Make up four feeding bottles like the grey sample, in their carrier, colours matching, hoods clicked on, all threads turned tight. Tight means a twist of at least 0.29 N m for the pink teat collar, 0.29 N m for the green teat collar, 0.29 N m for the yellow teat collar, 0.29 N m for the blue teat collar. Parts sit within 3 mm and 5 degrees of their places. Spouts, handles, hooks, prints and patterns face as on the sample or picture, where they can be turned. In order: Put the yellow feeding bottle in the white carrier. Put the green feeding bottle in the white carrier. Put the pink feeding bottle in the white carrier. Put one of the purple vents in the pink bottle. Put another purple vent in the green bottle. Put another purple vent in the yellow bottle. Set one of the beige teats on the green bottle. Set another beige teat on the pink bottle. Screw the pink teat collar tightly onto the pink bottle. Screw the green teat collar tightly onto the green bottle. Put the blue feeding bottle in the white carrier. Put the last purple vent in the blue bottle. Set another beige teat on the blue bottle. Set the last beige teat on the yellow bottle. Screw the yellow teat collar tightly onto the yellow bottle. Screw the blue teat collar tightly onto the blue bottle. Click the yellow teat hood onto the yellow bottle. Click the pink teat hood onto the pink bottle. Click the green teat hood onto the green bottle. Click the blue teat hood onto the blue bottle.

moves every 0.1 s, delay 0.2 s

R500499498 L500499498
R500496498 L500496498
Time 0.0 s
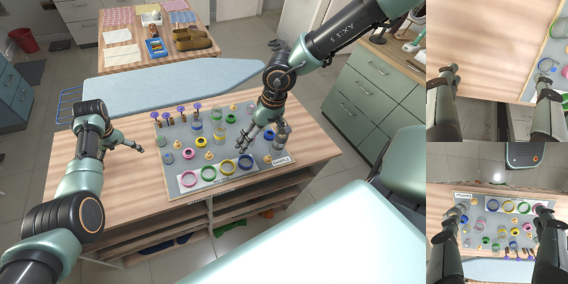C553 R537623346500600500410500456126t500425646i512574647m488574647e578501319 L415661353500600500590500544126t500575645i512426647m488426647e435596276 E474553

R500489498e498490501 L500488498e499489501
R500480498e497481501 L500480498e499480501
R500475498e497476500 L500474498e499475501
R500474498e499477499 L500474497e499477501
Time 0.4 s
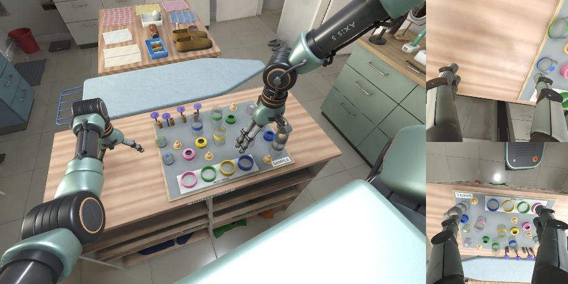C553 R537622345500600499410499456126t500425646i512574647m488574647e579502318 L415660353500600500590500544126t500575645i512426647m488426647e435597276 E474553

R500477498e498479500 L499477497e499477501
R500482498e495481503 L499483498e498476502
R500490498e494487505 L499490499e497480502
Re495494504 Le498489502
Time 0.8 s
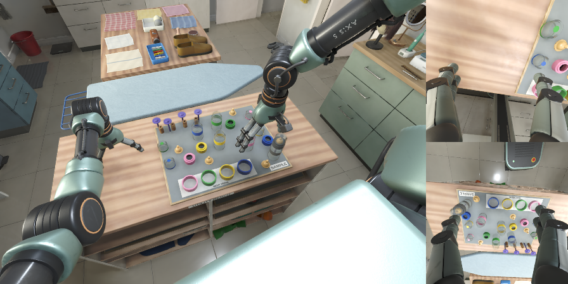C553 R537621346500600500410499456126t500425646i512574647m488574647e579502318 L415659353500600500590500544126t500575645i512426647m488426647e435597276 E474553

L500499498
hold
hold
hold
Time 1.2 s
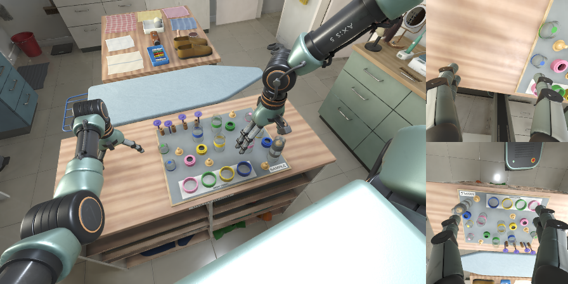C553 R537623345500600499410500456126t500425646i512574647m488574647e578501319 L415661353500600500590500544126t500575645i512426647m488426647e435595276 E474553

B501499496
B502498488
B504497477
B507495466
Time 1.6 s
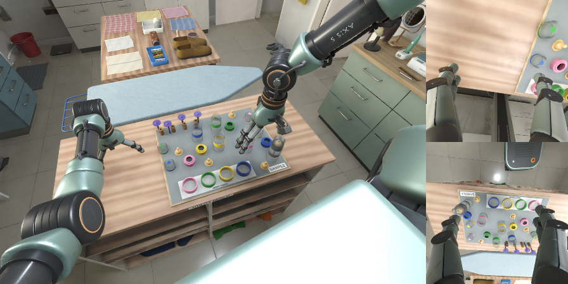C553 R537623346500600500410500456126t500425646i512574647m488574647e578501319 L415661354500600500590500544126t500575645i512426647m488426647e435596276 E474553

B509493456
R502500500 B510491447
B511490440
B513489432
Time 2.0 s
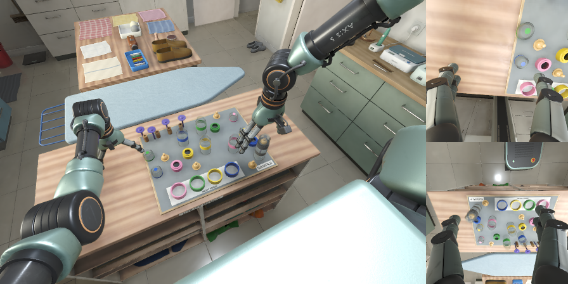C553 R537623346500600500410500456126t500425646i512574647m488574647e577501320 L415661354500600500590500544126t500575645i512426647m488426647e434596274 E474553

B514488426
B514487423
B514487421
B515486417
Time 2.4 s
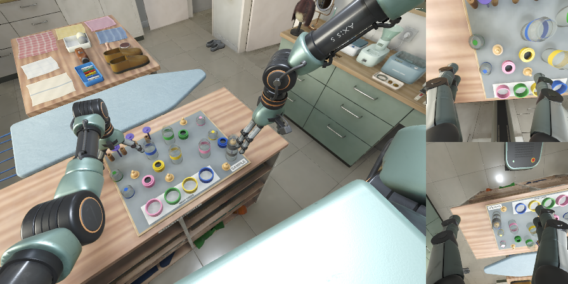C553 R537623345500600499410499456126t500425646i512574647m488574647e576501320 L415661353500600500590500544126t500575645i512426647m488426647e433596273 E474553

B515486418
B515486418
B514487423
B514488426
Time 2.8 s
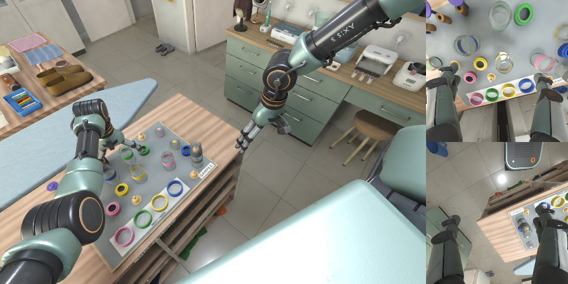C553 R537623345500600499410499456126t500425646i512574647m488574647e576501320 L415661353500600500590500544126t500575645i512426647m488426647e433596273 E474553

B512489432
B511490438
B510492447
B509493454
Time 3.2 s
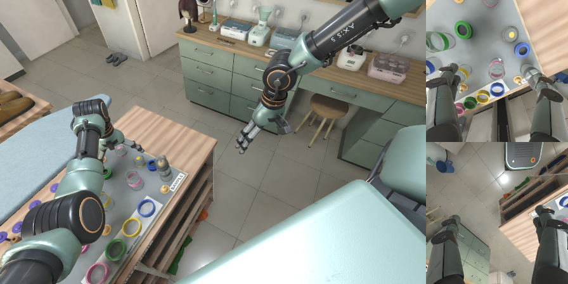C553 R537623345500600499410499456126t500425646i512574647m488574647e576501319 L415661353500600500590500544126t500575645i512426647m488426647e433596273 E474553

B507494464
B505496474
B503498485
hold
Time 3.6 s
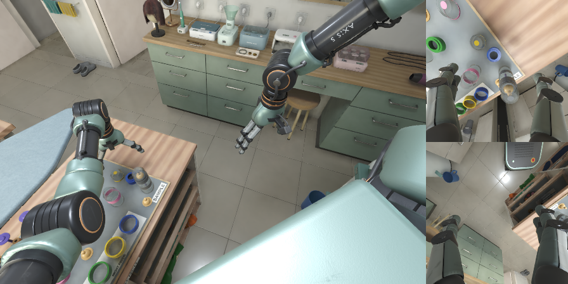C553 R537623345500600499410499456126t500425646i512574647m488574647e577501319 L415661353500600500590500544126t500575645i512426647m488426647e434596274 E474553

hold
hold
hold
hold
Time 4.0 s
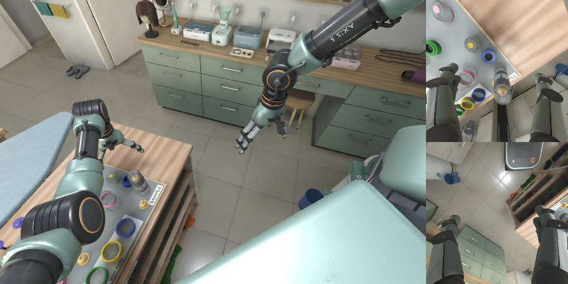C553 R537623345500600499410500456126t500425646i512574647m488574647e578501319 L415661353500600500590500544126t500575645i512426647m488426647e435596276 E474553

L501499499
hold
hold
hold
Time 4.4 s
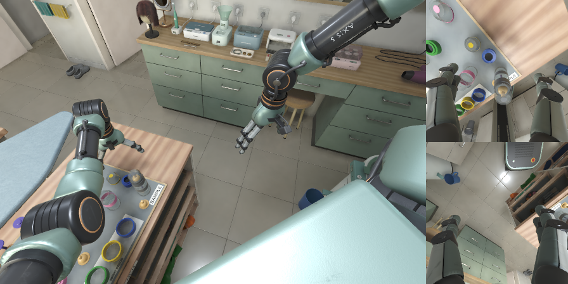C553 R537623345500600499410499456126t500425646i512574647m488574647e578501319 L415661353500600500590500544126t500575645i512426647m488426647e434596276 E474553

hold
E513500
E538499
E572499
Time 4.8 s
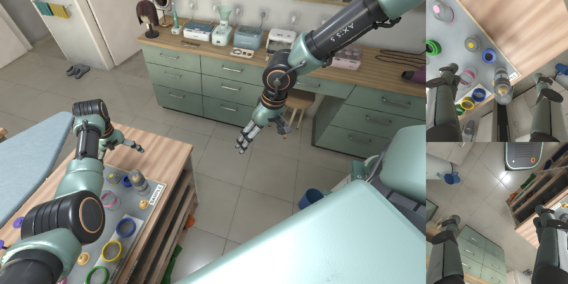C553 R538623345500600499410500456126t500425646i512574647m488574647e579501319 L415661353500600500590500544126t500575645i512426647m488426647e435596276 E474553

E605498
E629497
E639497
E635497
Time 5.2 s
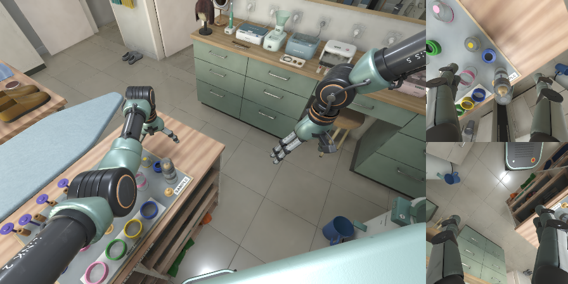C553 R570623329500600500401499485126t500425646i512574647m488574647e601501291 L456661374500600500599500515126t500575645i512426647m488426647e451596294 E491553

E617498
E586498
E550499
hold
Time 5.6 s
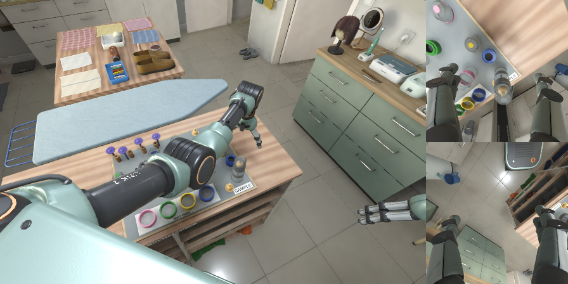C552 R610623277499600500408500540126t500425646i512574647m488574647e617502229 L537661376500600500592500460126t500575645i512426647m488426647e491596310 E523552

hold
hold
hold
hold
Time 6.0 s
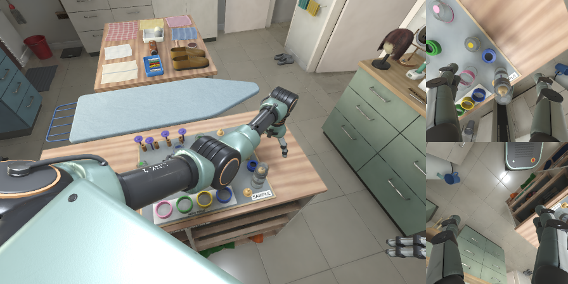C552 R615623264499600500414499550126t500425646i512574647m488574647e615502215 L554661370500600500586500450126t500575645i512426647m488426647e500596311 E530552

hold
L493499500t500494500i500506500m500506500
L487500501499500500500t500488500i500512500m500512500
L478503502498500500500t500488500i500512500m500512500
L470504502498500499500t500490500i500511500m500511500
L459504502t500493500i500511500m500511500
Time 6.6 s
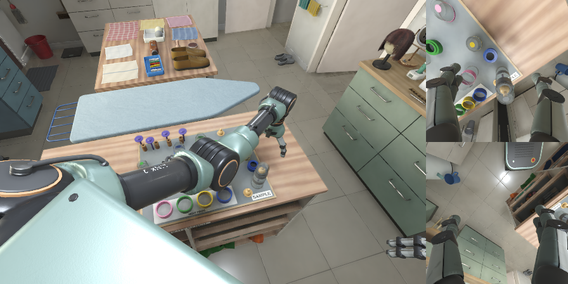C552 R615623264499600500414499551126t500425646i512574647m488574647e615502215 L552661371500600499586500449120t500569646i512432647m488432647e499598311 E530552

L452505500t500495500i500511500m500511500
L449505498t500495500i500511500m500511500
L449505497501500501500t500494500i500511500m500511500
L449505498t500492500i500511500m500511500
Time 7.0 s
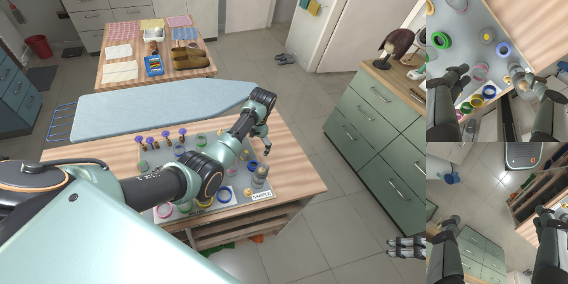C552 R615623264499600500414499551126t500425646i512574647m488574647e615502214 L537664371501600498586498449095t500558646i512446647m488446647e489608308 E530552

L447506498t500492500i500511500m500511500
L448506498501500500500t500491500i500511500m500511500
L448506498t500491500i500505500m500505500
L450505498t500491500i500504500m500504500
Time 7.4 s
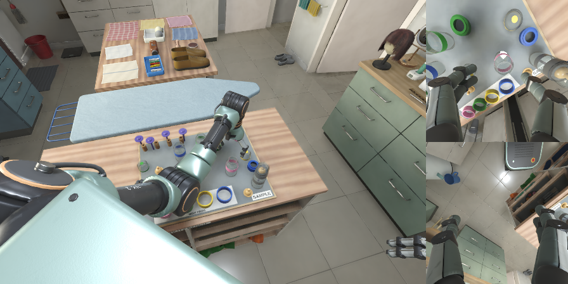C552 R615623264499600500414499551126t500425646i512574647m488574647e616502215 L515666371500600499586499449074t500550646i512459647m488459647e475619304 E530552

L454505498t500491500
L464505498t500498499i500504499m500504499
L473506498t500488498i500512498m500512498
L485506499t500498500i500502500m500502500
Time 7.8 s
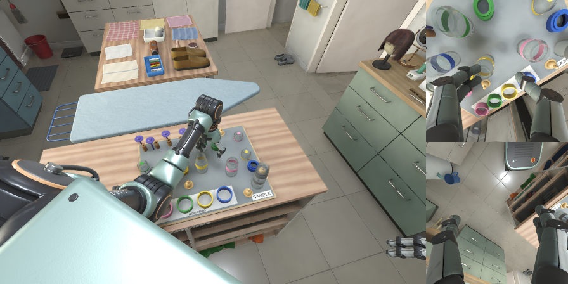C552 R615623264499600500414500551126t500425646i512574647m488574647e616502215 L495669370500600500586500449058t500540646i512465647m488465647e457624301 E530552

L493506499t500488498i500506499m500506499
L498504499t500502501i500494501m500494501
hold
hold
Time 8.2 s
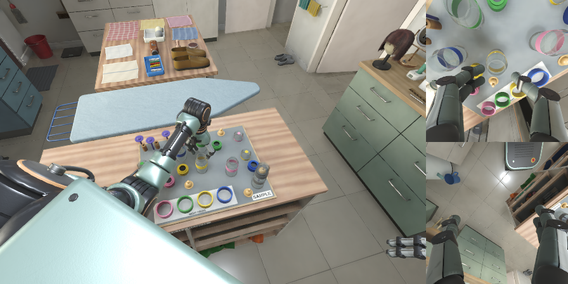C552 R615623264499600500414500551126t500425646i512574647m488574647e616502215 L488671370500600500586500449044t500533645i512471646m488471646e450624301 E530552

Lt500502500i500498500m500498500
hold
L499499499
hold
hold
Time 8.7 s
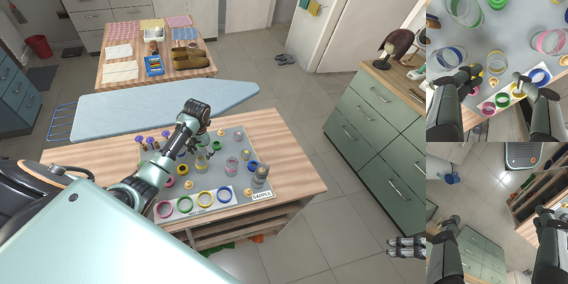C552 R615623264499600500414500551126t500425646i512574647m488574647e616502215 L488672370500600500586500449051t500535646i512467647m488467647e450624301 E530552

hold
hold
L498498499
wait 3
L499505500
L500510500501500500500
L500513500
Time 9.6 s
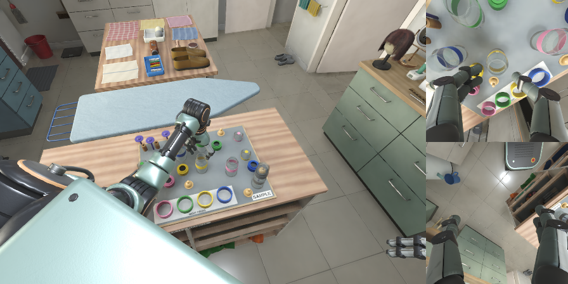C552 R615623264499600500414500551126t500425646i512574647m488574647e616502215 L487672370500600500586500449051t500535646i512467647m488467647e450624301 E530552

L500513499t500496500i500504500m500504500
L499510499t500495500i500505500m500505500
L499506499t500495500i500505500m500505500
Lt500495500i500505500m500505500
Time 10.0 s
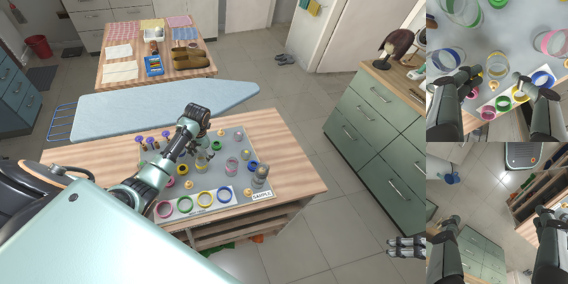C552 R615623264499600500414500551126t500425646i512574647m488574647e616502215 L488677370500600500586500449050t500534646i512467647m488467647e450625300 E530552

Lt500495500i500505500m500505500
Lt500495500i500505500m500505500
Lt500495500i500505500m500505500
L499500499t500500499i500500499m500505500
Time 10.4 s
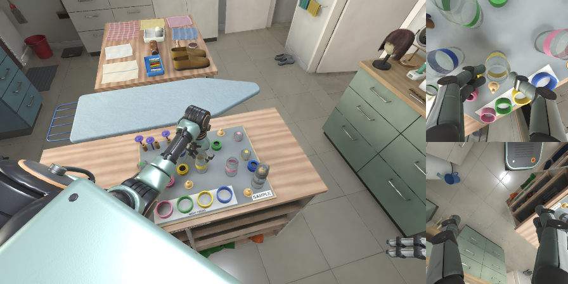C552 R615623264499600500414500551126t500425646i512574647m488574647e616502215 L487679370500600500586500449038t500528646i512473647m488473647e450625299 E530552

Lt500498500i500501500m500501500
L499499499t500493498i500505499m500503499
L499493499t500488497i500508498m500505498
L500487498i500509498m500507498
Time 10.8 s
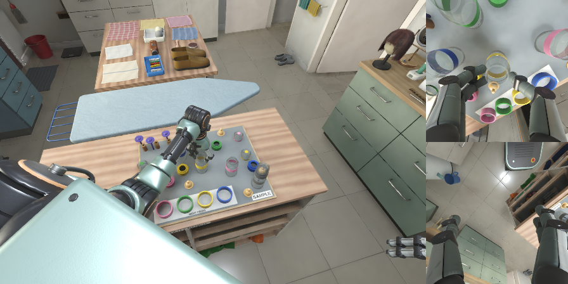C552 R615623264499600500414500551126t500425646i512574647m488574647e616502215 L487679370500600501586500449035t500528646i512474647m488477647e450625299 E530552

L500485494
L501485485
L502486472t500489497i500510498m500508498
L504487460t500488496i500511497m500509497
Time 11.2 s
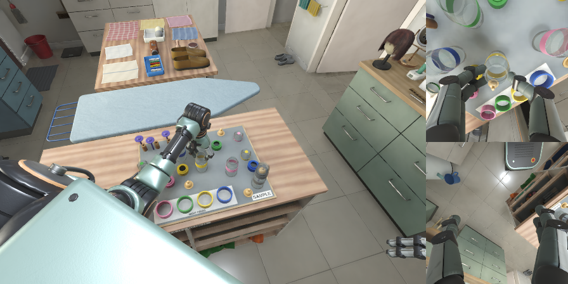C552 R615623264499600500414500551126t500425646i512574647m488574647e616502215 L488675369500600501586500449033t500525645i512474647m488477647e450625299 E530552

L505488452t500486496i500512497m500510497
L506489447
L505491449500500500500
L505494454
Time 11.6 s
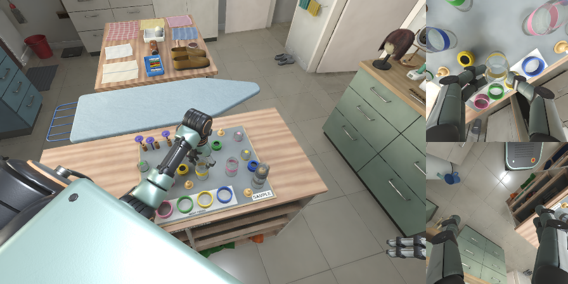C552 R615623264499600500414500551126t500425646i512574647m488574647e616502215 L489670354500600501586500449032t500525645i512475647m488477646e449629287 E530552

L504497463
L502501475
L500505487499500500500
L499508495
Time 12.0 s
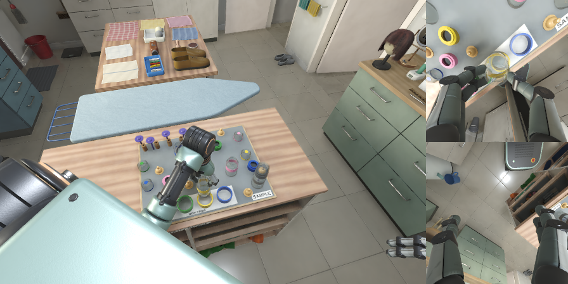C552 R615623264499600500414500551126t500425646i512574647m488574647e616502216 L492667336500600501586500449032t500525645i512475647m488477646e453632269 E530552

L499506499
hold
hold
hold
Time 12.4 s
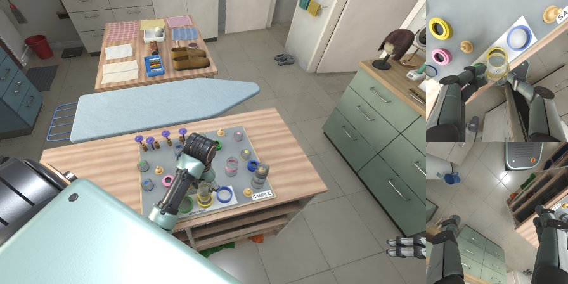C552 R615623264499600500414500551126t500425646i512574647m488574647e616502215 L492670332500600500586500449032t500525645i512475647m488477646e454632265 E530552

hold
hold
hold
hold
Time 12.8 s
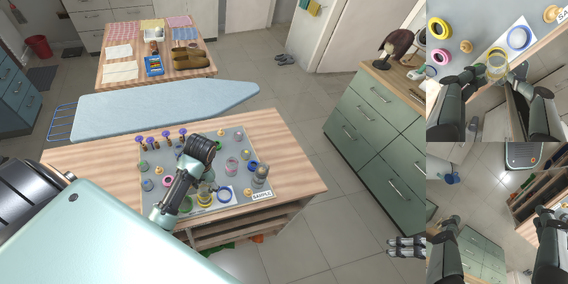C552 R615623264499600500414500551126t500425646i512574647m488574647e616502215 L492670332500600500586500449032t500525645i512475647m488477646e454632265 E530552

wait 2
L499501499501500500500
L499503498502500500500
L499507498502500500500
L500510499
L499513499
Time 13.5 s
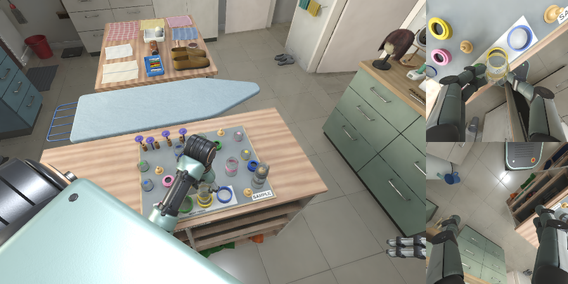C552 R615623264499600500414500551126t500425646i512574647m488574647e616502215 L492671332500600502586501449032t500525645i512475647m488477646e454632263 E530552

L499513499
L499510500
L499505500t500490497i500509497m500507498
Lt500497499i500503499m500502499
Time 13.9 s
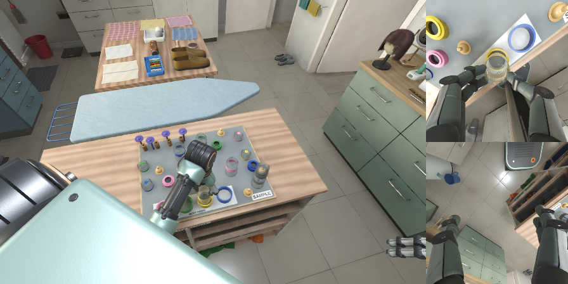C552 R615623264499600500414500551126t500425646i512574647m488574647e616502215 L492676332500600502586501449032t500525645i512475647m488477646e453632262 E530552

Lt500501500i500499500m500499500
Lt500502500i500498500m500498500
Lt500503500i500497500m500497500
L499499499t500504500i500496500m500496500
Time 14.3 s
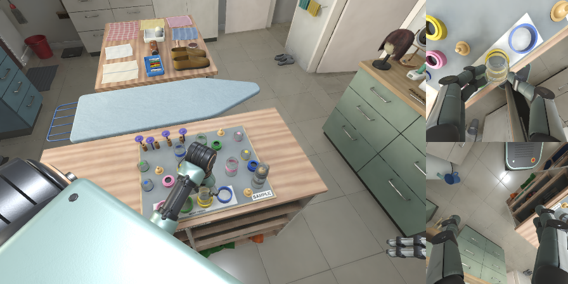C552 R615623264499600500414500551126t500425646i512574647m488574647e616502215 L492677332500600502586501449034t500526646i512474647m488476646e453632262 E530552

Lt500505500i500495500m500494500
Li500497500
L499498499t500502500
L499494499
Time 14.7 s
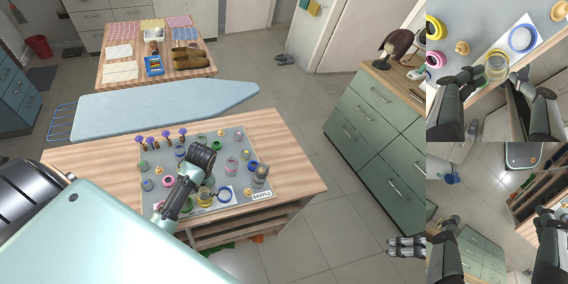C552 R615623264499600500414500551126t500425646i512574647m488574647e616502215 L492677332500600503586501449042t500531646i512470647m488472646e453632262 E530552

L499489500m500499500
L499486506
L498486512499500500500t500502500i500498500m500497500
L498488524
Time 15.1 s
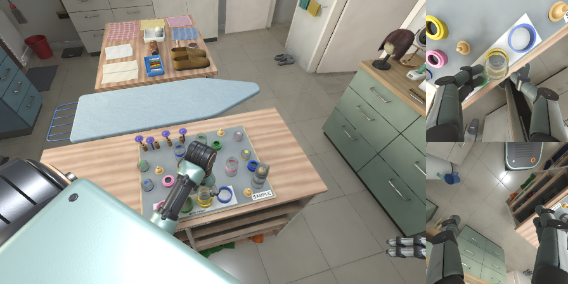C552 R615623264499600500414500551126t500425646i512574647m488574647e616502215 L492675332500600503586501449046t500532646i512469647m488469646e453632262 E530552

L497491535499500499500t500502500
L496494545
L494496551499500500500
L494497554
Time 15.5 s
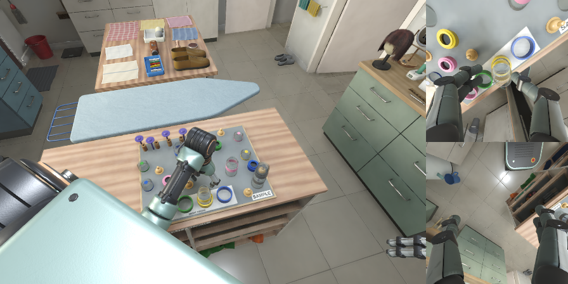C552 R615623264499600500414499551126t500425646i512574647m488574647e616502216 L492670341500600502586500449050t500534646i512467647m488467646e452632274 E530552

L495499552
L495499553
L494498552
L494498552
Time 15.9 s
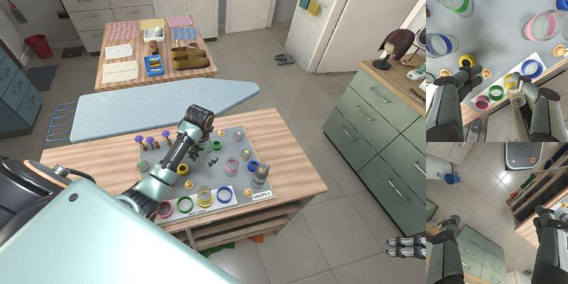C552 R615623264499600500414500551126t500425646i512574647m488574647e616502215 L490670363500600500586500449050t500534646i512467647m488467646e451627295 E530552

L495499551
L495500546
L496500541
L497501528
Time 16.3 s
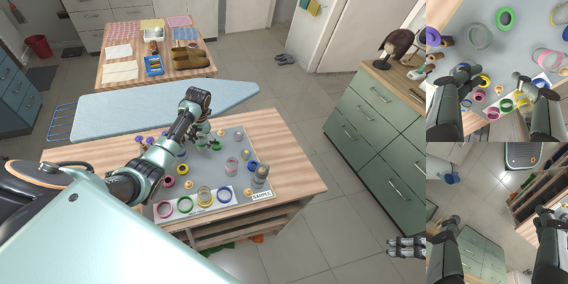C552 R615623264499600500414500551126t500425646i512574647m488574647e616502215 L488670385500600500586500449050t500534646i512467647m488466646e455617313 E530552

L497501518
L498504508
L499504503
L499503500500500500500
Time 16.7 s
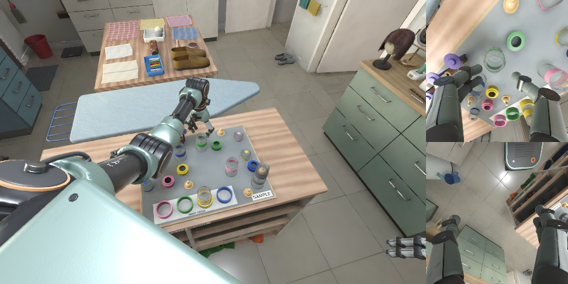C552 R615623264499600500414500551126t500425646i512574647m488574647e616502214 L487670399500600500586500449050t500534646i512467647m488466646e460607323 E530552

hold
hold
hold
hold
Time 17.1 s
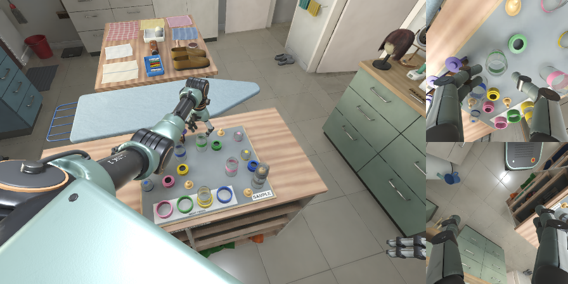C552 R615623264499600500414500551126t500425646i512574647m488574647e616502215 L487672400500600500586500449050t500534646i512467647m488466646e461605325 E530552

L500504499
L500510499
L500513499
L499513499t500496500i500504500m500504500
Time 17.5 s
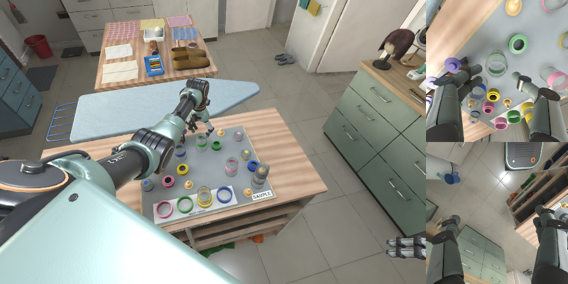C552 R615623264499600500414500551126t500425646i512574647m488574647e616502215 L487673400500600500586500449050t500534646i512467647m488466646e461605325 E530552

L499509499t500495500i500505500m500505500
L500506499t500495500i500505500
L500502499t500495500i500505500m500505500
Lt500495500i500505500m500505500
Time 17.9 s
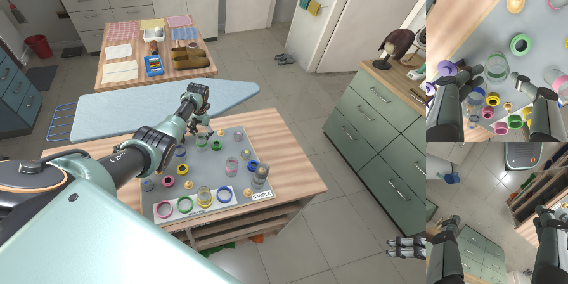C552 R615623264499600500414500551126t500425646i512574647m488574647e616502214 L487678401500600500586500449044t500531646i512470647m488470646e462604326 E530552

Lt500495500i500505500m500505500
Lt500495500i500505500m500505500
Lt500499500i500501500m500501500
Lt500494498i500504499m500504499
Lt500489496i500508497m500508497
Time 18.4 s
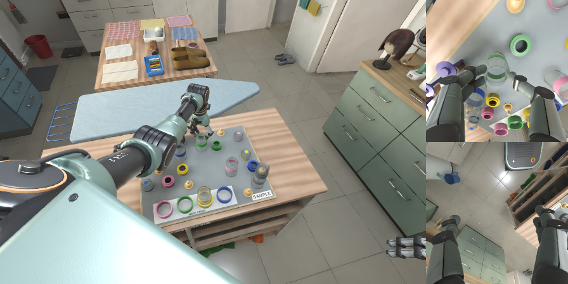C552 R615623264499600500414500551126t500425646i512574647m488574647e616502215 L487679401500600500586500449035t500526646i512475647m488474647e463604326 E530552

L499494498t500486495i500511497m500510497
L499489498i500510497
L498487495t500487496i500510497m500510497
L497488489m500511497
L495489481
L494490473
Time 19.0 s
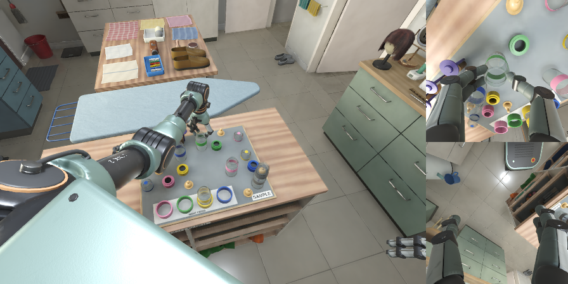C552 R615623264499600500414500551126t500425646i512574647m488574647e616502214 L487676400500600500586500449032t500525645i512477646m488474646e461605325 E530552

L493492465i500506499m500512497
L492492459
L490491454
L490489452
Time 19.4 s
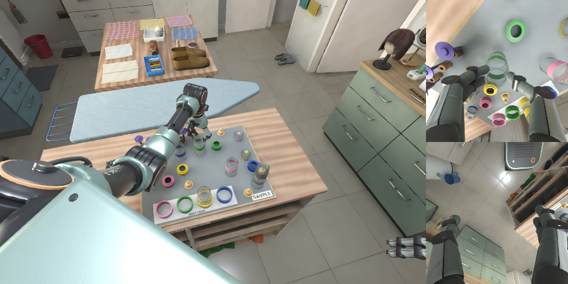C552 R615623264499600500414500551126t500425646i512574647m488574647e616502214 L485672390500600501586500449030t500524645i512479646m488474646e454615315 E530552

L490489450499500501500
L490490449
L489492447
L489494448
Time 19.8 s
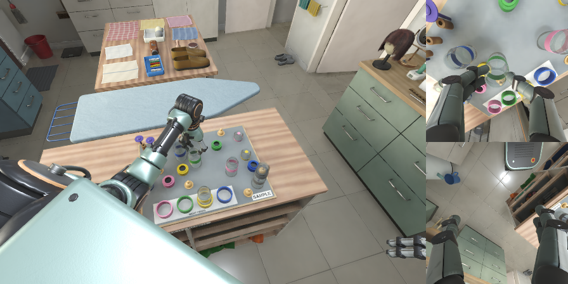C552 R615623264499600500414500551126t500425646i512574647m488574647e616502215 L481668370500600501586500449031t500524645i512479646m488474646e443624301 E530552

L489497449
L490499449
L490501452
L491501456
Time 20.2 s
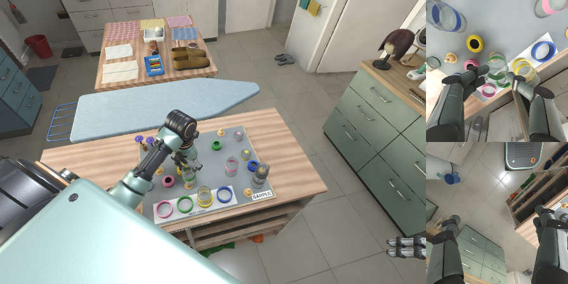C552 R615623264499600500414500551126t500425646i512574647m488574647e616502215 L477666348499600500586501449031t500524645i512479646m488474646e432627285 E530552

L493502467500500499500
L495504477
L497507487
L499507495
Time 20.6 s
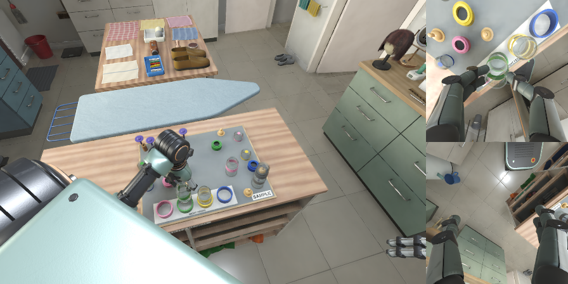C552 R615623264499600500414500551126t500425646i512574647m488574647e616502216 L473667331500600501586500449031t500524645i512479646m488474646e424627271 E530552

L499505498
hold
hold
hold
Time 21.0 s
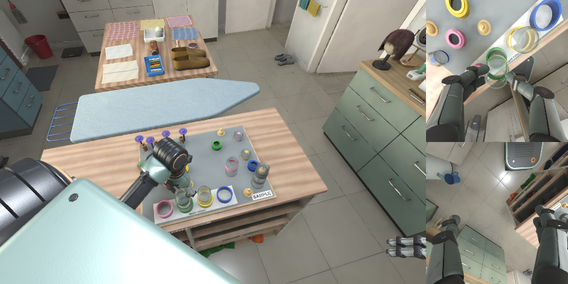C552 R615623264499600500414500551126t500425646i512574647m488574647e616502216 L473670327500600500586500449031t500524645i512479646m488474646e423627266 E530552

hold
L501500502499500502500
L502502503499500503500
L503506503499500503500
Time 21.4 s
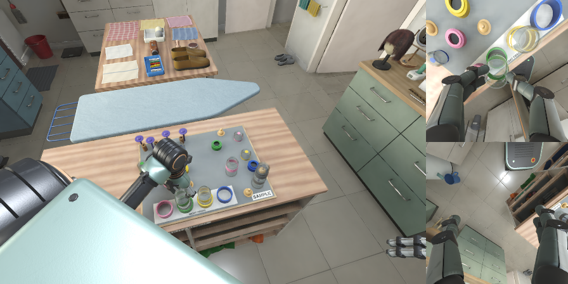C552 R615623264499600500414500551126t500425646i512574647m488574647e616502215 L472670327500600500586500449031t500524645i512479646m488474646e423627266 E530552

L502510501499500502500
L500512500
L499512499
L498509499
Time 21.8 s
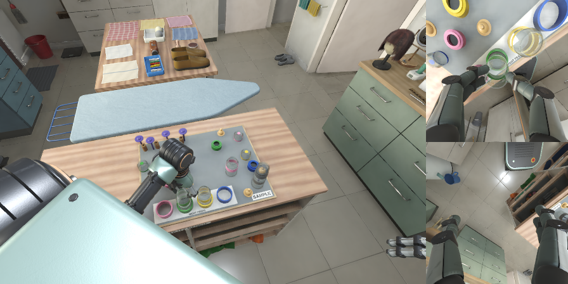C552 R615623264499600500414500551126t500425646i512574647m488574647e616502215 L473673328496600498586502449031t500524645i512479646m488474646e429629266 E530552

L499506499t500491497i500503499m500510497
Lt500497499i500501499m500503499
Lt500501500i500499500m500499500
Lt500502500i500498500m500498500
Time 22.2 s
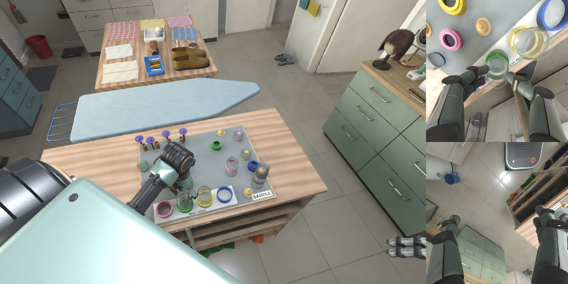C552 R615623264499600500414500551126t500425646i512574647m488574647e616502215 L473677328496600498586502449031t500524645i512479646m488474646e430629265 E530552

Lt500503500i500497500m500497500
Lt500504500i500495500m500496500
Lt500505500i500492500m500495500
Lt500504500m500498500
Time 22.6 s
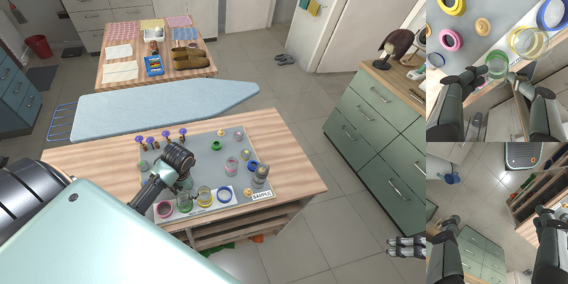C552 R615623264499600500414500551126t500425646i512574647m488574647e616502215 L473677328496600498586502449036t500527645i512477646m488471647e430629265 E530552

L499498499
L499494500m500501500
L500489500t500501500
L503487503
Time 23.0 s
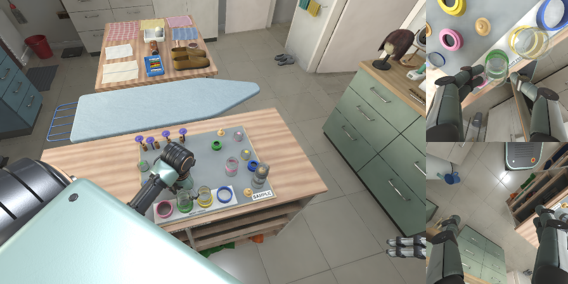C552 R615623264499600500414500551126t500425646i512574647m488574647e616502215 L473677328496600498586502449046t500532645i512470646m488468647e430629265 E530552

L509487507t500503500i500497500m500498500
L518488515
L527491521500500499500
L534494527
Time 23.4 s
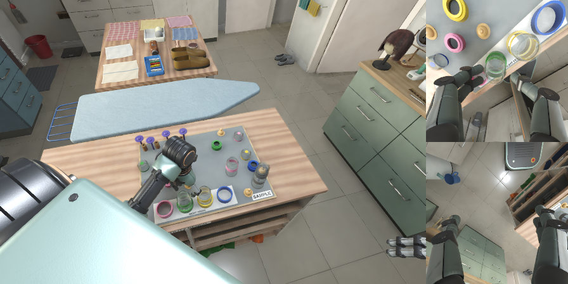C552 R615623264500600500414500551126t500425646i512574647m488574647e616502216 L476672331496600498586502449048t500533645i512468646m488468647e433630267 E530552

L539495530500500499500
L541496532
L541498533501500499500
L541499532
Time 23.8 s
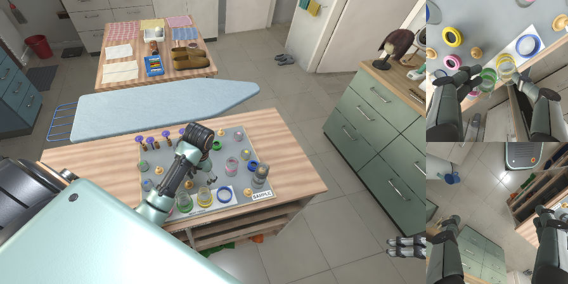C552 R615623264499600500414500551126t500425646i512574647m488574647e616502215 L491669342498600498586501449051t500535645i512467646m488467646e450632276 E530552

L541499533502500498500
L539500531
L536500529
L529501523501500499500
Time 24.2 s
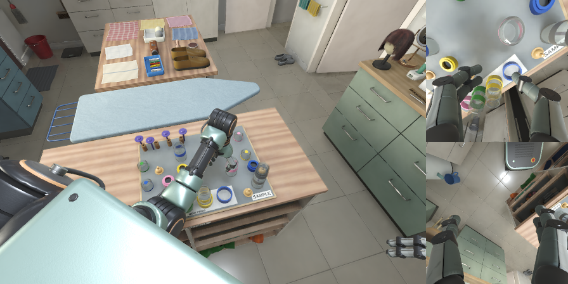C552 R615623264499600500414500551126t500425646i512574647m488574647e616502215 L509669356499600499586501449051t500535645i512467646m488467646e468627288 E530552

L521502518
L511505509
L505505504
hold
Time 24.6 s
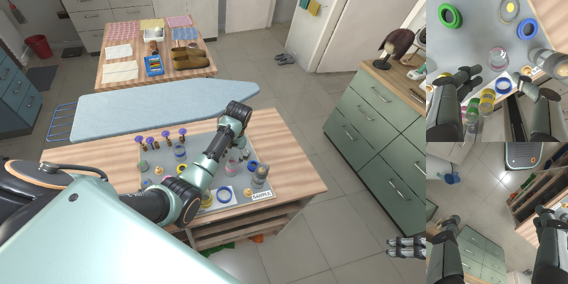C552 R615623264499600500414500551126t500425646i512574647m488574647e615502215 L520670366499600500586500449051t500535645i512467646m488467646e478620298 E530552

L499500500
L499500499
hold
hold
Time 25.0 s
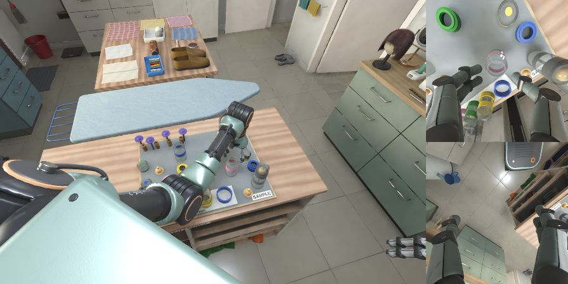C552 R615623264499600500414499551126t500425646i512574647m488574647e616502215 L522672366500600500586500449051t500535645i512467646m488467646e479619299 E530552

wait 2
L499504499
L499510500
L499513500
L499512500t500496500i500504500m500504500
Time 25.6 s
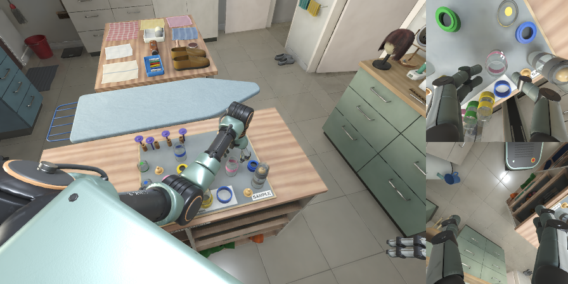C552 R615623264499600500414500551126t500425646i512574647m488574647e616502215 L522673366500600500586500449051t500535645i512467646m488467646e479619299 E530552

L499510500m500505500
L499507499t500496500
Lt500496500i500504500m500505500
Lt500496500i500504500m500505500
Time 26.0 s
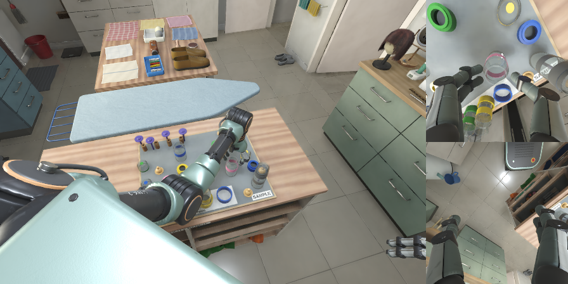C552 R615623264499600500414500551126t500425646i512574647m488574647e616502215 L522678366500600500586500449046t500532645i512469646m488469647e479619299 E530552

Lt500496500i500504500m500505500
Lt500496500i500504500m500505500
Lt500496500i500504500m500505500
Lt500501500i500504501m500499500
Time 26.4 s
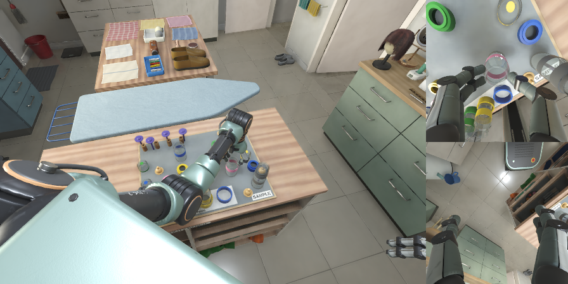C552 R615623264499600500414500551126t500425646i512574647m488574647e616502215 L522679366500600500586500449037t500528645i512473646m488474647e479619299 E530552

L499498500t500498499i500501500m500502499
L499494500t500493498i500503499m500506498
L498489499t500487497i500506498m500510498
L492486496t500490497m500507498
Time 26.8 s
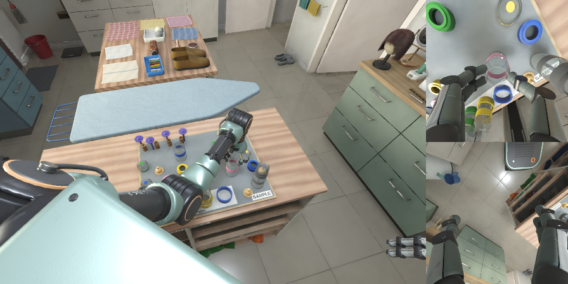C552 R615623264499600500414500551126t500425646i512574647m488574647e616502215 L522679366500600500586500449035t500528645i512476647m488475647e479619299 E530552

L484487493m500508498
L472488488t500490497i500507498m500509497
L461489483t500489497i500508498m500510497
L453489480501500500500t500488496i500509497m500511497
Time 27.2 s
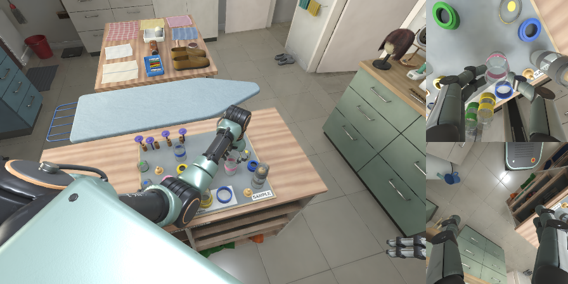C552 R615623264499600500414500551126t500425646i512574647m488574647e615502215 L519674365500600500586500449033t500525645i512476646m488476647e476621297 E530552

L450489479
L447489477500500501500
L448490478500500502500
L449492478
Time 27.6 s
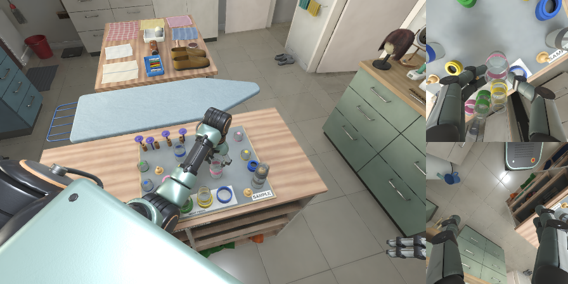C552 R615623264499600500414499551126t500425646i512574647m488574647e616502215 L501670358500600501586501449032t500525645i512476646m488476646e461628289 E530552

L449494478501500501500
L448496476501500501500
L449498474501500501500
L454499470
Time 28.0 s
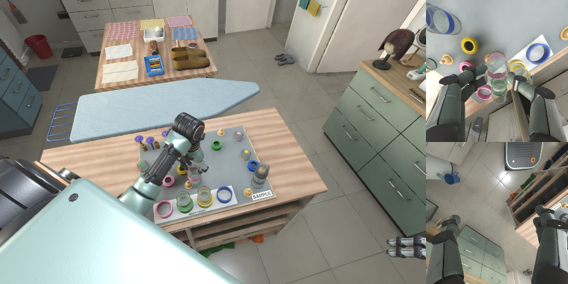C552 R615623264499600500414499551126t500425646i512574647m488574647e616502215 L479666348498600503586503449032t500525645i512476646m488476646e436629283 E530552

L459500466
L468501463499500499500
L476502462498500498500
L485503469497500498500
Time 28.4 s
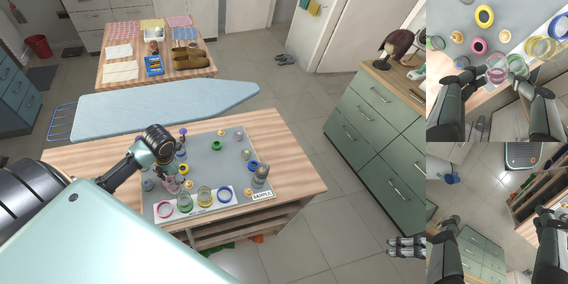C552 R615623264499600500414500551126t500425646i512574647m488574647e616502215 L461666336497600504586504449032t500525645i512476646m488476646e405616279 E530552

L491504478
L495506488498500499500
L498506495
L499504498
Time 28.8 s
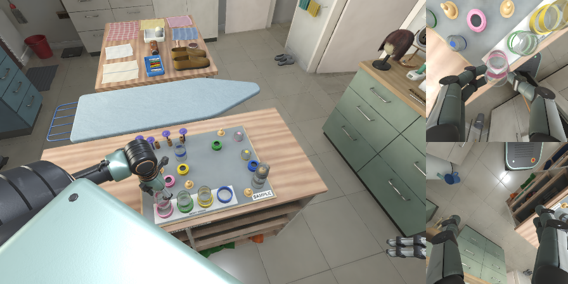C552 R615623264500600500414500551126t500425646i512574647m488574647e616502216 L453668324499600501586501449032t500525645i512476646m488476646e388600279 E530552

hold
hold
hold
hold
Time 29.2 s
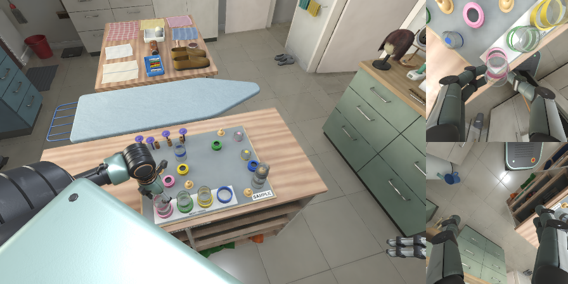C552 R615623264499600500414500551126t500425646i512574647m488574647e616502216 L453670322500600500586500449032t500525645i512476646m488476646e388600278 E530552

L500501499500500501500
L499504499501500502500
L500508498
L499511498
L500512499
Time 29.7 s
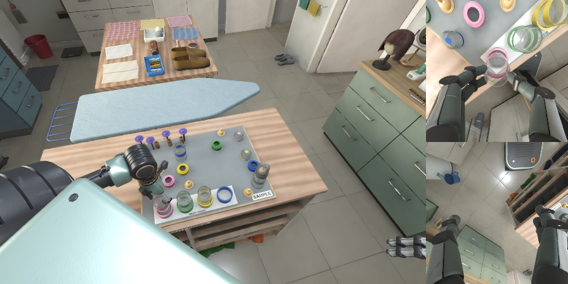C552 R615623264499600500414500551126t500425646i512574647m488574647e616502215 L452671322498600500586502449032t500525645i512476646m488476646e389602276 E530552

L500512499
L500509499
L499506499t500491498i500507498m500508498
Lt500497499i500502499m500503499
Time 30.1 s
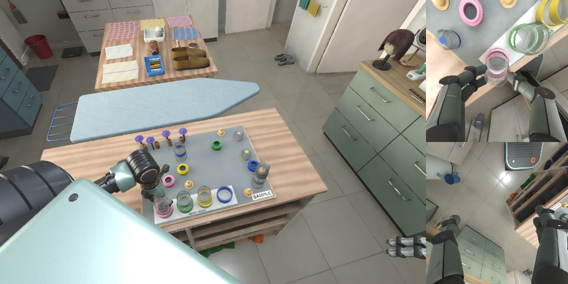C552 R615623264499600500414500551126t500425646i512574647m488574647e616502216 L453677322498600500586502449032t500525645i512476646m488476646e393607271 E530552

Lt500501500i500499500m500499500
Lt500502500i500498500m500498500
Lt500503500i500497500m500497500
Lt500504500i500496500m500496500
Lt500504500i500495500m500495500
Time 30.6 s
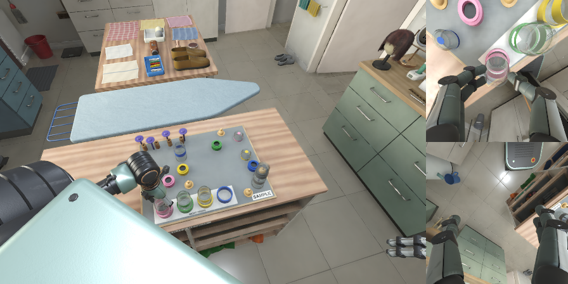C552 R615623264499600500414500551126t500425646i512574647m488574647e616502216 L452678322498600501586502449036t500528645i512474646m488474647e394609269 E530552

hold
L500498499
L500493499
L499488500
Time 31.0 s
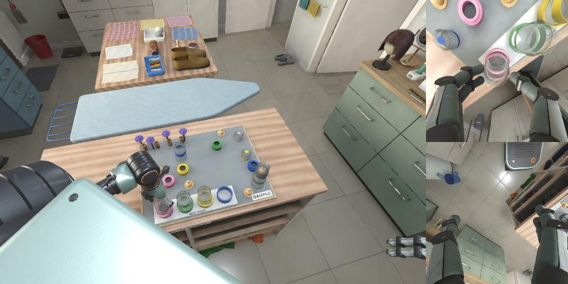C552 R615623264499600500414500551126t500425646i512574647m488574647e616502216 L452678322498600501586502449045t500532645i512470646m488470647e394609269 E530552

L498486504499501499500
L496487510499504499500t500503500i500498500m500498500
L492488523500508499500
L487491535500513499500m500498500
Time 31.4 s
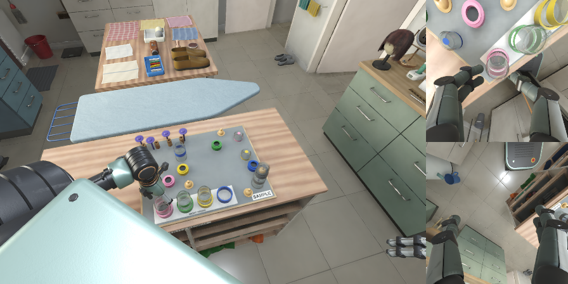C552 R615623264499600500414500551126t500425646i512574647m488574647e616502216 L452673323499600500585501448046t500532645i512469646m488469647e391605274 E530552

L484495545499516499500i500499501
L483499549500517499500
L484502549501518499500
L483503549501519500500
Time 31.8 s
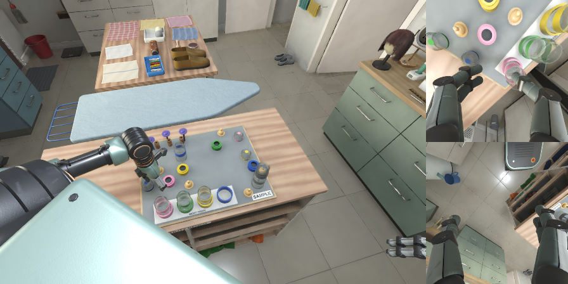C552 R615623264499600500414500551126t500425646i512574647m488574647e616502215 L447670339500600499574499433050t500534645i512467646m488467647e388596287 E530552

L483503549500519500500
L483503549501518500500
L483504550501519501500
L483504550501519501500
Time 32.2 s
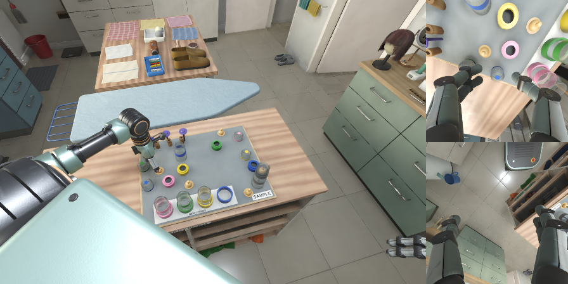C552 R615623264500600500414500551126t500425646i512574647m488574647e616502215 L440672361501600499553499415050t500534645i512467647m488467647e394600295 E530552

L483504549501518500500
L483504548501518500500
L485503542501516501500
L487502536501514501500
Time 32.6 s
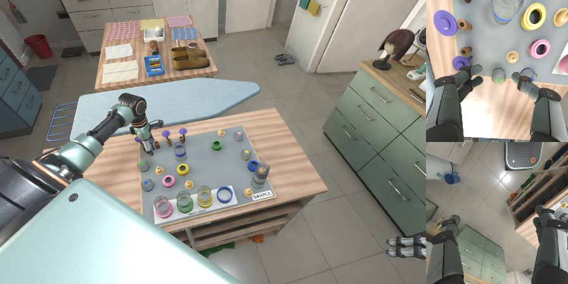C552 R615623264500600500414500551126t500425646i512574647m488574647e616502215 L433674382501600499529499404050t500535645i512467647m488467647e407606305 E530552

L490503527501511501500
L494504518501508501500
L497504509
L499504503501502500500
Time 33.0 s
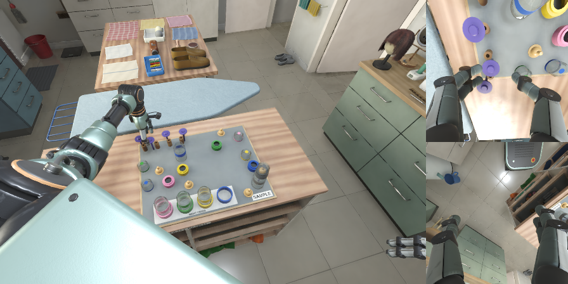C552 R615623264500600500414500551126t500425646i512574647m488574647e616502215 L428676396501600499511499401050t500535645i512467647m488467647e419605317 E530552

L499503500
L499500499
hold
hold
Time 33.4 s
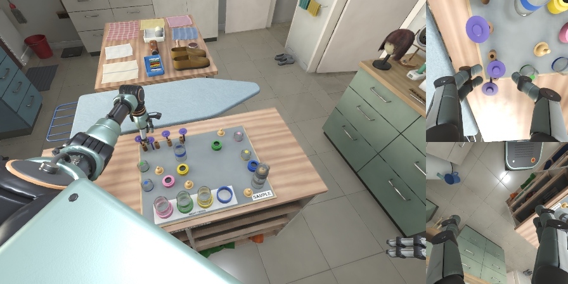C552 R615623264500600500414500551126t500425646i512574647m488574647e616502215 L427678399501600500508500400050t500535645i512467647m488467647e423604320 E530552

hold
hold
hold
L500498498
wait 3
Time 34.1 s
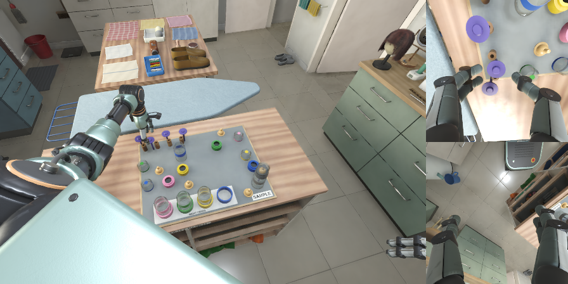C552 R615623264500600500414500551126t500425646i512574647m488574647e616502215 L427677398501600500508500400050t500535645i512467647m488467647e423604320 E530552

L500504499
L500510499
L501513499
L500513499t500496501i500505500m500504500
L500510499500500501500m500505500
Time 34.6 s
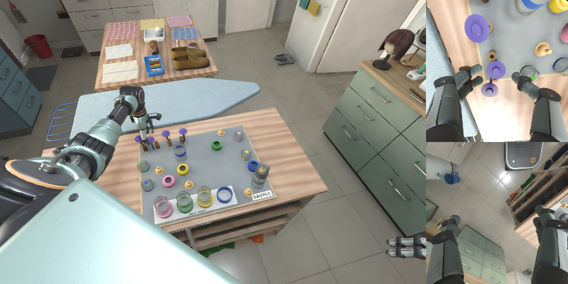C552 R615623264500600500414500551126t500425646i512574647m488574647e616502215 L427680399501600500508500400050t500535645i512467647m488467647e424604320 E530552

L500506498t500495500i500506500m500505500
Lt500495500i500506500m500505500
L499500498t500494500i500506500m500505500
Lt500495500i500506500m500505500
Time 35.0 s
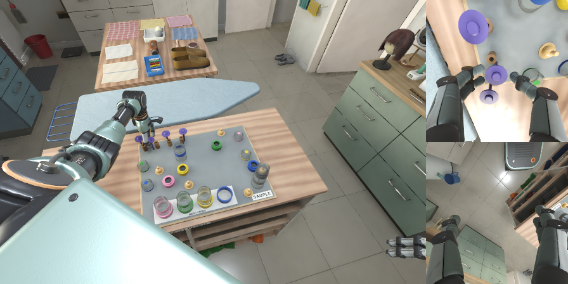C552 R615623264500600500414500551126t500425646i512574647m488574647e616502215 L427684399500600500508500400042t500531646i512471647m488471647e427604321 E530552

Lt500498500i500506500m500505500
Lt500497499i500502499m500501499
Lt500496499i500502499
L500498499
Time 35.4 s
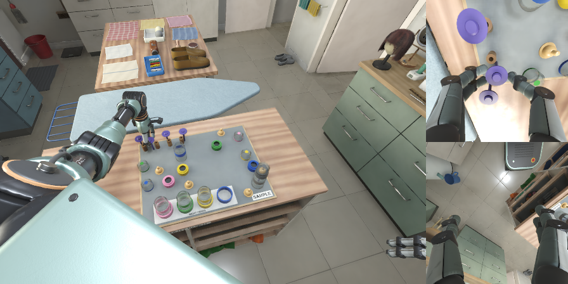C552 R615623264500600500414500551126t500425646i512574647m488574647e616502215 L427685399500600500508500400034t500527646i512476647m488475647e427604322 E530552

L500492499m500501500
L500485499m500502500
L500478498
L500474497
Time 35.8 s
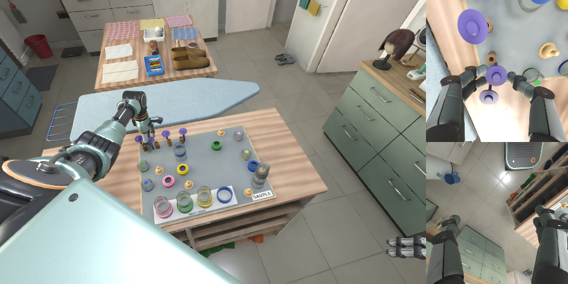C552 R615623264499600500414500551126t500425646i512574647m488574647e616502215 L427684399500600500508500400034t500526646i512476647m488475646e426604321 E530552

L501476493
L504481488
L507486478499500500500
L510487468
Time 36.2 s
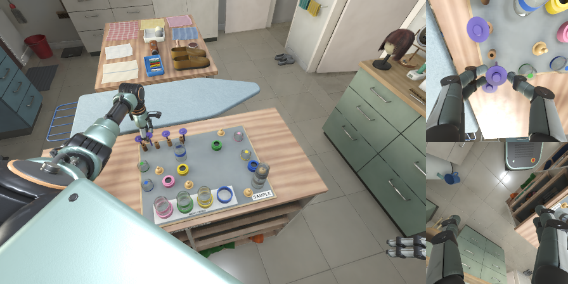C552 R615623264500600500414500551126t500425646i512574647m488574647e616502215 L428675398500600500508500400033t500526646i512476647m488475646e421604319 E530552

L514486458
L516485452499500500500
L517484447
L518484447
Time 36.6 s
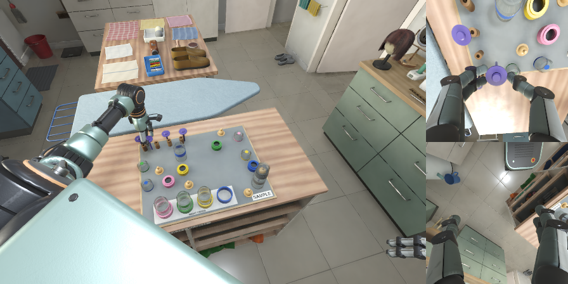C552 R615623264499600500414500551126t500425646i512574647m488574647e616502215 L432669386499600500508500400033t500526646i512476647m488475646e409605309 E530552

L519484447498500500500
L519484446
L518485447498499500500
L519485447497499500500
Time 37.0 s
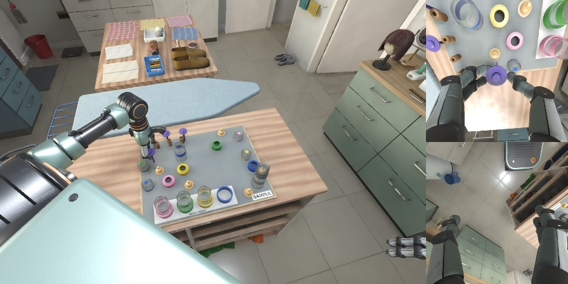C552 R615623264500600500414500551126t500425646i512574647m488574647e616502215 L440663364498600499508499400033t500526646i512476647m488475646e394597300 E530552

L518485447497500500500
L517485448497500500500
L514489455497500500500
L511496462
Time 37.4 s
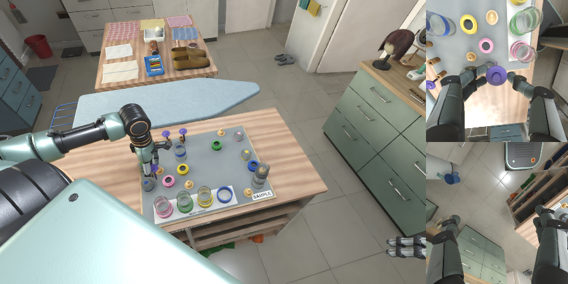C552 R615623264500600500414500551126t500425646i512574647m488574647e616502215 L447657342498600496508496400033t500526646i512476647m488475646e385583299 E530552

L507505472500500499500
L504514480502500499500
L501523487503500499500
L499529491504500498500
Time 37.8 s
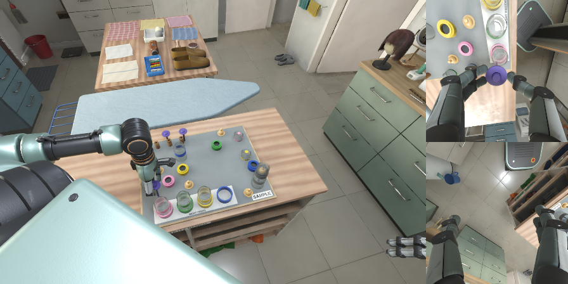C552 R615623264499600500414500551126t500425646i512574647m488574647e616502215 L452655325498600494508494400033t500526646i512476647m488475646e382580297 E530552

L498529495
L499525498503500499500
L500517499
L500511499
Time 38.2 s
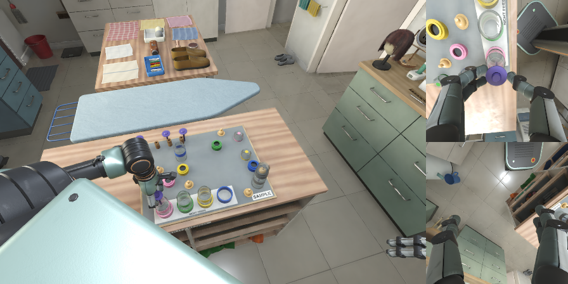C552 R615623264500600500414500551126t500425646i512574647m488574647e616502215 L452667322500600498508498400033t500526646i512476647m488475646e386596282 E530552

hold
L499501499
L499499499
hold
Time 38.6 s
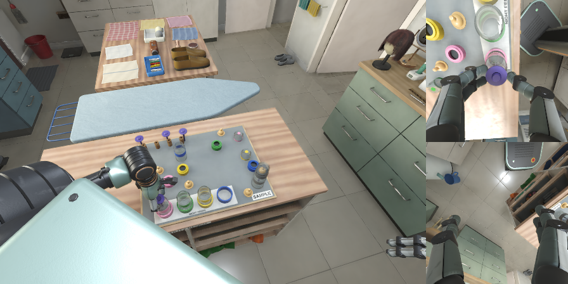C552 R615623264499600500414500551126t500425646i512574647m488574647e616502216 L453672322500600500508500400033t500526646i512476647m488475646e389602275 E530552

hold
L500501500500500501500
L499503500499500501500
L499505500
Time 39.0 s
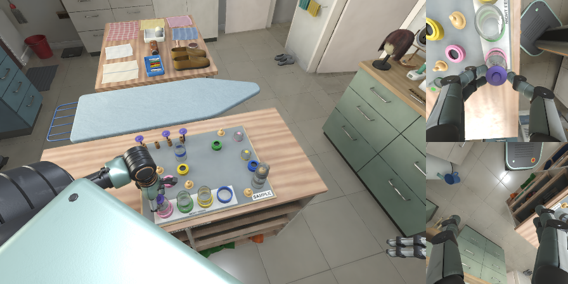C552 R615623264500600500414500551126t500425646i512574647m488574647e616502216 L452672322500600500508500400033t500526646i512476647m488475646e389602275 E530552

L499506499
L499506499
L499504499t500498499m500501500
Lt500499500i500501500
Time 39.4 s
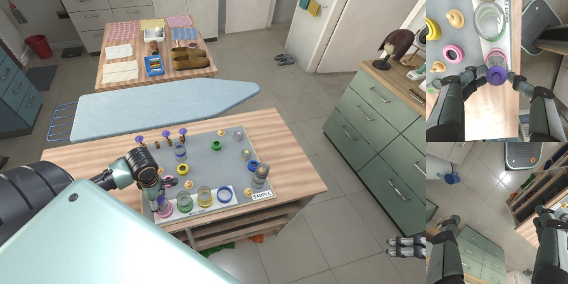C552 R615623264499600500414500551126t500425646i512574647m488574647e616502215 L452675322499600499508499400033t500526646i512476647m488475646e391605273 E530552

L499500499t500501500i500499500m500499500
Lt500503500i500497500m500498500
Lt500504500i500496500m500496500
Lt500505500i500495500m500495500
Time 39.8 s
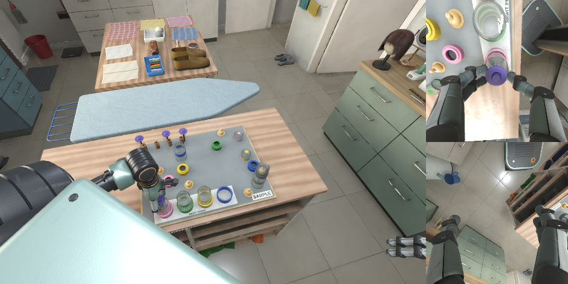C552 R615623264499600500414500551126t500425646i512574647m488574647e616502216 L452675322499600499508499400034t500526646i512476647m488475646e392606272 E530552

Lt500504500i500494500m500495500
Lt500503500i500496500m500497500
L500498499
L500493500
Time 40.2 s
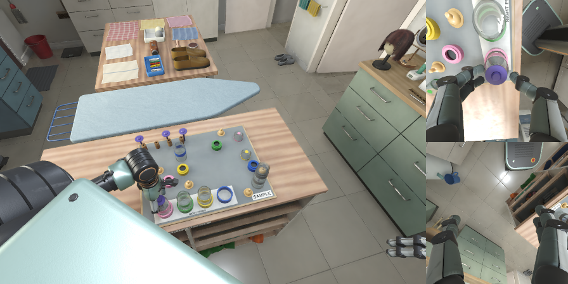C552 R615623264499600500414500551126t500425646i512574647m488574647e616502215 L452676322499600499508499400044t500531646i512470647m488469646e392606272 E530552

L500488500
L499486504
L498485510t500502500i500498500m500498500
L497487522
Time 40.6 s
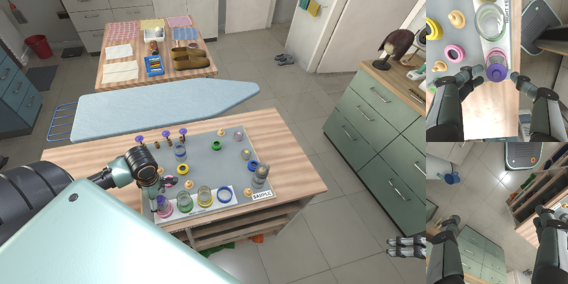C552 R615623264499600500414500551126t500425646i512574647m488574647e616502216 L452673322499600499508499400046t500532646i512469647m488469646e391604274 E530552

L496489533
L495493543
L495496549
L495498553
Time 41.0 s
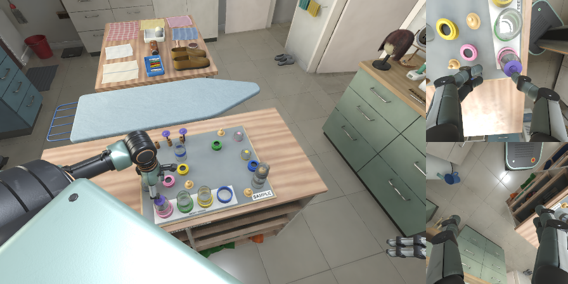C552 R615623264499600500414500551126t500425646i512574647m488574647e616502216 L451668333499600499508499400049t500534646i512467647m488467646e389599284 E530552

L495499554501500499500
L495499553
L494499553
L494499553
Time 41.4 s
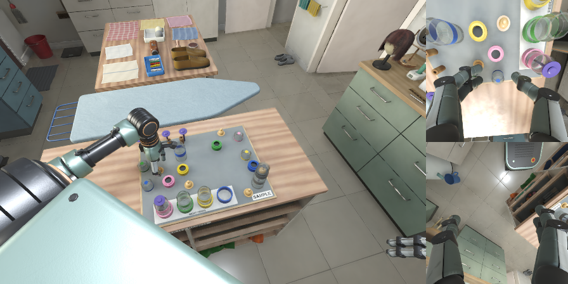C552 R615623264500600500414500551126t500425646i512574647m488574647e616502215 L449667356500600499508499400050t500534646i512467647m488467646e397605293 E530552

L494499554
L495499553
L495499552
L495499549
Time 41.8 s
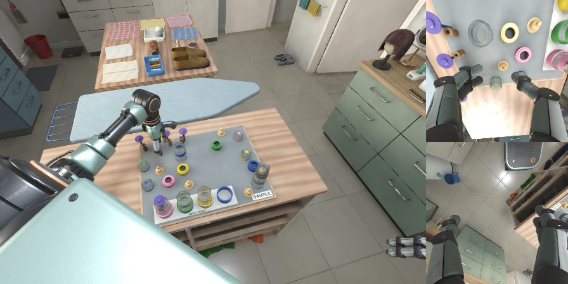C552 R615623264500600500414500551126t500425646i512574647m488574647e616502215 L447667379501600499508499400050t500534646i512467647m488467646e412610305 E530552

L495499546502500501500
L495499539
L496499532
L497499522
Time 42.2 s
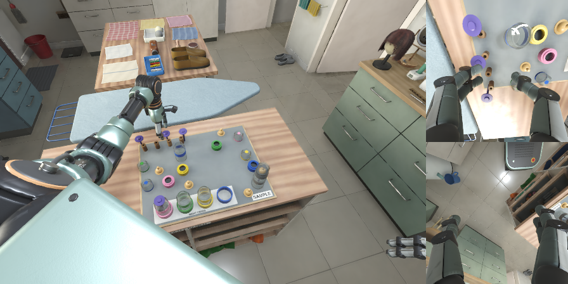C552 R615623264500600500414500551126t500425646i512574647m488574647e616502215 L445667399501600499508499400050t500534646i512467647m488467646e428607319 E530552

L498499514
L498499506
hold
hold
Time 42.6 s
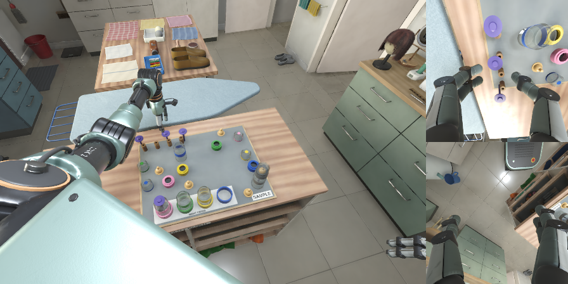C552 R615623264499600500414500551126t500425646i512574647m488574647e616502214 L444668408500600500508500400050t500534646i512467647m488467646e437600329 E530552

hold
R500500498
R500505499e499505503 L500504499e502503502
R500513499e499513503 L500512499e502512502
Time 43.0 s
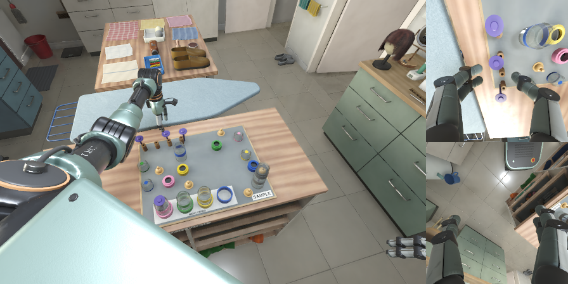C552 R615623264499600500414500551126t500425646i512574647m488574647e616502215 L444668408500600500508500400050t500534646i512467647m488467646e437599329 E530552

R500519498e499520502 L500519498e502519502
R500520498e500521502 L500520499e502520501
R500517498e499518501 L500516499e502517501
R499509498e499511502 L500508498e501510502
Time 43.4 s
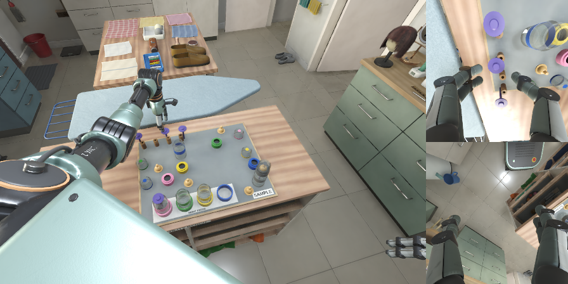C552 R615624264499600500414500551126t500425646i512574647m488574647e616501215 L444668408500600500508500400050t500534646i512467647m488467646e437598329 E530552

R499502498
hold
hold
hold
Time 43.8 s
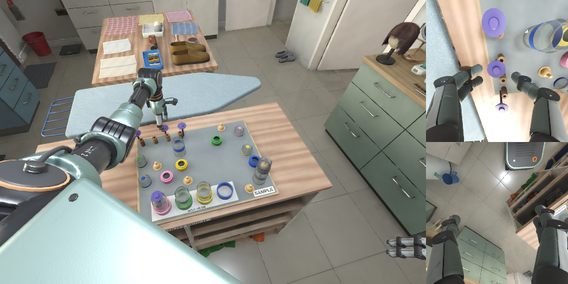C552 R615623264499600500414500551126t500425646i512574647m488574647e616502214 L444667408500600500508500400050t500534646i512467647m488467646e437599329 E530552

L500505499
L499510498
L499513498
L500513498t500496500i500504500m500504500
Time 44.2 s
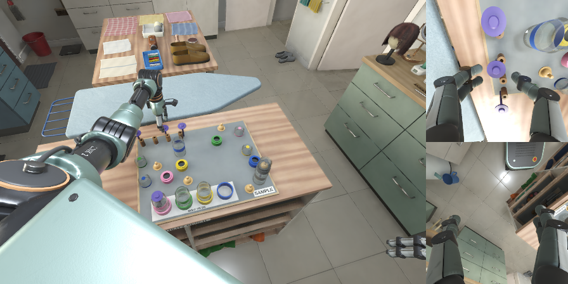C552 R615623264499600500414500551126t500425646i512574647m488574647e616502215 L444669408500600500508500400050t500534646i512467647m488467646e438599329 E530552

L500510498t500495500i500505500m500505500
L500506498t500495500i500505500
L500502499t500495500i500505500m500505500
Lt500495500i500505500m500505500
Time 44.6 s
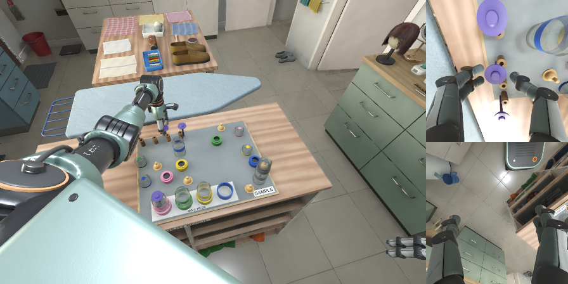C552 R615623264500600500414500551126t500425646i512574647m488574647e616502215 L444674408500600500508500400043t500531646i512470647m488470646e440599330 E530552

Lt500495500i500505500m500505500
Lt500495500i500506500m500505500
L499499498t500498499i500502499m500501499
Lt500497499i500502499m500501499
hold
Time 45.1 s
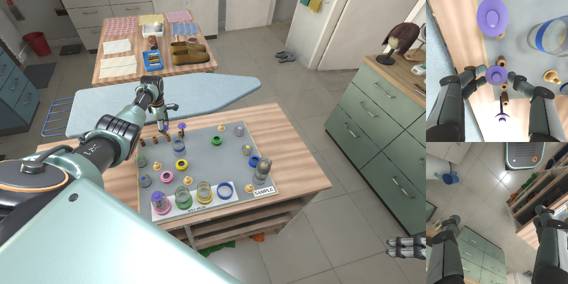C552 R615623264499600500414500551126t500425646i512574647m488574647e616502215 L444675408500600500508500400034t500526646i512475647m488475647e440598330 E530552

hold
R500497498 L500496498
R500491498e499491503 L500489498e502489502
R500483498e499482504 L500481498e503479503
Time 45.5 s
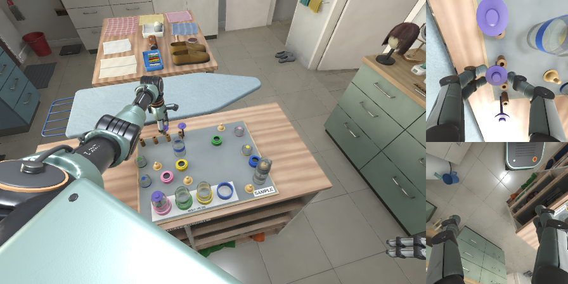C552 R615623264499600500414500551126t500425646i512574647m488574647e616502215 L444675408500600500508500400033t500526646i512475647m488475646e440598330 E530552

R500478498e499477505 L500477499e503474503
R499480498e499480504 L500479498e503477502
R499485498e499485503 L500484498e502483502
Le502493502
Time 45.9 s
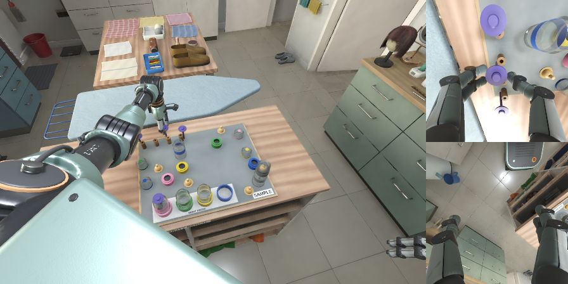C552 R615623264500600500414500551126t500425646i512574647m488574647e616502214 L444675408500600500508500400033t500526646i512475647m488475646e440598330 E530552

R500498499
hold
hold
hold
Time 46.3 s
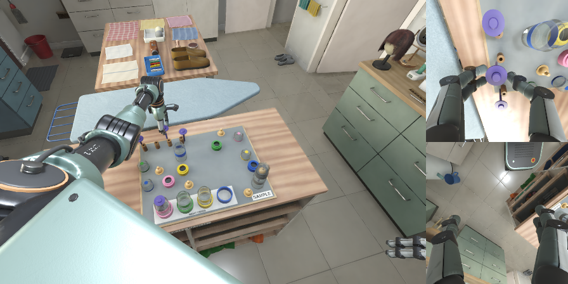C552 R615624264499600500414500551126t500425646i512574647m488574647e616502215 L444675408500600500508500400033t500526646i512475647m488475646e440598330 E530552

L500497496
L501496493
L502494488
L504492483
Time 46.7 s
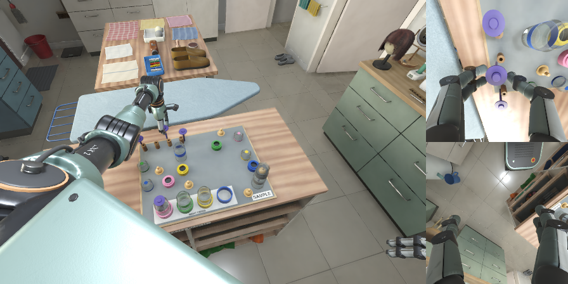C552 R615623264500600500414500551126t500425646i512574647m488574647e616502215 L444675408500600500508500400033t500526646i512475647m488475646e440599330 E530552

L507489475
L510487467499500499500
L512486458
L513486454
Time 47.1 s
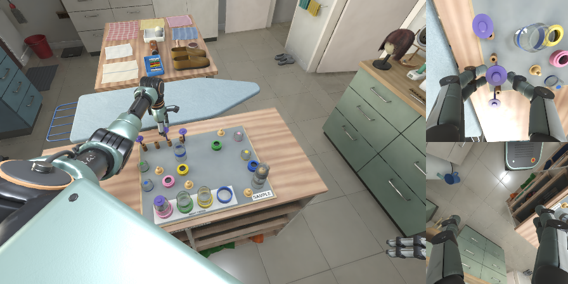C552 R615623264499600500414500551126t500425646i512574647m488574647e616502214 L446672401500600500508500400033t500526646i512475647m488475646e433606322 E530552

L516485450
L517484448499500499500
L518484448
L518485448
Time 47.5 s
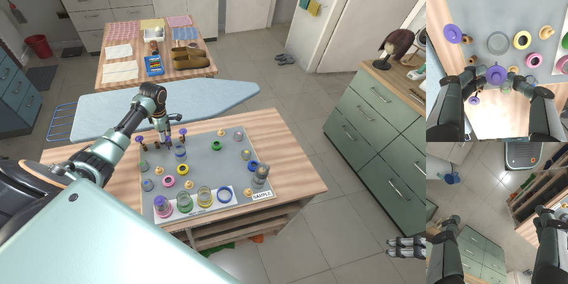C552 R615623264499600500414500551126t500425646i512574647m488574647e616502215 L452666383500600500508500400033t500526646i512475647m488475646e421612309 E530552

L518485448498499499500
L518485448
L519484448498500498500
L519485449497500497500
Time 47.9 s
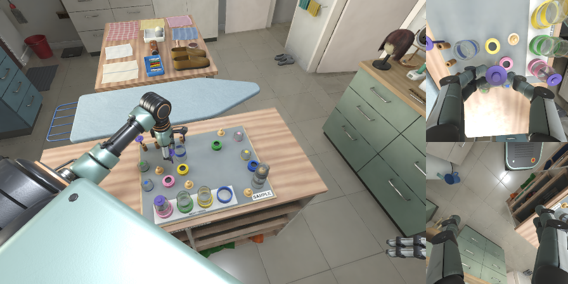C552 R615623264499600500414500551126t500425646i512574647m488574647e616502215 L459660361501600499508499400033t500526646i512475647m488475646e411614299 E530552

L517488452
L515492456498500498500
L513499465
L510507475500500500500
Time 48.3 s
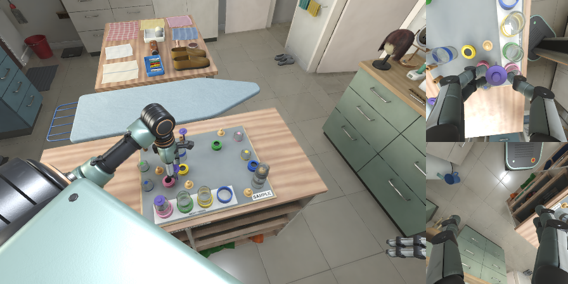C552 R615623264499600500414500551126t500425646i512574647m488574647e616502215 L467655340503600496508496400033t500525646i512475647m488475646e408616290 E530552

L507519483502500502500
L505529488503500503500
L503533493
L501530497502500502500
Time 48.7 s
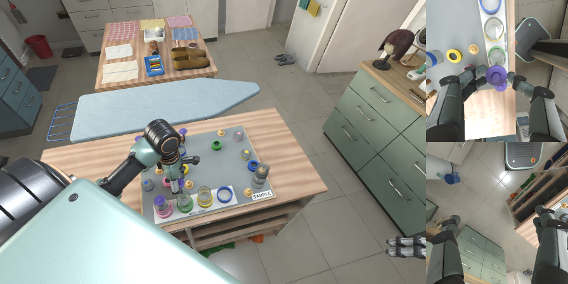C552 R615623264500600500414500551126t500425646i512574647m488574647e616502216 L472658328503600497508497400033t500525646i512475647m488475646e415623277 E530552

L499522499
L499514499
L499506500
hold
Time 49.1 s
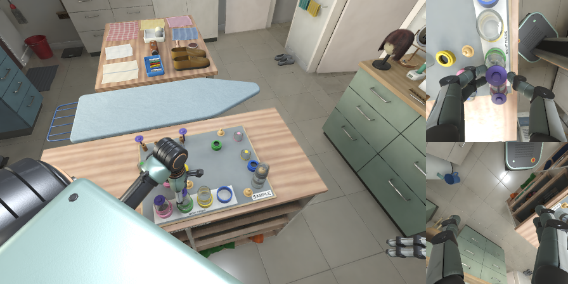C552 R615623264499600500414500551126t500425646i512574647m488574647e616502216 L473670327500600499508499400033t500525646i512475647m488475646e423627266 E530552

hold
L499499499
hold
hold
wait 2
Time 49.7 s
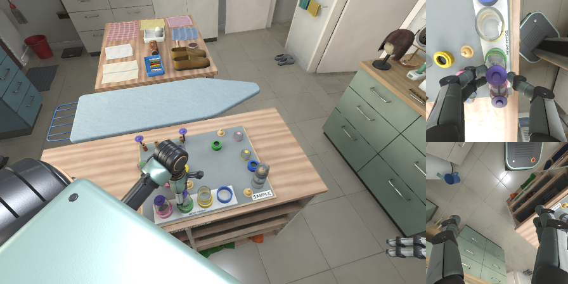C552 R615623264499600500414500551126t500425646i512574647m488574647e616502216 L473672327500600500508500400033t500525646i512475647m488475646e424627265 E530552

hold
L499500500
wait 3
L499501500
L499503501
L499505501
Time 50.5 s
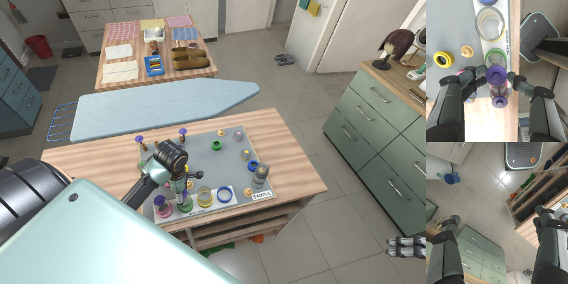C552 R615623264499600500414500551126t500425646i512574647m488574647e616502216 L473672327500600500508500400033t500525646i512475647m488475646e424627265 E530552

L499507500
L499507499
L499505499m500501500
Lt500499500i500501500
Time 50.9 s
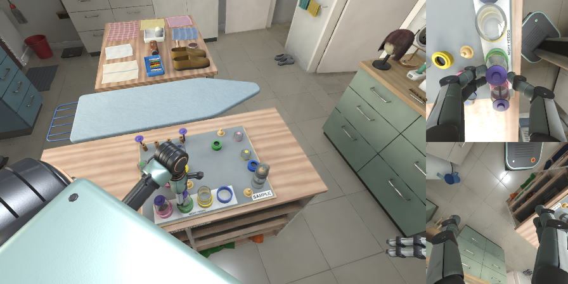C552 R615623264499600500414500551126t500425646i512574647m488574647e616502216 L472675327500600500508499400033t500525646i512475647m488475646e424628265 E530552

Lt500501500i500499500m500499500
L499499499t500503500i500497500m500498500
Lt500504500i500496500m500496500
Lt500505500i500495500m500495500
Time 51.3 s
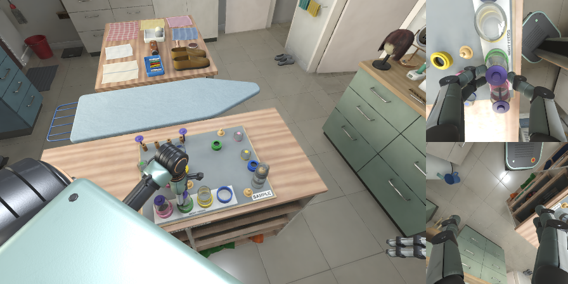C552 R615623264499600500414500551126t500425646i512574647m488574647e616502216 L472676327500600500508500400034t500526646i512475647m488474646e424628265 E530552

Lt500505500i500496500
Lt500503500i500497500
L500498499
L500493499
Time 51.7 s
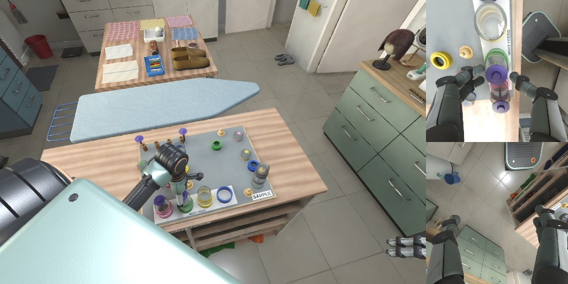C552 R615623264499600500414500551126t500425646i512574647m488574647e616502216 L472676327500600500508499400045t500532646i512470647m488470646e424628265 E530552

L499488500
L495486504
L490487510499500500500t500502500i500498500m500498500
L483490518
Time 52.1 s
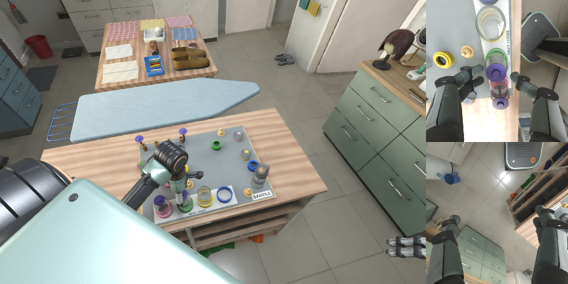C552 R615623264499600500414500551126t500425646i512574647m488574647e616502216 L472672328500600500508500400046t500532646i512469647m488469646e424627266 E530552

L476492527
L469495535
L466497540
L465498542501500500500
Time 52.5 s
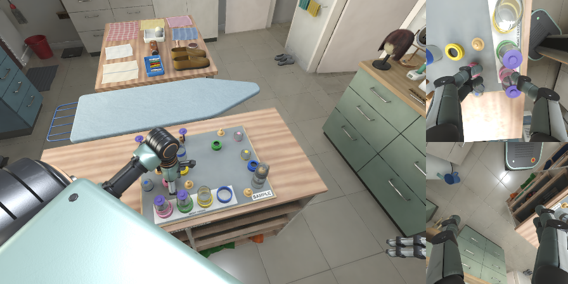C552 R615623264499600500414499551126t500425646i512574647m488574647e616502216 L465668337500600499508499400049t500534646i512467647m488468646e413622277 E530552

L465498544
L464498543
L464498543
L465499542
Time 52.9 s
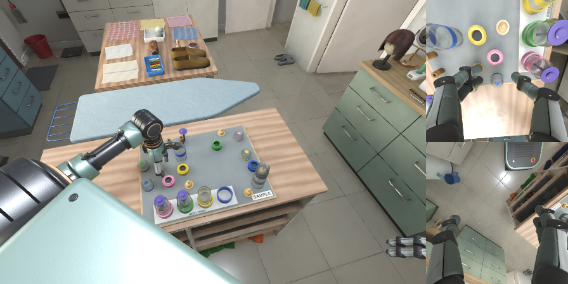C552 R615623264499600500414500551126t500425646i512574647m488574647e616502215 L450668355500600499508499400049t500534646i512467647m488468646e401609292 E530552

L465499543501500500500
L465498543
L466498541
L466499541
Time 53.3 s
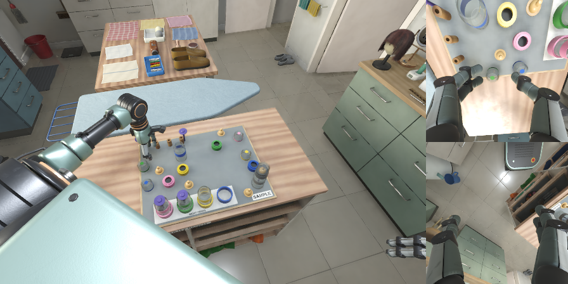C552 R615623264499600500414500551126t500425646i512574647m488574647e616502215 L435668374501600499508499400049t500534646i512467647m488468646e400602301 E530552

L466499541
L470499537
L475499531
L481499523
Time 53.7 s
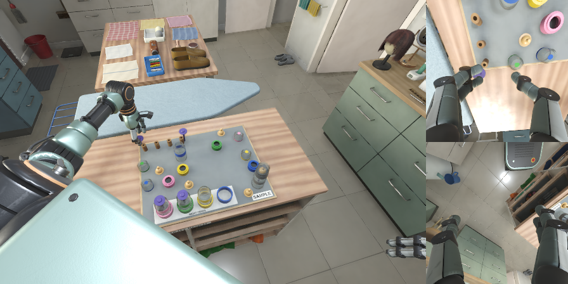C552 R615623264500600500414500551126t500425646i512574647m488574647e616502215 L421668391501600499508499400049t500534646i512467647m488467646e407601312 E530552

L488499514
L494498506
L498498501
hold
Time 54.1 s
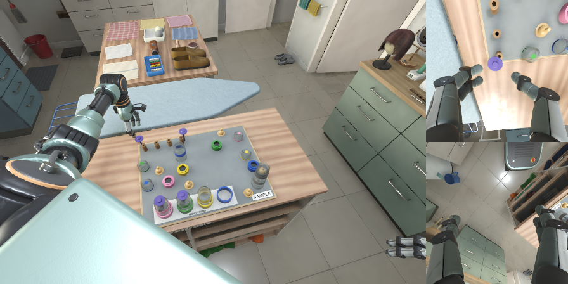C552 R615623264500600500414500551126t500425646i512574647m488574647e616502215 L414668400501600499508499400049t500534646i512467647m488467646e415598321 E530552

hold
hold
hold
L501499498
hold
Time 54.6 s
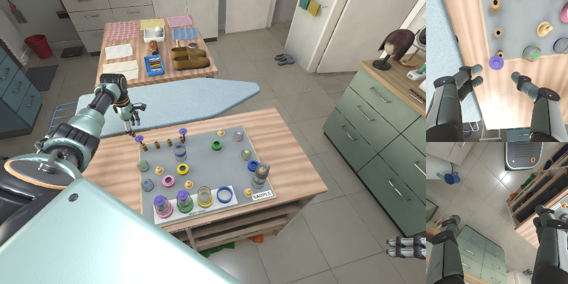C552 R615623264500600500414500551126t500425646i512574647m488574647e616502215 L414668401500600500508500400049t500534646i512467647m488467646e416597322 E530552

hold
L500498498
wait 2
R500502498 L500501498
R500509498e500509502 L500508498e502509501
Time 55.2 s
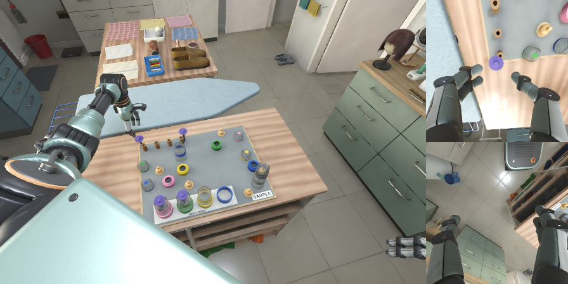C552 R615623264500600500414500551126t500425646i512574647m488574647e616502215 L414668401500600500508500400049t500534646i512467647m488467646e416598322 E530552

R500516498e499517502 L501516498e502518501
R500521498e499521502 L501520499e502522501
R500519499e499520501 L500518499e501520501
R500514499e499516500 L500513499e500516501
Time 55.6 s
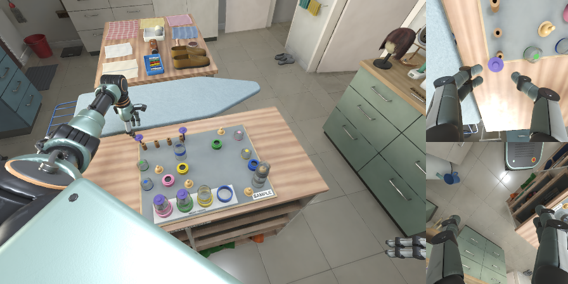C552 R615624264500600500414500551126t500425646i512574647m488574647e616502215 L414668400500600500508500400049t500534646i512467647m488467646e416598322 E530552

R500505498
hold
hold
L500500498
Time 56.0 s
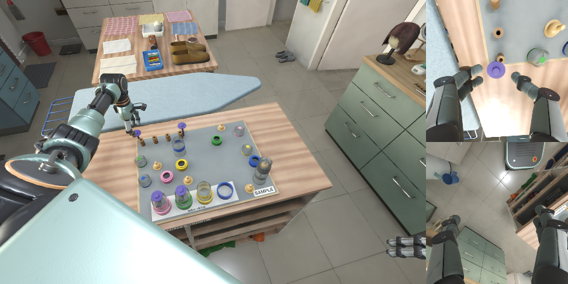C552 R615623264499600500414500551126t500425646i512574647m488574647e616501214 L414667400500600500508500400049t500534646i512467647m488467646e416598321 E530552

hold
L500501499
L499505498
L498510498
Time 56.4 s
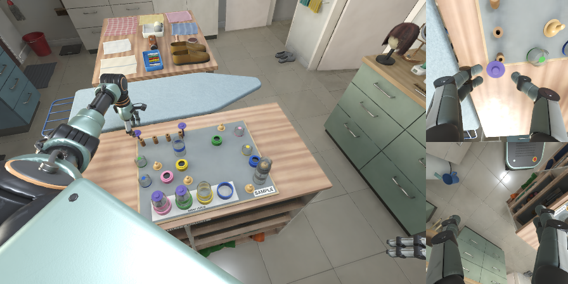C552 R615623264500600500414500551126t500425646i512574647m488574647e616502215 L414668401500600500508500400049t500534646i512467647m488467646e416598322 E530552

L499513498
L499512499t500495500i500505500m500504500
L500508499
L501505498t500495500i500505500m500504500
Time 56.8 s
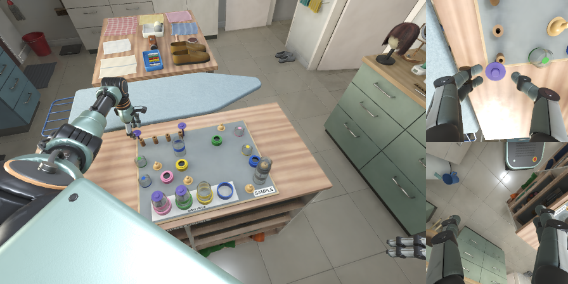C552 R615623264500600500414500551126t500425646i512574647m488574647e616502215 L414672400500600500508500400049t500534646i512467647m488467646e418598322 E530552

L500502498t500495500i500505500m500504500
Lt500495500i500505500m500504500
Lt500495500i500505500m500504500
Lt500498500i500502500m500504500
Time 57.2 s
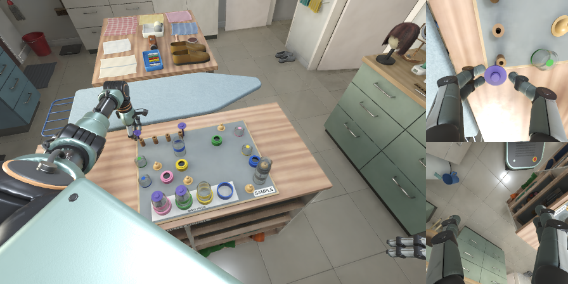C552 R615623264500600500414500551126t500425646i512574647m488574647e616502215 L414675400500600500508500400039t500528646i512473647m488472646e419599323 E530552

Li500501500m500500501
Lt500496499i500503499m500501500
R500498498 L500498499
R500493498e499493502 L500492499m500502499e502493501
R500485498e500485503 L500484498e501485501
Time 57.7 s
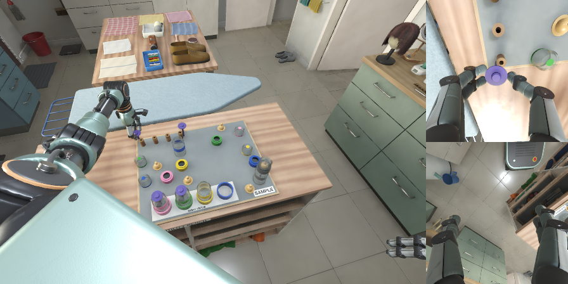C552 R615623264499600500414500551126t500425646i512574647m488574647e616502215 L413675400500600500508500400034t500526646i512475647m488474647e419599323 E530552

R500478498e499478503 L500477498e501479500
R500478498e500478503 L500477498e502478501
R500482498e500481504 L500481498e503481502
R500491498e500490504 L500490498e503490501
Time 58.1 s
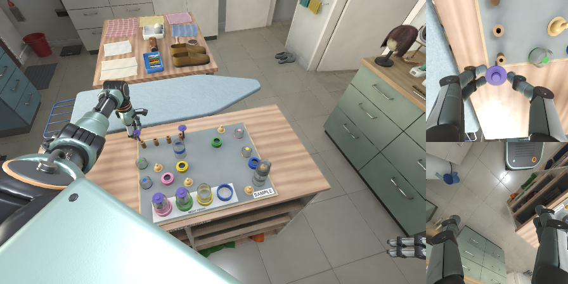C552 R615623264500600500414500551126t500425646i512574647m488574647e616501214 L413674400500600500508500400033t500525646i512475647m488474646e419599322 E530552

L501497499
hold
hold
hold
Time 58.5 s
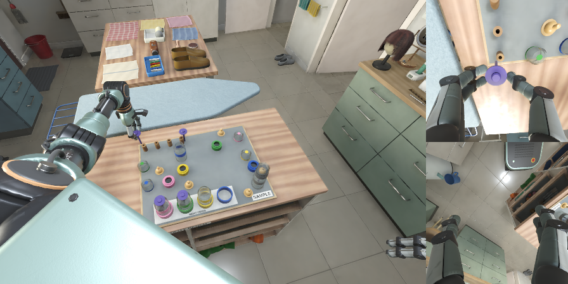C552 R615623264500600500414500551126t500425646i512574647m488574647e616502215 L414675400500600500508500400033t500525646i512475647m488475646e419599323 E530552

L502497496
L505495493
L511493489
L517491485
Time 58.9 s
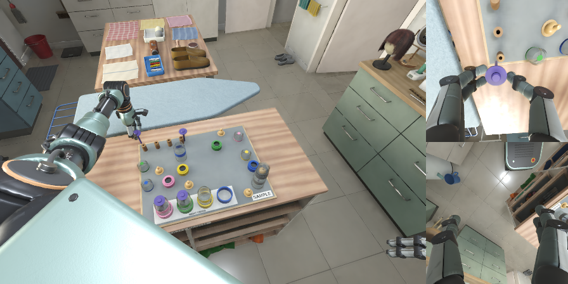C552 R615623264500600500414500551126t500425646i512574647m488574647e616502214 L414675400500600500508500400033t500525646i512475647m488475646e419599322 E530552

L526489477
L533487470
L538487465
L542487462500500499500
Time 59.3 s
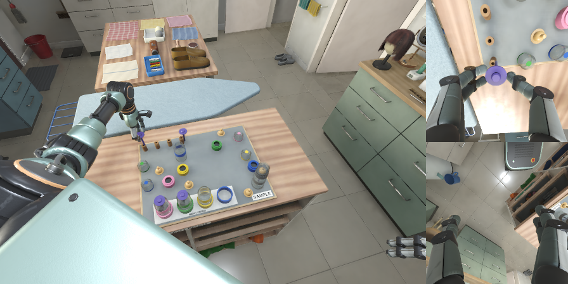C552 R615623264500600500414500551126t500425646i512574647m488574647e616502214 L421672394500600500508500400033t500525646i512475647m488475646e413602315 E530552

L542487463
L542487463501500498500
L542487463
L542487462
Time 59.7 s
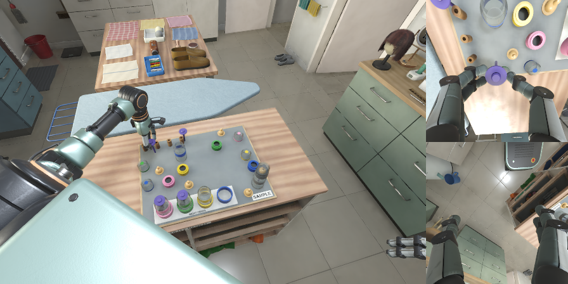C552 R615623264500600500414500551126t500425646i512574647m488574647e616502215 L438667380500600501508501400033t500525646i512475647m488475646e406605306 E530552

L542487462
L541488463500500498500
L541488463500500497500
L540488462500500497500
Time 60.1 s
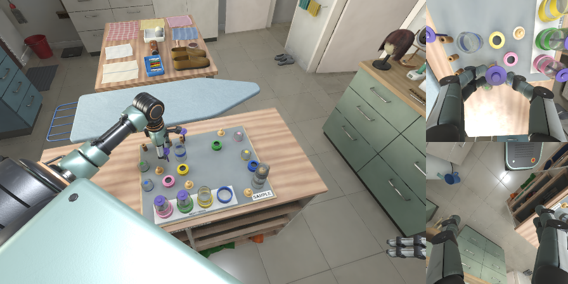C552 R615623264500600500414500551126t500425646i512574647m488574647e616502215 L455662364501600502508502400033t500525646i512475647m488475646e408611299 E530552

L539488460501500495500
L536488459502500494500
L534491459502500493500
L531495463502500494500
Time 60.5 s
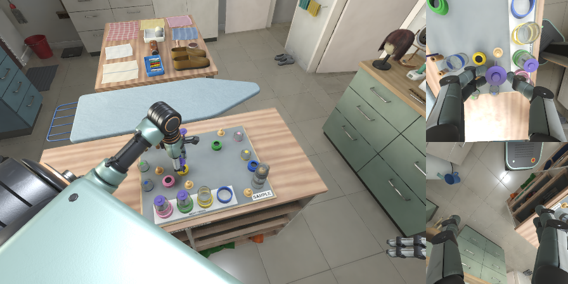C552 R615623264499600500414500551126t500425646i512574647m488574647e616502215 L473657348506600503508502400033t500525646i512475647m488475646e417621290 E530552

L526502472
L521510481500500500500
L517521491499500505500
L514529497497500509500
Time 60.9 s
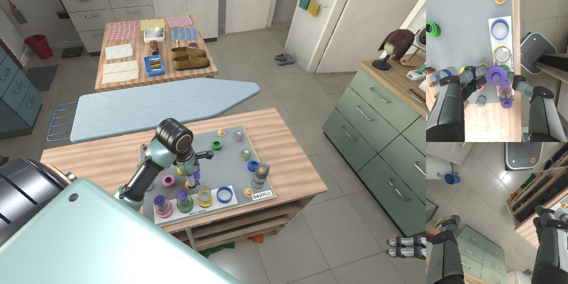C552 R615623264500600500414500551126t500425646i512574647m488574647e616502215 L486655334514599506509505400033t500525646i512475647m488475646e432630274 E530552

L510530500496500509500
L505528502497500507500
L500521502498500504500
L498513500499500502500
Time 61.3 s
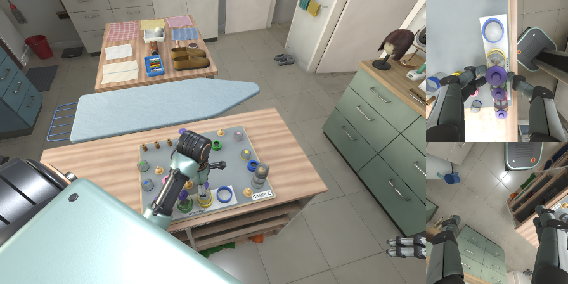C552 R615623264499600500414500551126t500425646i512574647m488574647e615502216 L492666331504600502508502400033t500525646i512475647m488475646e452632264 E530552

L498506500
hold
hold
hold
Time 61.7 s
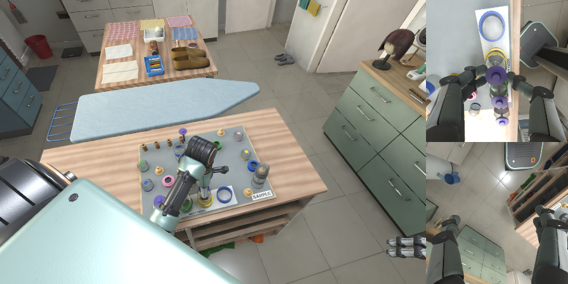C552 R615623264499600500414500551126t500425646i512574647m488574647e616502215 L492672332500600500508500400033t500525646i512475647m488475646e454632264 E530552

hold
hold
L498499499
hold
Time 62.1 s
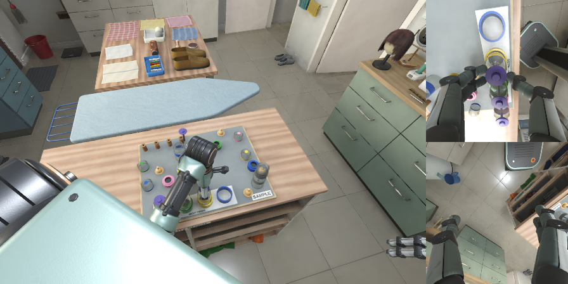C552 R615623264499600500414499551126t500425646i512574647m488574647e616502215 L492673332500600500508500400033t500525646i512475647m488475646e454632264 E530552

hold
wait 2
L498500500
hold
hold
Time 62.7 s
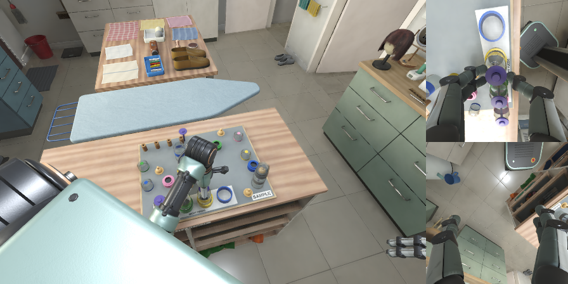C552 R615623264499600500414500551126t500425646i512574647m488574647e616502215 L492672332500600500508500400033t500525646i512475647m488475646e454632264 E530552

hold
L499501500500500501500
L499503500499500501500
L499505500
L499506500
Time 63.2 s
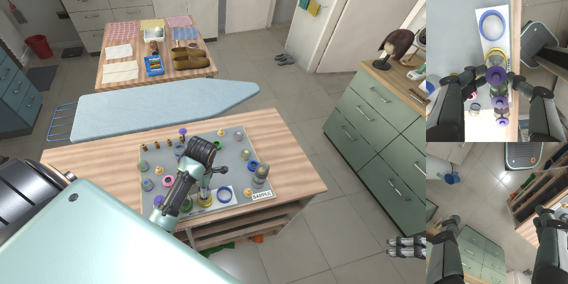C552 R615623264499600500414500551126t500425646i512574647m488574647e616502215 L492673332499600500508500400033t500525646i512475647m488475646e454632264 E530552

L499506500
L499504499i500502500
L499501499t500499500i500501500m500501500
Lt500501500i500499500m500499500
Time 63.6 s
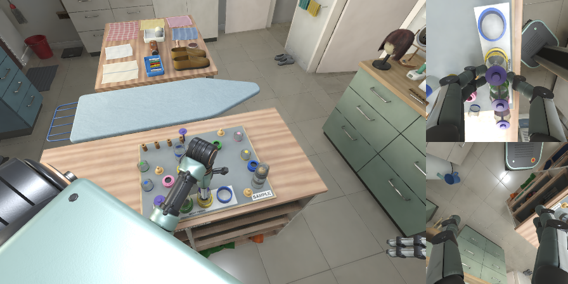C552 R615623264499600500414500551126t500425646i512574647m488574647e616502215 L492675332499600499508499400033t500525646i512475646m488475646e454632265 E530552

Lt500503500i500498500m500498500
Lt500504500i500496500m500496500
Lt500505500i500495500m500495500
Lt500505500m500495500
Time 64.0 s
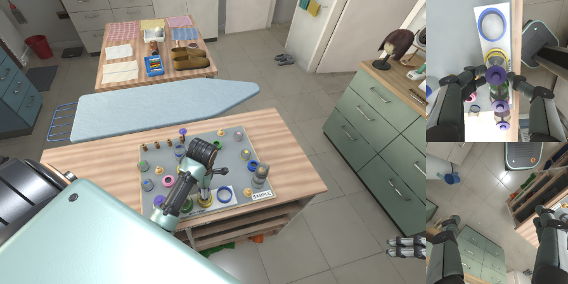C552 R615623264499600500414499551126t500425646i512574647m488574647e616502215 L492676332499600499508499400035t500526646i512474647m488474646e454632265 E530552

Li500497500m500498500
L499498499
L499493499
L498487500500499500500
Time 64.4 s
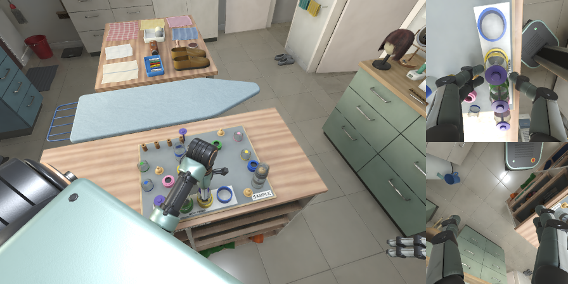C552 R615623264499600500414500551126t500425646i512574647m488574647e616502215 L492676332499600499508499400045t500531646i512470647m488469646e454632264 E530552

L494485504500494500500
L489486508500486500500
L482490515500474499500
L476495520500465499500t500496500i500504500m500504500
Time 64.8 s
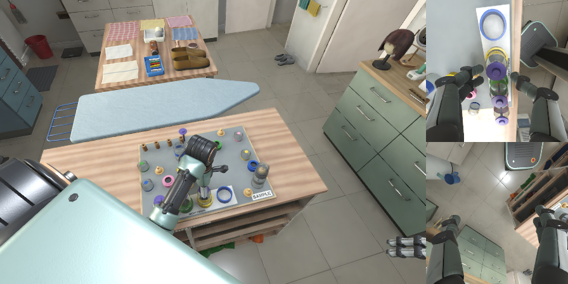C552 R615623264499600500414499551126t500425646i512574647m488574647e616502215 L491672333499600499512499401046t500532646i512469647m488469646e453632266 E530552

L473504523500458499500t500497499i500502499m500502500
L475513523500455500500t500496499i500503499
L478524522500451500500t500498500i500501500
L481532521501450500500t500498500i500502500m500502500
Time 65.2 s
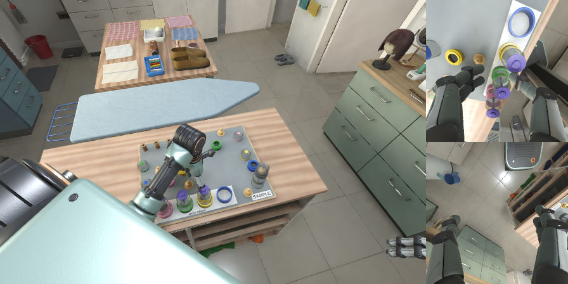C552 R615623264499600500414499551126t500425646i512574647m488574647e616502215 L483670340500600499555499417042t500530646i512471647m488471646e440631276 E530552

L486532515501460501500t500499500i500500501m500501500
L491527510501473501500t500498500i500502500m500502500
L495520505501485500500t500501500i500500501
L498512501501494500500
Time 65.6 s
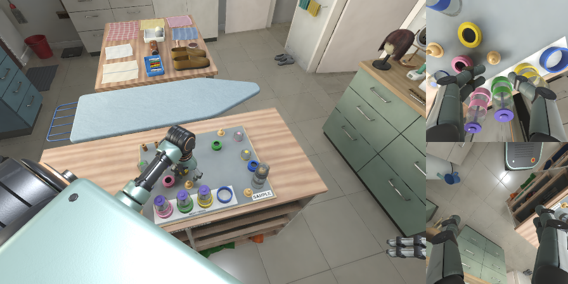C552 R615623264499600500414500551126t500425646i512574647m488574647e616502215 L475682349500600499595500468038t500528645i512473646m488472646e433628282 E530552

L499505499501498500500
hold
Li500500499
hold
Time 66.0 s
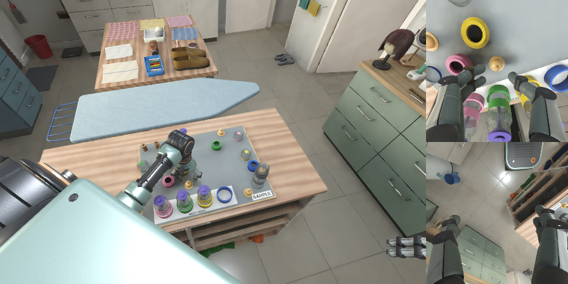C552 R615623264499600500414500551126t500425646i512574647m488574647e616502215 L474688351500600500598500482038t500528645i512472647m488473646e433629282 E530552

hold
L500505499
L500511500
L500517500
L500520500
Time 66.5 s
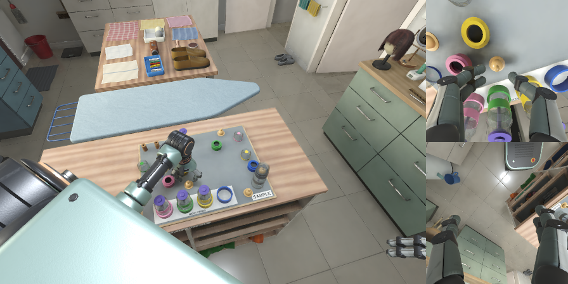C552 R615623264499600500414500551126t500425646i512574647m488574647e616502215 L474689351500600500598500482038t500528645i512473646m488473646e434629282 E530552

L500518499
L500514499t500497500i500503500m500503500
L499509499t500496500i500504500m500504500
L499506499t500496500m500504500
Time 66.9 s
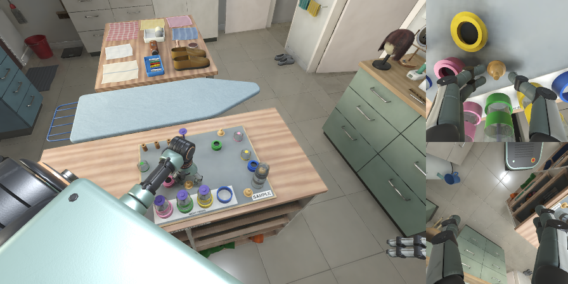C552 R615623264499600500414500551126t500425646i512574647m488574647e616502215 L474697351500600500598500482038t500528645i512473646m488473646e436629281 E530552

L499503499t500496500i500504500m500504500
Lt500496500i500504500m500504500
L500499500t500496500i500504500m500504500
Lt500496500i500504500m500504500
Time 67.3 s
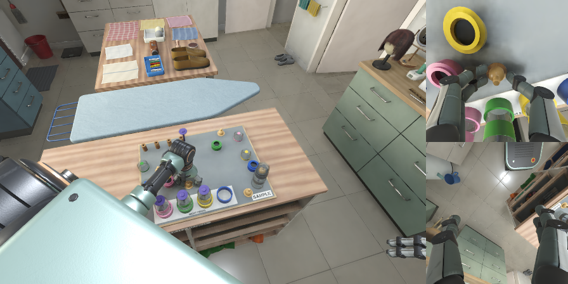C552 R615623264499600500414500551126t500425646i512574647m488574647e616502215 L474700351500600500598500482030t500524645i512476646m488477646e437629281 E530552

Lt500496500i500504500m500504500
Lt500496500i500504500m500504500
L499498499t500501500i500504500m500499500
L499493499t500499500i500501500m500501500
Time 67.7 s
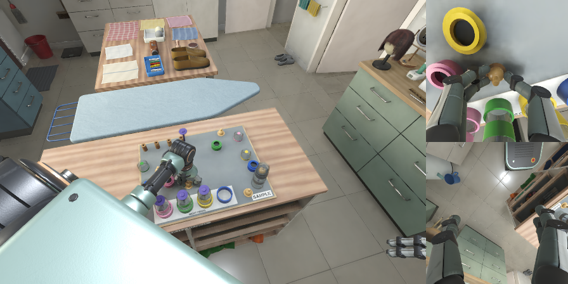C552 R615623264499600500414500551126t500425646i512574647m488574647e616502215 L474700351500600500598500482022t500520645i512481646m488481646e437629281 E530552

L499486499t500495498i500502499m500503499
L499476496i500501499
L498466492t500496499
L497457486i500502499
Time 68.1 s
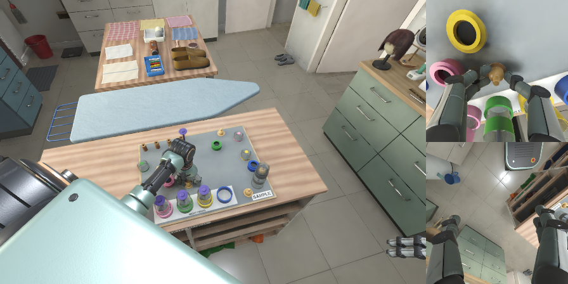C552 R615623264499600500414500551126t500425646i512574647m488574647e616502215 L474698351500600500598500482021t500520646i512482647m488482647e436629281 E530552

L497451480t500496499i500503499m500504499
L498453476
L498460474t500495498i500504499
L497471471m500504499
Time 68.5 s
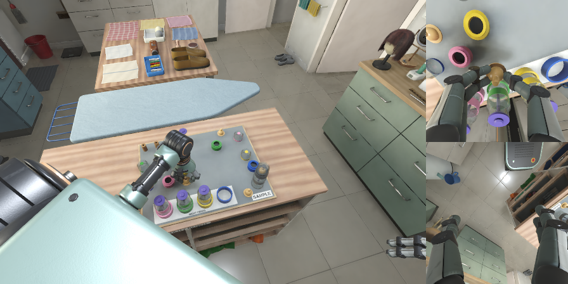C552 R615623264499600500414500551126t500425646i512574647m488574647e616502215 L474681345500600500598500482020t500519645i512482646m488482647e430628279 E530552

L497479469
L498489471m500505499
L499496477
L499504487
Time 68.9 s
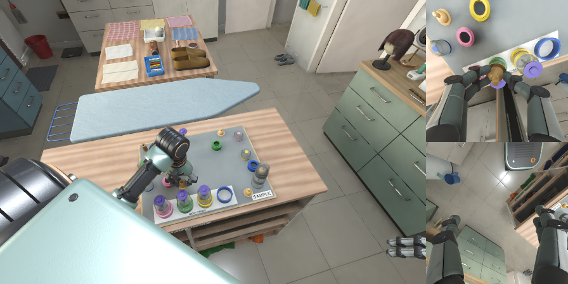C552 R615623264499600500414500551126t500425646i512574647m488574647e616502215 L473668334500600500598500482019t500518645i512482646m488482647e424627273 E530552

L499507494
L499506498
L499502500
hold
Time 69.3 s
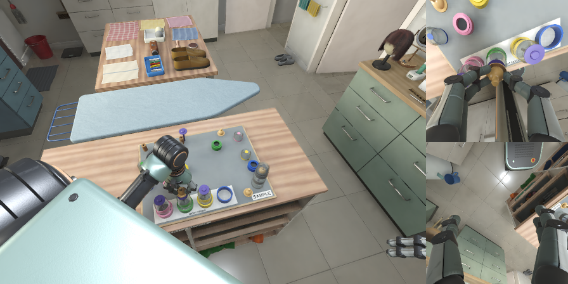C552 R615623264499600500414500551126t500425646i512574647m488574647e616502216 L473668328500600500598500482019t500519645i512482646m488482647e424627268 E530552

hold
hold
L499501500500500501500
L499503500499500501500
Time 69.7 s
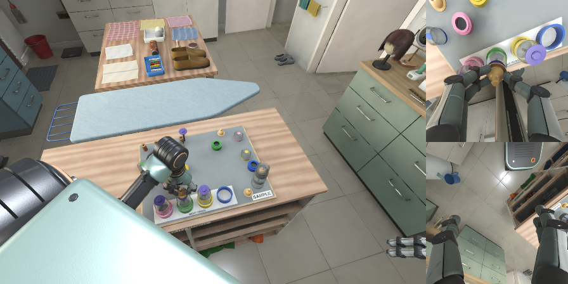C552 R615623264499600500414500551126t500425646i512574647m488574647e616502215 L473669327500600500598500482019t500519645i512482646m488482647e424627267 E530552

L499505500499500501500
L499507499
L500506499
L499504499t500496499i500503499m500503499
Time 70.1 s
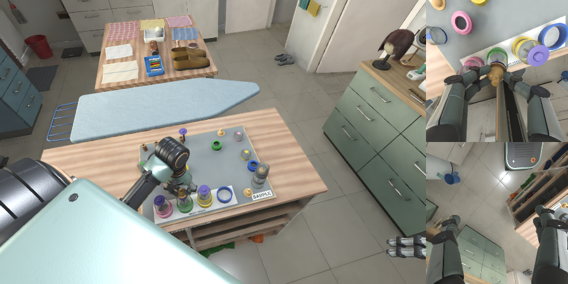C552 R615623264499600500414500551126t500425646i512574647m488574647e616502215 L472671328498600499598501482019t500519645i512482646m488482647e425628267 E530552

Lt500499500i500501500m500501500
Lt500501500i500499500m500499500
Lt500502500i500498500m500498500
Lt500503500i500496500m500496500
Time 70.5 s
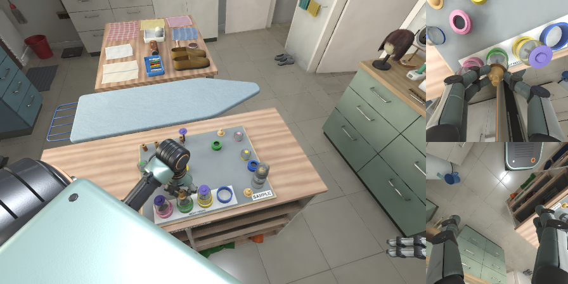C552 R615623264499600500414500551126t500425646i512574647m488574647e616502215 L473672328498600499598501482020t500519645i512482646m488482647e426628266 E530552

Lt500504500i500495500m500495500
Lt500505500i500495500m500494500
hold
Lt500503500i500498500
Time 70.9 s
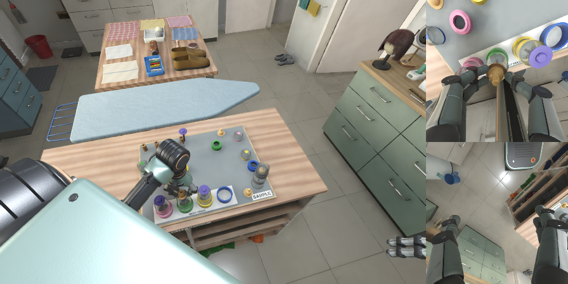C552 R615623264499600500414500551126t500425646i512574647m488574647e616502215 L473672328498600499598501482028t500523645i512478646m488477647e426628266 E530552

L500495499m500499500
L499490499i500499500
L499483501500501500500t500502500i500497500m500499499
L498477503500503499500
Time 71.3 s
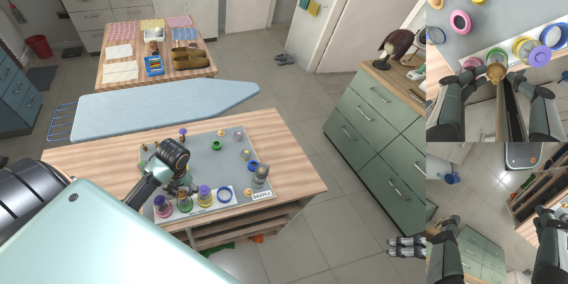C552 R615623264499600500414500551126t500425646i512574647m488574647e616502215 L473671328498600499598501482034t500526645i512475646m488474647e426628266 E530552

L496478507500506499500i500498500m500499500
L494483511500510499500
L490491516500514499500
L486499520500518499500
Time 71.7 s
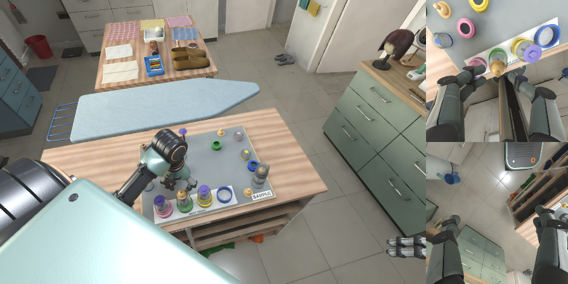C552 R615623264499600500414500551126t500425646i512574647m488574647e616502215 L472663330499600499597501476038t500528645i512473646m488473646e422627272 E530552

L480508525500522499500
L474516529500526499500
L469522532500529499500
L467524533501529500500
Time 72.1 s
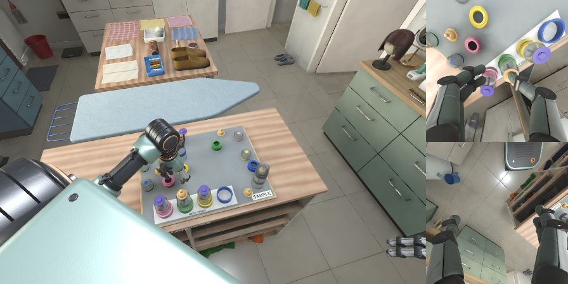C552 R615623264499600500414500551126t500425646i512574647m488574647e616502215 L465664339500600499586500450038t500528645i512473646m488473647e413621282 E530552

L468524533501530500500
L469524532501530500500
L469525532501530500500
L471523530501528500500
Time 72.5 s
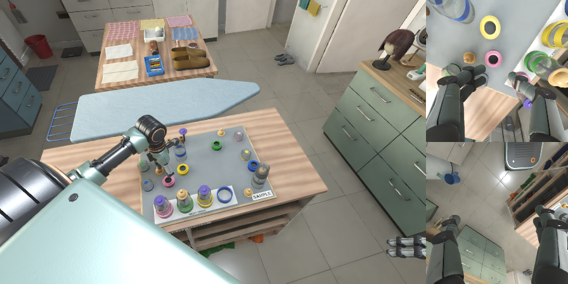C552 R615623264499600500414500551126t500425646i512574647m488574647e616502215 L452675354500600499557499418038t500528645i512473646m488473647e405613289 E530552

L475521525501524500500
L482518518501518500500
L489514510500511500500
L495510504500505500500
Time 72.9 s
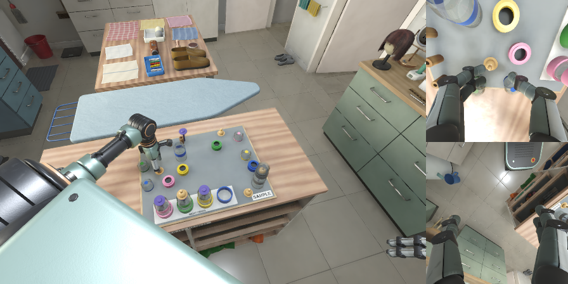C552 R615623264499600500414500551126t500425646i512574647m488574647e616502215 L441684366500600500524500403038t500528645i512473646m488473647e406612294 E530552

L498506501
hold
hold
hold
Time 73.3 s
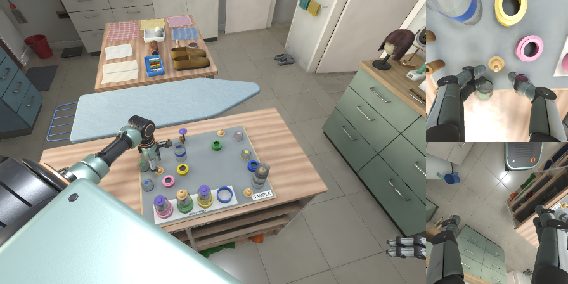C552 R615623264499600500414500551126t500425646i512574647m488574647e616502215 L439689368500600500517499401038t500528645i512473646m488473647e409613296 E530552

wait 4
L500499498
hold
hold
L500499499
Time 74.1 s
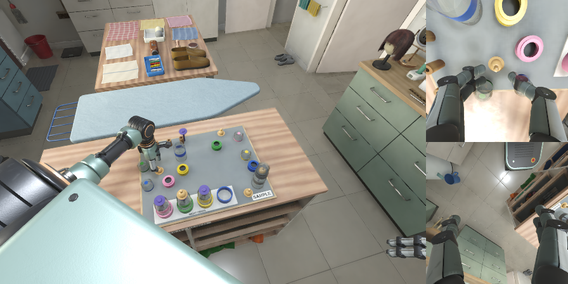C552 R615623264499600500414500551126t500425646i512574647m488574647e616502215 L439689368500600500517500401038t500528645i512473646m488473647e409613296 E530552

L501504499
L501510499
L501516499
L500519499
L500518499
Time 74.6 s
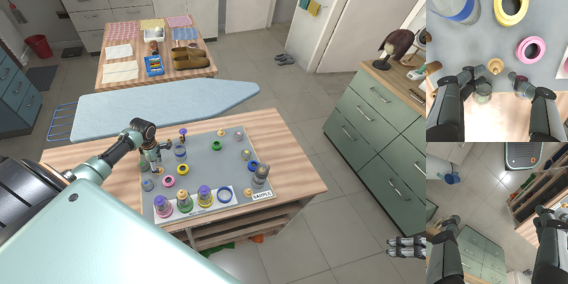C552 R615623264499600500414500551126t500425646i512574647m488574647e616502215 L439692368500600500517500401038t500528645i512473646m488473647e411614296 E530552

L499514498t500496500i500504500m500505500
L500510499t500495500i500505500
L500506499t500495500m500505500
Lt500495500i500505500m500505500
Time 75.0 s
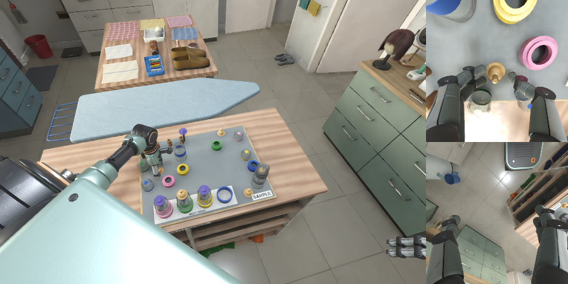C552 R615623264499600500414500551126t500425646i512574647m488574647e616502215 L439699367500600500517499401035t500526645i512474646m488475647e415617295 E530552

L499500499t500495500i500505500m500505500
Lt500495500m500505500
Lt500495500i500505500m500506500
L500499499t500501500i500505500m500501500
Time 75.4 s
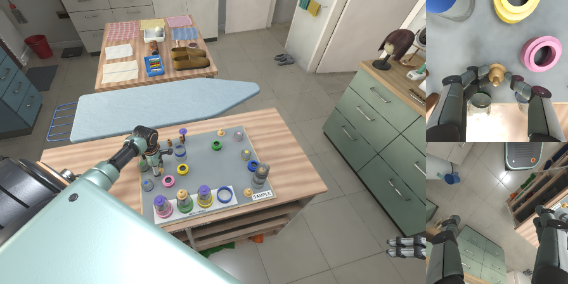C552 R615623264499600500414500551126t500425646i512574647m488574647e616502215 L439700368500600500517500401023t500520645i512480646m488481647e416618295 E530552

hold
L500499499t500496499i500501500m500504499
L500494499t500491498i500501499m500505498
L500488498t500493498i500499499
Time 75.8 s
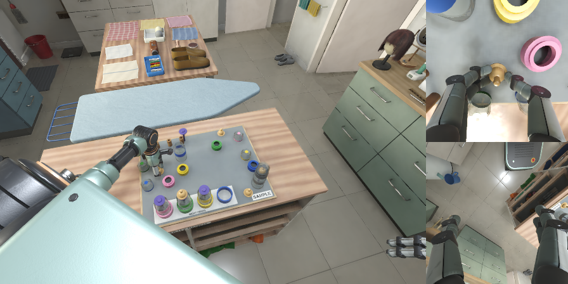C552 R615623264499600500414500551126t500425646i512574647m488574647e616502215 L439700368500600500517500401022t500521646i512484647m488482647e416618295 E530552

L501482494i500501499m500504499
L502479488i500503499
L505476478m500505498
L508472468m500506498
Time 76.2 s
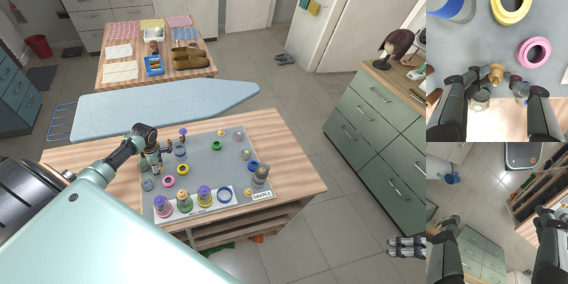C552 R615623264499600500414500551126t500425646i512574647m488574647e616502215 L440695366500600500517500401020t500518645i512482646m488481647e413616294 E530552

L510470461
L512468457t500495498
L512468457t500494498i500504499m500506498
L512469457
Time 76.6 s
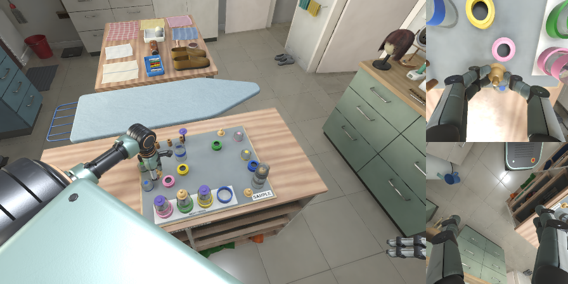C552 R615623264499600500414500551126t500425646i512574647m488574647e616502215 L443684353500600500517500401020t500519645i512482646m488482647e402611288 E530552

L512472457
L512474457
L510480461
L508487467
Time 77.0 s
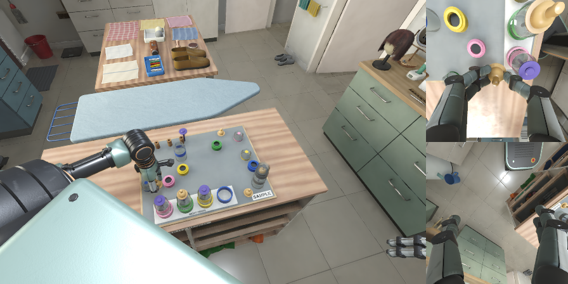C552 R615623264499600500414500551126t500425646i512574647m488574647e616502215 L449671335500600500517500401019t500519645i512482646m488482647e389599285 E530552

L506495476
L504500484500500500500
L502504492
L500505497
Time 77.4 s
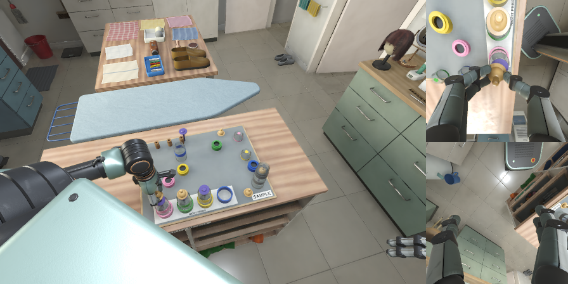C552 R615623264499600500414500551126t500425646i512574647m488574647e616502215 L452667323500600500517500401019t500519645i512482646m488482647e385593283 E530552

L499503499
hold
hold
hold
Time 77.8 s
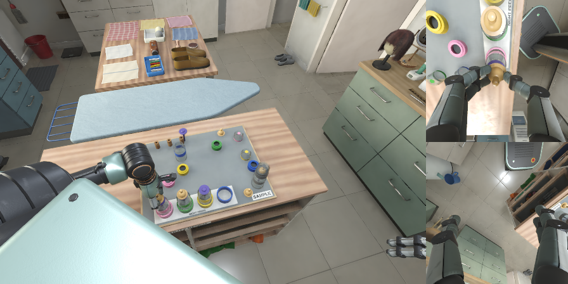C552 R615623264499600500414500551126t500425646i512574647m488574647e616502215 L452669322500600500517500401019t500519645i512482646m488482647e386597279 E530552

hold
L500501499
L500503500501500500500
L500505500
L500507499
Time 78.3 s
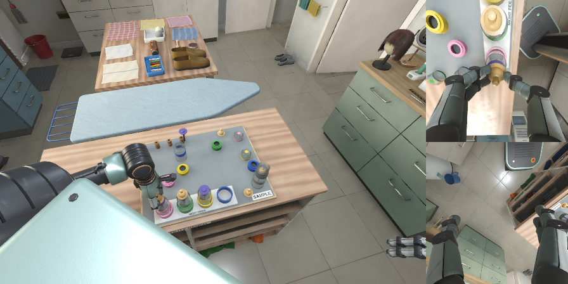C552 R615623264499600500414500551126t500425646i512574647m488574647e616502215 L452669322500600500517500401019t500519645i512482646m488482647e386597279 E530552

L499506499
L499504499t500496499i500503499m500505499
Lt500499500i500501500m500502500
Lt500501500i500499500m500499500
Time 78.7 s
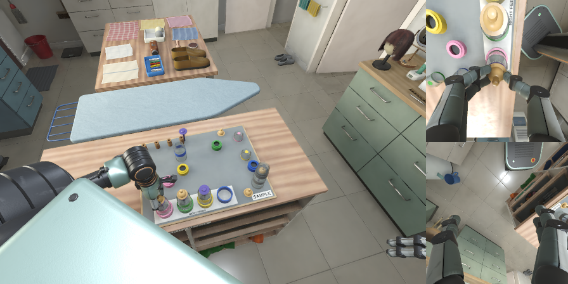C552 R615623264499600500414500551126t500425646i512574647m488574647e616502215 L452672322500600501517501401019t500519645i512482646m488482647e388601276 E530552

Lt500502500i500498500m500498500
Lt500503500i500496500m500496500
Lt500504500i500495500m500495500
Lt500505500i500494500m500495500
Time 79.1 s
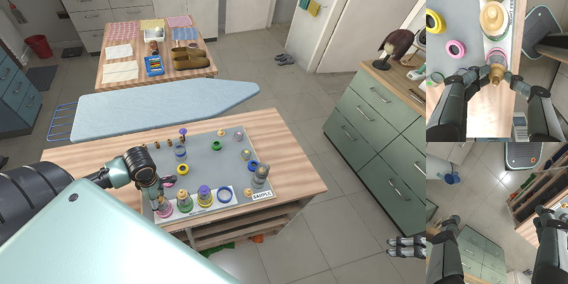C552 R615623264499600500414500551126t500425646i512574647m488574647e616502215 L452672322500600501517501401023t500521646i512481646m488480647e389601275 E530552

hold
hold
L499494499
L500490499
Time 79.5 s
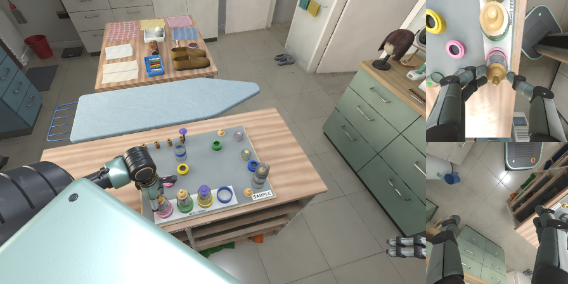C552 R615623264499600500414500551126t500425646i512574647m488574647e616502215 L452672322500600501517501401033t500526646i512475647m488475647e389601275 E530552

L502489500500499499500m500500499
L505490502500497499500
L510493506500494500500
L513498509500491500500t500504500i500497500m500496500
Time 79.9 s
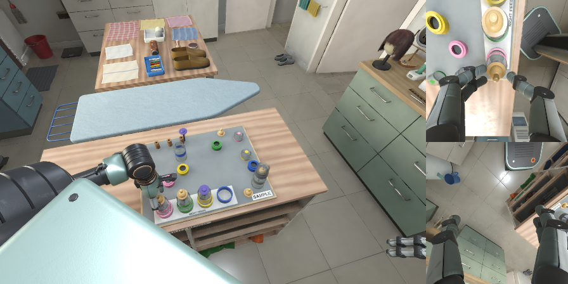C552 R615623264499600500414500551126t500425646i512574647m488574647e616502215 L453669322501600501518501402034t500526646i512475647m488475647e387598278 E530552

L512502512500488500500t500512500i500488500m500488500
L509506515500486500500t500514500i500486500m500486500
L503511520500483500500i500489500
L496514523500482500500
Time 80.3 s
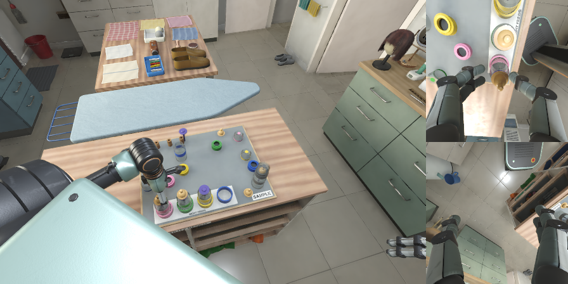C552 R615623264499600500414500551126t500425646i512574647m488574647e616502216 L458669327501600501532500405047t500533646i512469647m488469646e394608276 E530552

L493516524500481500500
L492517525500481500500
L493517524500481500500
L493518524500481500500
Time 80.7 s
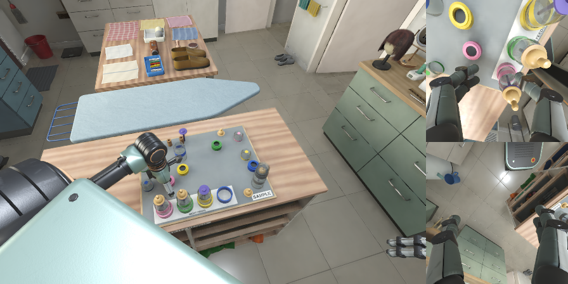C552 R615623264499600500414500551126t500425646i512574647m488574647e616502215 L457675337500600500556500417062t500540646i512461647m488461646e401613278 E530552

L493519524501481500500
L493520523501482500500
L495519520501484500500
L496518516501487500500
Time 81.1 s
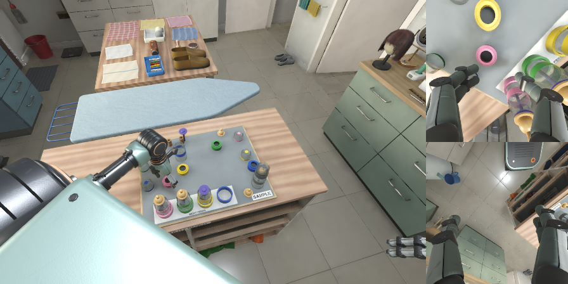C552 R615623264499600500414500551126t500425646i512574647m488574647e616502215 L454683347500600500577500436062t500540646i512461647m488461646e407617283 E530552

L497515509500492500500
L498510503
L499504500501499500500
hold
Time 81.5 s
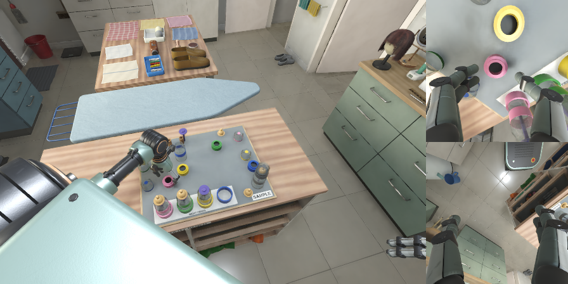C552 R615623264499600500414500551126t500425646i512574647m488574647e616502215 L452691353501600499586499449062t500540646i512461647m488461646e412619285 E530552

hold
hold
hold
L500505499
L500511499
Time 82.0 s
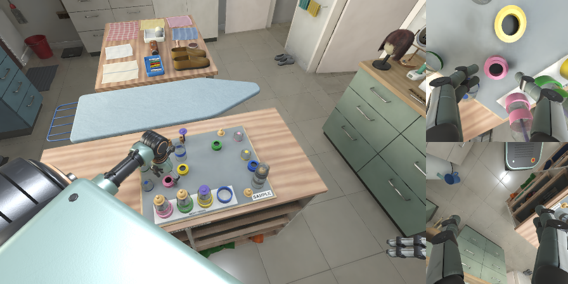C552 R615623264499600500414500551126t500425646i512574647m488574647e616502215 L452691353500600500586500450062t500540646i512461647m488461646e413620285 E530552

L500515499
L500514499t500496500i500504500m500504500
L500511499500500500500t500495500i500505500m500505500
L499507500t500495500i500505500
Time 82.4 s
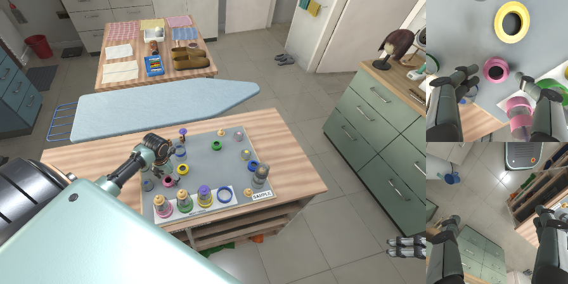C552 R615623264499600500414500551126t500425646i512574647m488574647e616502215 L452696353500600500586500450062t500540646i512461647m488461646e415621284 E530552

Lt500495500i500505500m500505500
L500500499t500495500i500505500m500505500
Lt500494500i500505500m500505500
Lt500494500i500505500m500505500
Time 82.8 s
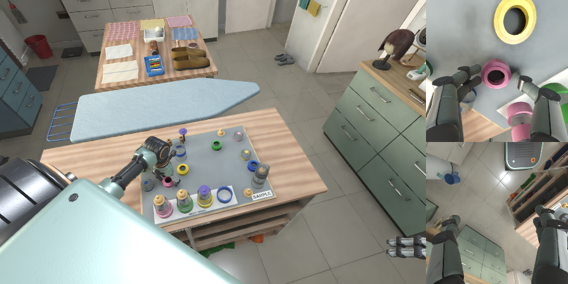C552 R615623264499600500414500551126t500425646i512574647m488574647e616502215 L452699354500600500586500449052t500535646i512466647m488466646e417622284 E530552

Lt500499500i500501500m500500501
Lt500487496i500510498m500509498
L499498499t500475491i500519495m500519495
L499493499t500466485i500527491m500526491
L500487499t500468487
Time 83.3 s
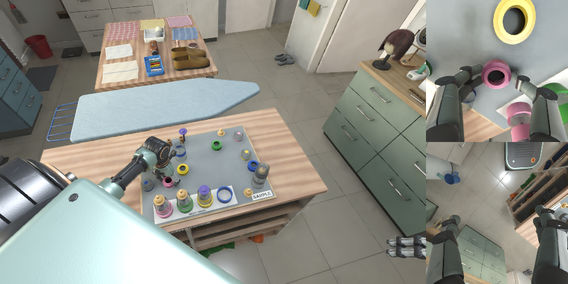C552 R615623264499600500414500551126t500425646i512574647m488574647e616502215 L452699353500600500586500449046t500531646i512468647m488469647e417622284 E530552

L500477496500498500500t500468487i500528491m500527491
L499468492500495500500
L499460483499491500500
L499454477499487500500
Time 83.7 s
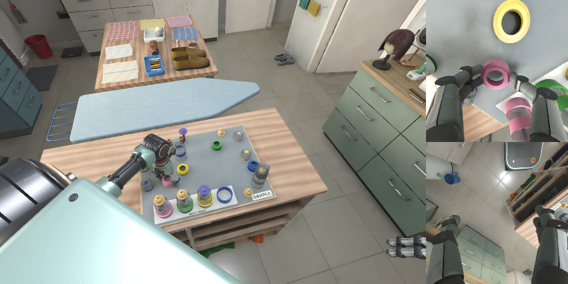C552 R615623264499600500414500551126t500425646i512574647m488574647e616502215 L453694353500600500587500450042t500529645i512469646m488470646e414621284 E530552

L500451473499485500500
L500453472498484500500
L500456470498484500500
L499462470498484500500
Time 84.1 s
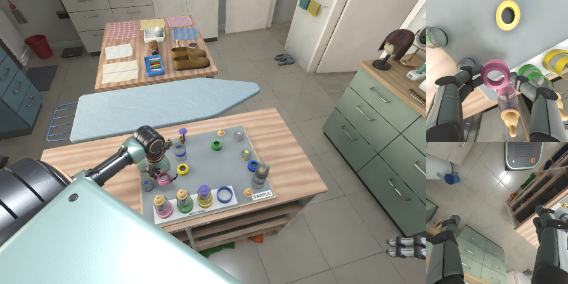C552 R615623264499600500414500551126t500425646i512574647m488574647e616502215 L453676345500600500594500466042t500529645i512469646m488470646e401611285 E530552

L499472469499485500500
L499484471499487500500
L499494473499488500500
L500503479500489500500
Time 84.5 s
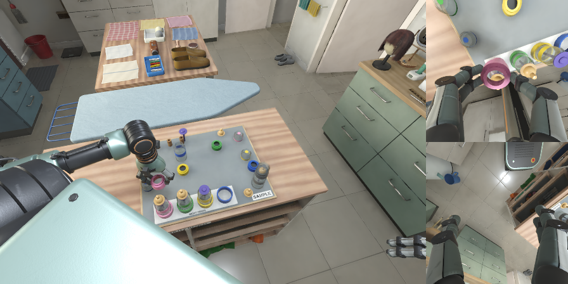C552 R615623264499600500414500551126t500425646i512574647m488574647e616502215 L453660332500600498599500487042t500529645i512469646m488470646e386590292 E530552

L500510485501491500500
L499515490501493500500
L499517494501495500500
L499517497501497500500
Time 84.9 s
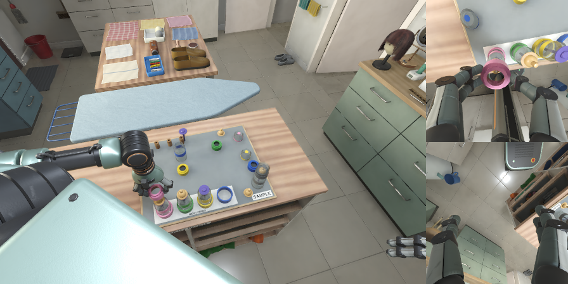C552 R615623264499600500414500551126t500425646i512574647m488574647e616502215 L452661323500600498600500503042t500529645i512469646m488470646e382585291 E530552

L500513499
L500508499
L500504500501500500500
hold
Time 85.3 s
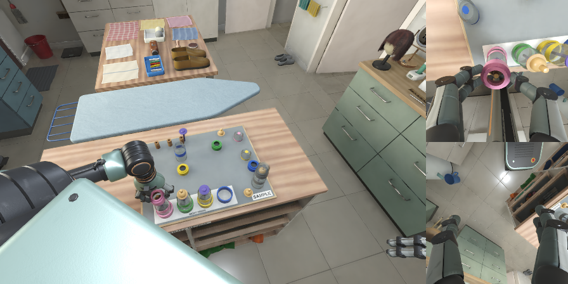C552 R615623264499600500414500551126t500425646i512574647m488574647e616502215 L453668322500600499600500508042t500529645i512469646m488470646e386596281 E530552

hold
hold
hold
hold
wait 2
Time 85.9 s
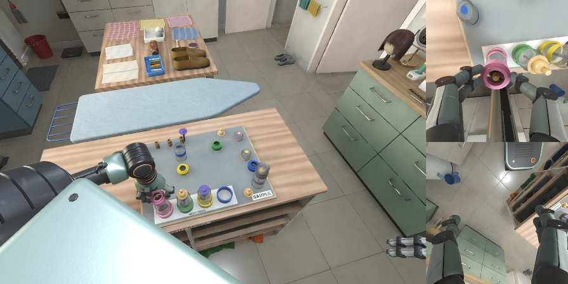C552 R615623264499600500414500551126t500425646i512574647m488574647e616502215 L453669322500600500600500508042t500529645i512469646m488470646e387598279 E530552

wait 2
L499500499
L499502500
L499503500
L500504499
L500504499
L500504499
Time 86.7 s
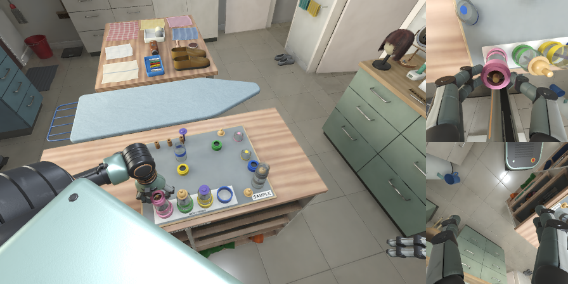C552 R615623264499600500414500551126t500425646i512574647m488574647e616502215 L452670322500600500600500508042t500529645i512469646m488470646e387599278 E530552

L499503499
L499503499
L499503499
L500503499
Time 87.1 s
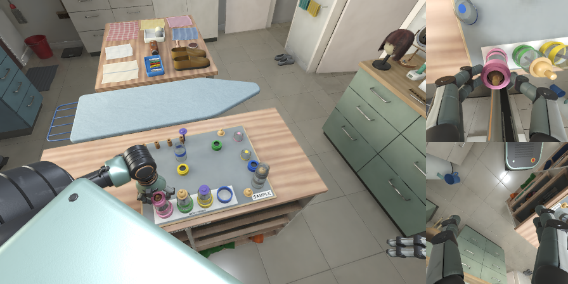C552 R615623264499600500414500551126t500425646i512574647m488574647e616502215 L452672323500600500600500508042t500529645i512469646m488470646e389601276 E530552

hold
L499501499
hold
hold
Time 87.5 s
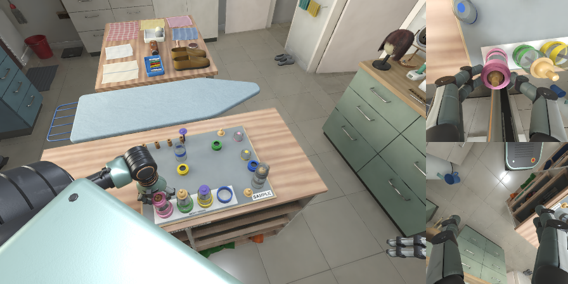C552 R615623264499600500414500551126t500425646i512574647m488574647e616502216 L452673323500600500600500508042t500529645i512469646m488470646e390603275 E530552

L498503499500508500500
L498505498500519500500
L498505498500535500500
L497505498500549500500
L497505498499556500500
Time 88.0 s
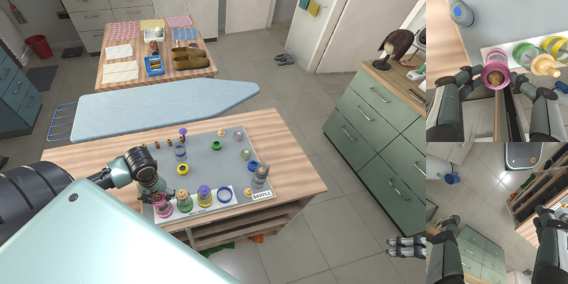C552 R615623264499600500414500551126t500425646i512574647m488574647e616502216 L452673323500600500600500496042t500529645i512469646m488470646e390603274 E530552

L496505499499557500500
L496505499499556500500
L496505499499557500500
L497505499499558500500
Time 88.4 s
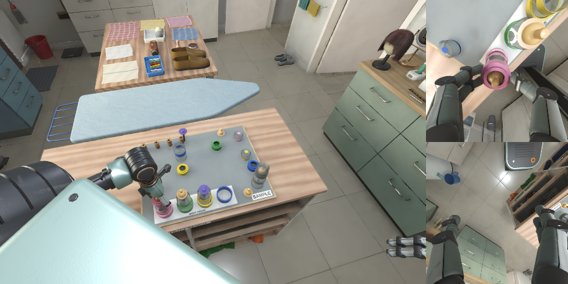C552 R615623264499600500414499551126t500425646i512574647m488574647e616502216 L452673323500600501570500428042t500529645i512469646m488470646e390603274 E530552

L496505500499557500500
L496505500500557500500
L496505500500558500500
L497505501499557501500
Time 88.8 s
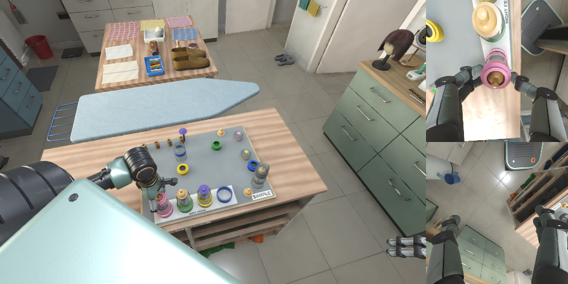C552 R615623264499600500414499551126t500425646i512574647m488574647e616502216 L452674323500600500495500400042t500529645i512470646m488470646e389603275 E530552

L497505501499558501500
L497505501499557500500
L497505501500557500500
L498505501500557501500
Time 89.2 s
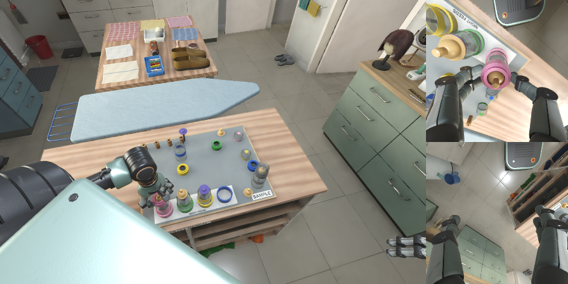C552 R615623264499600500414499551126t500425646i512574647m488574647e616502216 L452674323500600500423501437042t500529645i512470646m488470646e389603275 E530552

L498505500500558501500
L498505501500557501500
L498505500500558501500
L498505500500557501500
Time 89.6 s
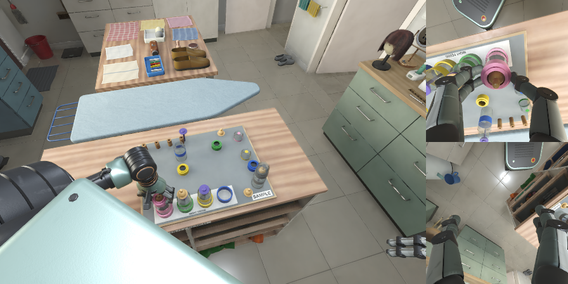C552 R615623264499600500414500551126t500425646i512574647m488574647e616502216 L452674323501600500401500513042t500529645i512470646m488470646e390603275 E530552

L498505500500557501500
L499505500500558501500
L499505500500558500500
L499505499500558500500
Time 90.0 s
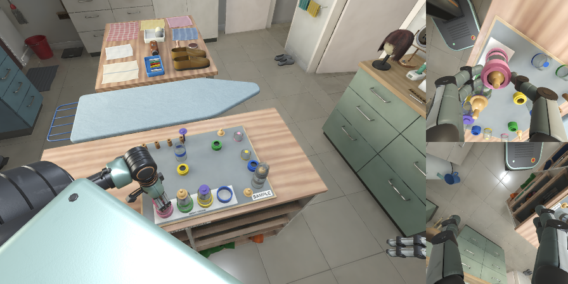C552 R615623264499600500414500551126t500425646i512574647m488574647e616502216 L452674323500600500443500582042t500529645i512470646m488470646e390604275 E530552

L498505499500557500500
L499505499501558500500
L498505499501554500500t500476492i500521494m500520494
L498503498500535500500t500492498i500507499m500507499
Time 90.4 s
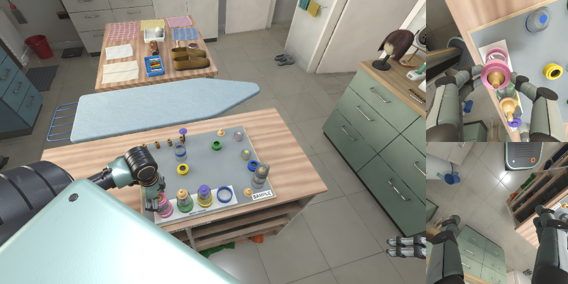C552 R615623264499600500414500551126t500425646i512574647m488574647e616502216 L453674323500600500521500598042t500529645i512470646m488470646e391604275 E530552

L498501499500512500500t500501500i500499500m500499500
L499501499501494500500t500502500i500498500m500498500
L499501499501482500500t500502500i500497500m500497500
L498500499500465500500t500503500i500496500m500496500
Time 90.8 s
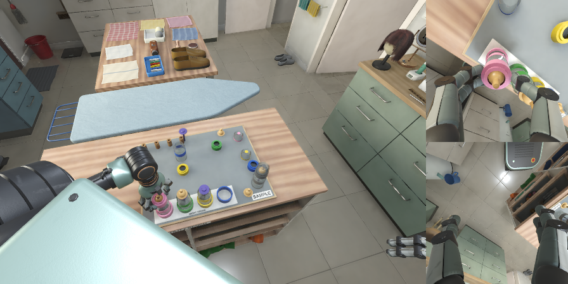C552 R615623264499600500414500551126t500425646i512574647m488574647e616502216 L452674323500600500566500575045t500531645i512469646m488470646e391604274 E530552

L498499499500451500500
L498499499500445500500i500498500m500498500
L499499499501442500500t500502500
L499500499501442500500
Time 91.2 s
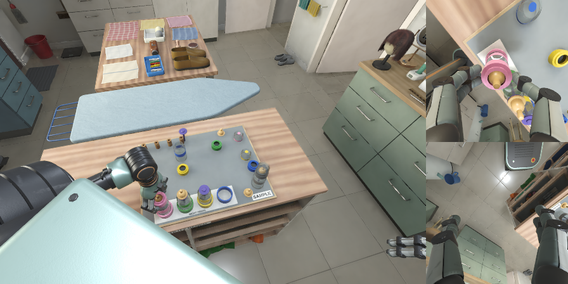C552 R615623264499600500414500551126t500425646i512574647m488574647e616502215 L452674323500600500527500596052t500534645i512465646m488466646e390604274 E530552

L499500499500443500500m500499500
L499499499500443499500m500499501
L499499499500442500500
L499499498500442500500t500501501i500499501
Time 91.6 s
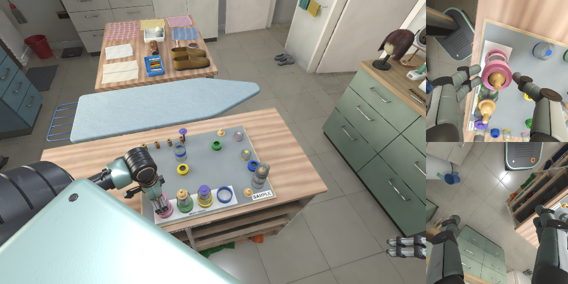C552 R615623264499600500414500551126t500425646i512574647m488574647e616502215 L452674323500600500447500585054t500536645i512465646m488465646e390604274 E530552

L500499499500443500500
L500499499500442500500
L500500499501442500500
L499500498501442500500
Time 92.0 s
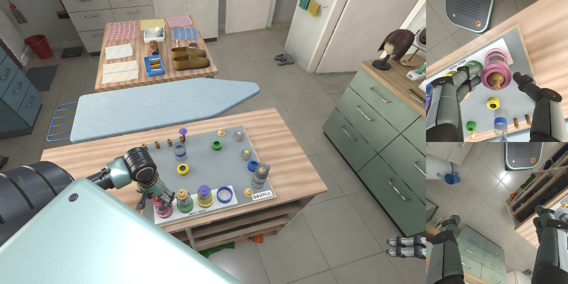C552 R615623264499600500414500551126t500425646i512574647m488574647e616502215 L452674322500600500402500517056t500537646i512464647m488464647e390603274 E530552

L499499498500443500500
L500499499500443500500
L500500499500443500500
L500500499500444499500
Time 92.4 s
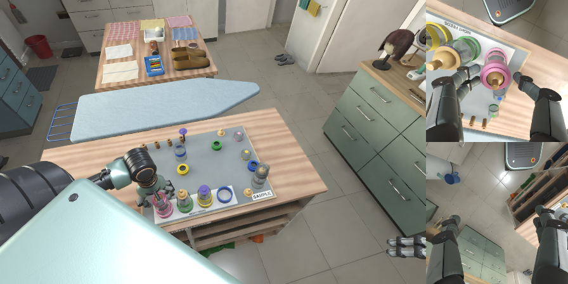C552 R615623264499600500414500551126t500425646i512574647m488574647e616502215 L452674322500600500421500438056t500537646i512464647m488464647e390603274 E530552

L500499499500443500500
L500499499500442500500
L500499499501443500500
L500499499501442500500
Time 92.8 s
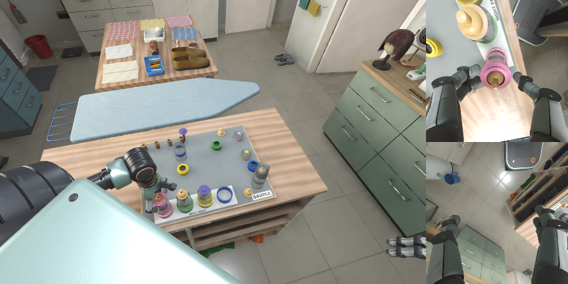C552 R615623264499600500414500551126t500425646i512574647m488574647e616502215 L452674322500600500493500400056t500537646i512464647m488464647e390603274 E530552

L500499499500443500500
L500499499500443500500
L500500500500443500500
L500500500500443500500
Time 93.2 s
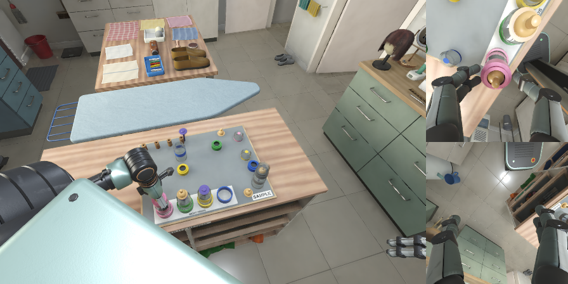C552 R615623264499600500414500551126t500425646i512574647m488574647e616502215 L452674322500600500569500428056t500537646i512464647m488464647e390604274 E530552

L499499499500446500500t500495500i500504500m500504500
L499499499501457500500i500505500m500505500
L499499499501473500500t500495500i500505500m500505500
L500499499500487500500t500494500i500506500m500505500
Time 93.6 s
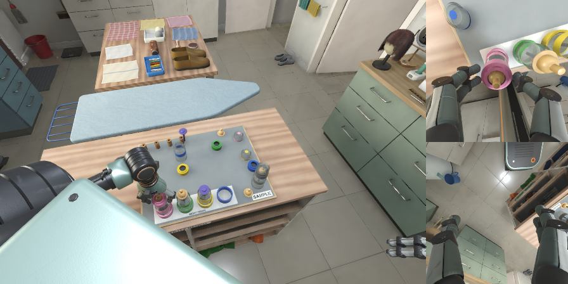C552 R615623264499600500414500551126t500425646i512574647m488574647e616502215 L452674322500600500600500501055t500536646i512464647m488465647e390604274 E530552

L500499499500495500500t500499500i500506500m500505500
Lt500498499i500501499m500501499
Lt500486496i500510498m500509498
L499500499500502500500t500472491i500518495m500518495
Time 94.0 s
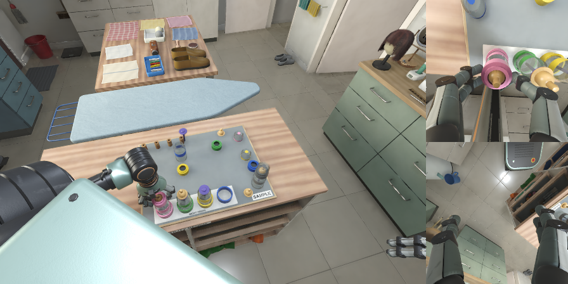C552 R615623264499600500414500551126t500425646i512574647m488574647e616502215 L452674322500600500596500527046t500533646i512469647m488470647e390604274 E530552

L499502499500508500500t500465486i500526492m500525492
L499504498500518500500i500527491
L499504498500534500500i500528491m500527491
L498503499500547500500
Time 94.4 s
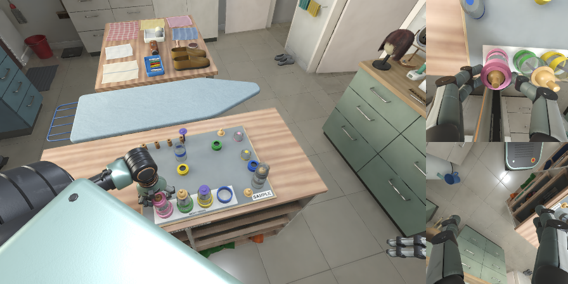C552 R615623264499600500414500551126t500425646i512574647m488574647e616502215 L452675322500600500597500522042t500530645i512469647m488470646e391604273 E530552

L497503500500553500500m500526492
L497503499499554500500
L497503499499555500500
L497503500500556500500
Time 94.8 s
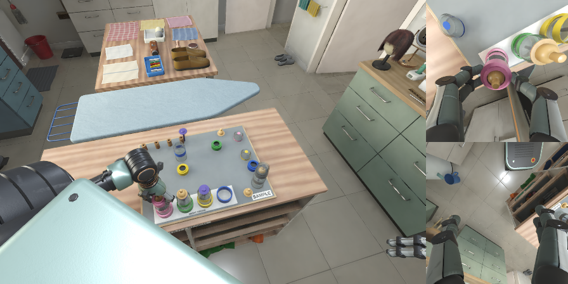C552 R615623264499600500414499551126t500425646i512574647m488574647e616502216 L452675322500600501593500463042t500530645i512470646m488471646e391605273 E530552

L497503500500556500500
L498503500500555500500
L498503500499556500500
L497503500499555500500
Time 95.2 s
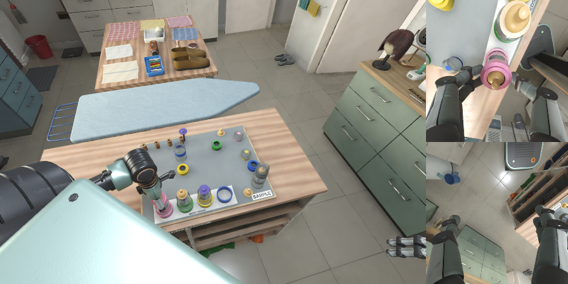C552 R615623264499600500414500551126t500425646i512574647m488574647e616502216 L452675322500600501540500408042t500530645i512470646m488471646e390604273 E530552

L497503500500555500500
L498503500500555500500
L498503500499555501500
L498503500499556501500
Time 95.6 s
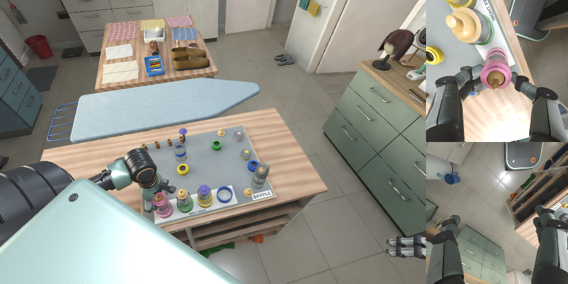C552 R615623264499600500414500551126t500425646i512574647m488574647e616502216 L452675323500600501462501408042t500529645i512470646m488471646e390604274 E530552

L498503500500556500500
L498503500500555500500
L499503500500556501500
L499503500500556501500
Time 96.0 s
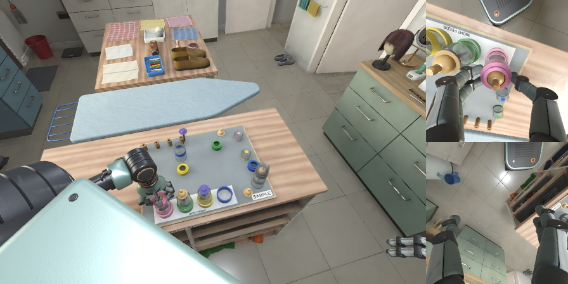C552 R615623264499600500414500551126t500425646i512574647m488574647e616502216 L452675323501600501408501462042t500529645i512470646m488471646e390604274 E530552

L499503500500556501500
L498503500500556501500
L498503499500556501500
L499503499500556501500
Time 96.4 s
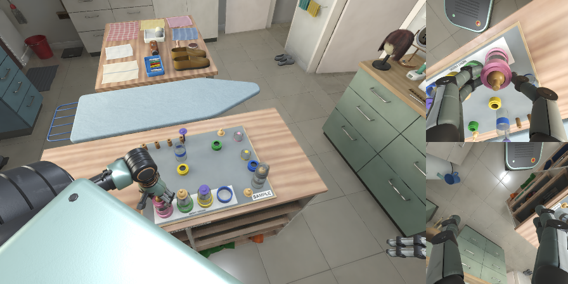C552 R615623264499600500414500551126t500425646i512574647m488574647e616502216 L452675323501600501408500539042t500530645i512470646m488471646e391605273 E530552

L499503499500555501500
L498503499500555500500
L498503499500555500500
L498503499500555500500
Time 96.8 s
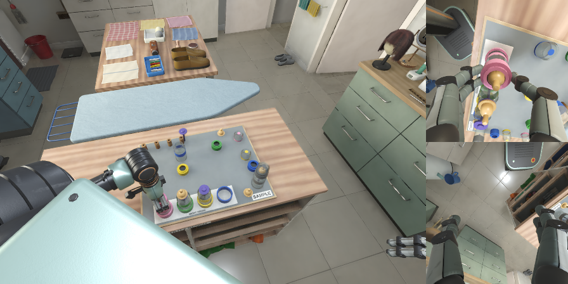C552 R615623264499600500414500551126t500425646i512574647m488574647e616502216 L453676323500600500464500593042t500530645i512470646m488471646e392606273 E530552

L498503499501554500500
L498503498501551500500t500475491i500521494m500520494
L498501498501533500500t500491498i500507499m500507499
L498500499500512500500t500501500i500499500m500499500
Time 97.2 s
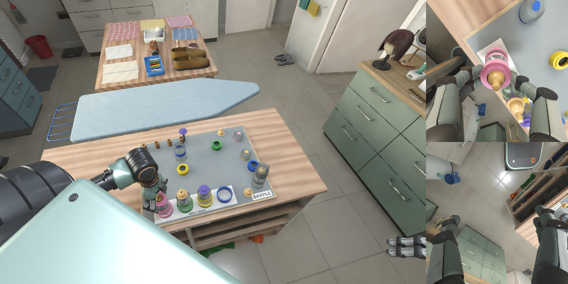C552 R615623264499600500414500551126t500425646i512574647m488574647e616502216 L452676323501600500541500591042t500529645i512470646m488471646e391605273 E530552

L499499500500494500500t500502500i500498500m500498500
L499499500500482500500t500503500i500497500m500497500
L499499499501466500500t500503500i500496500m500496500
L498499499500451500500t500504500i500496500m500495500
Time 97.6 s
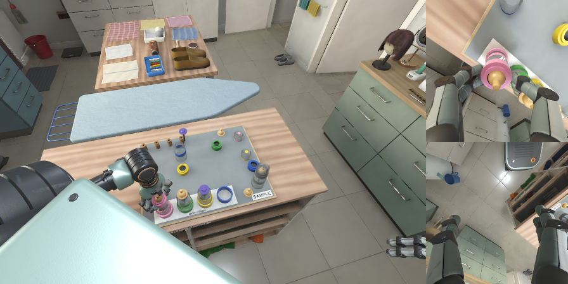C552 R615623264499600500414500551126t500425646i512574647m488574647e616502216 L452675323500600500562500578046t500532645i512468646m488469646e391605273 E530552

L498499499500444500500m500497500
L498499500500443500500i500499500
L499499499500442500500
L499499499500443500500
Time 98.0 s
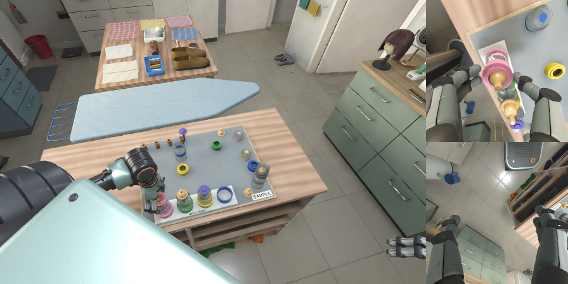C552 R615623264499600500414500551126t500425646i512574647m488574647e616502215 L452675323500600500505500600054t500536645i512464646m488465646e391604273 E530552

L499499499500443500500
L499499499500443500500
L499499498500443500500
L500499498500442500500
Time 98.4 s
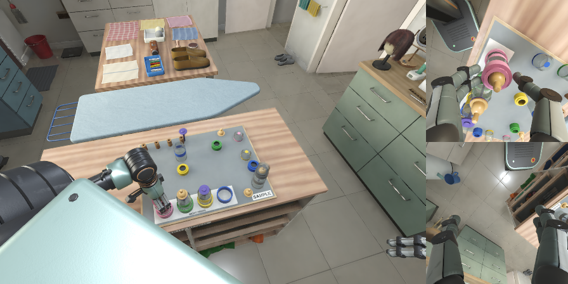C552 R615623264499600500414500551126t500425646i512574647m488574647e616502215 L452675323500600500429500570055t500537645i512464646m488465646e390604274 E530552

L500499499500442500500
L500499499501441500500
L499499499501443500500
L500499499500443500500
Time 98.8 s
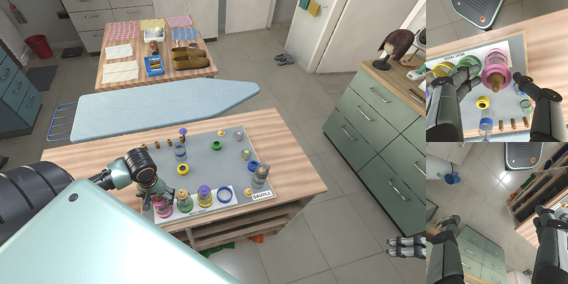C552 R615623264499600500414500551126t500425646i512574647m488574647e616502215 L452675322500600500400500495055t500537645i512464646m488465646e390604274 E530552

L500499499500442500500
L500499499500442500500
L500499498500444500500
L500499499500443500500
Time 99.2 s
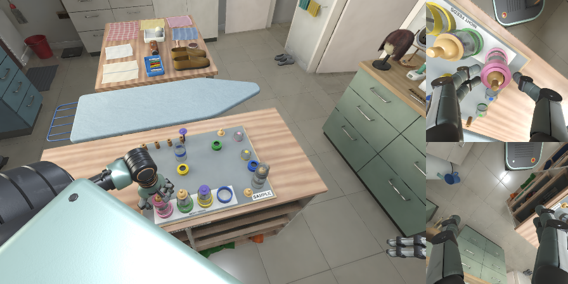C552 R615623264499600500414500551126t500425646i512574647m488574647e616502215 L452675322500600500437500422055t500537645i512464646m488465646e390604273 E530552

L500499499500442500500
L500499499501442500500
L500499499501443500500
L500499499500443500500
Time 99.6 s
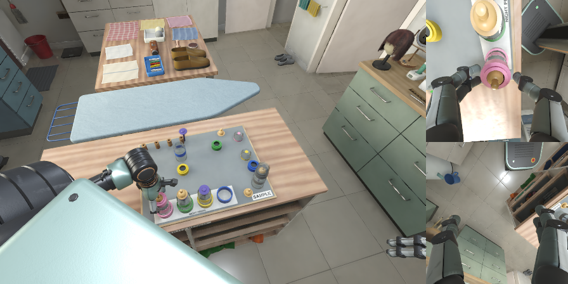C552 R615623264499600500414500551126t500425646i512574647m488574647e616502215 L452675322500600500516500401055t500537645i512464646m488465646e391604273 E530552

L500499500500443500500
L500500500500444500500t500496500i500504500m500504500
L499500499501457500500t500495500i500505500
L499499499501472500500m500504500
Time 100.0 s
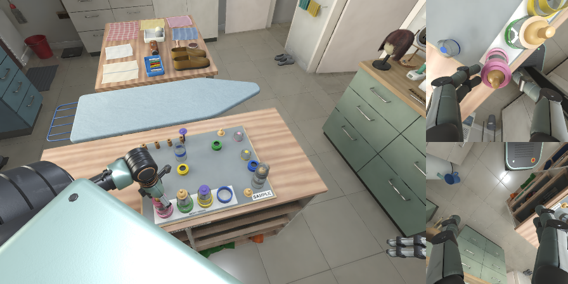C552 R615623264499600500414500551126t500425646i512574647m488574647e616502215 L452675322500600500583500444055t500537645i512464646m488465646e391605273 E530552

L499499499500486500500t500495500i500505500m500504500
Lt500501500i500500501m500504500
Lt500500501i500501500m500500501
Lt500487497i500509498m500508499
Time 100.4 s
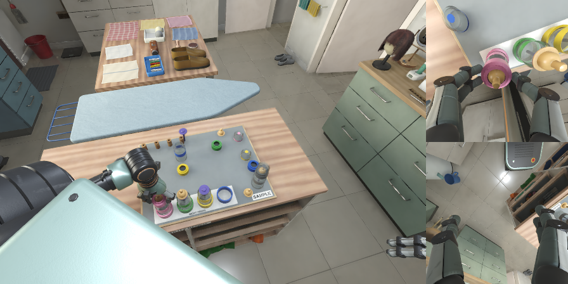C552 R615623264499600500414500551126t500425646i512574647m488574647e616502215 L452675322500600500599500487047t500533645i512468647m488468646e391604273 E530552

Lt500473492i500519495m500517496
Lt500466486i500526492m500525492
Lt500468487m500526492
L500500499500502500500t500468487i500528491m500527491
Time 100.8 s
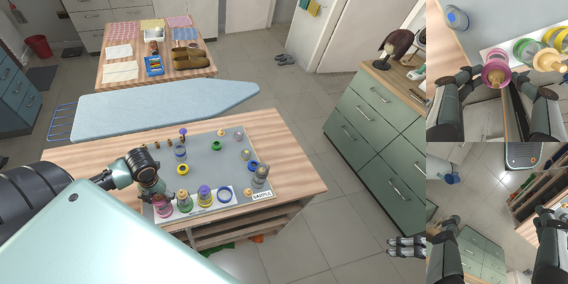C552 R615623264499600500414500551126t500425646i512574647m488574647e616502215 L452675322500600500599500487044t500531645i512469647m488470647e391604273 E530552

L500503498500509500500
L499506497500519500500
L498507498500535500500
L497507499500548499500
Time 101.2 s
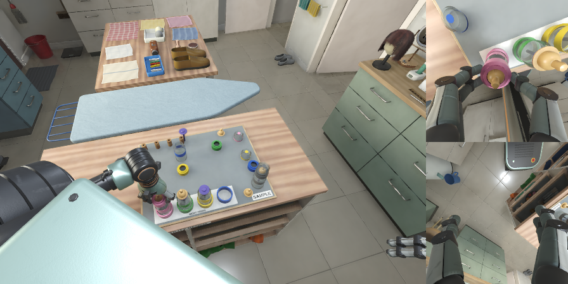C552 R615623264499600500414500551126t500425646i512574647m488574647e616502215 L452675322500600500598500482043t500530645i512469646m488470646e391605273 E530552

L497507499499553499500
L497507499499555500500
L497508500499555500500
L497508500499555500500
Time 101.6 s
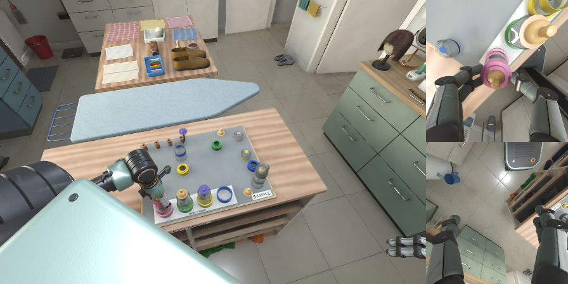C552 R615623264499600500414499551126t500425646i512574647m488574647e616502217 L452676323500600501570501429042t500530645i512469646m488471646e391605273 E530552

L497508500499555500500
L498509500499556500500
R499499501 L498509500499555500500
L498509500499555500500
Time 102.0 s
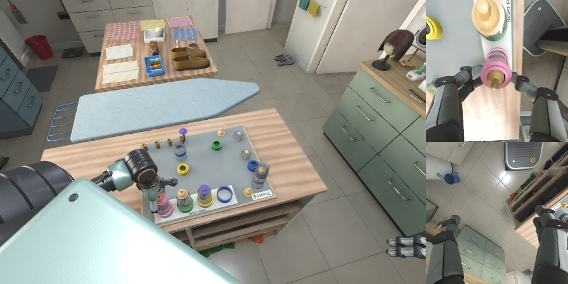C552 R615623264499600500414499551126t500425646i512574647m488574647e616502217 L452676323500600501498501400042t500530645i512470646m488471646e391605273 E530552

L498510500499555501500
L498510500499555501500
L498510499498554501500
L498511499498556500500
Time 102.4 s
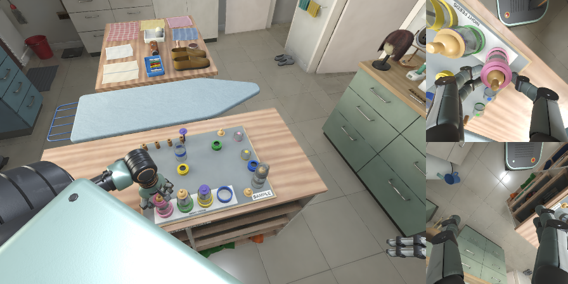C552 R615623264499600500414500551126t500425646i512574647m488574647e616502216 L452676324500600501427501432042t500530645i512470646m488471646e391605273 E530552

L498511499499556500500
L498511499499555501500
L498511498499554501500
L498512498499554500500
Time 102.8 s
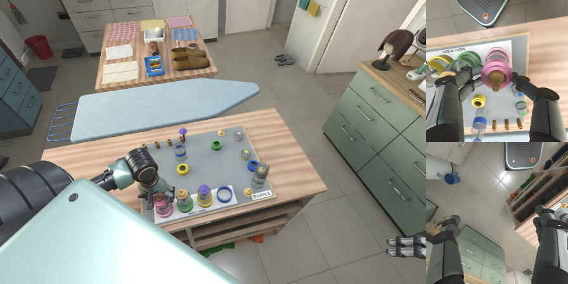C552 R615623264499600500414499551126t500425646i512574647m488574647e616502217 L452676324501600501400501505042t500531645i512471645m488472645e391606273 E530552

L498512498499554500500
L497512498499554500500
L497512498500556500500
L497512498500555500500
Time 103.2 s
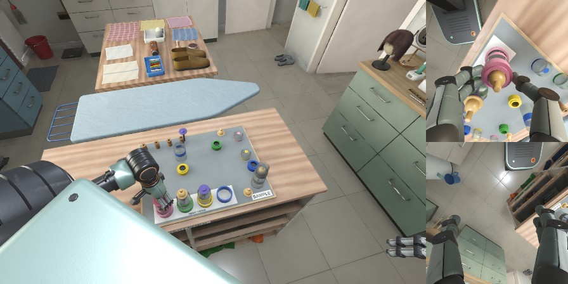C552 R615623264499600500414499551126t500425646i512574647m488574647e616502217 L453677324500600501432500573042t500531645i512471645m488472645e393607273 E530552

L497512498499556501500t500466487i500525493m500524493
L497511498499550501500
L497511499500532500500
L498500502500485500500
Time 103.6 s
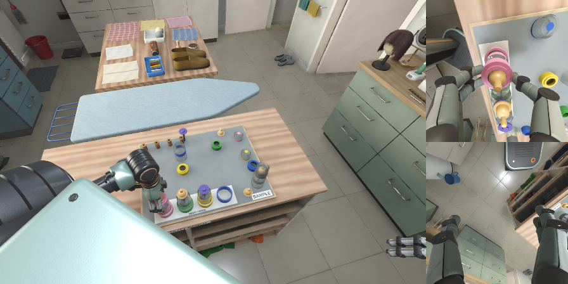C552 R615623264499600500414499551126t500425646i512574647m488574647e616502217 L453677324500600500505500600042t500531645i512471645m488473645e393608272 E530552

hold
hold
hold
hold
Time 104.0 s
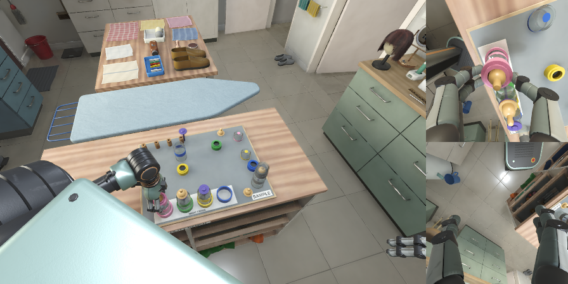C552 R615623264499600500414500551126t500425646i512574647m488574647e616502216 L453676323500600499508501600042t500530645i512470645m488472645e394608272 E530552

L497509498501509500500
L495515498501517500500
L495514498501522500500
L494514499500524500500
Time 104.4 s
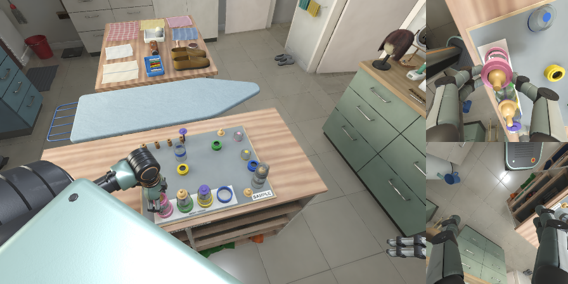C552 R615623264499600500414499551126t500425646i512574647m488574647e616502216 L453677323500600500512500599042t500530645i512470645m488473645e394608272 E530552

L494513500500520500500
L493513501500513500500
hold
L494513502
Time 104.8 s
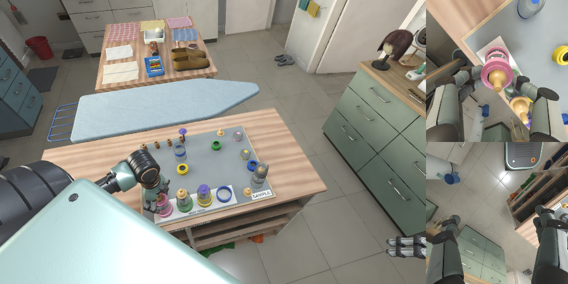C552 R615624265499600500414499551126t500425646i512574647m488574647e615502217 L453677323500600500540500592041t500530645i512470645m488474644e393608272 E530552

hold
hold
L494507502t500482495i500513498m500511498
L494502502t500499500i500501500m500501500
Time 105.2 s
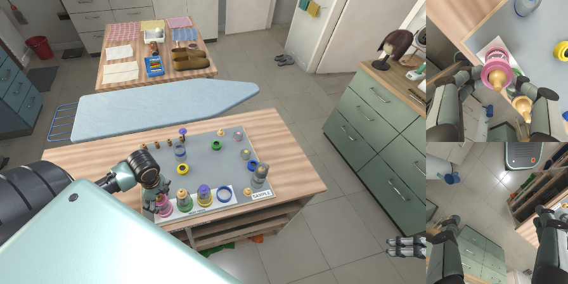C552 R615623265499600500414499551126t500425646i512574647m488574647e615502217 L453677323500600500544500590041t500530645i512470645m488474644e393608272 E530552

L495500502t500501500i500499500m500499500
L496500501t500503500i500498500m500498500
Lt500503500i500497500m500497500
Lt500504500i500495501m500494501
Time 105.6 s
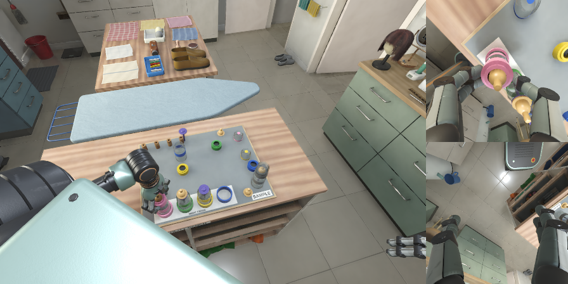C552 R615623264499600500414500551126t500425646i512574647m488574647e616501216 L452676323500600499544501590045t500532645i512469645m488472644e392607272 E530552

L500499498t500504501i500495501m500493502
Li500497501
hold
L499499500t500501500m500498501
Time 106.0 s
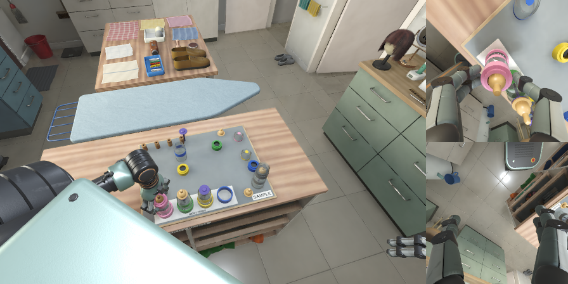C552 R615623264500600500414500551126t500425646i512574647m488574647e616501215 L452677322500600500545500589054t500536645i512465646m488467645e392606272 E530552

L499494500
L499487499t500503500i500497500m500497500
L501479500500495500500
L505474502499487500500t500502500m500498500
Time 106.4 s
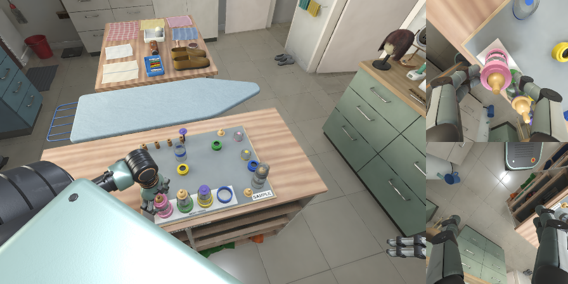C552 R615623264499600500414500551126t500425646i512574647m488574647e616502215 L452676323500600500545500589058t500538646i512463646m488463647e391605272 E530552

L511474507499472501500
L516477512499459501500
L521482519500450500500
L523487526500444500500
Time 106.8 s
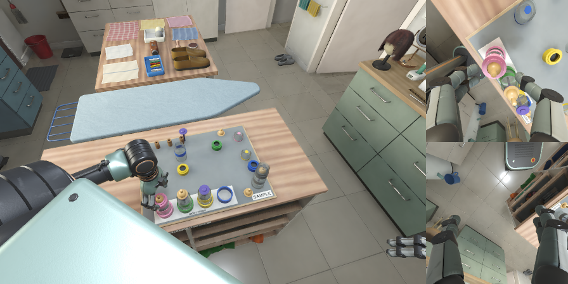C552 R615623264500600500414500551126t500425646i512574647m488574647e616502216 L455666324500600499526501597062t500540646i512461646m488461647e390601280 E530552

L524491534500443500500
L525494540501443500500
L526496543501442500500
L526498544501442500500
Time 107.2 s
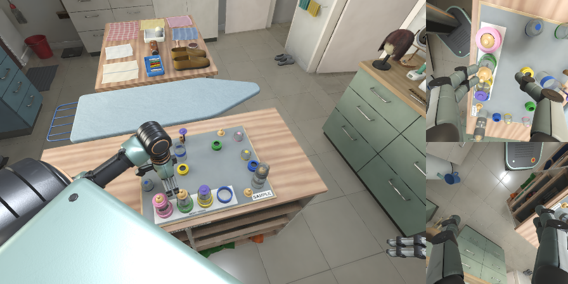C552 R615623264500600500414500551126t500425646i512574647m488574647e616501216 L464661335500600499452501588063t500541646i512461646m488461647e405616283 E530552

L525498542501443500500
L524497540501443500500
L524497539500443500500
L524497539500443500500
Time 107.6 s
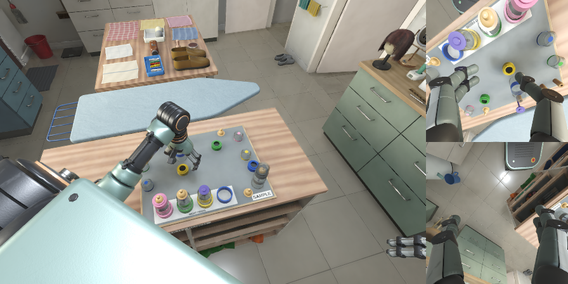C552 R615623264499600500414500551126t500425646i512574647m488574647e616501215 L475660353501600500402501522063t500541646i512461646m488461647e429624292 E530552

L525497540501444500500
L526496542501443500500
L525496541500443500500
L525496541500442500500
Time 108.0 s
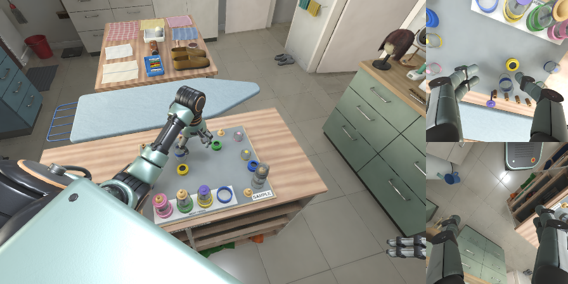C552 R615623264500600500414500551126t500425646i512574647m488574647e616502215 L486659371501600500418501442063t500541646i512461646m488461647e447622304 E530552

L524497540501444500500
L523497538501448501500
L520497532501461500500
L517497527501474500500
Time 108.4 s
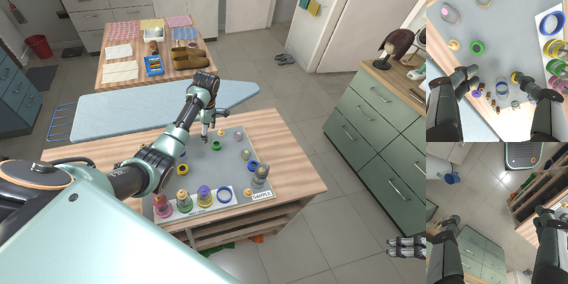C552 R615623264499600500414500551126t500425646i512574647m488574647e616502215 L497657388501600499487500401063t500541646i512461646m488461647e462612317 E530552

L511498520501485500500
L507497513501493500500
L503499505
hold
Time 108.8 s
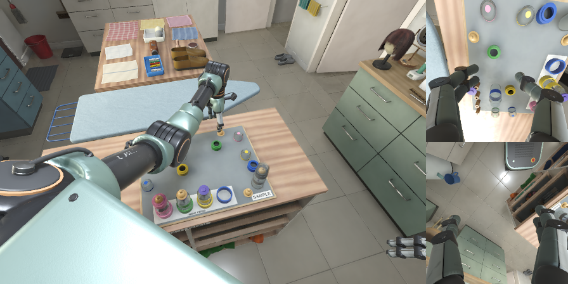C552 R615623264499600500414500551126t500425646i512574647m488574647e616502214 L504657400500600500530500405063t500541646i512461646m488461647e472599327 E530552

hold
hold
hold
hold
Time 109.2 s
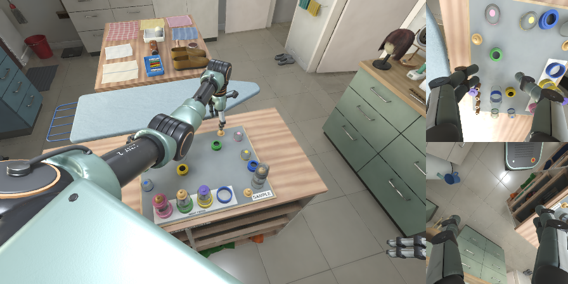C552 R615623264499600500414500551126t500425646i512574647m488574647e616502214 L506657402500600500531500405063t500541646i512461646m488461647e474596329 E530552

L498499499
hold
L498499498
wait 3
R499503499e499503504 L499502499e501500502
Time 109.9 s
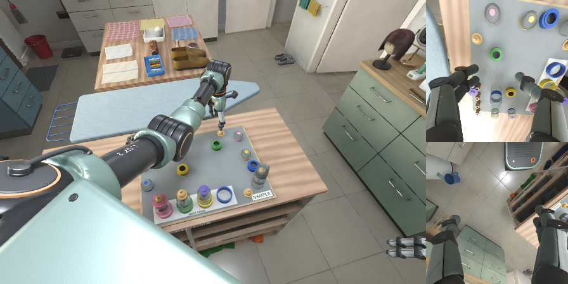C552 R615623264499600500414500551126t500425646i512574647m488574647e616502214 L505657402500600500531500405063t500541646i512461646m488461647e473597328 E530552

R499509499e499510504 L499508499e501507502
R499516498e499517503 L499516499e501514502
R499521498e500521503 L499521499e501518501
R499526499e501524507 L499526499e501519501
R499526499e500524507 L499525498e501519501
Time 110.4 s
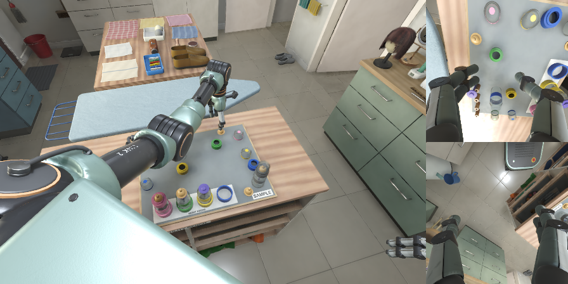C552 R615623264500600500414500551126t500425646i512574647m488574647e616502215 L505657402500600500531500405063t500541646i512461646m488461647e473596329 E530552

R499522498e500522504 L499521499e501518501
R499520498e500521503 L499520499e501518502
R499519498e499520503 L499519498e501518502
R499520498e499520503 L499519498e501518501
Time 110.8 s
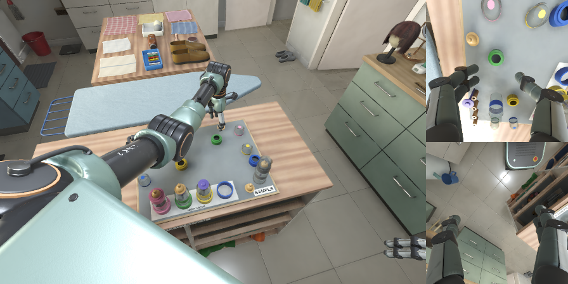C552 R615625264499600500414500551126t500425646i512574647m488574647e616502216 L505658402500600500531500405063t500541646i512461646m488461647e473596328 E530552

R499519499e499520503 L499519498e501518501
R499518499e499519502 L499518499e501517502
R499519499e499520502 L499519499e501518502
R499519499e499520502 L499518499e501518502
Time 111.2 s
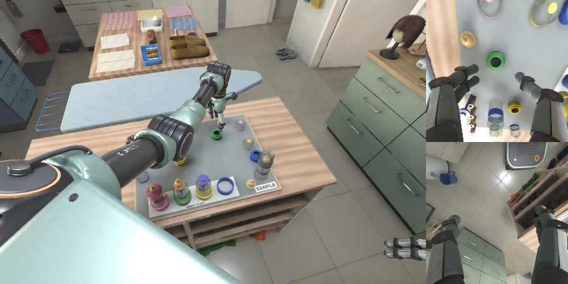C552 R615625264499600500414500551126t500425646i512574647m488574647e616502216 L505658402500600500531500405063t500541646i512461646m488461647e473596329 E530552

R499519498e499521502 L499519499e501519501
R499516498e499520499 L499517499e501519501
R499511499e498515498 L499511499e500515501
hold
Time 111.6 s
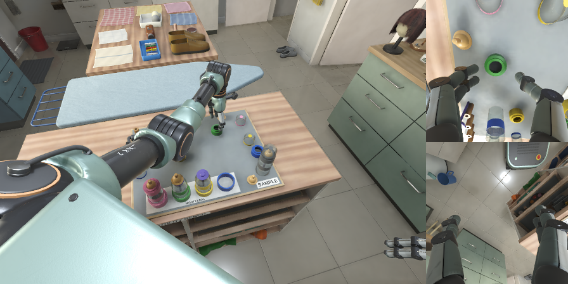C552 R615625264499600500414500551126t500425646i512574647m488574647e616502216 L505658402500600500531500405063t500541646i512461646m488461647e473596329 E530552

hold
hold
hold
hold
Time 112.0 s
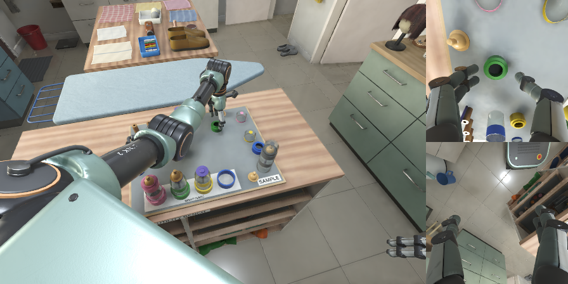C552 R615623264499600500414499551126t500425646i512574647m488574647e616501214 L505656402500600500531500405063t500541646i512461646m488461647e473596329 E530552

L499505499
L498511499
L498515499
L499514499t500496500i500504500m500504500
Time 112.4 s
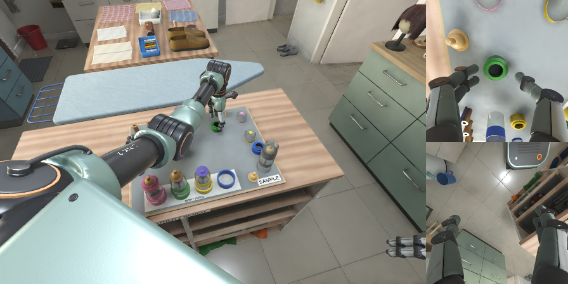C552 R615623264499600500414500551126t500425646i512574647m488574647e616501215 L505658402500600500531500405063t500541646i512461646m488461647e473596329 E530552

L500511499t500495500i500505500m500505500
L499507499t500495500m500505500
L499503499t500495500i500505500m500505500
Lt500495500i500505500m500505500
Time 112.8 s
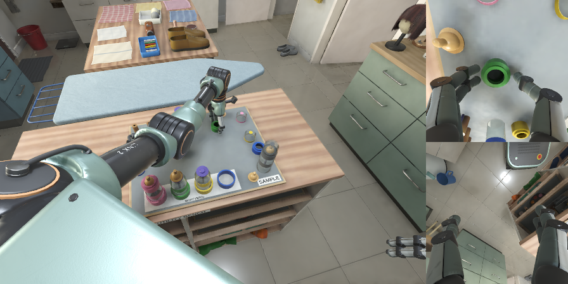C552 R615623264499600500414500551126t500425646i512574647m488574647e616501215 L505664402500600500531500405056t500537646i512464646m488464647e474595329 E530552

R499499498 Lt500495500m500505500
Lt500495500i500505500m500505500
Lt500499500i500505500m500501500
Lt500494499i500503500m500504499
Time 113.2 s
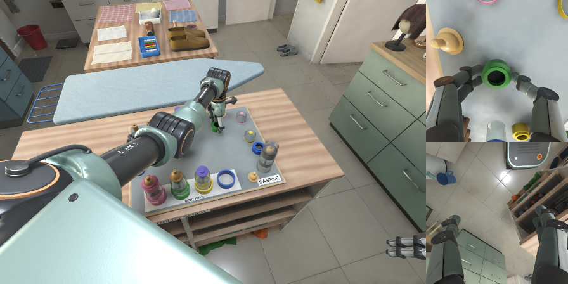C552 R615623264499600500414500551126t500425646i512574647m488574647e616502215 L505664403500600500531500405047t500532646i512468646m488468647e474595329 E530552

Lt500481494i500512497m500514496
R499496499e499496503 L499495498t500469488i500521494m500523493e501493502
R499489499e499490503 L499489498t500467486i500525492m500526492e501486502
R499482499e499483503 L499482499t500467487i500526492m500527492e501479502
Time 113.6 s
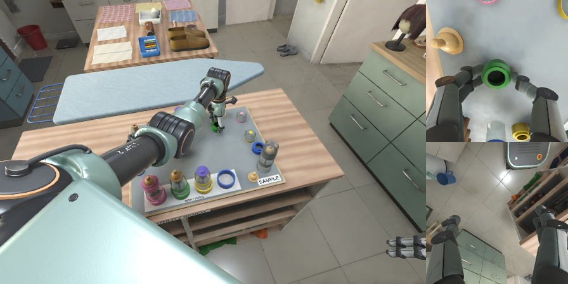C552 R615623264499600500414500551126t500425646i512574647m488574647e616502214 L505664403500600500531500405043t500530645i512470646m488470646e474595329 E530552

R499477498e499479502 L498477499t500468487e500477502
R499473498e498477499 L498471498e500477501
R499472498e498476500 L499471498e500476501
R499476498e499477503 L499475498e501474502
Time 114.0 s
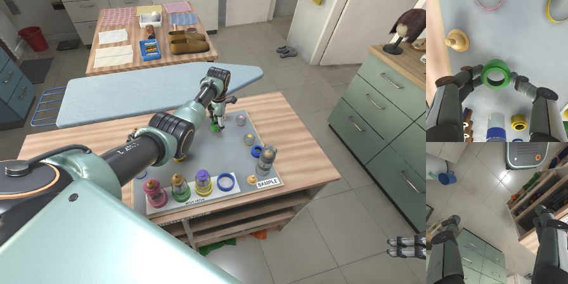C552 R615622264499600500414500551126t500425646i512574647m488574647e616502214 L505664403500600500531500405042t500529645i512470646m488470646e474596329 E530552

R500477499e499477504 L499477498e501474502
R500477499e499477504 L499477499e501474502
R499477499e499478503 L499477499e501474502
R499478498e500479503 L499478498e501475502
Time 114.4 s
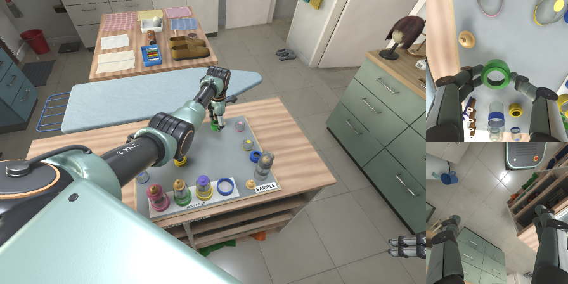C552 R615621264499600500414500551126t500425646i512574647m488574647e615502213 L505663403500600500531500405042t500529645i512470646m488470646e474597329 E530552

R499478498e500478504 L499477498e501474502
R499477498e499477504 L499477498e501474502
R499477499e499477504 L499476498e501474502
R499480499e500479506 L499480498e501474503
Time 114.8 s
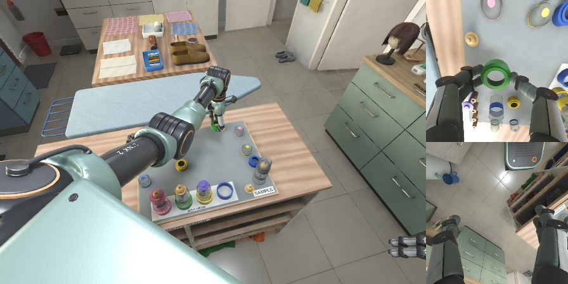C552 R615622263499600500414500551126t500425646i512574647m488574647e616502213 L505663403500600500531500405042t500529645i512470646m488470646e474597329 E530552

R499486499e501482508 L499485499e502475503
R499493499e500491507 L499492499e502484503
hold
hold
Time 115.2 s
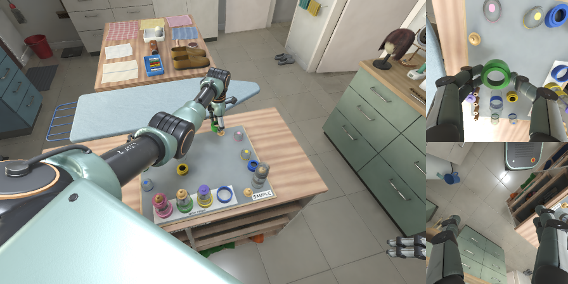C552 R615623264499600500414500551126t500425646i512574647m488574647e616502214 L505664403500600500531500405042t500529645i512470646m488470646e474596329 E530552

R499498498
R499498498 L498498498
hold
L497498497
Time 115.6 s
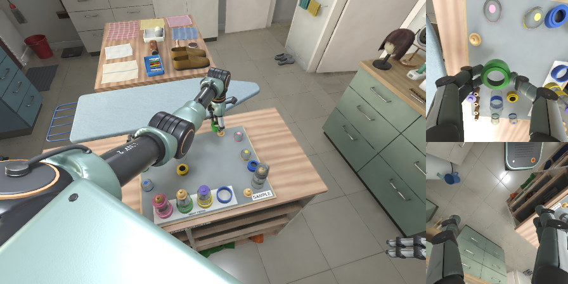C552 R615623263499600500414500551126t500425646i512574647m488574647e616502214 L505664402500600500531500405042t500529645i512470646m488470646e474595329 E530552

L497498494
L495498490500499499500
L492498484499497499500
L488497477500493500500
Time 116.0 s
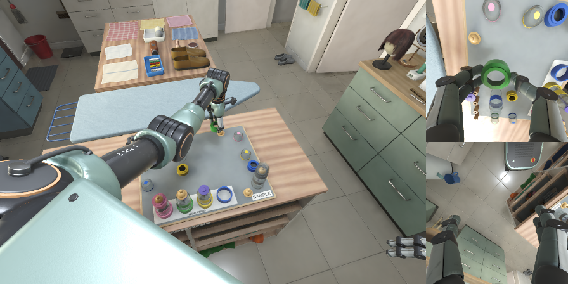C552 R615623264499600500414500551126t500425646i512574647m488574647e616502214 L505664401500600500531500405042t500529645i512470646m488470646e473597328 E530552

L485496470500489500500
L482496463500484499500
L481495459500479499500
L478496454499475499500
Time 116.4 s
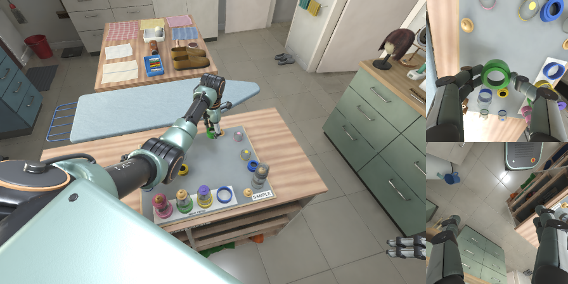C552 R615623264499600500414500551126t500425646i512574647m488574647e616502214 L500663391501600500543500410042t500529645i512470646m488470646e467609320 E530552

L477495451499474499500
L475495449499472499500
L475495449499472499500
L475495449499472499500
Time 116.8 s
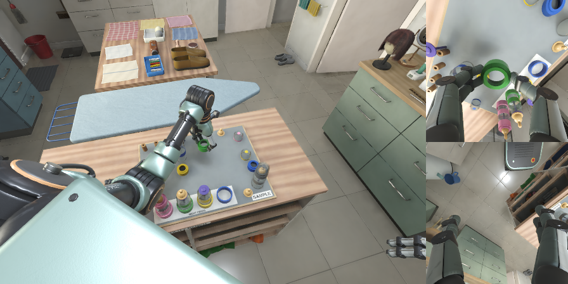C552 R615623264499600500414500551126t500425646i512574647m488574647e616502215 L491662372502600501572499430042t500529645i512470646m488470646e454621306 E530552

L475495447499471498500
L476494448498472498500
L477493449497473499500t500469488i500527491m500527491
L480494453497474500500
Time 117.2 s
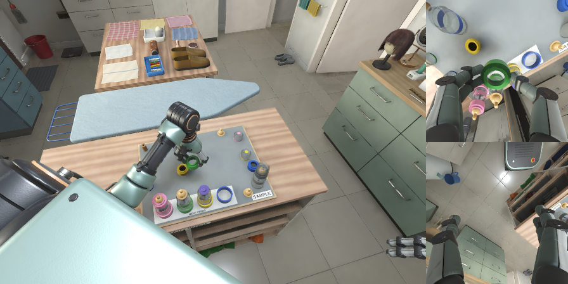C552 R615623264499600500414500551126t500425646i512574647m488574647e616502215 L481660350504600501594497465042t500529645i512470646m488470646e436627290 E530552

L484497460498475501500
L490503471498477502500
L495509480498479502500
L499516488499484502500
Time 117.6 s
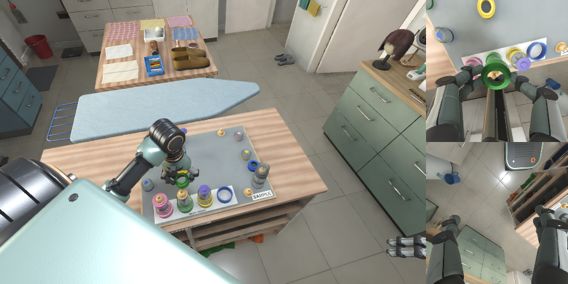C552 R615623264499600500414500551126t500425646i512574647m488574647e616502215 L473658332503600500600497501042t500529645i512470646m488470646e419624279 E530552

L501521493500490502500
L500520496501495502500
L499514498501498501500
L499506500
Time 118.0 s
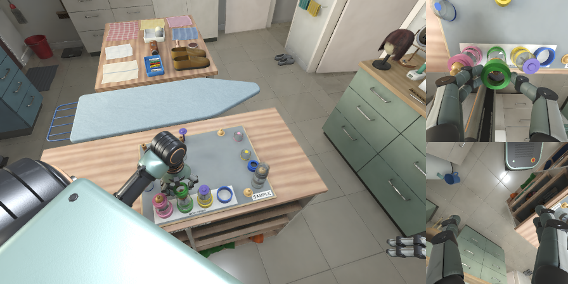C552 R615623264499600500414500551126t500425646i512574647m488574647e616501216 L473666327501600499598500522042t500529645i512470646m488470646e421626270 E530552

L499502500
hold
hold
hold
hold
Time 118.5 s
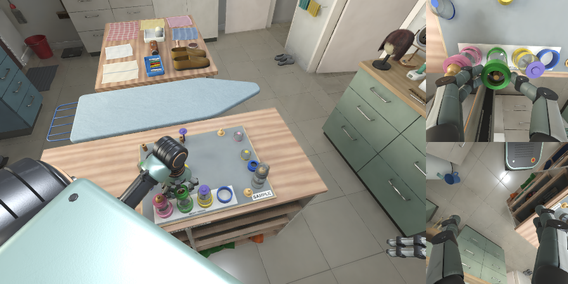C552 R615623264499600500414500551126t500425646i512574647m488574647e616502215 L473669327500600500597500523042t500529645i512470646m488470646e423627267 E530552

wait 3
L500500500
hold
hold
L499499499
hold
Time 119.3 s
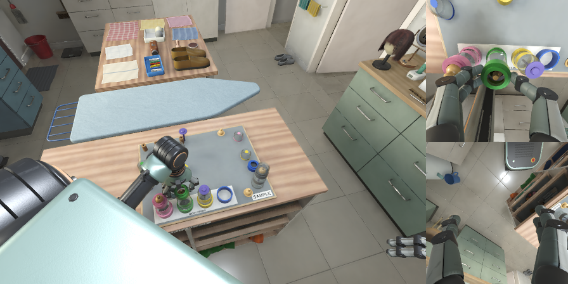C552 R615623264499600500414500551126t500425646i512574647m488574647e616502215 L473669328500600500597500523042t500529645i512470646m488470646e424627267 E530552

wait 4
L498501500
L498503500
L498504499
L499505499
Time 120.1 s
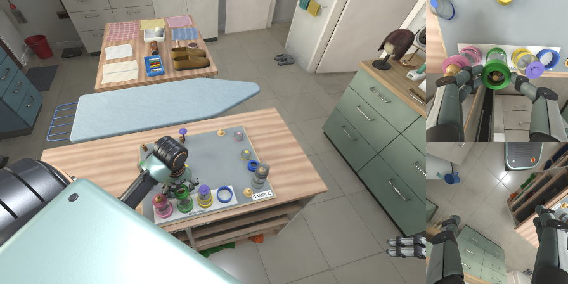C552 R615623264499600500414500551126t500425646i512574647m488574647e616502215 L473669328500600500597500523042t500529645i512470646m488470646e423627267 E530552

L499505499
L500504499
L500503499
L500504499
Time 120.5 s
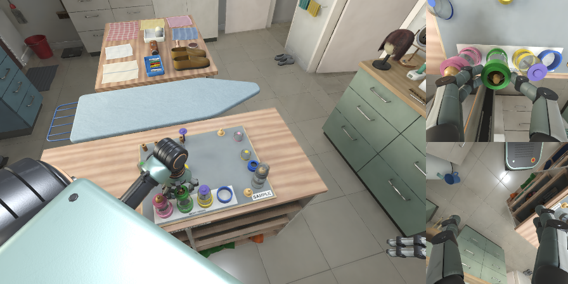C552 R615623264499600500414500551126t500425646i512574647m488574647e616502215 L472671328500600500597500523042t500529645i512470646m488470646e423627267 E530552

L499504499
L499503499
hold
hold
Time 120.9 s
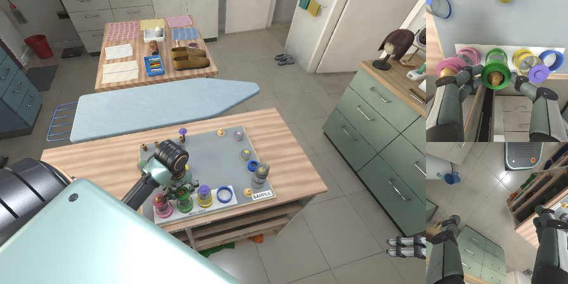C552 R615623264499600500414500551126t500425646i512574647m488574647e616502215 L473673328500600500597500523042t500529645i512470646m488470646e424628266 E530552

L499503499500508500500
L499505499500519500500
L498505499500534500500
L498505499500547500500
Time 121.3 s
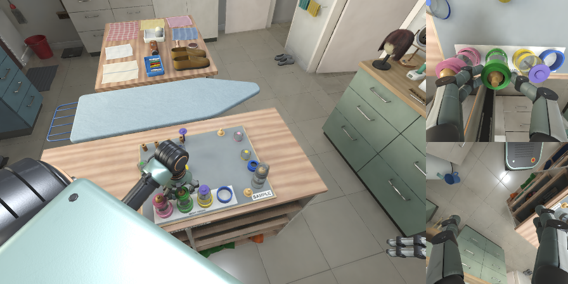C552 R615623264499600500414500551126t500425646i512574647m488574647e616502216 L473673328500600500598500519042t500529645i512471646m488470646e424628266 E530552

L498505499500554500500
L498505499499556500500
L497505499499556500500
L497505499499556500500
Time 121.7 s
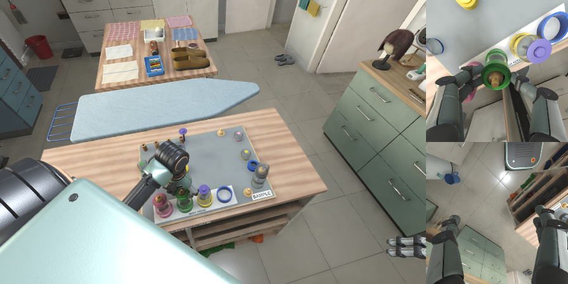C552 R615623264499600500414499551126t500425646i512574647m488574647e616502216 L473674328500600501591500459042t500529645i512471646m488470646e425628266 E530552

L497505499500555500500
L497505499500557500500
L497505499499557500500
L497505500499556500500
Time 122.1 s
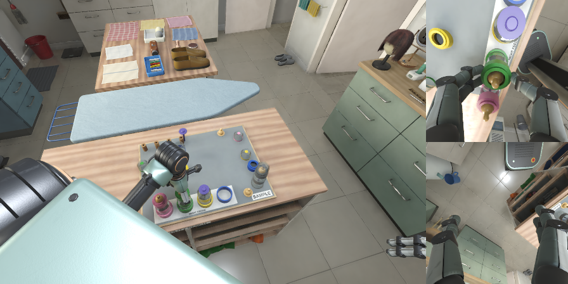C552 R615623264499600500414499551126t500425646i512574647m488574647e616502216 L473674328500600501535501406042t500529645i512471646m488470646e424628265 E530552

L497505500499556500500
L497505499499555500500
L498505499500556500500
L498505500500556500500
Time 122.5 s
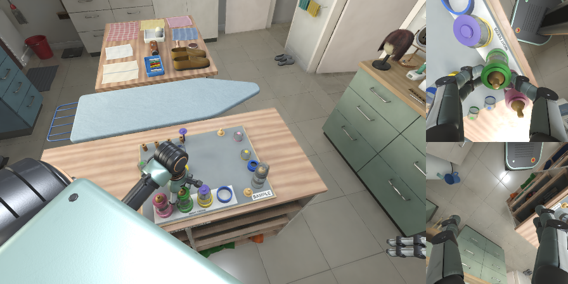C552 R615623264499600500414499551126t500425646i512574647m488574647e616502216 L472674328501600500455501411042t500529645i512471646m488470646e424628266 E530552

L498505500499556501500
L498505500499556501500
L498505500500556500500
L498505500500556500500
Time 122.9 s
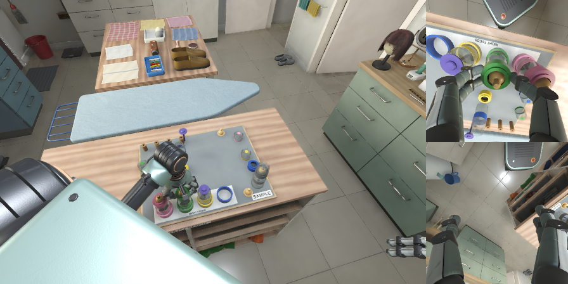C552 R615623264499600500414499551126t500425646i512574647m488574647e616502216 L472674328501600500404501471042t500529645i512471646m488470646e424628266 E530552

L498505500500557500500
L498505500500556501500
L498505499500557501500
L498505499500556501500
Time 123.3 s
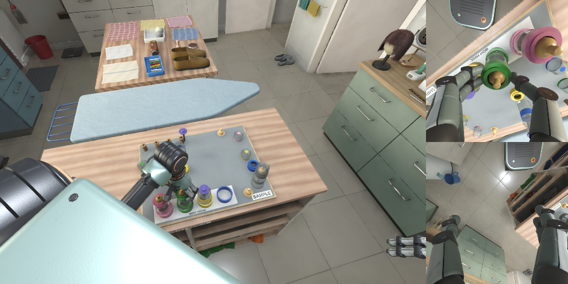C552 R615623264499600500414500551126t500425646i512574647m488574647e616502216 L472674328501600500412501548042t500529645i512471646m488470646e423627266 E530552

L498505500500557500500
L498505500500557500500
L498505499500556500500
L498505499500552501500t500476493i500520494m500520495
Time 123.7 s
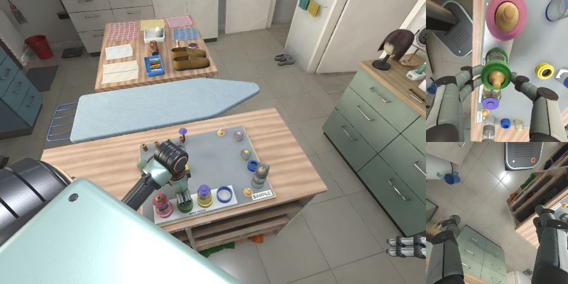C552 R615623264499600500414499551126t500425646i512574647m488574647e616502216 L472674328501600500474500597042t500529645i512471646m488470646e424627266 E530552

L498503499500534501500t500492498i500507499m500507499
L498501499500512500500t500501500i500499500m500499500
L498501499500494500500t500502500i500498500m500498500
L498501499500482500500t500502500i500497500m500497500
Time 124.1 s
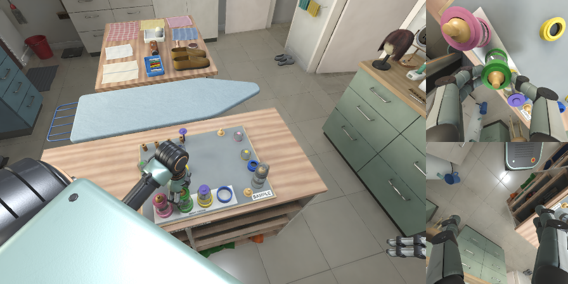C552 R615623264499600500414499551126t500425646i512574647m488574647e616502216 L472674328500600500541500591043t500530645i512471646m488470646e424628266 E530552

L498500499500466500500t500503500i500496500m500496500
L499499499500451500500i500496500
L499499499500443500500m500498500
L499499499500443500500t500501500
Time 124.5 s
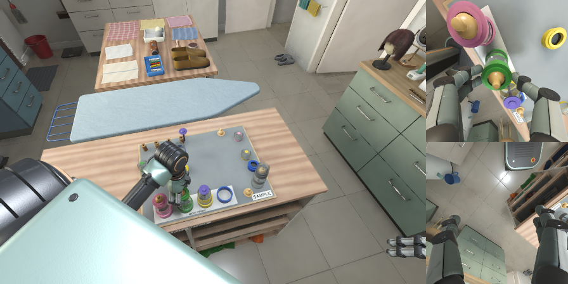C552 R615623264499600500414500551126t500425646i512574647m488574647e616501215 L472674328500600500518500598049t500534645i512467646m488467646e424627265 E530552

L499499499500443500500t500502500m500499500
L499499500500443500500i500499501
L499500499500443500500m500499501
L499500499500443500500
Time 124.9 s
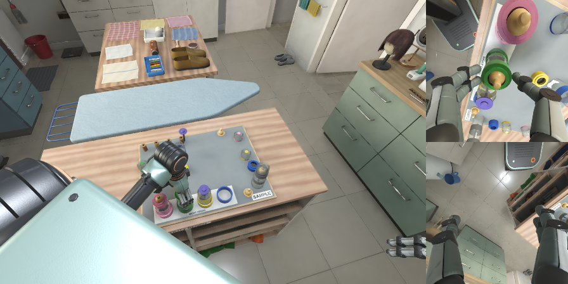C552 R615623264499600500414500551126t500425646i512574647m488574647e616501215 L472674328500600500440501580053t500535645i512465646m488465646e424627266 E530552

L499500499500443500500
L499499499500443500500
L499499499500443500500
L499499499500442500500
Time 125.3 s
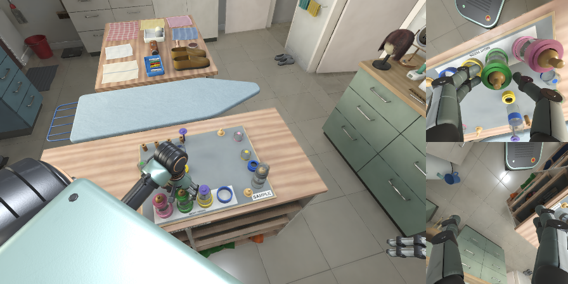C552 R615623264499600500414500551126t500425646i512574647m488574647e616501215 L472674328501600500400501509055t500537645i512464647m488464647e423627265 E530552

L499500499500442500500
L500500499500443500500
L500500499500442500500
L500499499500443500500
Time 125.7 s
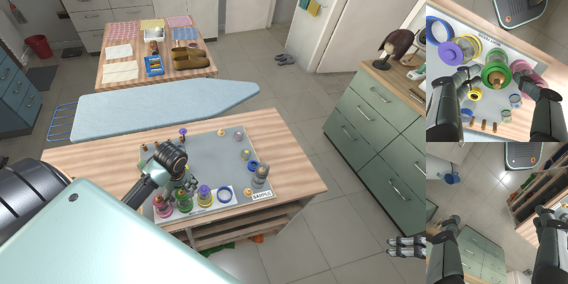C552 R615623264499600500414500551126t500425646i512574647m488574647e616502215 L472674328501600500426500433055t500537645i512464647m488464647e423627265 E530552

L500499499500442500500
L500499499500442500500
L500499499500443500500
L499499499500443500500
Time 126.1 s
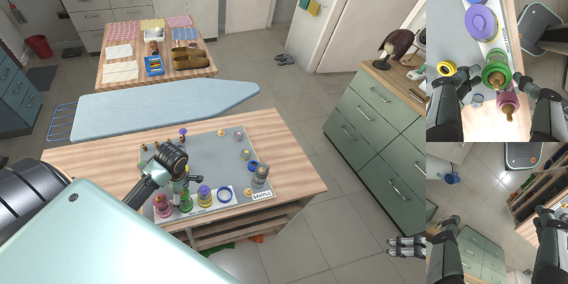C552 R615623264499600500414500551126t500425646i512574647m488574647e616502215 L472674327500600500501500400055t500537645i512464647m488464647e424628265 E530552

L499500500500443500500
L499500500500443500500
L500499500500443500500
L500499500500442500500
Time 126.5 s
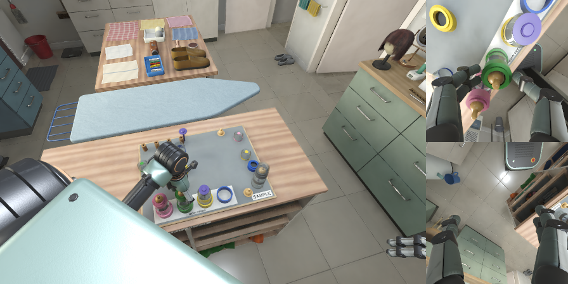C552 R615623264499600500414500551126t500425646i512574647m488574647e616501215 L472674327500600500575500434055t500537645i512464647m488464647e424628265 E530552

L500499500500442500500
L499500499500445500500t500496501i500504500m500505500
L499500499500458500500i500505500
L499499499500473500500t500495501i500505500m500505500
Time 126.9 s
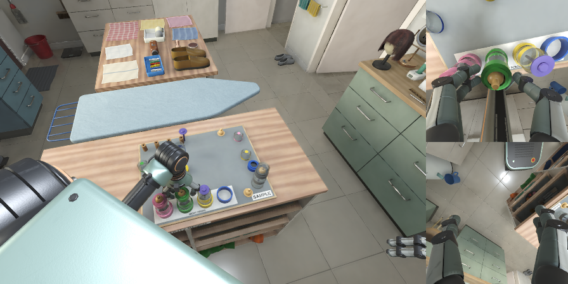C552 R615623264499600500414500551126t500425646i512574647m488574647e616502215 L473674328500600500599500511055t500537645i512464647m488464647e424628265 E530552

L499499500500486500500t500495500i500505500m500506500
Lt500499500i500505500m500506500
Lt500493498i500505499m500505499
Lt500480494i500514496m500514496
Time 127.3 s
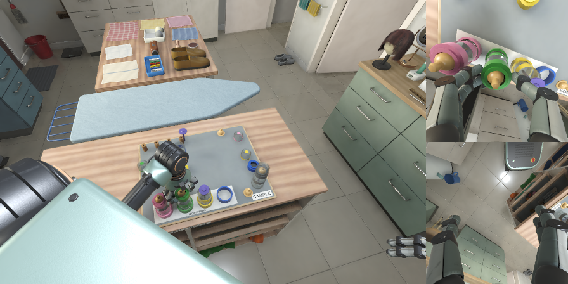C552 R615623264499600500414500551126t500425646i512574647m488574647e616502215 L473674328500600500585500553047t500533646i512468647m488469647e424628266 E530552

L499500499501502500500t500467488i500522493m500522493
L499502498501508500500t500465486i500525492m500525492
L500503498500518500500i500526492m500526491
L499503498500534500500
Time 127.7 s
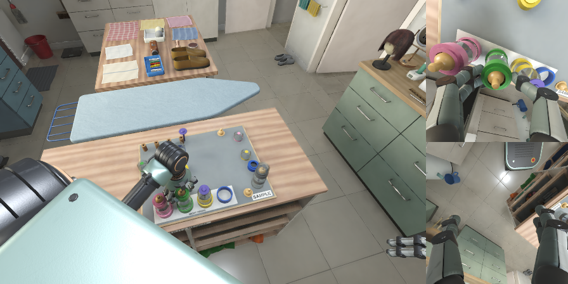C552 R615623264499600500414500551126t500425646i512574647m488574647e616501215 L472674328500600500585500553043t500531645i512470646m488471647e424628265 E530552

L499503498500547500500
L498503499500554500500
L498503499499556500500
L498503499499555500500
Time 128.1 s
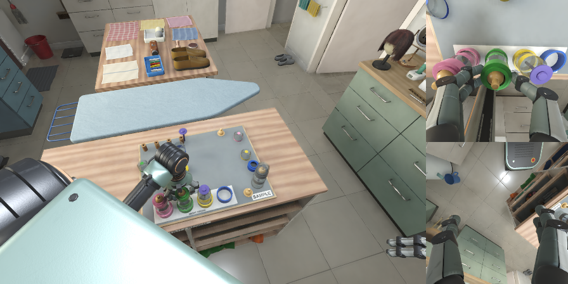C552 R615623264499600500414500551126t500425646i512574647m488574647e616502216 L473675328500600501599500512043t500530645i512470646m488471646e425628265 E530552

L498503499500556500500
L498503499500556500500
L498503499500555500500
L498503499499557500500
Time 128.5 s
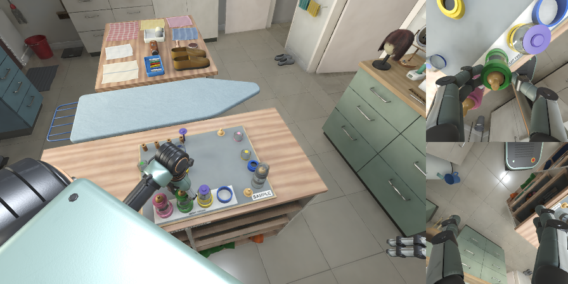C552 R615623264499600500414500551126t500425646i512574647m488574647e616502216 L472675328500600500578500437043t500530645i512470646m488471646e425628265 E530552

L498503500499556500500
L498503500499555500500
L498503500500555500500
L498503500500556500500
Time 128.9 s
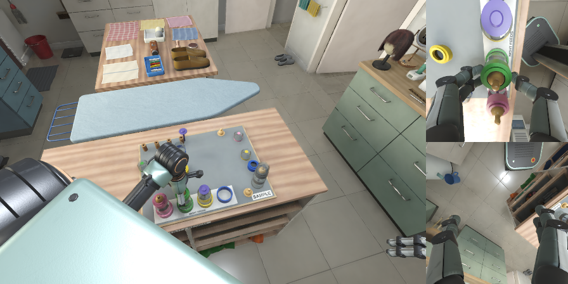C552 R615623264499600500414500551126t500425646i512574647m488574647e616502216 L472675328500600500509500400043t500530645i512470646m488471646e424628265 E530552

L498503500499555500500
L499503500499555500500
L499503500500555500500
L499503500500556500500
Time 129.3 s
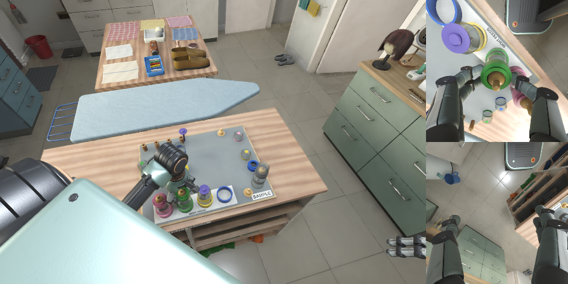C552 R615623264499600500414500551126t500425646i512574647m488574647e616502216 L472675328500600500435500424043t500530645i512470646m488471646e424627266 E530552

L499504500500556500500
L499504500500555500500
L499503499500555500500
L499503499500555500500
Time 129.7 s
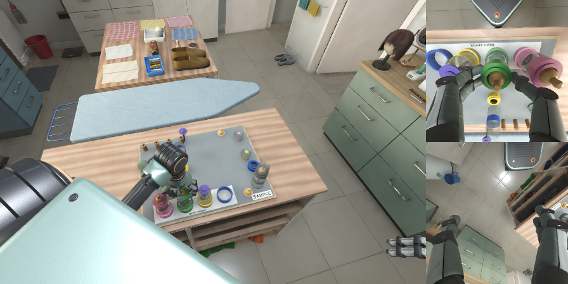C552 R615623264499600500414500551126t500425646i512574647m488574647e616502216 L472675328501600500400501493042t500530645i512470646m488471646e424627266 E530552

L500504499500555501500
L500504499500556501500
L500503499500556500500
L499504499500555500500
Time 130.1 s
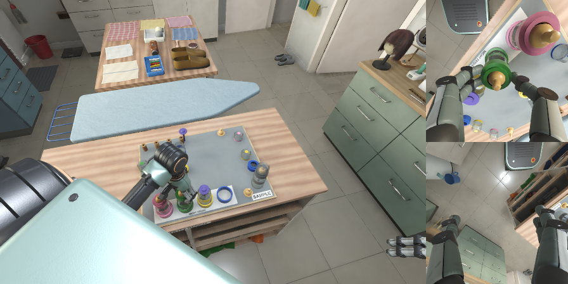C552 R615623264499600500414500551126t500425646i512574647m488574647e616502216 L472676328501600500424500565042t500530645i512470646m488471646e424628265 E530552

L499504499500556500500
L499504498500556500500
L499503498500551500500t500474491i500520494m500520494
L499502498500533500500t500491498i500507499m500507499
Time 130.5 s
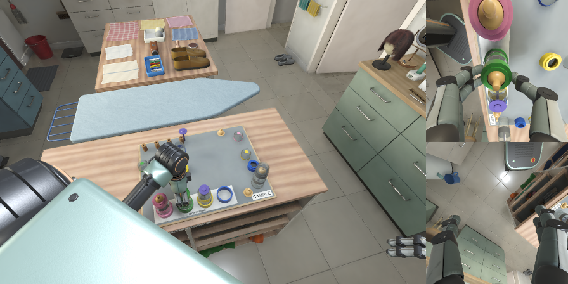C552 R615623264499600500414500551126t500425646i512574647m488574647e616502216 L473676328501600500495500600042t500530645i512470646m488471646e425628266 E530552

L499500499t500501500i500499500m500499500
L499499499500495500500t500502500i500498500m500498500
L499499499500482500500t500503500i500497500m500497500
L498499499500465500500t500503500i500496500m500496500
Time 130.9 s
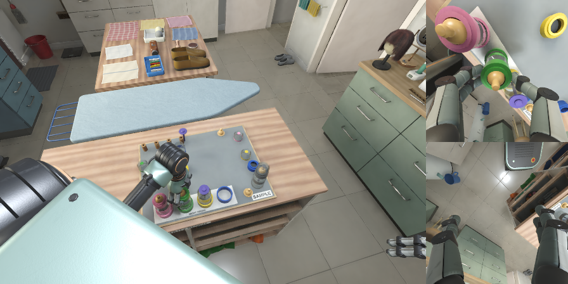C552 R615623264499600500414500551126t500425646i512574647m488574647e616501216 L473676328501600500542500591045t500532645i512469646m488470647e425628265 E530552

L498499499500451500500t500504500i500496500m500496500
L498499499500445500500
L498499499500442500500
L498499500500442500500
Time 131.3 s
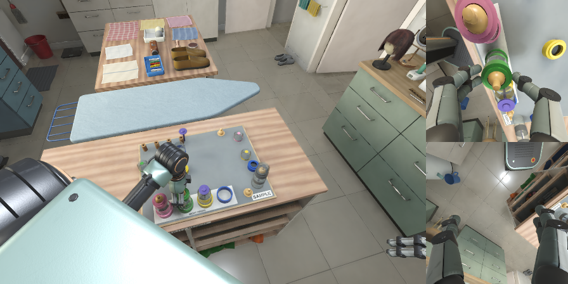C552 R615623264499600500414500551126t500425646i512574647m488574647e616501215 L472675328500600500498500600053t500535645i512465646m488466647e424628265 E530552

L499499500500442500500
L499499499500443500500
L499499498500442500500
L499499498500443500500
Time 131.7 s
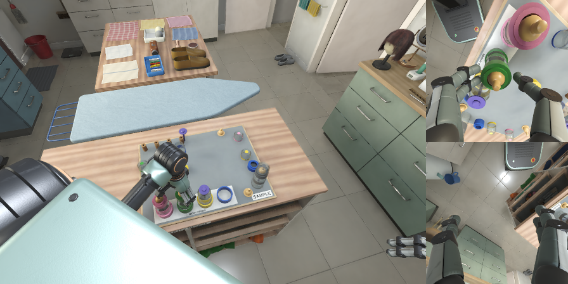C552 R615623264499600500414500551126t500425646i512574647m488574647e616501215 L472675328500600500424500566056t500537645i512464646m488464646e424627265 E530552

L500499499500443500500
L500500499500442500500
L499500499500443500500
L499499499500442500500
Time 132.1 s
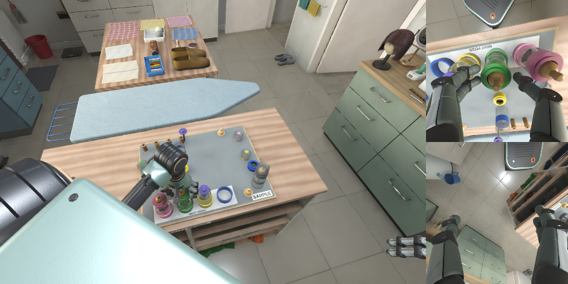C552 R615623264499600500414500551126t500425646i512574647m488574647e616502215 L472675328500600500401500487056t500537645i512464646m488464646e424627265 E530552

L499499499500442500500
L500499499500442500500
L500499499500442500500
L500499499500443500500
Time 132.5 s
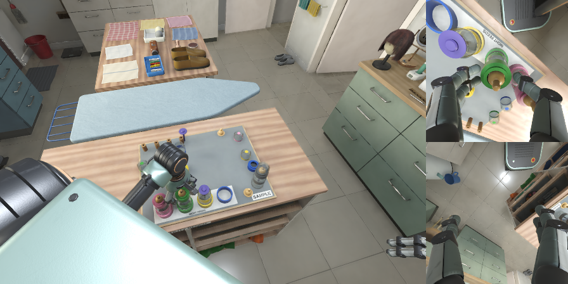C552 R615623264499600500414500551126t500425646i512574647m488574647e616502215 L472675327500600500442500419056t500537645i512464646m488464646e424627265 E530552

L500499499500442500500
L500499500500443500500
L499499500500442500500
L499499500500441500500
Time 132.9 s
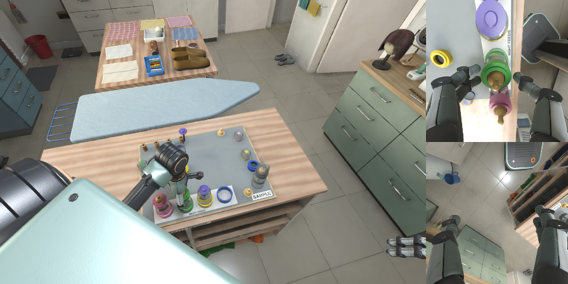C552 R615623264499600500414500551126t500425646i512574647m488574647e616502215 L472675327500600500521500402056t500537645i512464646m488464646e424628265 E530552

L499499499500442500500
L500499499500442500500
L499499499500444500500t500496500i500504500m500504500
L499499500500458500500t500495500i500505500m500505500
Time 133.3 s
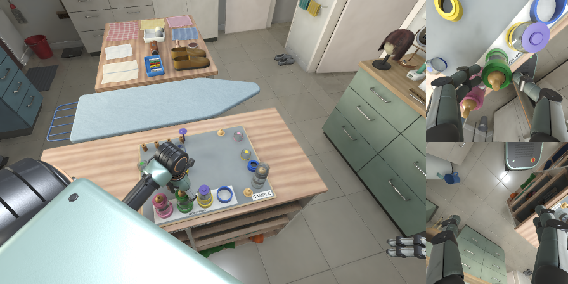C552 R615623264499600500414500551126t500425646i512574647m488574647e616502215 L472675328501600500587499450056t500537645i512464646m488464646e424628265 E530552

L499500500500473500500
L499500500500486500500t500495500i500505500m500505500
Lt500499500i500505500m500505500
Lt500501500i500500501m500505500
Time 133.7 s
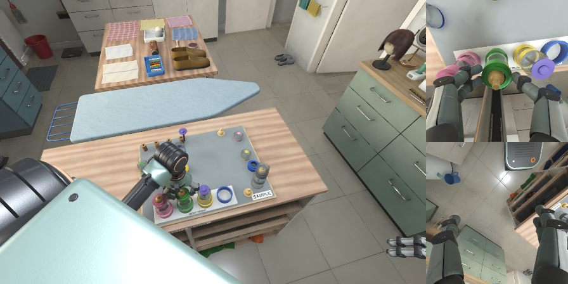C552 R615623264499600500414500551126t500425646i512574647m488574647e616502215 L472675328501600500599499511048t500533645i512468646m488468647e424628265 E530552

Lt500493499i500504499m500504499
L500500499500501500500t500479495i500514497m500513497
L500503499500508500500t500468488i500523493m500521493
L499506499501518500500t500467487i500525492m500525492
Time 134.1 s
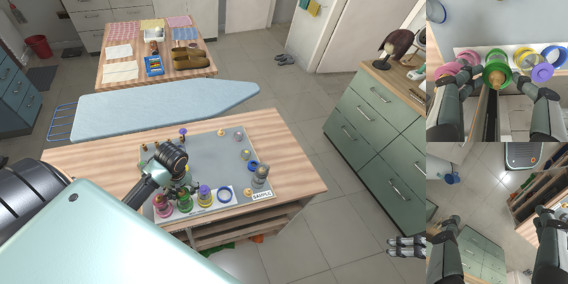C552 R615623264499600500414500551126t500425646i512574647m488574647e616502216 L472675328501600500599499514046t500534645i512469647m488471647e424627265 E530552

L499506499501534500500t500467486i500528491m500526491
L498506499500547500500t500468487
L498506499499554500500
L498507499499555500500
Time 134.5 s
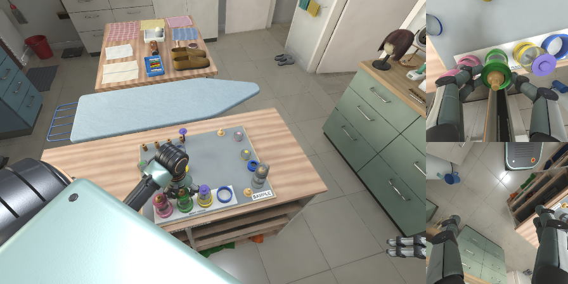C552 R615623264499600500414499551126t500425646i512574647m488574647e616502216 L473675328500600501599500489042t500530645i512470646m488471646e425628265 E530552

L498507499500556500500
L498507499500556500500
L498508499499556500500
L498508500499556500500
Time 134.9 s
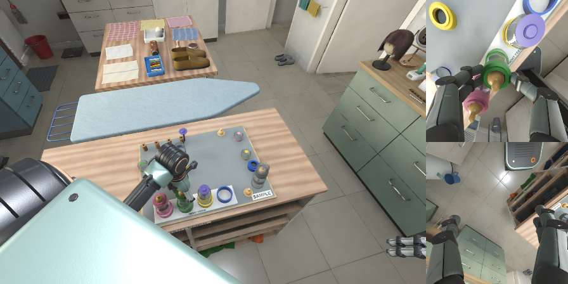C552 R615623264499600500414500551126t500425646i512574647m488574647e616502216 L473676328500600501563500422042t500530645i512470646m488471646e425628265 E530552

L498508500499556500500
L498509499499555500500
L499509499499555500500
L499509499499556500500
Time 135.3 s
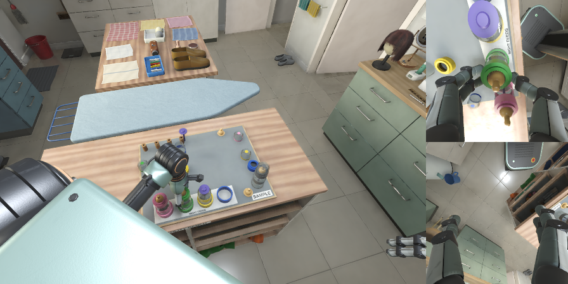C552 R615623264499600500414500551126t500425646i512574647m488574647e616502217 L472676328500600501488501401042t500530644i512470646m488471646e424628266 E530552

L499510499499555500500
L499510499499555500500
L499510499499555500500
L499511499499555500500
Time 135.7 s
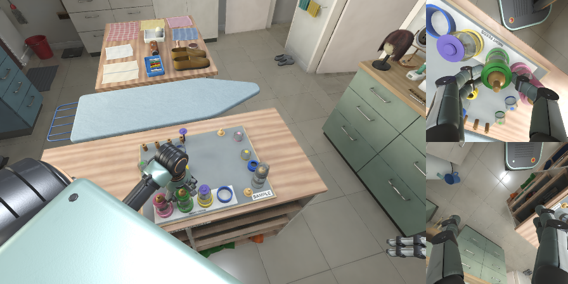C552 R615623264499600500414500551126t500425646i512574647m488574647e616502217 L472676329501600501421501439042t500530644i512470646m488472646e424628266 E530552

L498511499499555500500
L498511499500556500500t500467487i500526492
L498512499500556501500
L499512498499556501500
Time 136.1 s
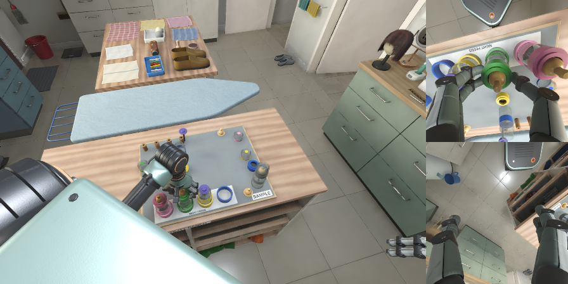C552 R615623264499600500414499551126t500425646i512574647m488574647e616502217 L472676329501600500401501513042t500530644i512471646m488472646e424628266 E530552

L498512499499555501500
L498512499499556500500
L498512499499556500500
L498512499499551501500
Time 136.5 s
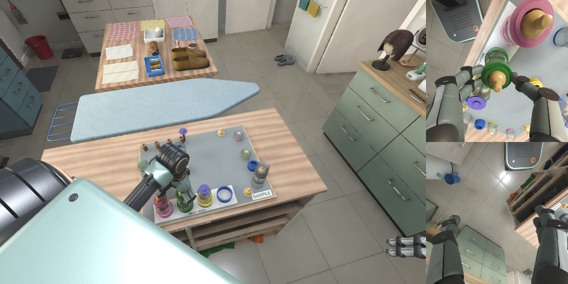C552 R615623264499600500414499551126t500425646i512574647m488574647e616502217 L473677329500600501440500580042t500530644i512471646m488472645e425628266 E530552

L498512499499534501500
L499500502500493500500
L498500502
hold
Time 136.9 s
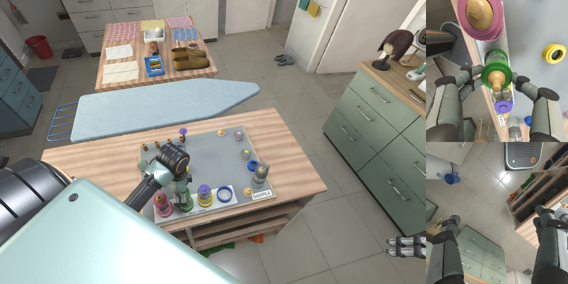C552 R615623264499600500414499551126t500425646i512574647m488574647e616502217 L473677329500600500502500600042t500530644i512470645m488472645e426628266 E530552

hold
hold
L498507500501508500500
L498512500501517500500
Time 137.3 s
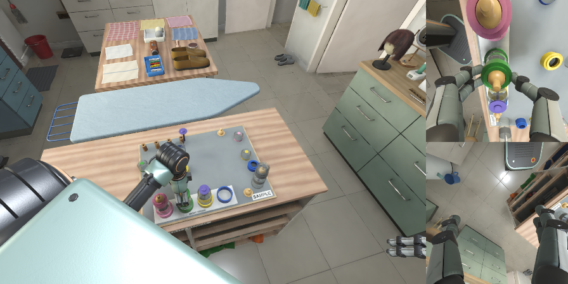C552 R615623264499600500414500551126t500425646i512574647m488574647e616501216 L473676329500600500486500599042t500530644i512470646m488472646e425628266 E530552

L497512500501523500500
L497511500500524500500
L497511500500519500500
L497511501500513500500
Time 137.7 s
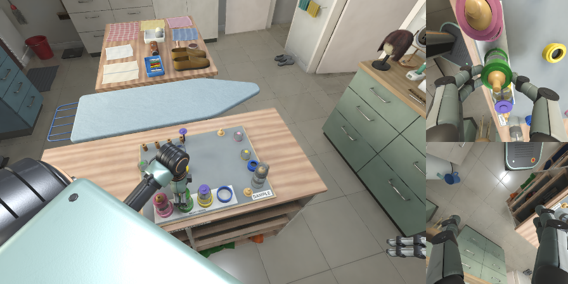C552 R615623265499600500414499551126t500425646i512574647m488574647e616502217 L473677329501600501505499600042t500530644i512470645m488472645e425628267 E530552

hold
hold
hold
L496506500t500483496i500514498m500513498
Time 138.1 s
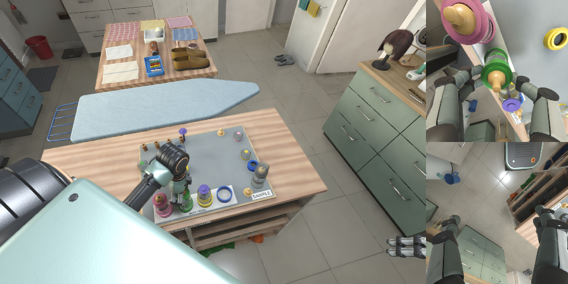C552 R615623264499600500414499551126t500425646i512574647m488574647e615502217 L473677329501600500522500597042t500530644i512470645m488473645e425628267 E530552

L496502500t500499500i500500501m500501500
L496500501t500501500i500499500m500499500
L497500501501502500500t500502500i500497500m500498500
Lt500503500i500497500m500497500
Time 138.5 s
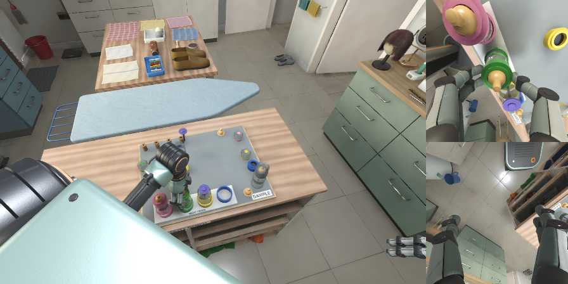C552 R615623264499600500414499551126t500425646i512574647m488574647e615501217 L473676329501600499523500597043t500531645i512470646m488472645e425628266 E530552

Lt500505500i500495500m500494500
Lt500505500m500493501
Li500497500
Lt500502501i500499501
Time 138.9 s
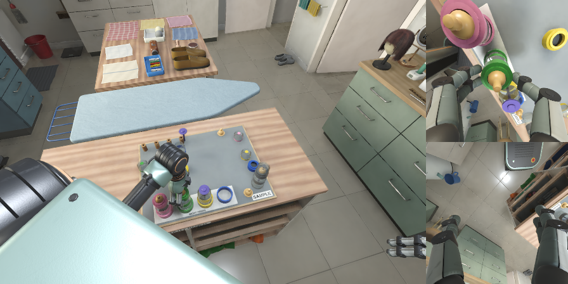C552 R615623264499600500414500551126t500425646i512574647m488574647e616501215 L472677328501600500524500597050t500535645i512466646m488468645e424628265 E530552

L499499499
L499494499
L499487499
L499478502499499500500
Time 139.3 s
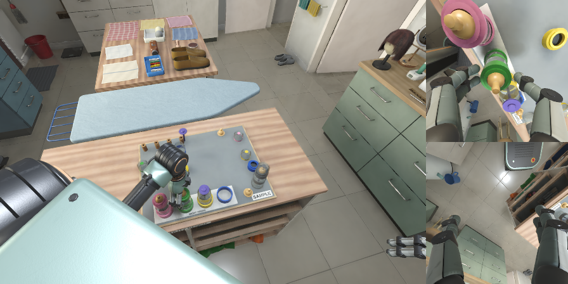C552 R615623264499600500414500551126t500425646i512574647m488574647e616501215 L472676328501600500525500597058t500539646i512463646m488463646e424628265 E530552

L499472505498498500500t500496500i500503500m500503501
L499472510498496500500t500493499i500505500m500505500
L498476515498494500500t500497500i500503500m500503500
L497482522499493500500t500492499i500506499m500506499
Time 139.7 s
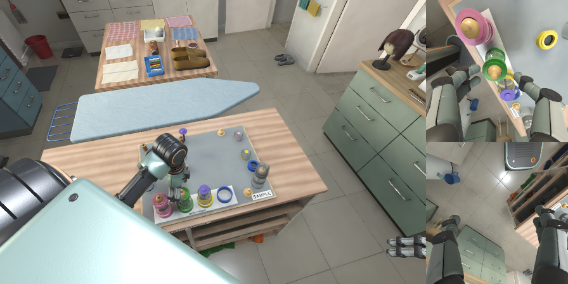C552 R615623264499600500414500551126t500425646i512574647m488574647e616501216 L472667330501600499523501597056t500537646i512464647m488464647e422627270 E530552

L495490528500493500500t500501500i500501500m500500501
L493498537500492500500i500499500m500499500
L491504544501491500500
L490507548501490500500m500499500
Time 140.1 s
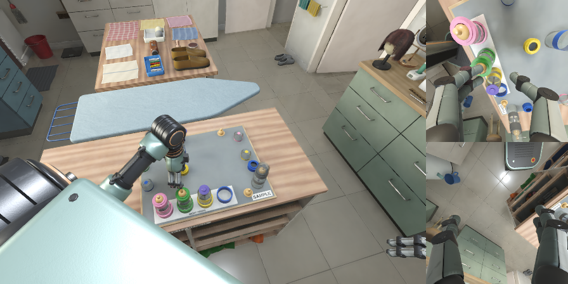C552 R615623264499600500414500551126t500425646i512574647m488574647e616501215 L471661340501600498513502599047t500532645i512468646m488468647e420624282 E530552

L490509550501490500500
L490509551502490500500
L490510550502491501500
L490510547501491501500
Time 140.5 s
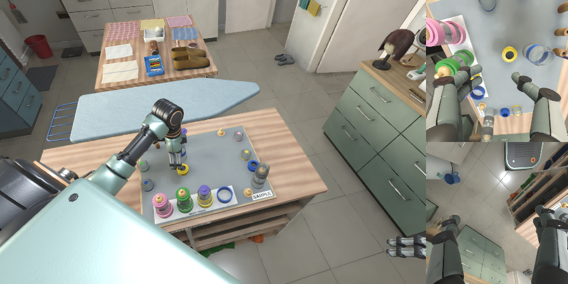C552 R615623264499600500414500551126t500425646i512574647m488574647e616501215 L467664361501600498498502600051t500534645i512467646m488466647e422621296 E530552

L491510544501491500500
L493509535502493500500
L495508526502495500500
L497507514
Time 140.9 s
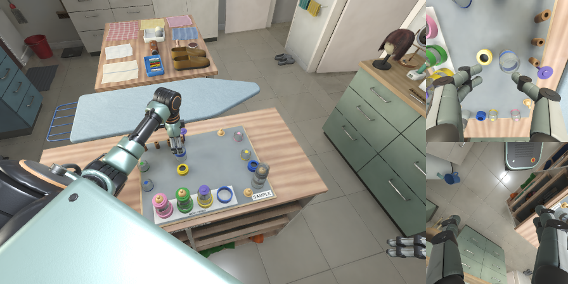C552 R615623264499600500414500551126t500425646i512574647m488574647e616502215 L463669381501600499485501599051t500534645i512466646m488466647e430617308 E530552

L498507506
hold
hold
hold
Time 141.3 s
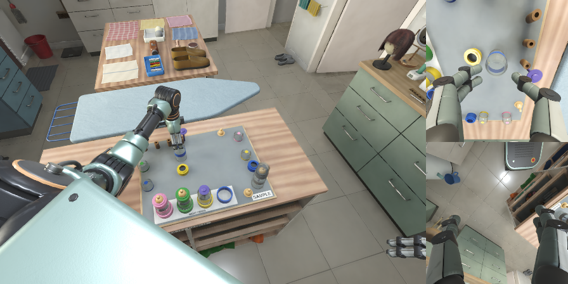C552 R615623264499600500414500551126t500425646i512574647m488574647e616501215 L462672387501600500482500598051t500534645i512466646m488466647e434615312 E530552

hold
hold
L499505499
L499510499500500501500
L499513499
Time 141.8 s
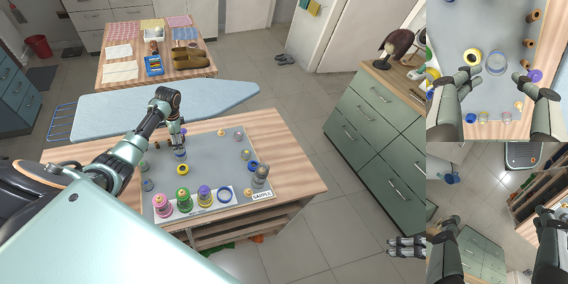C552 R615623264499600500414500551126t500425646i512574647m488574647e616502215 L463672387501600500482500598051t500534645i512466646m488466647e434615312 E530552

L500512499t500496500i500504500m500504500
L500510499i500505500m500505500
L500506499t500495500m500505500
L499502499t500495500i500505500m500505500
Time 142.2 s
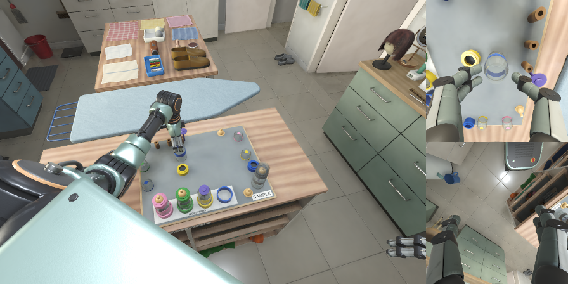C552 R615623264499600500414500551126t500425646i512574647m488574647e616502215 L462677387500600500482500598050t500534645i512467646m488467647e436616312 E530552

Lt500495500i500505500m500505500
Lt500496500i500505500m500505500
Lt500496500i500505500m500505500
Lt500501500i500501500m500501500
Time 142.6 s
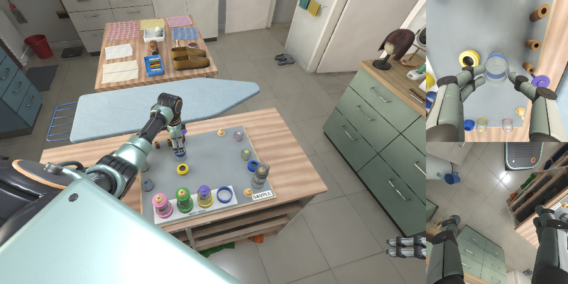C552 R615623264499600500414500551126t500425646i512574647m488574647e616502215 L462679387500600500482500598038t500528645i512473646m488473647e436616312 E530552

Lt500495499i500503499m500503499
Lt500490497i500506498m500507498
L499495499t500486496i500509497m500510497
L500491499
L500487499t500487496i500510497m500511497
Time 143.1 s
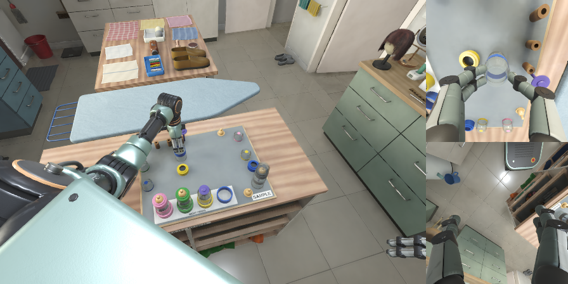C552 R615623264499600500414500551126t500425646i512574647m488574647e616501215 L462679387500600500482500598033t500526645i512475646m488475647e436616312 E530552

L500485499i500510498
L499485499
L500488499m500510497
L500493499
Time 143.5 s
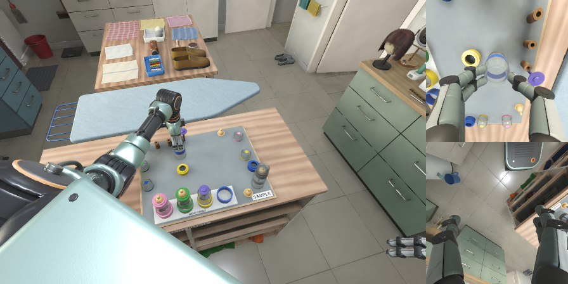C552 R615623264499600500414500551126t500425646i512574647m488574647e616501215 L462674387500600500482500598032t500525645i512476646m488476646e435616312 E530552

hold
hold
B501499499
B508494490
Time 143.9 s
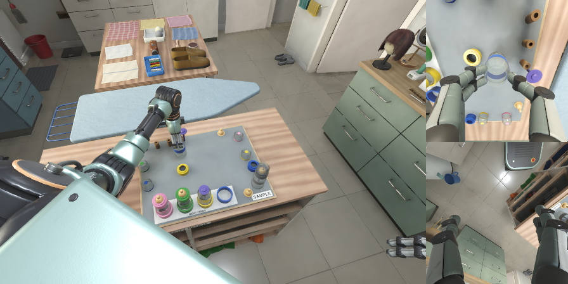C552 R615623264499600500414500551126t500425646i512574647m488574647e616501215 L462672387500600500482500598032t500525645i512476646m488476646e434615312 E530552

B520485473
B531476457
B538470448
B538470449
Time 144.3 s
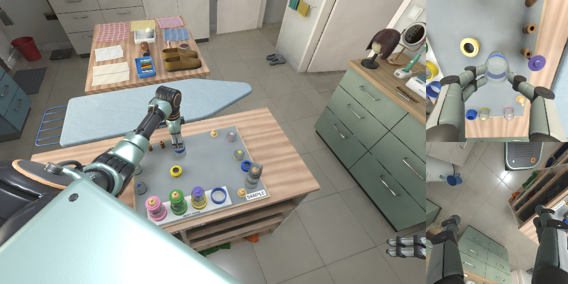C552 R617622264501600500414500551126t500425646i512574647m488574647e618502218 L464672388501600500482500598032t500525645i512476646m488476646e435615312 E530552

L504498499 B531476459
B518486475
hold
hold
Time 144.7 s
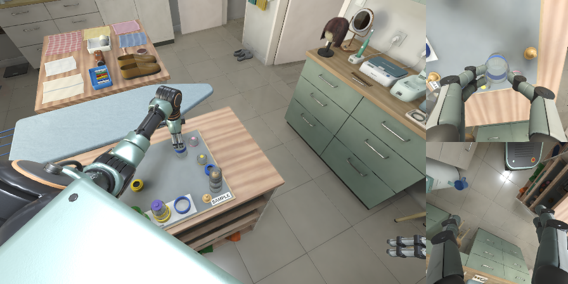C552 R614625263498600499414499551126t500425646i512574647m488574647e610501213 L461672386499600500482500598032t500525645i512476647m488476646e428615309 E530552

hold
hold
hold
hold
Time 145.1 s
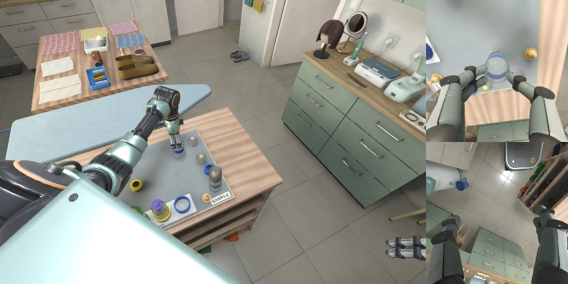C552 R616622264500600500414500550126t500425646i512574647m488574647e619501215 L463672387500600501482500598032t500525645i512476647m488476646e436615313 E530552

hold
hold
hold
hold
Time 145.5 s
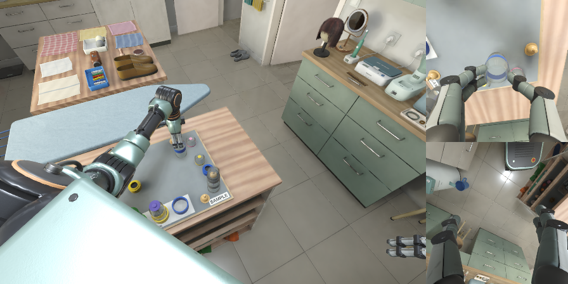C552 R615624264499600500414499551126t500425646i512574647m488574647e614501214 L462672387499600500482500598032t500525645i512476647m488476646e433615311 E530552

L499498493
L503498487
R503501500 L505498477
L504496467
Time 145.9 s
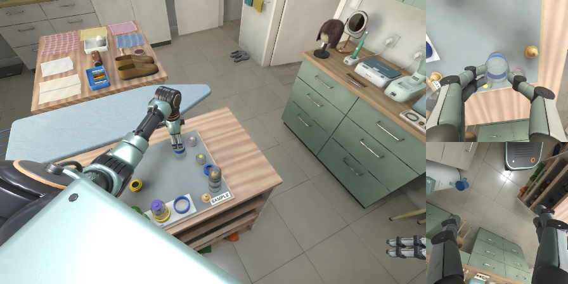C552 R615623264500600500414500551126t500425646i512574647m488574647e617502215 L463671386500600500482500598032t500525645i512476647m488476646e435616312 E530552

L503494455
L503494446
L504494443
L504494444
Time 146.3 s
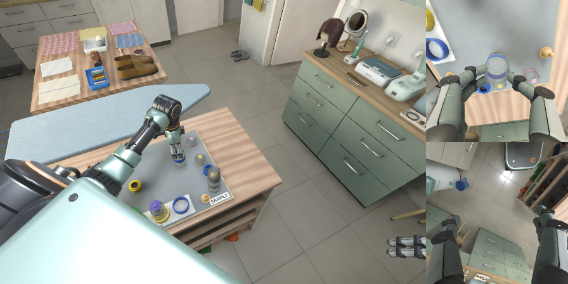C552 R615623264499600500414500551126t500425646i512574647m488574647e615502214 L464670370500600501482499598032t500525645i512476647m488476646e426619302 E530552

L505495445
L506495445
L505495447
L504496453
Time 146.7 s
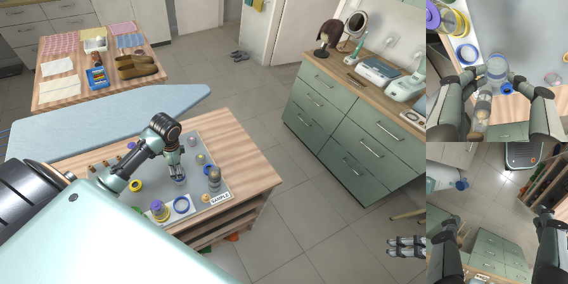C552 R615623264500600500414500551126t500425646i512574647m488574647e616502215 L466668347500600501482499598032t500525645i512476647m488476646e418622288 E530552

L502499462
L502502473
L501505486
L500507495
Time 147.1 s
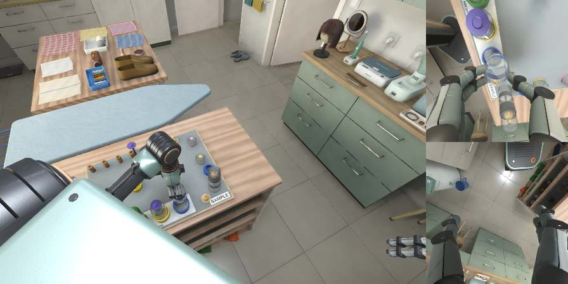C552 R615623264499600500414500551126t500425646i512574647m488574647e616502216 L468667330500600501482499598032t500525645i512476647m488476646e414623273 E530552

L499505499
L499502499
hold
hold
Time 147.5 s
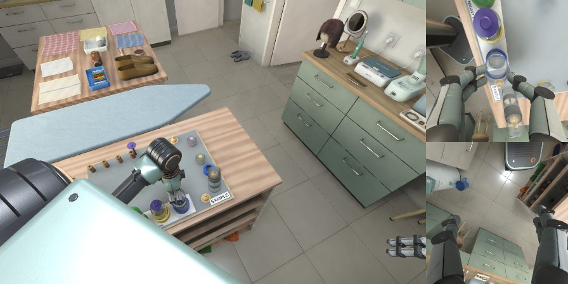C552 R615623264499600500414500551126t500425646i512574647m488574647e616501215 L468670327500600500482500598032t500525645i512476647m488476646e416624268 E530552

hold
hold
hold
hold
hold
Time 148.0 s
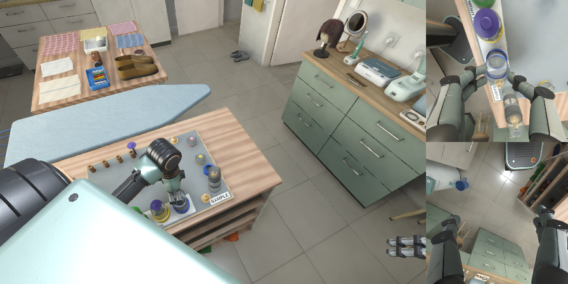C552 R615623264499600500414500551126t500425646i512574647m488574647e616502216 L468670327500600500482500598032t500525645i512476647m488476646e416624268 E530552

L500499500
hold
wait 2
L501501499500500501500
L502504499499500502500
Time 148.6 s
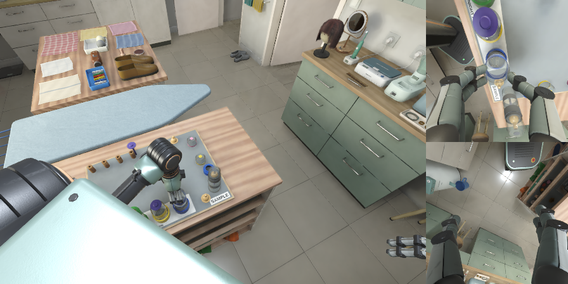C552 R615623264499600500414500551126t500425646i512574647m488574647e616502215 L468670327500600500482500598032t500525645i512476647m488476646e416624268 E530552

L501508499
L500511498
L499513498
L499513499
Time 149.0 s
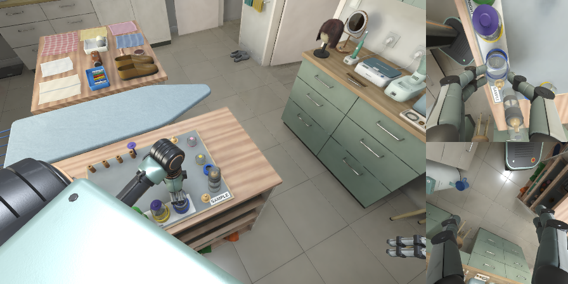C552 R615623264499600500414500551126t500425646i512574647m488574647e616502215 L469672327498600499482501598032t500525645i512476647m488476646e420626267 E530552

L499510499
L499506499t500490498i500508498m500507499
Lt500497499i500503499m500502499
Lt500501500i500499500m500499500
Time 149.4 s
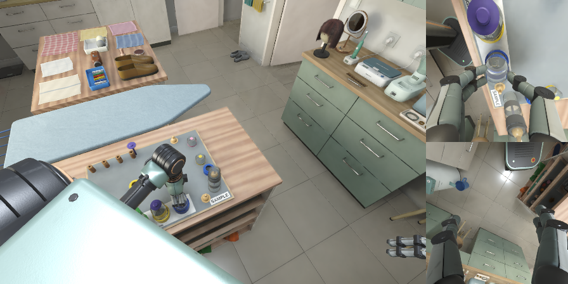C552 R615623264499600500414500551126t500425646i512574647m488574647e616502215 L469677327498600499482501598032t500525645i512476647m488476646e421627265 E530552

Lt500502500i500498500m500498500
Lt500503500i500497500m500497500
Lt500504500i500496500m500496500
Lt500505500i500495500m500495500
Lt500503500
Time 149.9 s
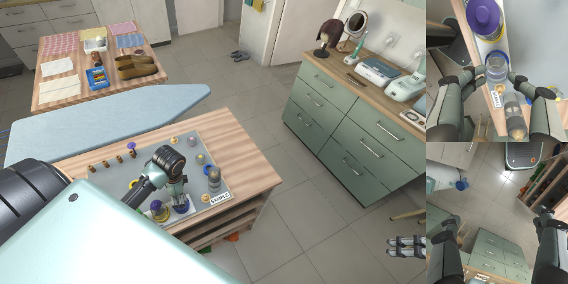C552 R615623264499600500414500551126t500425646i512574647m488574647e616502216 L469678327498600499482500598038t500528645i512473647m488473647e421627265 E530552

L500498500t500502500
L500493500
L499488500
L495486502
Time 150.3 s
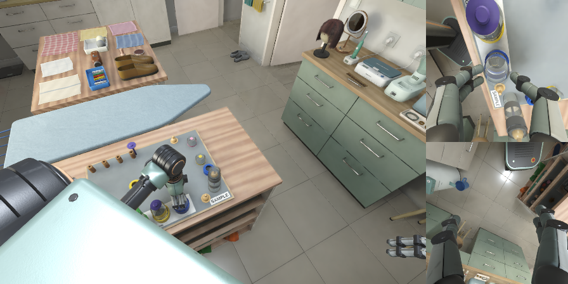C552 R615623264499600500414500551126t500425646i512574647m488574647e616502216 L469677327498600499482500598046t500532645i512469647m488469647e422627265 E530552

L492485506500499499500t500502500i500498500m500498500
L485488514499497499500
L478492521500495499500
L470496529500494499500
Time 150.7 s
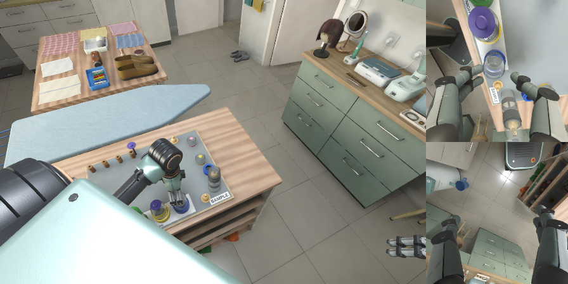C552 R615623264499600500414500551126t500425646i512574647m488574647e616502216 L467672329499600499481501598048t500533645i512468647m488468647e417625269 E530552

L466499533500494499500
L463500537501493499500
L464502537501493499500
L463503537501492500500
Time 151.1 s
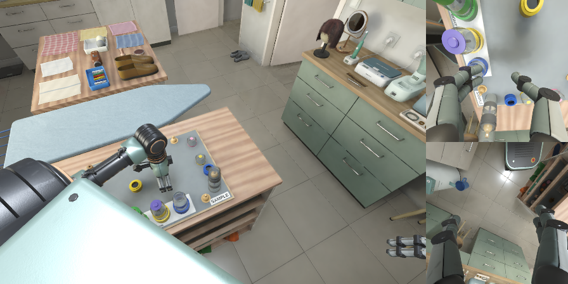C552 R615623264499600500414500551126t500425646i512574647m488574647e616502215 L455671342500600499472501596050t500534645i512467647m488467647e401612283 E530552

L464502536501493500500
L464502536501493500500
L464502537500493500500
L463503537500492500500
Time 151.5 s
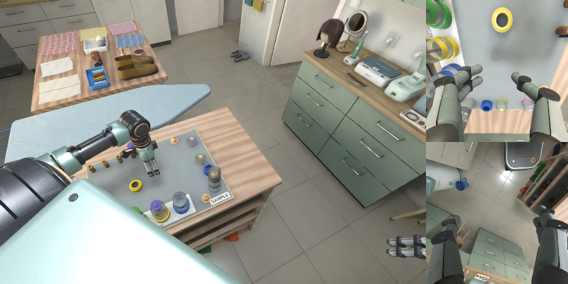C552 R615623264499600500414500551126t500425646i512574647m488574647e616502215 L439672358500600499462501592050t500534645i512467647m488467647e393600294 E530552

L462503537501492500500
L463503536501493500500
L464503536501493501500
L467503534501493501500
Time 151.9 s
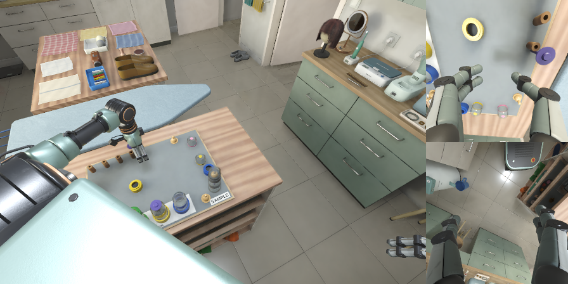C552 R615623264499600500414500551126t500425646i512574647m488574647e616502215 L424674374501600499452501588050t500534645i512467647m488467647e395598301 E530552

L470503531501494501500
L477503523500496501500
L485504514500497501500
L492504507
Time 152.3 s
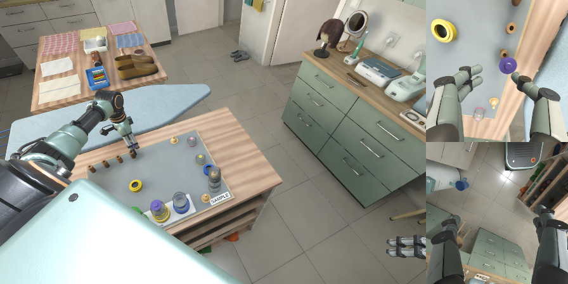C552 R615623264500600500414500551126t500425646i512574647m488574647e616502215 L410675388501600500444501583050t500534645i512467647m488467647e404600309 E530552

L497504502
L499502500501500500500
hold
hold
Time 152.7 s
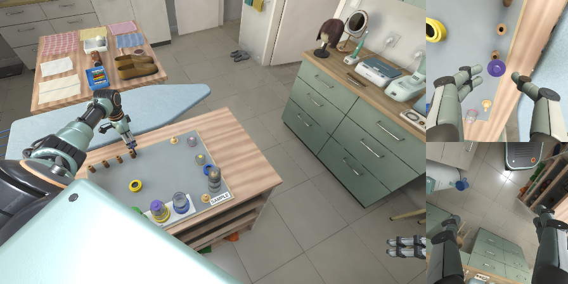C552 R615623264500600500414500551126t500425646i512574647m488574647e616502215 L407678392500600499442501582050t500534645i512467647m488467647e409600314 E530552

hold
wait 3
L501498497
hold
hold
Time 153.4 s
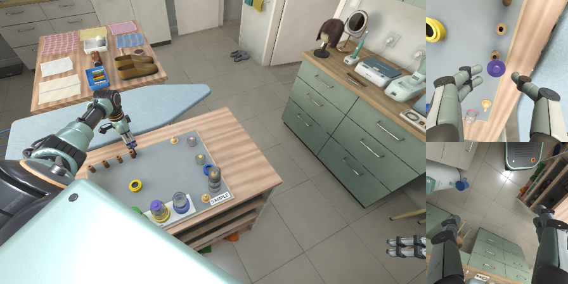C552 R615623264500600500414500551126t500425646i512574647m488574647e616502215 L407678392500600500442500581050t500534645i512467647m488467647e409600314 E530552

hold
L499504499
L499510499
L499513499
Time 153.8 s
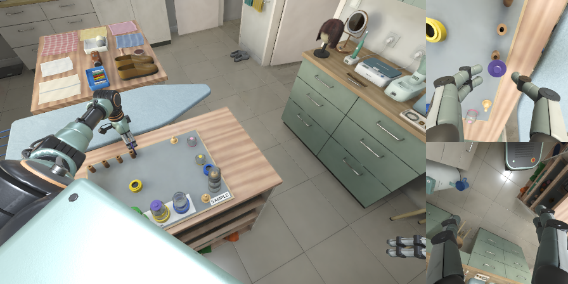C552 R615623264500600500414500551126t500425646i512574647m488574647e616502215 L407678391500600500442500581050t500534645i512467647m488467647e408600314 E530552

L500513499t500496500i500504500m500504500
L500509499t500495500i500505500m500505500
L500506498i500505500m500505500
Lt500495500i500505500m500505500
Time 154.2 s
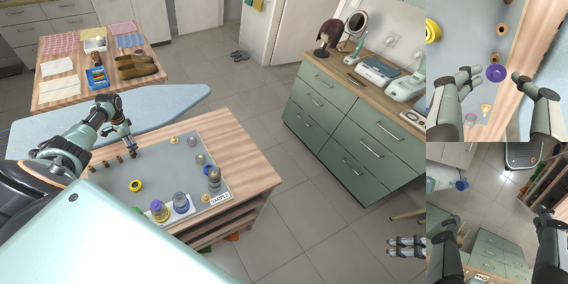C552 R615623264500600500414500551126t500425646i512574647m488574647e616502215 L407683391501600500442501582049t500533645i512468647m488468647e412601315 E530552

Lt500495500i500505500m500505500
Lt500495500i500505500m500505500
Lt500495500i500505500m500505500
L500499499t500498500i500501500m500501500
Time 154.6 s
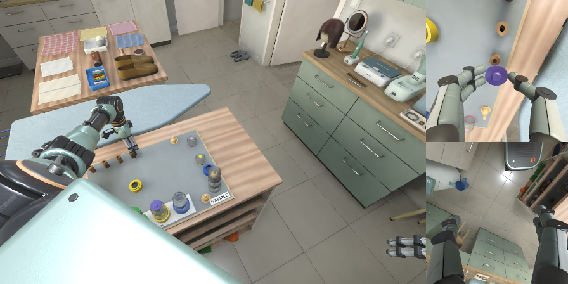C552 R615623264500600500414500551126t500425646i512574647m488574647e616502215 L407685391500600500442500582036t500527645i512474647m488474647e413602315 E530552

Lt500497499i500502499m500501499
L500498499
L500493499t500496499i500504499m500503499
L500487499
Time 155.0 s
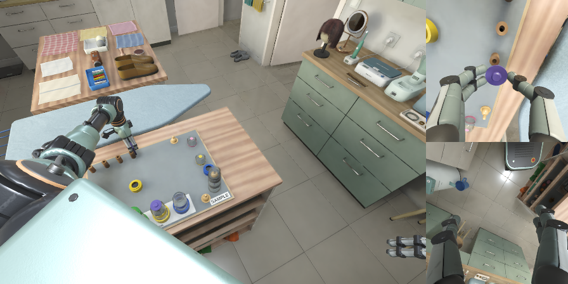C552 R615623264499600500414500551126t500425646i512574647m488574647e616502215 L407685391500600500442500582034t500526646i512475647m488475647e413602316 E530552

L500479498
L500474497
L502476496
L506483493
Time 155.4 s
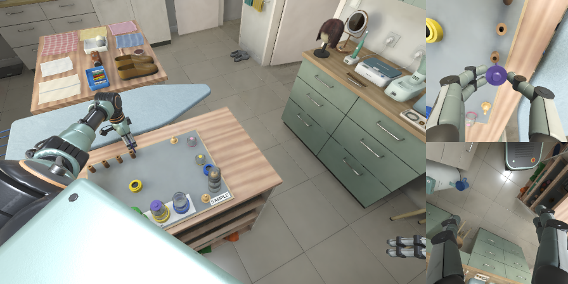C552 R615623264500600500414500551126t500425646i512574647m488574647e616502215 L407679391500600500442500582032t500525646i512476647m488475646e410601314 E530552

L512486486
L519487479
L527488470
L533487464
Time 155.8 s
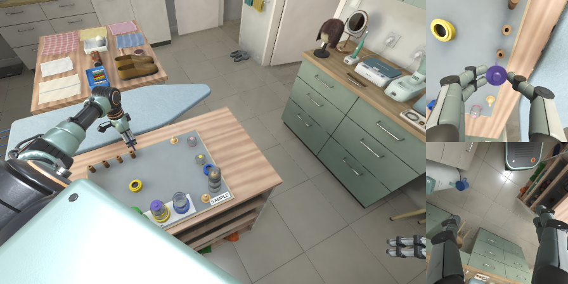C552 R615623264500600500414500551126t500425646i512574647m488574647e616502215 L410672388500600500442500582032t500525646i512476647m488476646e403598310 E530552

L536486461499500499500
L538485460
L537486461
L537486461499500499500
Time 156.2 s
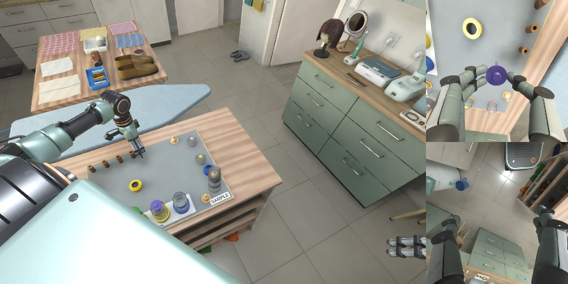C552 R615623264500600500414500551126t500425646i512574647m488574647e616502215 L424667373500600500442500582032t500525646i512476647m488476646e393592303 E530552

L535486462
L536486461499500498500
L537487460
L536486461498500498500
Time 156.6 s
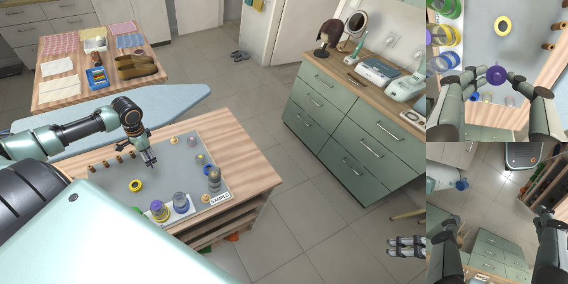C552 R615623264500600500414500551126t500425646i512574647m488574647e616501215 L440661357501600499442501582032t500525646i512476647m488476646e387586300 E530552

L536486461
L535487462498500498500
L533490465498500498500
L528495469
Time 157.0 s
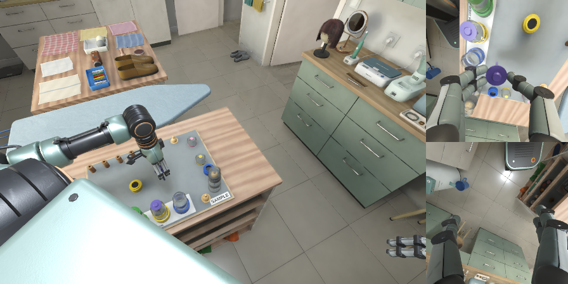C552 R615623264500600500414500551126t500425646i512574647m488574647e616501215 L455656341503600497442504581032t500525646i512476647m488476646e388591296 E530552

L523503475
L516511482501500501500
L510522489502500503500
L506530492502500504500
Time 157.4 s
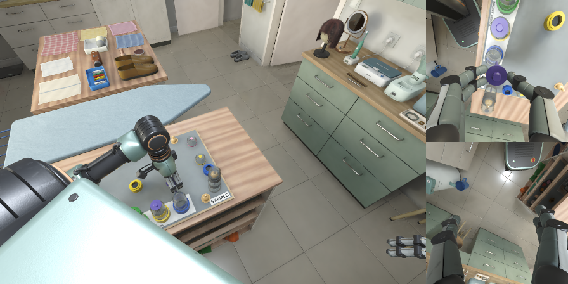C552 R615623264500600500414500551126t500425646i512574647m488574647e616501215 L466655329504600496442506581032t500525646i512476647m488476646e400610286 E530552

L502532494502500503500
L500527497502500501500
L499519499
L499513500501500500500
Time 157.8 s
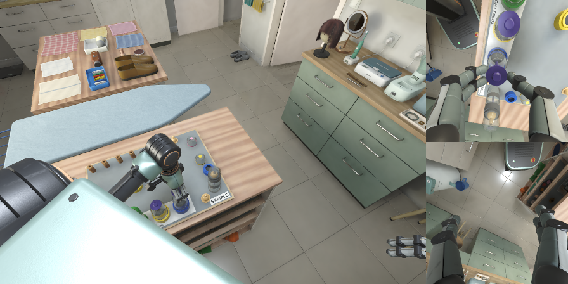C552 R615623264499600500414500551126t500425646i512574647m488574647e616502216 L468667327500600499442501581032t500525646i512476647m488476646e414623271 E530552

hold
L499501499
hold
hold
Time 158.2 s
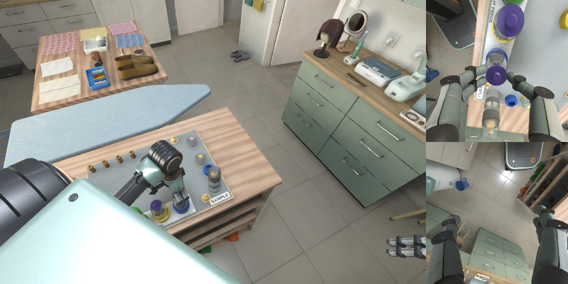C552 R615623264499600500414500551126t500425646i512574647m488574647e616502215 L469672327500600500442500581032t500525646i512476647m488476646e417625267 E530552

hold
hold
L499499500
L499500501
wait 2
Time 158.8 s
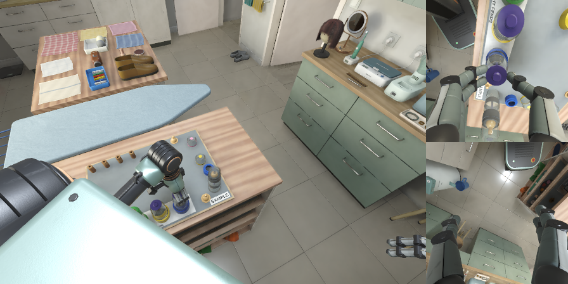C552 R615623264499600500414500551126t500425646i512574647m488574647e616502216 L468672327500600500442500581032t500525646i512476647m488476646e417625267 E530552

L499499499
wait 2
L500501498
L501503498
L500505498501500500500
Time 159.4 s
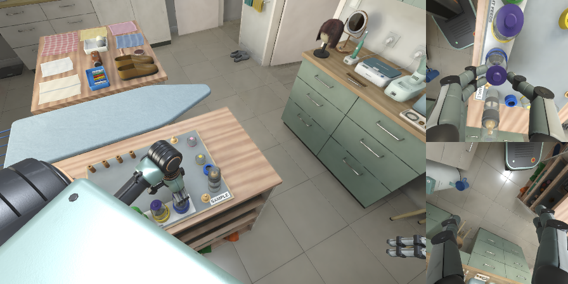C552 R615623264499600500414500551126t500425646i512574647m488574647e616502216 L468672327500600500442500581032t500525646i512476647m488476646e417625267 E530552

L500507499
L499506499
L499504499t500497499i500502500m500502500
Lt500499500i500501500m500501500
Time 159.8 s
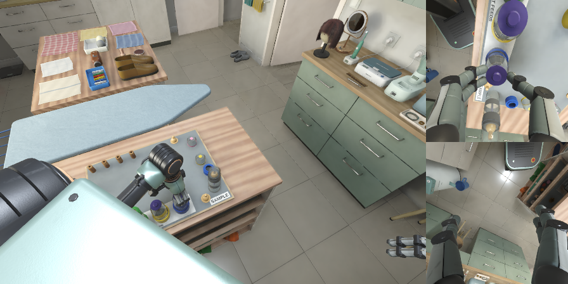C552 R615623264499600500414500551126t500425646i512574647m488574647e616502216 L469675327500600501442499581032t500525646i512476647m488476646e418625265 E530552

Lt500501500i500499500m500499500
Lt500503500i500498500m500498500
Lt500504500i500496500m500496500
Lt500505500i500495500m500495500
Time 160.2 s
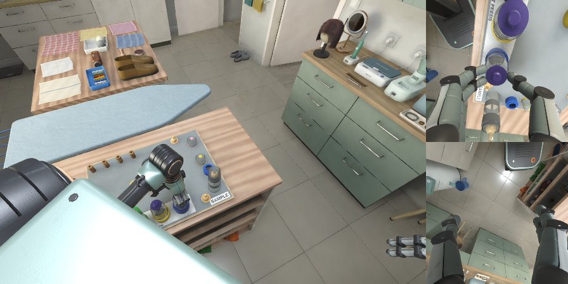C552 R615623264499600500414500551126t500425646i512574647m488574647e616502216 L469675327500600501442499581033t500526646i512475647m488475646e419625265 E530552

Lt500505500i500495500m500495500
Li500496500
L499498499
L499494500
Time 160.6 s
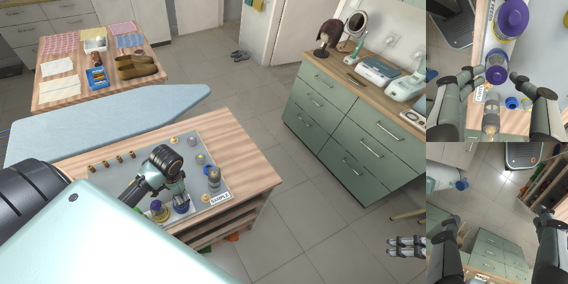C552 R615623264499600500414500551126t500425646i512574647m488574647e616502215 L469676327500600501442499581044t500531645i512470647m488470647e419625265 E530552

L500489500
L503487501500501500500
L507488502500503500500t500496500i500504500m500504500
L514494504500505500500t500497500i500503500m500502500
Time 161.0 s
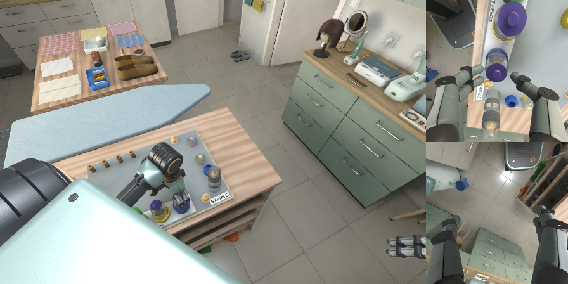C552 R615623264499600500414500551126t500425646i512574647m488574647e616502216 L469673327500600501442499582046t500533645i512469647m488469647e418625266 E530552

L521501507499508500500t500497500i500503500m500503500
L527511509499511500500t500497500i500502500m500502500
L532519512500514499500t500497499i500503499
L533525512500515499500t500499500i500501500
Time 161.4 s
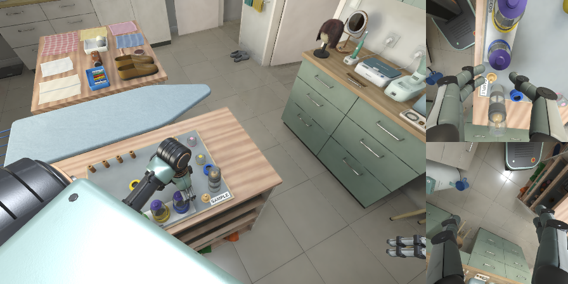C552 R615623264500600500414500551126t500425646i512574647m488574647e616502216 L476672330500600500450500587041t500530646i512472647m488472647e427629267 E530552

L530526511501514500500
L522523508501510500500
L516520505501507500500
L508514503500504500500
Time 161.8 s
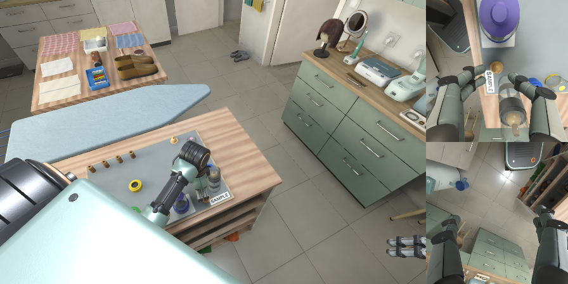C552 R615623264499600500414500551126t500425646i512574647m488574647e615501215 L489683334500600500468500595038t500528645i512473647m488473646e446632266 E530552

L502509501
L499504500
hold
hold
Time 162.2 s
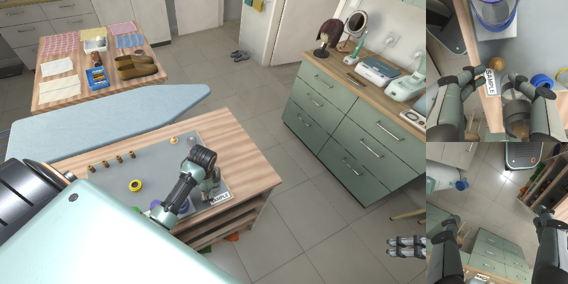C552 R615623264499600500414500551126t500425646i512574647m488574647e616502215 L492688336500600499473501596038t500528645i512473647m488473646e452632267 E530552

hold
hold
L499505500
L499511500
L500517500
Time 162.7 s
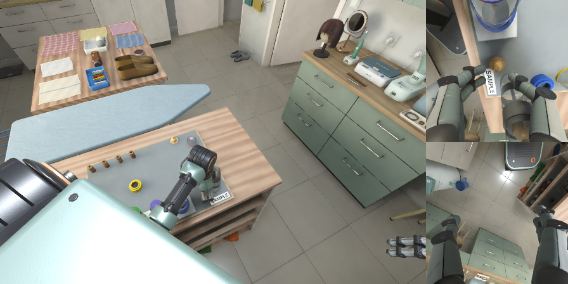C552 R615623264499600500414500551126t500425646i512574647m488574647e616502215 L493688336500600500473500596038t500528645i512473647m488473646e452632267 E530552

L500520500501500500500
L499518500
L498515499t500496500i500504500m500504500
L499510500t500495500i500505500m500505500
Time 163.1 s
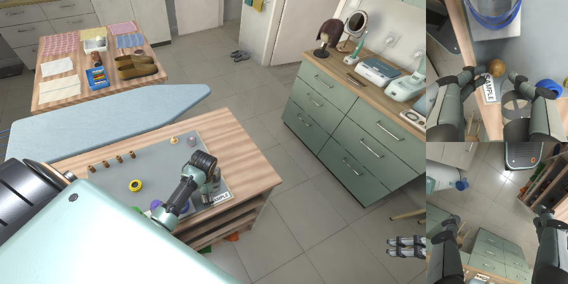C552 R615623264499600500414500551126t500425646i512574647m488574647e616502215 L493696336500600500473500596038t500528645i512473647m488473646e452632267 E530552

L499506500t500495500i500505500
Lt500495500i500505500m500505500
Lt500495500i500505500m500505500
Lt500495500i500505500m500505500
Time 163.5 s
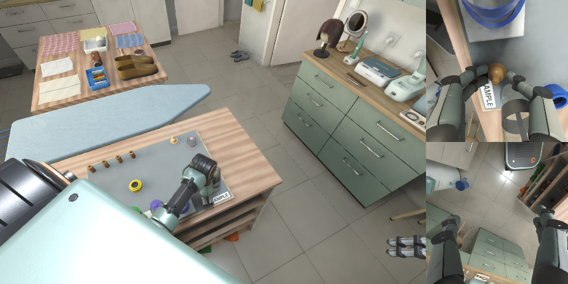C552 R615623264499600500414500551126t500425646i512574647m488574647e616502215 L493700336500600500473500596029t500523645i512478647m488477646e452632267 E530552

Lt500495500i500505500m500505500
Lt500501500i500501500m500502500
Lt500497499i500502499m500502499
Lt500496498i500502499m500503499
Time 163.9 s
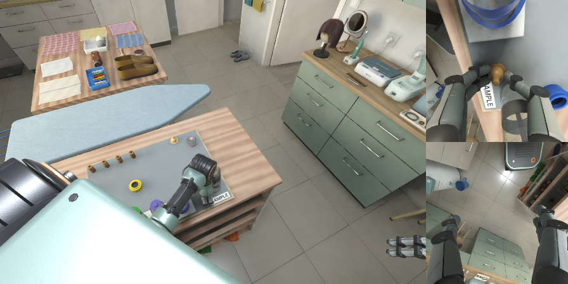C552 R615623264499600500414500551126t500425646i512574647m488574647e616502215 L493700336500600500473500596021t500519646i512482647m488481647e452632267 E530552

L499495499t500494498i500503499
L499488499
L496480498500500499500
L492473497t500496499
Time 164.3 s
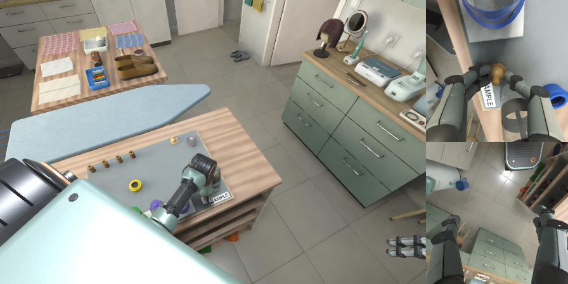C552 R615623264499600500414500551126t500425646i512574647m488574647e616502215 L493699336500600500473500596020t500519645i512482647m488481647e452632267 E530552

L486466495500500499500m500504499
L481460493
L478457492i500503499
L477457491t500495499i500504499
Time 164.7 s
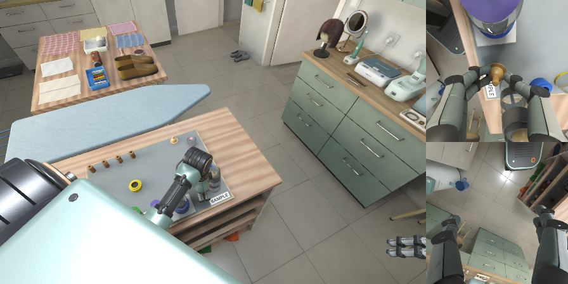C552 R615623264499600500414500551126t500425646i512574647m488574647e616502215 L489687335501600501473500596020t500519645i512482647m488481647e448632266 E530552

L477464491499500501500t500494498m500505498
L476473491
L474482490
L473488490
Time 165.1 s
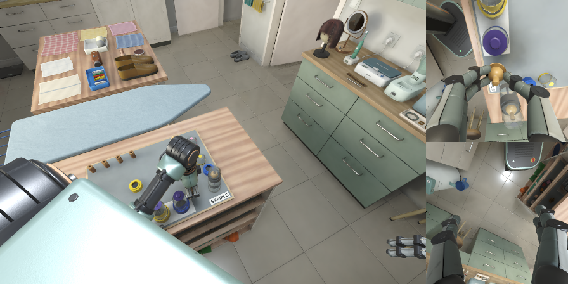C552 R615623264499600500414500551126t500425646i512574647m488574647e616502215 L480671331501600501473500596020t500519645i512482647m488482647e437631267 E530552

L477495491t500496499i500503499m500503499
L483500494
L491505496
L497506498500500501500
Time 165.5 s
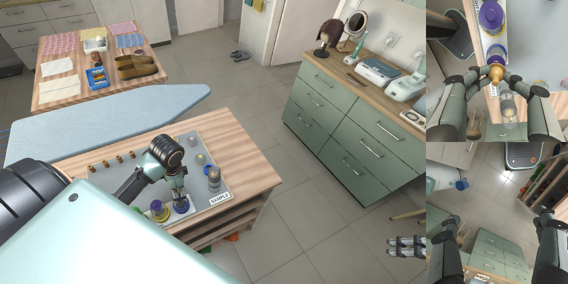C552 R615623264499600500414500551126t500425646i512574647m488574647e616502215 L470667327501600500473500596020t500519645i512482647m488481646e419625269 E530552

L500504499
L500501500
hold
hold
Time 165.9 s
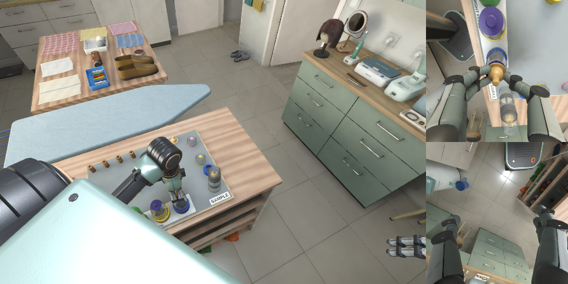C552 R615623264499600500414500551126t500425646i512574647m488574647e616502216 L469669327500600500473500596020t500519646i512482647m488481646e416624269 E530552

hold
hold
L500501499
L500503499
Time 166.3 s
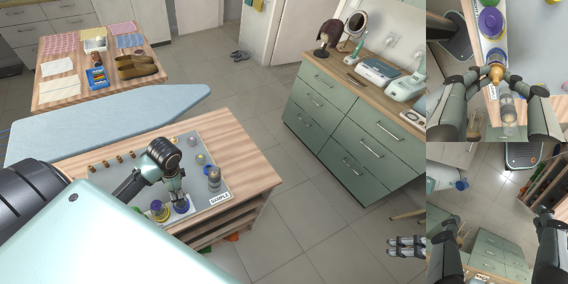C552 R615623264499600500414500551126t500425646i512574647m488574647e616502215 L468669327500600500473500596020t500519646i512482647m488481646e416624269 E530552

L500505499
L499507499
L499506499
L499504499t500497499i500502499
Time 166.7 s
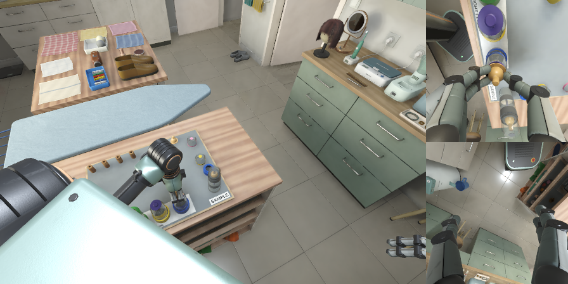C552 R615623264499600500414500551126t500425646i512574647m488574647e616502215 L468671327500600500473500596020t500519646i512482647m488481646e417625268 E530552

Lt500499500i500501500m500501500
Lt500501500i500499500m500499500
Lt500502500i500498500m500498500
Lt500503500i500496500m500496500
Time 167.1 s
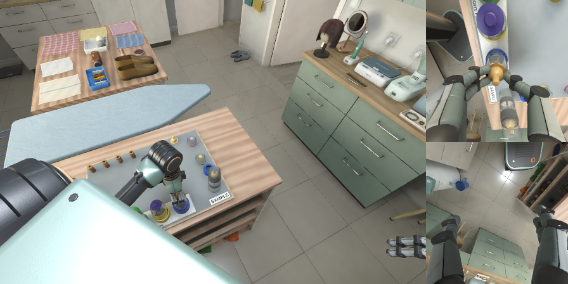C552 R615623264499600500414500551126t500425646i512574647m488574647e616502216 L468672327500600500473500596021t500519646i512482647m488481647e417625267 E530552

Lt500504500i500495500m500495500
Lt500506500i500494500m500495500
Li500496500
hold
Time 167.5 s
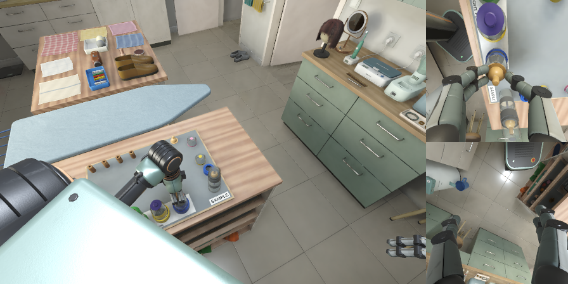C552 R615623264499600500414500551126t500425646i512574647m488574647e616502215 L468672327500600500473500596028t500523646i512477647m488477647e417625267 E530552

L499498499
L499495499
L499490499t500501500i500499500m500499500
L499481501i500498500m500498500
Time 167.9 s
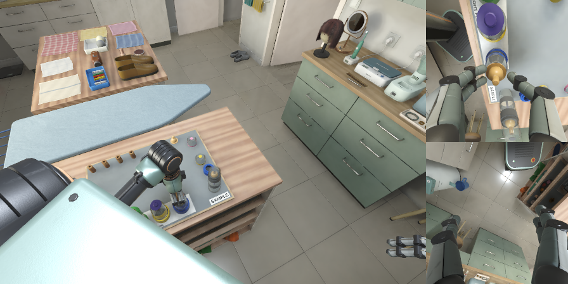C552 R615623264499600500414500551126t500425646i512574647m488574647e616502216 L468672327500600500473500596035t500527646i512475647m488475647e417625267 E530552

L499474503499500499500t500501500
L498473507
L496477512499499500500
L495482521499498500500
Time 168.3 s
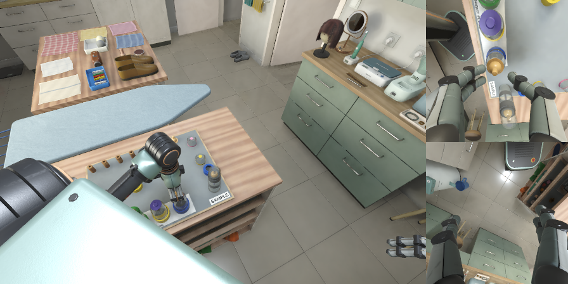C552 R615623264499600500414500551126t500425646i512574647m488574647e616502216 L468664328500600499473501596037t500528646i512473647m488473647e414623272 E530552

L493488529499498500500
L491492540500497500500
L490495546501497500500
L489496551501497500500
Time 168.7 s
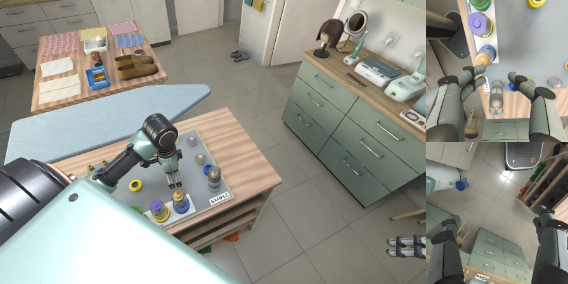C552 R615623264499600500414500551126t500425646i512574647m488574647e616502216 L466657338500600498471502596038t500528646i512473647m488473647e410618285 E530552

L488497551501497500500
L488497551501497500500
L488497552501497500500
L489497550501497500500
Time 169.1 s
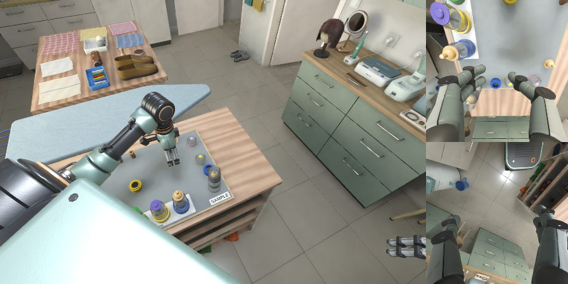C552 R615623264499600500414500551126t500425646i512574647m488574647e616502215 L462656360500600499466501594038t500528646i512473647m488473647e412614298 E530552

L489497551501497500500
L489497550501497500500
L489497550501497500500
L489497549502497501500
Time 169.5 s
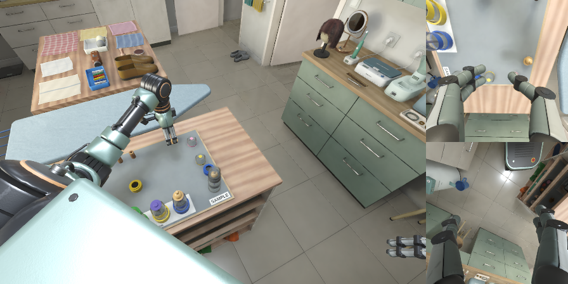C552 R615623264500600500414500551126t500425646i512574647m488574647e616502215 L457655382501600499462502592038t500528646i512473647m488473647e421611310 E530552

L490497546502497501500
L491497539
L493497534501499500500
L495498525501499500500
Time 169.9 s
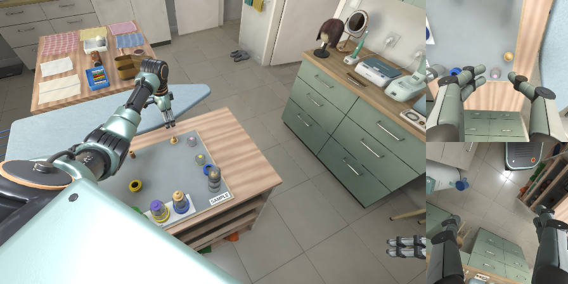C552 R615623264500600500414500551126t500425646i512574647m488574647e616502215 L453654402501600499458501591038t500528646i512473647m488473647e432605323 E530552

L496498517
L498499508
hold
hold
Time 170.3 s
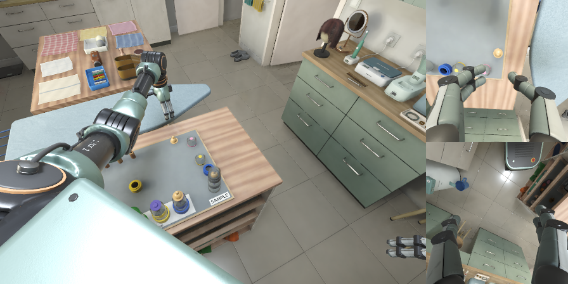C552 R615623264499600500414500551126t500425646i512574647m488574647e616502214 L451654412501600499457501590038t500528646i512473647m488473647e440595332 E530552

L499499498
hold
R500502499 L499501499
R500507499e499507503 L500506499e503506502
R500514498e499515502 L500513498e502514501
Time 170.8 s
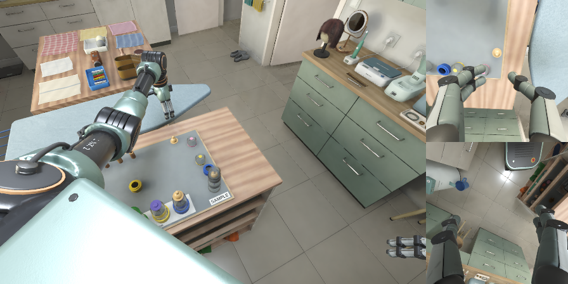C552 R615623264499600500414500551126t500425646i512574647m488574647e616502215 L451654413501600500457500590038t500528646i512473647m488473647e441594333 E530552

R500520498e500521502 L500520498e502519501
R500525498e501523506 L499524499e503519501
R499526498e500523507 L500525498e504520502
R499520498e499520503 L500520499e503519501
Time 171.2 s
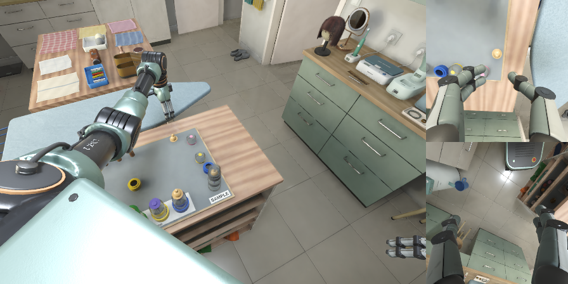C552 R615624264499600500414500551126t500425646i512574647m488574647e616502215 L451654413501600500457500590038t500528646i512473647m488473647e441594333 E530552

R499518498e499520501 L500518498e502519501
R500518498e499520502 L499518498e502519501
R500520498e499521503 L499519498e502519501
R500520498e499520503 L499519499e502519502
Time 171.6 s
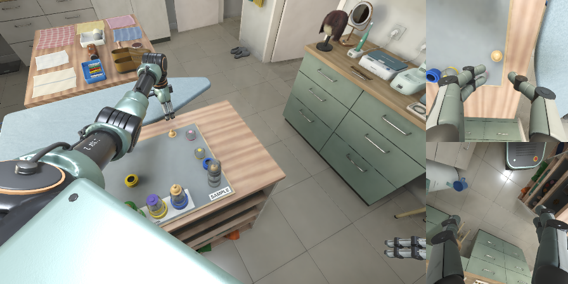C552 R615625264500600500414500551126t500425646i512574647m488574647e616502216 L451656413501600500457500590038t500528646i512473647m488473647e442594333 E530552

R500521499e499521503 L500520499e503520502
R500521499e499521503 L500520499e502520501
R500519498e499520502 L500518498e502520501
R499519498e499520502 L499518498e502519501
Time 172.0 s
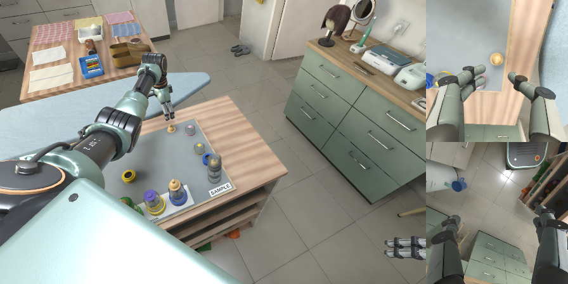C552 R615625264499600500414500551126t500425646i512574647m488574647e616502216 L451656413501600500457500590038t500528646i512473647m488473647e442594333 E530552

R499517498e499519501 L499517498e502519501
R499514498e498518498 L500513498e501519502
Re498511498 L500506499e502511501
R500501498
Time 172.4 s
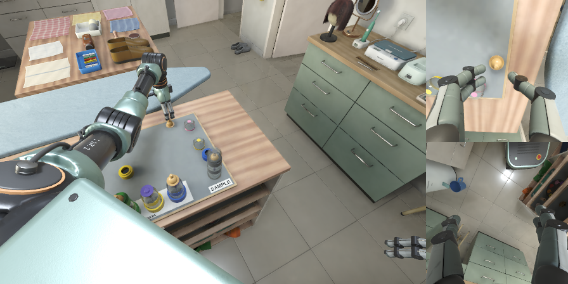C552 R615625264500600500414500551126t500425646i512574647m488574647e616502216 L451655413501600500457500590038t500528646i512473647m488473647e441594333 E530552

hold
hold
R500500499 L500500498
hold
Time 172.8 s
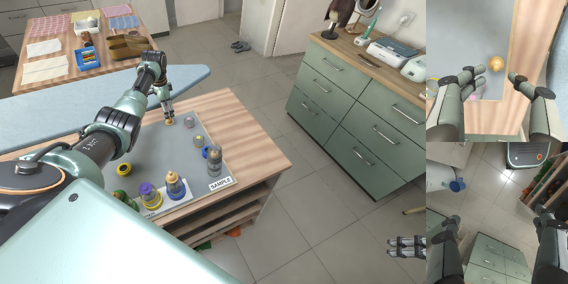C552 R615623264499600500414500551126t500425646i512574647m488574647e616502214 L451653413501600500457500590038t500528646i512473647m488473647e441594333 E530552

L500503498500500501500
L499508498
L499515498
L500519498
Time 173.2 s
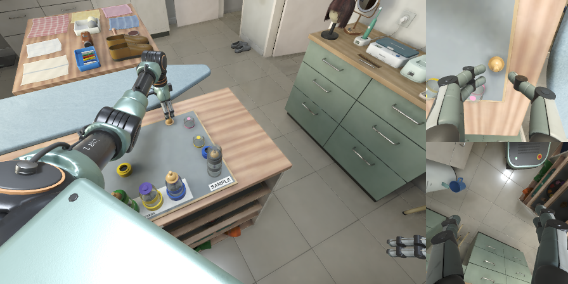C552 R615623264499600500414500551126t500425646i512574647m488574647e616501215 L451654413500600500457500590038t500528646i512473647m488473647e441594333 E530552

L500519498
L500516498t500497500i500502500m500502500
L500511499t500494500i500506500m500505500
L500506499m500505500
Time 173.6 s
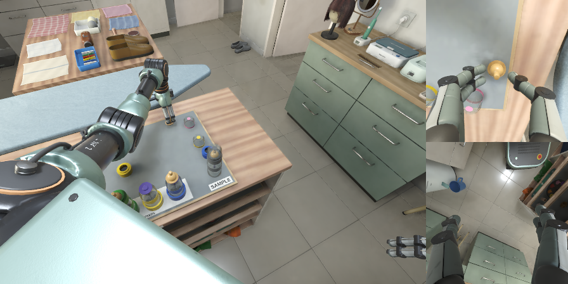C552 R615623264499600500414500551126t500425646i512574647m488574647e616502215 L450662412500600500457500590038t500528646i512473647m488473647e443595333 E530552

L499502499t500494500i500506500m500505500
L499500498t500494500i500506500m500505500
Lt500494500i500506500m500505500
Lt500494500i500506500m500505500
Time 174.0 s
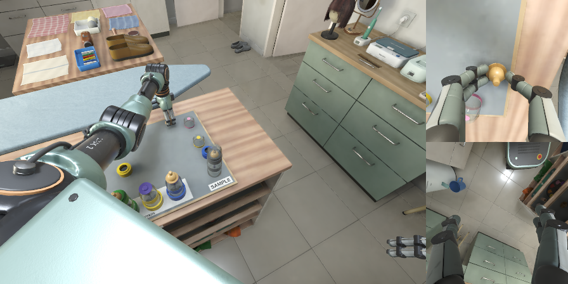C552 R615623264499600500414500551126t500425646i512574647m488574647e616502215 L450666412500600500457500590027t500522646i512478647m488477647e444594334 E530552

Lt500497499i500503499m500502499
Lt500494497i500505498m500504498
L500500499
hold
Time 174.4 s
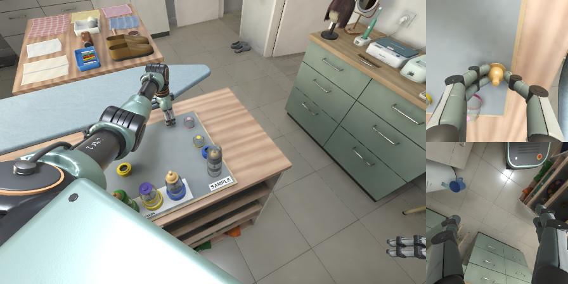C552 R615623264499600500414500551126t500425646i512574647m488574647e616502215 L450665412500600500457500590022t500519646i512481648m488479647e444594334 E530552

L500498499
R499495499e499495503 L500495498e502494501
R499488499e499489503 L500488498e502487501
R500481498e500482503 L499481498e502479502
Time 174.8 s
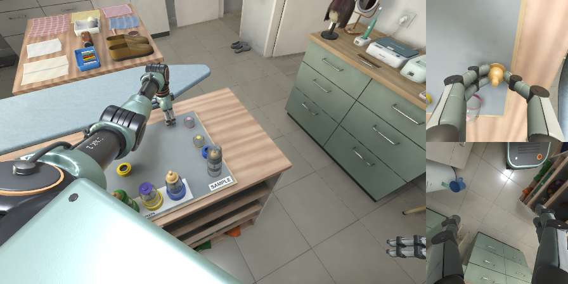C552 R615623264499600500414500551126t500425646i512574647m488574647e616502215 L450665413500600500457500590021t500518645i512480647m488479647e445594334 E530552

R500476497e500478501 L499475498e502476501
R500471498e498475499 L499470498e500476501
R499472498e498475500 L500471498e501477501
R499476498e499477503 L500475498e502476501
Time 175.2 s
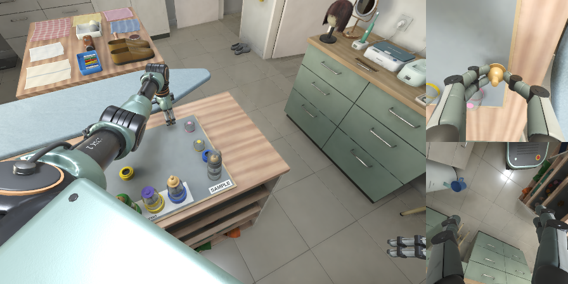C552 R615622264500600500414500551126t500425646i512574647m488574647e616503214 L450665413500600500457500590021t500518645i512480647m488479647e444595334 E530552

R500478499e499478503 L500477498e503475502
R501478499e499478503 L500477499e502476502
R500479498e499479503 L500478499e502477502
R499478498e499479502 L500477498e502477501
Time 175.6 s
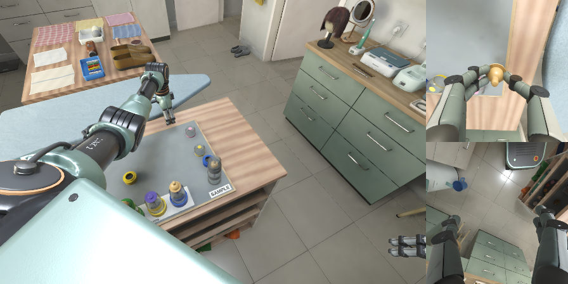C552 R615621264500600500414500551126t500425646i512574647m488574647e616502213 L450664413500600500457500590021t500518645i512480647m488479647e444595334 E530552

R499478498e499478503 L499477498e502477501
R500478498e499478503 L499477498e502476501
R500479498e500479504 L499478498e503476502
R500481499e500479505 L500480498e504475502
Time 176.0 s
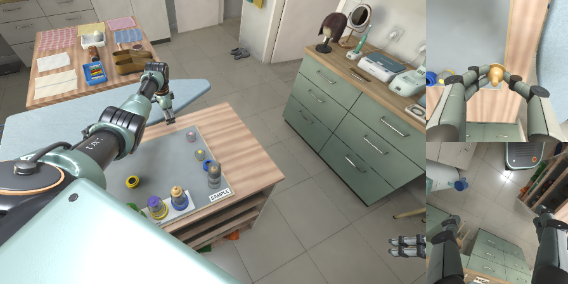C552 R615621264499600500414500551126t500425646i512574647m488574647e615502213 L450664413500600500457500590021t500518645i512480647m488480647e444595334 E530552

R500486499e501483508 L500486498e505477503
R500493498 L500493498
hold
L500499498
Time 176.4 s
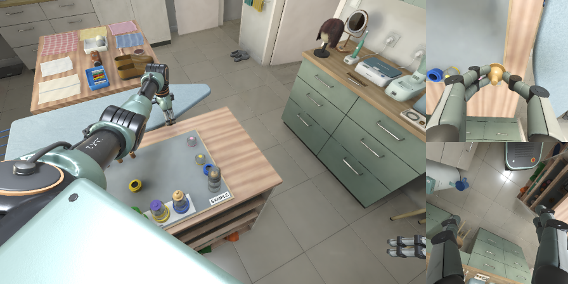C552 R615623264499600500414500551126t500425646i512574647m488574647e616502215 L450666413500600500457500590019t500517645i512482647m488480646e444595334 E530552

hold
hold
L499498496
L499498492
L499498486
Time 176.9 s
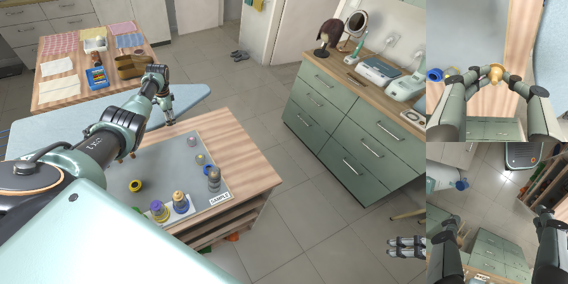C552 R615623264499600500414500551126t500425646i512574647m488574647e616502214 L450666412500600500457500590019t500517645i512482647m488480646e444594334 E530552

L499498481
L499499472
L499499464
L499499456
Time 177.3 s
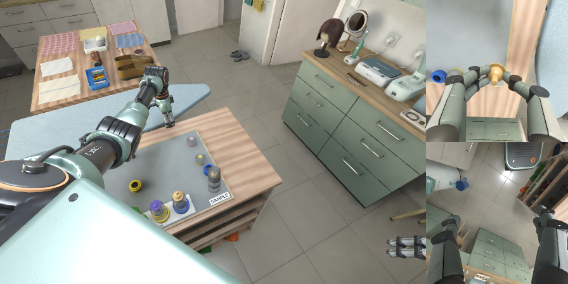C552 R615623264499600500414500551126t500425646i512574647m488574647e616502214 L450665408500600500457500590019t500517645i512482647m488480646e440600329 E530552

L500498451
L499499446
L499499444
L499499442
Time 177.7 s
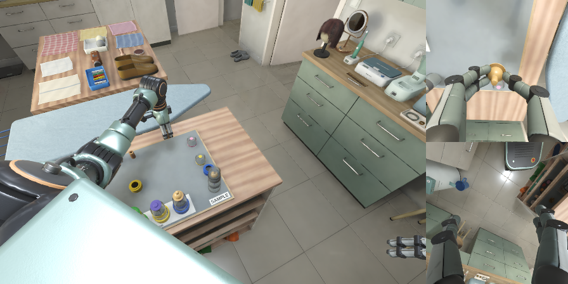C552 R615623264499600500414500551126t500425646i512574647m488574647e616502214 L450666391499600500457499590019t500517645i512482647m488480646e425610314 E530552

L499498443
L499498444
L499499442
L500499442
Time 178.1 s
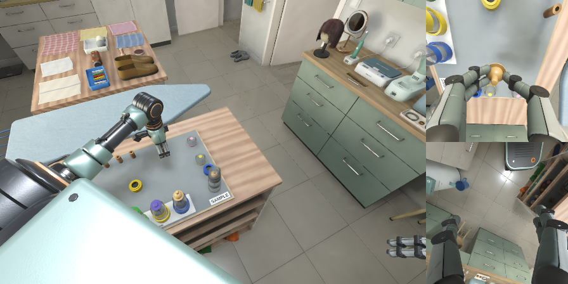C552 R615623264499600500414500551126t500425646i512574647m488574647e616502215 L450665367499600501457499590019t500517645i512482647m488480646e407610300 E530552

L499499442
L499499442
L499499443
L500499450
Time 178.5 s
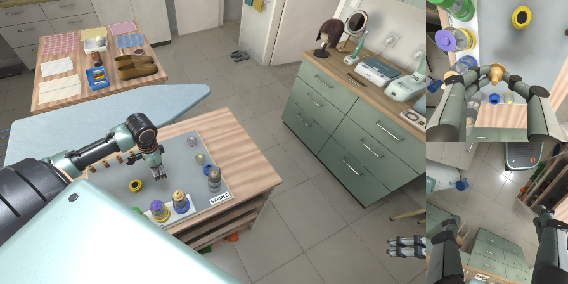C552 R616623264499600500414500551126t500425646i512574647m488574647e616502215 L450665343499600500457499590019t500517645i512482647m488480646e390598291 E530552

L500500459
L500503474
L499505485
L499506492
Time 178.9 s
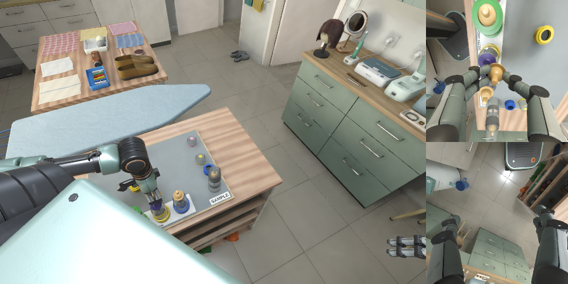C552 R616623264500600500414500551126t500425646i512574647m488574647e616502215 L450666322500600500457500590019t500517645i512482647m488480646e381584289 E530552

L499505497
hold
hold
hold
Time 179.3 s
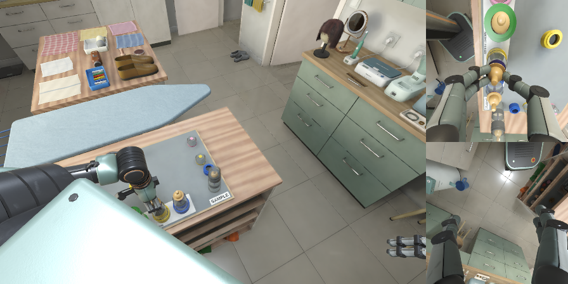C552 R616623264500600500414500551126t500425646i512574647m488574647e616502215 L449668318500600500457500590019t500517645i512482647m488480646e381587284 E530552

hold
hold
L500501500499500500500
L500503501498500500500
L500505501
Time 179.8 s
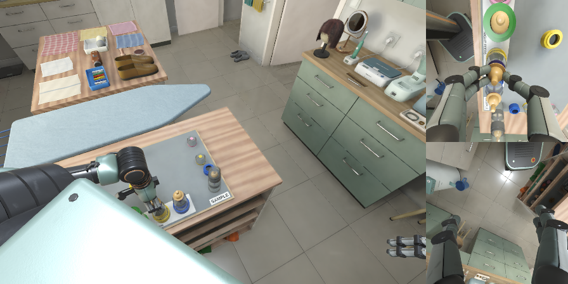C552 R616623264499600500414500551126t500425646i512574647m488574647e616502215 L449668318500600500457500590019t500517645i512482647m488480646e381588283 E530552

L500507500
L499507499
L500504499t500496499i500503499
L500501499t500499500i500501500m500501500
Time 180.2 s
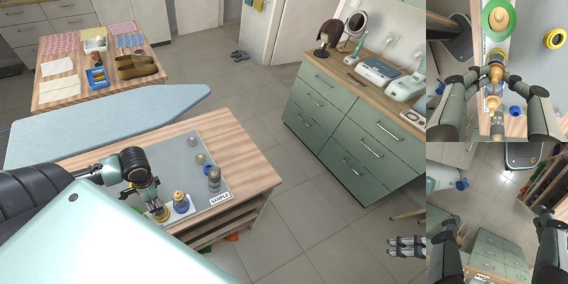C552 R616623264499600500414500551126t500425646i512574647m488574647e616502215 L450671319500600498457502590019t500517645i512482647m488480646e384593280 E530552

Lt500501500i500499500m500499500
Lt500502500i500497500m500498500
Lt500503500i500496500m500496500
Lt500504500i500495500m500495500
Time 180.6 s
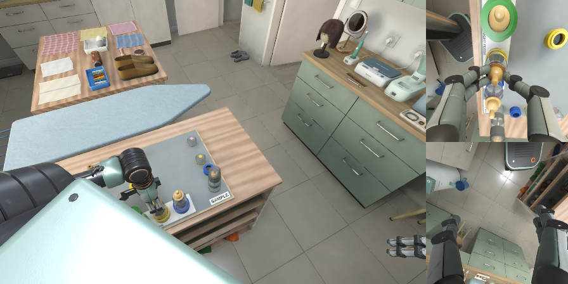C552 R616623264499600500414500551126t500425646i512574647m488574647e616502215 L450672319500600498457502590021t500518645i512481647m488479646e385595278 E530552

Lt500506500i500495500
Lt500505500m500498500
Lt500504500
L499496499
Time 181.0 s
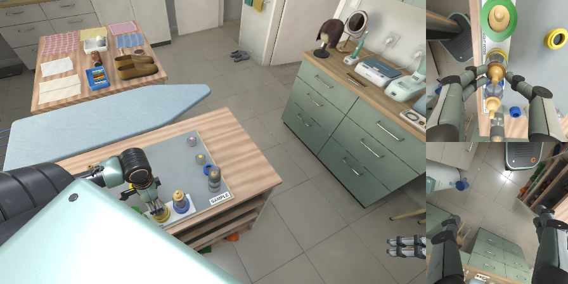C552 R616623264499600500414500551126t500425646i512574647m488574647e616502215 L450672319500600498457502590031t500524645i512476647m488475646e385595278 E530552

L499492499
L500487499500499501500
L500482500499498501500t500503500i500498500m500498500
L499479502499492501500t500511500i500489500m500489500
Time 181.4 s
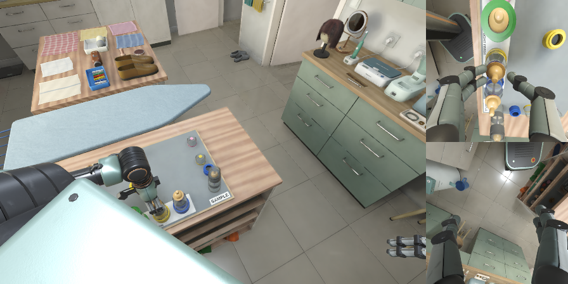C552 R616623264499600500414500551126t500425646i512574647m488574647e616502215 L449670319500600498457502590034t500526645i512475647m488475646e383593280 E530552

L499478504498484502500t500514500i500486500m500486500
L497483509498475503500
L495488513500468504500
L489497518501460504500
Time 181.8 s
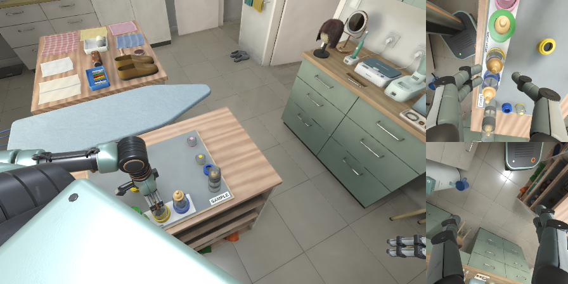C552 R616623264499600500414500551126t500425646i512574647m488574647e616502215 L449662320497600496443502582055t500537646i512465647m488465647e381580292 E530552

L485506522502453504500
L479514525503449503500
L476520524504448502500
L472524522505447502500
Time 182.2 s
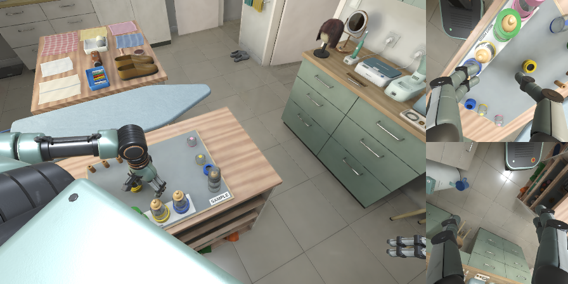C552 R615623264499600500414500551126t500425646i512574647m488574647e616502215 L445662329495600494406497534063t500541645i512461647m488461646e381575299 E530552

L471527519505446501500
L470526517504447500500
L470526517504447500500
L470527516504448500500
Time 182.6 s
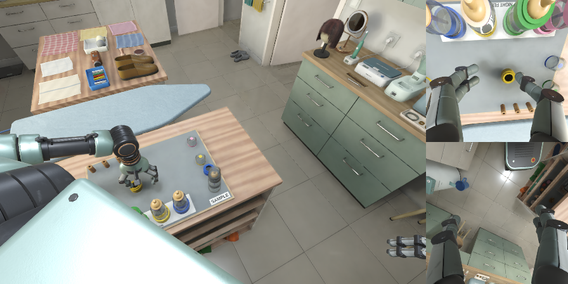C552 R616623264499600500414500551126t500425646i512574647m488574647e616502215 L433673339496600497409495458063t500541645i512461647m488461646e381575297 E530552

L470528516503448499500
L475525513503458499500
L483521508502471499500
L491516504501483500500
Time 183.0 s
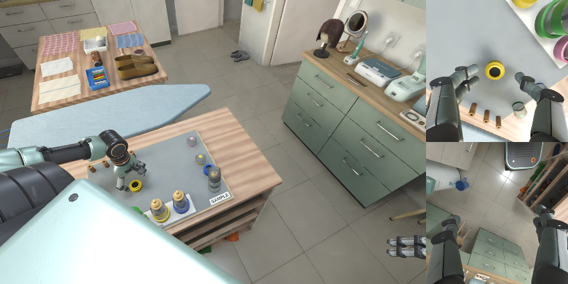C552 R616623264499600500414500551126t500425646i512574647m488574647e616502215 L420685346499600498463498407063t500541645i512461647m488461646e382583292 E530552

L497510502501493500500
L499504500
hold
hold
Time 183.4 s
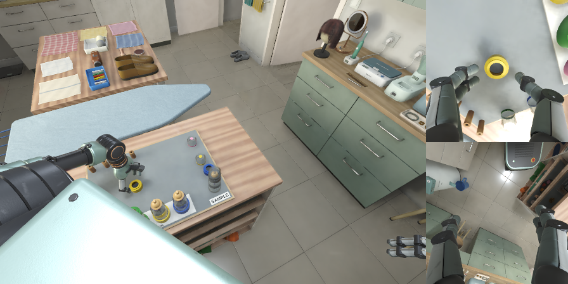C552 R616623264500600500414500551126t500425646i512574647m488574647e616502215 L417691348500600500484500401063t500541645i512461647m488461646e385591288 E530552

L500499499
hold
hold
hold
hold
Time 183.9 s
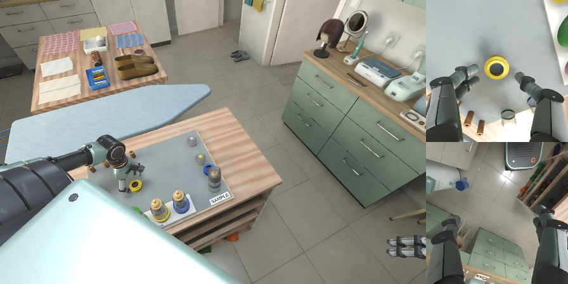C552 R616623264500600500414500551126t500425646i512574647m488574647e616502215 L417691348500600500483500401063t500541645i512461647m488461646e385592288 E530552

L500499498
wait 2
L501505499
L501511498
L501514497
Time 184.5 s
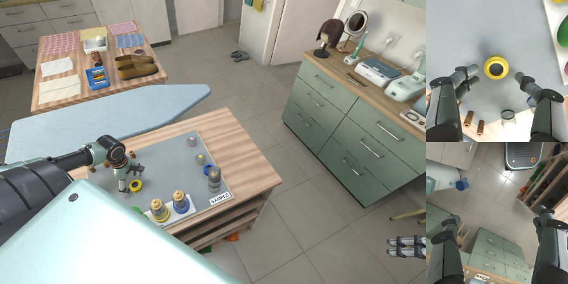C552 R616623264500600500414500551126t500425646i512574647m488574647e616502215 L417691348500600500483500401063t500541645i512461647m488461646e385591288 E530552

L501514498t500496500i500504500m500504500
L500511499t500495500i500505500m500505500
L500507500t500495500m500505500
Lt500495500i500505500m500505500
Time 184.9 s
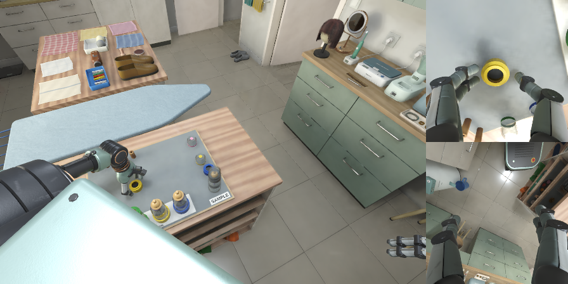C552 R616623264500600500414500551126t500425646i512574647m488574647e616502215 L418698348500600500483500401060t500539645i512462647m488462646e389598285 E530552

L500500499t500495500i500505500m500505500
Lt500495500i500505500m500505500
Lt500495500i500506500m500505500
Lt500500499i500506500m500499500
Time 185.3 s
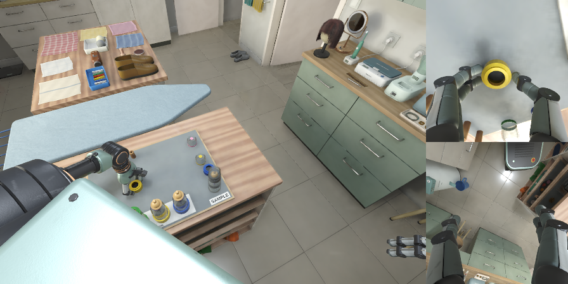C552 R616623264500600500414500551126t500425646i512574647m488574647e616502215 L418699348500600500483500401048t500533646i512468647m488468647e390601284 E530552

Lt500494499i500505499m500504499
L500498499t500481494i500513496m500514496
L499493499t500469489i500522493m500523494
L500487499500499500500t500466486i500525491m500525492
L504480497500496500500i500526491m500526492
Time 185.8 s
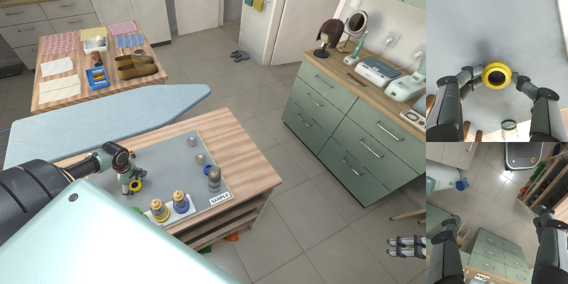C552 R616623264499600500414500551126t500425646i512574647m488574647e616502215 L418699348500600500483500401044t500532645i512471647m488469646e390600284 E530552

L510473493500491501500
L519467488500484501500t500468487
L527465484499477501500
L531463481499473502500
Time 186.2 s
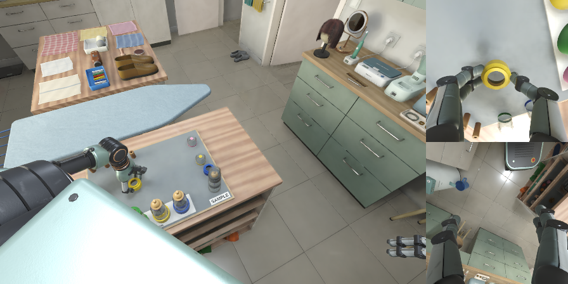C552 R616623264500600500414500551126t500425646i512574647m488574647e616502215 L419691347499600500490500401042t500530645i512471647m488470646e385593287 E530552

L532462479499471502500
L534460479499469502500
L533461478499468503500
L532464475500468502500
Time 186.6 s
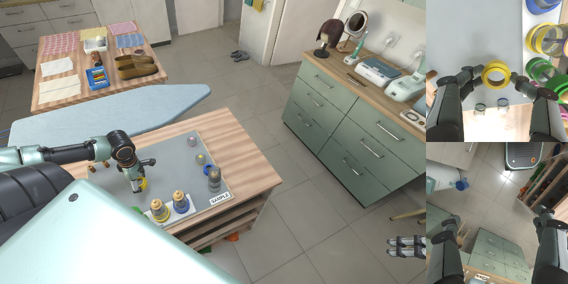C552 R616623264500600500414500551126t500425646i512574647m488574647e616502215 L432676339497600499526499403042t500530645i512471647m488470646e381579294 E530552

L530469472500469501500
L523478472500473500500
L517486473501475499500
L509497477502478499500
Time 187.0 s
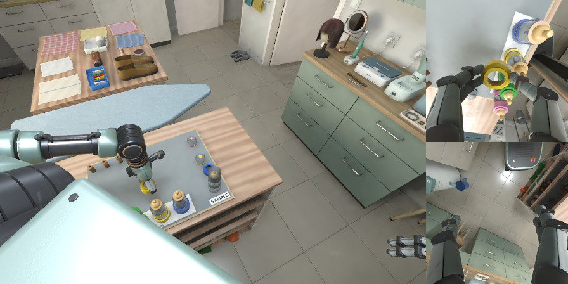C552 R615623264500600500414500551126t500425646i512574647m488574647e616502215 L445662329495600496565500424042t500530645i512471647m488470646e381574299 E530552

L504506482502481498500
L501514487502485498500
L498518491502489498500
L498518494502494498500
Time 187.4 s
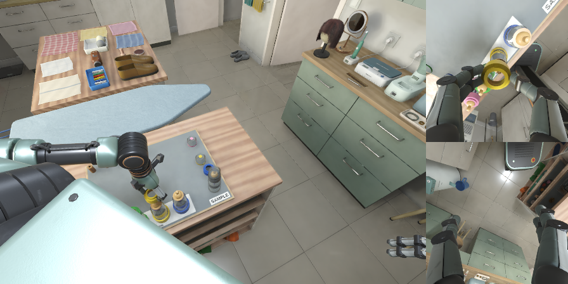C552 R615623264499600500414500551126t500425646i512574647m488574647e616502215 L450660320498600497586501449042t500530645i512471647m488470646e381576296 E530552

L498515497502497499500
L500509499
L500505499
hold
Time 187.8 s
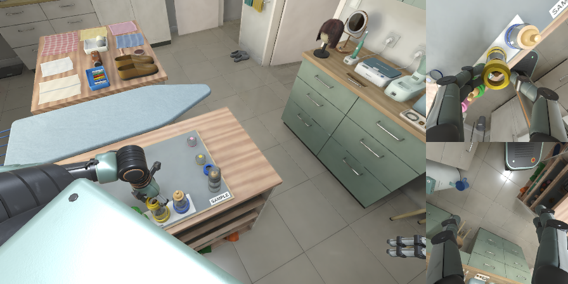C552 R616623264500600500414500551126t500425646i512574647m488574647e616502215 L450667318500600500591500459042t500530645i512471647m488470646e381586285 E530552

L499501499
hold
hold
hold
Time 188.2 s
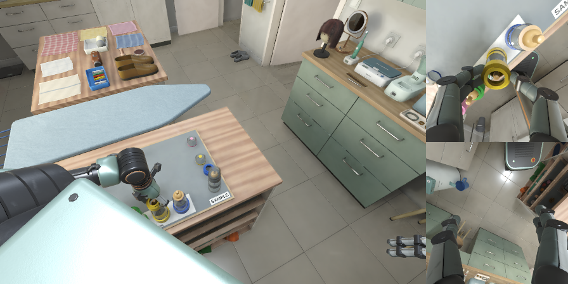C552 R616623264499600500414500551126t500425646i512574647m488574647e616502215 L450669318500600500591500459042t500530645i512471647m488470646e382590281 E530552

hold
L500499499
hold
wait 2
L501500500
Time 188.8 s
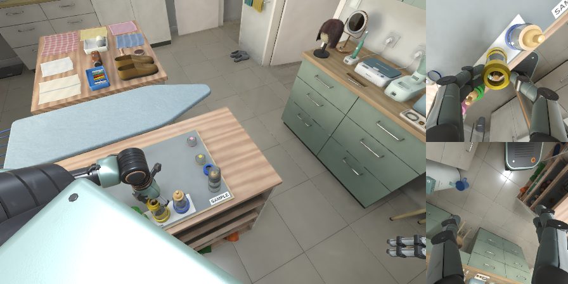C552 R616623264499600500414500551126t500425646i512574647m488574647e616502215 L450669318500600500591500459042t500530645i512471647m488470646e382590281 E530552

L502502501
L501503501
L500504500
L499504499
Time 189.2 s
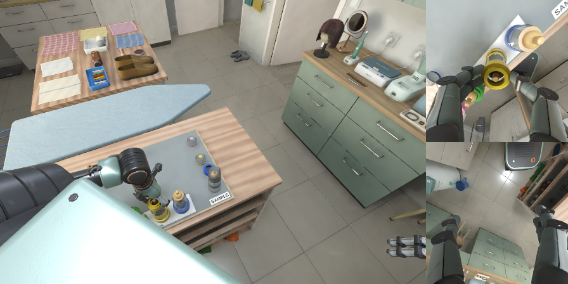C552 R616623264499600500414500551126t500425646i512574647m488574647e616502215 L451670318500600500591500459042t500530645i512471647m488470646e383593280 E530552

L499504498
L499504498
L499503498
L498504499
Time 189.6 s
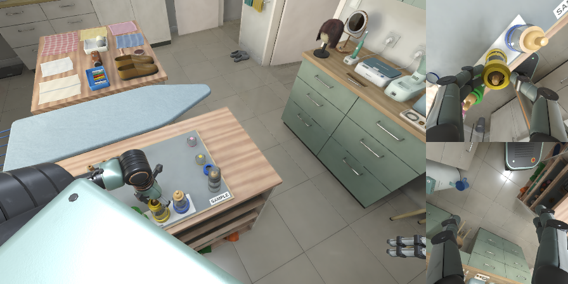C552 R616623264499600500414500551126t500425646i512574647m488574647e616502215 L451671318500600500591500459042t500530645i512471646m488470646e385596277 E530552

L498505499
hold
hold
L498500499
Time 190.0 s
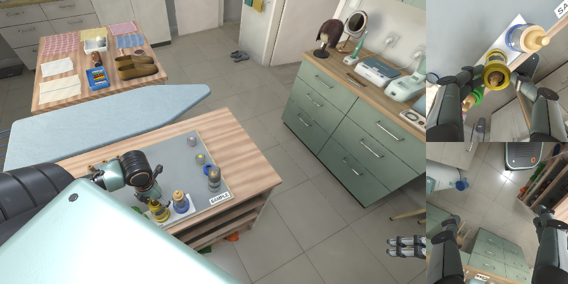C552 R615623264499600500414499551126t500425646i512574647m488574647e616502216 L450672319500600501591501458042t500530645i512472646m488470645e385597276 E530552

L498497499
hold
L498498499
L499500499
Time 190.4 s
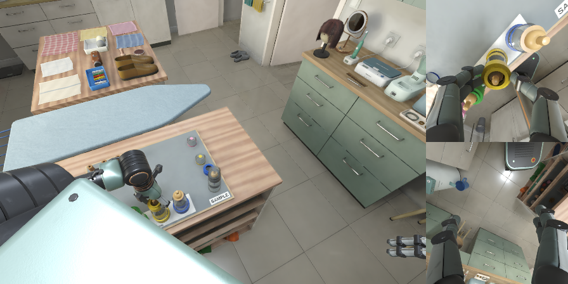C552 R616623264499600500414500551126t500425646i512574647m488574647e616502216 L450671318500600500591500459042t500530645i512472646m488470646e385596277 E530552

L500502499
L500503499
L500503499
L500502499
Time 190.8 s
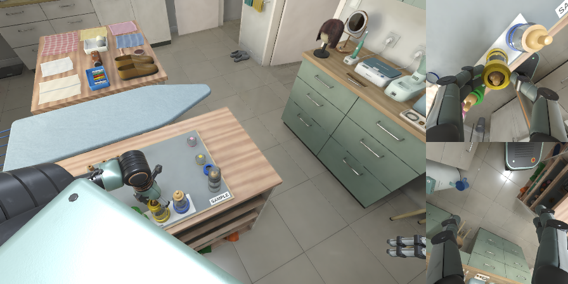C552 R616623264499600500414500551126t500425646i512574647m488574647e616502215 L450672318500600500591500459042t500530645i512472646m488470646e384595277 E530552

hold
hold
L500503499500508500500
L501505499500519500500
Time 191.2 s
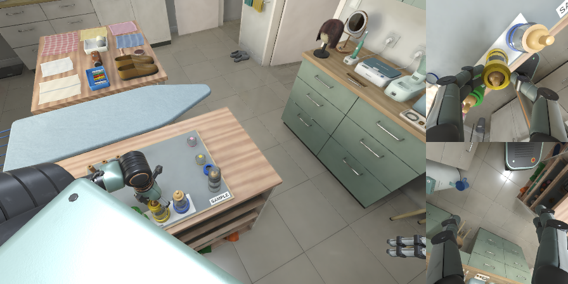C552 R616623264499600500414500551126t500425646i512574647m488574647e616502216 L450673318500600500591500458042t500530645i512471646m488470646e385597275 E530552

L500505498500535500500
L500505498499548500500
L500505498499555500500
L499505498499557500500
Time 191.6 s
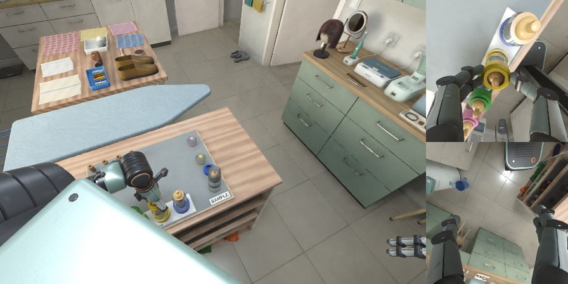C552 R616623264499600500414500551126t500425646i512574647m488574647e616502216 L450673319500600501570501429042t500530644i512471646m488470646e386599275 E530552

L499505498499557500500
L498505498499557499500
L498505499499558499500
L498505499499558500500
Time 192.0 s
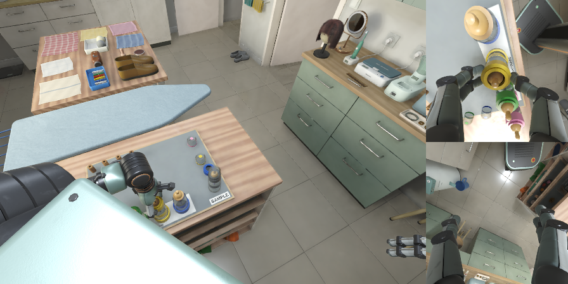C552 R616623264499600500414500551126t500425646i512574647m488574647e616502216 L451673318500600501497501400042t500530644i512471646m488470646e387599274 E530552

L498505499499557500500
L498505499499557500500
L498505499500558500500
L498505499500558500500
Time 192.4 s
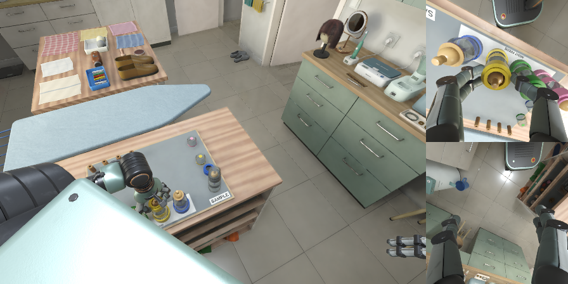C552 R616623264499600500414500551126t500425646i512574647m488574647e616502216 L450673318500600500425500434042t500530644i512471646m488470646e386598275 E530552

L498505500500558500500
L498505500499557500500
L498505500499558500500
L499505500500558500500
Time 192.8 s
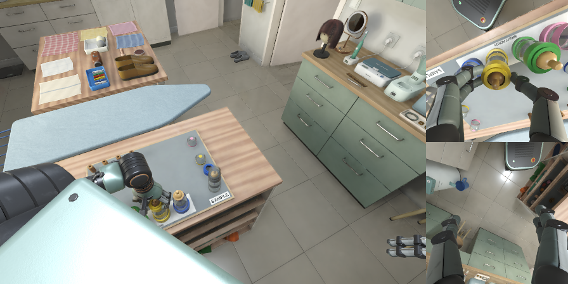C552 R616623264499600500414500551126t500425646i512574647m488574647e616502216 L450674318500600501401500511042t500530644i512471646m488470646e386597275 E530552

L499505500500558500500
L499505499500557500500
L499505500499558500500
L499505500499557500500
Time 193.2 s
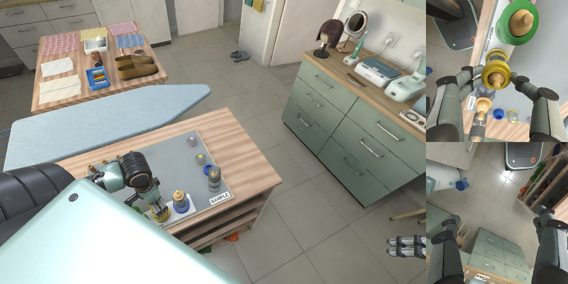C552 R616623264499600500414500551126t500425646i512574647m488574647e616502216 L450674319500600501441500581042t500530644i512471646m488470646e386597275 E530552

L499505499500557500500
L499505499500557500500
L499505499500557500500
L499505499500553500500t500476492i500520494m500520495
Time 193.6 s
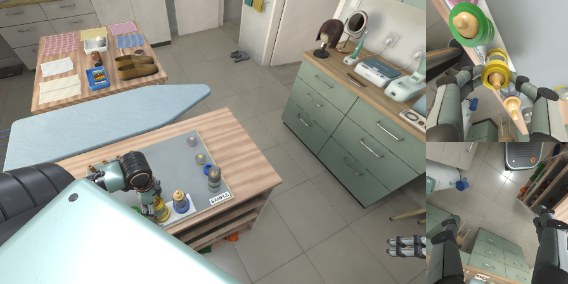C552 R616623264499600500414500551126t500425646i512574647m488574647e616502216 L450674319500600500519500598042t500530644i512471646m488470646e386598275 E530552

L499503499500536500500t500491498i500507499m500507499
L499501499500513500500t500501500i500499500m500499500
L499501499500494500500t500502500i500498500m500498500
L499500498500482500500t500503500i500497500m500497500
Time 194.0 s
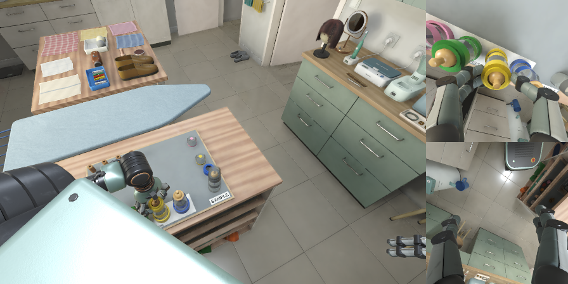C552 R616623264499600500414500551126t500425646i512574647m488574647e616502216 L450674319500600500572500570044t500531644i512471646m488469646e386598275 E530552

L499500498500467500500t500503500i500497500m500497500
L500500498500454500500t500503500i500497500m500497500
L500500498500447500500i500498500m500498500
L499499499501446500500i500497500
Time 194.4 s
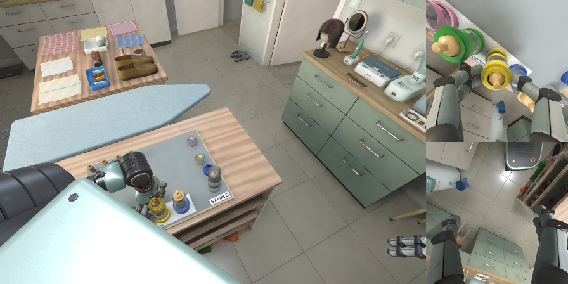C552 R616623264499600500414500551126t500425646i512574647m488574647e616502215 L450674318500600500544500590050t500534644i512467646m488466646e386598274 E530552

L499499499501446500500t500501501
L499499499500447500500t500501501m500500501
L499499499500447500500t500501501
L499500499500447500500
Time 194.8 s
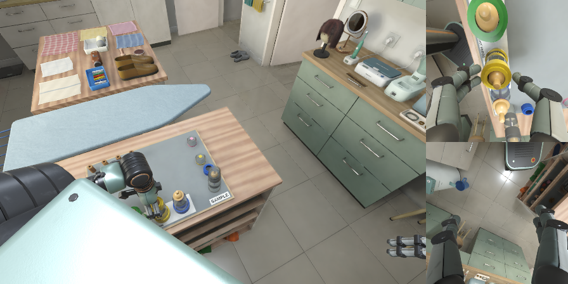C552 R616623264499600500414500551126t500425646i512574647m488574647e616502215 L450674318500600500467500594054t500536645i512465646m488465646e386598274 E530552

L499500498500446500500
L499499498500445500500
L499499499501446500500
L499500499501445500500m500499500
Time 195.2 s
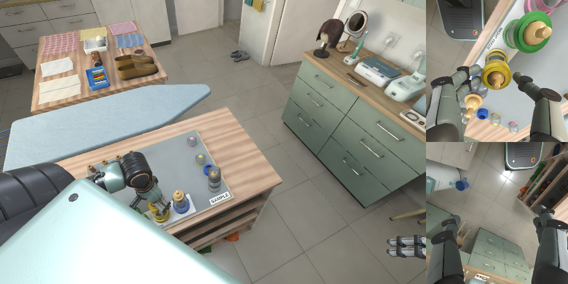C552 R616623264499600500414500551126t500425646i512574647m488574647e616502215 L450674318500600500410500544055t500537646i512464646m488465647e386598274 E530552

L500500498500446500500
L500499498500446500500
L500499499500446500500
L500499499501445500500
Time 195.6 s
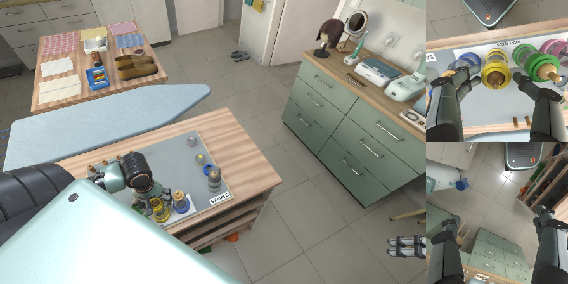C552 R616623264499600500414500551126t500425646i512574647m488574647e616502215 L450674318500600500405500468055t500537646i512464646m488464647e386598274 E530552

L500499499501446500500
L500499499500445499500
L500500499500446499500
L499500499500446500500
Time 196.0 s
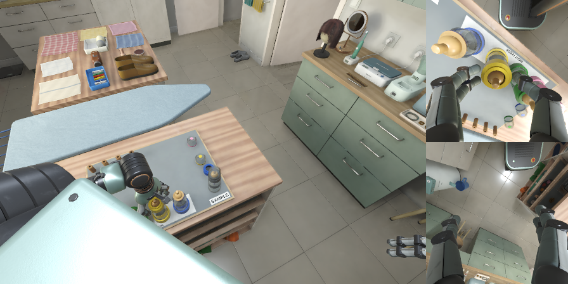C552 R616623264499600500414500551126t500425646i512574647m488574647e616502215 L450674318500600500456500410055t500537646i512464646m488464647e386598274 E530552

L500499499500445500500
L500499499500445500500
L500499499501446500500
L500500499501447500500
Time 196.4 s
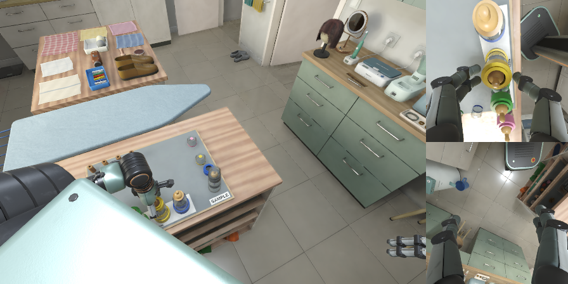C552 R616623264499600500414500551126t500425646i512574647m488574647e616502215 L450674318500600500533500406055t500537646i512464646m488464647e386598274 E530552

L500499499500445500500
L500499500500445500500
L499499500500445500500
L499500500500447500500t500496500i500504501m500504500
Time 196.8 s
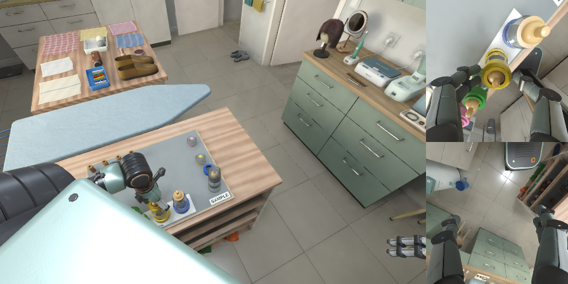C552 R616623264499600500414500551126t500425646i512574647m488574647e616502215 L450674318500600500590500456055t500537646i512464646m488464647e386598274 E530552

L499500499500460500500t500495500i500505501m500505500
L500499499500474500500t500495500m500505500
L500499499500486500500t500495500i500505500m500505500
Lt500499500i500501500m500505500
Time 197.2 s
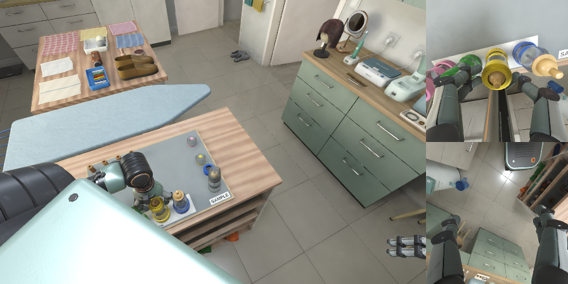C552 R616623264499600500414500551126t500425646i512574647m488574647e616502215 L450674318500600500598500520049t500533646i512468647m488467647e386599274 E530552

Lm500501500
Lt500487497i500510498m500509498
L499500499501502500500t500474491i500520494m500518495
L499502498500509500500t500465485i500527491m500526491
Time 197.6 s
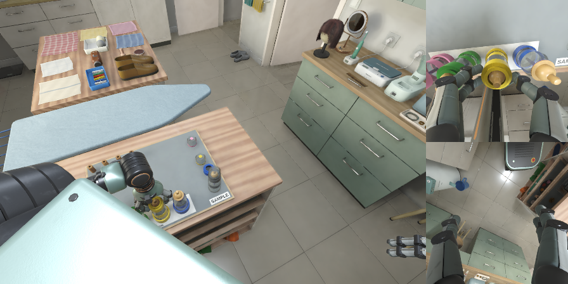C552 R616623264499600500414500551126t500425646i512574647m488574647e616502215 L450674318500600500596500528047t500533646i512468647m488469647e386599274 E530552

L500503497500518500500t500467486m500525492
L499503497500534500500i500528491m500526492
L498503498500548500500
L498503498500555500500
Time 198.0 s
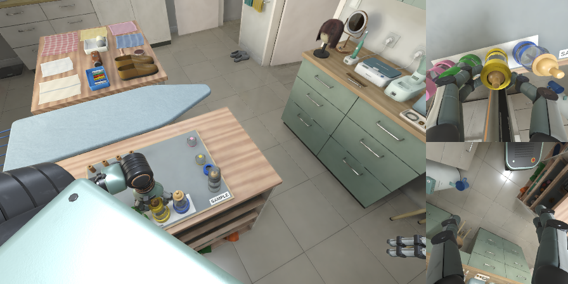C552 R616623264499600500414500551126t500425646i512574647m488574647e616502216 L450674318500600500599500510042t500529645i512469646m488471646e387600273 E530552

L498503499499555500500
L497503499499556500500
L497503499499556500500
L497503499499557500500
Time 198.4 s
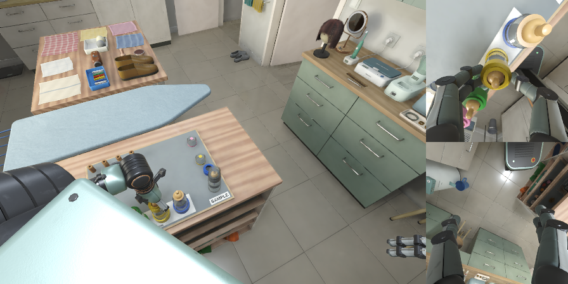C552 R616623264499600500414500551126t500425646i512574647m488574647e616502216 L450675318499600500578501438042t500529645i512470646m488471646e387600273 E530552

L497503500499555500500
L497503500499555500500
L498503500499556500500
L498503500500556500500
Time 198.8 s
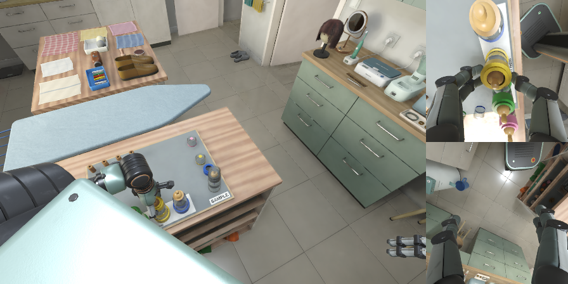C552 R616623264499600500414500551126t500425646i512574647m488574647e616502216 L450675318500600500509500400042t500529645i512470646m488471646e386599273 E530552

L498503500500556500500
L498503500499556500500
L499503501499555500500
L499503501499556500500
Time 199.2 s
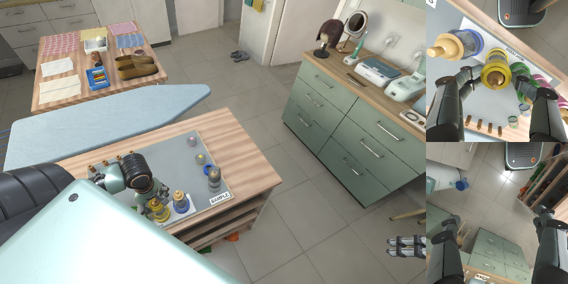C552 R616623264499600500414500551126t500425646i512574647m488574647e616502216 L450675318500600501434501424042t500529645i512470646m488471646e386599274 E530552

L499503500500557500500
L499503500500556500500
L500503500500555501500
L500503500500556501500
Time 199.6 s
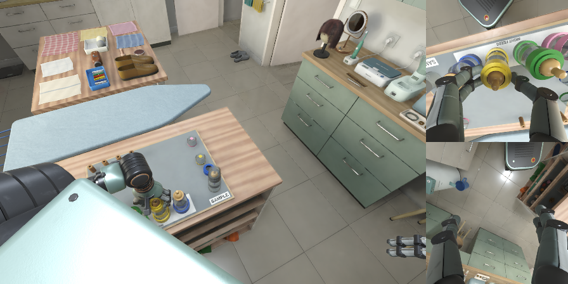C552 R616623264499600500414500551126t500425646i512574647m488574647e616502216 L450675319500600500400501494042t500529645i512470646m488471646e386599274 E530552

L500503499500555500500
L500503499500556500500
L500503499500557500500
L500503499500556500500
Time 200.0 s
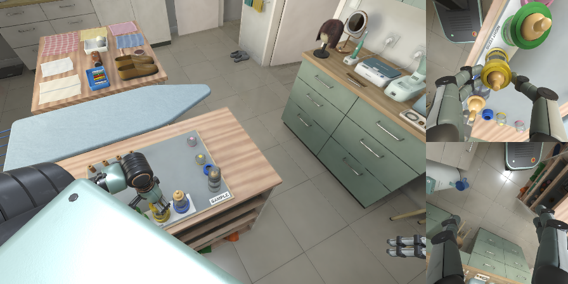C552 R616623264499600500414500551126t500425646i512574647m488574647e616502216 L450675319500600500426500568042t500529645i512470646m488471646e387600273 E530552

L500503498500556500500
L499503498500557501500
L499503498500557500500
L499503498500556500500
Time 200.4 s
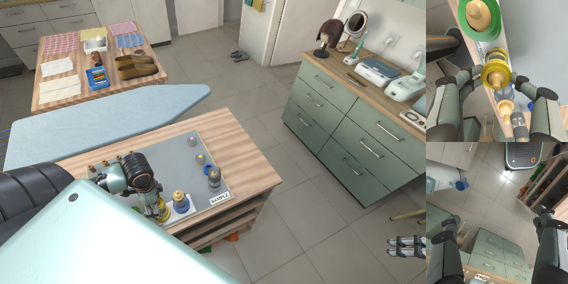C552 R616623264499600500414500551126t500425646i512574647m488574647e616502216 L451675319500600500498500600042t500529645i512470646m488471646e388600273 E530552

L499503498500551500500t500475492i500521495m500520495
L499501498500534500500t500491498i500507499m500507499
L499500498500512500500t500501500i500499500m500499500
L499499498500494500500t500502500i500498500m500498500
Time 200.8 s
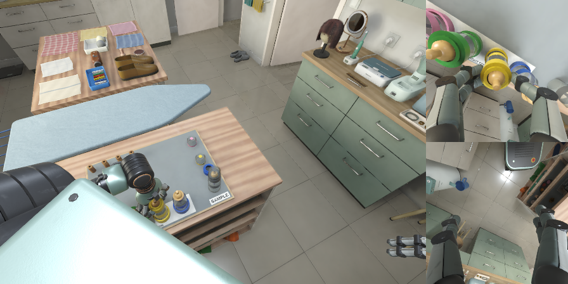C552 R616623264499600500414500551126t500425646i512574647m488574647e616502216 L451675318500600500567500574042t500530645i512469646m488471646e388601272 E530552

L499499499500482500500t500502500i500497500m500497500
L499499499500466500500t500503500i500496500m500496500
L499499500501452500500t500503500
L499499500501445500500
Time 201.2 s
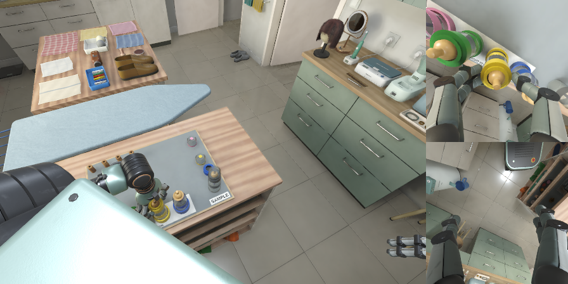C552 R616623264499600500414500551126t500425646i512574647m488574647e616502215 L450675318500600500556501583048t500533645i512467647m488468646e388601272 E530552

L498499500501442499500t500502500
L498499499500441499500m500499500
L498499499500442500500m500499500
L499500499500443500500t500501500
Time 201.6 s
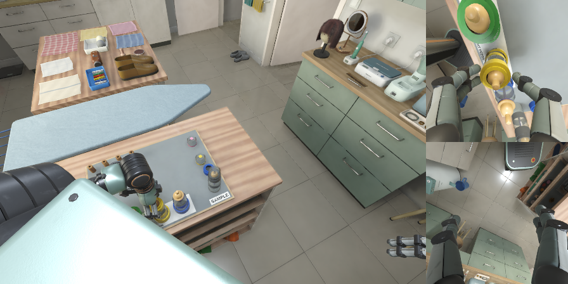C552 R616623264499600500414500551126t500425646i512574647m488574647e616502215 L450675318500600500479500598054t500536645i512464647m488465646e387599273 E530552

L499499499500443500500
L499499498500443500500
L499499498500443500500
L500500498500444500500
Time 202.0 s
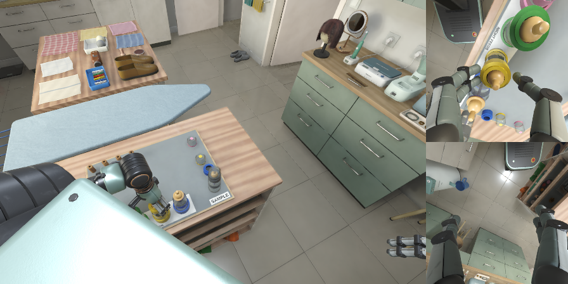C552 R616623264499600500414500551126t500425646i512574647m488574647e616502215 L450675318500600500413500550055t500536645i512464647m488465646e386599273 E530552

L500499499500443500500
L500499499501443500500
L499499499501442500500
L500500498500442500500
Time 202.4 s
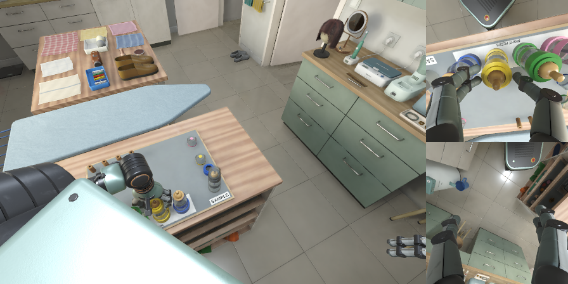C552 R616623264499600500414500551126t500425646i512574647m488574647e616502215 L450675318500600500405500470055t500537645i512464647m488465646e386599273 E530552

L500499499500442500500
L500499499500443500500
L500499499501442500500
L500499499501443500500
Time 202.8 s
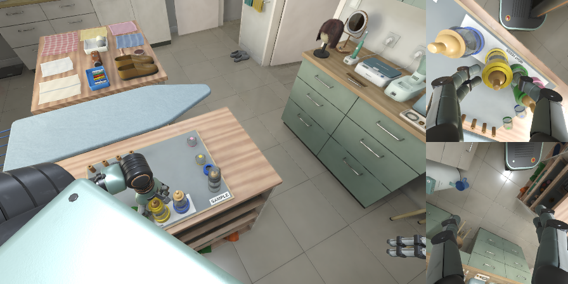C552 R616623264499600500414500551126t500425646i512574647m488574647e616502215 L450675318500600500458500409055t500537645i512464647m488465646e387599273 E530552

L500499499500443499500
L500499499500443499500
L499500499500443500500
L500499499500443500500
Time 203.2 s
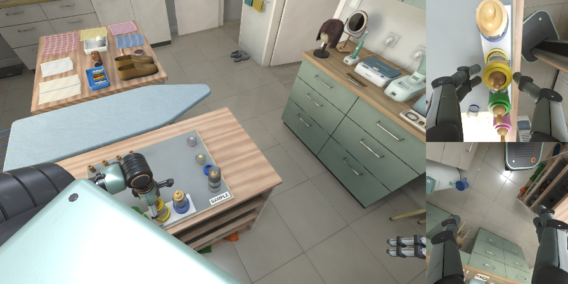C552 R616623264499600500414500551126t500425646i512574647m488574647e616502216 L450675318500600500539500408055t500537645i512464647m488465646e386599273 E530552

L500499500500444500500t500496500i500504500m500504500
L500499500501458500500i500505500m500505500
L499500499500473500500t500496500i500505500
L499499499500486500500t500496500i500505500m500505500
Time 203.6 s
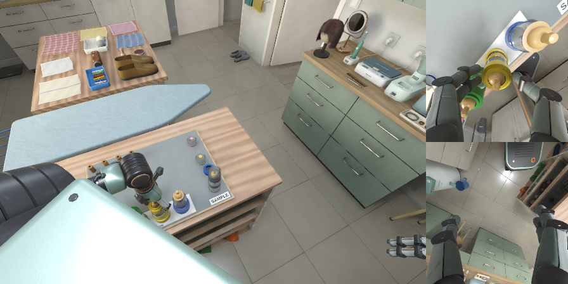C552 R616623264499600500414500551126t500425646i512574647m488574647e616502215 L450675318500600500593500464052t500535645i512466647m488466646e387599273 E530552

L499499499t500501500i500505500m500499500
Li500505500m500499500
Lt500495499i500504499m500504499
Lt500480495i500512497m500515497
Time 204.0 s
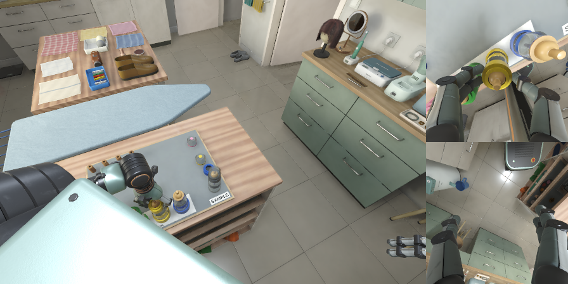C552 R616623264499600500414500551126t500425646i512574647m488574647e616502215 L450675318500600500598500481047t500534645i512470647m488468647e386599273 E530552

L500500499500502500500t500469489i500521493m500523493
L500502500500508500500t500467487i500525491m500525492
L500503500500518500500t500467487i500526491m500526492
L500503500500533500500
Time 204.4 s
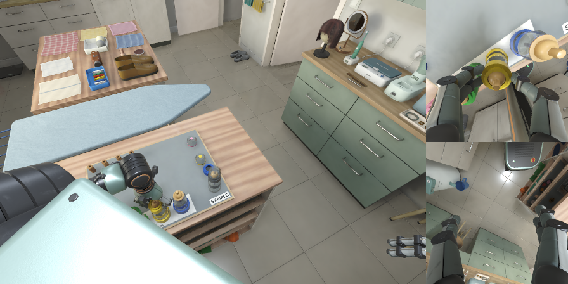C552 R616623264499600500414500551126t500425646i512574647m488574647e616502215 L450675318500600500598500478042t500531644i512472646m488470646e387599273 E530552

L500503500500547500500
L499503500500554500500t500468488
L499503499500555500500
L499503499500554500500
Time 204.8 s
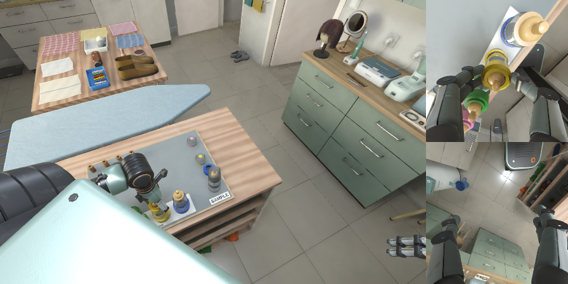C552 R616623264499600500414500551126t500425646i512574647m488574647e616502216 L450675318500600500574500432042t500530644i512472646m488470646e388601272 E530552

L499503499500555500500
L498503499500556500500
L498503499499556500500
L498503500499555500500
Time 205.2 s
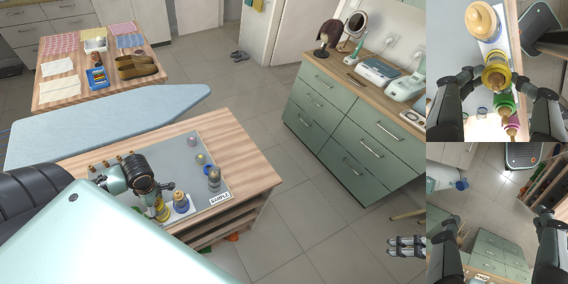C552 R616623264499600500414500551126t500425646i512574647m488574647e616502216 L450675318500600500504500400042t500530644i512472646m488470646e388601272 E530552

L498503500500556500500
L498503500500555500500
L498503500500555500500
L497503500499556500500
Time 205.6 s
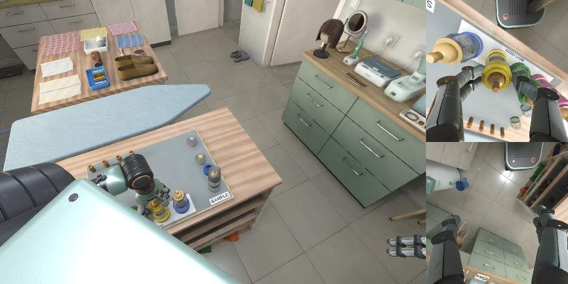C552 R616623264499600500414500551126t500425646i512574647m488574647e616502216 L450675318500600500432500427042t500530644i512472646m488470646e387601272 E530552

L497503500500555500500
L498503500500555500500
L498503500500554500500
L498503501500555500500
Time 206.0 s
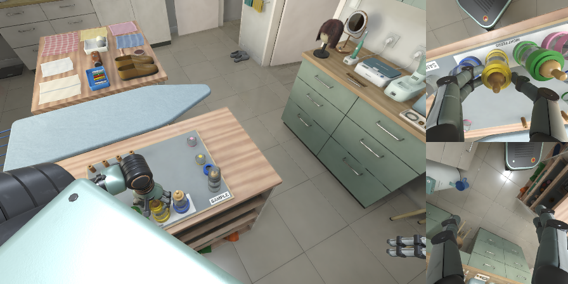C552 R616623264499600500414500551126t500425646i512574647m488574647e616502216 L450676318500600500400500498042t500530644i512472646m488470646e387600273 E530552

L498503501500555500500
L498503501500556501500
L498503501500555501500
L499503501500556500500
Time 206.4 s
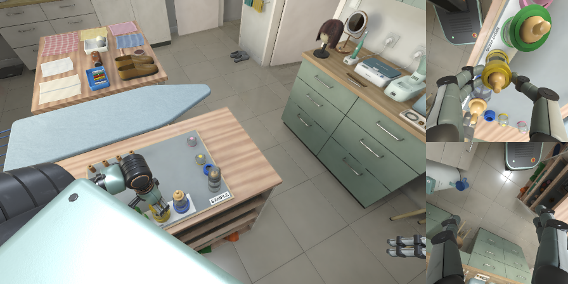C552 R616623264499600500414500551126t500425646i512574647m488574647e616502216 L450676318500600500428500569042t500530644i512472646m488470646e387599273 E530552

L499503501500555500500
L499503501500555500500
L499503501500555500500
L499503501500554500500
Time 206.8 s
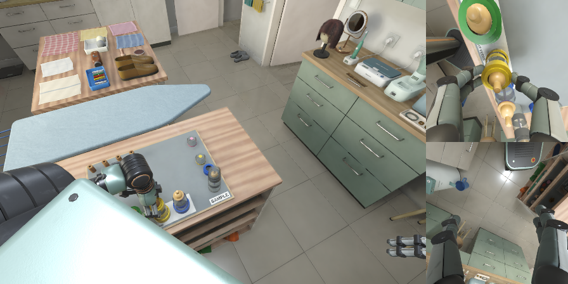C552 R616623264499600500414500551126t500425646i512574647m488574647e616502216 L450676318500600500499500600042t500530644i512472646m488470646e387600273 E530552

L499502501500552500500t500475492i500520494m500520495
L499501500500533500500t500491498i500507499m500507499
L499499499501513500500t500501500i500499500m500499500
L499498499501495500500t500502500i500498500m500498500
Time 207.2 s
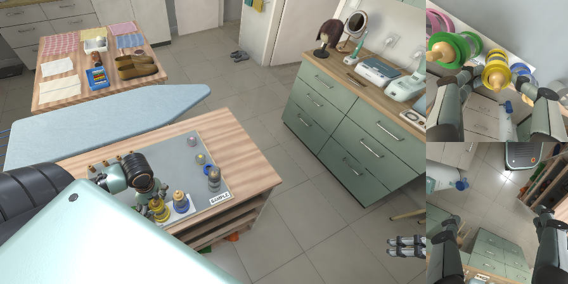C552 R616623264499600500414500551126t500425646i512574647m488574647e616502216 L450676319500600500566500575042t500530644i512472646m488470646e387600273 E530552

L499499499500483500500t500503500i500497500m500497500
L500499499500470500500t500503500i500496500m500496500
L500499499500461500500t500503500
L500498499501456500500t500501500m500498500
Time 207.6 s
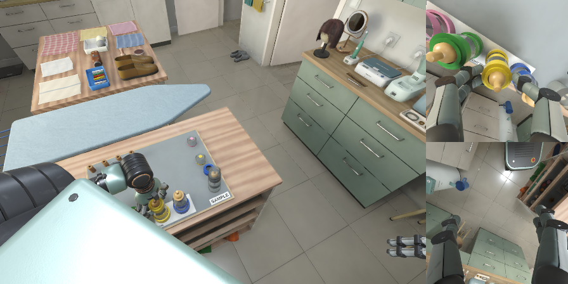C552 R616623264500600500414500551126t500425646i512574647m488574647e616502215 L450676318500600500557500582049t500534645i512469646m488467646e387600272 E530552

L500499499501456500500t500501500i500497500
L500499499500455499500
L499499499500455499500
L499499499500456500500t500501501
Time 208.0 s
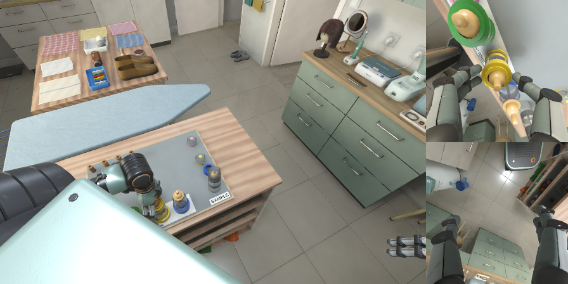C552 R616623264499600500414500551126t500425646i512574647m488574647e616502215 L450675318500600500496500600053t500536645i512466646m488465646e387600272 E530552

L499500498500456500500t500497501i500504500m500504501
L499500498500465500500t500496500i500505500
L499499499500475500500t500495500m500505500
L500499499500486500500t500495500i500505500m500505500
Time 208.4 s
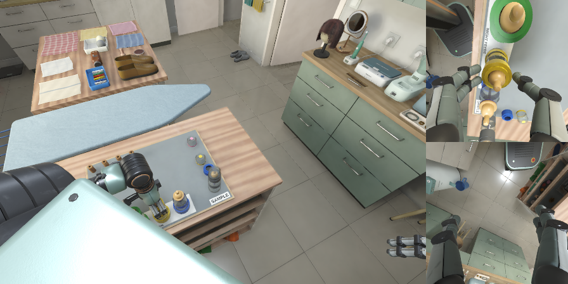C552 R616623264499600500414500551126t500425646i512574647m488574647e616502215 L450675318500600500439500579052t500535645i512466646m488466647e387599273 E530552

Lt500501500i500505500m500501500
Lt500499500i500501500
Lt500486497i500508498m500510498
Lt500473491i500517495m500520494
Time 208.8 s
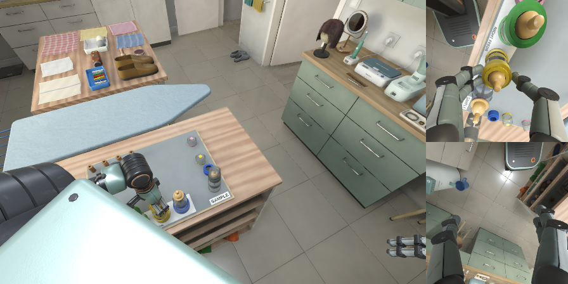C552 R616623264499600500414500551126t500425646i512574647m488574647e616502215 L450675318500600500426500567047t500534646i512470647m488469647e387599273 E530552

Lt500466486i500525492m500526491
L499500499500501500500t500468487m500526491
L499505499500507500500t500468487i500526492m500528491
L498511499500515500500
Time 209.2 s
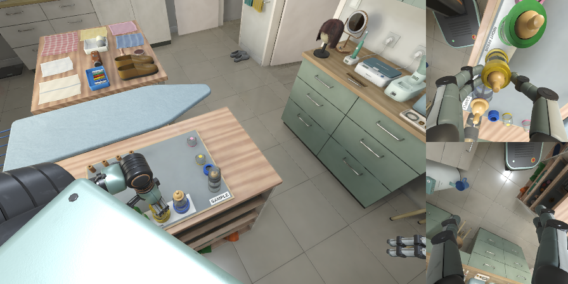C552 R616623264499600500414500551126t500425646i512574647m488574647e616502215 L450675318500600500426500567042t500530645i512471646m488470646e387599273 E530552

L498512498500528500500
L498511499500540500500
L499500501500498500500m500525493
hold
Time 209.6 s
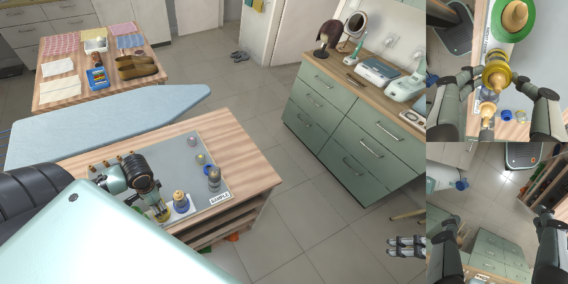C552 R616623264499600500414499551126t500425646i512574647m488574647e616502217 L450676319500600501449499586042t500531644i512472645m488472645e388601273 E530552

hold
hold
hold
hold
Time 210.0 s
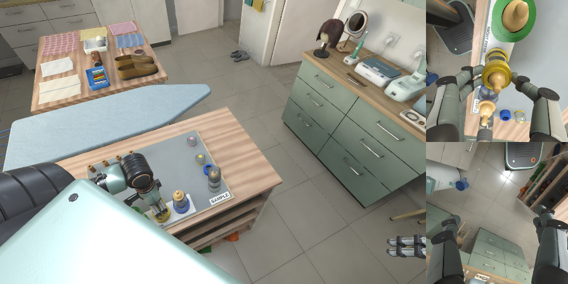C552 R616623264499600500414500551126t500425646i512574647m488574647e616502216 L450676319501600500441500581042t500531644i512472646m488471646e387600272 E530552

hold
L498506500500509500500
L496509499500517500500
L496509499500522500500
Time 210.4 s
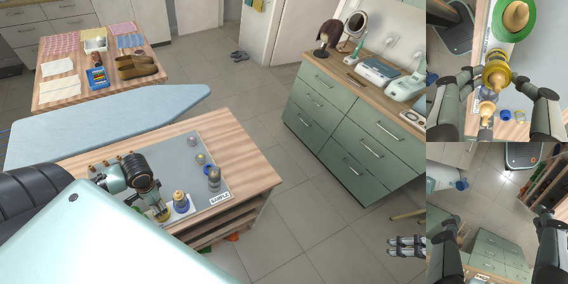C552 R616623264499600500414500551126t500425646i512574647m488574647e616502216 L450676319501600500442500582042t500531644i512472646m488471646e387600273 E530552

L497509499500524501500
L497509500500520501500
L496509500500513500500
hold
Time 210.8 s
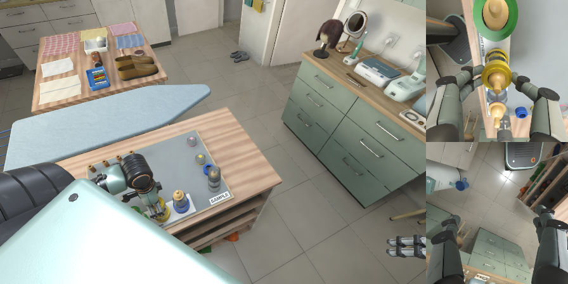C552 R616623264499600500414499551126t500425646i512574647m488574647e616502217 L450676319501600500468500595042t500531644i512472645m488471646e387600273 E530552

hold
L496505500500502501500t500474492i500519495m500519495
L496501500t500491498i500507499m500507499
L496500500t500501500i500499500m500499500
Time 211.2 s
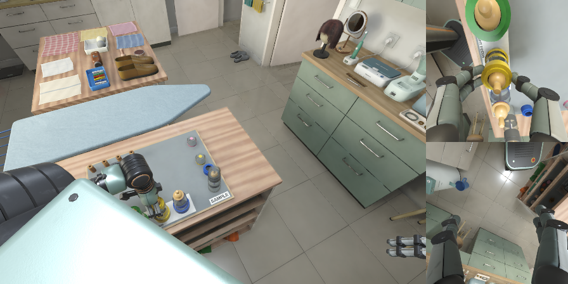C552 R616623264499600500414499551126t500425646i512574647m488574647e616502217 L450676319501600500475500597042t500531644i512472645m488471646e387600273 E530552

L497500500t500502500i500498500m500498500
Lt500503500i500497500m500498500
L498500499t500504500i500497500m500497500
Lt500505500i500494500m500495500
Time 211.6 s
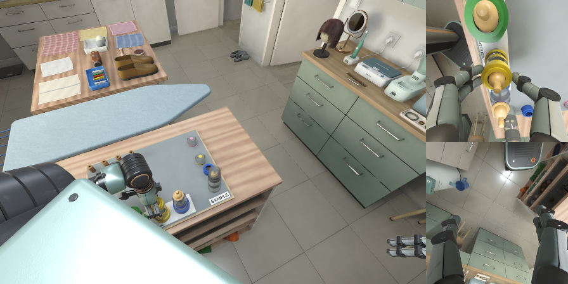C552 R616623264499600500414500551126t500425646i512574647m488574647e616502215 L450676318500600500476500597047t500533645i512469646m488468646e386599273 E530552

Lt500503501i500495501m500495501
Lt500502501
hold
hold
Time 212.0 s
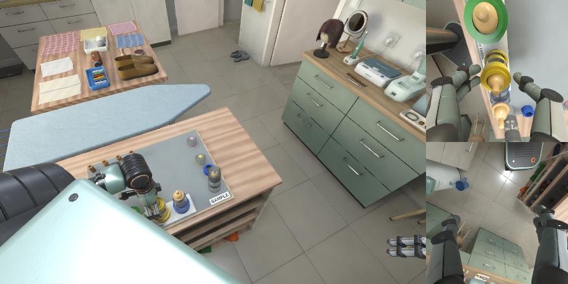C552 R616623264499600500414500551126t500425646i512574647m488574647e616502215 L449676319500600500476500597057t500538645i512464646m488463646e386599273 E530552

L498500499
hold
hold
hold
L500495499
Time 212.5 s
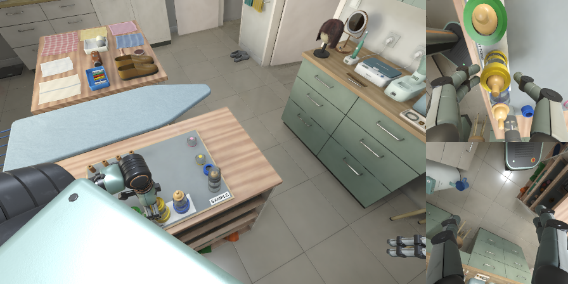C552 R616623264499600500414500551126t500425646i512574647m488574647e616502215 L449676318500600500476500597058t500538645i512463647m488463647e386598273 E530552

L500490499
L502485500500498500500
L505482501499494499500t500502500i500497500m500498500
L512483503499487499500
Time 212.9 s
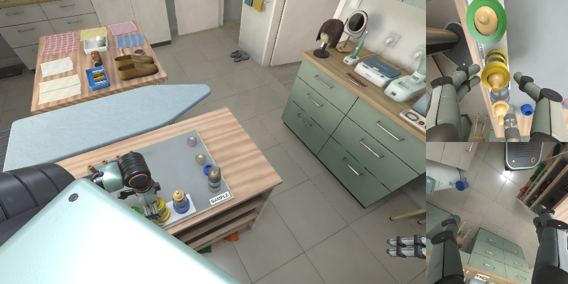C552 R616623264499600500414500551126t500425646i512574647m488574647e616502215 L449674318500600500476500597058t500538645i512463647m488463647e385596275 E530552

L519486506499479499500t500502500i500498500
L526489509499471499500
L529492513499466500500
L531497520498460500500
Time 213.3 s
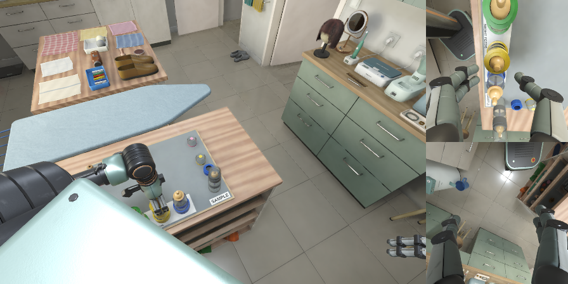C552 R616623264500600500414500551126t500425646i512574647m488574647e616502215 L455667321502600499454502589062t500540645i512461647m488461647e387598278 E530552

L531502528498455500500
L527508536499451500500
L522514542499448500500
L518519546499446501500
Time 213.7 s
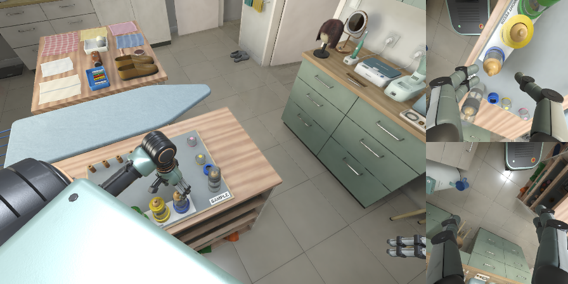C552 R616623264500600500414500551126t500425646i512574647m488574647e616502216 L468667331503600498412504547062t500540645i512461647m488461647e409620275 E530552

L518522546499446501500
L523523543500448501500
L529523540500451502500
L534522535501455502500
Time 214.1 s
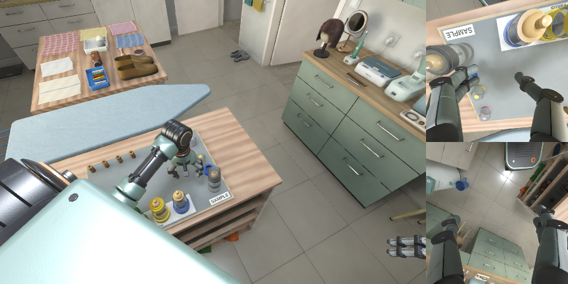C552 R615623264500600500414500551126t500425646i512574647m488574647e616502215 L477675350503600497404502471062t500540645i512461647m488461647e429627284 E530552

L535522531501458502500
L529521523501466502500
L521518516502475502500
L510514508502486501500
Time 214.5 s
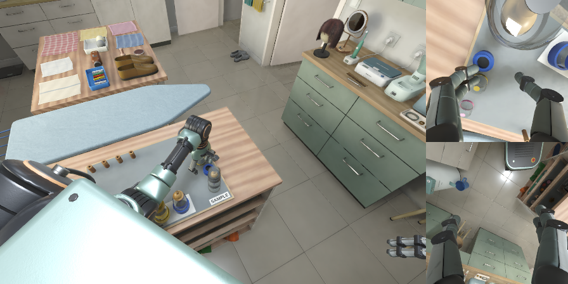C552 R615623264499600500414500551126t500425646i512574647m488574647e616502215 L491685364501600498440499420062t500540645i512461647m488461647e450627294 E530552

L503510503
L499506500501499500500
hold
hold
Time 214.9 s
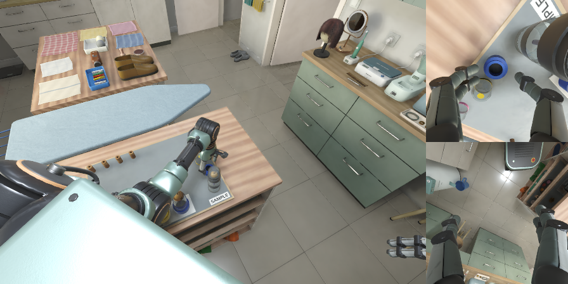C552 R615623264499600500414500551126t500425646i512574647m488574647e616502215 L496691367500600500455500410062t500540645i512461647m488461647e458625297 E530552

hold
hold
hold
hold
hold
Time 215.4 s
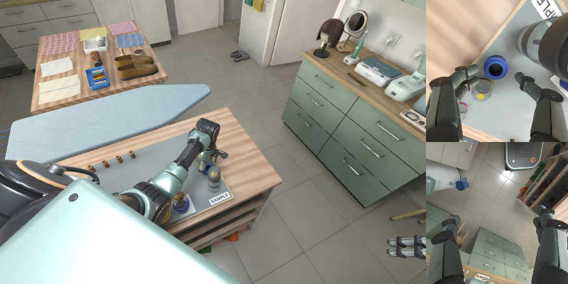C552 R615623264499600500414500551126t500425646i512574647m488574647e616502215 L495691368500600500455500410062t500540645i512461647m488461647e458625297 E530552

hold
L500505500
L500511500
L500514500
L500514500t500496500i500504500m500504500
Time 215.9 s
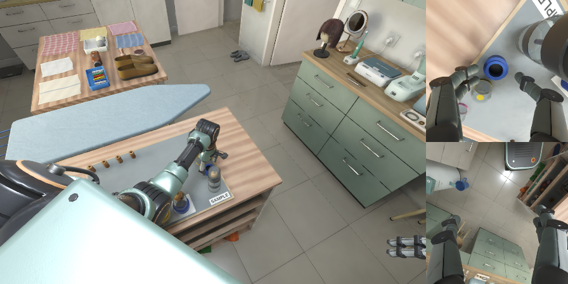C552 R615623264499600500414500551126t500425646i512574647m488574647e616502215 L496693368500600500455500411062t500540645i512461647m488461647e459625297 E530552

L499511500t500495500i500505500m500505500
L499507499t500495500i500505500m500505500
L499504499t500495500i500505500m500505500
Lt500495500i500505500m500505500
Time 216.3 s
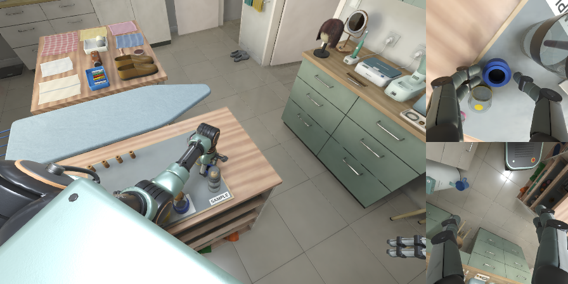C552 R615623264499600500414500551126t500425646i512574647m488574647e616502215 L496698368500600500455500411055t500537646i512464647m488464647e460625298 E530552

Lt500495500i500505500m500505500
Lt500495500i500505500m500505500
Lt500494499i500504499m500504499
Lt500481494i500514496m500514496
L499498499t500469488i500523493m500523493
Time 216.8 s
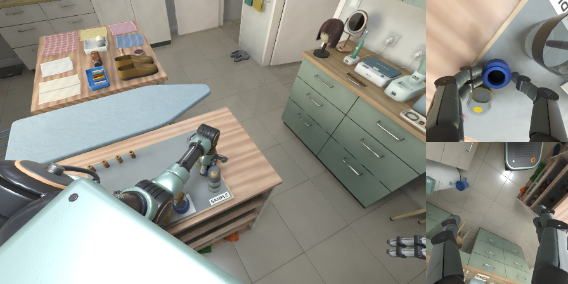C552 R615623264499600500414500551126t500425646i512574647m488574647e616502215 L496699368500600500455500411047t500533646i512469647m488469647e460625298 E530552

L499493499t500467486i500525492m500525492
L498486498500499499500t500467487i500527492m500526492
L495479494500494499500t500468487
L492473489500488500500
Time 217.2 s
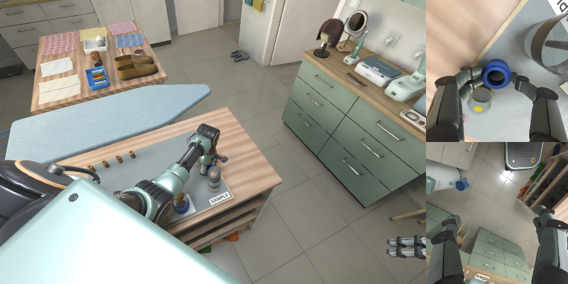C552 R615623264499600500414500551126t500425646i512574647m488574647e616502215 L496698368500600500455500411042t500529645i512470646m488470646e460625298 E530552

L486468480500479500500
L480465472500471499500
L476462466499465499500
L475461465499463499500
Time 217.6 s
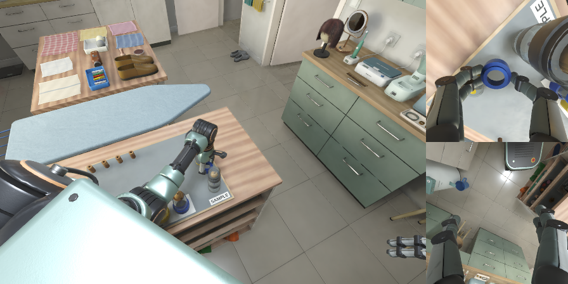C552 R615623264499600500414500551126t500425646i512574647m488574647e616502215 L493688363501600501471501404042t500529645i512470646m488470646e454627293 E530552

L474461465498461499500
L475463466498462499500
L475466464498462500500
L475471462498462500500
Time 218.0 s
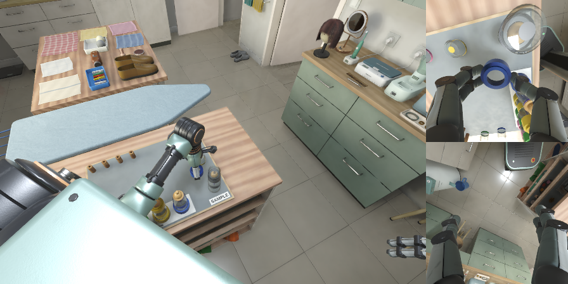C552 R615623264499600500414499551126t500425646i512574647m488574647e616502215 L483672350502600501524500403042t500529645i512470646m488470646e439629284 E530552

L478479463497465501500
L482489469497469501500
L487500477498472501500
L491509484500475502500
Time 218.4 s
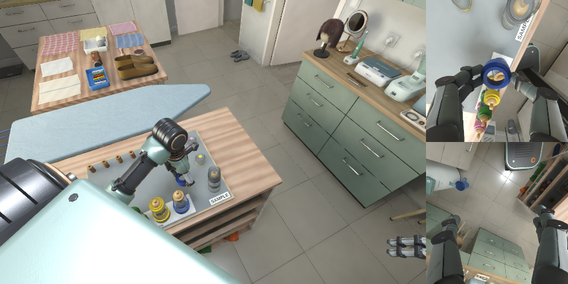C552 R615623264499600500414500551126t500425646i512574647m488574647e616502215 L473659334502600499570498429042t500529645i512470646m488470646e420625279 E530552

L495517491500481502500
L498522494501487501500
L499520497501493500500
L499513498
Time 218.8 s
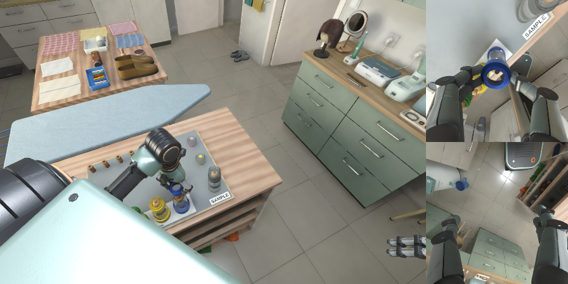C552 R616623264499600500414500551126t500425646i512574647m488574647e616502215 L469662327500600499591499458042t500529645i512470646m488470646e415623273 E530552

L499507499
hold
L499499500501500500500
hold
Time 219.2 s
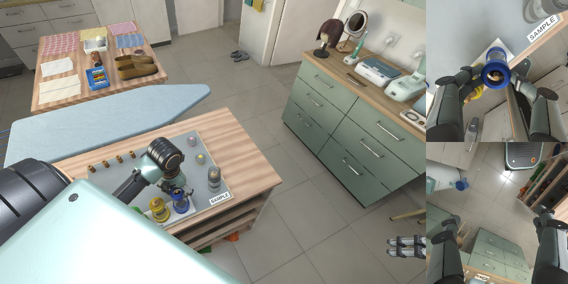C552 R615623264499600500414500551126t500425646i512574647m488574647e616502215 L469669326500600500593499464042t500529645i512470646m488470646e417624268 E530552

L499499499
hold
hold
hold
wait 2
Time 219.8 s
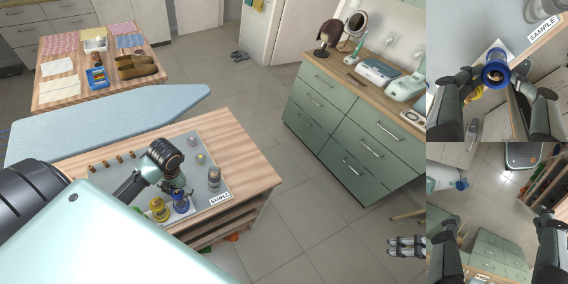C552 R615623264499600500414500551126t500425646i512574647m488574647e616502215 L469669326500600500593500464042t500529645i512470646m488470646e416624268 E530552

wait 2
L500501499
L500503499
L500504499
L499505499
L499505499
L500504499
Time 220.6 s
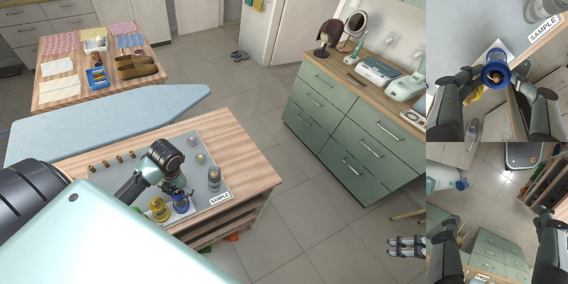C552 R615623264499600500414500551126t500425646i512574647m488574647e616502215 L469670326500600500593500464042t500529645i512470646m488470646e417625267 E530552

L500503499
L499503499
L499503499
L499503500
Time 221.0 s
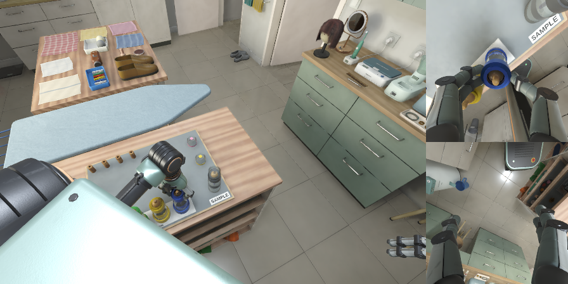C552 R615623264499600500414500551126t500425646i512574647m488574647e616502215 L469672326500600500593500464042t500529645i512470646m488470646e418625266 E530552

hold
hold
hold
L500504500499508499500
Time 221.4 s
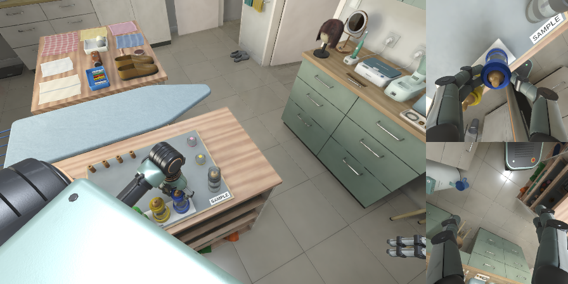C552 R615623264499600500414500551126t500425646i512574647m488574647e616502216 L469673327500600501593500464042t500529645i512470646m488470646e419625266 E530552

L500506500499518499500
L500506500500534500500
L499506499500547500500
L499506499499553499500
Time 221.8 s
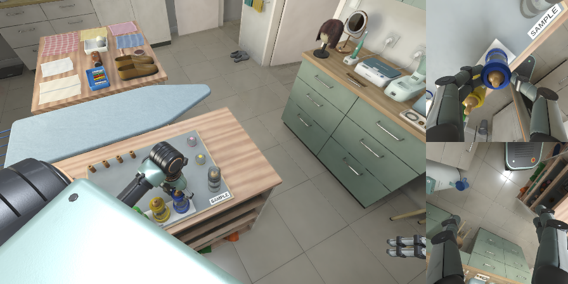C552 R615623264499600500414499551126t500425646i512574647m488574647e616502216 L469674327500600500585500448042t500529645i512470646m488470646e419626267 E530552

L498506500499553499500
L498505500499554500500
L498506500499554500500
L499506499499555500500
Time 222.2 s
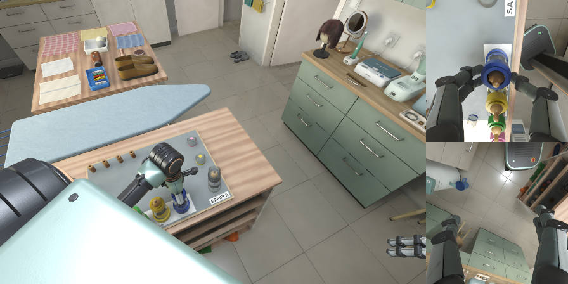C552 R616623264499600500414499551126t500425646i512574647m488574647e616502216 L469674327500600501528501404042t500529645i512470646m488471646e419626266 E530552

L498506499499555500500
L498506499498555500500
L498506500498554501500
L498506500499554501500
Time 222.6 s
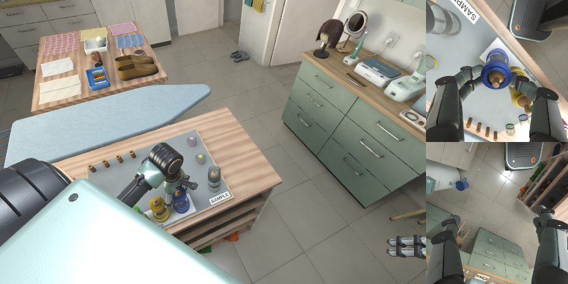C552 R616623264499600500414500551126t500425646i512574647m488574647e616502216 L469674327501600501451502413042t500529645i512470646m488471646e418625266 E530552

L498506499499554501500
L498506499499555501500
L498506499499555501500
L498506500499553501500
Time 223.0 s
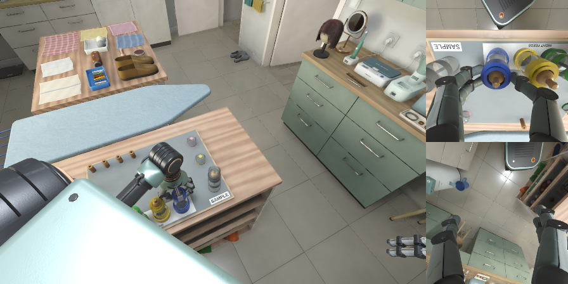C552 R616623264499600500414499551126t500425646i512574647m488574647e616502216 L469674327501600501404501472042t500529645i512470646m488471646e418625266 E530552

L498506500499554501500
L498506500500554501500
L497506500500555501500
L497506500500554501500
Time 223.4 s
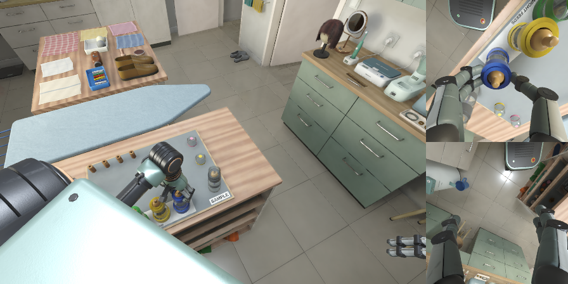C552 R616623264499600500414499551126t500425646i512574647m488574647e616502216 L469674328501600500412501548042t500529645i512470646m488471646e418625267 E530552

L498506500500553501500
L498506500500553501500
L498506500501554501500
L498506500501555501500
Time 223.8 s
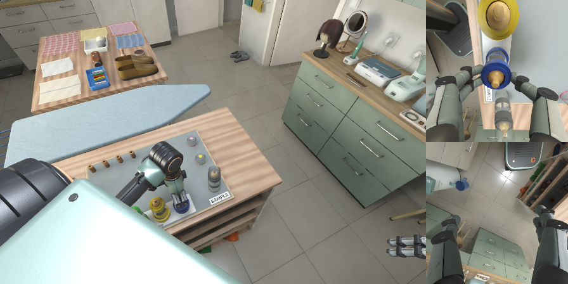C552 R616623264499600500414499551126t500425646i512574647m488574647e616502216 L469674328501600499470501595042t500529645i512470646m488471646e418625267 E530552

L498505499501550500500t500476492i500521494m500519495
L498504500501533500500t500492498i500507499m500507499
L498502500501512500500t500501500i500499500m500499500
L498501500501494500500t500502500i500498500m500498500
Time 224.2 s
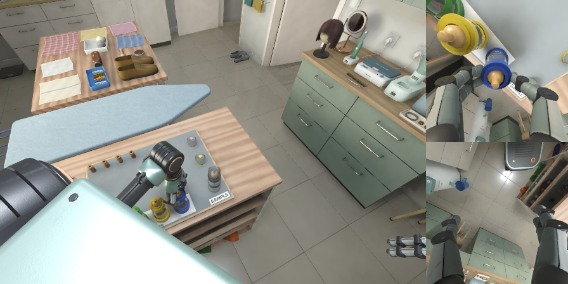C552 R615623264499600500414499551126t500425646i512574647m488574647e616502216 L469674328500600499542501591042t500530645i512470646m488471646e419626267 E530552

L498501500501482500500t500503500i500497500m500497500
L498501499501467500500t500503500i500496500m500496500
L499500498501454499500
L499499498501447499500i500498500m500498500
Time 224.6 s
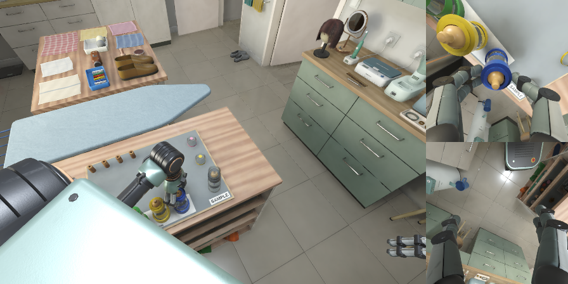C552 R616623264499600500414500551126t500425646i512574647m488574647e616502215 L469674327500600500529500596049t500533645i512467646m488468646e419626266 E530552

L499498499500446500500
L499499499500446500500
L499500500500447500500
L499500499500445500500
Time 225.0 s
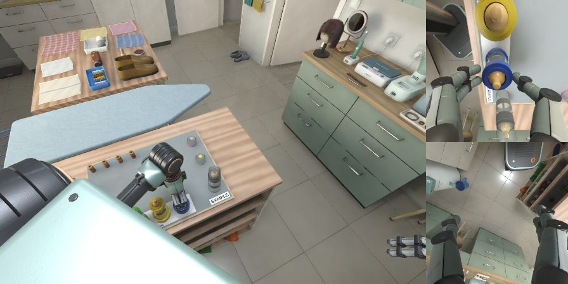C552 R615623264499600500414500551126t500425646i512574647m488574647e616502215 L469674327500600500456500590053t500535645i512465646m488465646e418625266 E530552

L499499499500445500500t500501500
L499499498500445500500
L499499499500446500500
L499499499500446500500t500501501i500499501m500499501
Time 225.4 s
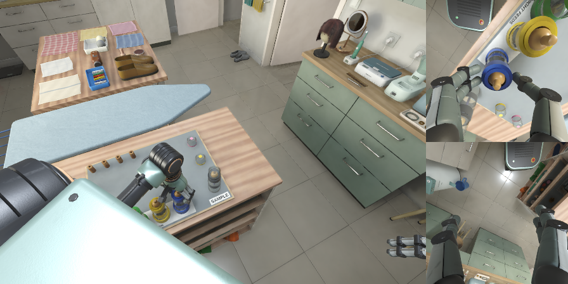C552 R615623264499600500414500551126t500425646i512574647m488574647e616502215 L469674327500600500405500532053t500535645i512465646m488465646e419625266 E530552

L499499499500446500500
L500499499500446500500
L500500499500446500500t500501500
L500500499501446500500
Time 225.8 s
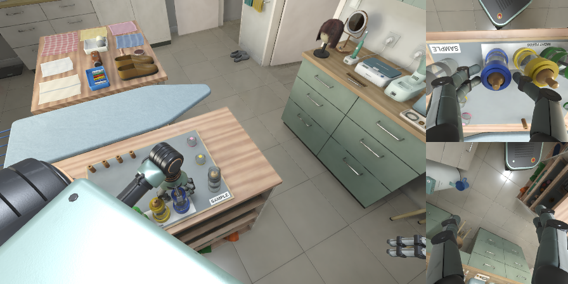C552 R615623264499600500414500551126t500425646i512574647m488574647e616502215 L469674327500600500410500456055t500536646i512464647m488464647e419625266 E530552

L500499499501446500500
L500499499500445499500
L499499499500446499500
L499500499500445500500
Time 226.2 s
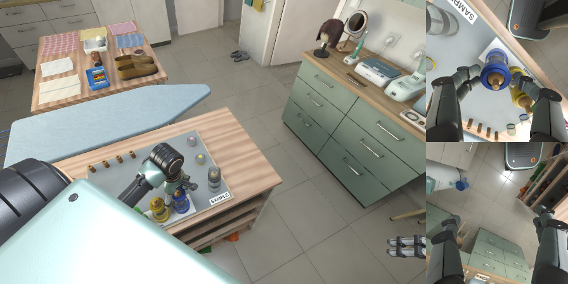C552 R615623264499600500414500551126t500425646i512574647m488574647e616502215 L469674327500600500467500405056t500537646i512464647m488464647e419626265 E530552

L500499499500445500500
L500499500500446500500
L500499500500446500500
L499499500500447500500
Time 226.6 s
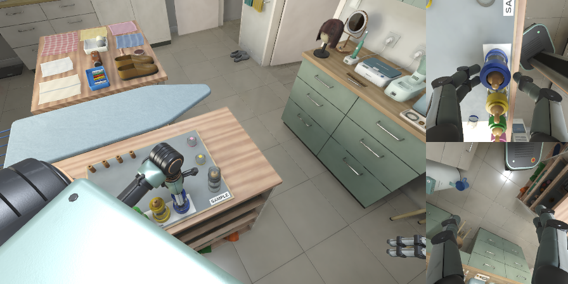C552 R615623264499600500414500551126t500425646i512574647m488574647e616502215 L469674326500600500545500410056t500537646i512464647m488464647e419625265 E530552

L499499499500446500500
L499499499500445500500
L500500500500446500500
L500500500500446500500
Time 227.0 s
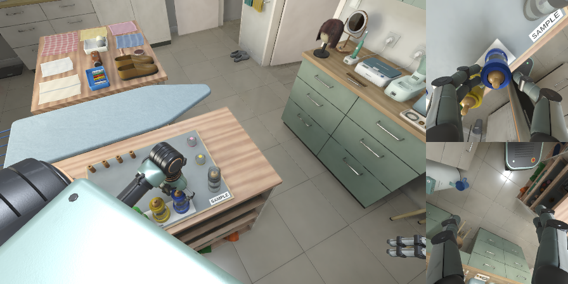C552 R615623264499600500414500551126t500425646i512574647m488574647e616502215 L469674327500600500595500468056t500537646i512464647m488464647e419625266 E530552

L499499500500448500500t500496500i500504500m500504500
L499499499500460500500t500495500i500505500m500505500
L499499499500474500500t500495500i500505500m500505500
L499500499500487500500t500495500i500505500m500505500
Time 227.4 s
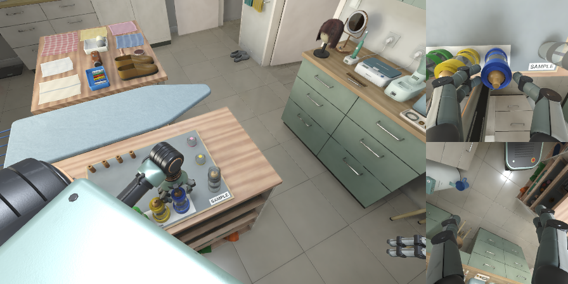C552 R615623264499600500414500551126t500425646i512574647m488574647e616502215 L469674327500600500591500542053t500536646i512465647m488466647e419625266 E530552

Lt500499500i500505500m500505500
Lt500494499i500504499m500504499
Lt500481495i500514497m500514497
L500500500500501500500t500469488i500522493m500522493
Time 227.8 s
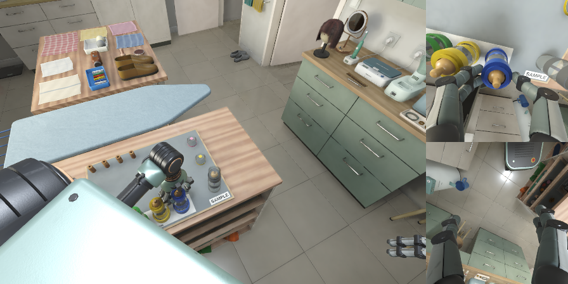C552 R615623264499600500414500551126t500425646i512574647m488574647e616502215 L469674327500600500583500556047t500533646i512469647m488470647e419625266 E530552

L500502499500508500500t500466486i500525492m500525492
L500503498500518500500t500466486i500527491m500527491
L499503498500534500500t500467487
L499503498500548500500t500468487
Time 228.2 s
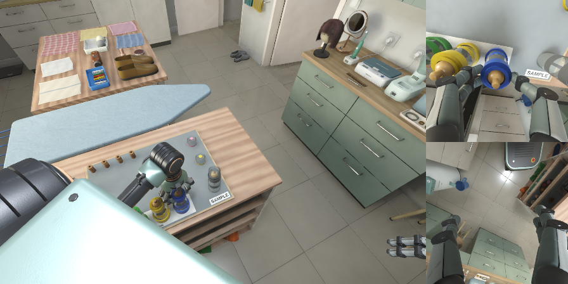C552 R615623264499600500414500551126t500425646i512574647m488574647e616502215 L469675327500600500587500550043t500530645i512470646m488470646e419626266 E530552

L498503498500555499500
L498503498500555499500
L498503499500557500500
L498503499500556500500
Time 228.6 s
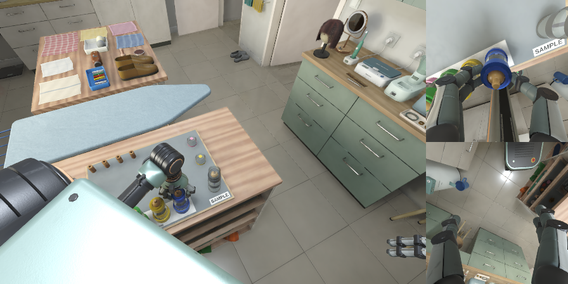C552 R616623264499600500414500551126t500425646i512574647m488574647e616502216 L469675327500600500599500485043t500530645i512470646m488471646e419626266 E530552

L498503499500556499500
L498503499499556499500
L498503499499556500500
L499503500500556500500
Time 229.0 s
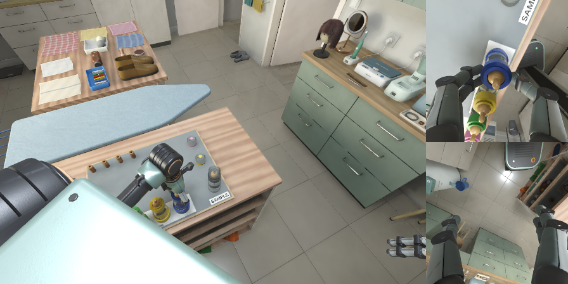C552 R616623264499600500414500551126t500425646i512574647m488574647e616502216 L469675327500600501557500418043t500530645i512470646m488470646e418625266 E530552

L499503500500557500500
L499503499499556500500
L499503500499557500500
L499504500499557500500
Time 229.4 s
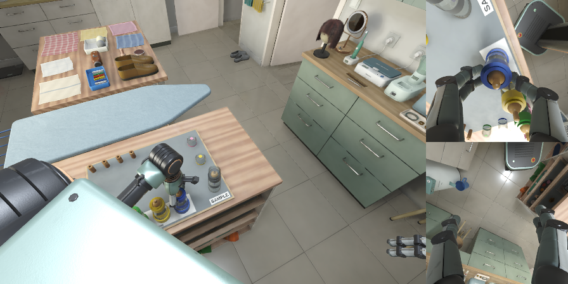C552 R616623264499600500414500551126t500425646i512574647m488574647e616502216 L469675327500600501481501402043t500530645i512470646m488471646e418625266 E530552

L499504500500557500500
L499503500500556500500
L499503500499556500500
L500504500499556500500
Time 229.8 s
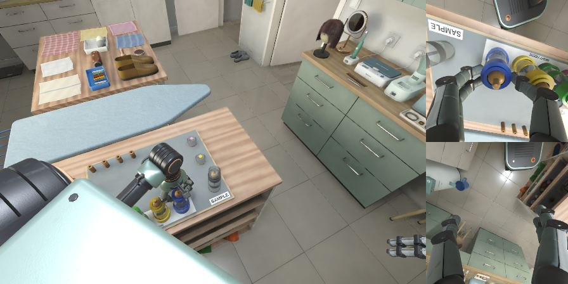C552 R616623264499600500414500551126t500425646i512574647m488574647e616502216 L469675328500600501416501446043t500530645i512470646m488471646e418625266 E530552

L500504499500557500500
L500503499500557500500
L500503499500557500500
L500504499500556500500
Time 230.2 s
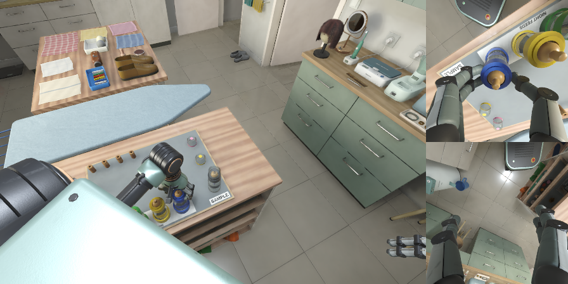C552 R616623264499600500414500551126t500425646i512574647m488574647e616502216 L469675328501600500403500523043t500530645i512470646m488471646e418625266 E530552

L500504498500556500500
L500504498500556501500
L500504498500557501500
L500504498500557500500
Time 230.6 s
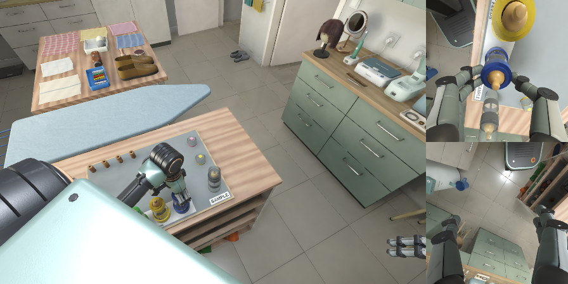C552 R616623264499600500414500551126t500425646i512574647m488574647e616502216 L469675328501600500449500586043t500530645i512470646m488471646e419626266 E530552

L499504498499556500500
L498503498500552500500t500475492i500521495m500520495
L499502498500535500500t500491498i500507499m500507499
L499500498500512500500t500501500i500499500m500499500
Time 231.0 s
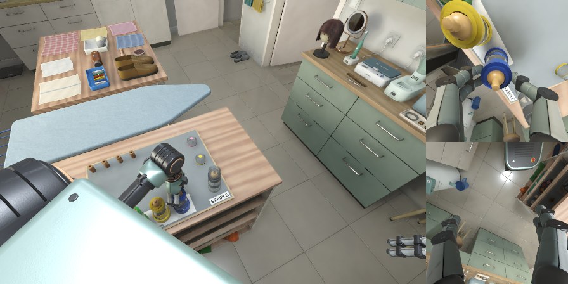C552 R616623264499600500414500551126t500425646i512574647m488574647e616502216 L470675328500600500526500596043t500530645i512470646m488471646e420626266 E530552

L499499499500495500500t500502500i500498500m500498500
L499499499500482500500t500503500i500497500m500497500
L498499499500465500500t500503500i500496500m500496500
L498499500500451500500t500503500
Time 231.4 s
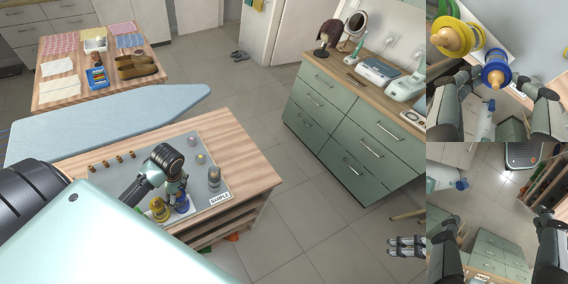C552 R616623264499600500414500551126t500425646i512574647m488574647e616502215 L470675327500600500539500592048t500533645i512468646m488468646e420626265 E530552

L497499500500444500500
L498500499500444500500m500498500
L498500499500443500500
L499499499500442500500
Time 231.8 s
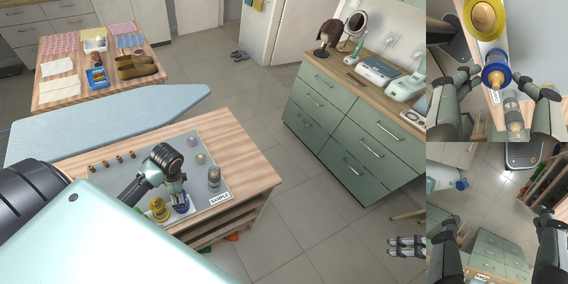C552 R615623264499600500414500551126t500425646i512574647m488574647e616502215 L469675327500600500470500595054t500536645i512465646m488465646e419625266 E530552

L499499499500443500500t500501500
L499499498500444500500
L499499499500443500500
L499499499500443500500
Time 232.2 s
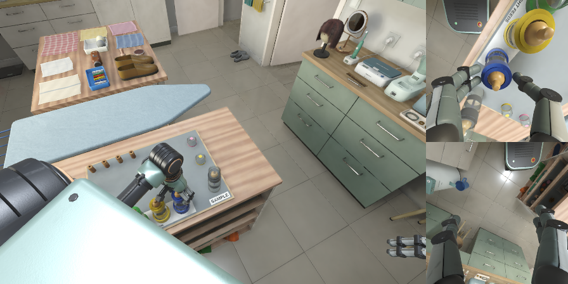C552 R615623264499600500414500551126t500425646i512574647m488574647e616502215 L469675327500600500409500542055t500536645i512465646m488464646e418625266 E530552

L499500499500441500500
L500500499500443500500
L500499499500442500500
L500499499500443500500
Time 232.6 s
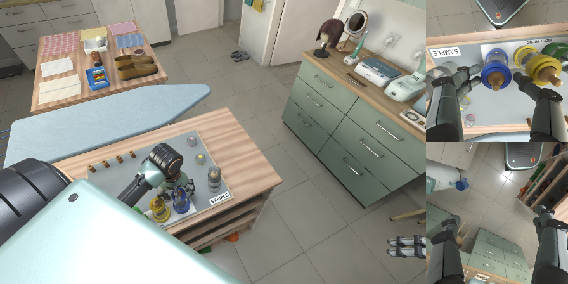C552 R615623264499600500414500551126t500425646i512574647m488574647e616502215 L469675327500600500408500461055t500537645i512465646m488464646e418625266 E530552

L499499499500442500500
L499499499500443500500
L500499499500442500500
L500500499500441500500
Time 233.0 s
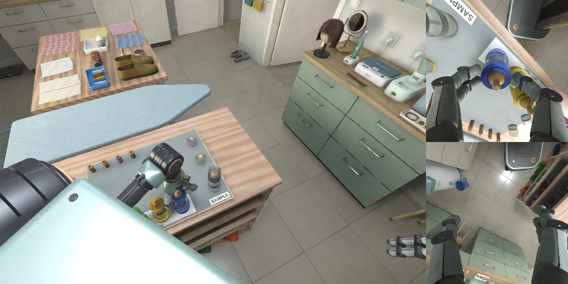C552 R615623264499600500414500551126t500425646i512574647m488574647e616502215 L469675327500600500466500406055t500537645i512465646m488464646e419625265 E530552

L500500499500442500500
L500499499500443500500
L500499499500444500500
L499499500501442500500
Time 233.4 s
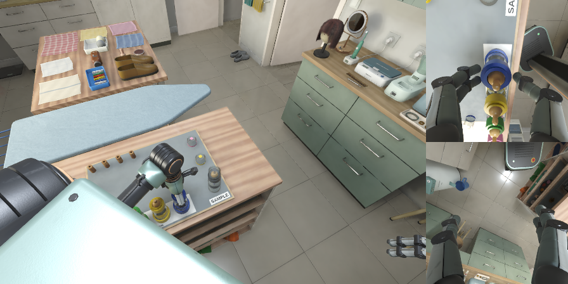C552 R615623264499600500414500551126t500425646i512574647m488574647e616502215 L469675327500600500547499412055t500537645i512464646m488464646e419626265 E530552

L499499500501442500500
L499499500500444500500t500496500i500504500m500504500
L499499500500457500500t500495500i500505500m500505500
L499500500500473500500
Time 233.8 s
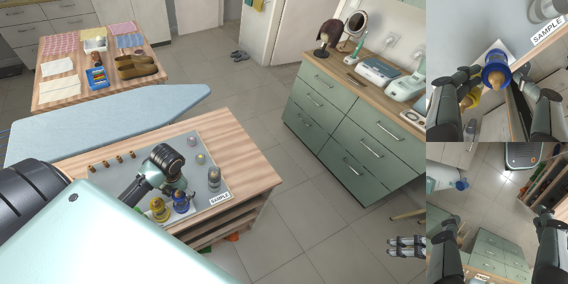C552 R615623264499600500414500551126t500425646i512574647m488574647e616502215 L469675327500600500597500476055t500537645i512465646m488464646e419626265 E530552

L500500499500486500500t500496500i500505500m500505500
Lt500501500i500501500m500505500
L499499499t500500501m500500501
Lt500488497i500509498m500508498
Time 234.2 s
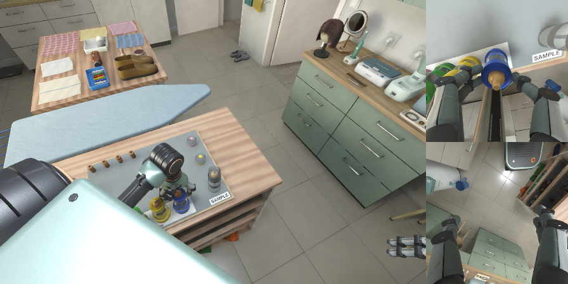C552 R615623264499600500414500551126t500425646i512574647m488574647e616502215 L469675327500600500599500511047t500533645i512469647m488469647e419626265 E530552

L499500499500502500500t500474492i500519495m500517495
L499502499500508500500t500466487i500526492m500525492
L499504499500518500500
L499504499500534500500t500468487i500527492m500526492
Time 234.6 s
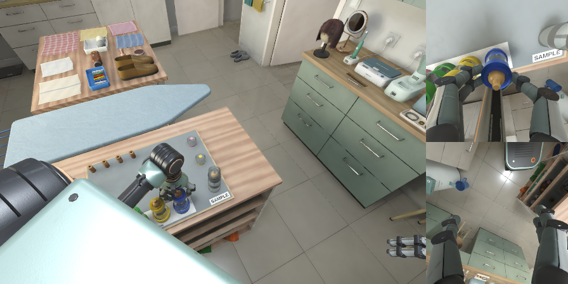C552 R615623264499600500414500551126t500425646i512574647m488574647e616502215 L469675327500600500600500509043t500531645i512470646m488471646e419626265 E530552

L498503499500547500500
L498503499500553500500
L498503500499555500500
L498503500499556500500
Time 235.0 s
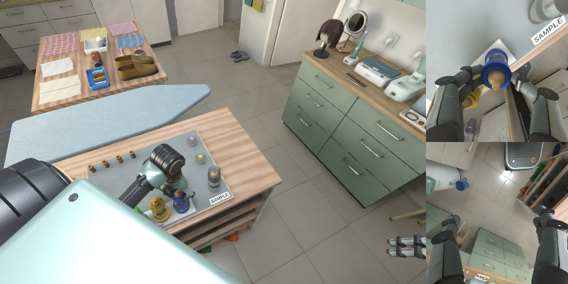C552 R615623264499600500414499551126t500425646i512574647m488574647e616502216 L469675327500600500591500459042t500530644i512470646m488471646e419626266 E530552

L498503499500555499500
L499503499500556499500
L499503500500556500500
L499503500499555500500
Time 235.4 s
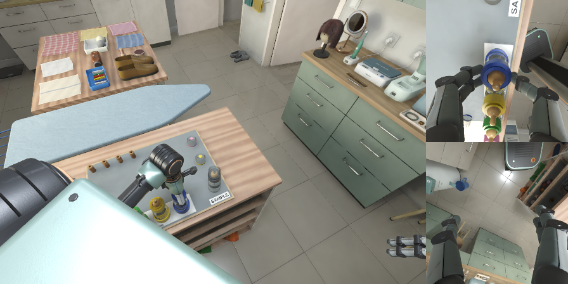C552 R616623264499600500414500551126t500425646i512574647m488574647e616502216 L469676327500600501534500406042t500530644i512470646m488471646e419626265 E530552

L499503500499555500500
L499503500500555500500
L499503499500556500500
L499503499499555500500
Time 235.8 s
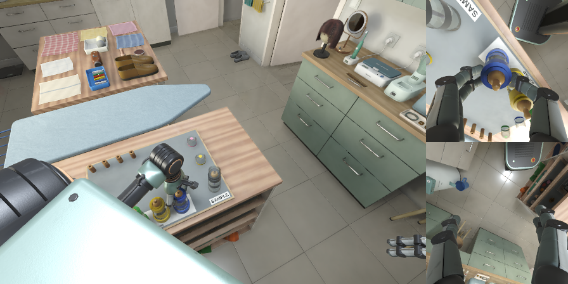C552 R616623264499600500414500551126t500425646i512574647m488574647e616502216 L469676327500600500457500410042t500530644i512470646m488471646e419625266 E530552

L499503499499555500500
L499503499500554500500
L499503499500554500500
L499503499500555500500
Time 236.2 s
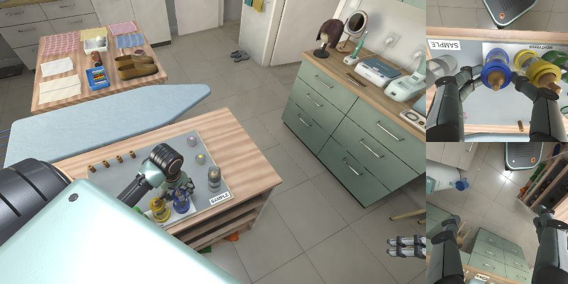C552 R616623264499600500414500551126t500425646i512574647m488574647e616502216 L469676327501600500405501468042t500530644i512470646m488471646e419625266 E530552

L499503499500556500500
L499503499500555501500
L499503499500556501500
L499503499500556500500
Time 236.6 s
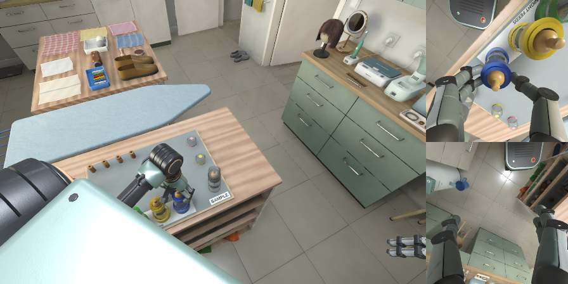C552 R615623264499600500414500551126t500425646i512574647m488574647e616502216 L469676327501600501410501543042t500530644i512470646m488471646e418625266 E530552

L499503499500555500500
L499503498500556501500
L499503498500556501500
L499503499500555500500
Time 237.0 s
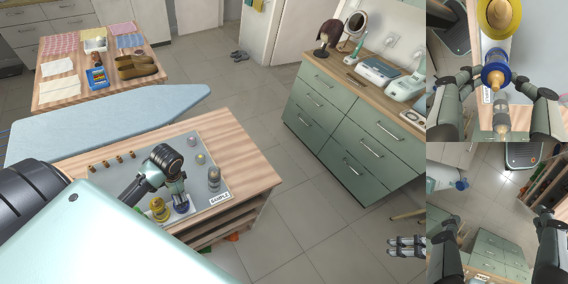C552 R615623264499600500414500551126t500425646i512574647m488574647e616502216 L469676327501600500469500595042t500530644i512470646m488471646e419625266 E530552

L498502499500552500500t500476492i500521495m500520495
L498501499500533500500t500492498i500507499m500507499
L498499500t500501500i500499500m500499500
L499498500500495500500t500502500i500498500m500498500
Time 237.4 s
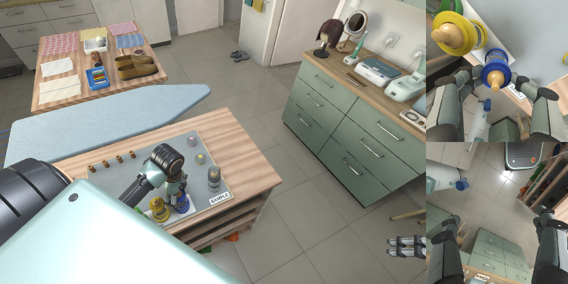C552 R615623264499600500414499551126t500425646i512574647m488574647e616502216 L469676327500600500541500591043t500530644i512470646m488471646e419626266 E530552

L499498500501483500500t500503500i500497500m500497500
L499499500501470500500t500503500i500497500m500497500
L499499499500461500500i500497500m500497500
L499499499500456500500i500498500
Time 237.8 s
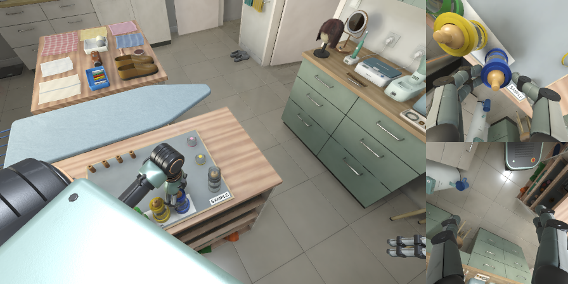C552 R616623264499600500414500551126t500425646i512574647m488574647e616502215 L469676327500600500529500596049t500534645i512467646m488468646e420626265 E530552

L499498499500455500500t500501500m500498500
L499499499500455500500t500501500m500498500
L498499499500455500500
L499499499500456500500t500501501
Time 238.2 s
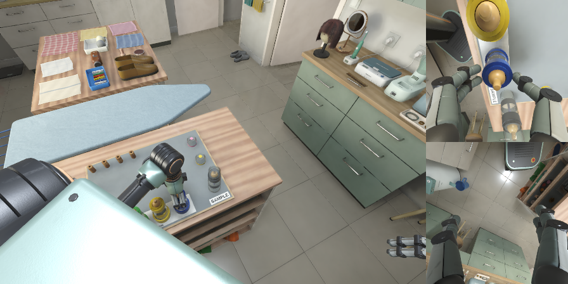C552 R615623264499600500414500551126t500425646i512574647m488574647e616502215 L469675327500600500466500594053t500535645i512465646m488465646e419626266 E530552

L499499499500456500500t500497501i500504500m500504500
L499499499500465500500t500496500i500505500m500505500
L499499499501475500500t500495500
L499499499500487500500t500495500i500505500m500505500
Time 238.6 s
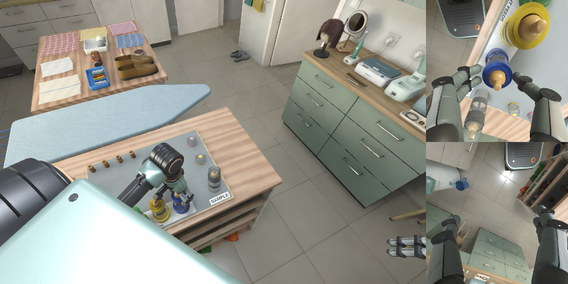C552 R615623264499600500414500551126t500425646i512574647m488574647e616502215 L469675327500600500417500556052t500535645i512466646m488466646e419626266 E530552

Lt500501500i500500501m500505500
Lt500499500m500501500
Lt500487497i500509498m500508498
Lt500473491i500519494m500517495
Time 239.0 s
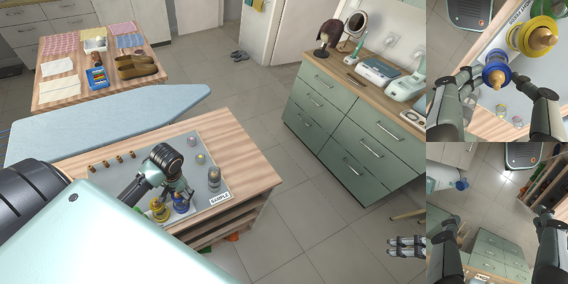C552 R615623264499600500414500551126t500425646i512574647m488574647e616502215 L469675327500600500409500542047t500533646i512468647m488470647e419625266 E530552

Lt500466486i500526491m500525492
Lt500468487
L500504500501505500500t500468487i500527492m500526492
L501512501501513500500
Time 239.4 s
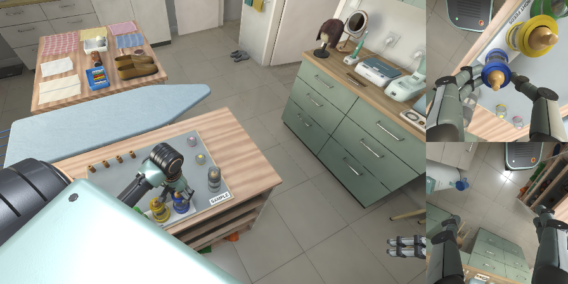C552 R615623264499600500414500551126t500425646i512574647m488574647e616502215 L469675327500600500409500542042t500530645i512470646m488471646e419625266 E530552

L501514500500526500500
L500513500499539500500
L500513500499539500500
L500501503500498500500
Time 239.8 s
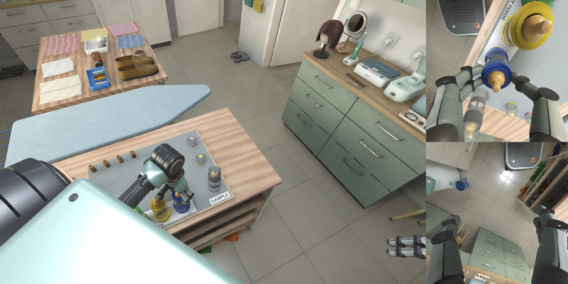C552 R616623265499600500414499551126t500425646i512574647m488574647e616502217 L470676329500600501424499564042t500530644i512471646m488472645e420626267 E530552

hold
hold
hold
hold
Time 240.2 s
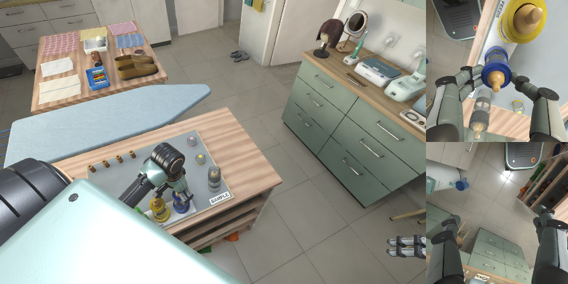C552 R616623264499600500414500551126t500425646i512574647m488574647e616502216 L470676328500600501427500569042t500530644i512470646m488471646e420626266 E530552

hold
L498507499500509500500
L497511498500517500500
L497511498500522500500
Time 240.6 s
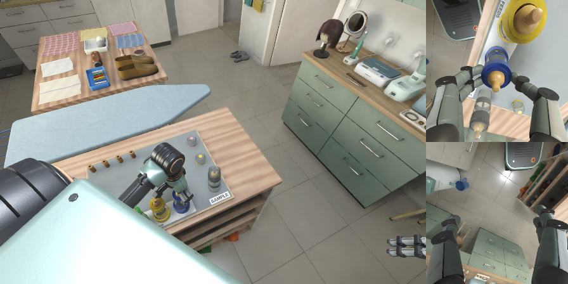C552 R616623264499600500414500551126t500425646i512574647m488574647e616502216 L470676329500600501429499570042t500530644i512470646m488471646e420626267 E530552

L498511499500524501500
L499511500500520501500
L499510500499512501500
L498510500499507500500
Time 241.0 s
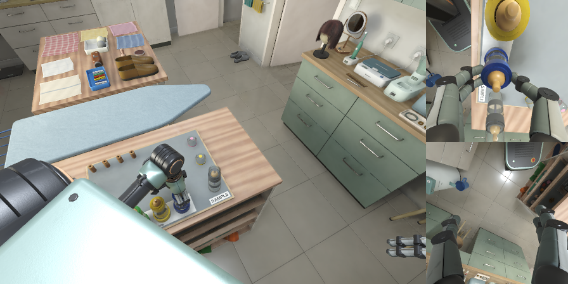C552 R616623265499600500414499551126t500425646i512574647m488574647e616502217 L469676329500600502452499588042t500530644i512471646m488472645e420626267 E530552

hold
hold
hold
L499506500t500483495i500513497m500513497
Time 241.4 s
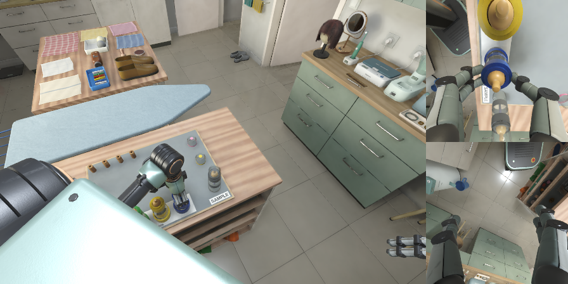C552 R616623264499600500414499551126t500425646i512574647m488574647e616502217 L469676328501600501458499591042t500530644i512471646m488472645e419626267 E530552

L499502500t500499500i500501500m500501500
L498501500t500501500i500499500m500499500
L498500500t500502500i500498500m500498500
L499500499t500503500i500497500m500497500
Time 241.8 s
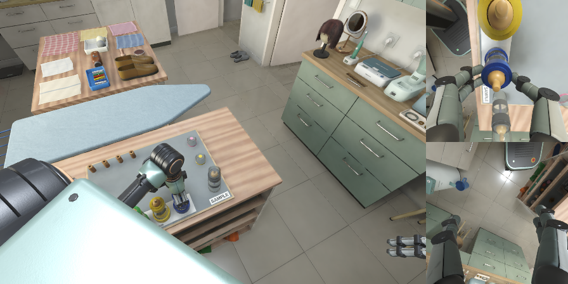C552 R616623264499600500414500551126t500425646i512574647m488574647e616502216 L469676328500600501458500591044t500532644i512469646m488471646e419626266 E530552

Lt500505500i500495500m500494500
Lt500505501i500494501m500493501
Li500496501m500495501
L499498500m500498501
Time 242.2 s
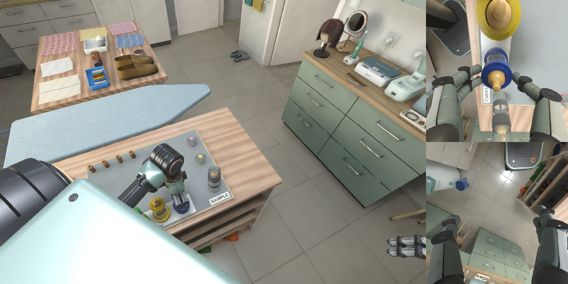C552 R615623264499600500414500551126t500425646i512574647m488574647e616501215 L469676327500600501459500591053t500536644i512465646m488466646e419626265 E530552

L499494500
L500488499
L502484500
L505482503499499500500
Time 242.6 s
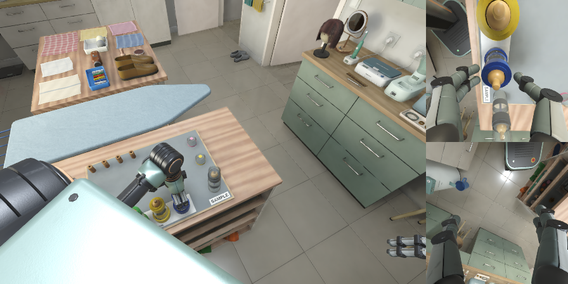C552 R615623264499600500414500551126t500425646i512574647m488574647e616502215 L469674328500600501459499591058t500538645i512462647m488463647e419625266 E530552

L511485507498499500500
L515491513498499500500
L515499520499499500500
L513505528
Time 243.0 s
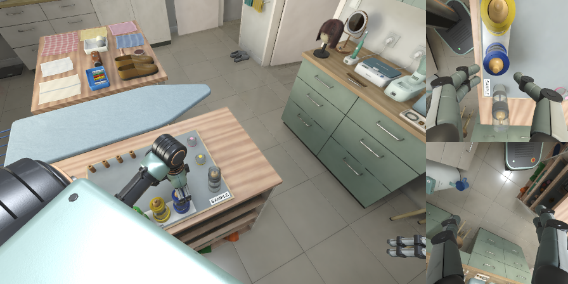C552 R616623264500600500414500551126t500425646i512574647m488574647e616502215 L473668330500600499458501591058t500538645i512462647m488463647e422627270 E530552

L510510538501500500500
L508514545
L507516548
L508517550501501500500
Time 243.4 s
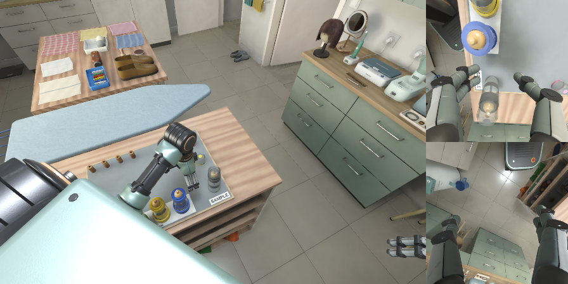C552 R615623264499600500414500551126t500425646i512574647m488574647e616502215 L478671343500600499458501591058t500538645i512462647m488463647e432629279 E530552

L508517549
L509517548
L509517545
L507515540502501500500
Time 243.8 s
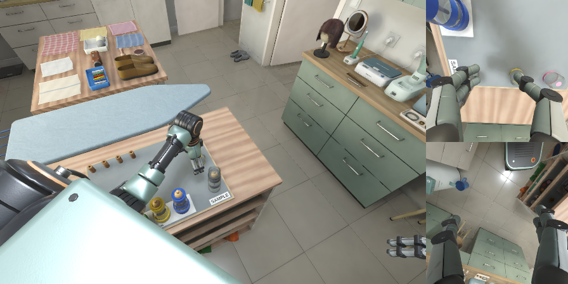C552 R615623264499600500414500551126t500425646i512574647m488574647e616502215 L482679364500600499458501591058t500538645i512462647m488463647e442627293 E530552

L505513530
L504511520
L502509510
L500507504
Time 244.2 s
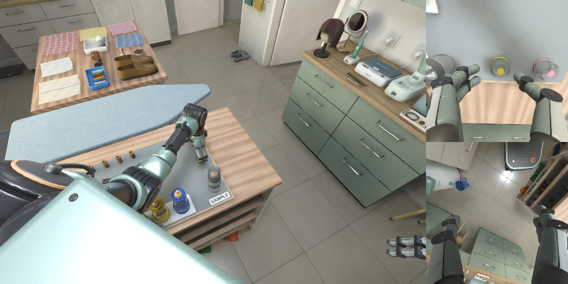C552 R615623264499600500414500551126t500425646i512574647m488574647e616502214 L485685380500600500459500591058t500538645i512462647m488463647e451621306 E530552

L499504500
hold
hold
hold
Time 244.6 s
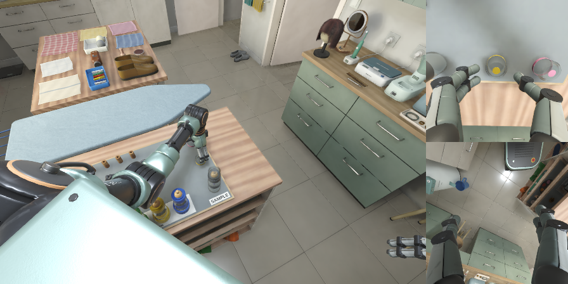C552 R615623264499600500414500551126t500425646i512574647m488574647e616502215 L486688382500600500459500591058t500538645i512462647m488463647e454620309 E530552

hold
L499507500
L500515500
L500521500
L500522500t500496500i500504500m500504500
L499518499500500500500t500495500i500505500m500505500
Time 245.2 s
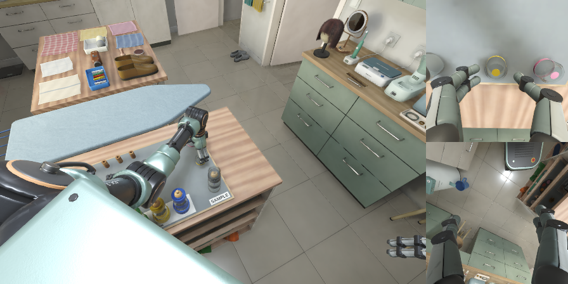C552 R615623264499600500414500551126t500425646i512574647m488574647e616502215 L486691382500600500459500591058t500538645i512462647m488463647e455619309 E530552

L499511499t500495500i500505500m500505500
L499504499t500495500i500505500m500505500
Lt500495500i500505500m500505500
Lt500495500i500506500m500505500
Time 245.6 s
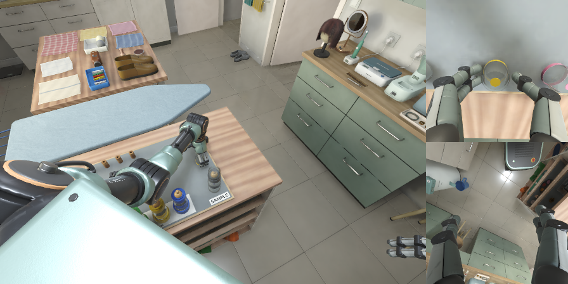C552 R615623264499600500414500551126t500425646i512574647m488574647e616502215 L485699382500600500459500591050t500534645i512466647m488467647e457618311 E530552

Lt500495500i500506500m500505500
Lt500499500i500501500m500501500
Lt500492498i500506498m500506498
L500498499t500483495i500512497m500512497
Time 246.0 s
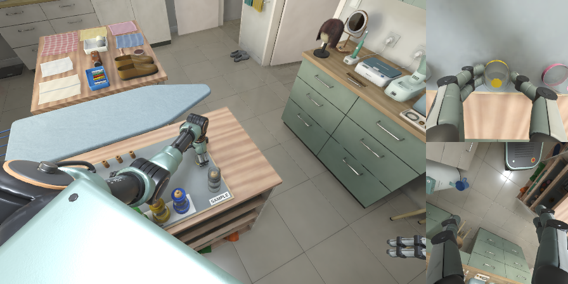C552 R615623264499600500414500551126t500425646i512574647m488574647e616502215 L486699382500600500459500591042t500530646i512471647m488471647e457618311 E530552

L500493499t500477492i500517495m500517495
L499487498
L496483495t500478493i500518495m500518495
L492481489
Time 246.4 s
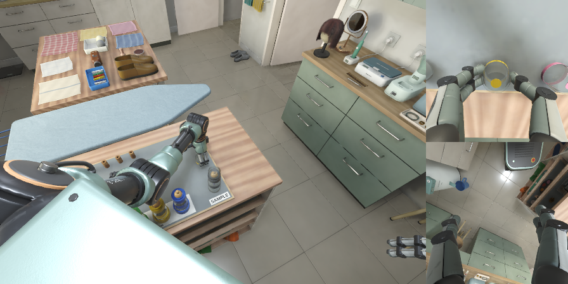C552 R615623264499600500414500551126t500425646i512574647m488574647e616502214 L486698382500600500459500591039t500528645i512472647m488472646e457618310 E530552

L487479480
L481476471
L477474463499500500500
L476474461
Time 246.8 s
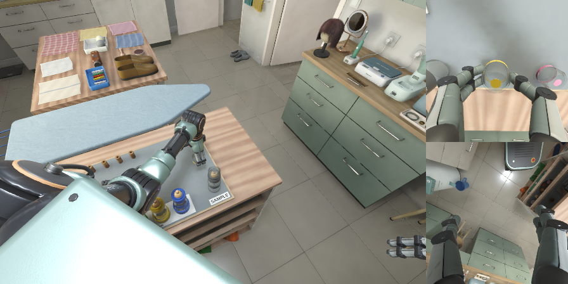C552 R615623264499600500414500551126t500425646i512574647m488574647e616502214 L482689376500600501459499591039t500528645i512472647m488472646e451622305 E530552

L475473459
L475472460
L474472459
L473472459498500501500
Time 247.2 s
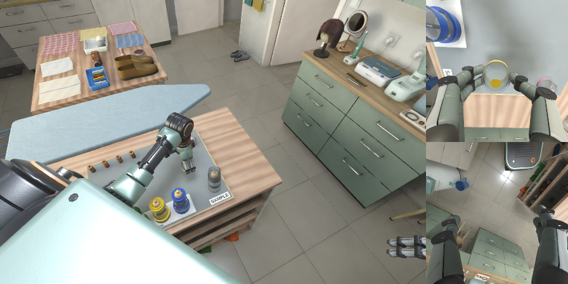C552 R615623264499600500414500551126t500425646i512574647m488574647e616502215 L472678360500600500459500591039t500528645i512472647m488472646e434626293 E530552

L474474459
L475474458
L478477459
L480479460498500501500
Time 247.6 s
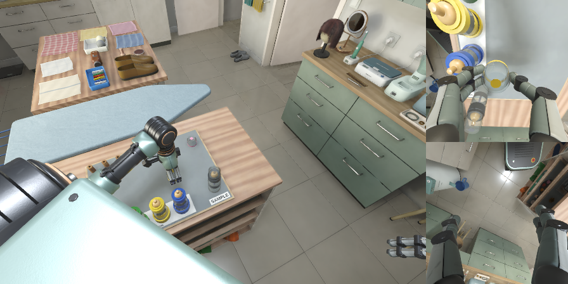C552 R615623264499600500414500551126t500425646i512574647m488574647e616502215 L462667343499600499459500591039t500528645i512472647m488472646e412619285 E530552

L483485464
L486490470
L489495476
L491500480
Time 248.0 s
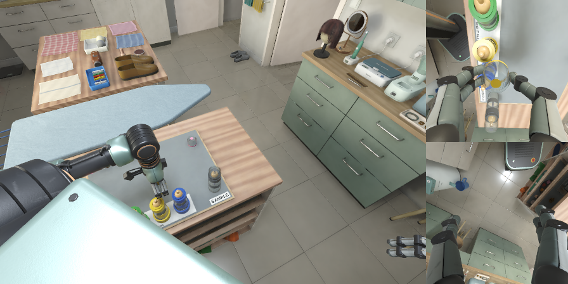C552 R616623264499600500414500551126t500425646i512574647m488574647e616502215 L454660327498600498459501591039t500528645i512472647m488472646e389598287 E530552

L493507484500500499500
L495512488501500498500
L496514493502500498500
L497513496
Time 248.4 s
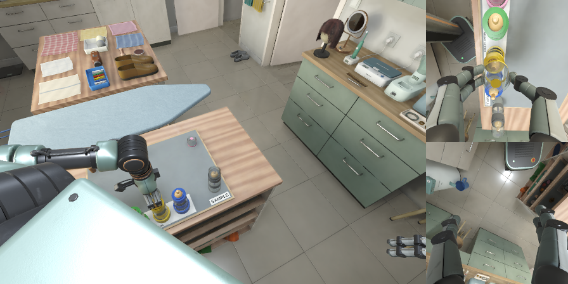C552 R616623264499600500414500551126t500425646i512574647m488574647e616502215 L450661319498600498459501591039t500528645i512472647m488472646e381578294 E530552

L499510498
L500505499501500500500
L500502499
hold
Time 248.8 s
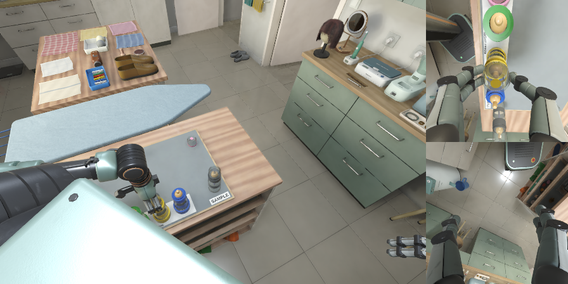C552 R616623264499600500414500551126t500425646i512574647m488574647e616502215 L450666319500600500459500591039t500528645i512472647m488472646e381584287 E530552

hold
hold
hold
L499499499
hold
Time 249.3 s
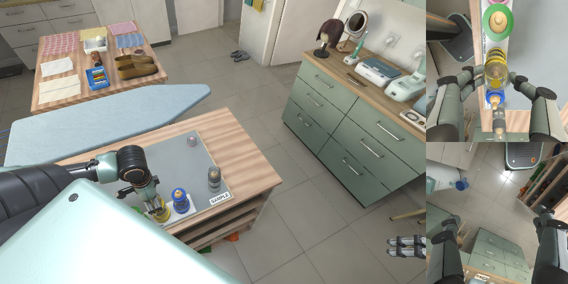C552 R616623264499600500414500551126t500425646i512574647m488574647e616502215 L450667318500600500459500591039t500528645i512472647m488472646e381586285 E530552

hold
hold
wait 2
L501501499
L502504499500500499500
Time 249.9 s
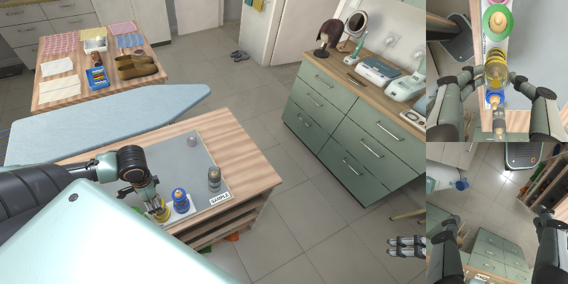C552 R616623264499600500414500551126t500425646i512574647m488574647e616502215 L450667319500600500459500591039t500528645i512472647m488472646e381586286 E530552

L501506499
L500507499
L499506499
L500505499
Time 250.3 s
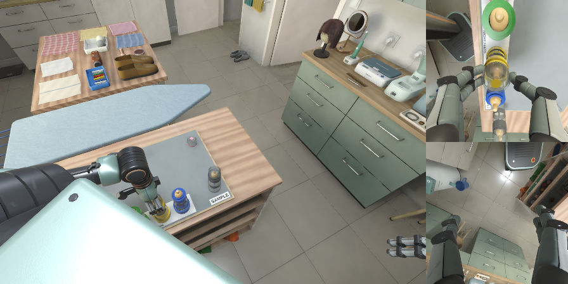C552 R616623264499600500414500551126t500425646i512574647m488574647e616502215 L450669319501600500459500591039t500528645i512472647m488472646e382590282 E530552

L499504500
L499505500
L498506500
hold
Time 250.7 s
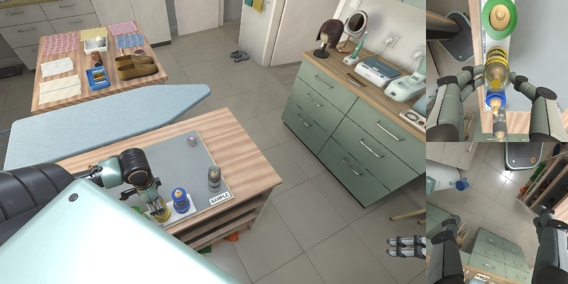C552 R616623264499600500414500551126t500425646i512574647m488574647e616502216 L451670319501600500459500591039t500528645i512472646m488472646e384594279 E530552

L498505500
hold
Lt500475490i500520494m500520494
L498506499t500469487i500525492m500525492
L498507499t500468486i500526491
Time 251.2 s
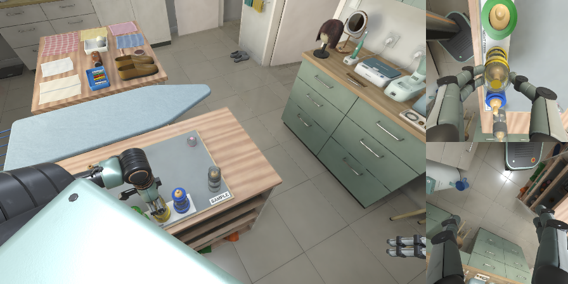C552 R616623264499600500414500551126t500425646i512574647m488574647e616502216 L451670319501600500459500591038t500528645i512472646m488472646e384594279 E530552

L498508500m500526492
L498509500
hold
hold
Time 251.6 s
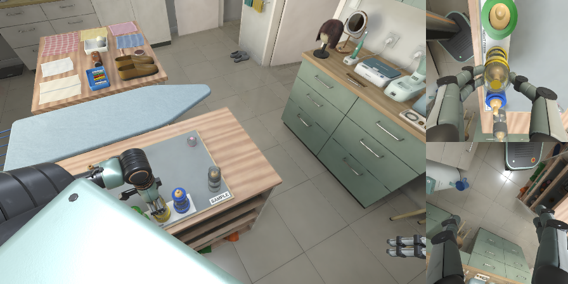C552 R616623264499600500414500551126t500425646i512574647m488574647e616502216 L451671319501600500459500591038t500527644i512472646m488472646e384595279 E530552

hold
L497510500
L497511500
L497512500
L497512500
hold
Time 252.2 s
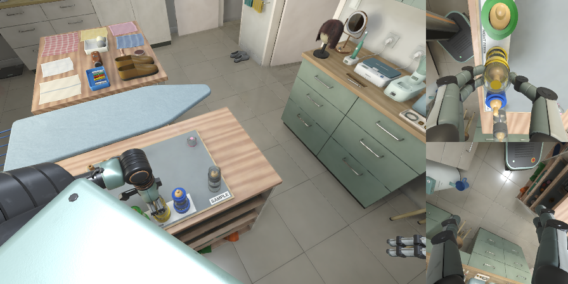C552 R616623264499600500414499551126t500425646i512574647m488574647e616502217 L451671319501600501459500591038t500528644i512473645m488473646e385596278 E530552

L497512500499499500500
hold
hold
L497503501
L497496500
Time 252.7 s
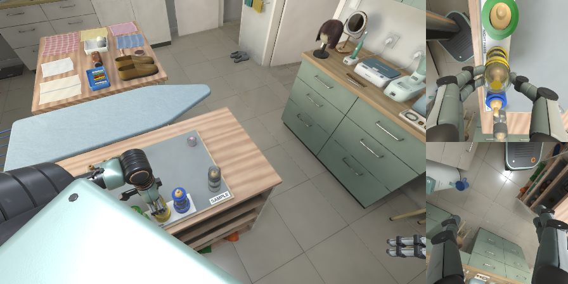C552 R616623264499600500414499551126t500425646i512574647m488574647e616502217 L451671320501600500459500591038t500528644i512473645m488473645e385596278 E530552

L498495499
L498496498
L498500497
L499502497t500476491i500520494m500520494
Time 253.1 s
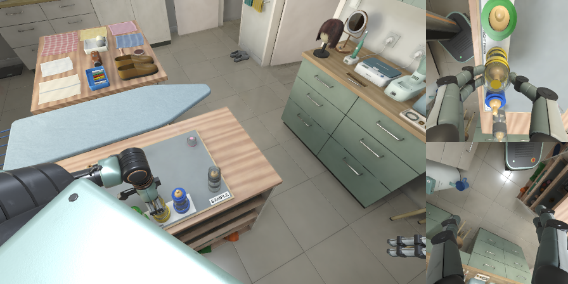C552 R616623264499600500414500551126t500425646i512574647m488574647e616501215 L450670318501600500459501591038t500528644i512473646m488473646e383592280 E530552

Lt500491498i500507499m500507499
L499501499t500501500i500499500m500499500
Lt500502500i500498500m500498500
Lt500503500i500497500m500497500
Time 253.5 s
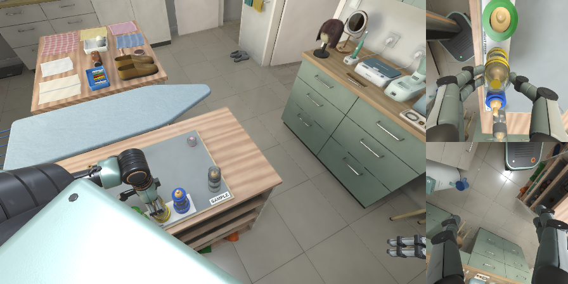C552 R615623264499600500414500551126t500425646i512574647m488574647e616502215 L450670318501600500459500591039t500528644i512472646m488472646e383592280 E530552

Lt500503500i500496500m500496500
Lt500506501i500494500m500494500
hold
Lt500503501
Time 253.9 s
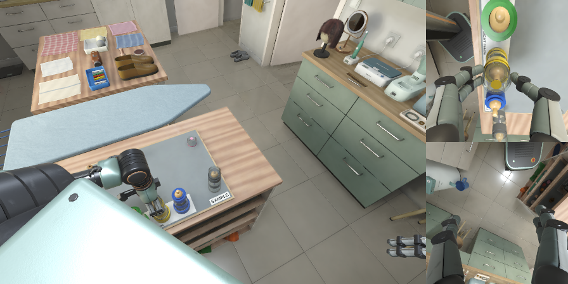C552 R616623264499600500414500551126t500425646i512574647m488574647e616502215 L450671318501600500459501591045t500532644i512469646m488469646e383593279 E530552

L500499499
hold
hold
hold
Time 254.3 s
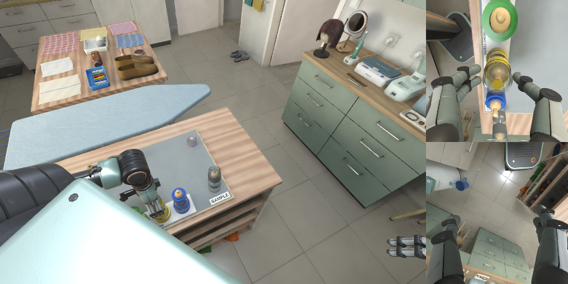C552 R616623264499600500414500551126t500425646i512574647m488574647e616502215 L450671318501600500459501591054t500536645i512465646m488465646e383593279 E530552

L499496499
L499492499
L500487499
L500484500499500500500
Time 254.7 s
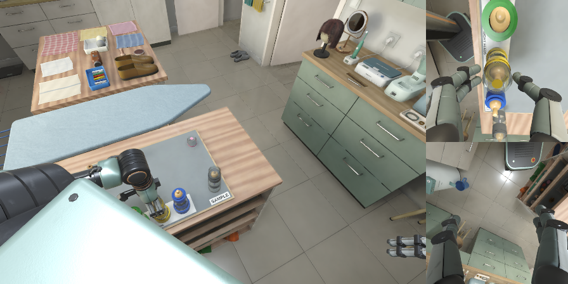C552 R616623264499600500414500551126t500425646i512574647m488574647e616502215 L450670318501600500459501591055t500536645i512464646m488465646e383592280 E530552

L501481502
L503481504498500500500
L505482508
L507484512
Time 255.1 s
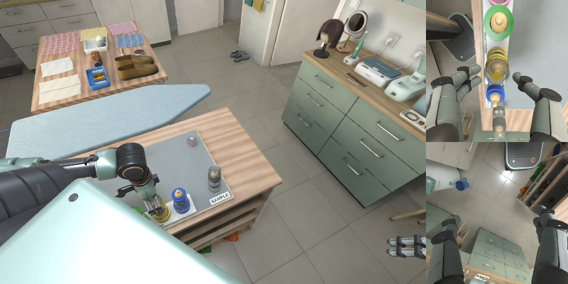C552 R616623264499600500414500551126t500425646i512574647m488574647e616502215 L450664319500600499459501591055t500536645i512464646m488465646e380581291 E530552

L508489517
L509494522
L510498531501500501500
L512501540
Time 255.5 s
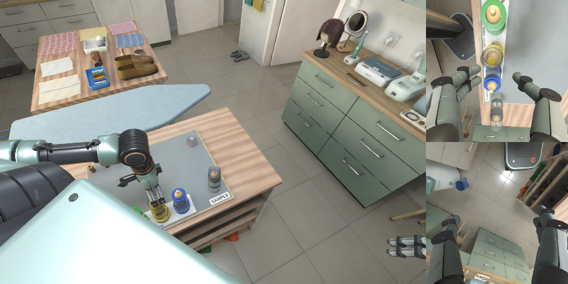C552 R615623264499600500414500551126t500425646i512574647m488574647e616502215 L453658324500600497459502591055t500536645i512464646m488465646e382580295 E530552

L512503547501500500500
L511503551
L511503552
L511503551
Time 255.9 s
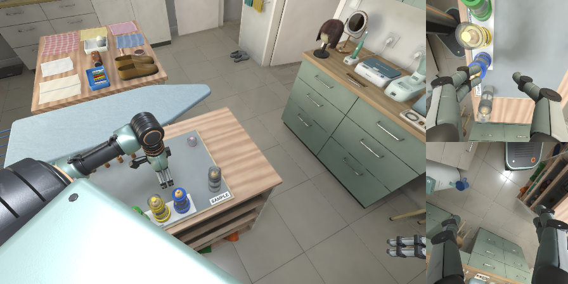C552 R616623264500600500414500551126t500425646i512574647m488574647e616502216 L458658340500600498459502591055t500536645i512464646m488465646e397606291 E530552

L511503550502500501500
L511502550
L512502551502500500500
L511503552
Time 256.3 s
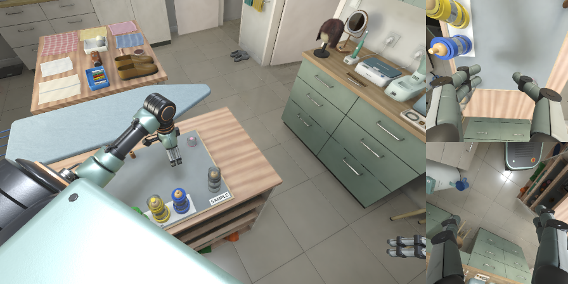C552 R615623264500600500414500551126t500425646i512574647m488574647e616502215 L463660362500600498459502591055t500536645i512464646m488465646e417617299 E530552

L511504552
L510503550
L509502547
L507502542
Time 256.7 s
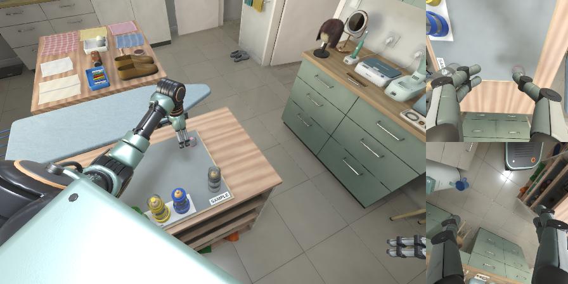C552 R615623264500600500414500551126t500425646i512574647m488574647e616502215 L468661384501600499459502591055t500536645i512464646m488465646e436615313 E530552

L506502535
L505501529
L503501521
L501500513
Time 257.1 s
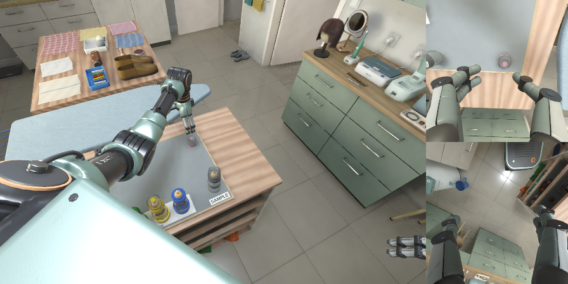C552 R615623264499600500414500551126t500425646i512574647m488574647e616502214 L473663402500600499459501591055t500536645i512464646m488464646e450605326 E530552

L500499505
hold
hold
hold
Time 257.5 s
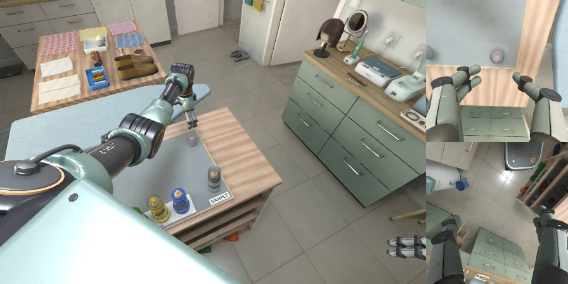C552 R615623264499600500414500551126t500425646i512574647m488574647e616502214 L474663409500600499459501591055t500536645i512464646m488464646e455598331 E530552

hold
hold
L499499498
hold
hold
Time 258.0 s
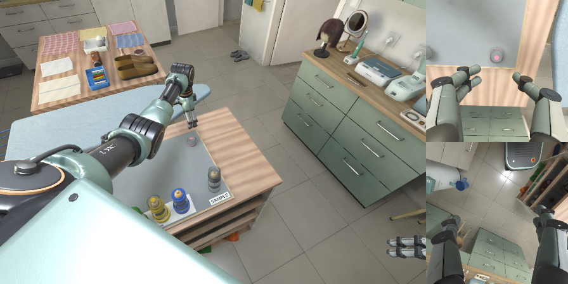C552 R615623264499600500414500551126t500425646i512574647m488574647e616502214 L474663409500600500459500591055t500536645i512464646m488464646e455598331 E530552

hold
R499501498 L499500498
R499507498e500507504 L499506499e502505501
R500515499e499515503 L499514499e502514501
R500522499e499522503 L500521499e502520501
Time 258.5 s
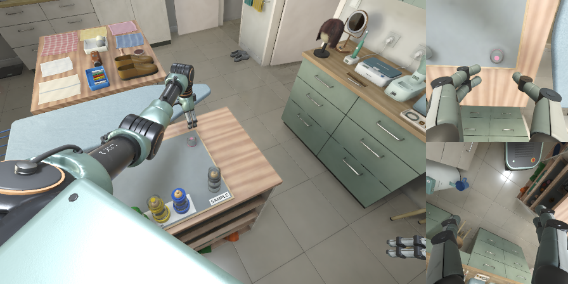C552 R615624264500600500414500551126t500425646i512574647m488574647e616502215 L474663409500600500459500591055t500536645i512464646m488464646e455598331 E530552

R500526499e500524506 L500526499e503521501
R499526498e501524506 L500526499e503520501
R499525498e500523505 L500524498e502520501
R499521498e500522503 L500520499e502520501
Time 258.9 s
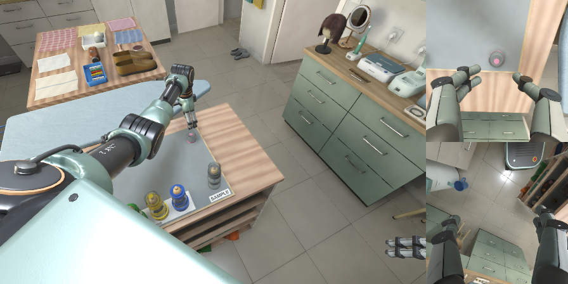C552 R615625264499600500414500551126t500425646i512574647m488574647e616501215 L474665409500600500459500591055t500536645i512464646m488464646e455597331 E530552

R500520498e499521502 L499520498e502520501
R499520498e499521502 L499520498e501520501
R499518498e499520501 L499517499e501520501
R499512499e498517498 L499512499e500519501
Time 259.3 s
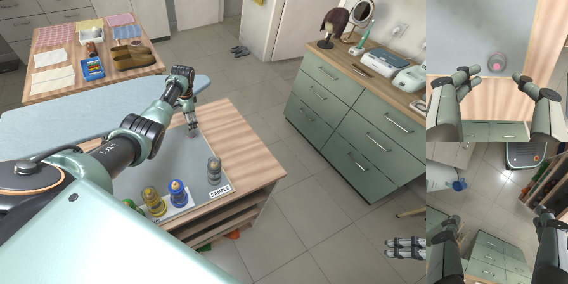C552 R615625264499600500414500551126t500425646i512574647m488574647e616501216 L474665409500600500459500591055t500536645i512464646m488464646e455597331 E530552

R500505499
hold
hold
R499500498
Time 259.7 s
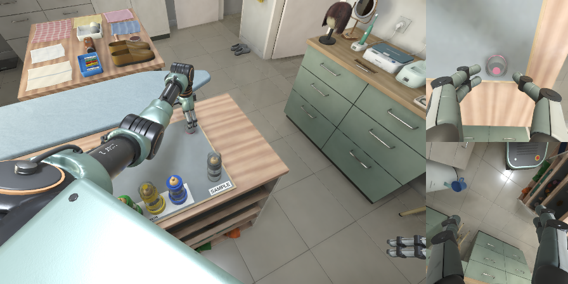C552 R615623264499600500414500551126t500425646i512574647m488574647e616502214 L474663409500600500459500591055t500536645i512464646m488464646e455599331 E530552

hold
L500501499
L500505499
L500510499
L500516498
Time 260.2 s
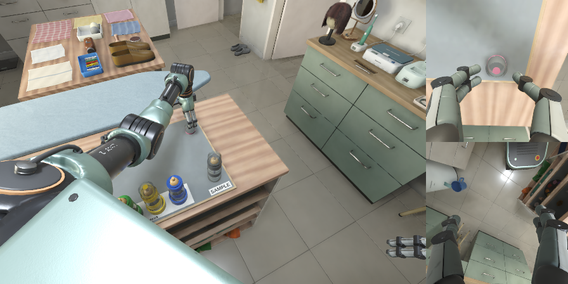C552 R615623264499600500414500551126t500425646i512574647m488574647e616502215 L474663409500600500459500591055t500536645i512464646m488464646e455598331 E530552

L500519498
L499518499
L499513499t500495500i500505500m500505500
L499508499
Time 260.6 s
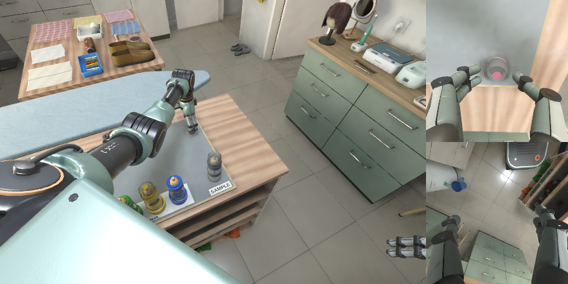C552 R615623264499600500414500551126t500425646i512574647m488574647e616502215 L474670409500600500459500591055t500536645i512464646m488464646e457597332 E530552

L499505498t500495500
Lt500495500i500504500m500505500
Lt500495500i500504500m500505500
Lt500495500i500504500
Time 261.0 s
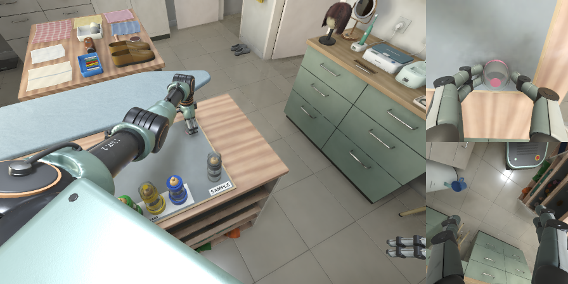C552 R615623264499600500414500551126t500425646i512574647m488574647e616502215 L474674409500600500459500591046t500532645i512468646m488468646e458595333 E530552

L500499498t500499500i500500501m500501500
Lt500491498i500506499m500507499
Lt500483495i500512497m500513497
R500498498 L499498498t500477492i500517495m500517495
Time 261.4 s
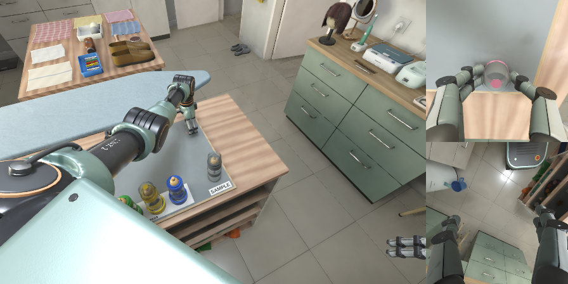C552 R615623264499600500414500551126t500425646i512574647m488574647e616502215 L474675409500600500459500591042t500530646i512470647m488470647e459595333 E530552

R500494498e500495502 L499494498m500517495e502493501
R499487498e499487504 L499486498t500478492i500517495m500518495e502485501
R499480499e499480504 L499478498e502479501
R499474498e498477501 L499473498e500480499
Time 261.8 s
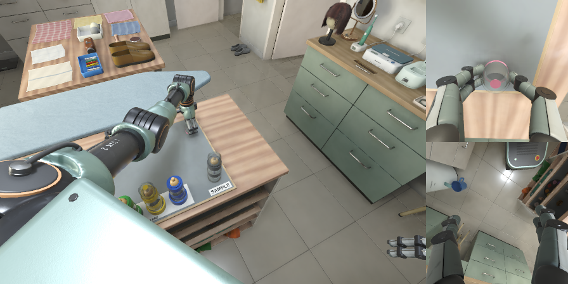C552 R615623264499600500414500551126t500425646i512574647m488574647e616502214 L474675409500600500459500591039t500528645i512472646m488471646e458596333 E530552

R499472498e498476499 L499472498i500517496e499481499
R499476498e499478501 L499476498e501479500
R500480498e500480504 L499479498e502477501
R500481499e500480505 L500479498e502476502
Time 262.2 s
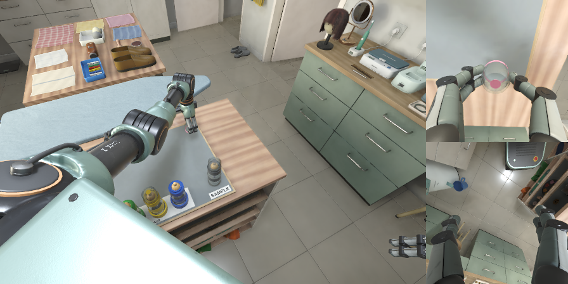C552 R615621264500600500414500551126t500425646i512574647m488574647e615502213 L474673409500600500459500591039t500527645i512472646m488471646e458597333 E530552

R500480499e500479504 L500478498e502477501
R500479499e499479504 L499478498e502477501
R499480498e500479504 L499480498e503475502
R499486498e501483508 L499486498e505473504
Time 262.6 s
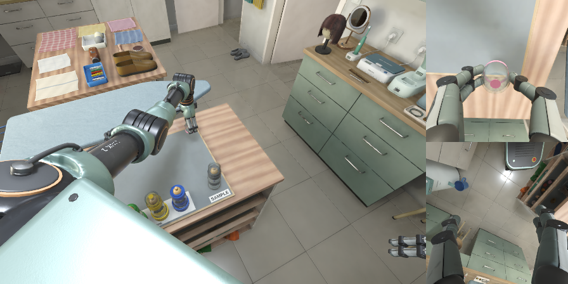C552 R615622264499600500414500551126t500425646i512574647m488574647e615502213 L474673409500600500459500591039t500527645i512472646m488471646e458597332 E530552

R499494498
hold
hold
hold
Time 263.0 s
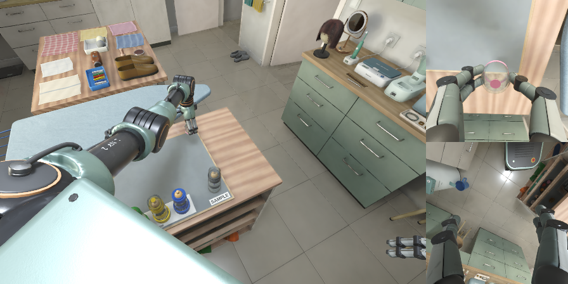C552 R615624264499600500414500551126t500425646i512574647m488574647e616502215 L474675409500600500459500591039t500527645i512472646m488471646e459594334 E530552

hold
B499501500
B492505498
B481513494
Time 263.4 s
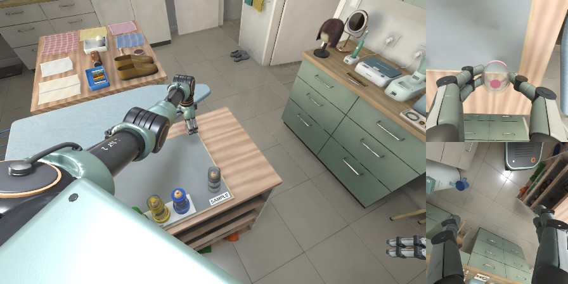C552 R615623264499600500414500551126t500425646i512574647m488574647e616502214 L474675409500600500459500591039t500527645i512472646m488471646e459595333 E530552

B468522491
B459528488
B453532487
B449535485
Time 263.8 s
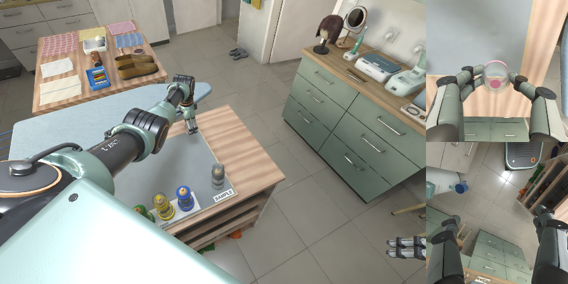C552 R614624263499600500414499551126t500425646i512574647m488574647e615502214 L472675408499600500459500591039t500527645i512472646m488471646e457595332 E530552

B449535486
B452533486
B461527488
B470521491
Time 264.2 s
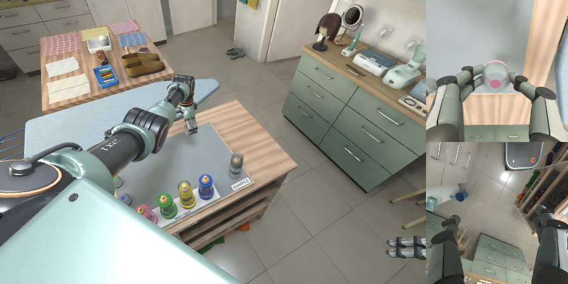C552 R616623264500600500414500551126t500425646i512574647m488574647e620502217 L474675409500600500459500591039t500527645i512472646m488471646e462595335 E530552

B482513495
hold
hold
L504500500500500501500
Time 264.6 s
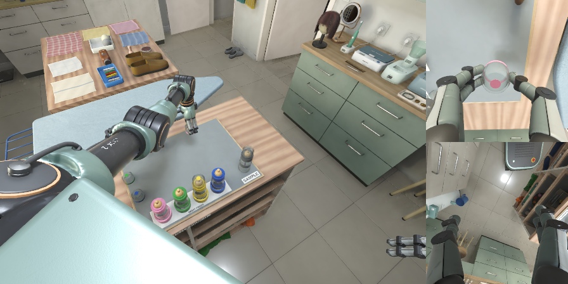C552 R616623264500600500414500551126t500425646i512574647m488574647e618502217 L475675409501600500459500591039t500527645i512472646m488471646e461594335 E530552

L502499499
hold
hold
hold
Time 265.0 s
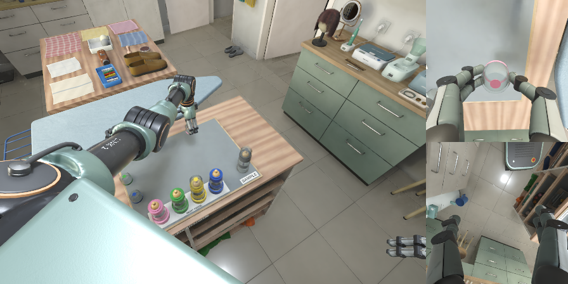C552 R615624264499600500414499551126t500425646i512574647m488574647e614502214 L473675408499600500459500591039t500527645i512472646m488471646e457594333 E530552

hold
hold
hold
hold
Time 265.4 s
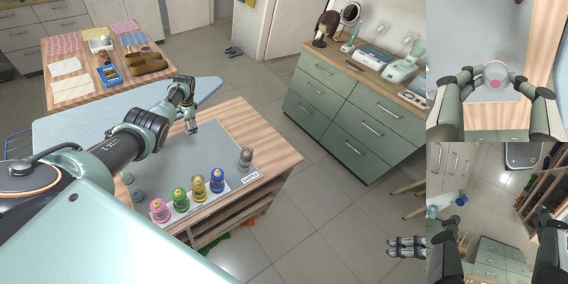C552 R615623264500600500414500551126t500425646i512574647m488574647e617502215 L474675409500600500459500591039t500527645i512472646m488471646e459595334 E530552

L498498496
L497497493
L495497489
L495496486
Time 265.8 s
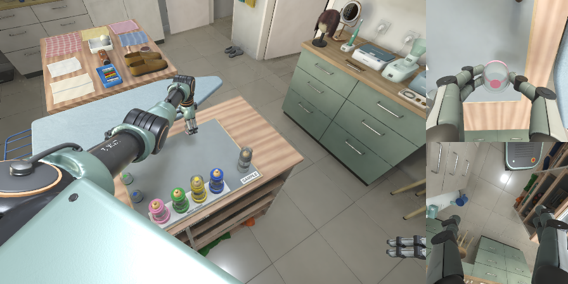C552 R615623264499600500414500551126t500425646i512574647m488574647e615502214 L473675408500600500459500591039t500527645i512472646m488471646e458595332 E530552

L494495479
L493494473
L491493466
L490491461
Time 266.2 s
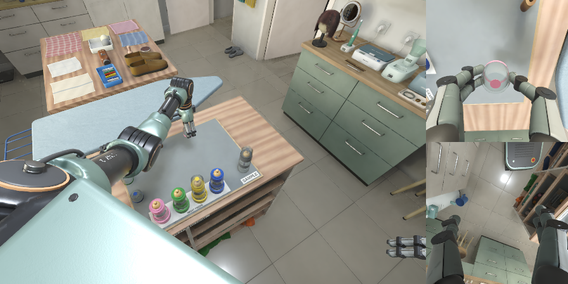C552 R615623264499600500414500551126t500425646i512574647m488574647e616502214 L472673402500600500459500591039t500527645i512472646m488471646e453605326 E530552

L488490455
L488489451
L487488448
L486488447
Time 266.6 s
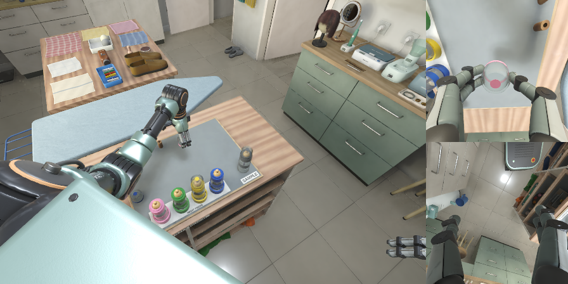C552 R615623264499600500414500551126t500425646i512574647m488574647e616502215 L468670385499600500459499591039t500527645i512472646m488471646e439616313 E530552

L486488446499500500500
L486489448
L485488447
L486488447499500500500
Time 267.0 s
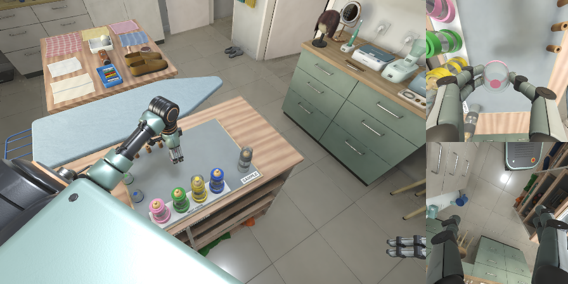C552 R615623264499600500414500551126t500425646i512574647m488574647e616502215 L462665363499600500459499591039t500527645i512472646m488471646e421619299 E530552

L486488446498500500500
L486489447
L487490451498500500500
L488492456
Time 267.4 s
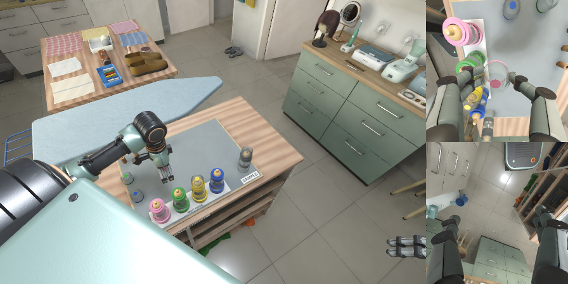C552 R615623264499600500414500551126t500425646i512574647m488574647e616502215 L456661340499600499459500591039t500527645i512472646m488471646e400609290 E530552

L490496464
L492501472
L494508481
L496513486501500499500
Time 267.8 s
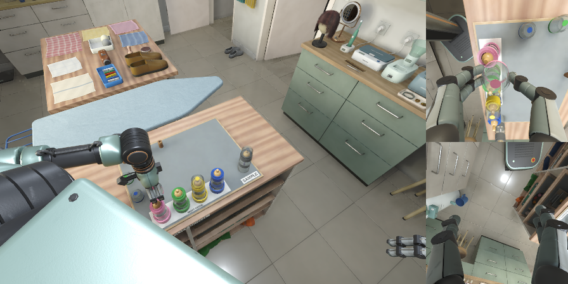C552 R616623264500600500414500551126t500425646i512574647m488574647e616502216 L452659323498600498459501591039t500527645i512472646m488471646e382583294 E530552

L497514491
L498513495502500499500
L499510498
L499506499
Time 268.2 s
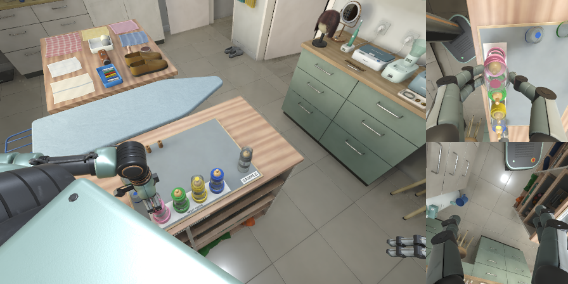C552 R616623264499600500414500551126t500425646i512574647m488574647e616502215 L450664318499600499459501591039t500527645i512472646m488471646e380580291 E530552

hold
L500500500
Lt500479493i500518495
hold
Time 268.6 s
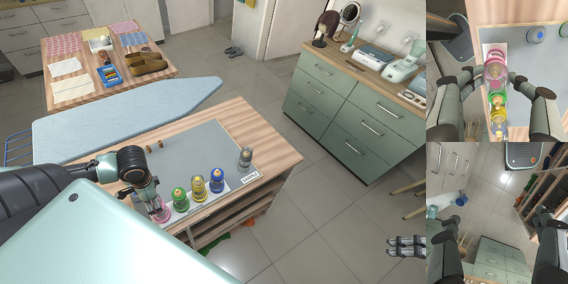C552 R616623264499600500414500551126t500425646i512574647m488574647e616502216 L450667318500600500459500591039t500527645i512472646m488471646e381586285 E530552

hold
hold
hold
hold
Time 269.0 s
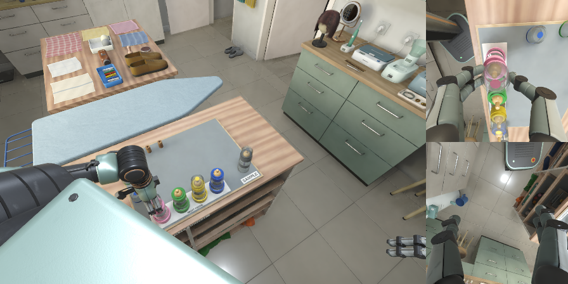C552 R616623264500600500414500551126t500425646i512574647m488574647e616502216 L450667318500600500459500591039t500527645i512472646m488471646e381587285 E530552

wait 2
L500502498500500498500
L500504496500500497500
L500507497
L500508498
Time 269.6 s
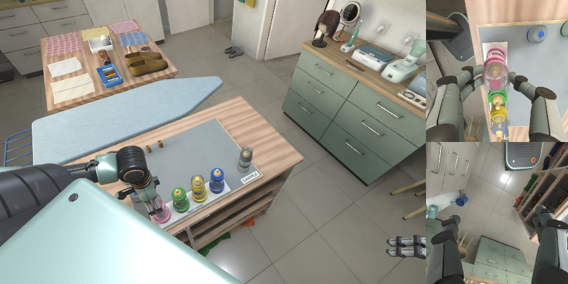C552 R616623264499600500414500551126t500425646i512574647m488574647e616502216 L450667318501600500459501591039t500527645i512472646m488471646e381586285 E530552

L500507498
L500505498500500500500
L500505499
L499507500
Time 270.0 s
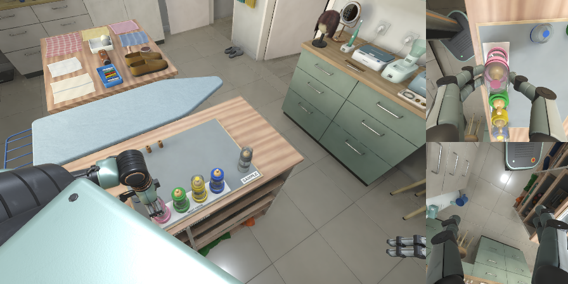C552 R616623264499600500414500551126t500425646i512574647m488574647e616502216 L451670317502600500459501591039t500528645i512472646m488471646e382590281 E530552

L498508499
L498510499
L498511499t500478492i500516496
L498512499
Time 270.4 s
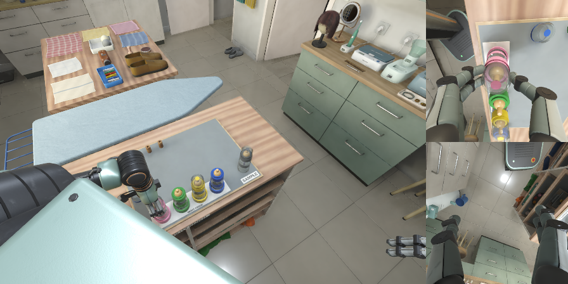C552 R616624264499600500414500551126t500425646i512574647m488574647e616502217 L451671318502600500459501591038t500528645i512473646m488472646e383593279 E530552

L497512500
hold
L497511500
hold
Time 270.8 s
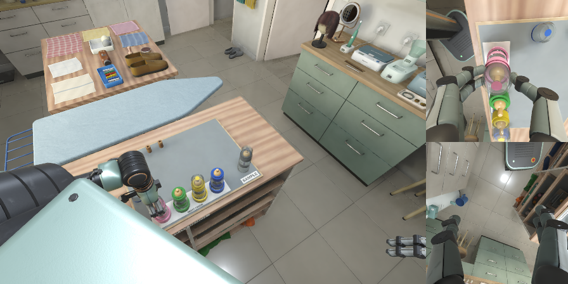C552 R616624265499600500414499551126t500425646i512574647m488574647e616502217 L451672318502600500459501591038t500529644i512473645m488473645e384594278 E530552

L497510500
L497503500
L497496500
L498496500
hold
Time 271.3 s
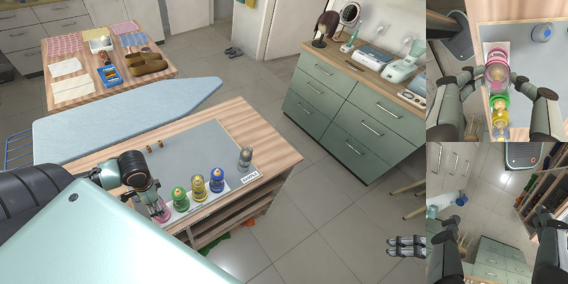C552 R616623264499600500414500551126t500425646i512574647m488574647e616502217 L451671318502600500459501591039t500529644i512473645m488473646e383593279 E530552

L500499498
L499501497500500500500t500483496i500513497m500514497
L499502498t500494499i500504499m500505499
Lt500501500i500499500m500499500
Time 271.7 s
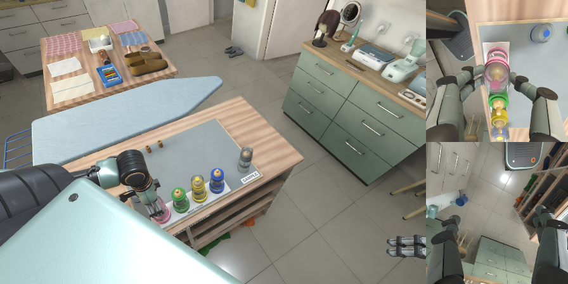C552 R616623264500600500414500551126t500425646i512574647m488574647e616502215 L451670317502600499459502591039t500528644i512472646m488472646e382590280 E530552

Lt500502500i500498500m500498500
Lt500503500i500497500m500496500
Lt500503500i500496500m500496500
Lt500505500i500495500m500495500
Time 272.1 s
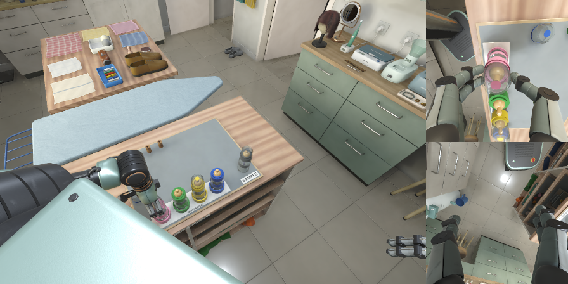C552 R616623264499600500414500551126t500425646i512574647m488574647e616502216 L451671317502600499459502591043t500531645i512471646m488470646e383592279 E530552

hold
Lt500503501i500497501
hold
hold
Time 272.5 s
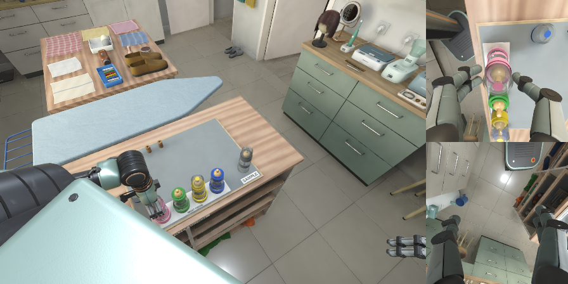C552 R616623264500600500414500551126t500425646i512574647m488574647e616502216 L450671317502600499459502591052t500535645i512466646m488466646e383592279 E530552

hold
hold
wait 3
L500500499t500495500i500505500m500504501
hold
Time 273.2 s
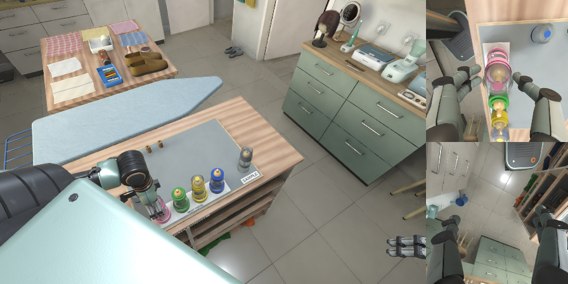C552 R616623264500600500414500551126t500425646i512574647m488574647e616502216 L450671317502600499459502591054t500537646i512465647m488465646e383592279 E530552

Lt500495500i500505500m500505500
Lt500495500i500505500m500505500
Lt500495500i500505500m500506500
Lt500498500i500505500m500505500
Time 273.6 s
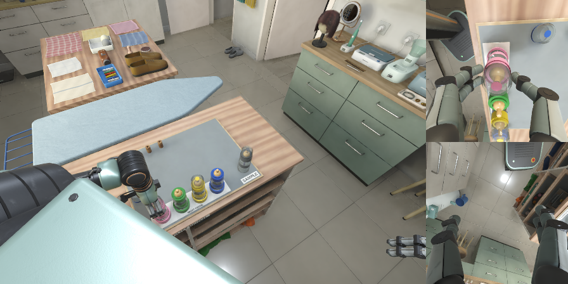C552 R616623264499600500414500551126t500425646i512574647m488574647e616502216 L451671317502600499459502591046t500532646i512469647m488469647e383592279 E530552

Li500501500m500501500
Lt500490497i500506498m500506498
Lt500481494i500512496m500512496
Lt500476492i500516495m500517495
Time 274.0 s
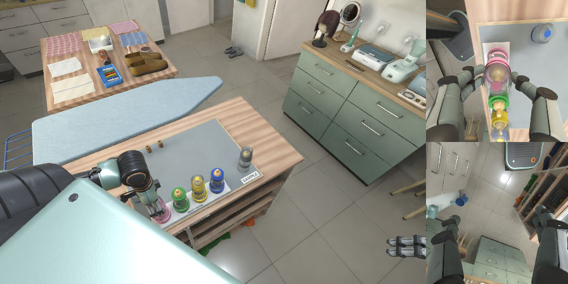C552 R616623264499600500414500551126t500425646i512574647m488574647e616502216 L451671317502600499459502591042t500531646i512472647m488471647e383592279 E530552

L500498499
L500497499i500516496
L500497499m500517495
L500498498
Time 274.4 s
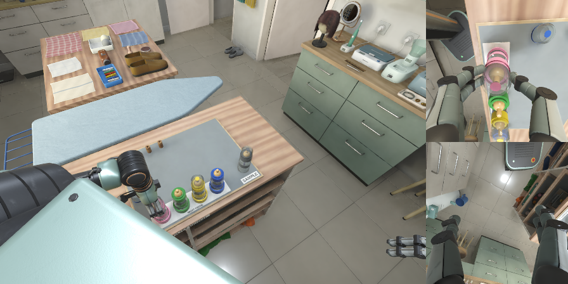C552 R616623264499600500414500551126t500425646i512574647m488574647e616502216 L451671317502600499459502591039t500529645i512473646m488472646e383592279 E530552

L500499497
L500502497
L499503498t500489497i500509498m500509498
Lt500500499i500501500m500501500
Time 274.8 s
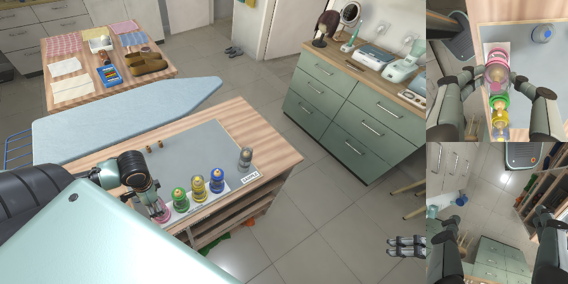C552 R616623264499600500414500551126t500425646i512574647m488574647e616502216 L451671317502600499459502591039t500529645i512473646m488472646e383592279 E530552

Lt500501500i500498500m500498500
Lt500502500i500497500m500497500
Lt500503500i500496500m500496500
Lt500506500i500493500m500494500
hold
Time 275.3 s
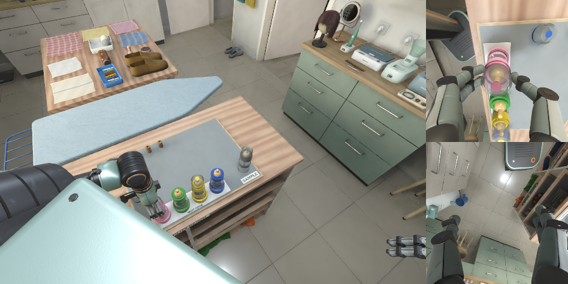C552 R616623264499600500414500551126t500425646i512574647m488574647e616502216 L451672317502600499459502591043t500531645i512471646m488470646e383593278 E530552

L500499499i500496500
hold
hold
hold
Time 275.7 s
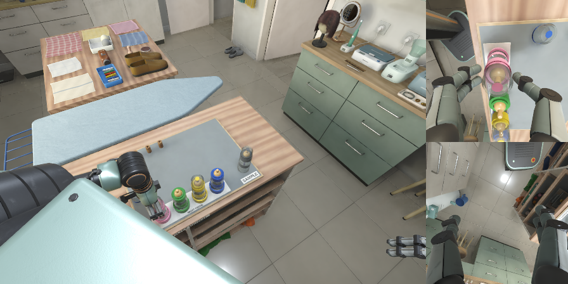C552 R616623264500600500414500551126t500425646i512574647m488574647e616502216 L451672317502600499459502591054t500536645i512465646m488465646e383593277 E530552

hold
L499496499
L499491499
L500484500499500501500
L500479501
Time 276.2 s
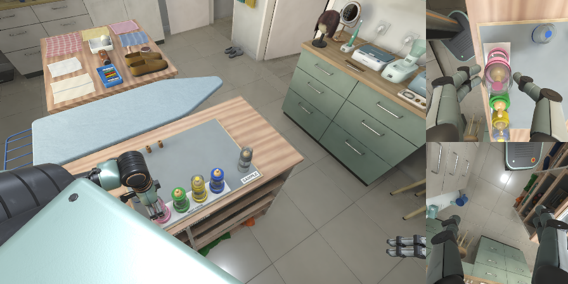C552 R616623264499600500414500551126t500425646i512574647m488574647e616502216 L451671317502600499459502591055t500537645i512465646m488465646e383592278 E530552

L500476503498500502500
L499476505497500503500
L498480511497499503500
L495486517497499503500
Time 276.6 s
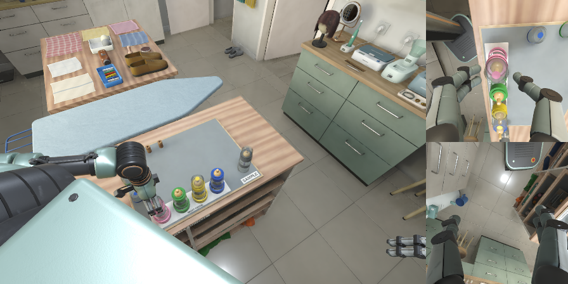C552 R616623264500600500414500551126t500425646i512574647m488574647e616502216 L451662318500600497459503591055t500537645i512465646m488465646e380580291 E530552

L488495526498499504500
L481504533499500503500
L473513536500500502500
L467520536
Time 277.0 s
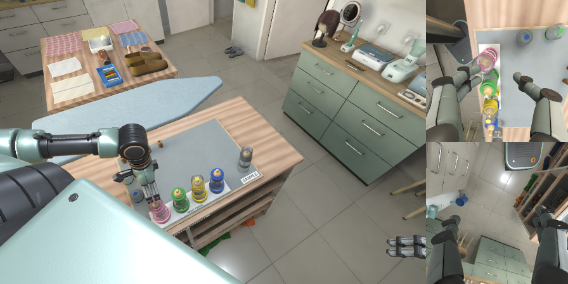C552 R615623264499600500414500551126t500425646i512574647m488574647e616502215 L447658327495600493457504590055t500537645i512465646m488465646e381573300 E530552

L463526533501500500500
L461529529502501499500
L459529524503501498500
L458528523504500498500
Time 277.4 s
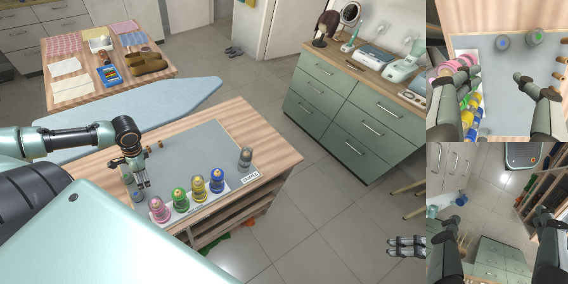C552 R616623264499600500414500551126t500425646i512574647m488574647e616502215 L433668342494600493458503590055t500537645i512465646m488465646e382574300 E530552

L456526523503500498500
L459524521503501497500
L467521516503501498500
L477518511502500499500
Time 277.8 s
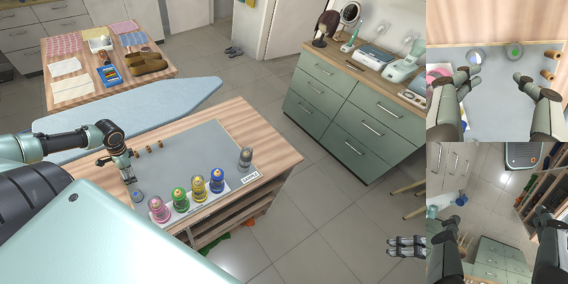C552 R616623264499600500414500551126t500425646i512574647m488574647e616502215 L416680353498600497458502591055t500537645i512465646m488465646e382578297 E530552

L486514506502500499500
L494509502
hold
L501500499
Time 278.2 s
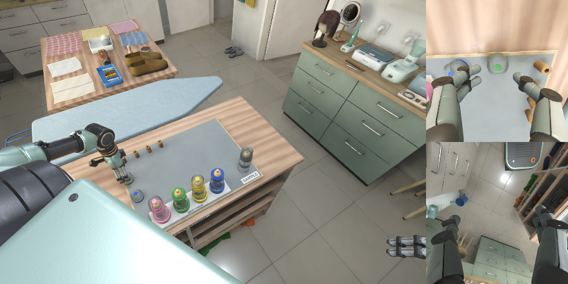C552 R616623264500600500414500551126t500425646i512574647m488574647e616502215 L407687357500600500459500591055t500537645i512465646m488465646e384586294 E530552

hold
hold
hold
hold
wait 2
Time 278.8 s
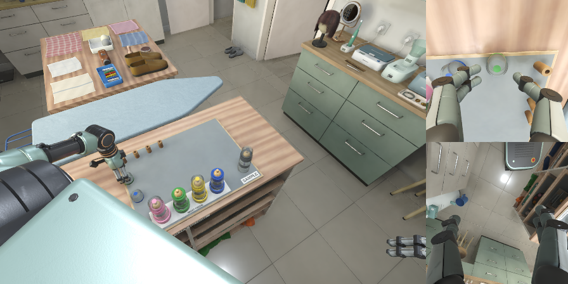C552 R616623264500600500414500551126t500425646i512574647m488574647e616502215 L407688357500600500459500591055t500537645i512465646m488465646e385588293 E530552

L500498498
hold
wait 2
L498504499
L497510499
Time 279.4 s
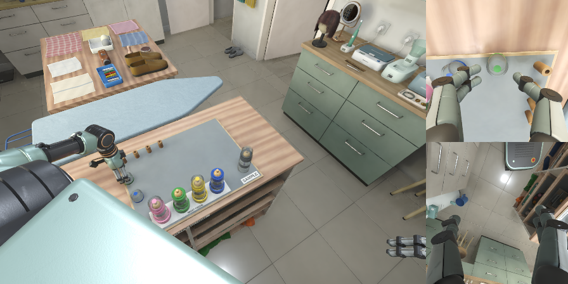C552 R616623264500600500414500551126t500425646i512574647m488574647e616502215 L407688357500600500459500591055t500537645i512465646m488465646e384587293 E530552

L497515499
L498519499
L499518499
L500513499t500496500i500504500m500504500
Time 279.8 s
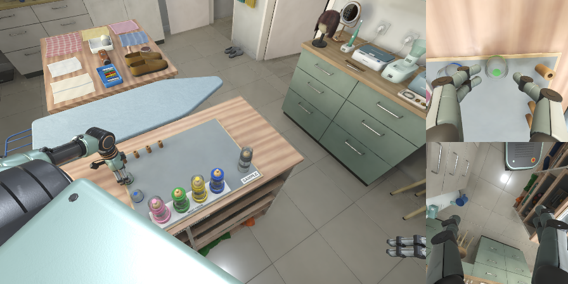C552 R616623264500600500414500551126t500425646i512574647m488574647e616502215 L406692357500600500459500591055t500537645i512465646m488465646e387592292 E530552

L501508499t500495500i500505500m500505500
L501506498
L500503499t500496500i500505500m500505500
Lt500496500i500505500m500505500
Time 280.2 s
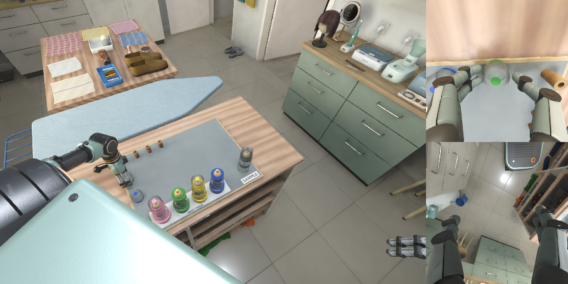C552 R616623264500600500414500551126t500425646i512574647m488574647e616502215 L406698357500600500459500591050t500534645i512467646m488467646e391599290 E530552

Lt500496500i500505500m500505500
Lt500501500i500500501m500505500
Lt500493499i500505499m500505499
Lt500484496i500511497m500510497
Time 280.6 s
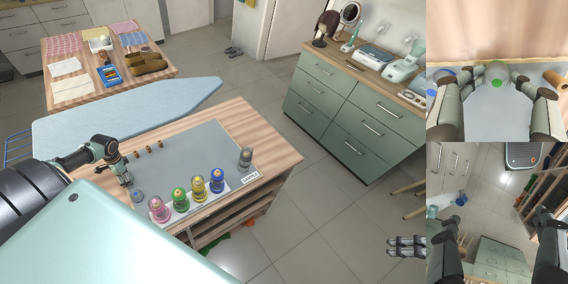C552 R616623264500600500414500551126t500425646i512574647m488574647e616502215 L406699357500600500459500591042t500531645i512471647m488472647e392600290 E530552

L500498499t500476493i500517495m500515496
L500492499m500515495
L501486498t500478492i500518495m500517495
L506481496t500478493
L513478493
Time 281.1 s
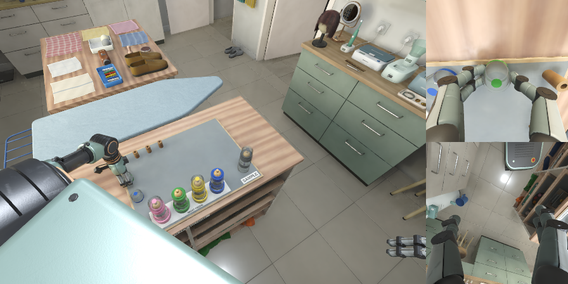C552 R616623264500600500414500551126t500425646i512574647m488574647e616502215 L406698357500600500459500591039t500529645i512472646m488473646e391599290 E530552

L525475488
L535473483500500499500
L541471480
L545469478
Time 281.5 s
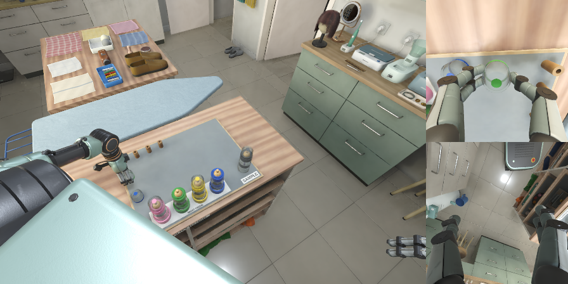C552 R616623264500600500414500551126t500425646i512574647m488574647e616502215 L412690355500600500459499591039t500529645i512473646m488473646e386590291 E530552

L545469479499500499500
L544470479
L544470479
L545470478
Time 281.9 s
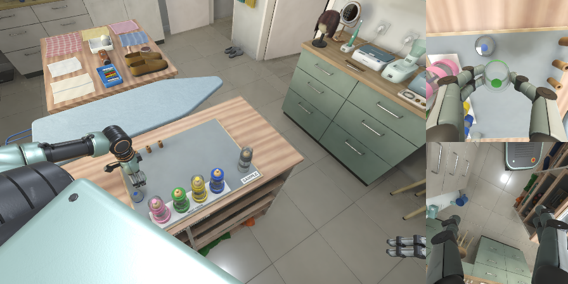C552 R616623264500600500414500551126t500425646i512574647m488574647e616502216 L430678346501600500459500591039t500529645i512473646m488473646e382581294 E530552

L545470478499500499500
L544472478499500498500
L542477480
L537484482
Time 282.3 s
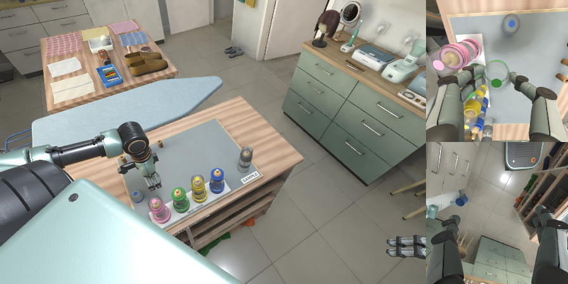C552 R616623264500600500414500551126t500425646i512574647m488574647e616502215 L448666338501600499459501591039t500529645i512473646m488473646e385589292 E530552

L529494486
L521504489
L514512492500500501500
L507516495501500502500
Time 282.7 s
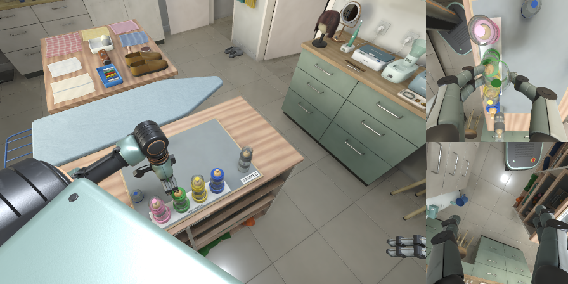C552 R616623264500600500414500551126t500425646i512574647m488574647e616502216 L464659331503600499459502591039t500529645i512473646m488473646e400612282 E530552

L502515497501500502500
L500512498
L499507499
hold
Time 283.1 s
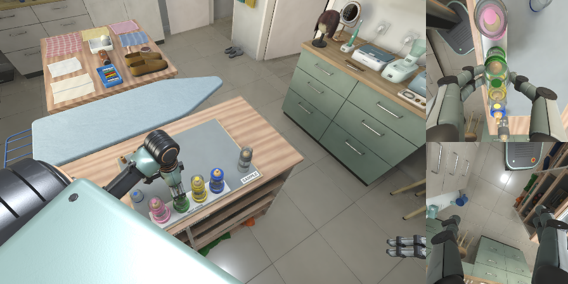C552 R615623264499600500414500551126t500425646i512574647m488574647e616502216 L468665329501600500459501591039t500529645i512473646m488473646e413622273 E530552

hold
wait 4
L499499500
hold
hold
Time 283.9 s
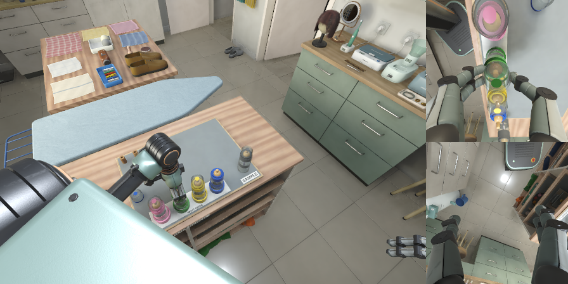C552 R615623264499600500414500551126t500425646i512574647m488574647e616502216 L468667328501600500459500591039t500529645i512473646m488473646e414623272 E530552

hold
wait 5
L500502498501500500500
L501504497
L501506497
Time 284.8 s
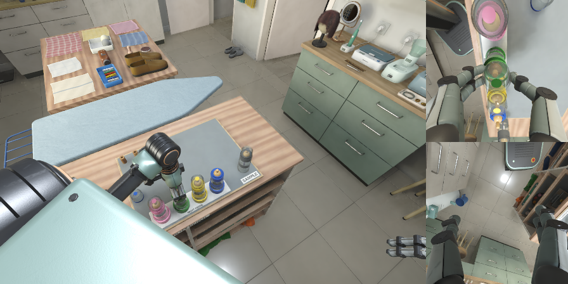C552 R615623264499600500414500551126t500425646i512574647m488574647e616502216 L468667329501600500459500591039t500529645i512473646m488473646e414623272 E530552

L500508498
L500508499
L500506500
L499505500
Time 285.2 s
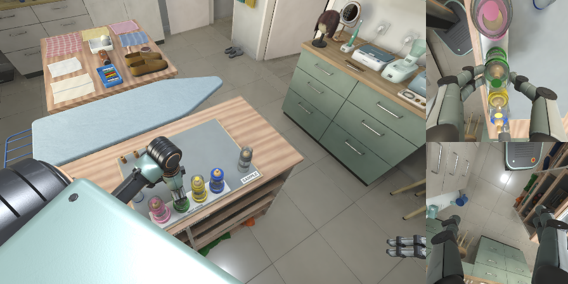C552 R615623264499600500414500551126t500425646i512574647m488574647e616502216 L469670328501600500459500591039t500529645i512473646m488473646e416624269 E530552

L499507500
L498509500
L498510500i500517496
L498512500
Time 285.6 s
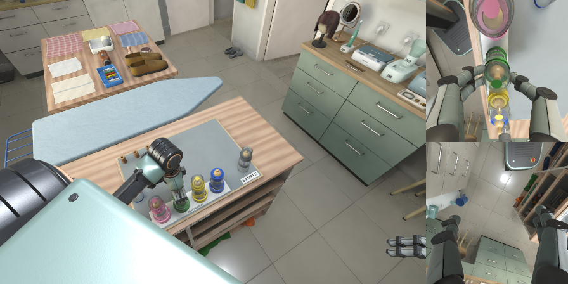C552 R616623264499600500414499551126t500425646i512574647m488574647e616502217 L469671329501600501459499591039t500529645i512473646m488473646e417625270 E530552

L498514500
hold
hold
hold
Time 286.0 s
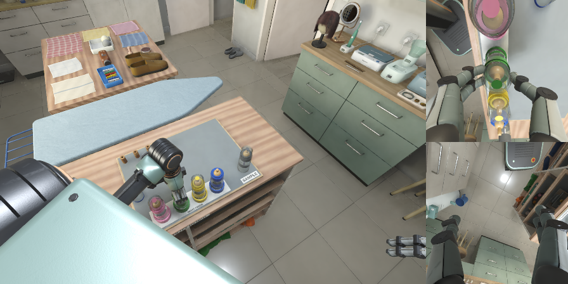C552 R616624265499600500414499551126t500425646i512574647m488574647e616502217 L469671329501600502459499591038t500529645i512473646m488474645e417625270 E530552

L498504500
L498496500
L499496499
L500497497
L500499496
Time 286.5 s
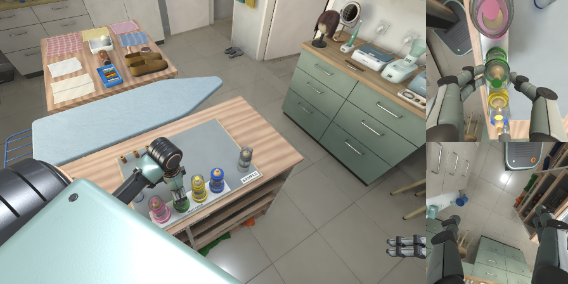C552 R616623264499600500414500551126t500425646i512574647m488574647e616502216 L469670328500600501459500591039t500529645i512473646m488473646e417624269 E530552

L500501496t500483495i500514496m500513496
Lt500494499i500505499m500505499
L499501499t500501500i500499500m500499500
Lt500502500i500498500m500498500
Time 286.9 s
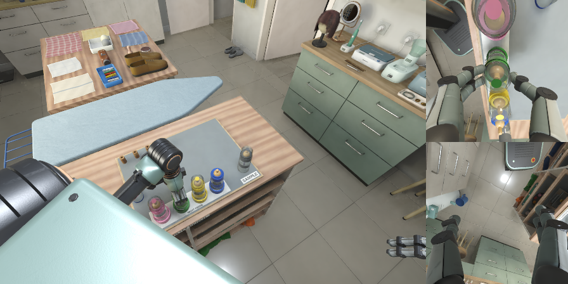C552 R615623264499600500414500551126t500425646i512574647m488574647e616502216 L469670328501600501459499591039t500529645i512472647m488473646e417625268 E530552

Lt500503500i500496500m500496500
Lt500503500i500496500m500496500
Lt500506500i500494500m500494500
Lt500504500
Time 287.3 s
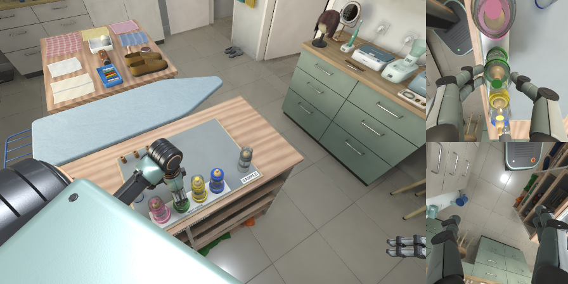C552 R616623264499600500414500551126t500425646i512574647m488574647e616502215 L469671327500600501459500591045t500532645i512470647m488470646e417625268 E530552

hold
hold
hold
hold
L500494499
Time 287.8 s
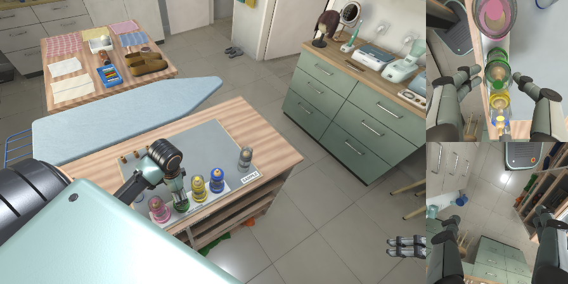C552 R615623264499600500414500551126t500425646i512574647m488574647e616502216 L469671327501600501459500591054t500537645i512465647m488465646e417625268 E530552

L499487499
L497478499499500499500
L493474500498500499500
L487477502
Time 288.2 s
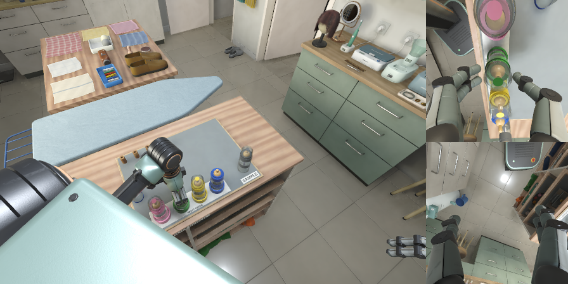C552 R615623264499600500414500551126t500425646i512574647m488574647e616502216 L469668327501600501459500591054t500537645i512465647m488465646e416624269 E530552

L482483504
L477492508498500500500
L473498512
L469505516
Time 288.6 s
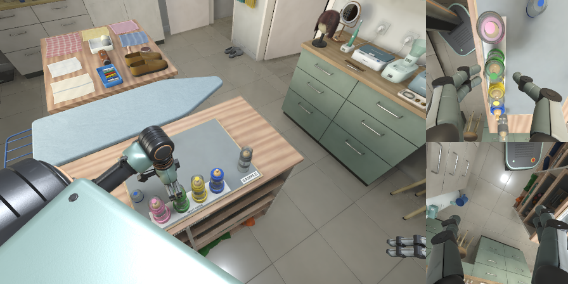C552 R615623264499600500414500551126t500425646i512574647m488574647e616502215 L465659328501600499459501591055t500537645i512465647m488465646e403615279 E530552

L465510518500501500500
L462517515
L458524511501500501500
L457531506
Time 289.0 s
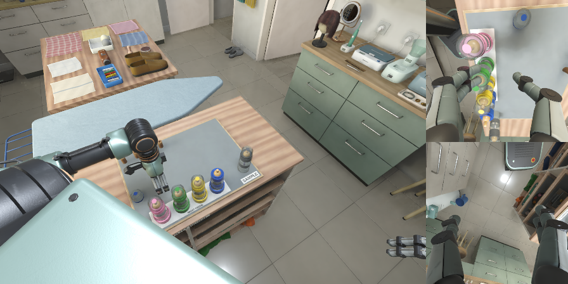C552 R616623264499600500414500551126t500425646i512574647m488574647e616502215 L453661335501600497459503591055t500537645i512465647m488465646e387592292 E530552

L459534501501500501500
L460535498
L463533496502500500500
L472527496
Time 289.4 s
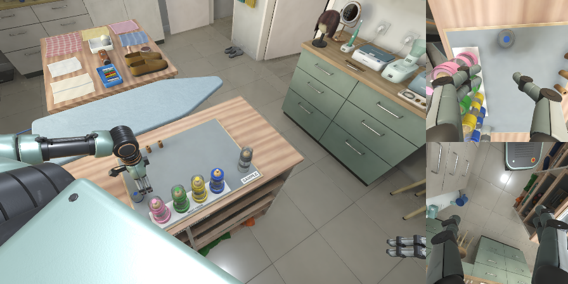C552 R616623264499600500414500551126t500425646i512574647m488574647e616502215 L435674338500600498459502591055t500537645i512465647m488465646e381575297 E530552

L482521496
L492514498501500499500
L498508499
L501503499
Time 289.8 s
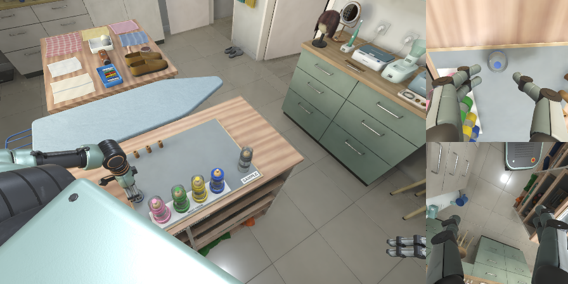C552 R616623264500600500414500551126t500425646i512574647m488574647e616502215 L423686337500600499459501591055t500537645i512465647m488465646e380579291 E530552

hold
hold
hold
hold
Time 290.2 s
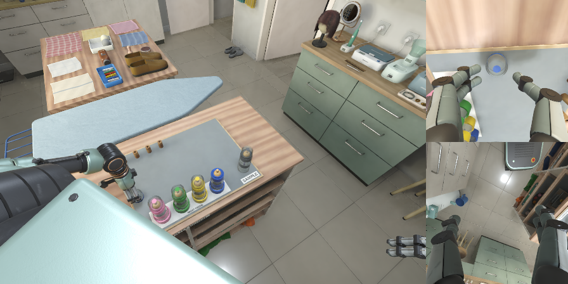C552 R616623264499600500414500551126t500425646i512574647m488574647e616502216 L422688337501600500459500591055t500537645i512465647m488465646e380583288 E530552

L498506499
L496514499
L497520499
L499522499t500496500i500504500m500504500
L500518498t500495500i500505500
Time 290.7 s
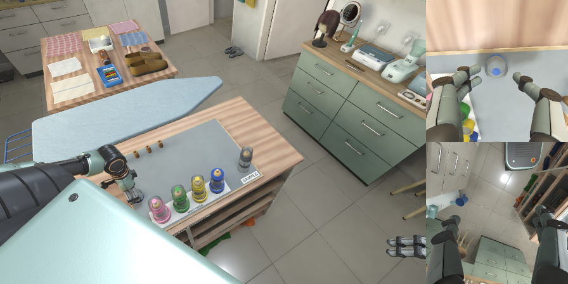C552 R616623264500600500414500551126t500425646i512574647m488574647e616502215 L421691337501600500459500591055t500537645i512465647m488465646e382587285 E530552

L500511499i500505500m500505500
L500504499t500495500i500505500m500504500
L500501499t500495500i500505500m500505500
Lt500495500i500505500
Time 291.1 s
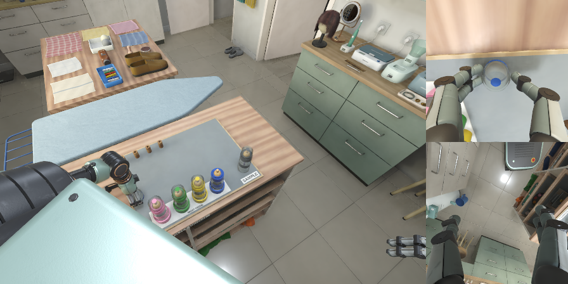C552 R616623264499600500414500551126t500425646i512574647m488574647e616502216 L421699337501600500459500591047t500533645i512468647m488468646e386597280 E530552

Lt500499500i500501500m500500501
Lt500491498i500506498m500506499
Lt500483495i500513497m500512497
L500498499t500478492i500517495m500517495
L500493499t500479493
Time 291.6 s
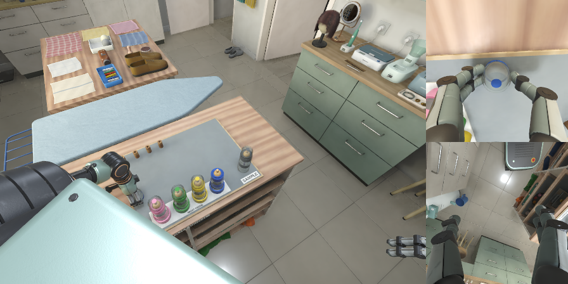C552 R616623264500600500414500551126t500425646i512574647m488574647e616502216 L421699337501600500459500591042t500530646i512471647m488471647e387598279 E530552

L501487499t500478493i500518495m500517495
L505482500t500479493
L512478503
L525474506
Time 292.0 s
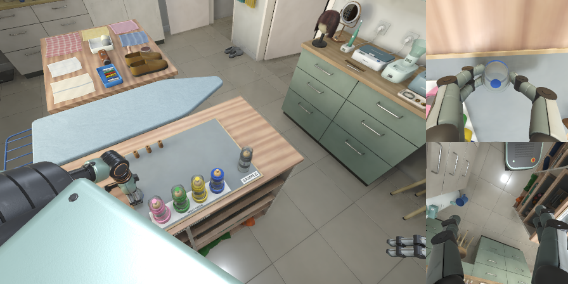C552 R616623264499600500414500551126t500425646i512574647m488574647e616502216 L422697337501600500459500591039t500528645i512472646m488472646e385595281 E530552

L536472509
L544470511501499499500
L546470512
L547469512
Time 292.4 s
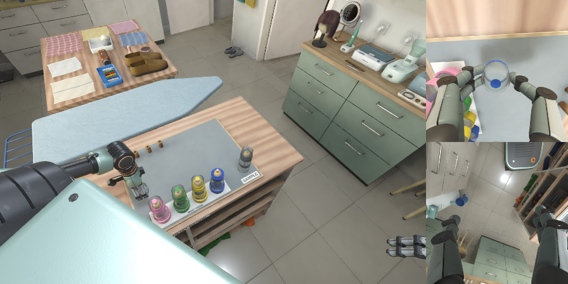C552 R616623264500600500414500551126t500425646i512574647m488574647e616502216 L431687340501600500459500591039t500528645i512472646m488472646e385593285 E530552

L547468511500500499500
L546469511500500498500
L547469511501500498500
L546471510
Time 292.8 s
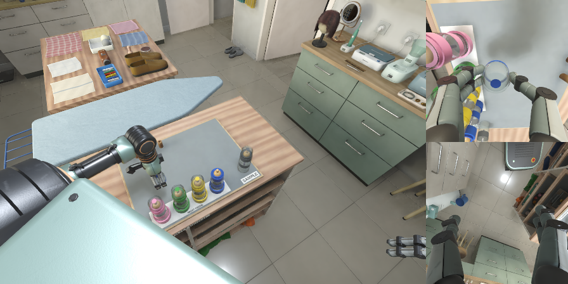C552 R616623264500600500414500551126t500425646i512574647m488574647e616502216 L450674345502600501458500591039t500528645i512472646m488472646e396607286 E530552

L548473508502500498500
L551477506502500497500
L553482503503500496500
L553490499503500497500
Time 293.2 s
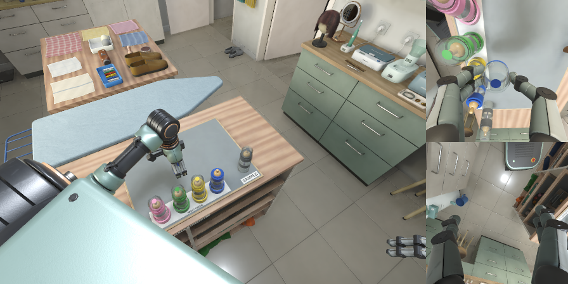C552 R616623264500600500414500551126t500425646i512574647m488574647e616502215 L471662350504600502458500591039t500528645i512472646m488472646e418621289 E530552

L552496496502500497500
L544503495500500500500
L534509496498500503500
L523515497497500505500
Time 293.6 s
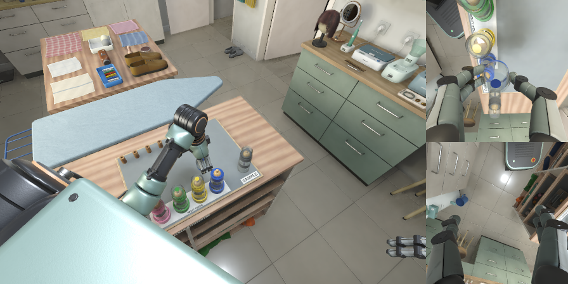C552 R615623264500600500414500551126t500425646i512574647m488574647e616502215 L493657350509599506458499591039t500528645i512472646m488472646e447630285 E530552

L513519498497500506500
L505517499497500505500
L500512499
L498506500500500501500
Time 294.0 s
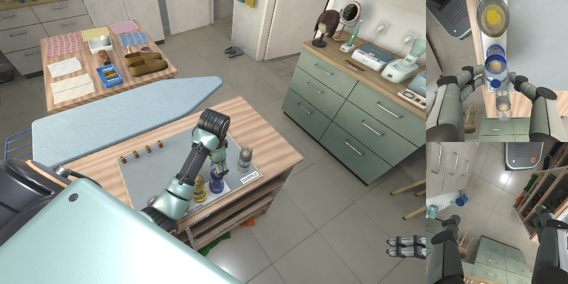C552 R615623264499600500414500551126t500425646i512574647m488574647e615502215 L504663349503600502458499591039t500528645i512472646m488472646e464629282 E530552

hold
L499499499
hold
hold
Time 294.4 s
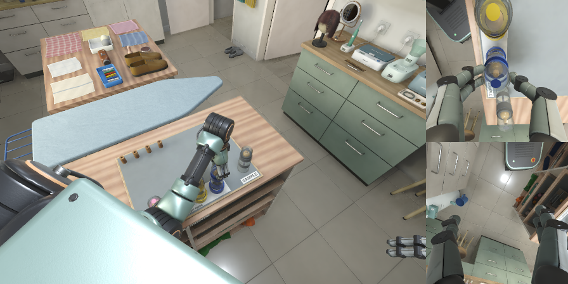C552 R615623264499600500414500551126t500425646i512574647m488574647e616502215 L505667349500600500459500591039t500528645i512472646m488472646e466629282 E530552

hold
L498502500499500499500
L498505499499500498500
L498506499
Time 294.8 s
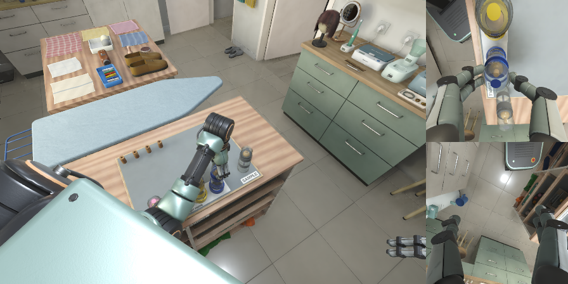C552 R615623264499600500414499551126t500425646i512574647m488574647e616502215 L505667349500600500459500591039t500528645i512472646m488472646e466629282 E530552

L498507499
L499506500
L499505500
L499505500
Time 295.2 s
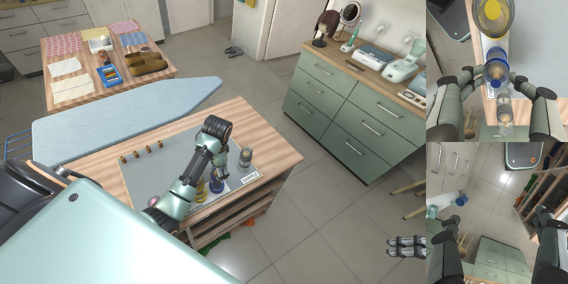C552 R615623264499600500414500551126t500425646i512574647m488574647e616502215 L505670349501600499459501591039t500528645i512472646m488472646e465629282 E530552

L499507499
L499508499
L499510499
L499512500
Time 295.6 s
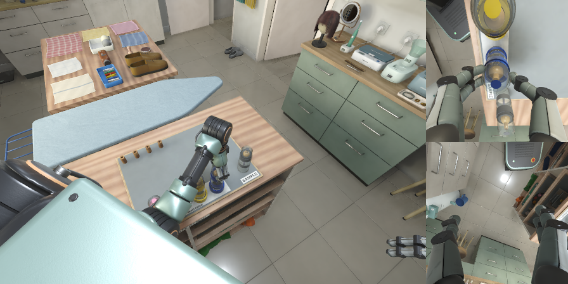C552 R615623264499600500414499551126t500425646i512574647m488574647e616502216 L505670350502600500459501591039t500528645i512472646m488472646e465629283 E530552

L499514499
hold
hold
hold
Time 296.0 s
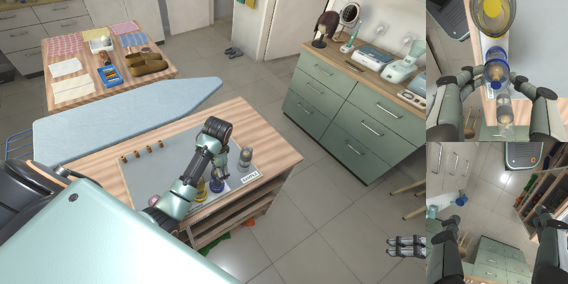C552 R616624265499600500414499551126t500425646i512574647m488574647e616502217 L505671350502600501458500591039t500528644i512472646m488472645e465629284 E530552

L499504499
L499496499
L499496498
L500497497
L499499495
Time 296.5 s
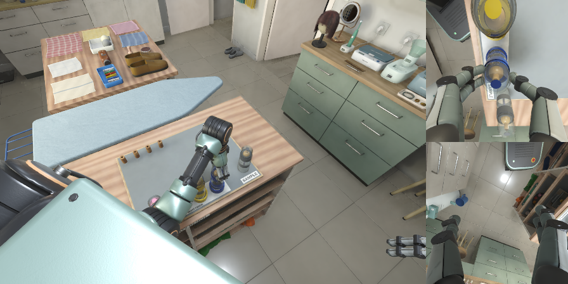C552 R616623264499600500414500551126t500425646i512574647m488574647e616502216 L505670349501600500459501591039t500528645i512472646m488472646e465629283 E530552

L498501496t500484495i500513497m500513497
Lt500494499i500505499m500504499
L499501500t500501500i500499500m500499500
Lt500502500i500498500m500498500
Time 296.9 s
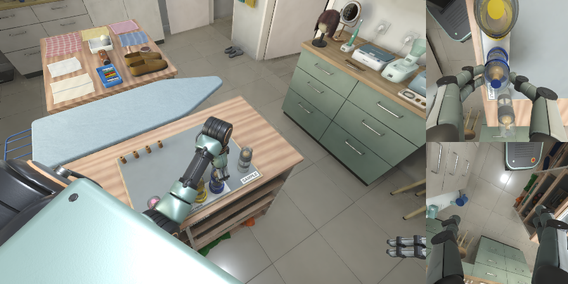C552 R615623264499600500414500551126t500425646i512574647m488574647e616502215 L505670348501600500459501591039t500528645i512472646m488472646e465630281 E530552

Lt500503500i500497500m500497500
Lt500504500i500496500m500496500
Lt500505500i500495500m500495500
hold
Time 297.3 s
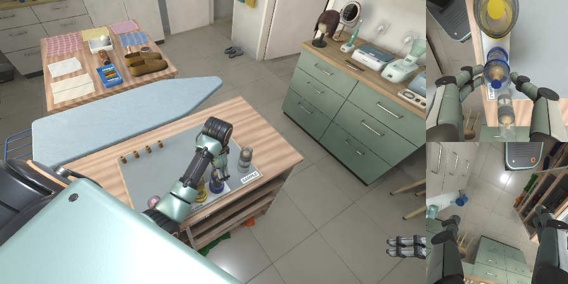C552 R615623264499600500414500551126t500425646i512574647m488574647e616502215 L505671348501600499459501591044t500531645i512470646m488470646e465630281 E530552

Lt500503501m500497501
hold
hold
hold
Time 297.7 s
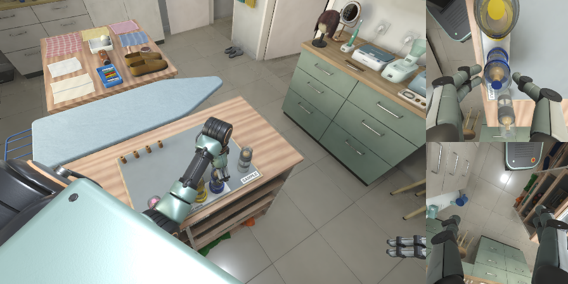C552 R615623264499600500414500551126t500425646i512574647m488574647e616502215 L505671348501600500459501591054t500536645i512466646m488465646e465630281 E530552

hold
L499495499
L499489499t500504500i500495501m500496500
L499480498502500499500t500508500i500491501m500493500
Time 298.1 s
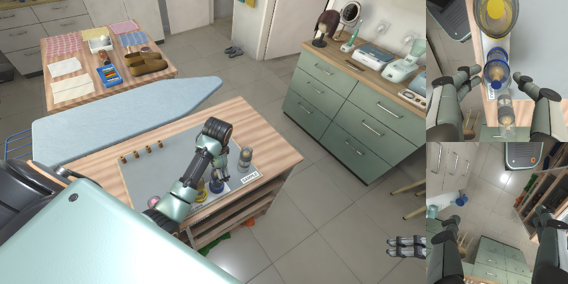C552 R615623264499600500414500551126t500425646i512574647m488574647e616502215 L505671348501600499459501591055t500537646i512465646m488464647e465630281 E530552

L498474498504500497500t500507500i500492500m500493500
L498469498506500494500
L498465499508500491500
L498470499508500489500
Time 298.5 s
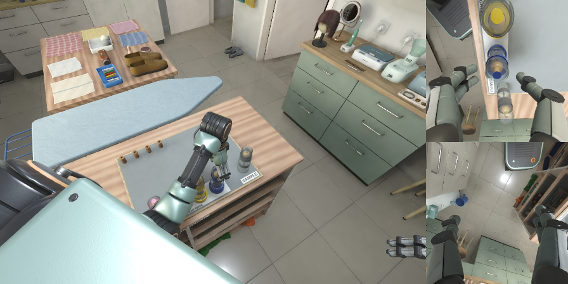C552 R615623264499600500414500551126t500425646i512574647m488574647e616502215 L505662348504600503459499591068t500543646i512458647m488458647e465630280 E530552

L497479499507500490500
L498488499504500494500
hold
hold
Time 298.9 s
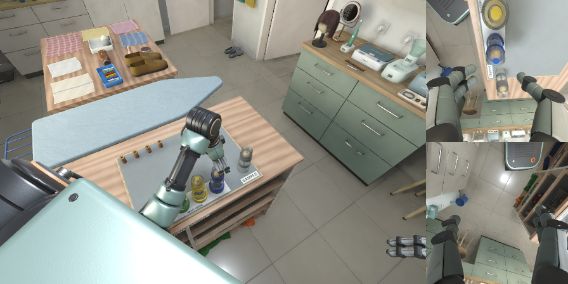C552 R615623264499600500414499551126t500425646i512574647m488574647e616502215 L505651348518597515458494591070t500544646i512457646m488457647e459631279 E530552

hold
hold
hold
hold
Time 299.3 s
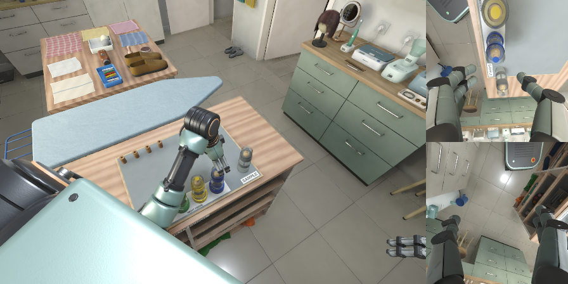C552 R615623264499600500414500551126t500425646i512574647m488574647e616502215 L505651348519597514458495591070t500544646i512457646m488457647e458631278 E530552

hold
hold
hold
hold
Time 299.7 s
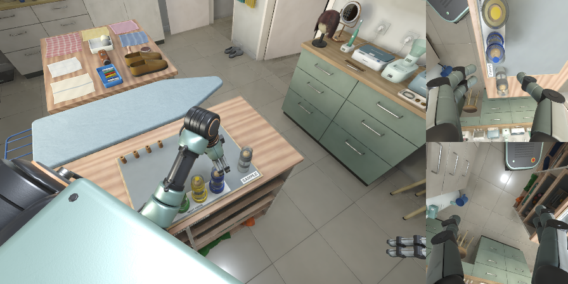C552 R615623264499600500414500551126t500425646i512574647m488574647e616502215 L505650348519597514458495591070t500544646i512457646m488457647e458631279 E530552

hold
hold
hold
hold
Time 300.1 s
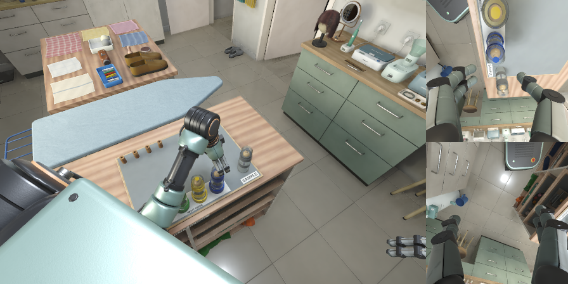C552 R615623264499600500414500551126t500425646i512574647m488574647e616502215 L505651348519597514458495591070t500544646i512457646m488457647e458631279 E530552

hold
hold
hold
hold
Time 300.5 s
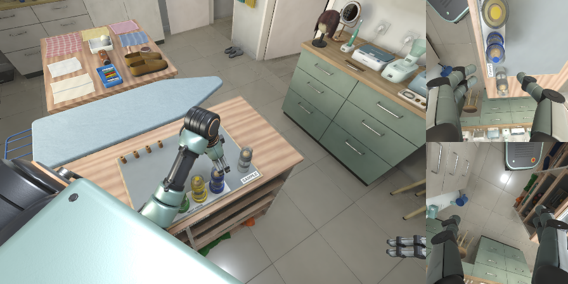C552 R615623264499600500414500551126t500425646i512574647m488574647e616502215 L505650348519597514458495591070t500544646i512457646m488457647e458631279 E530552

done
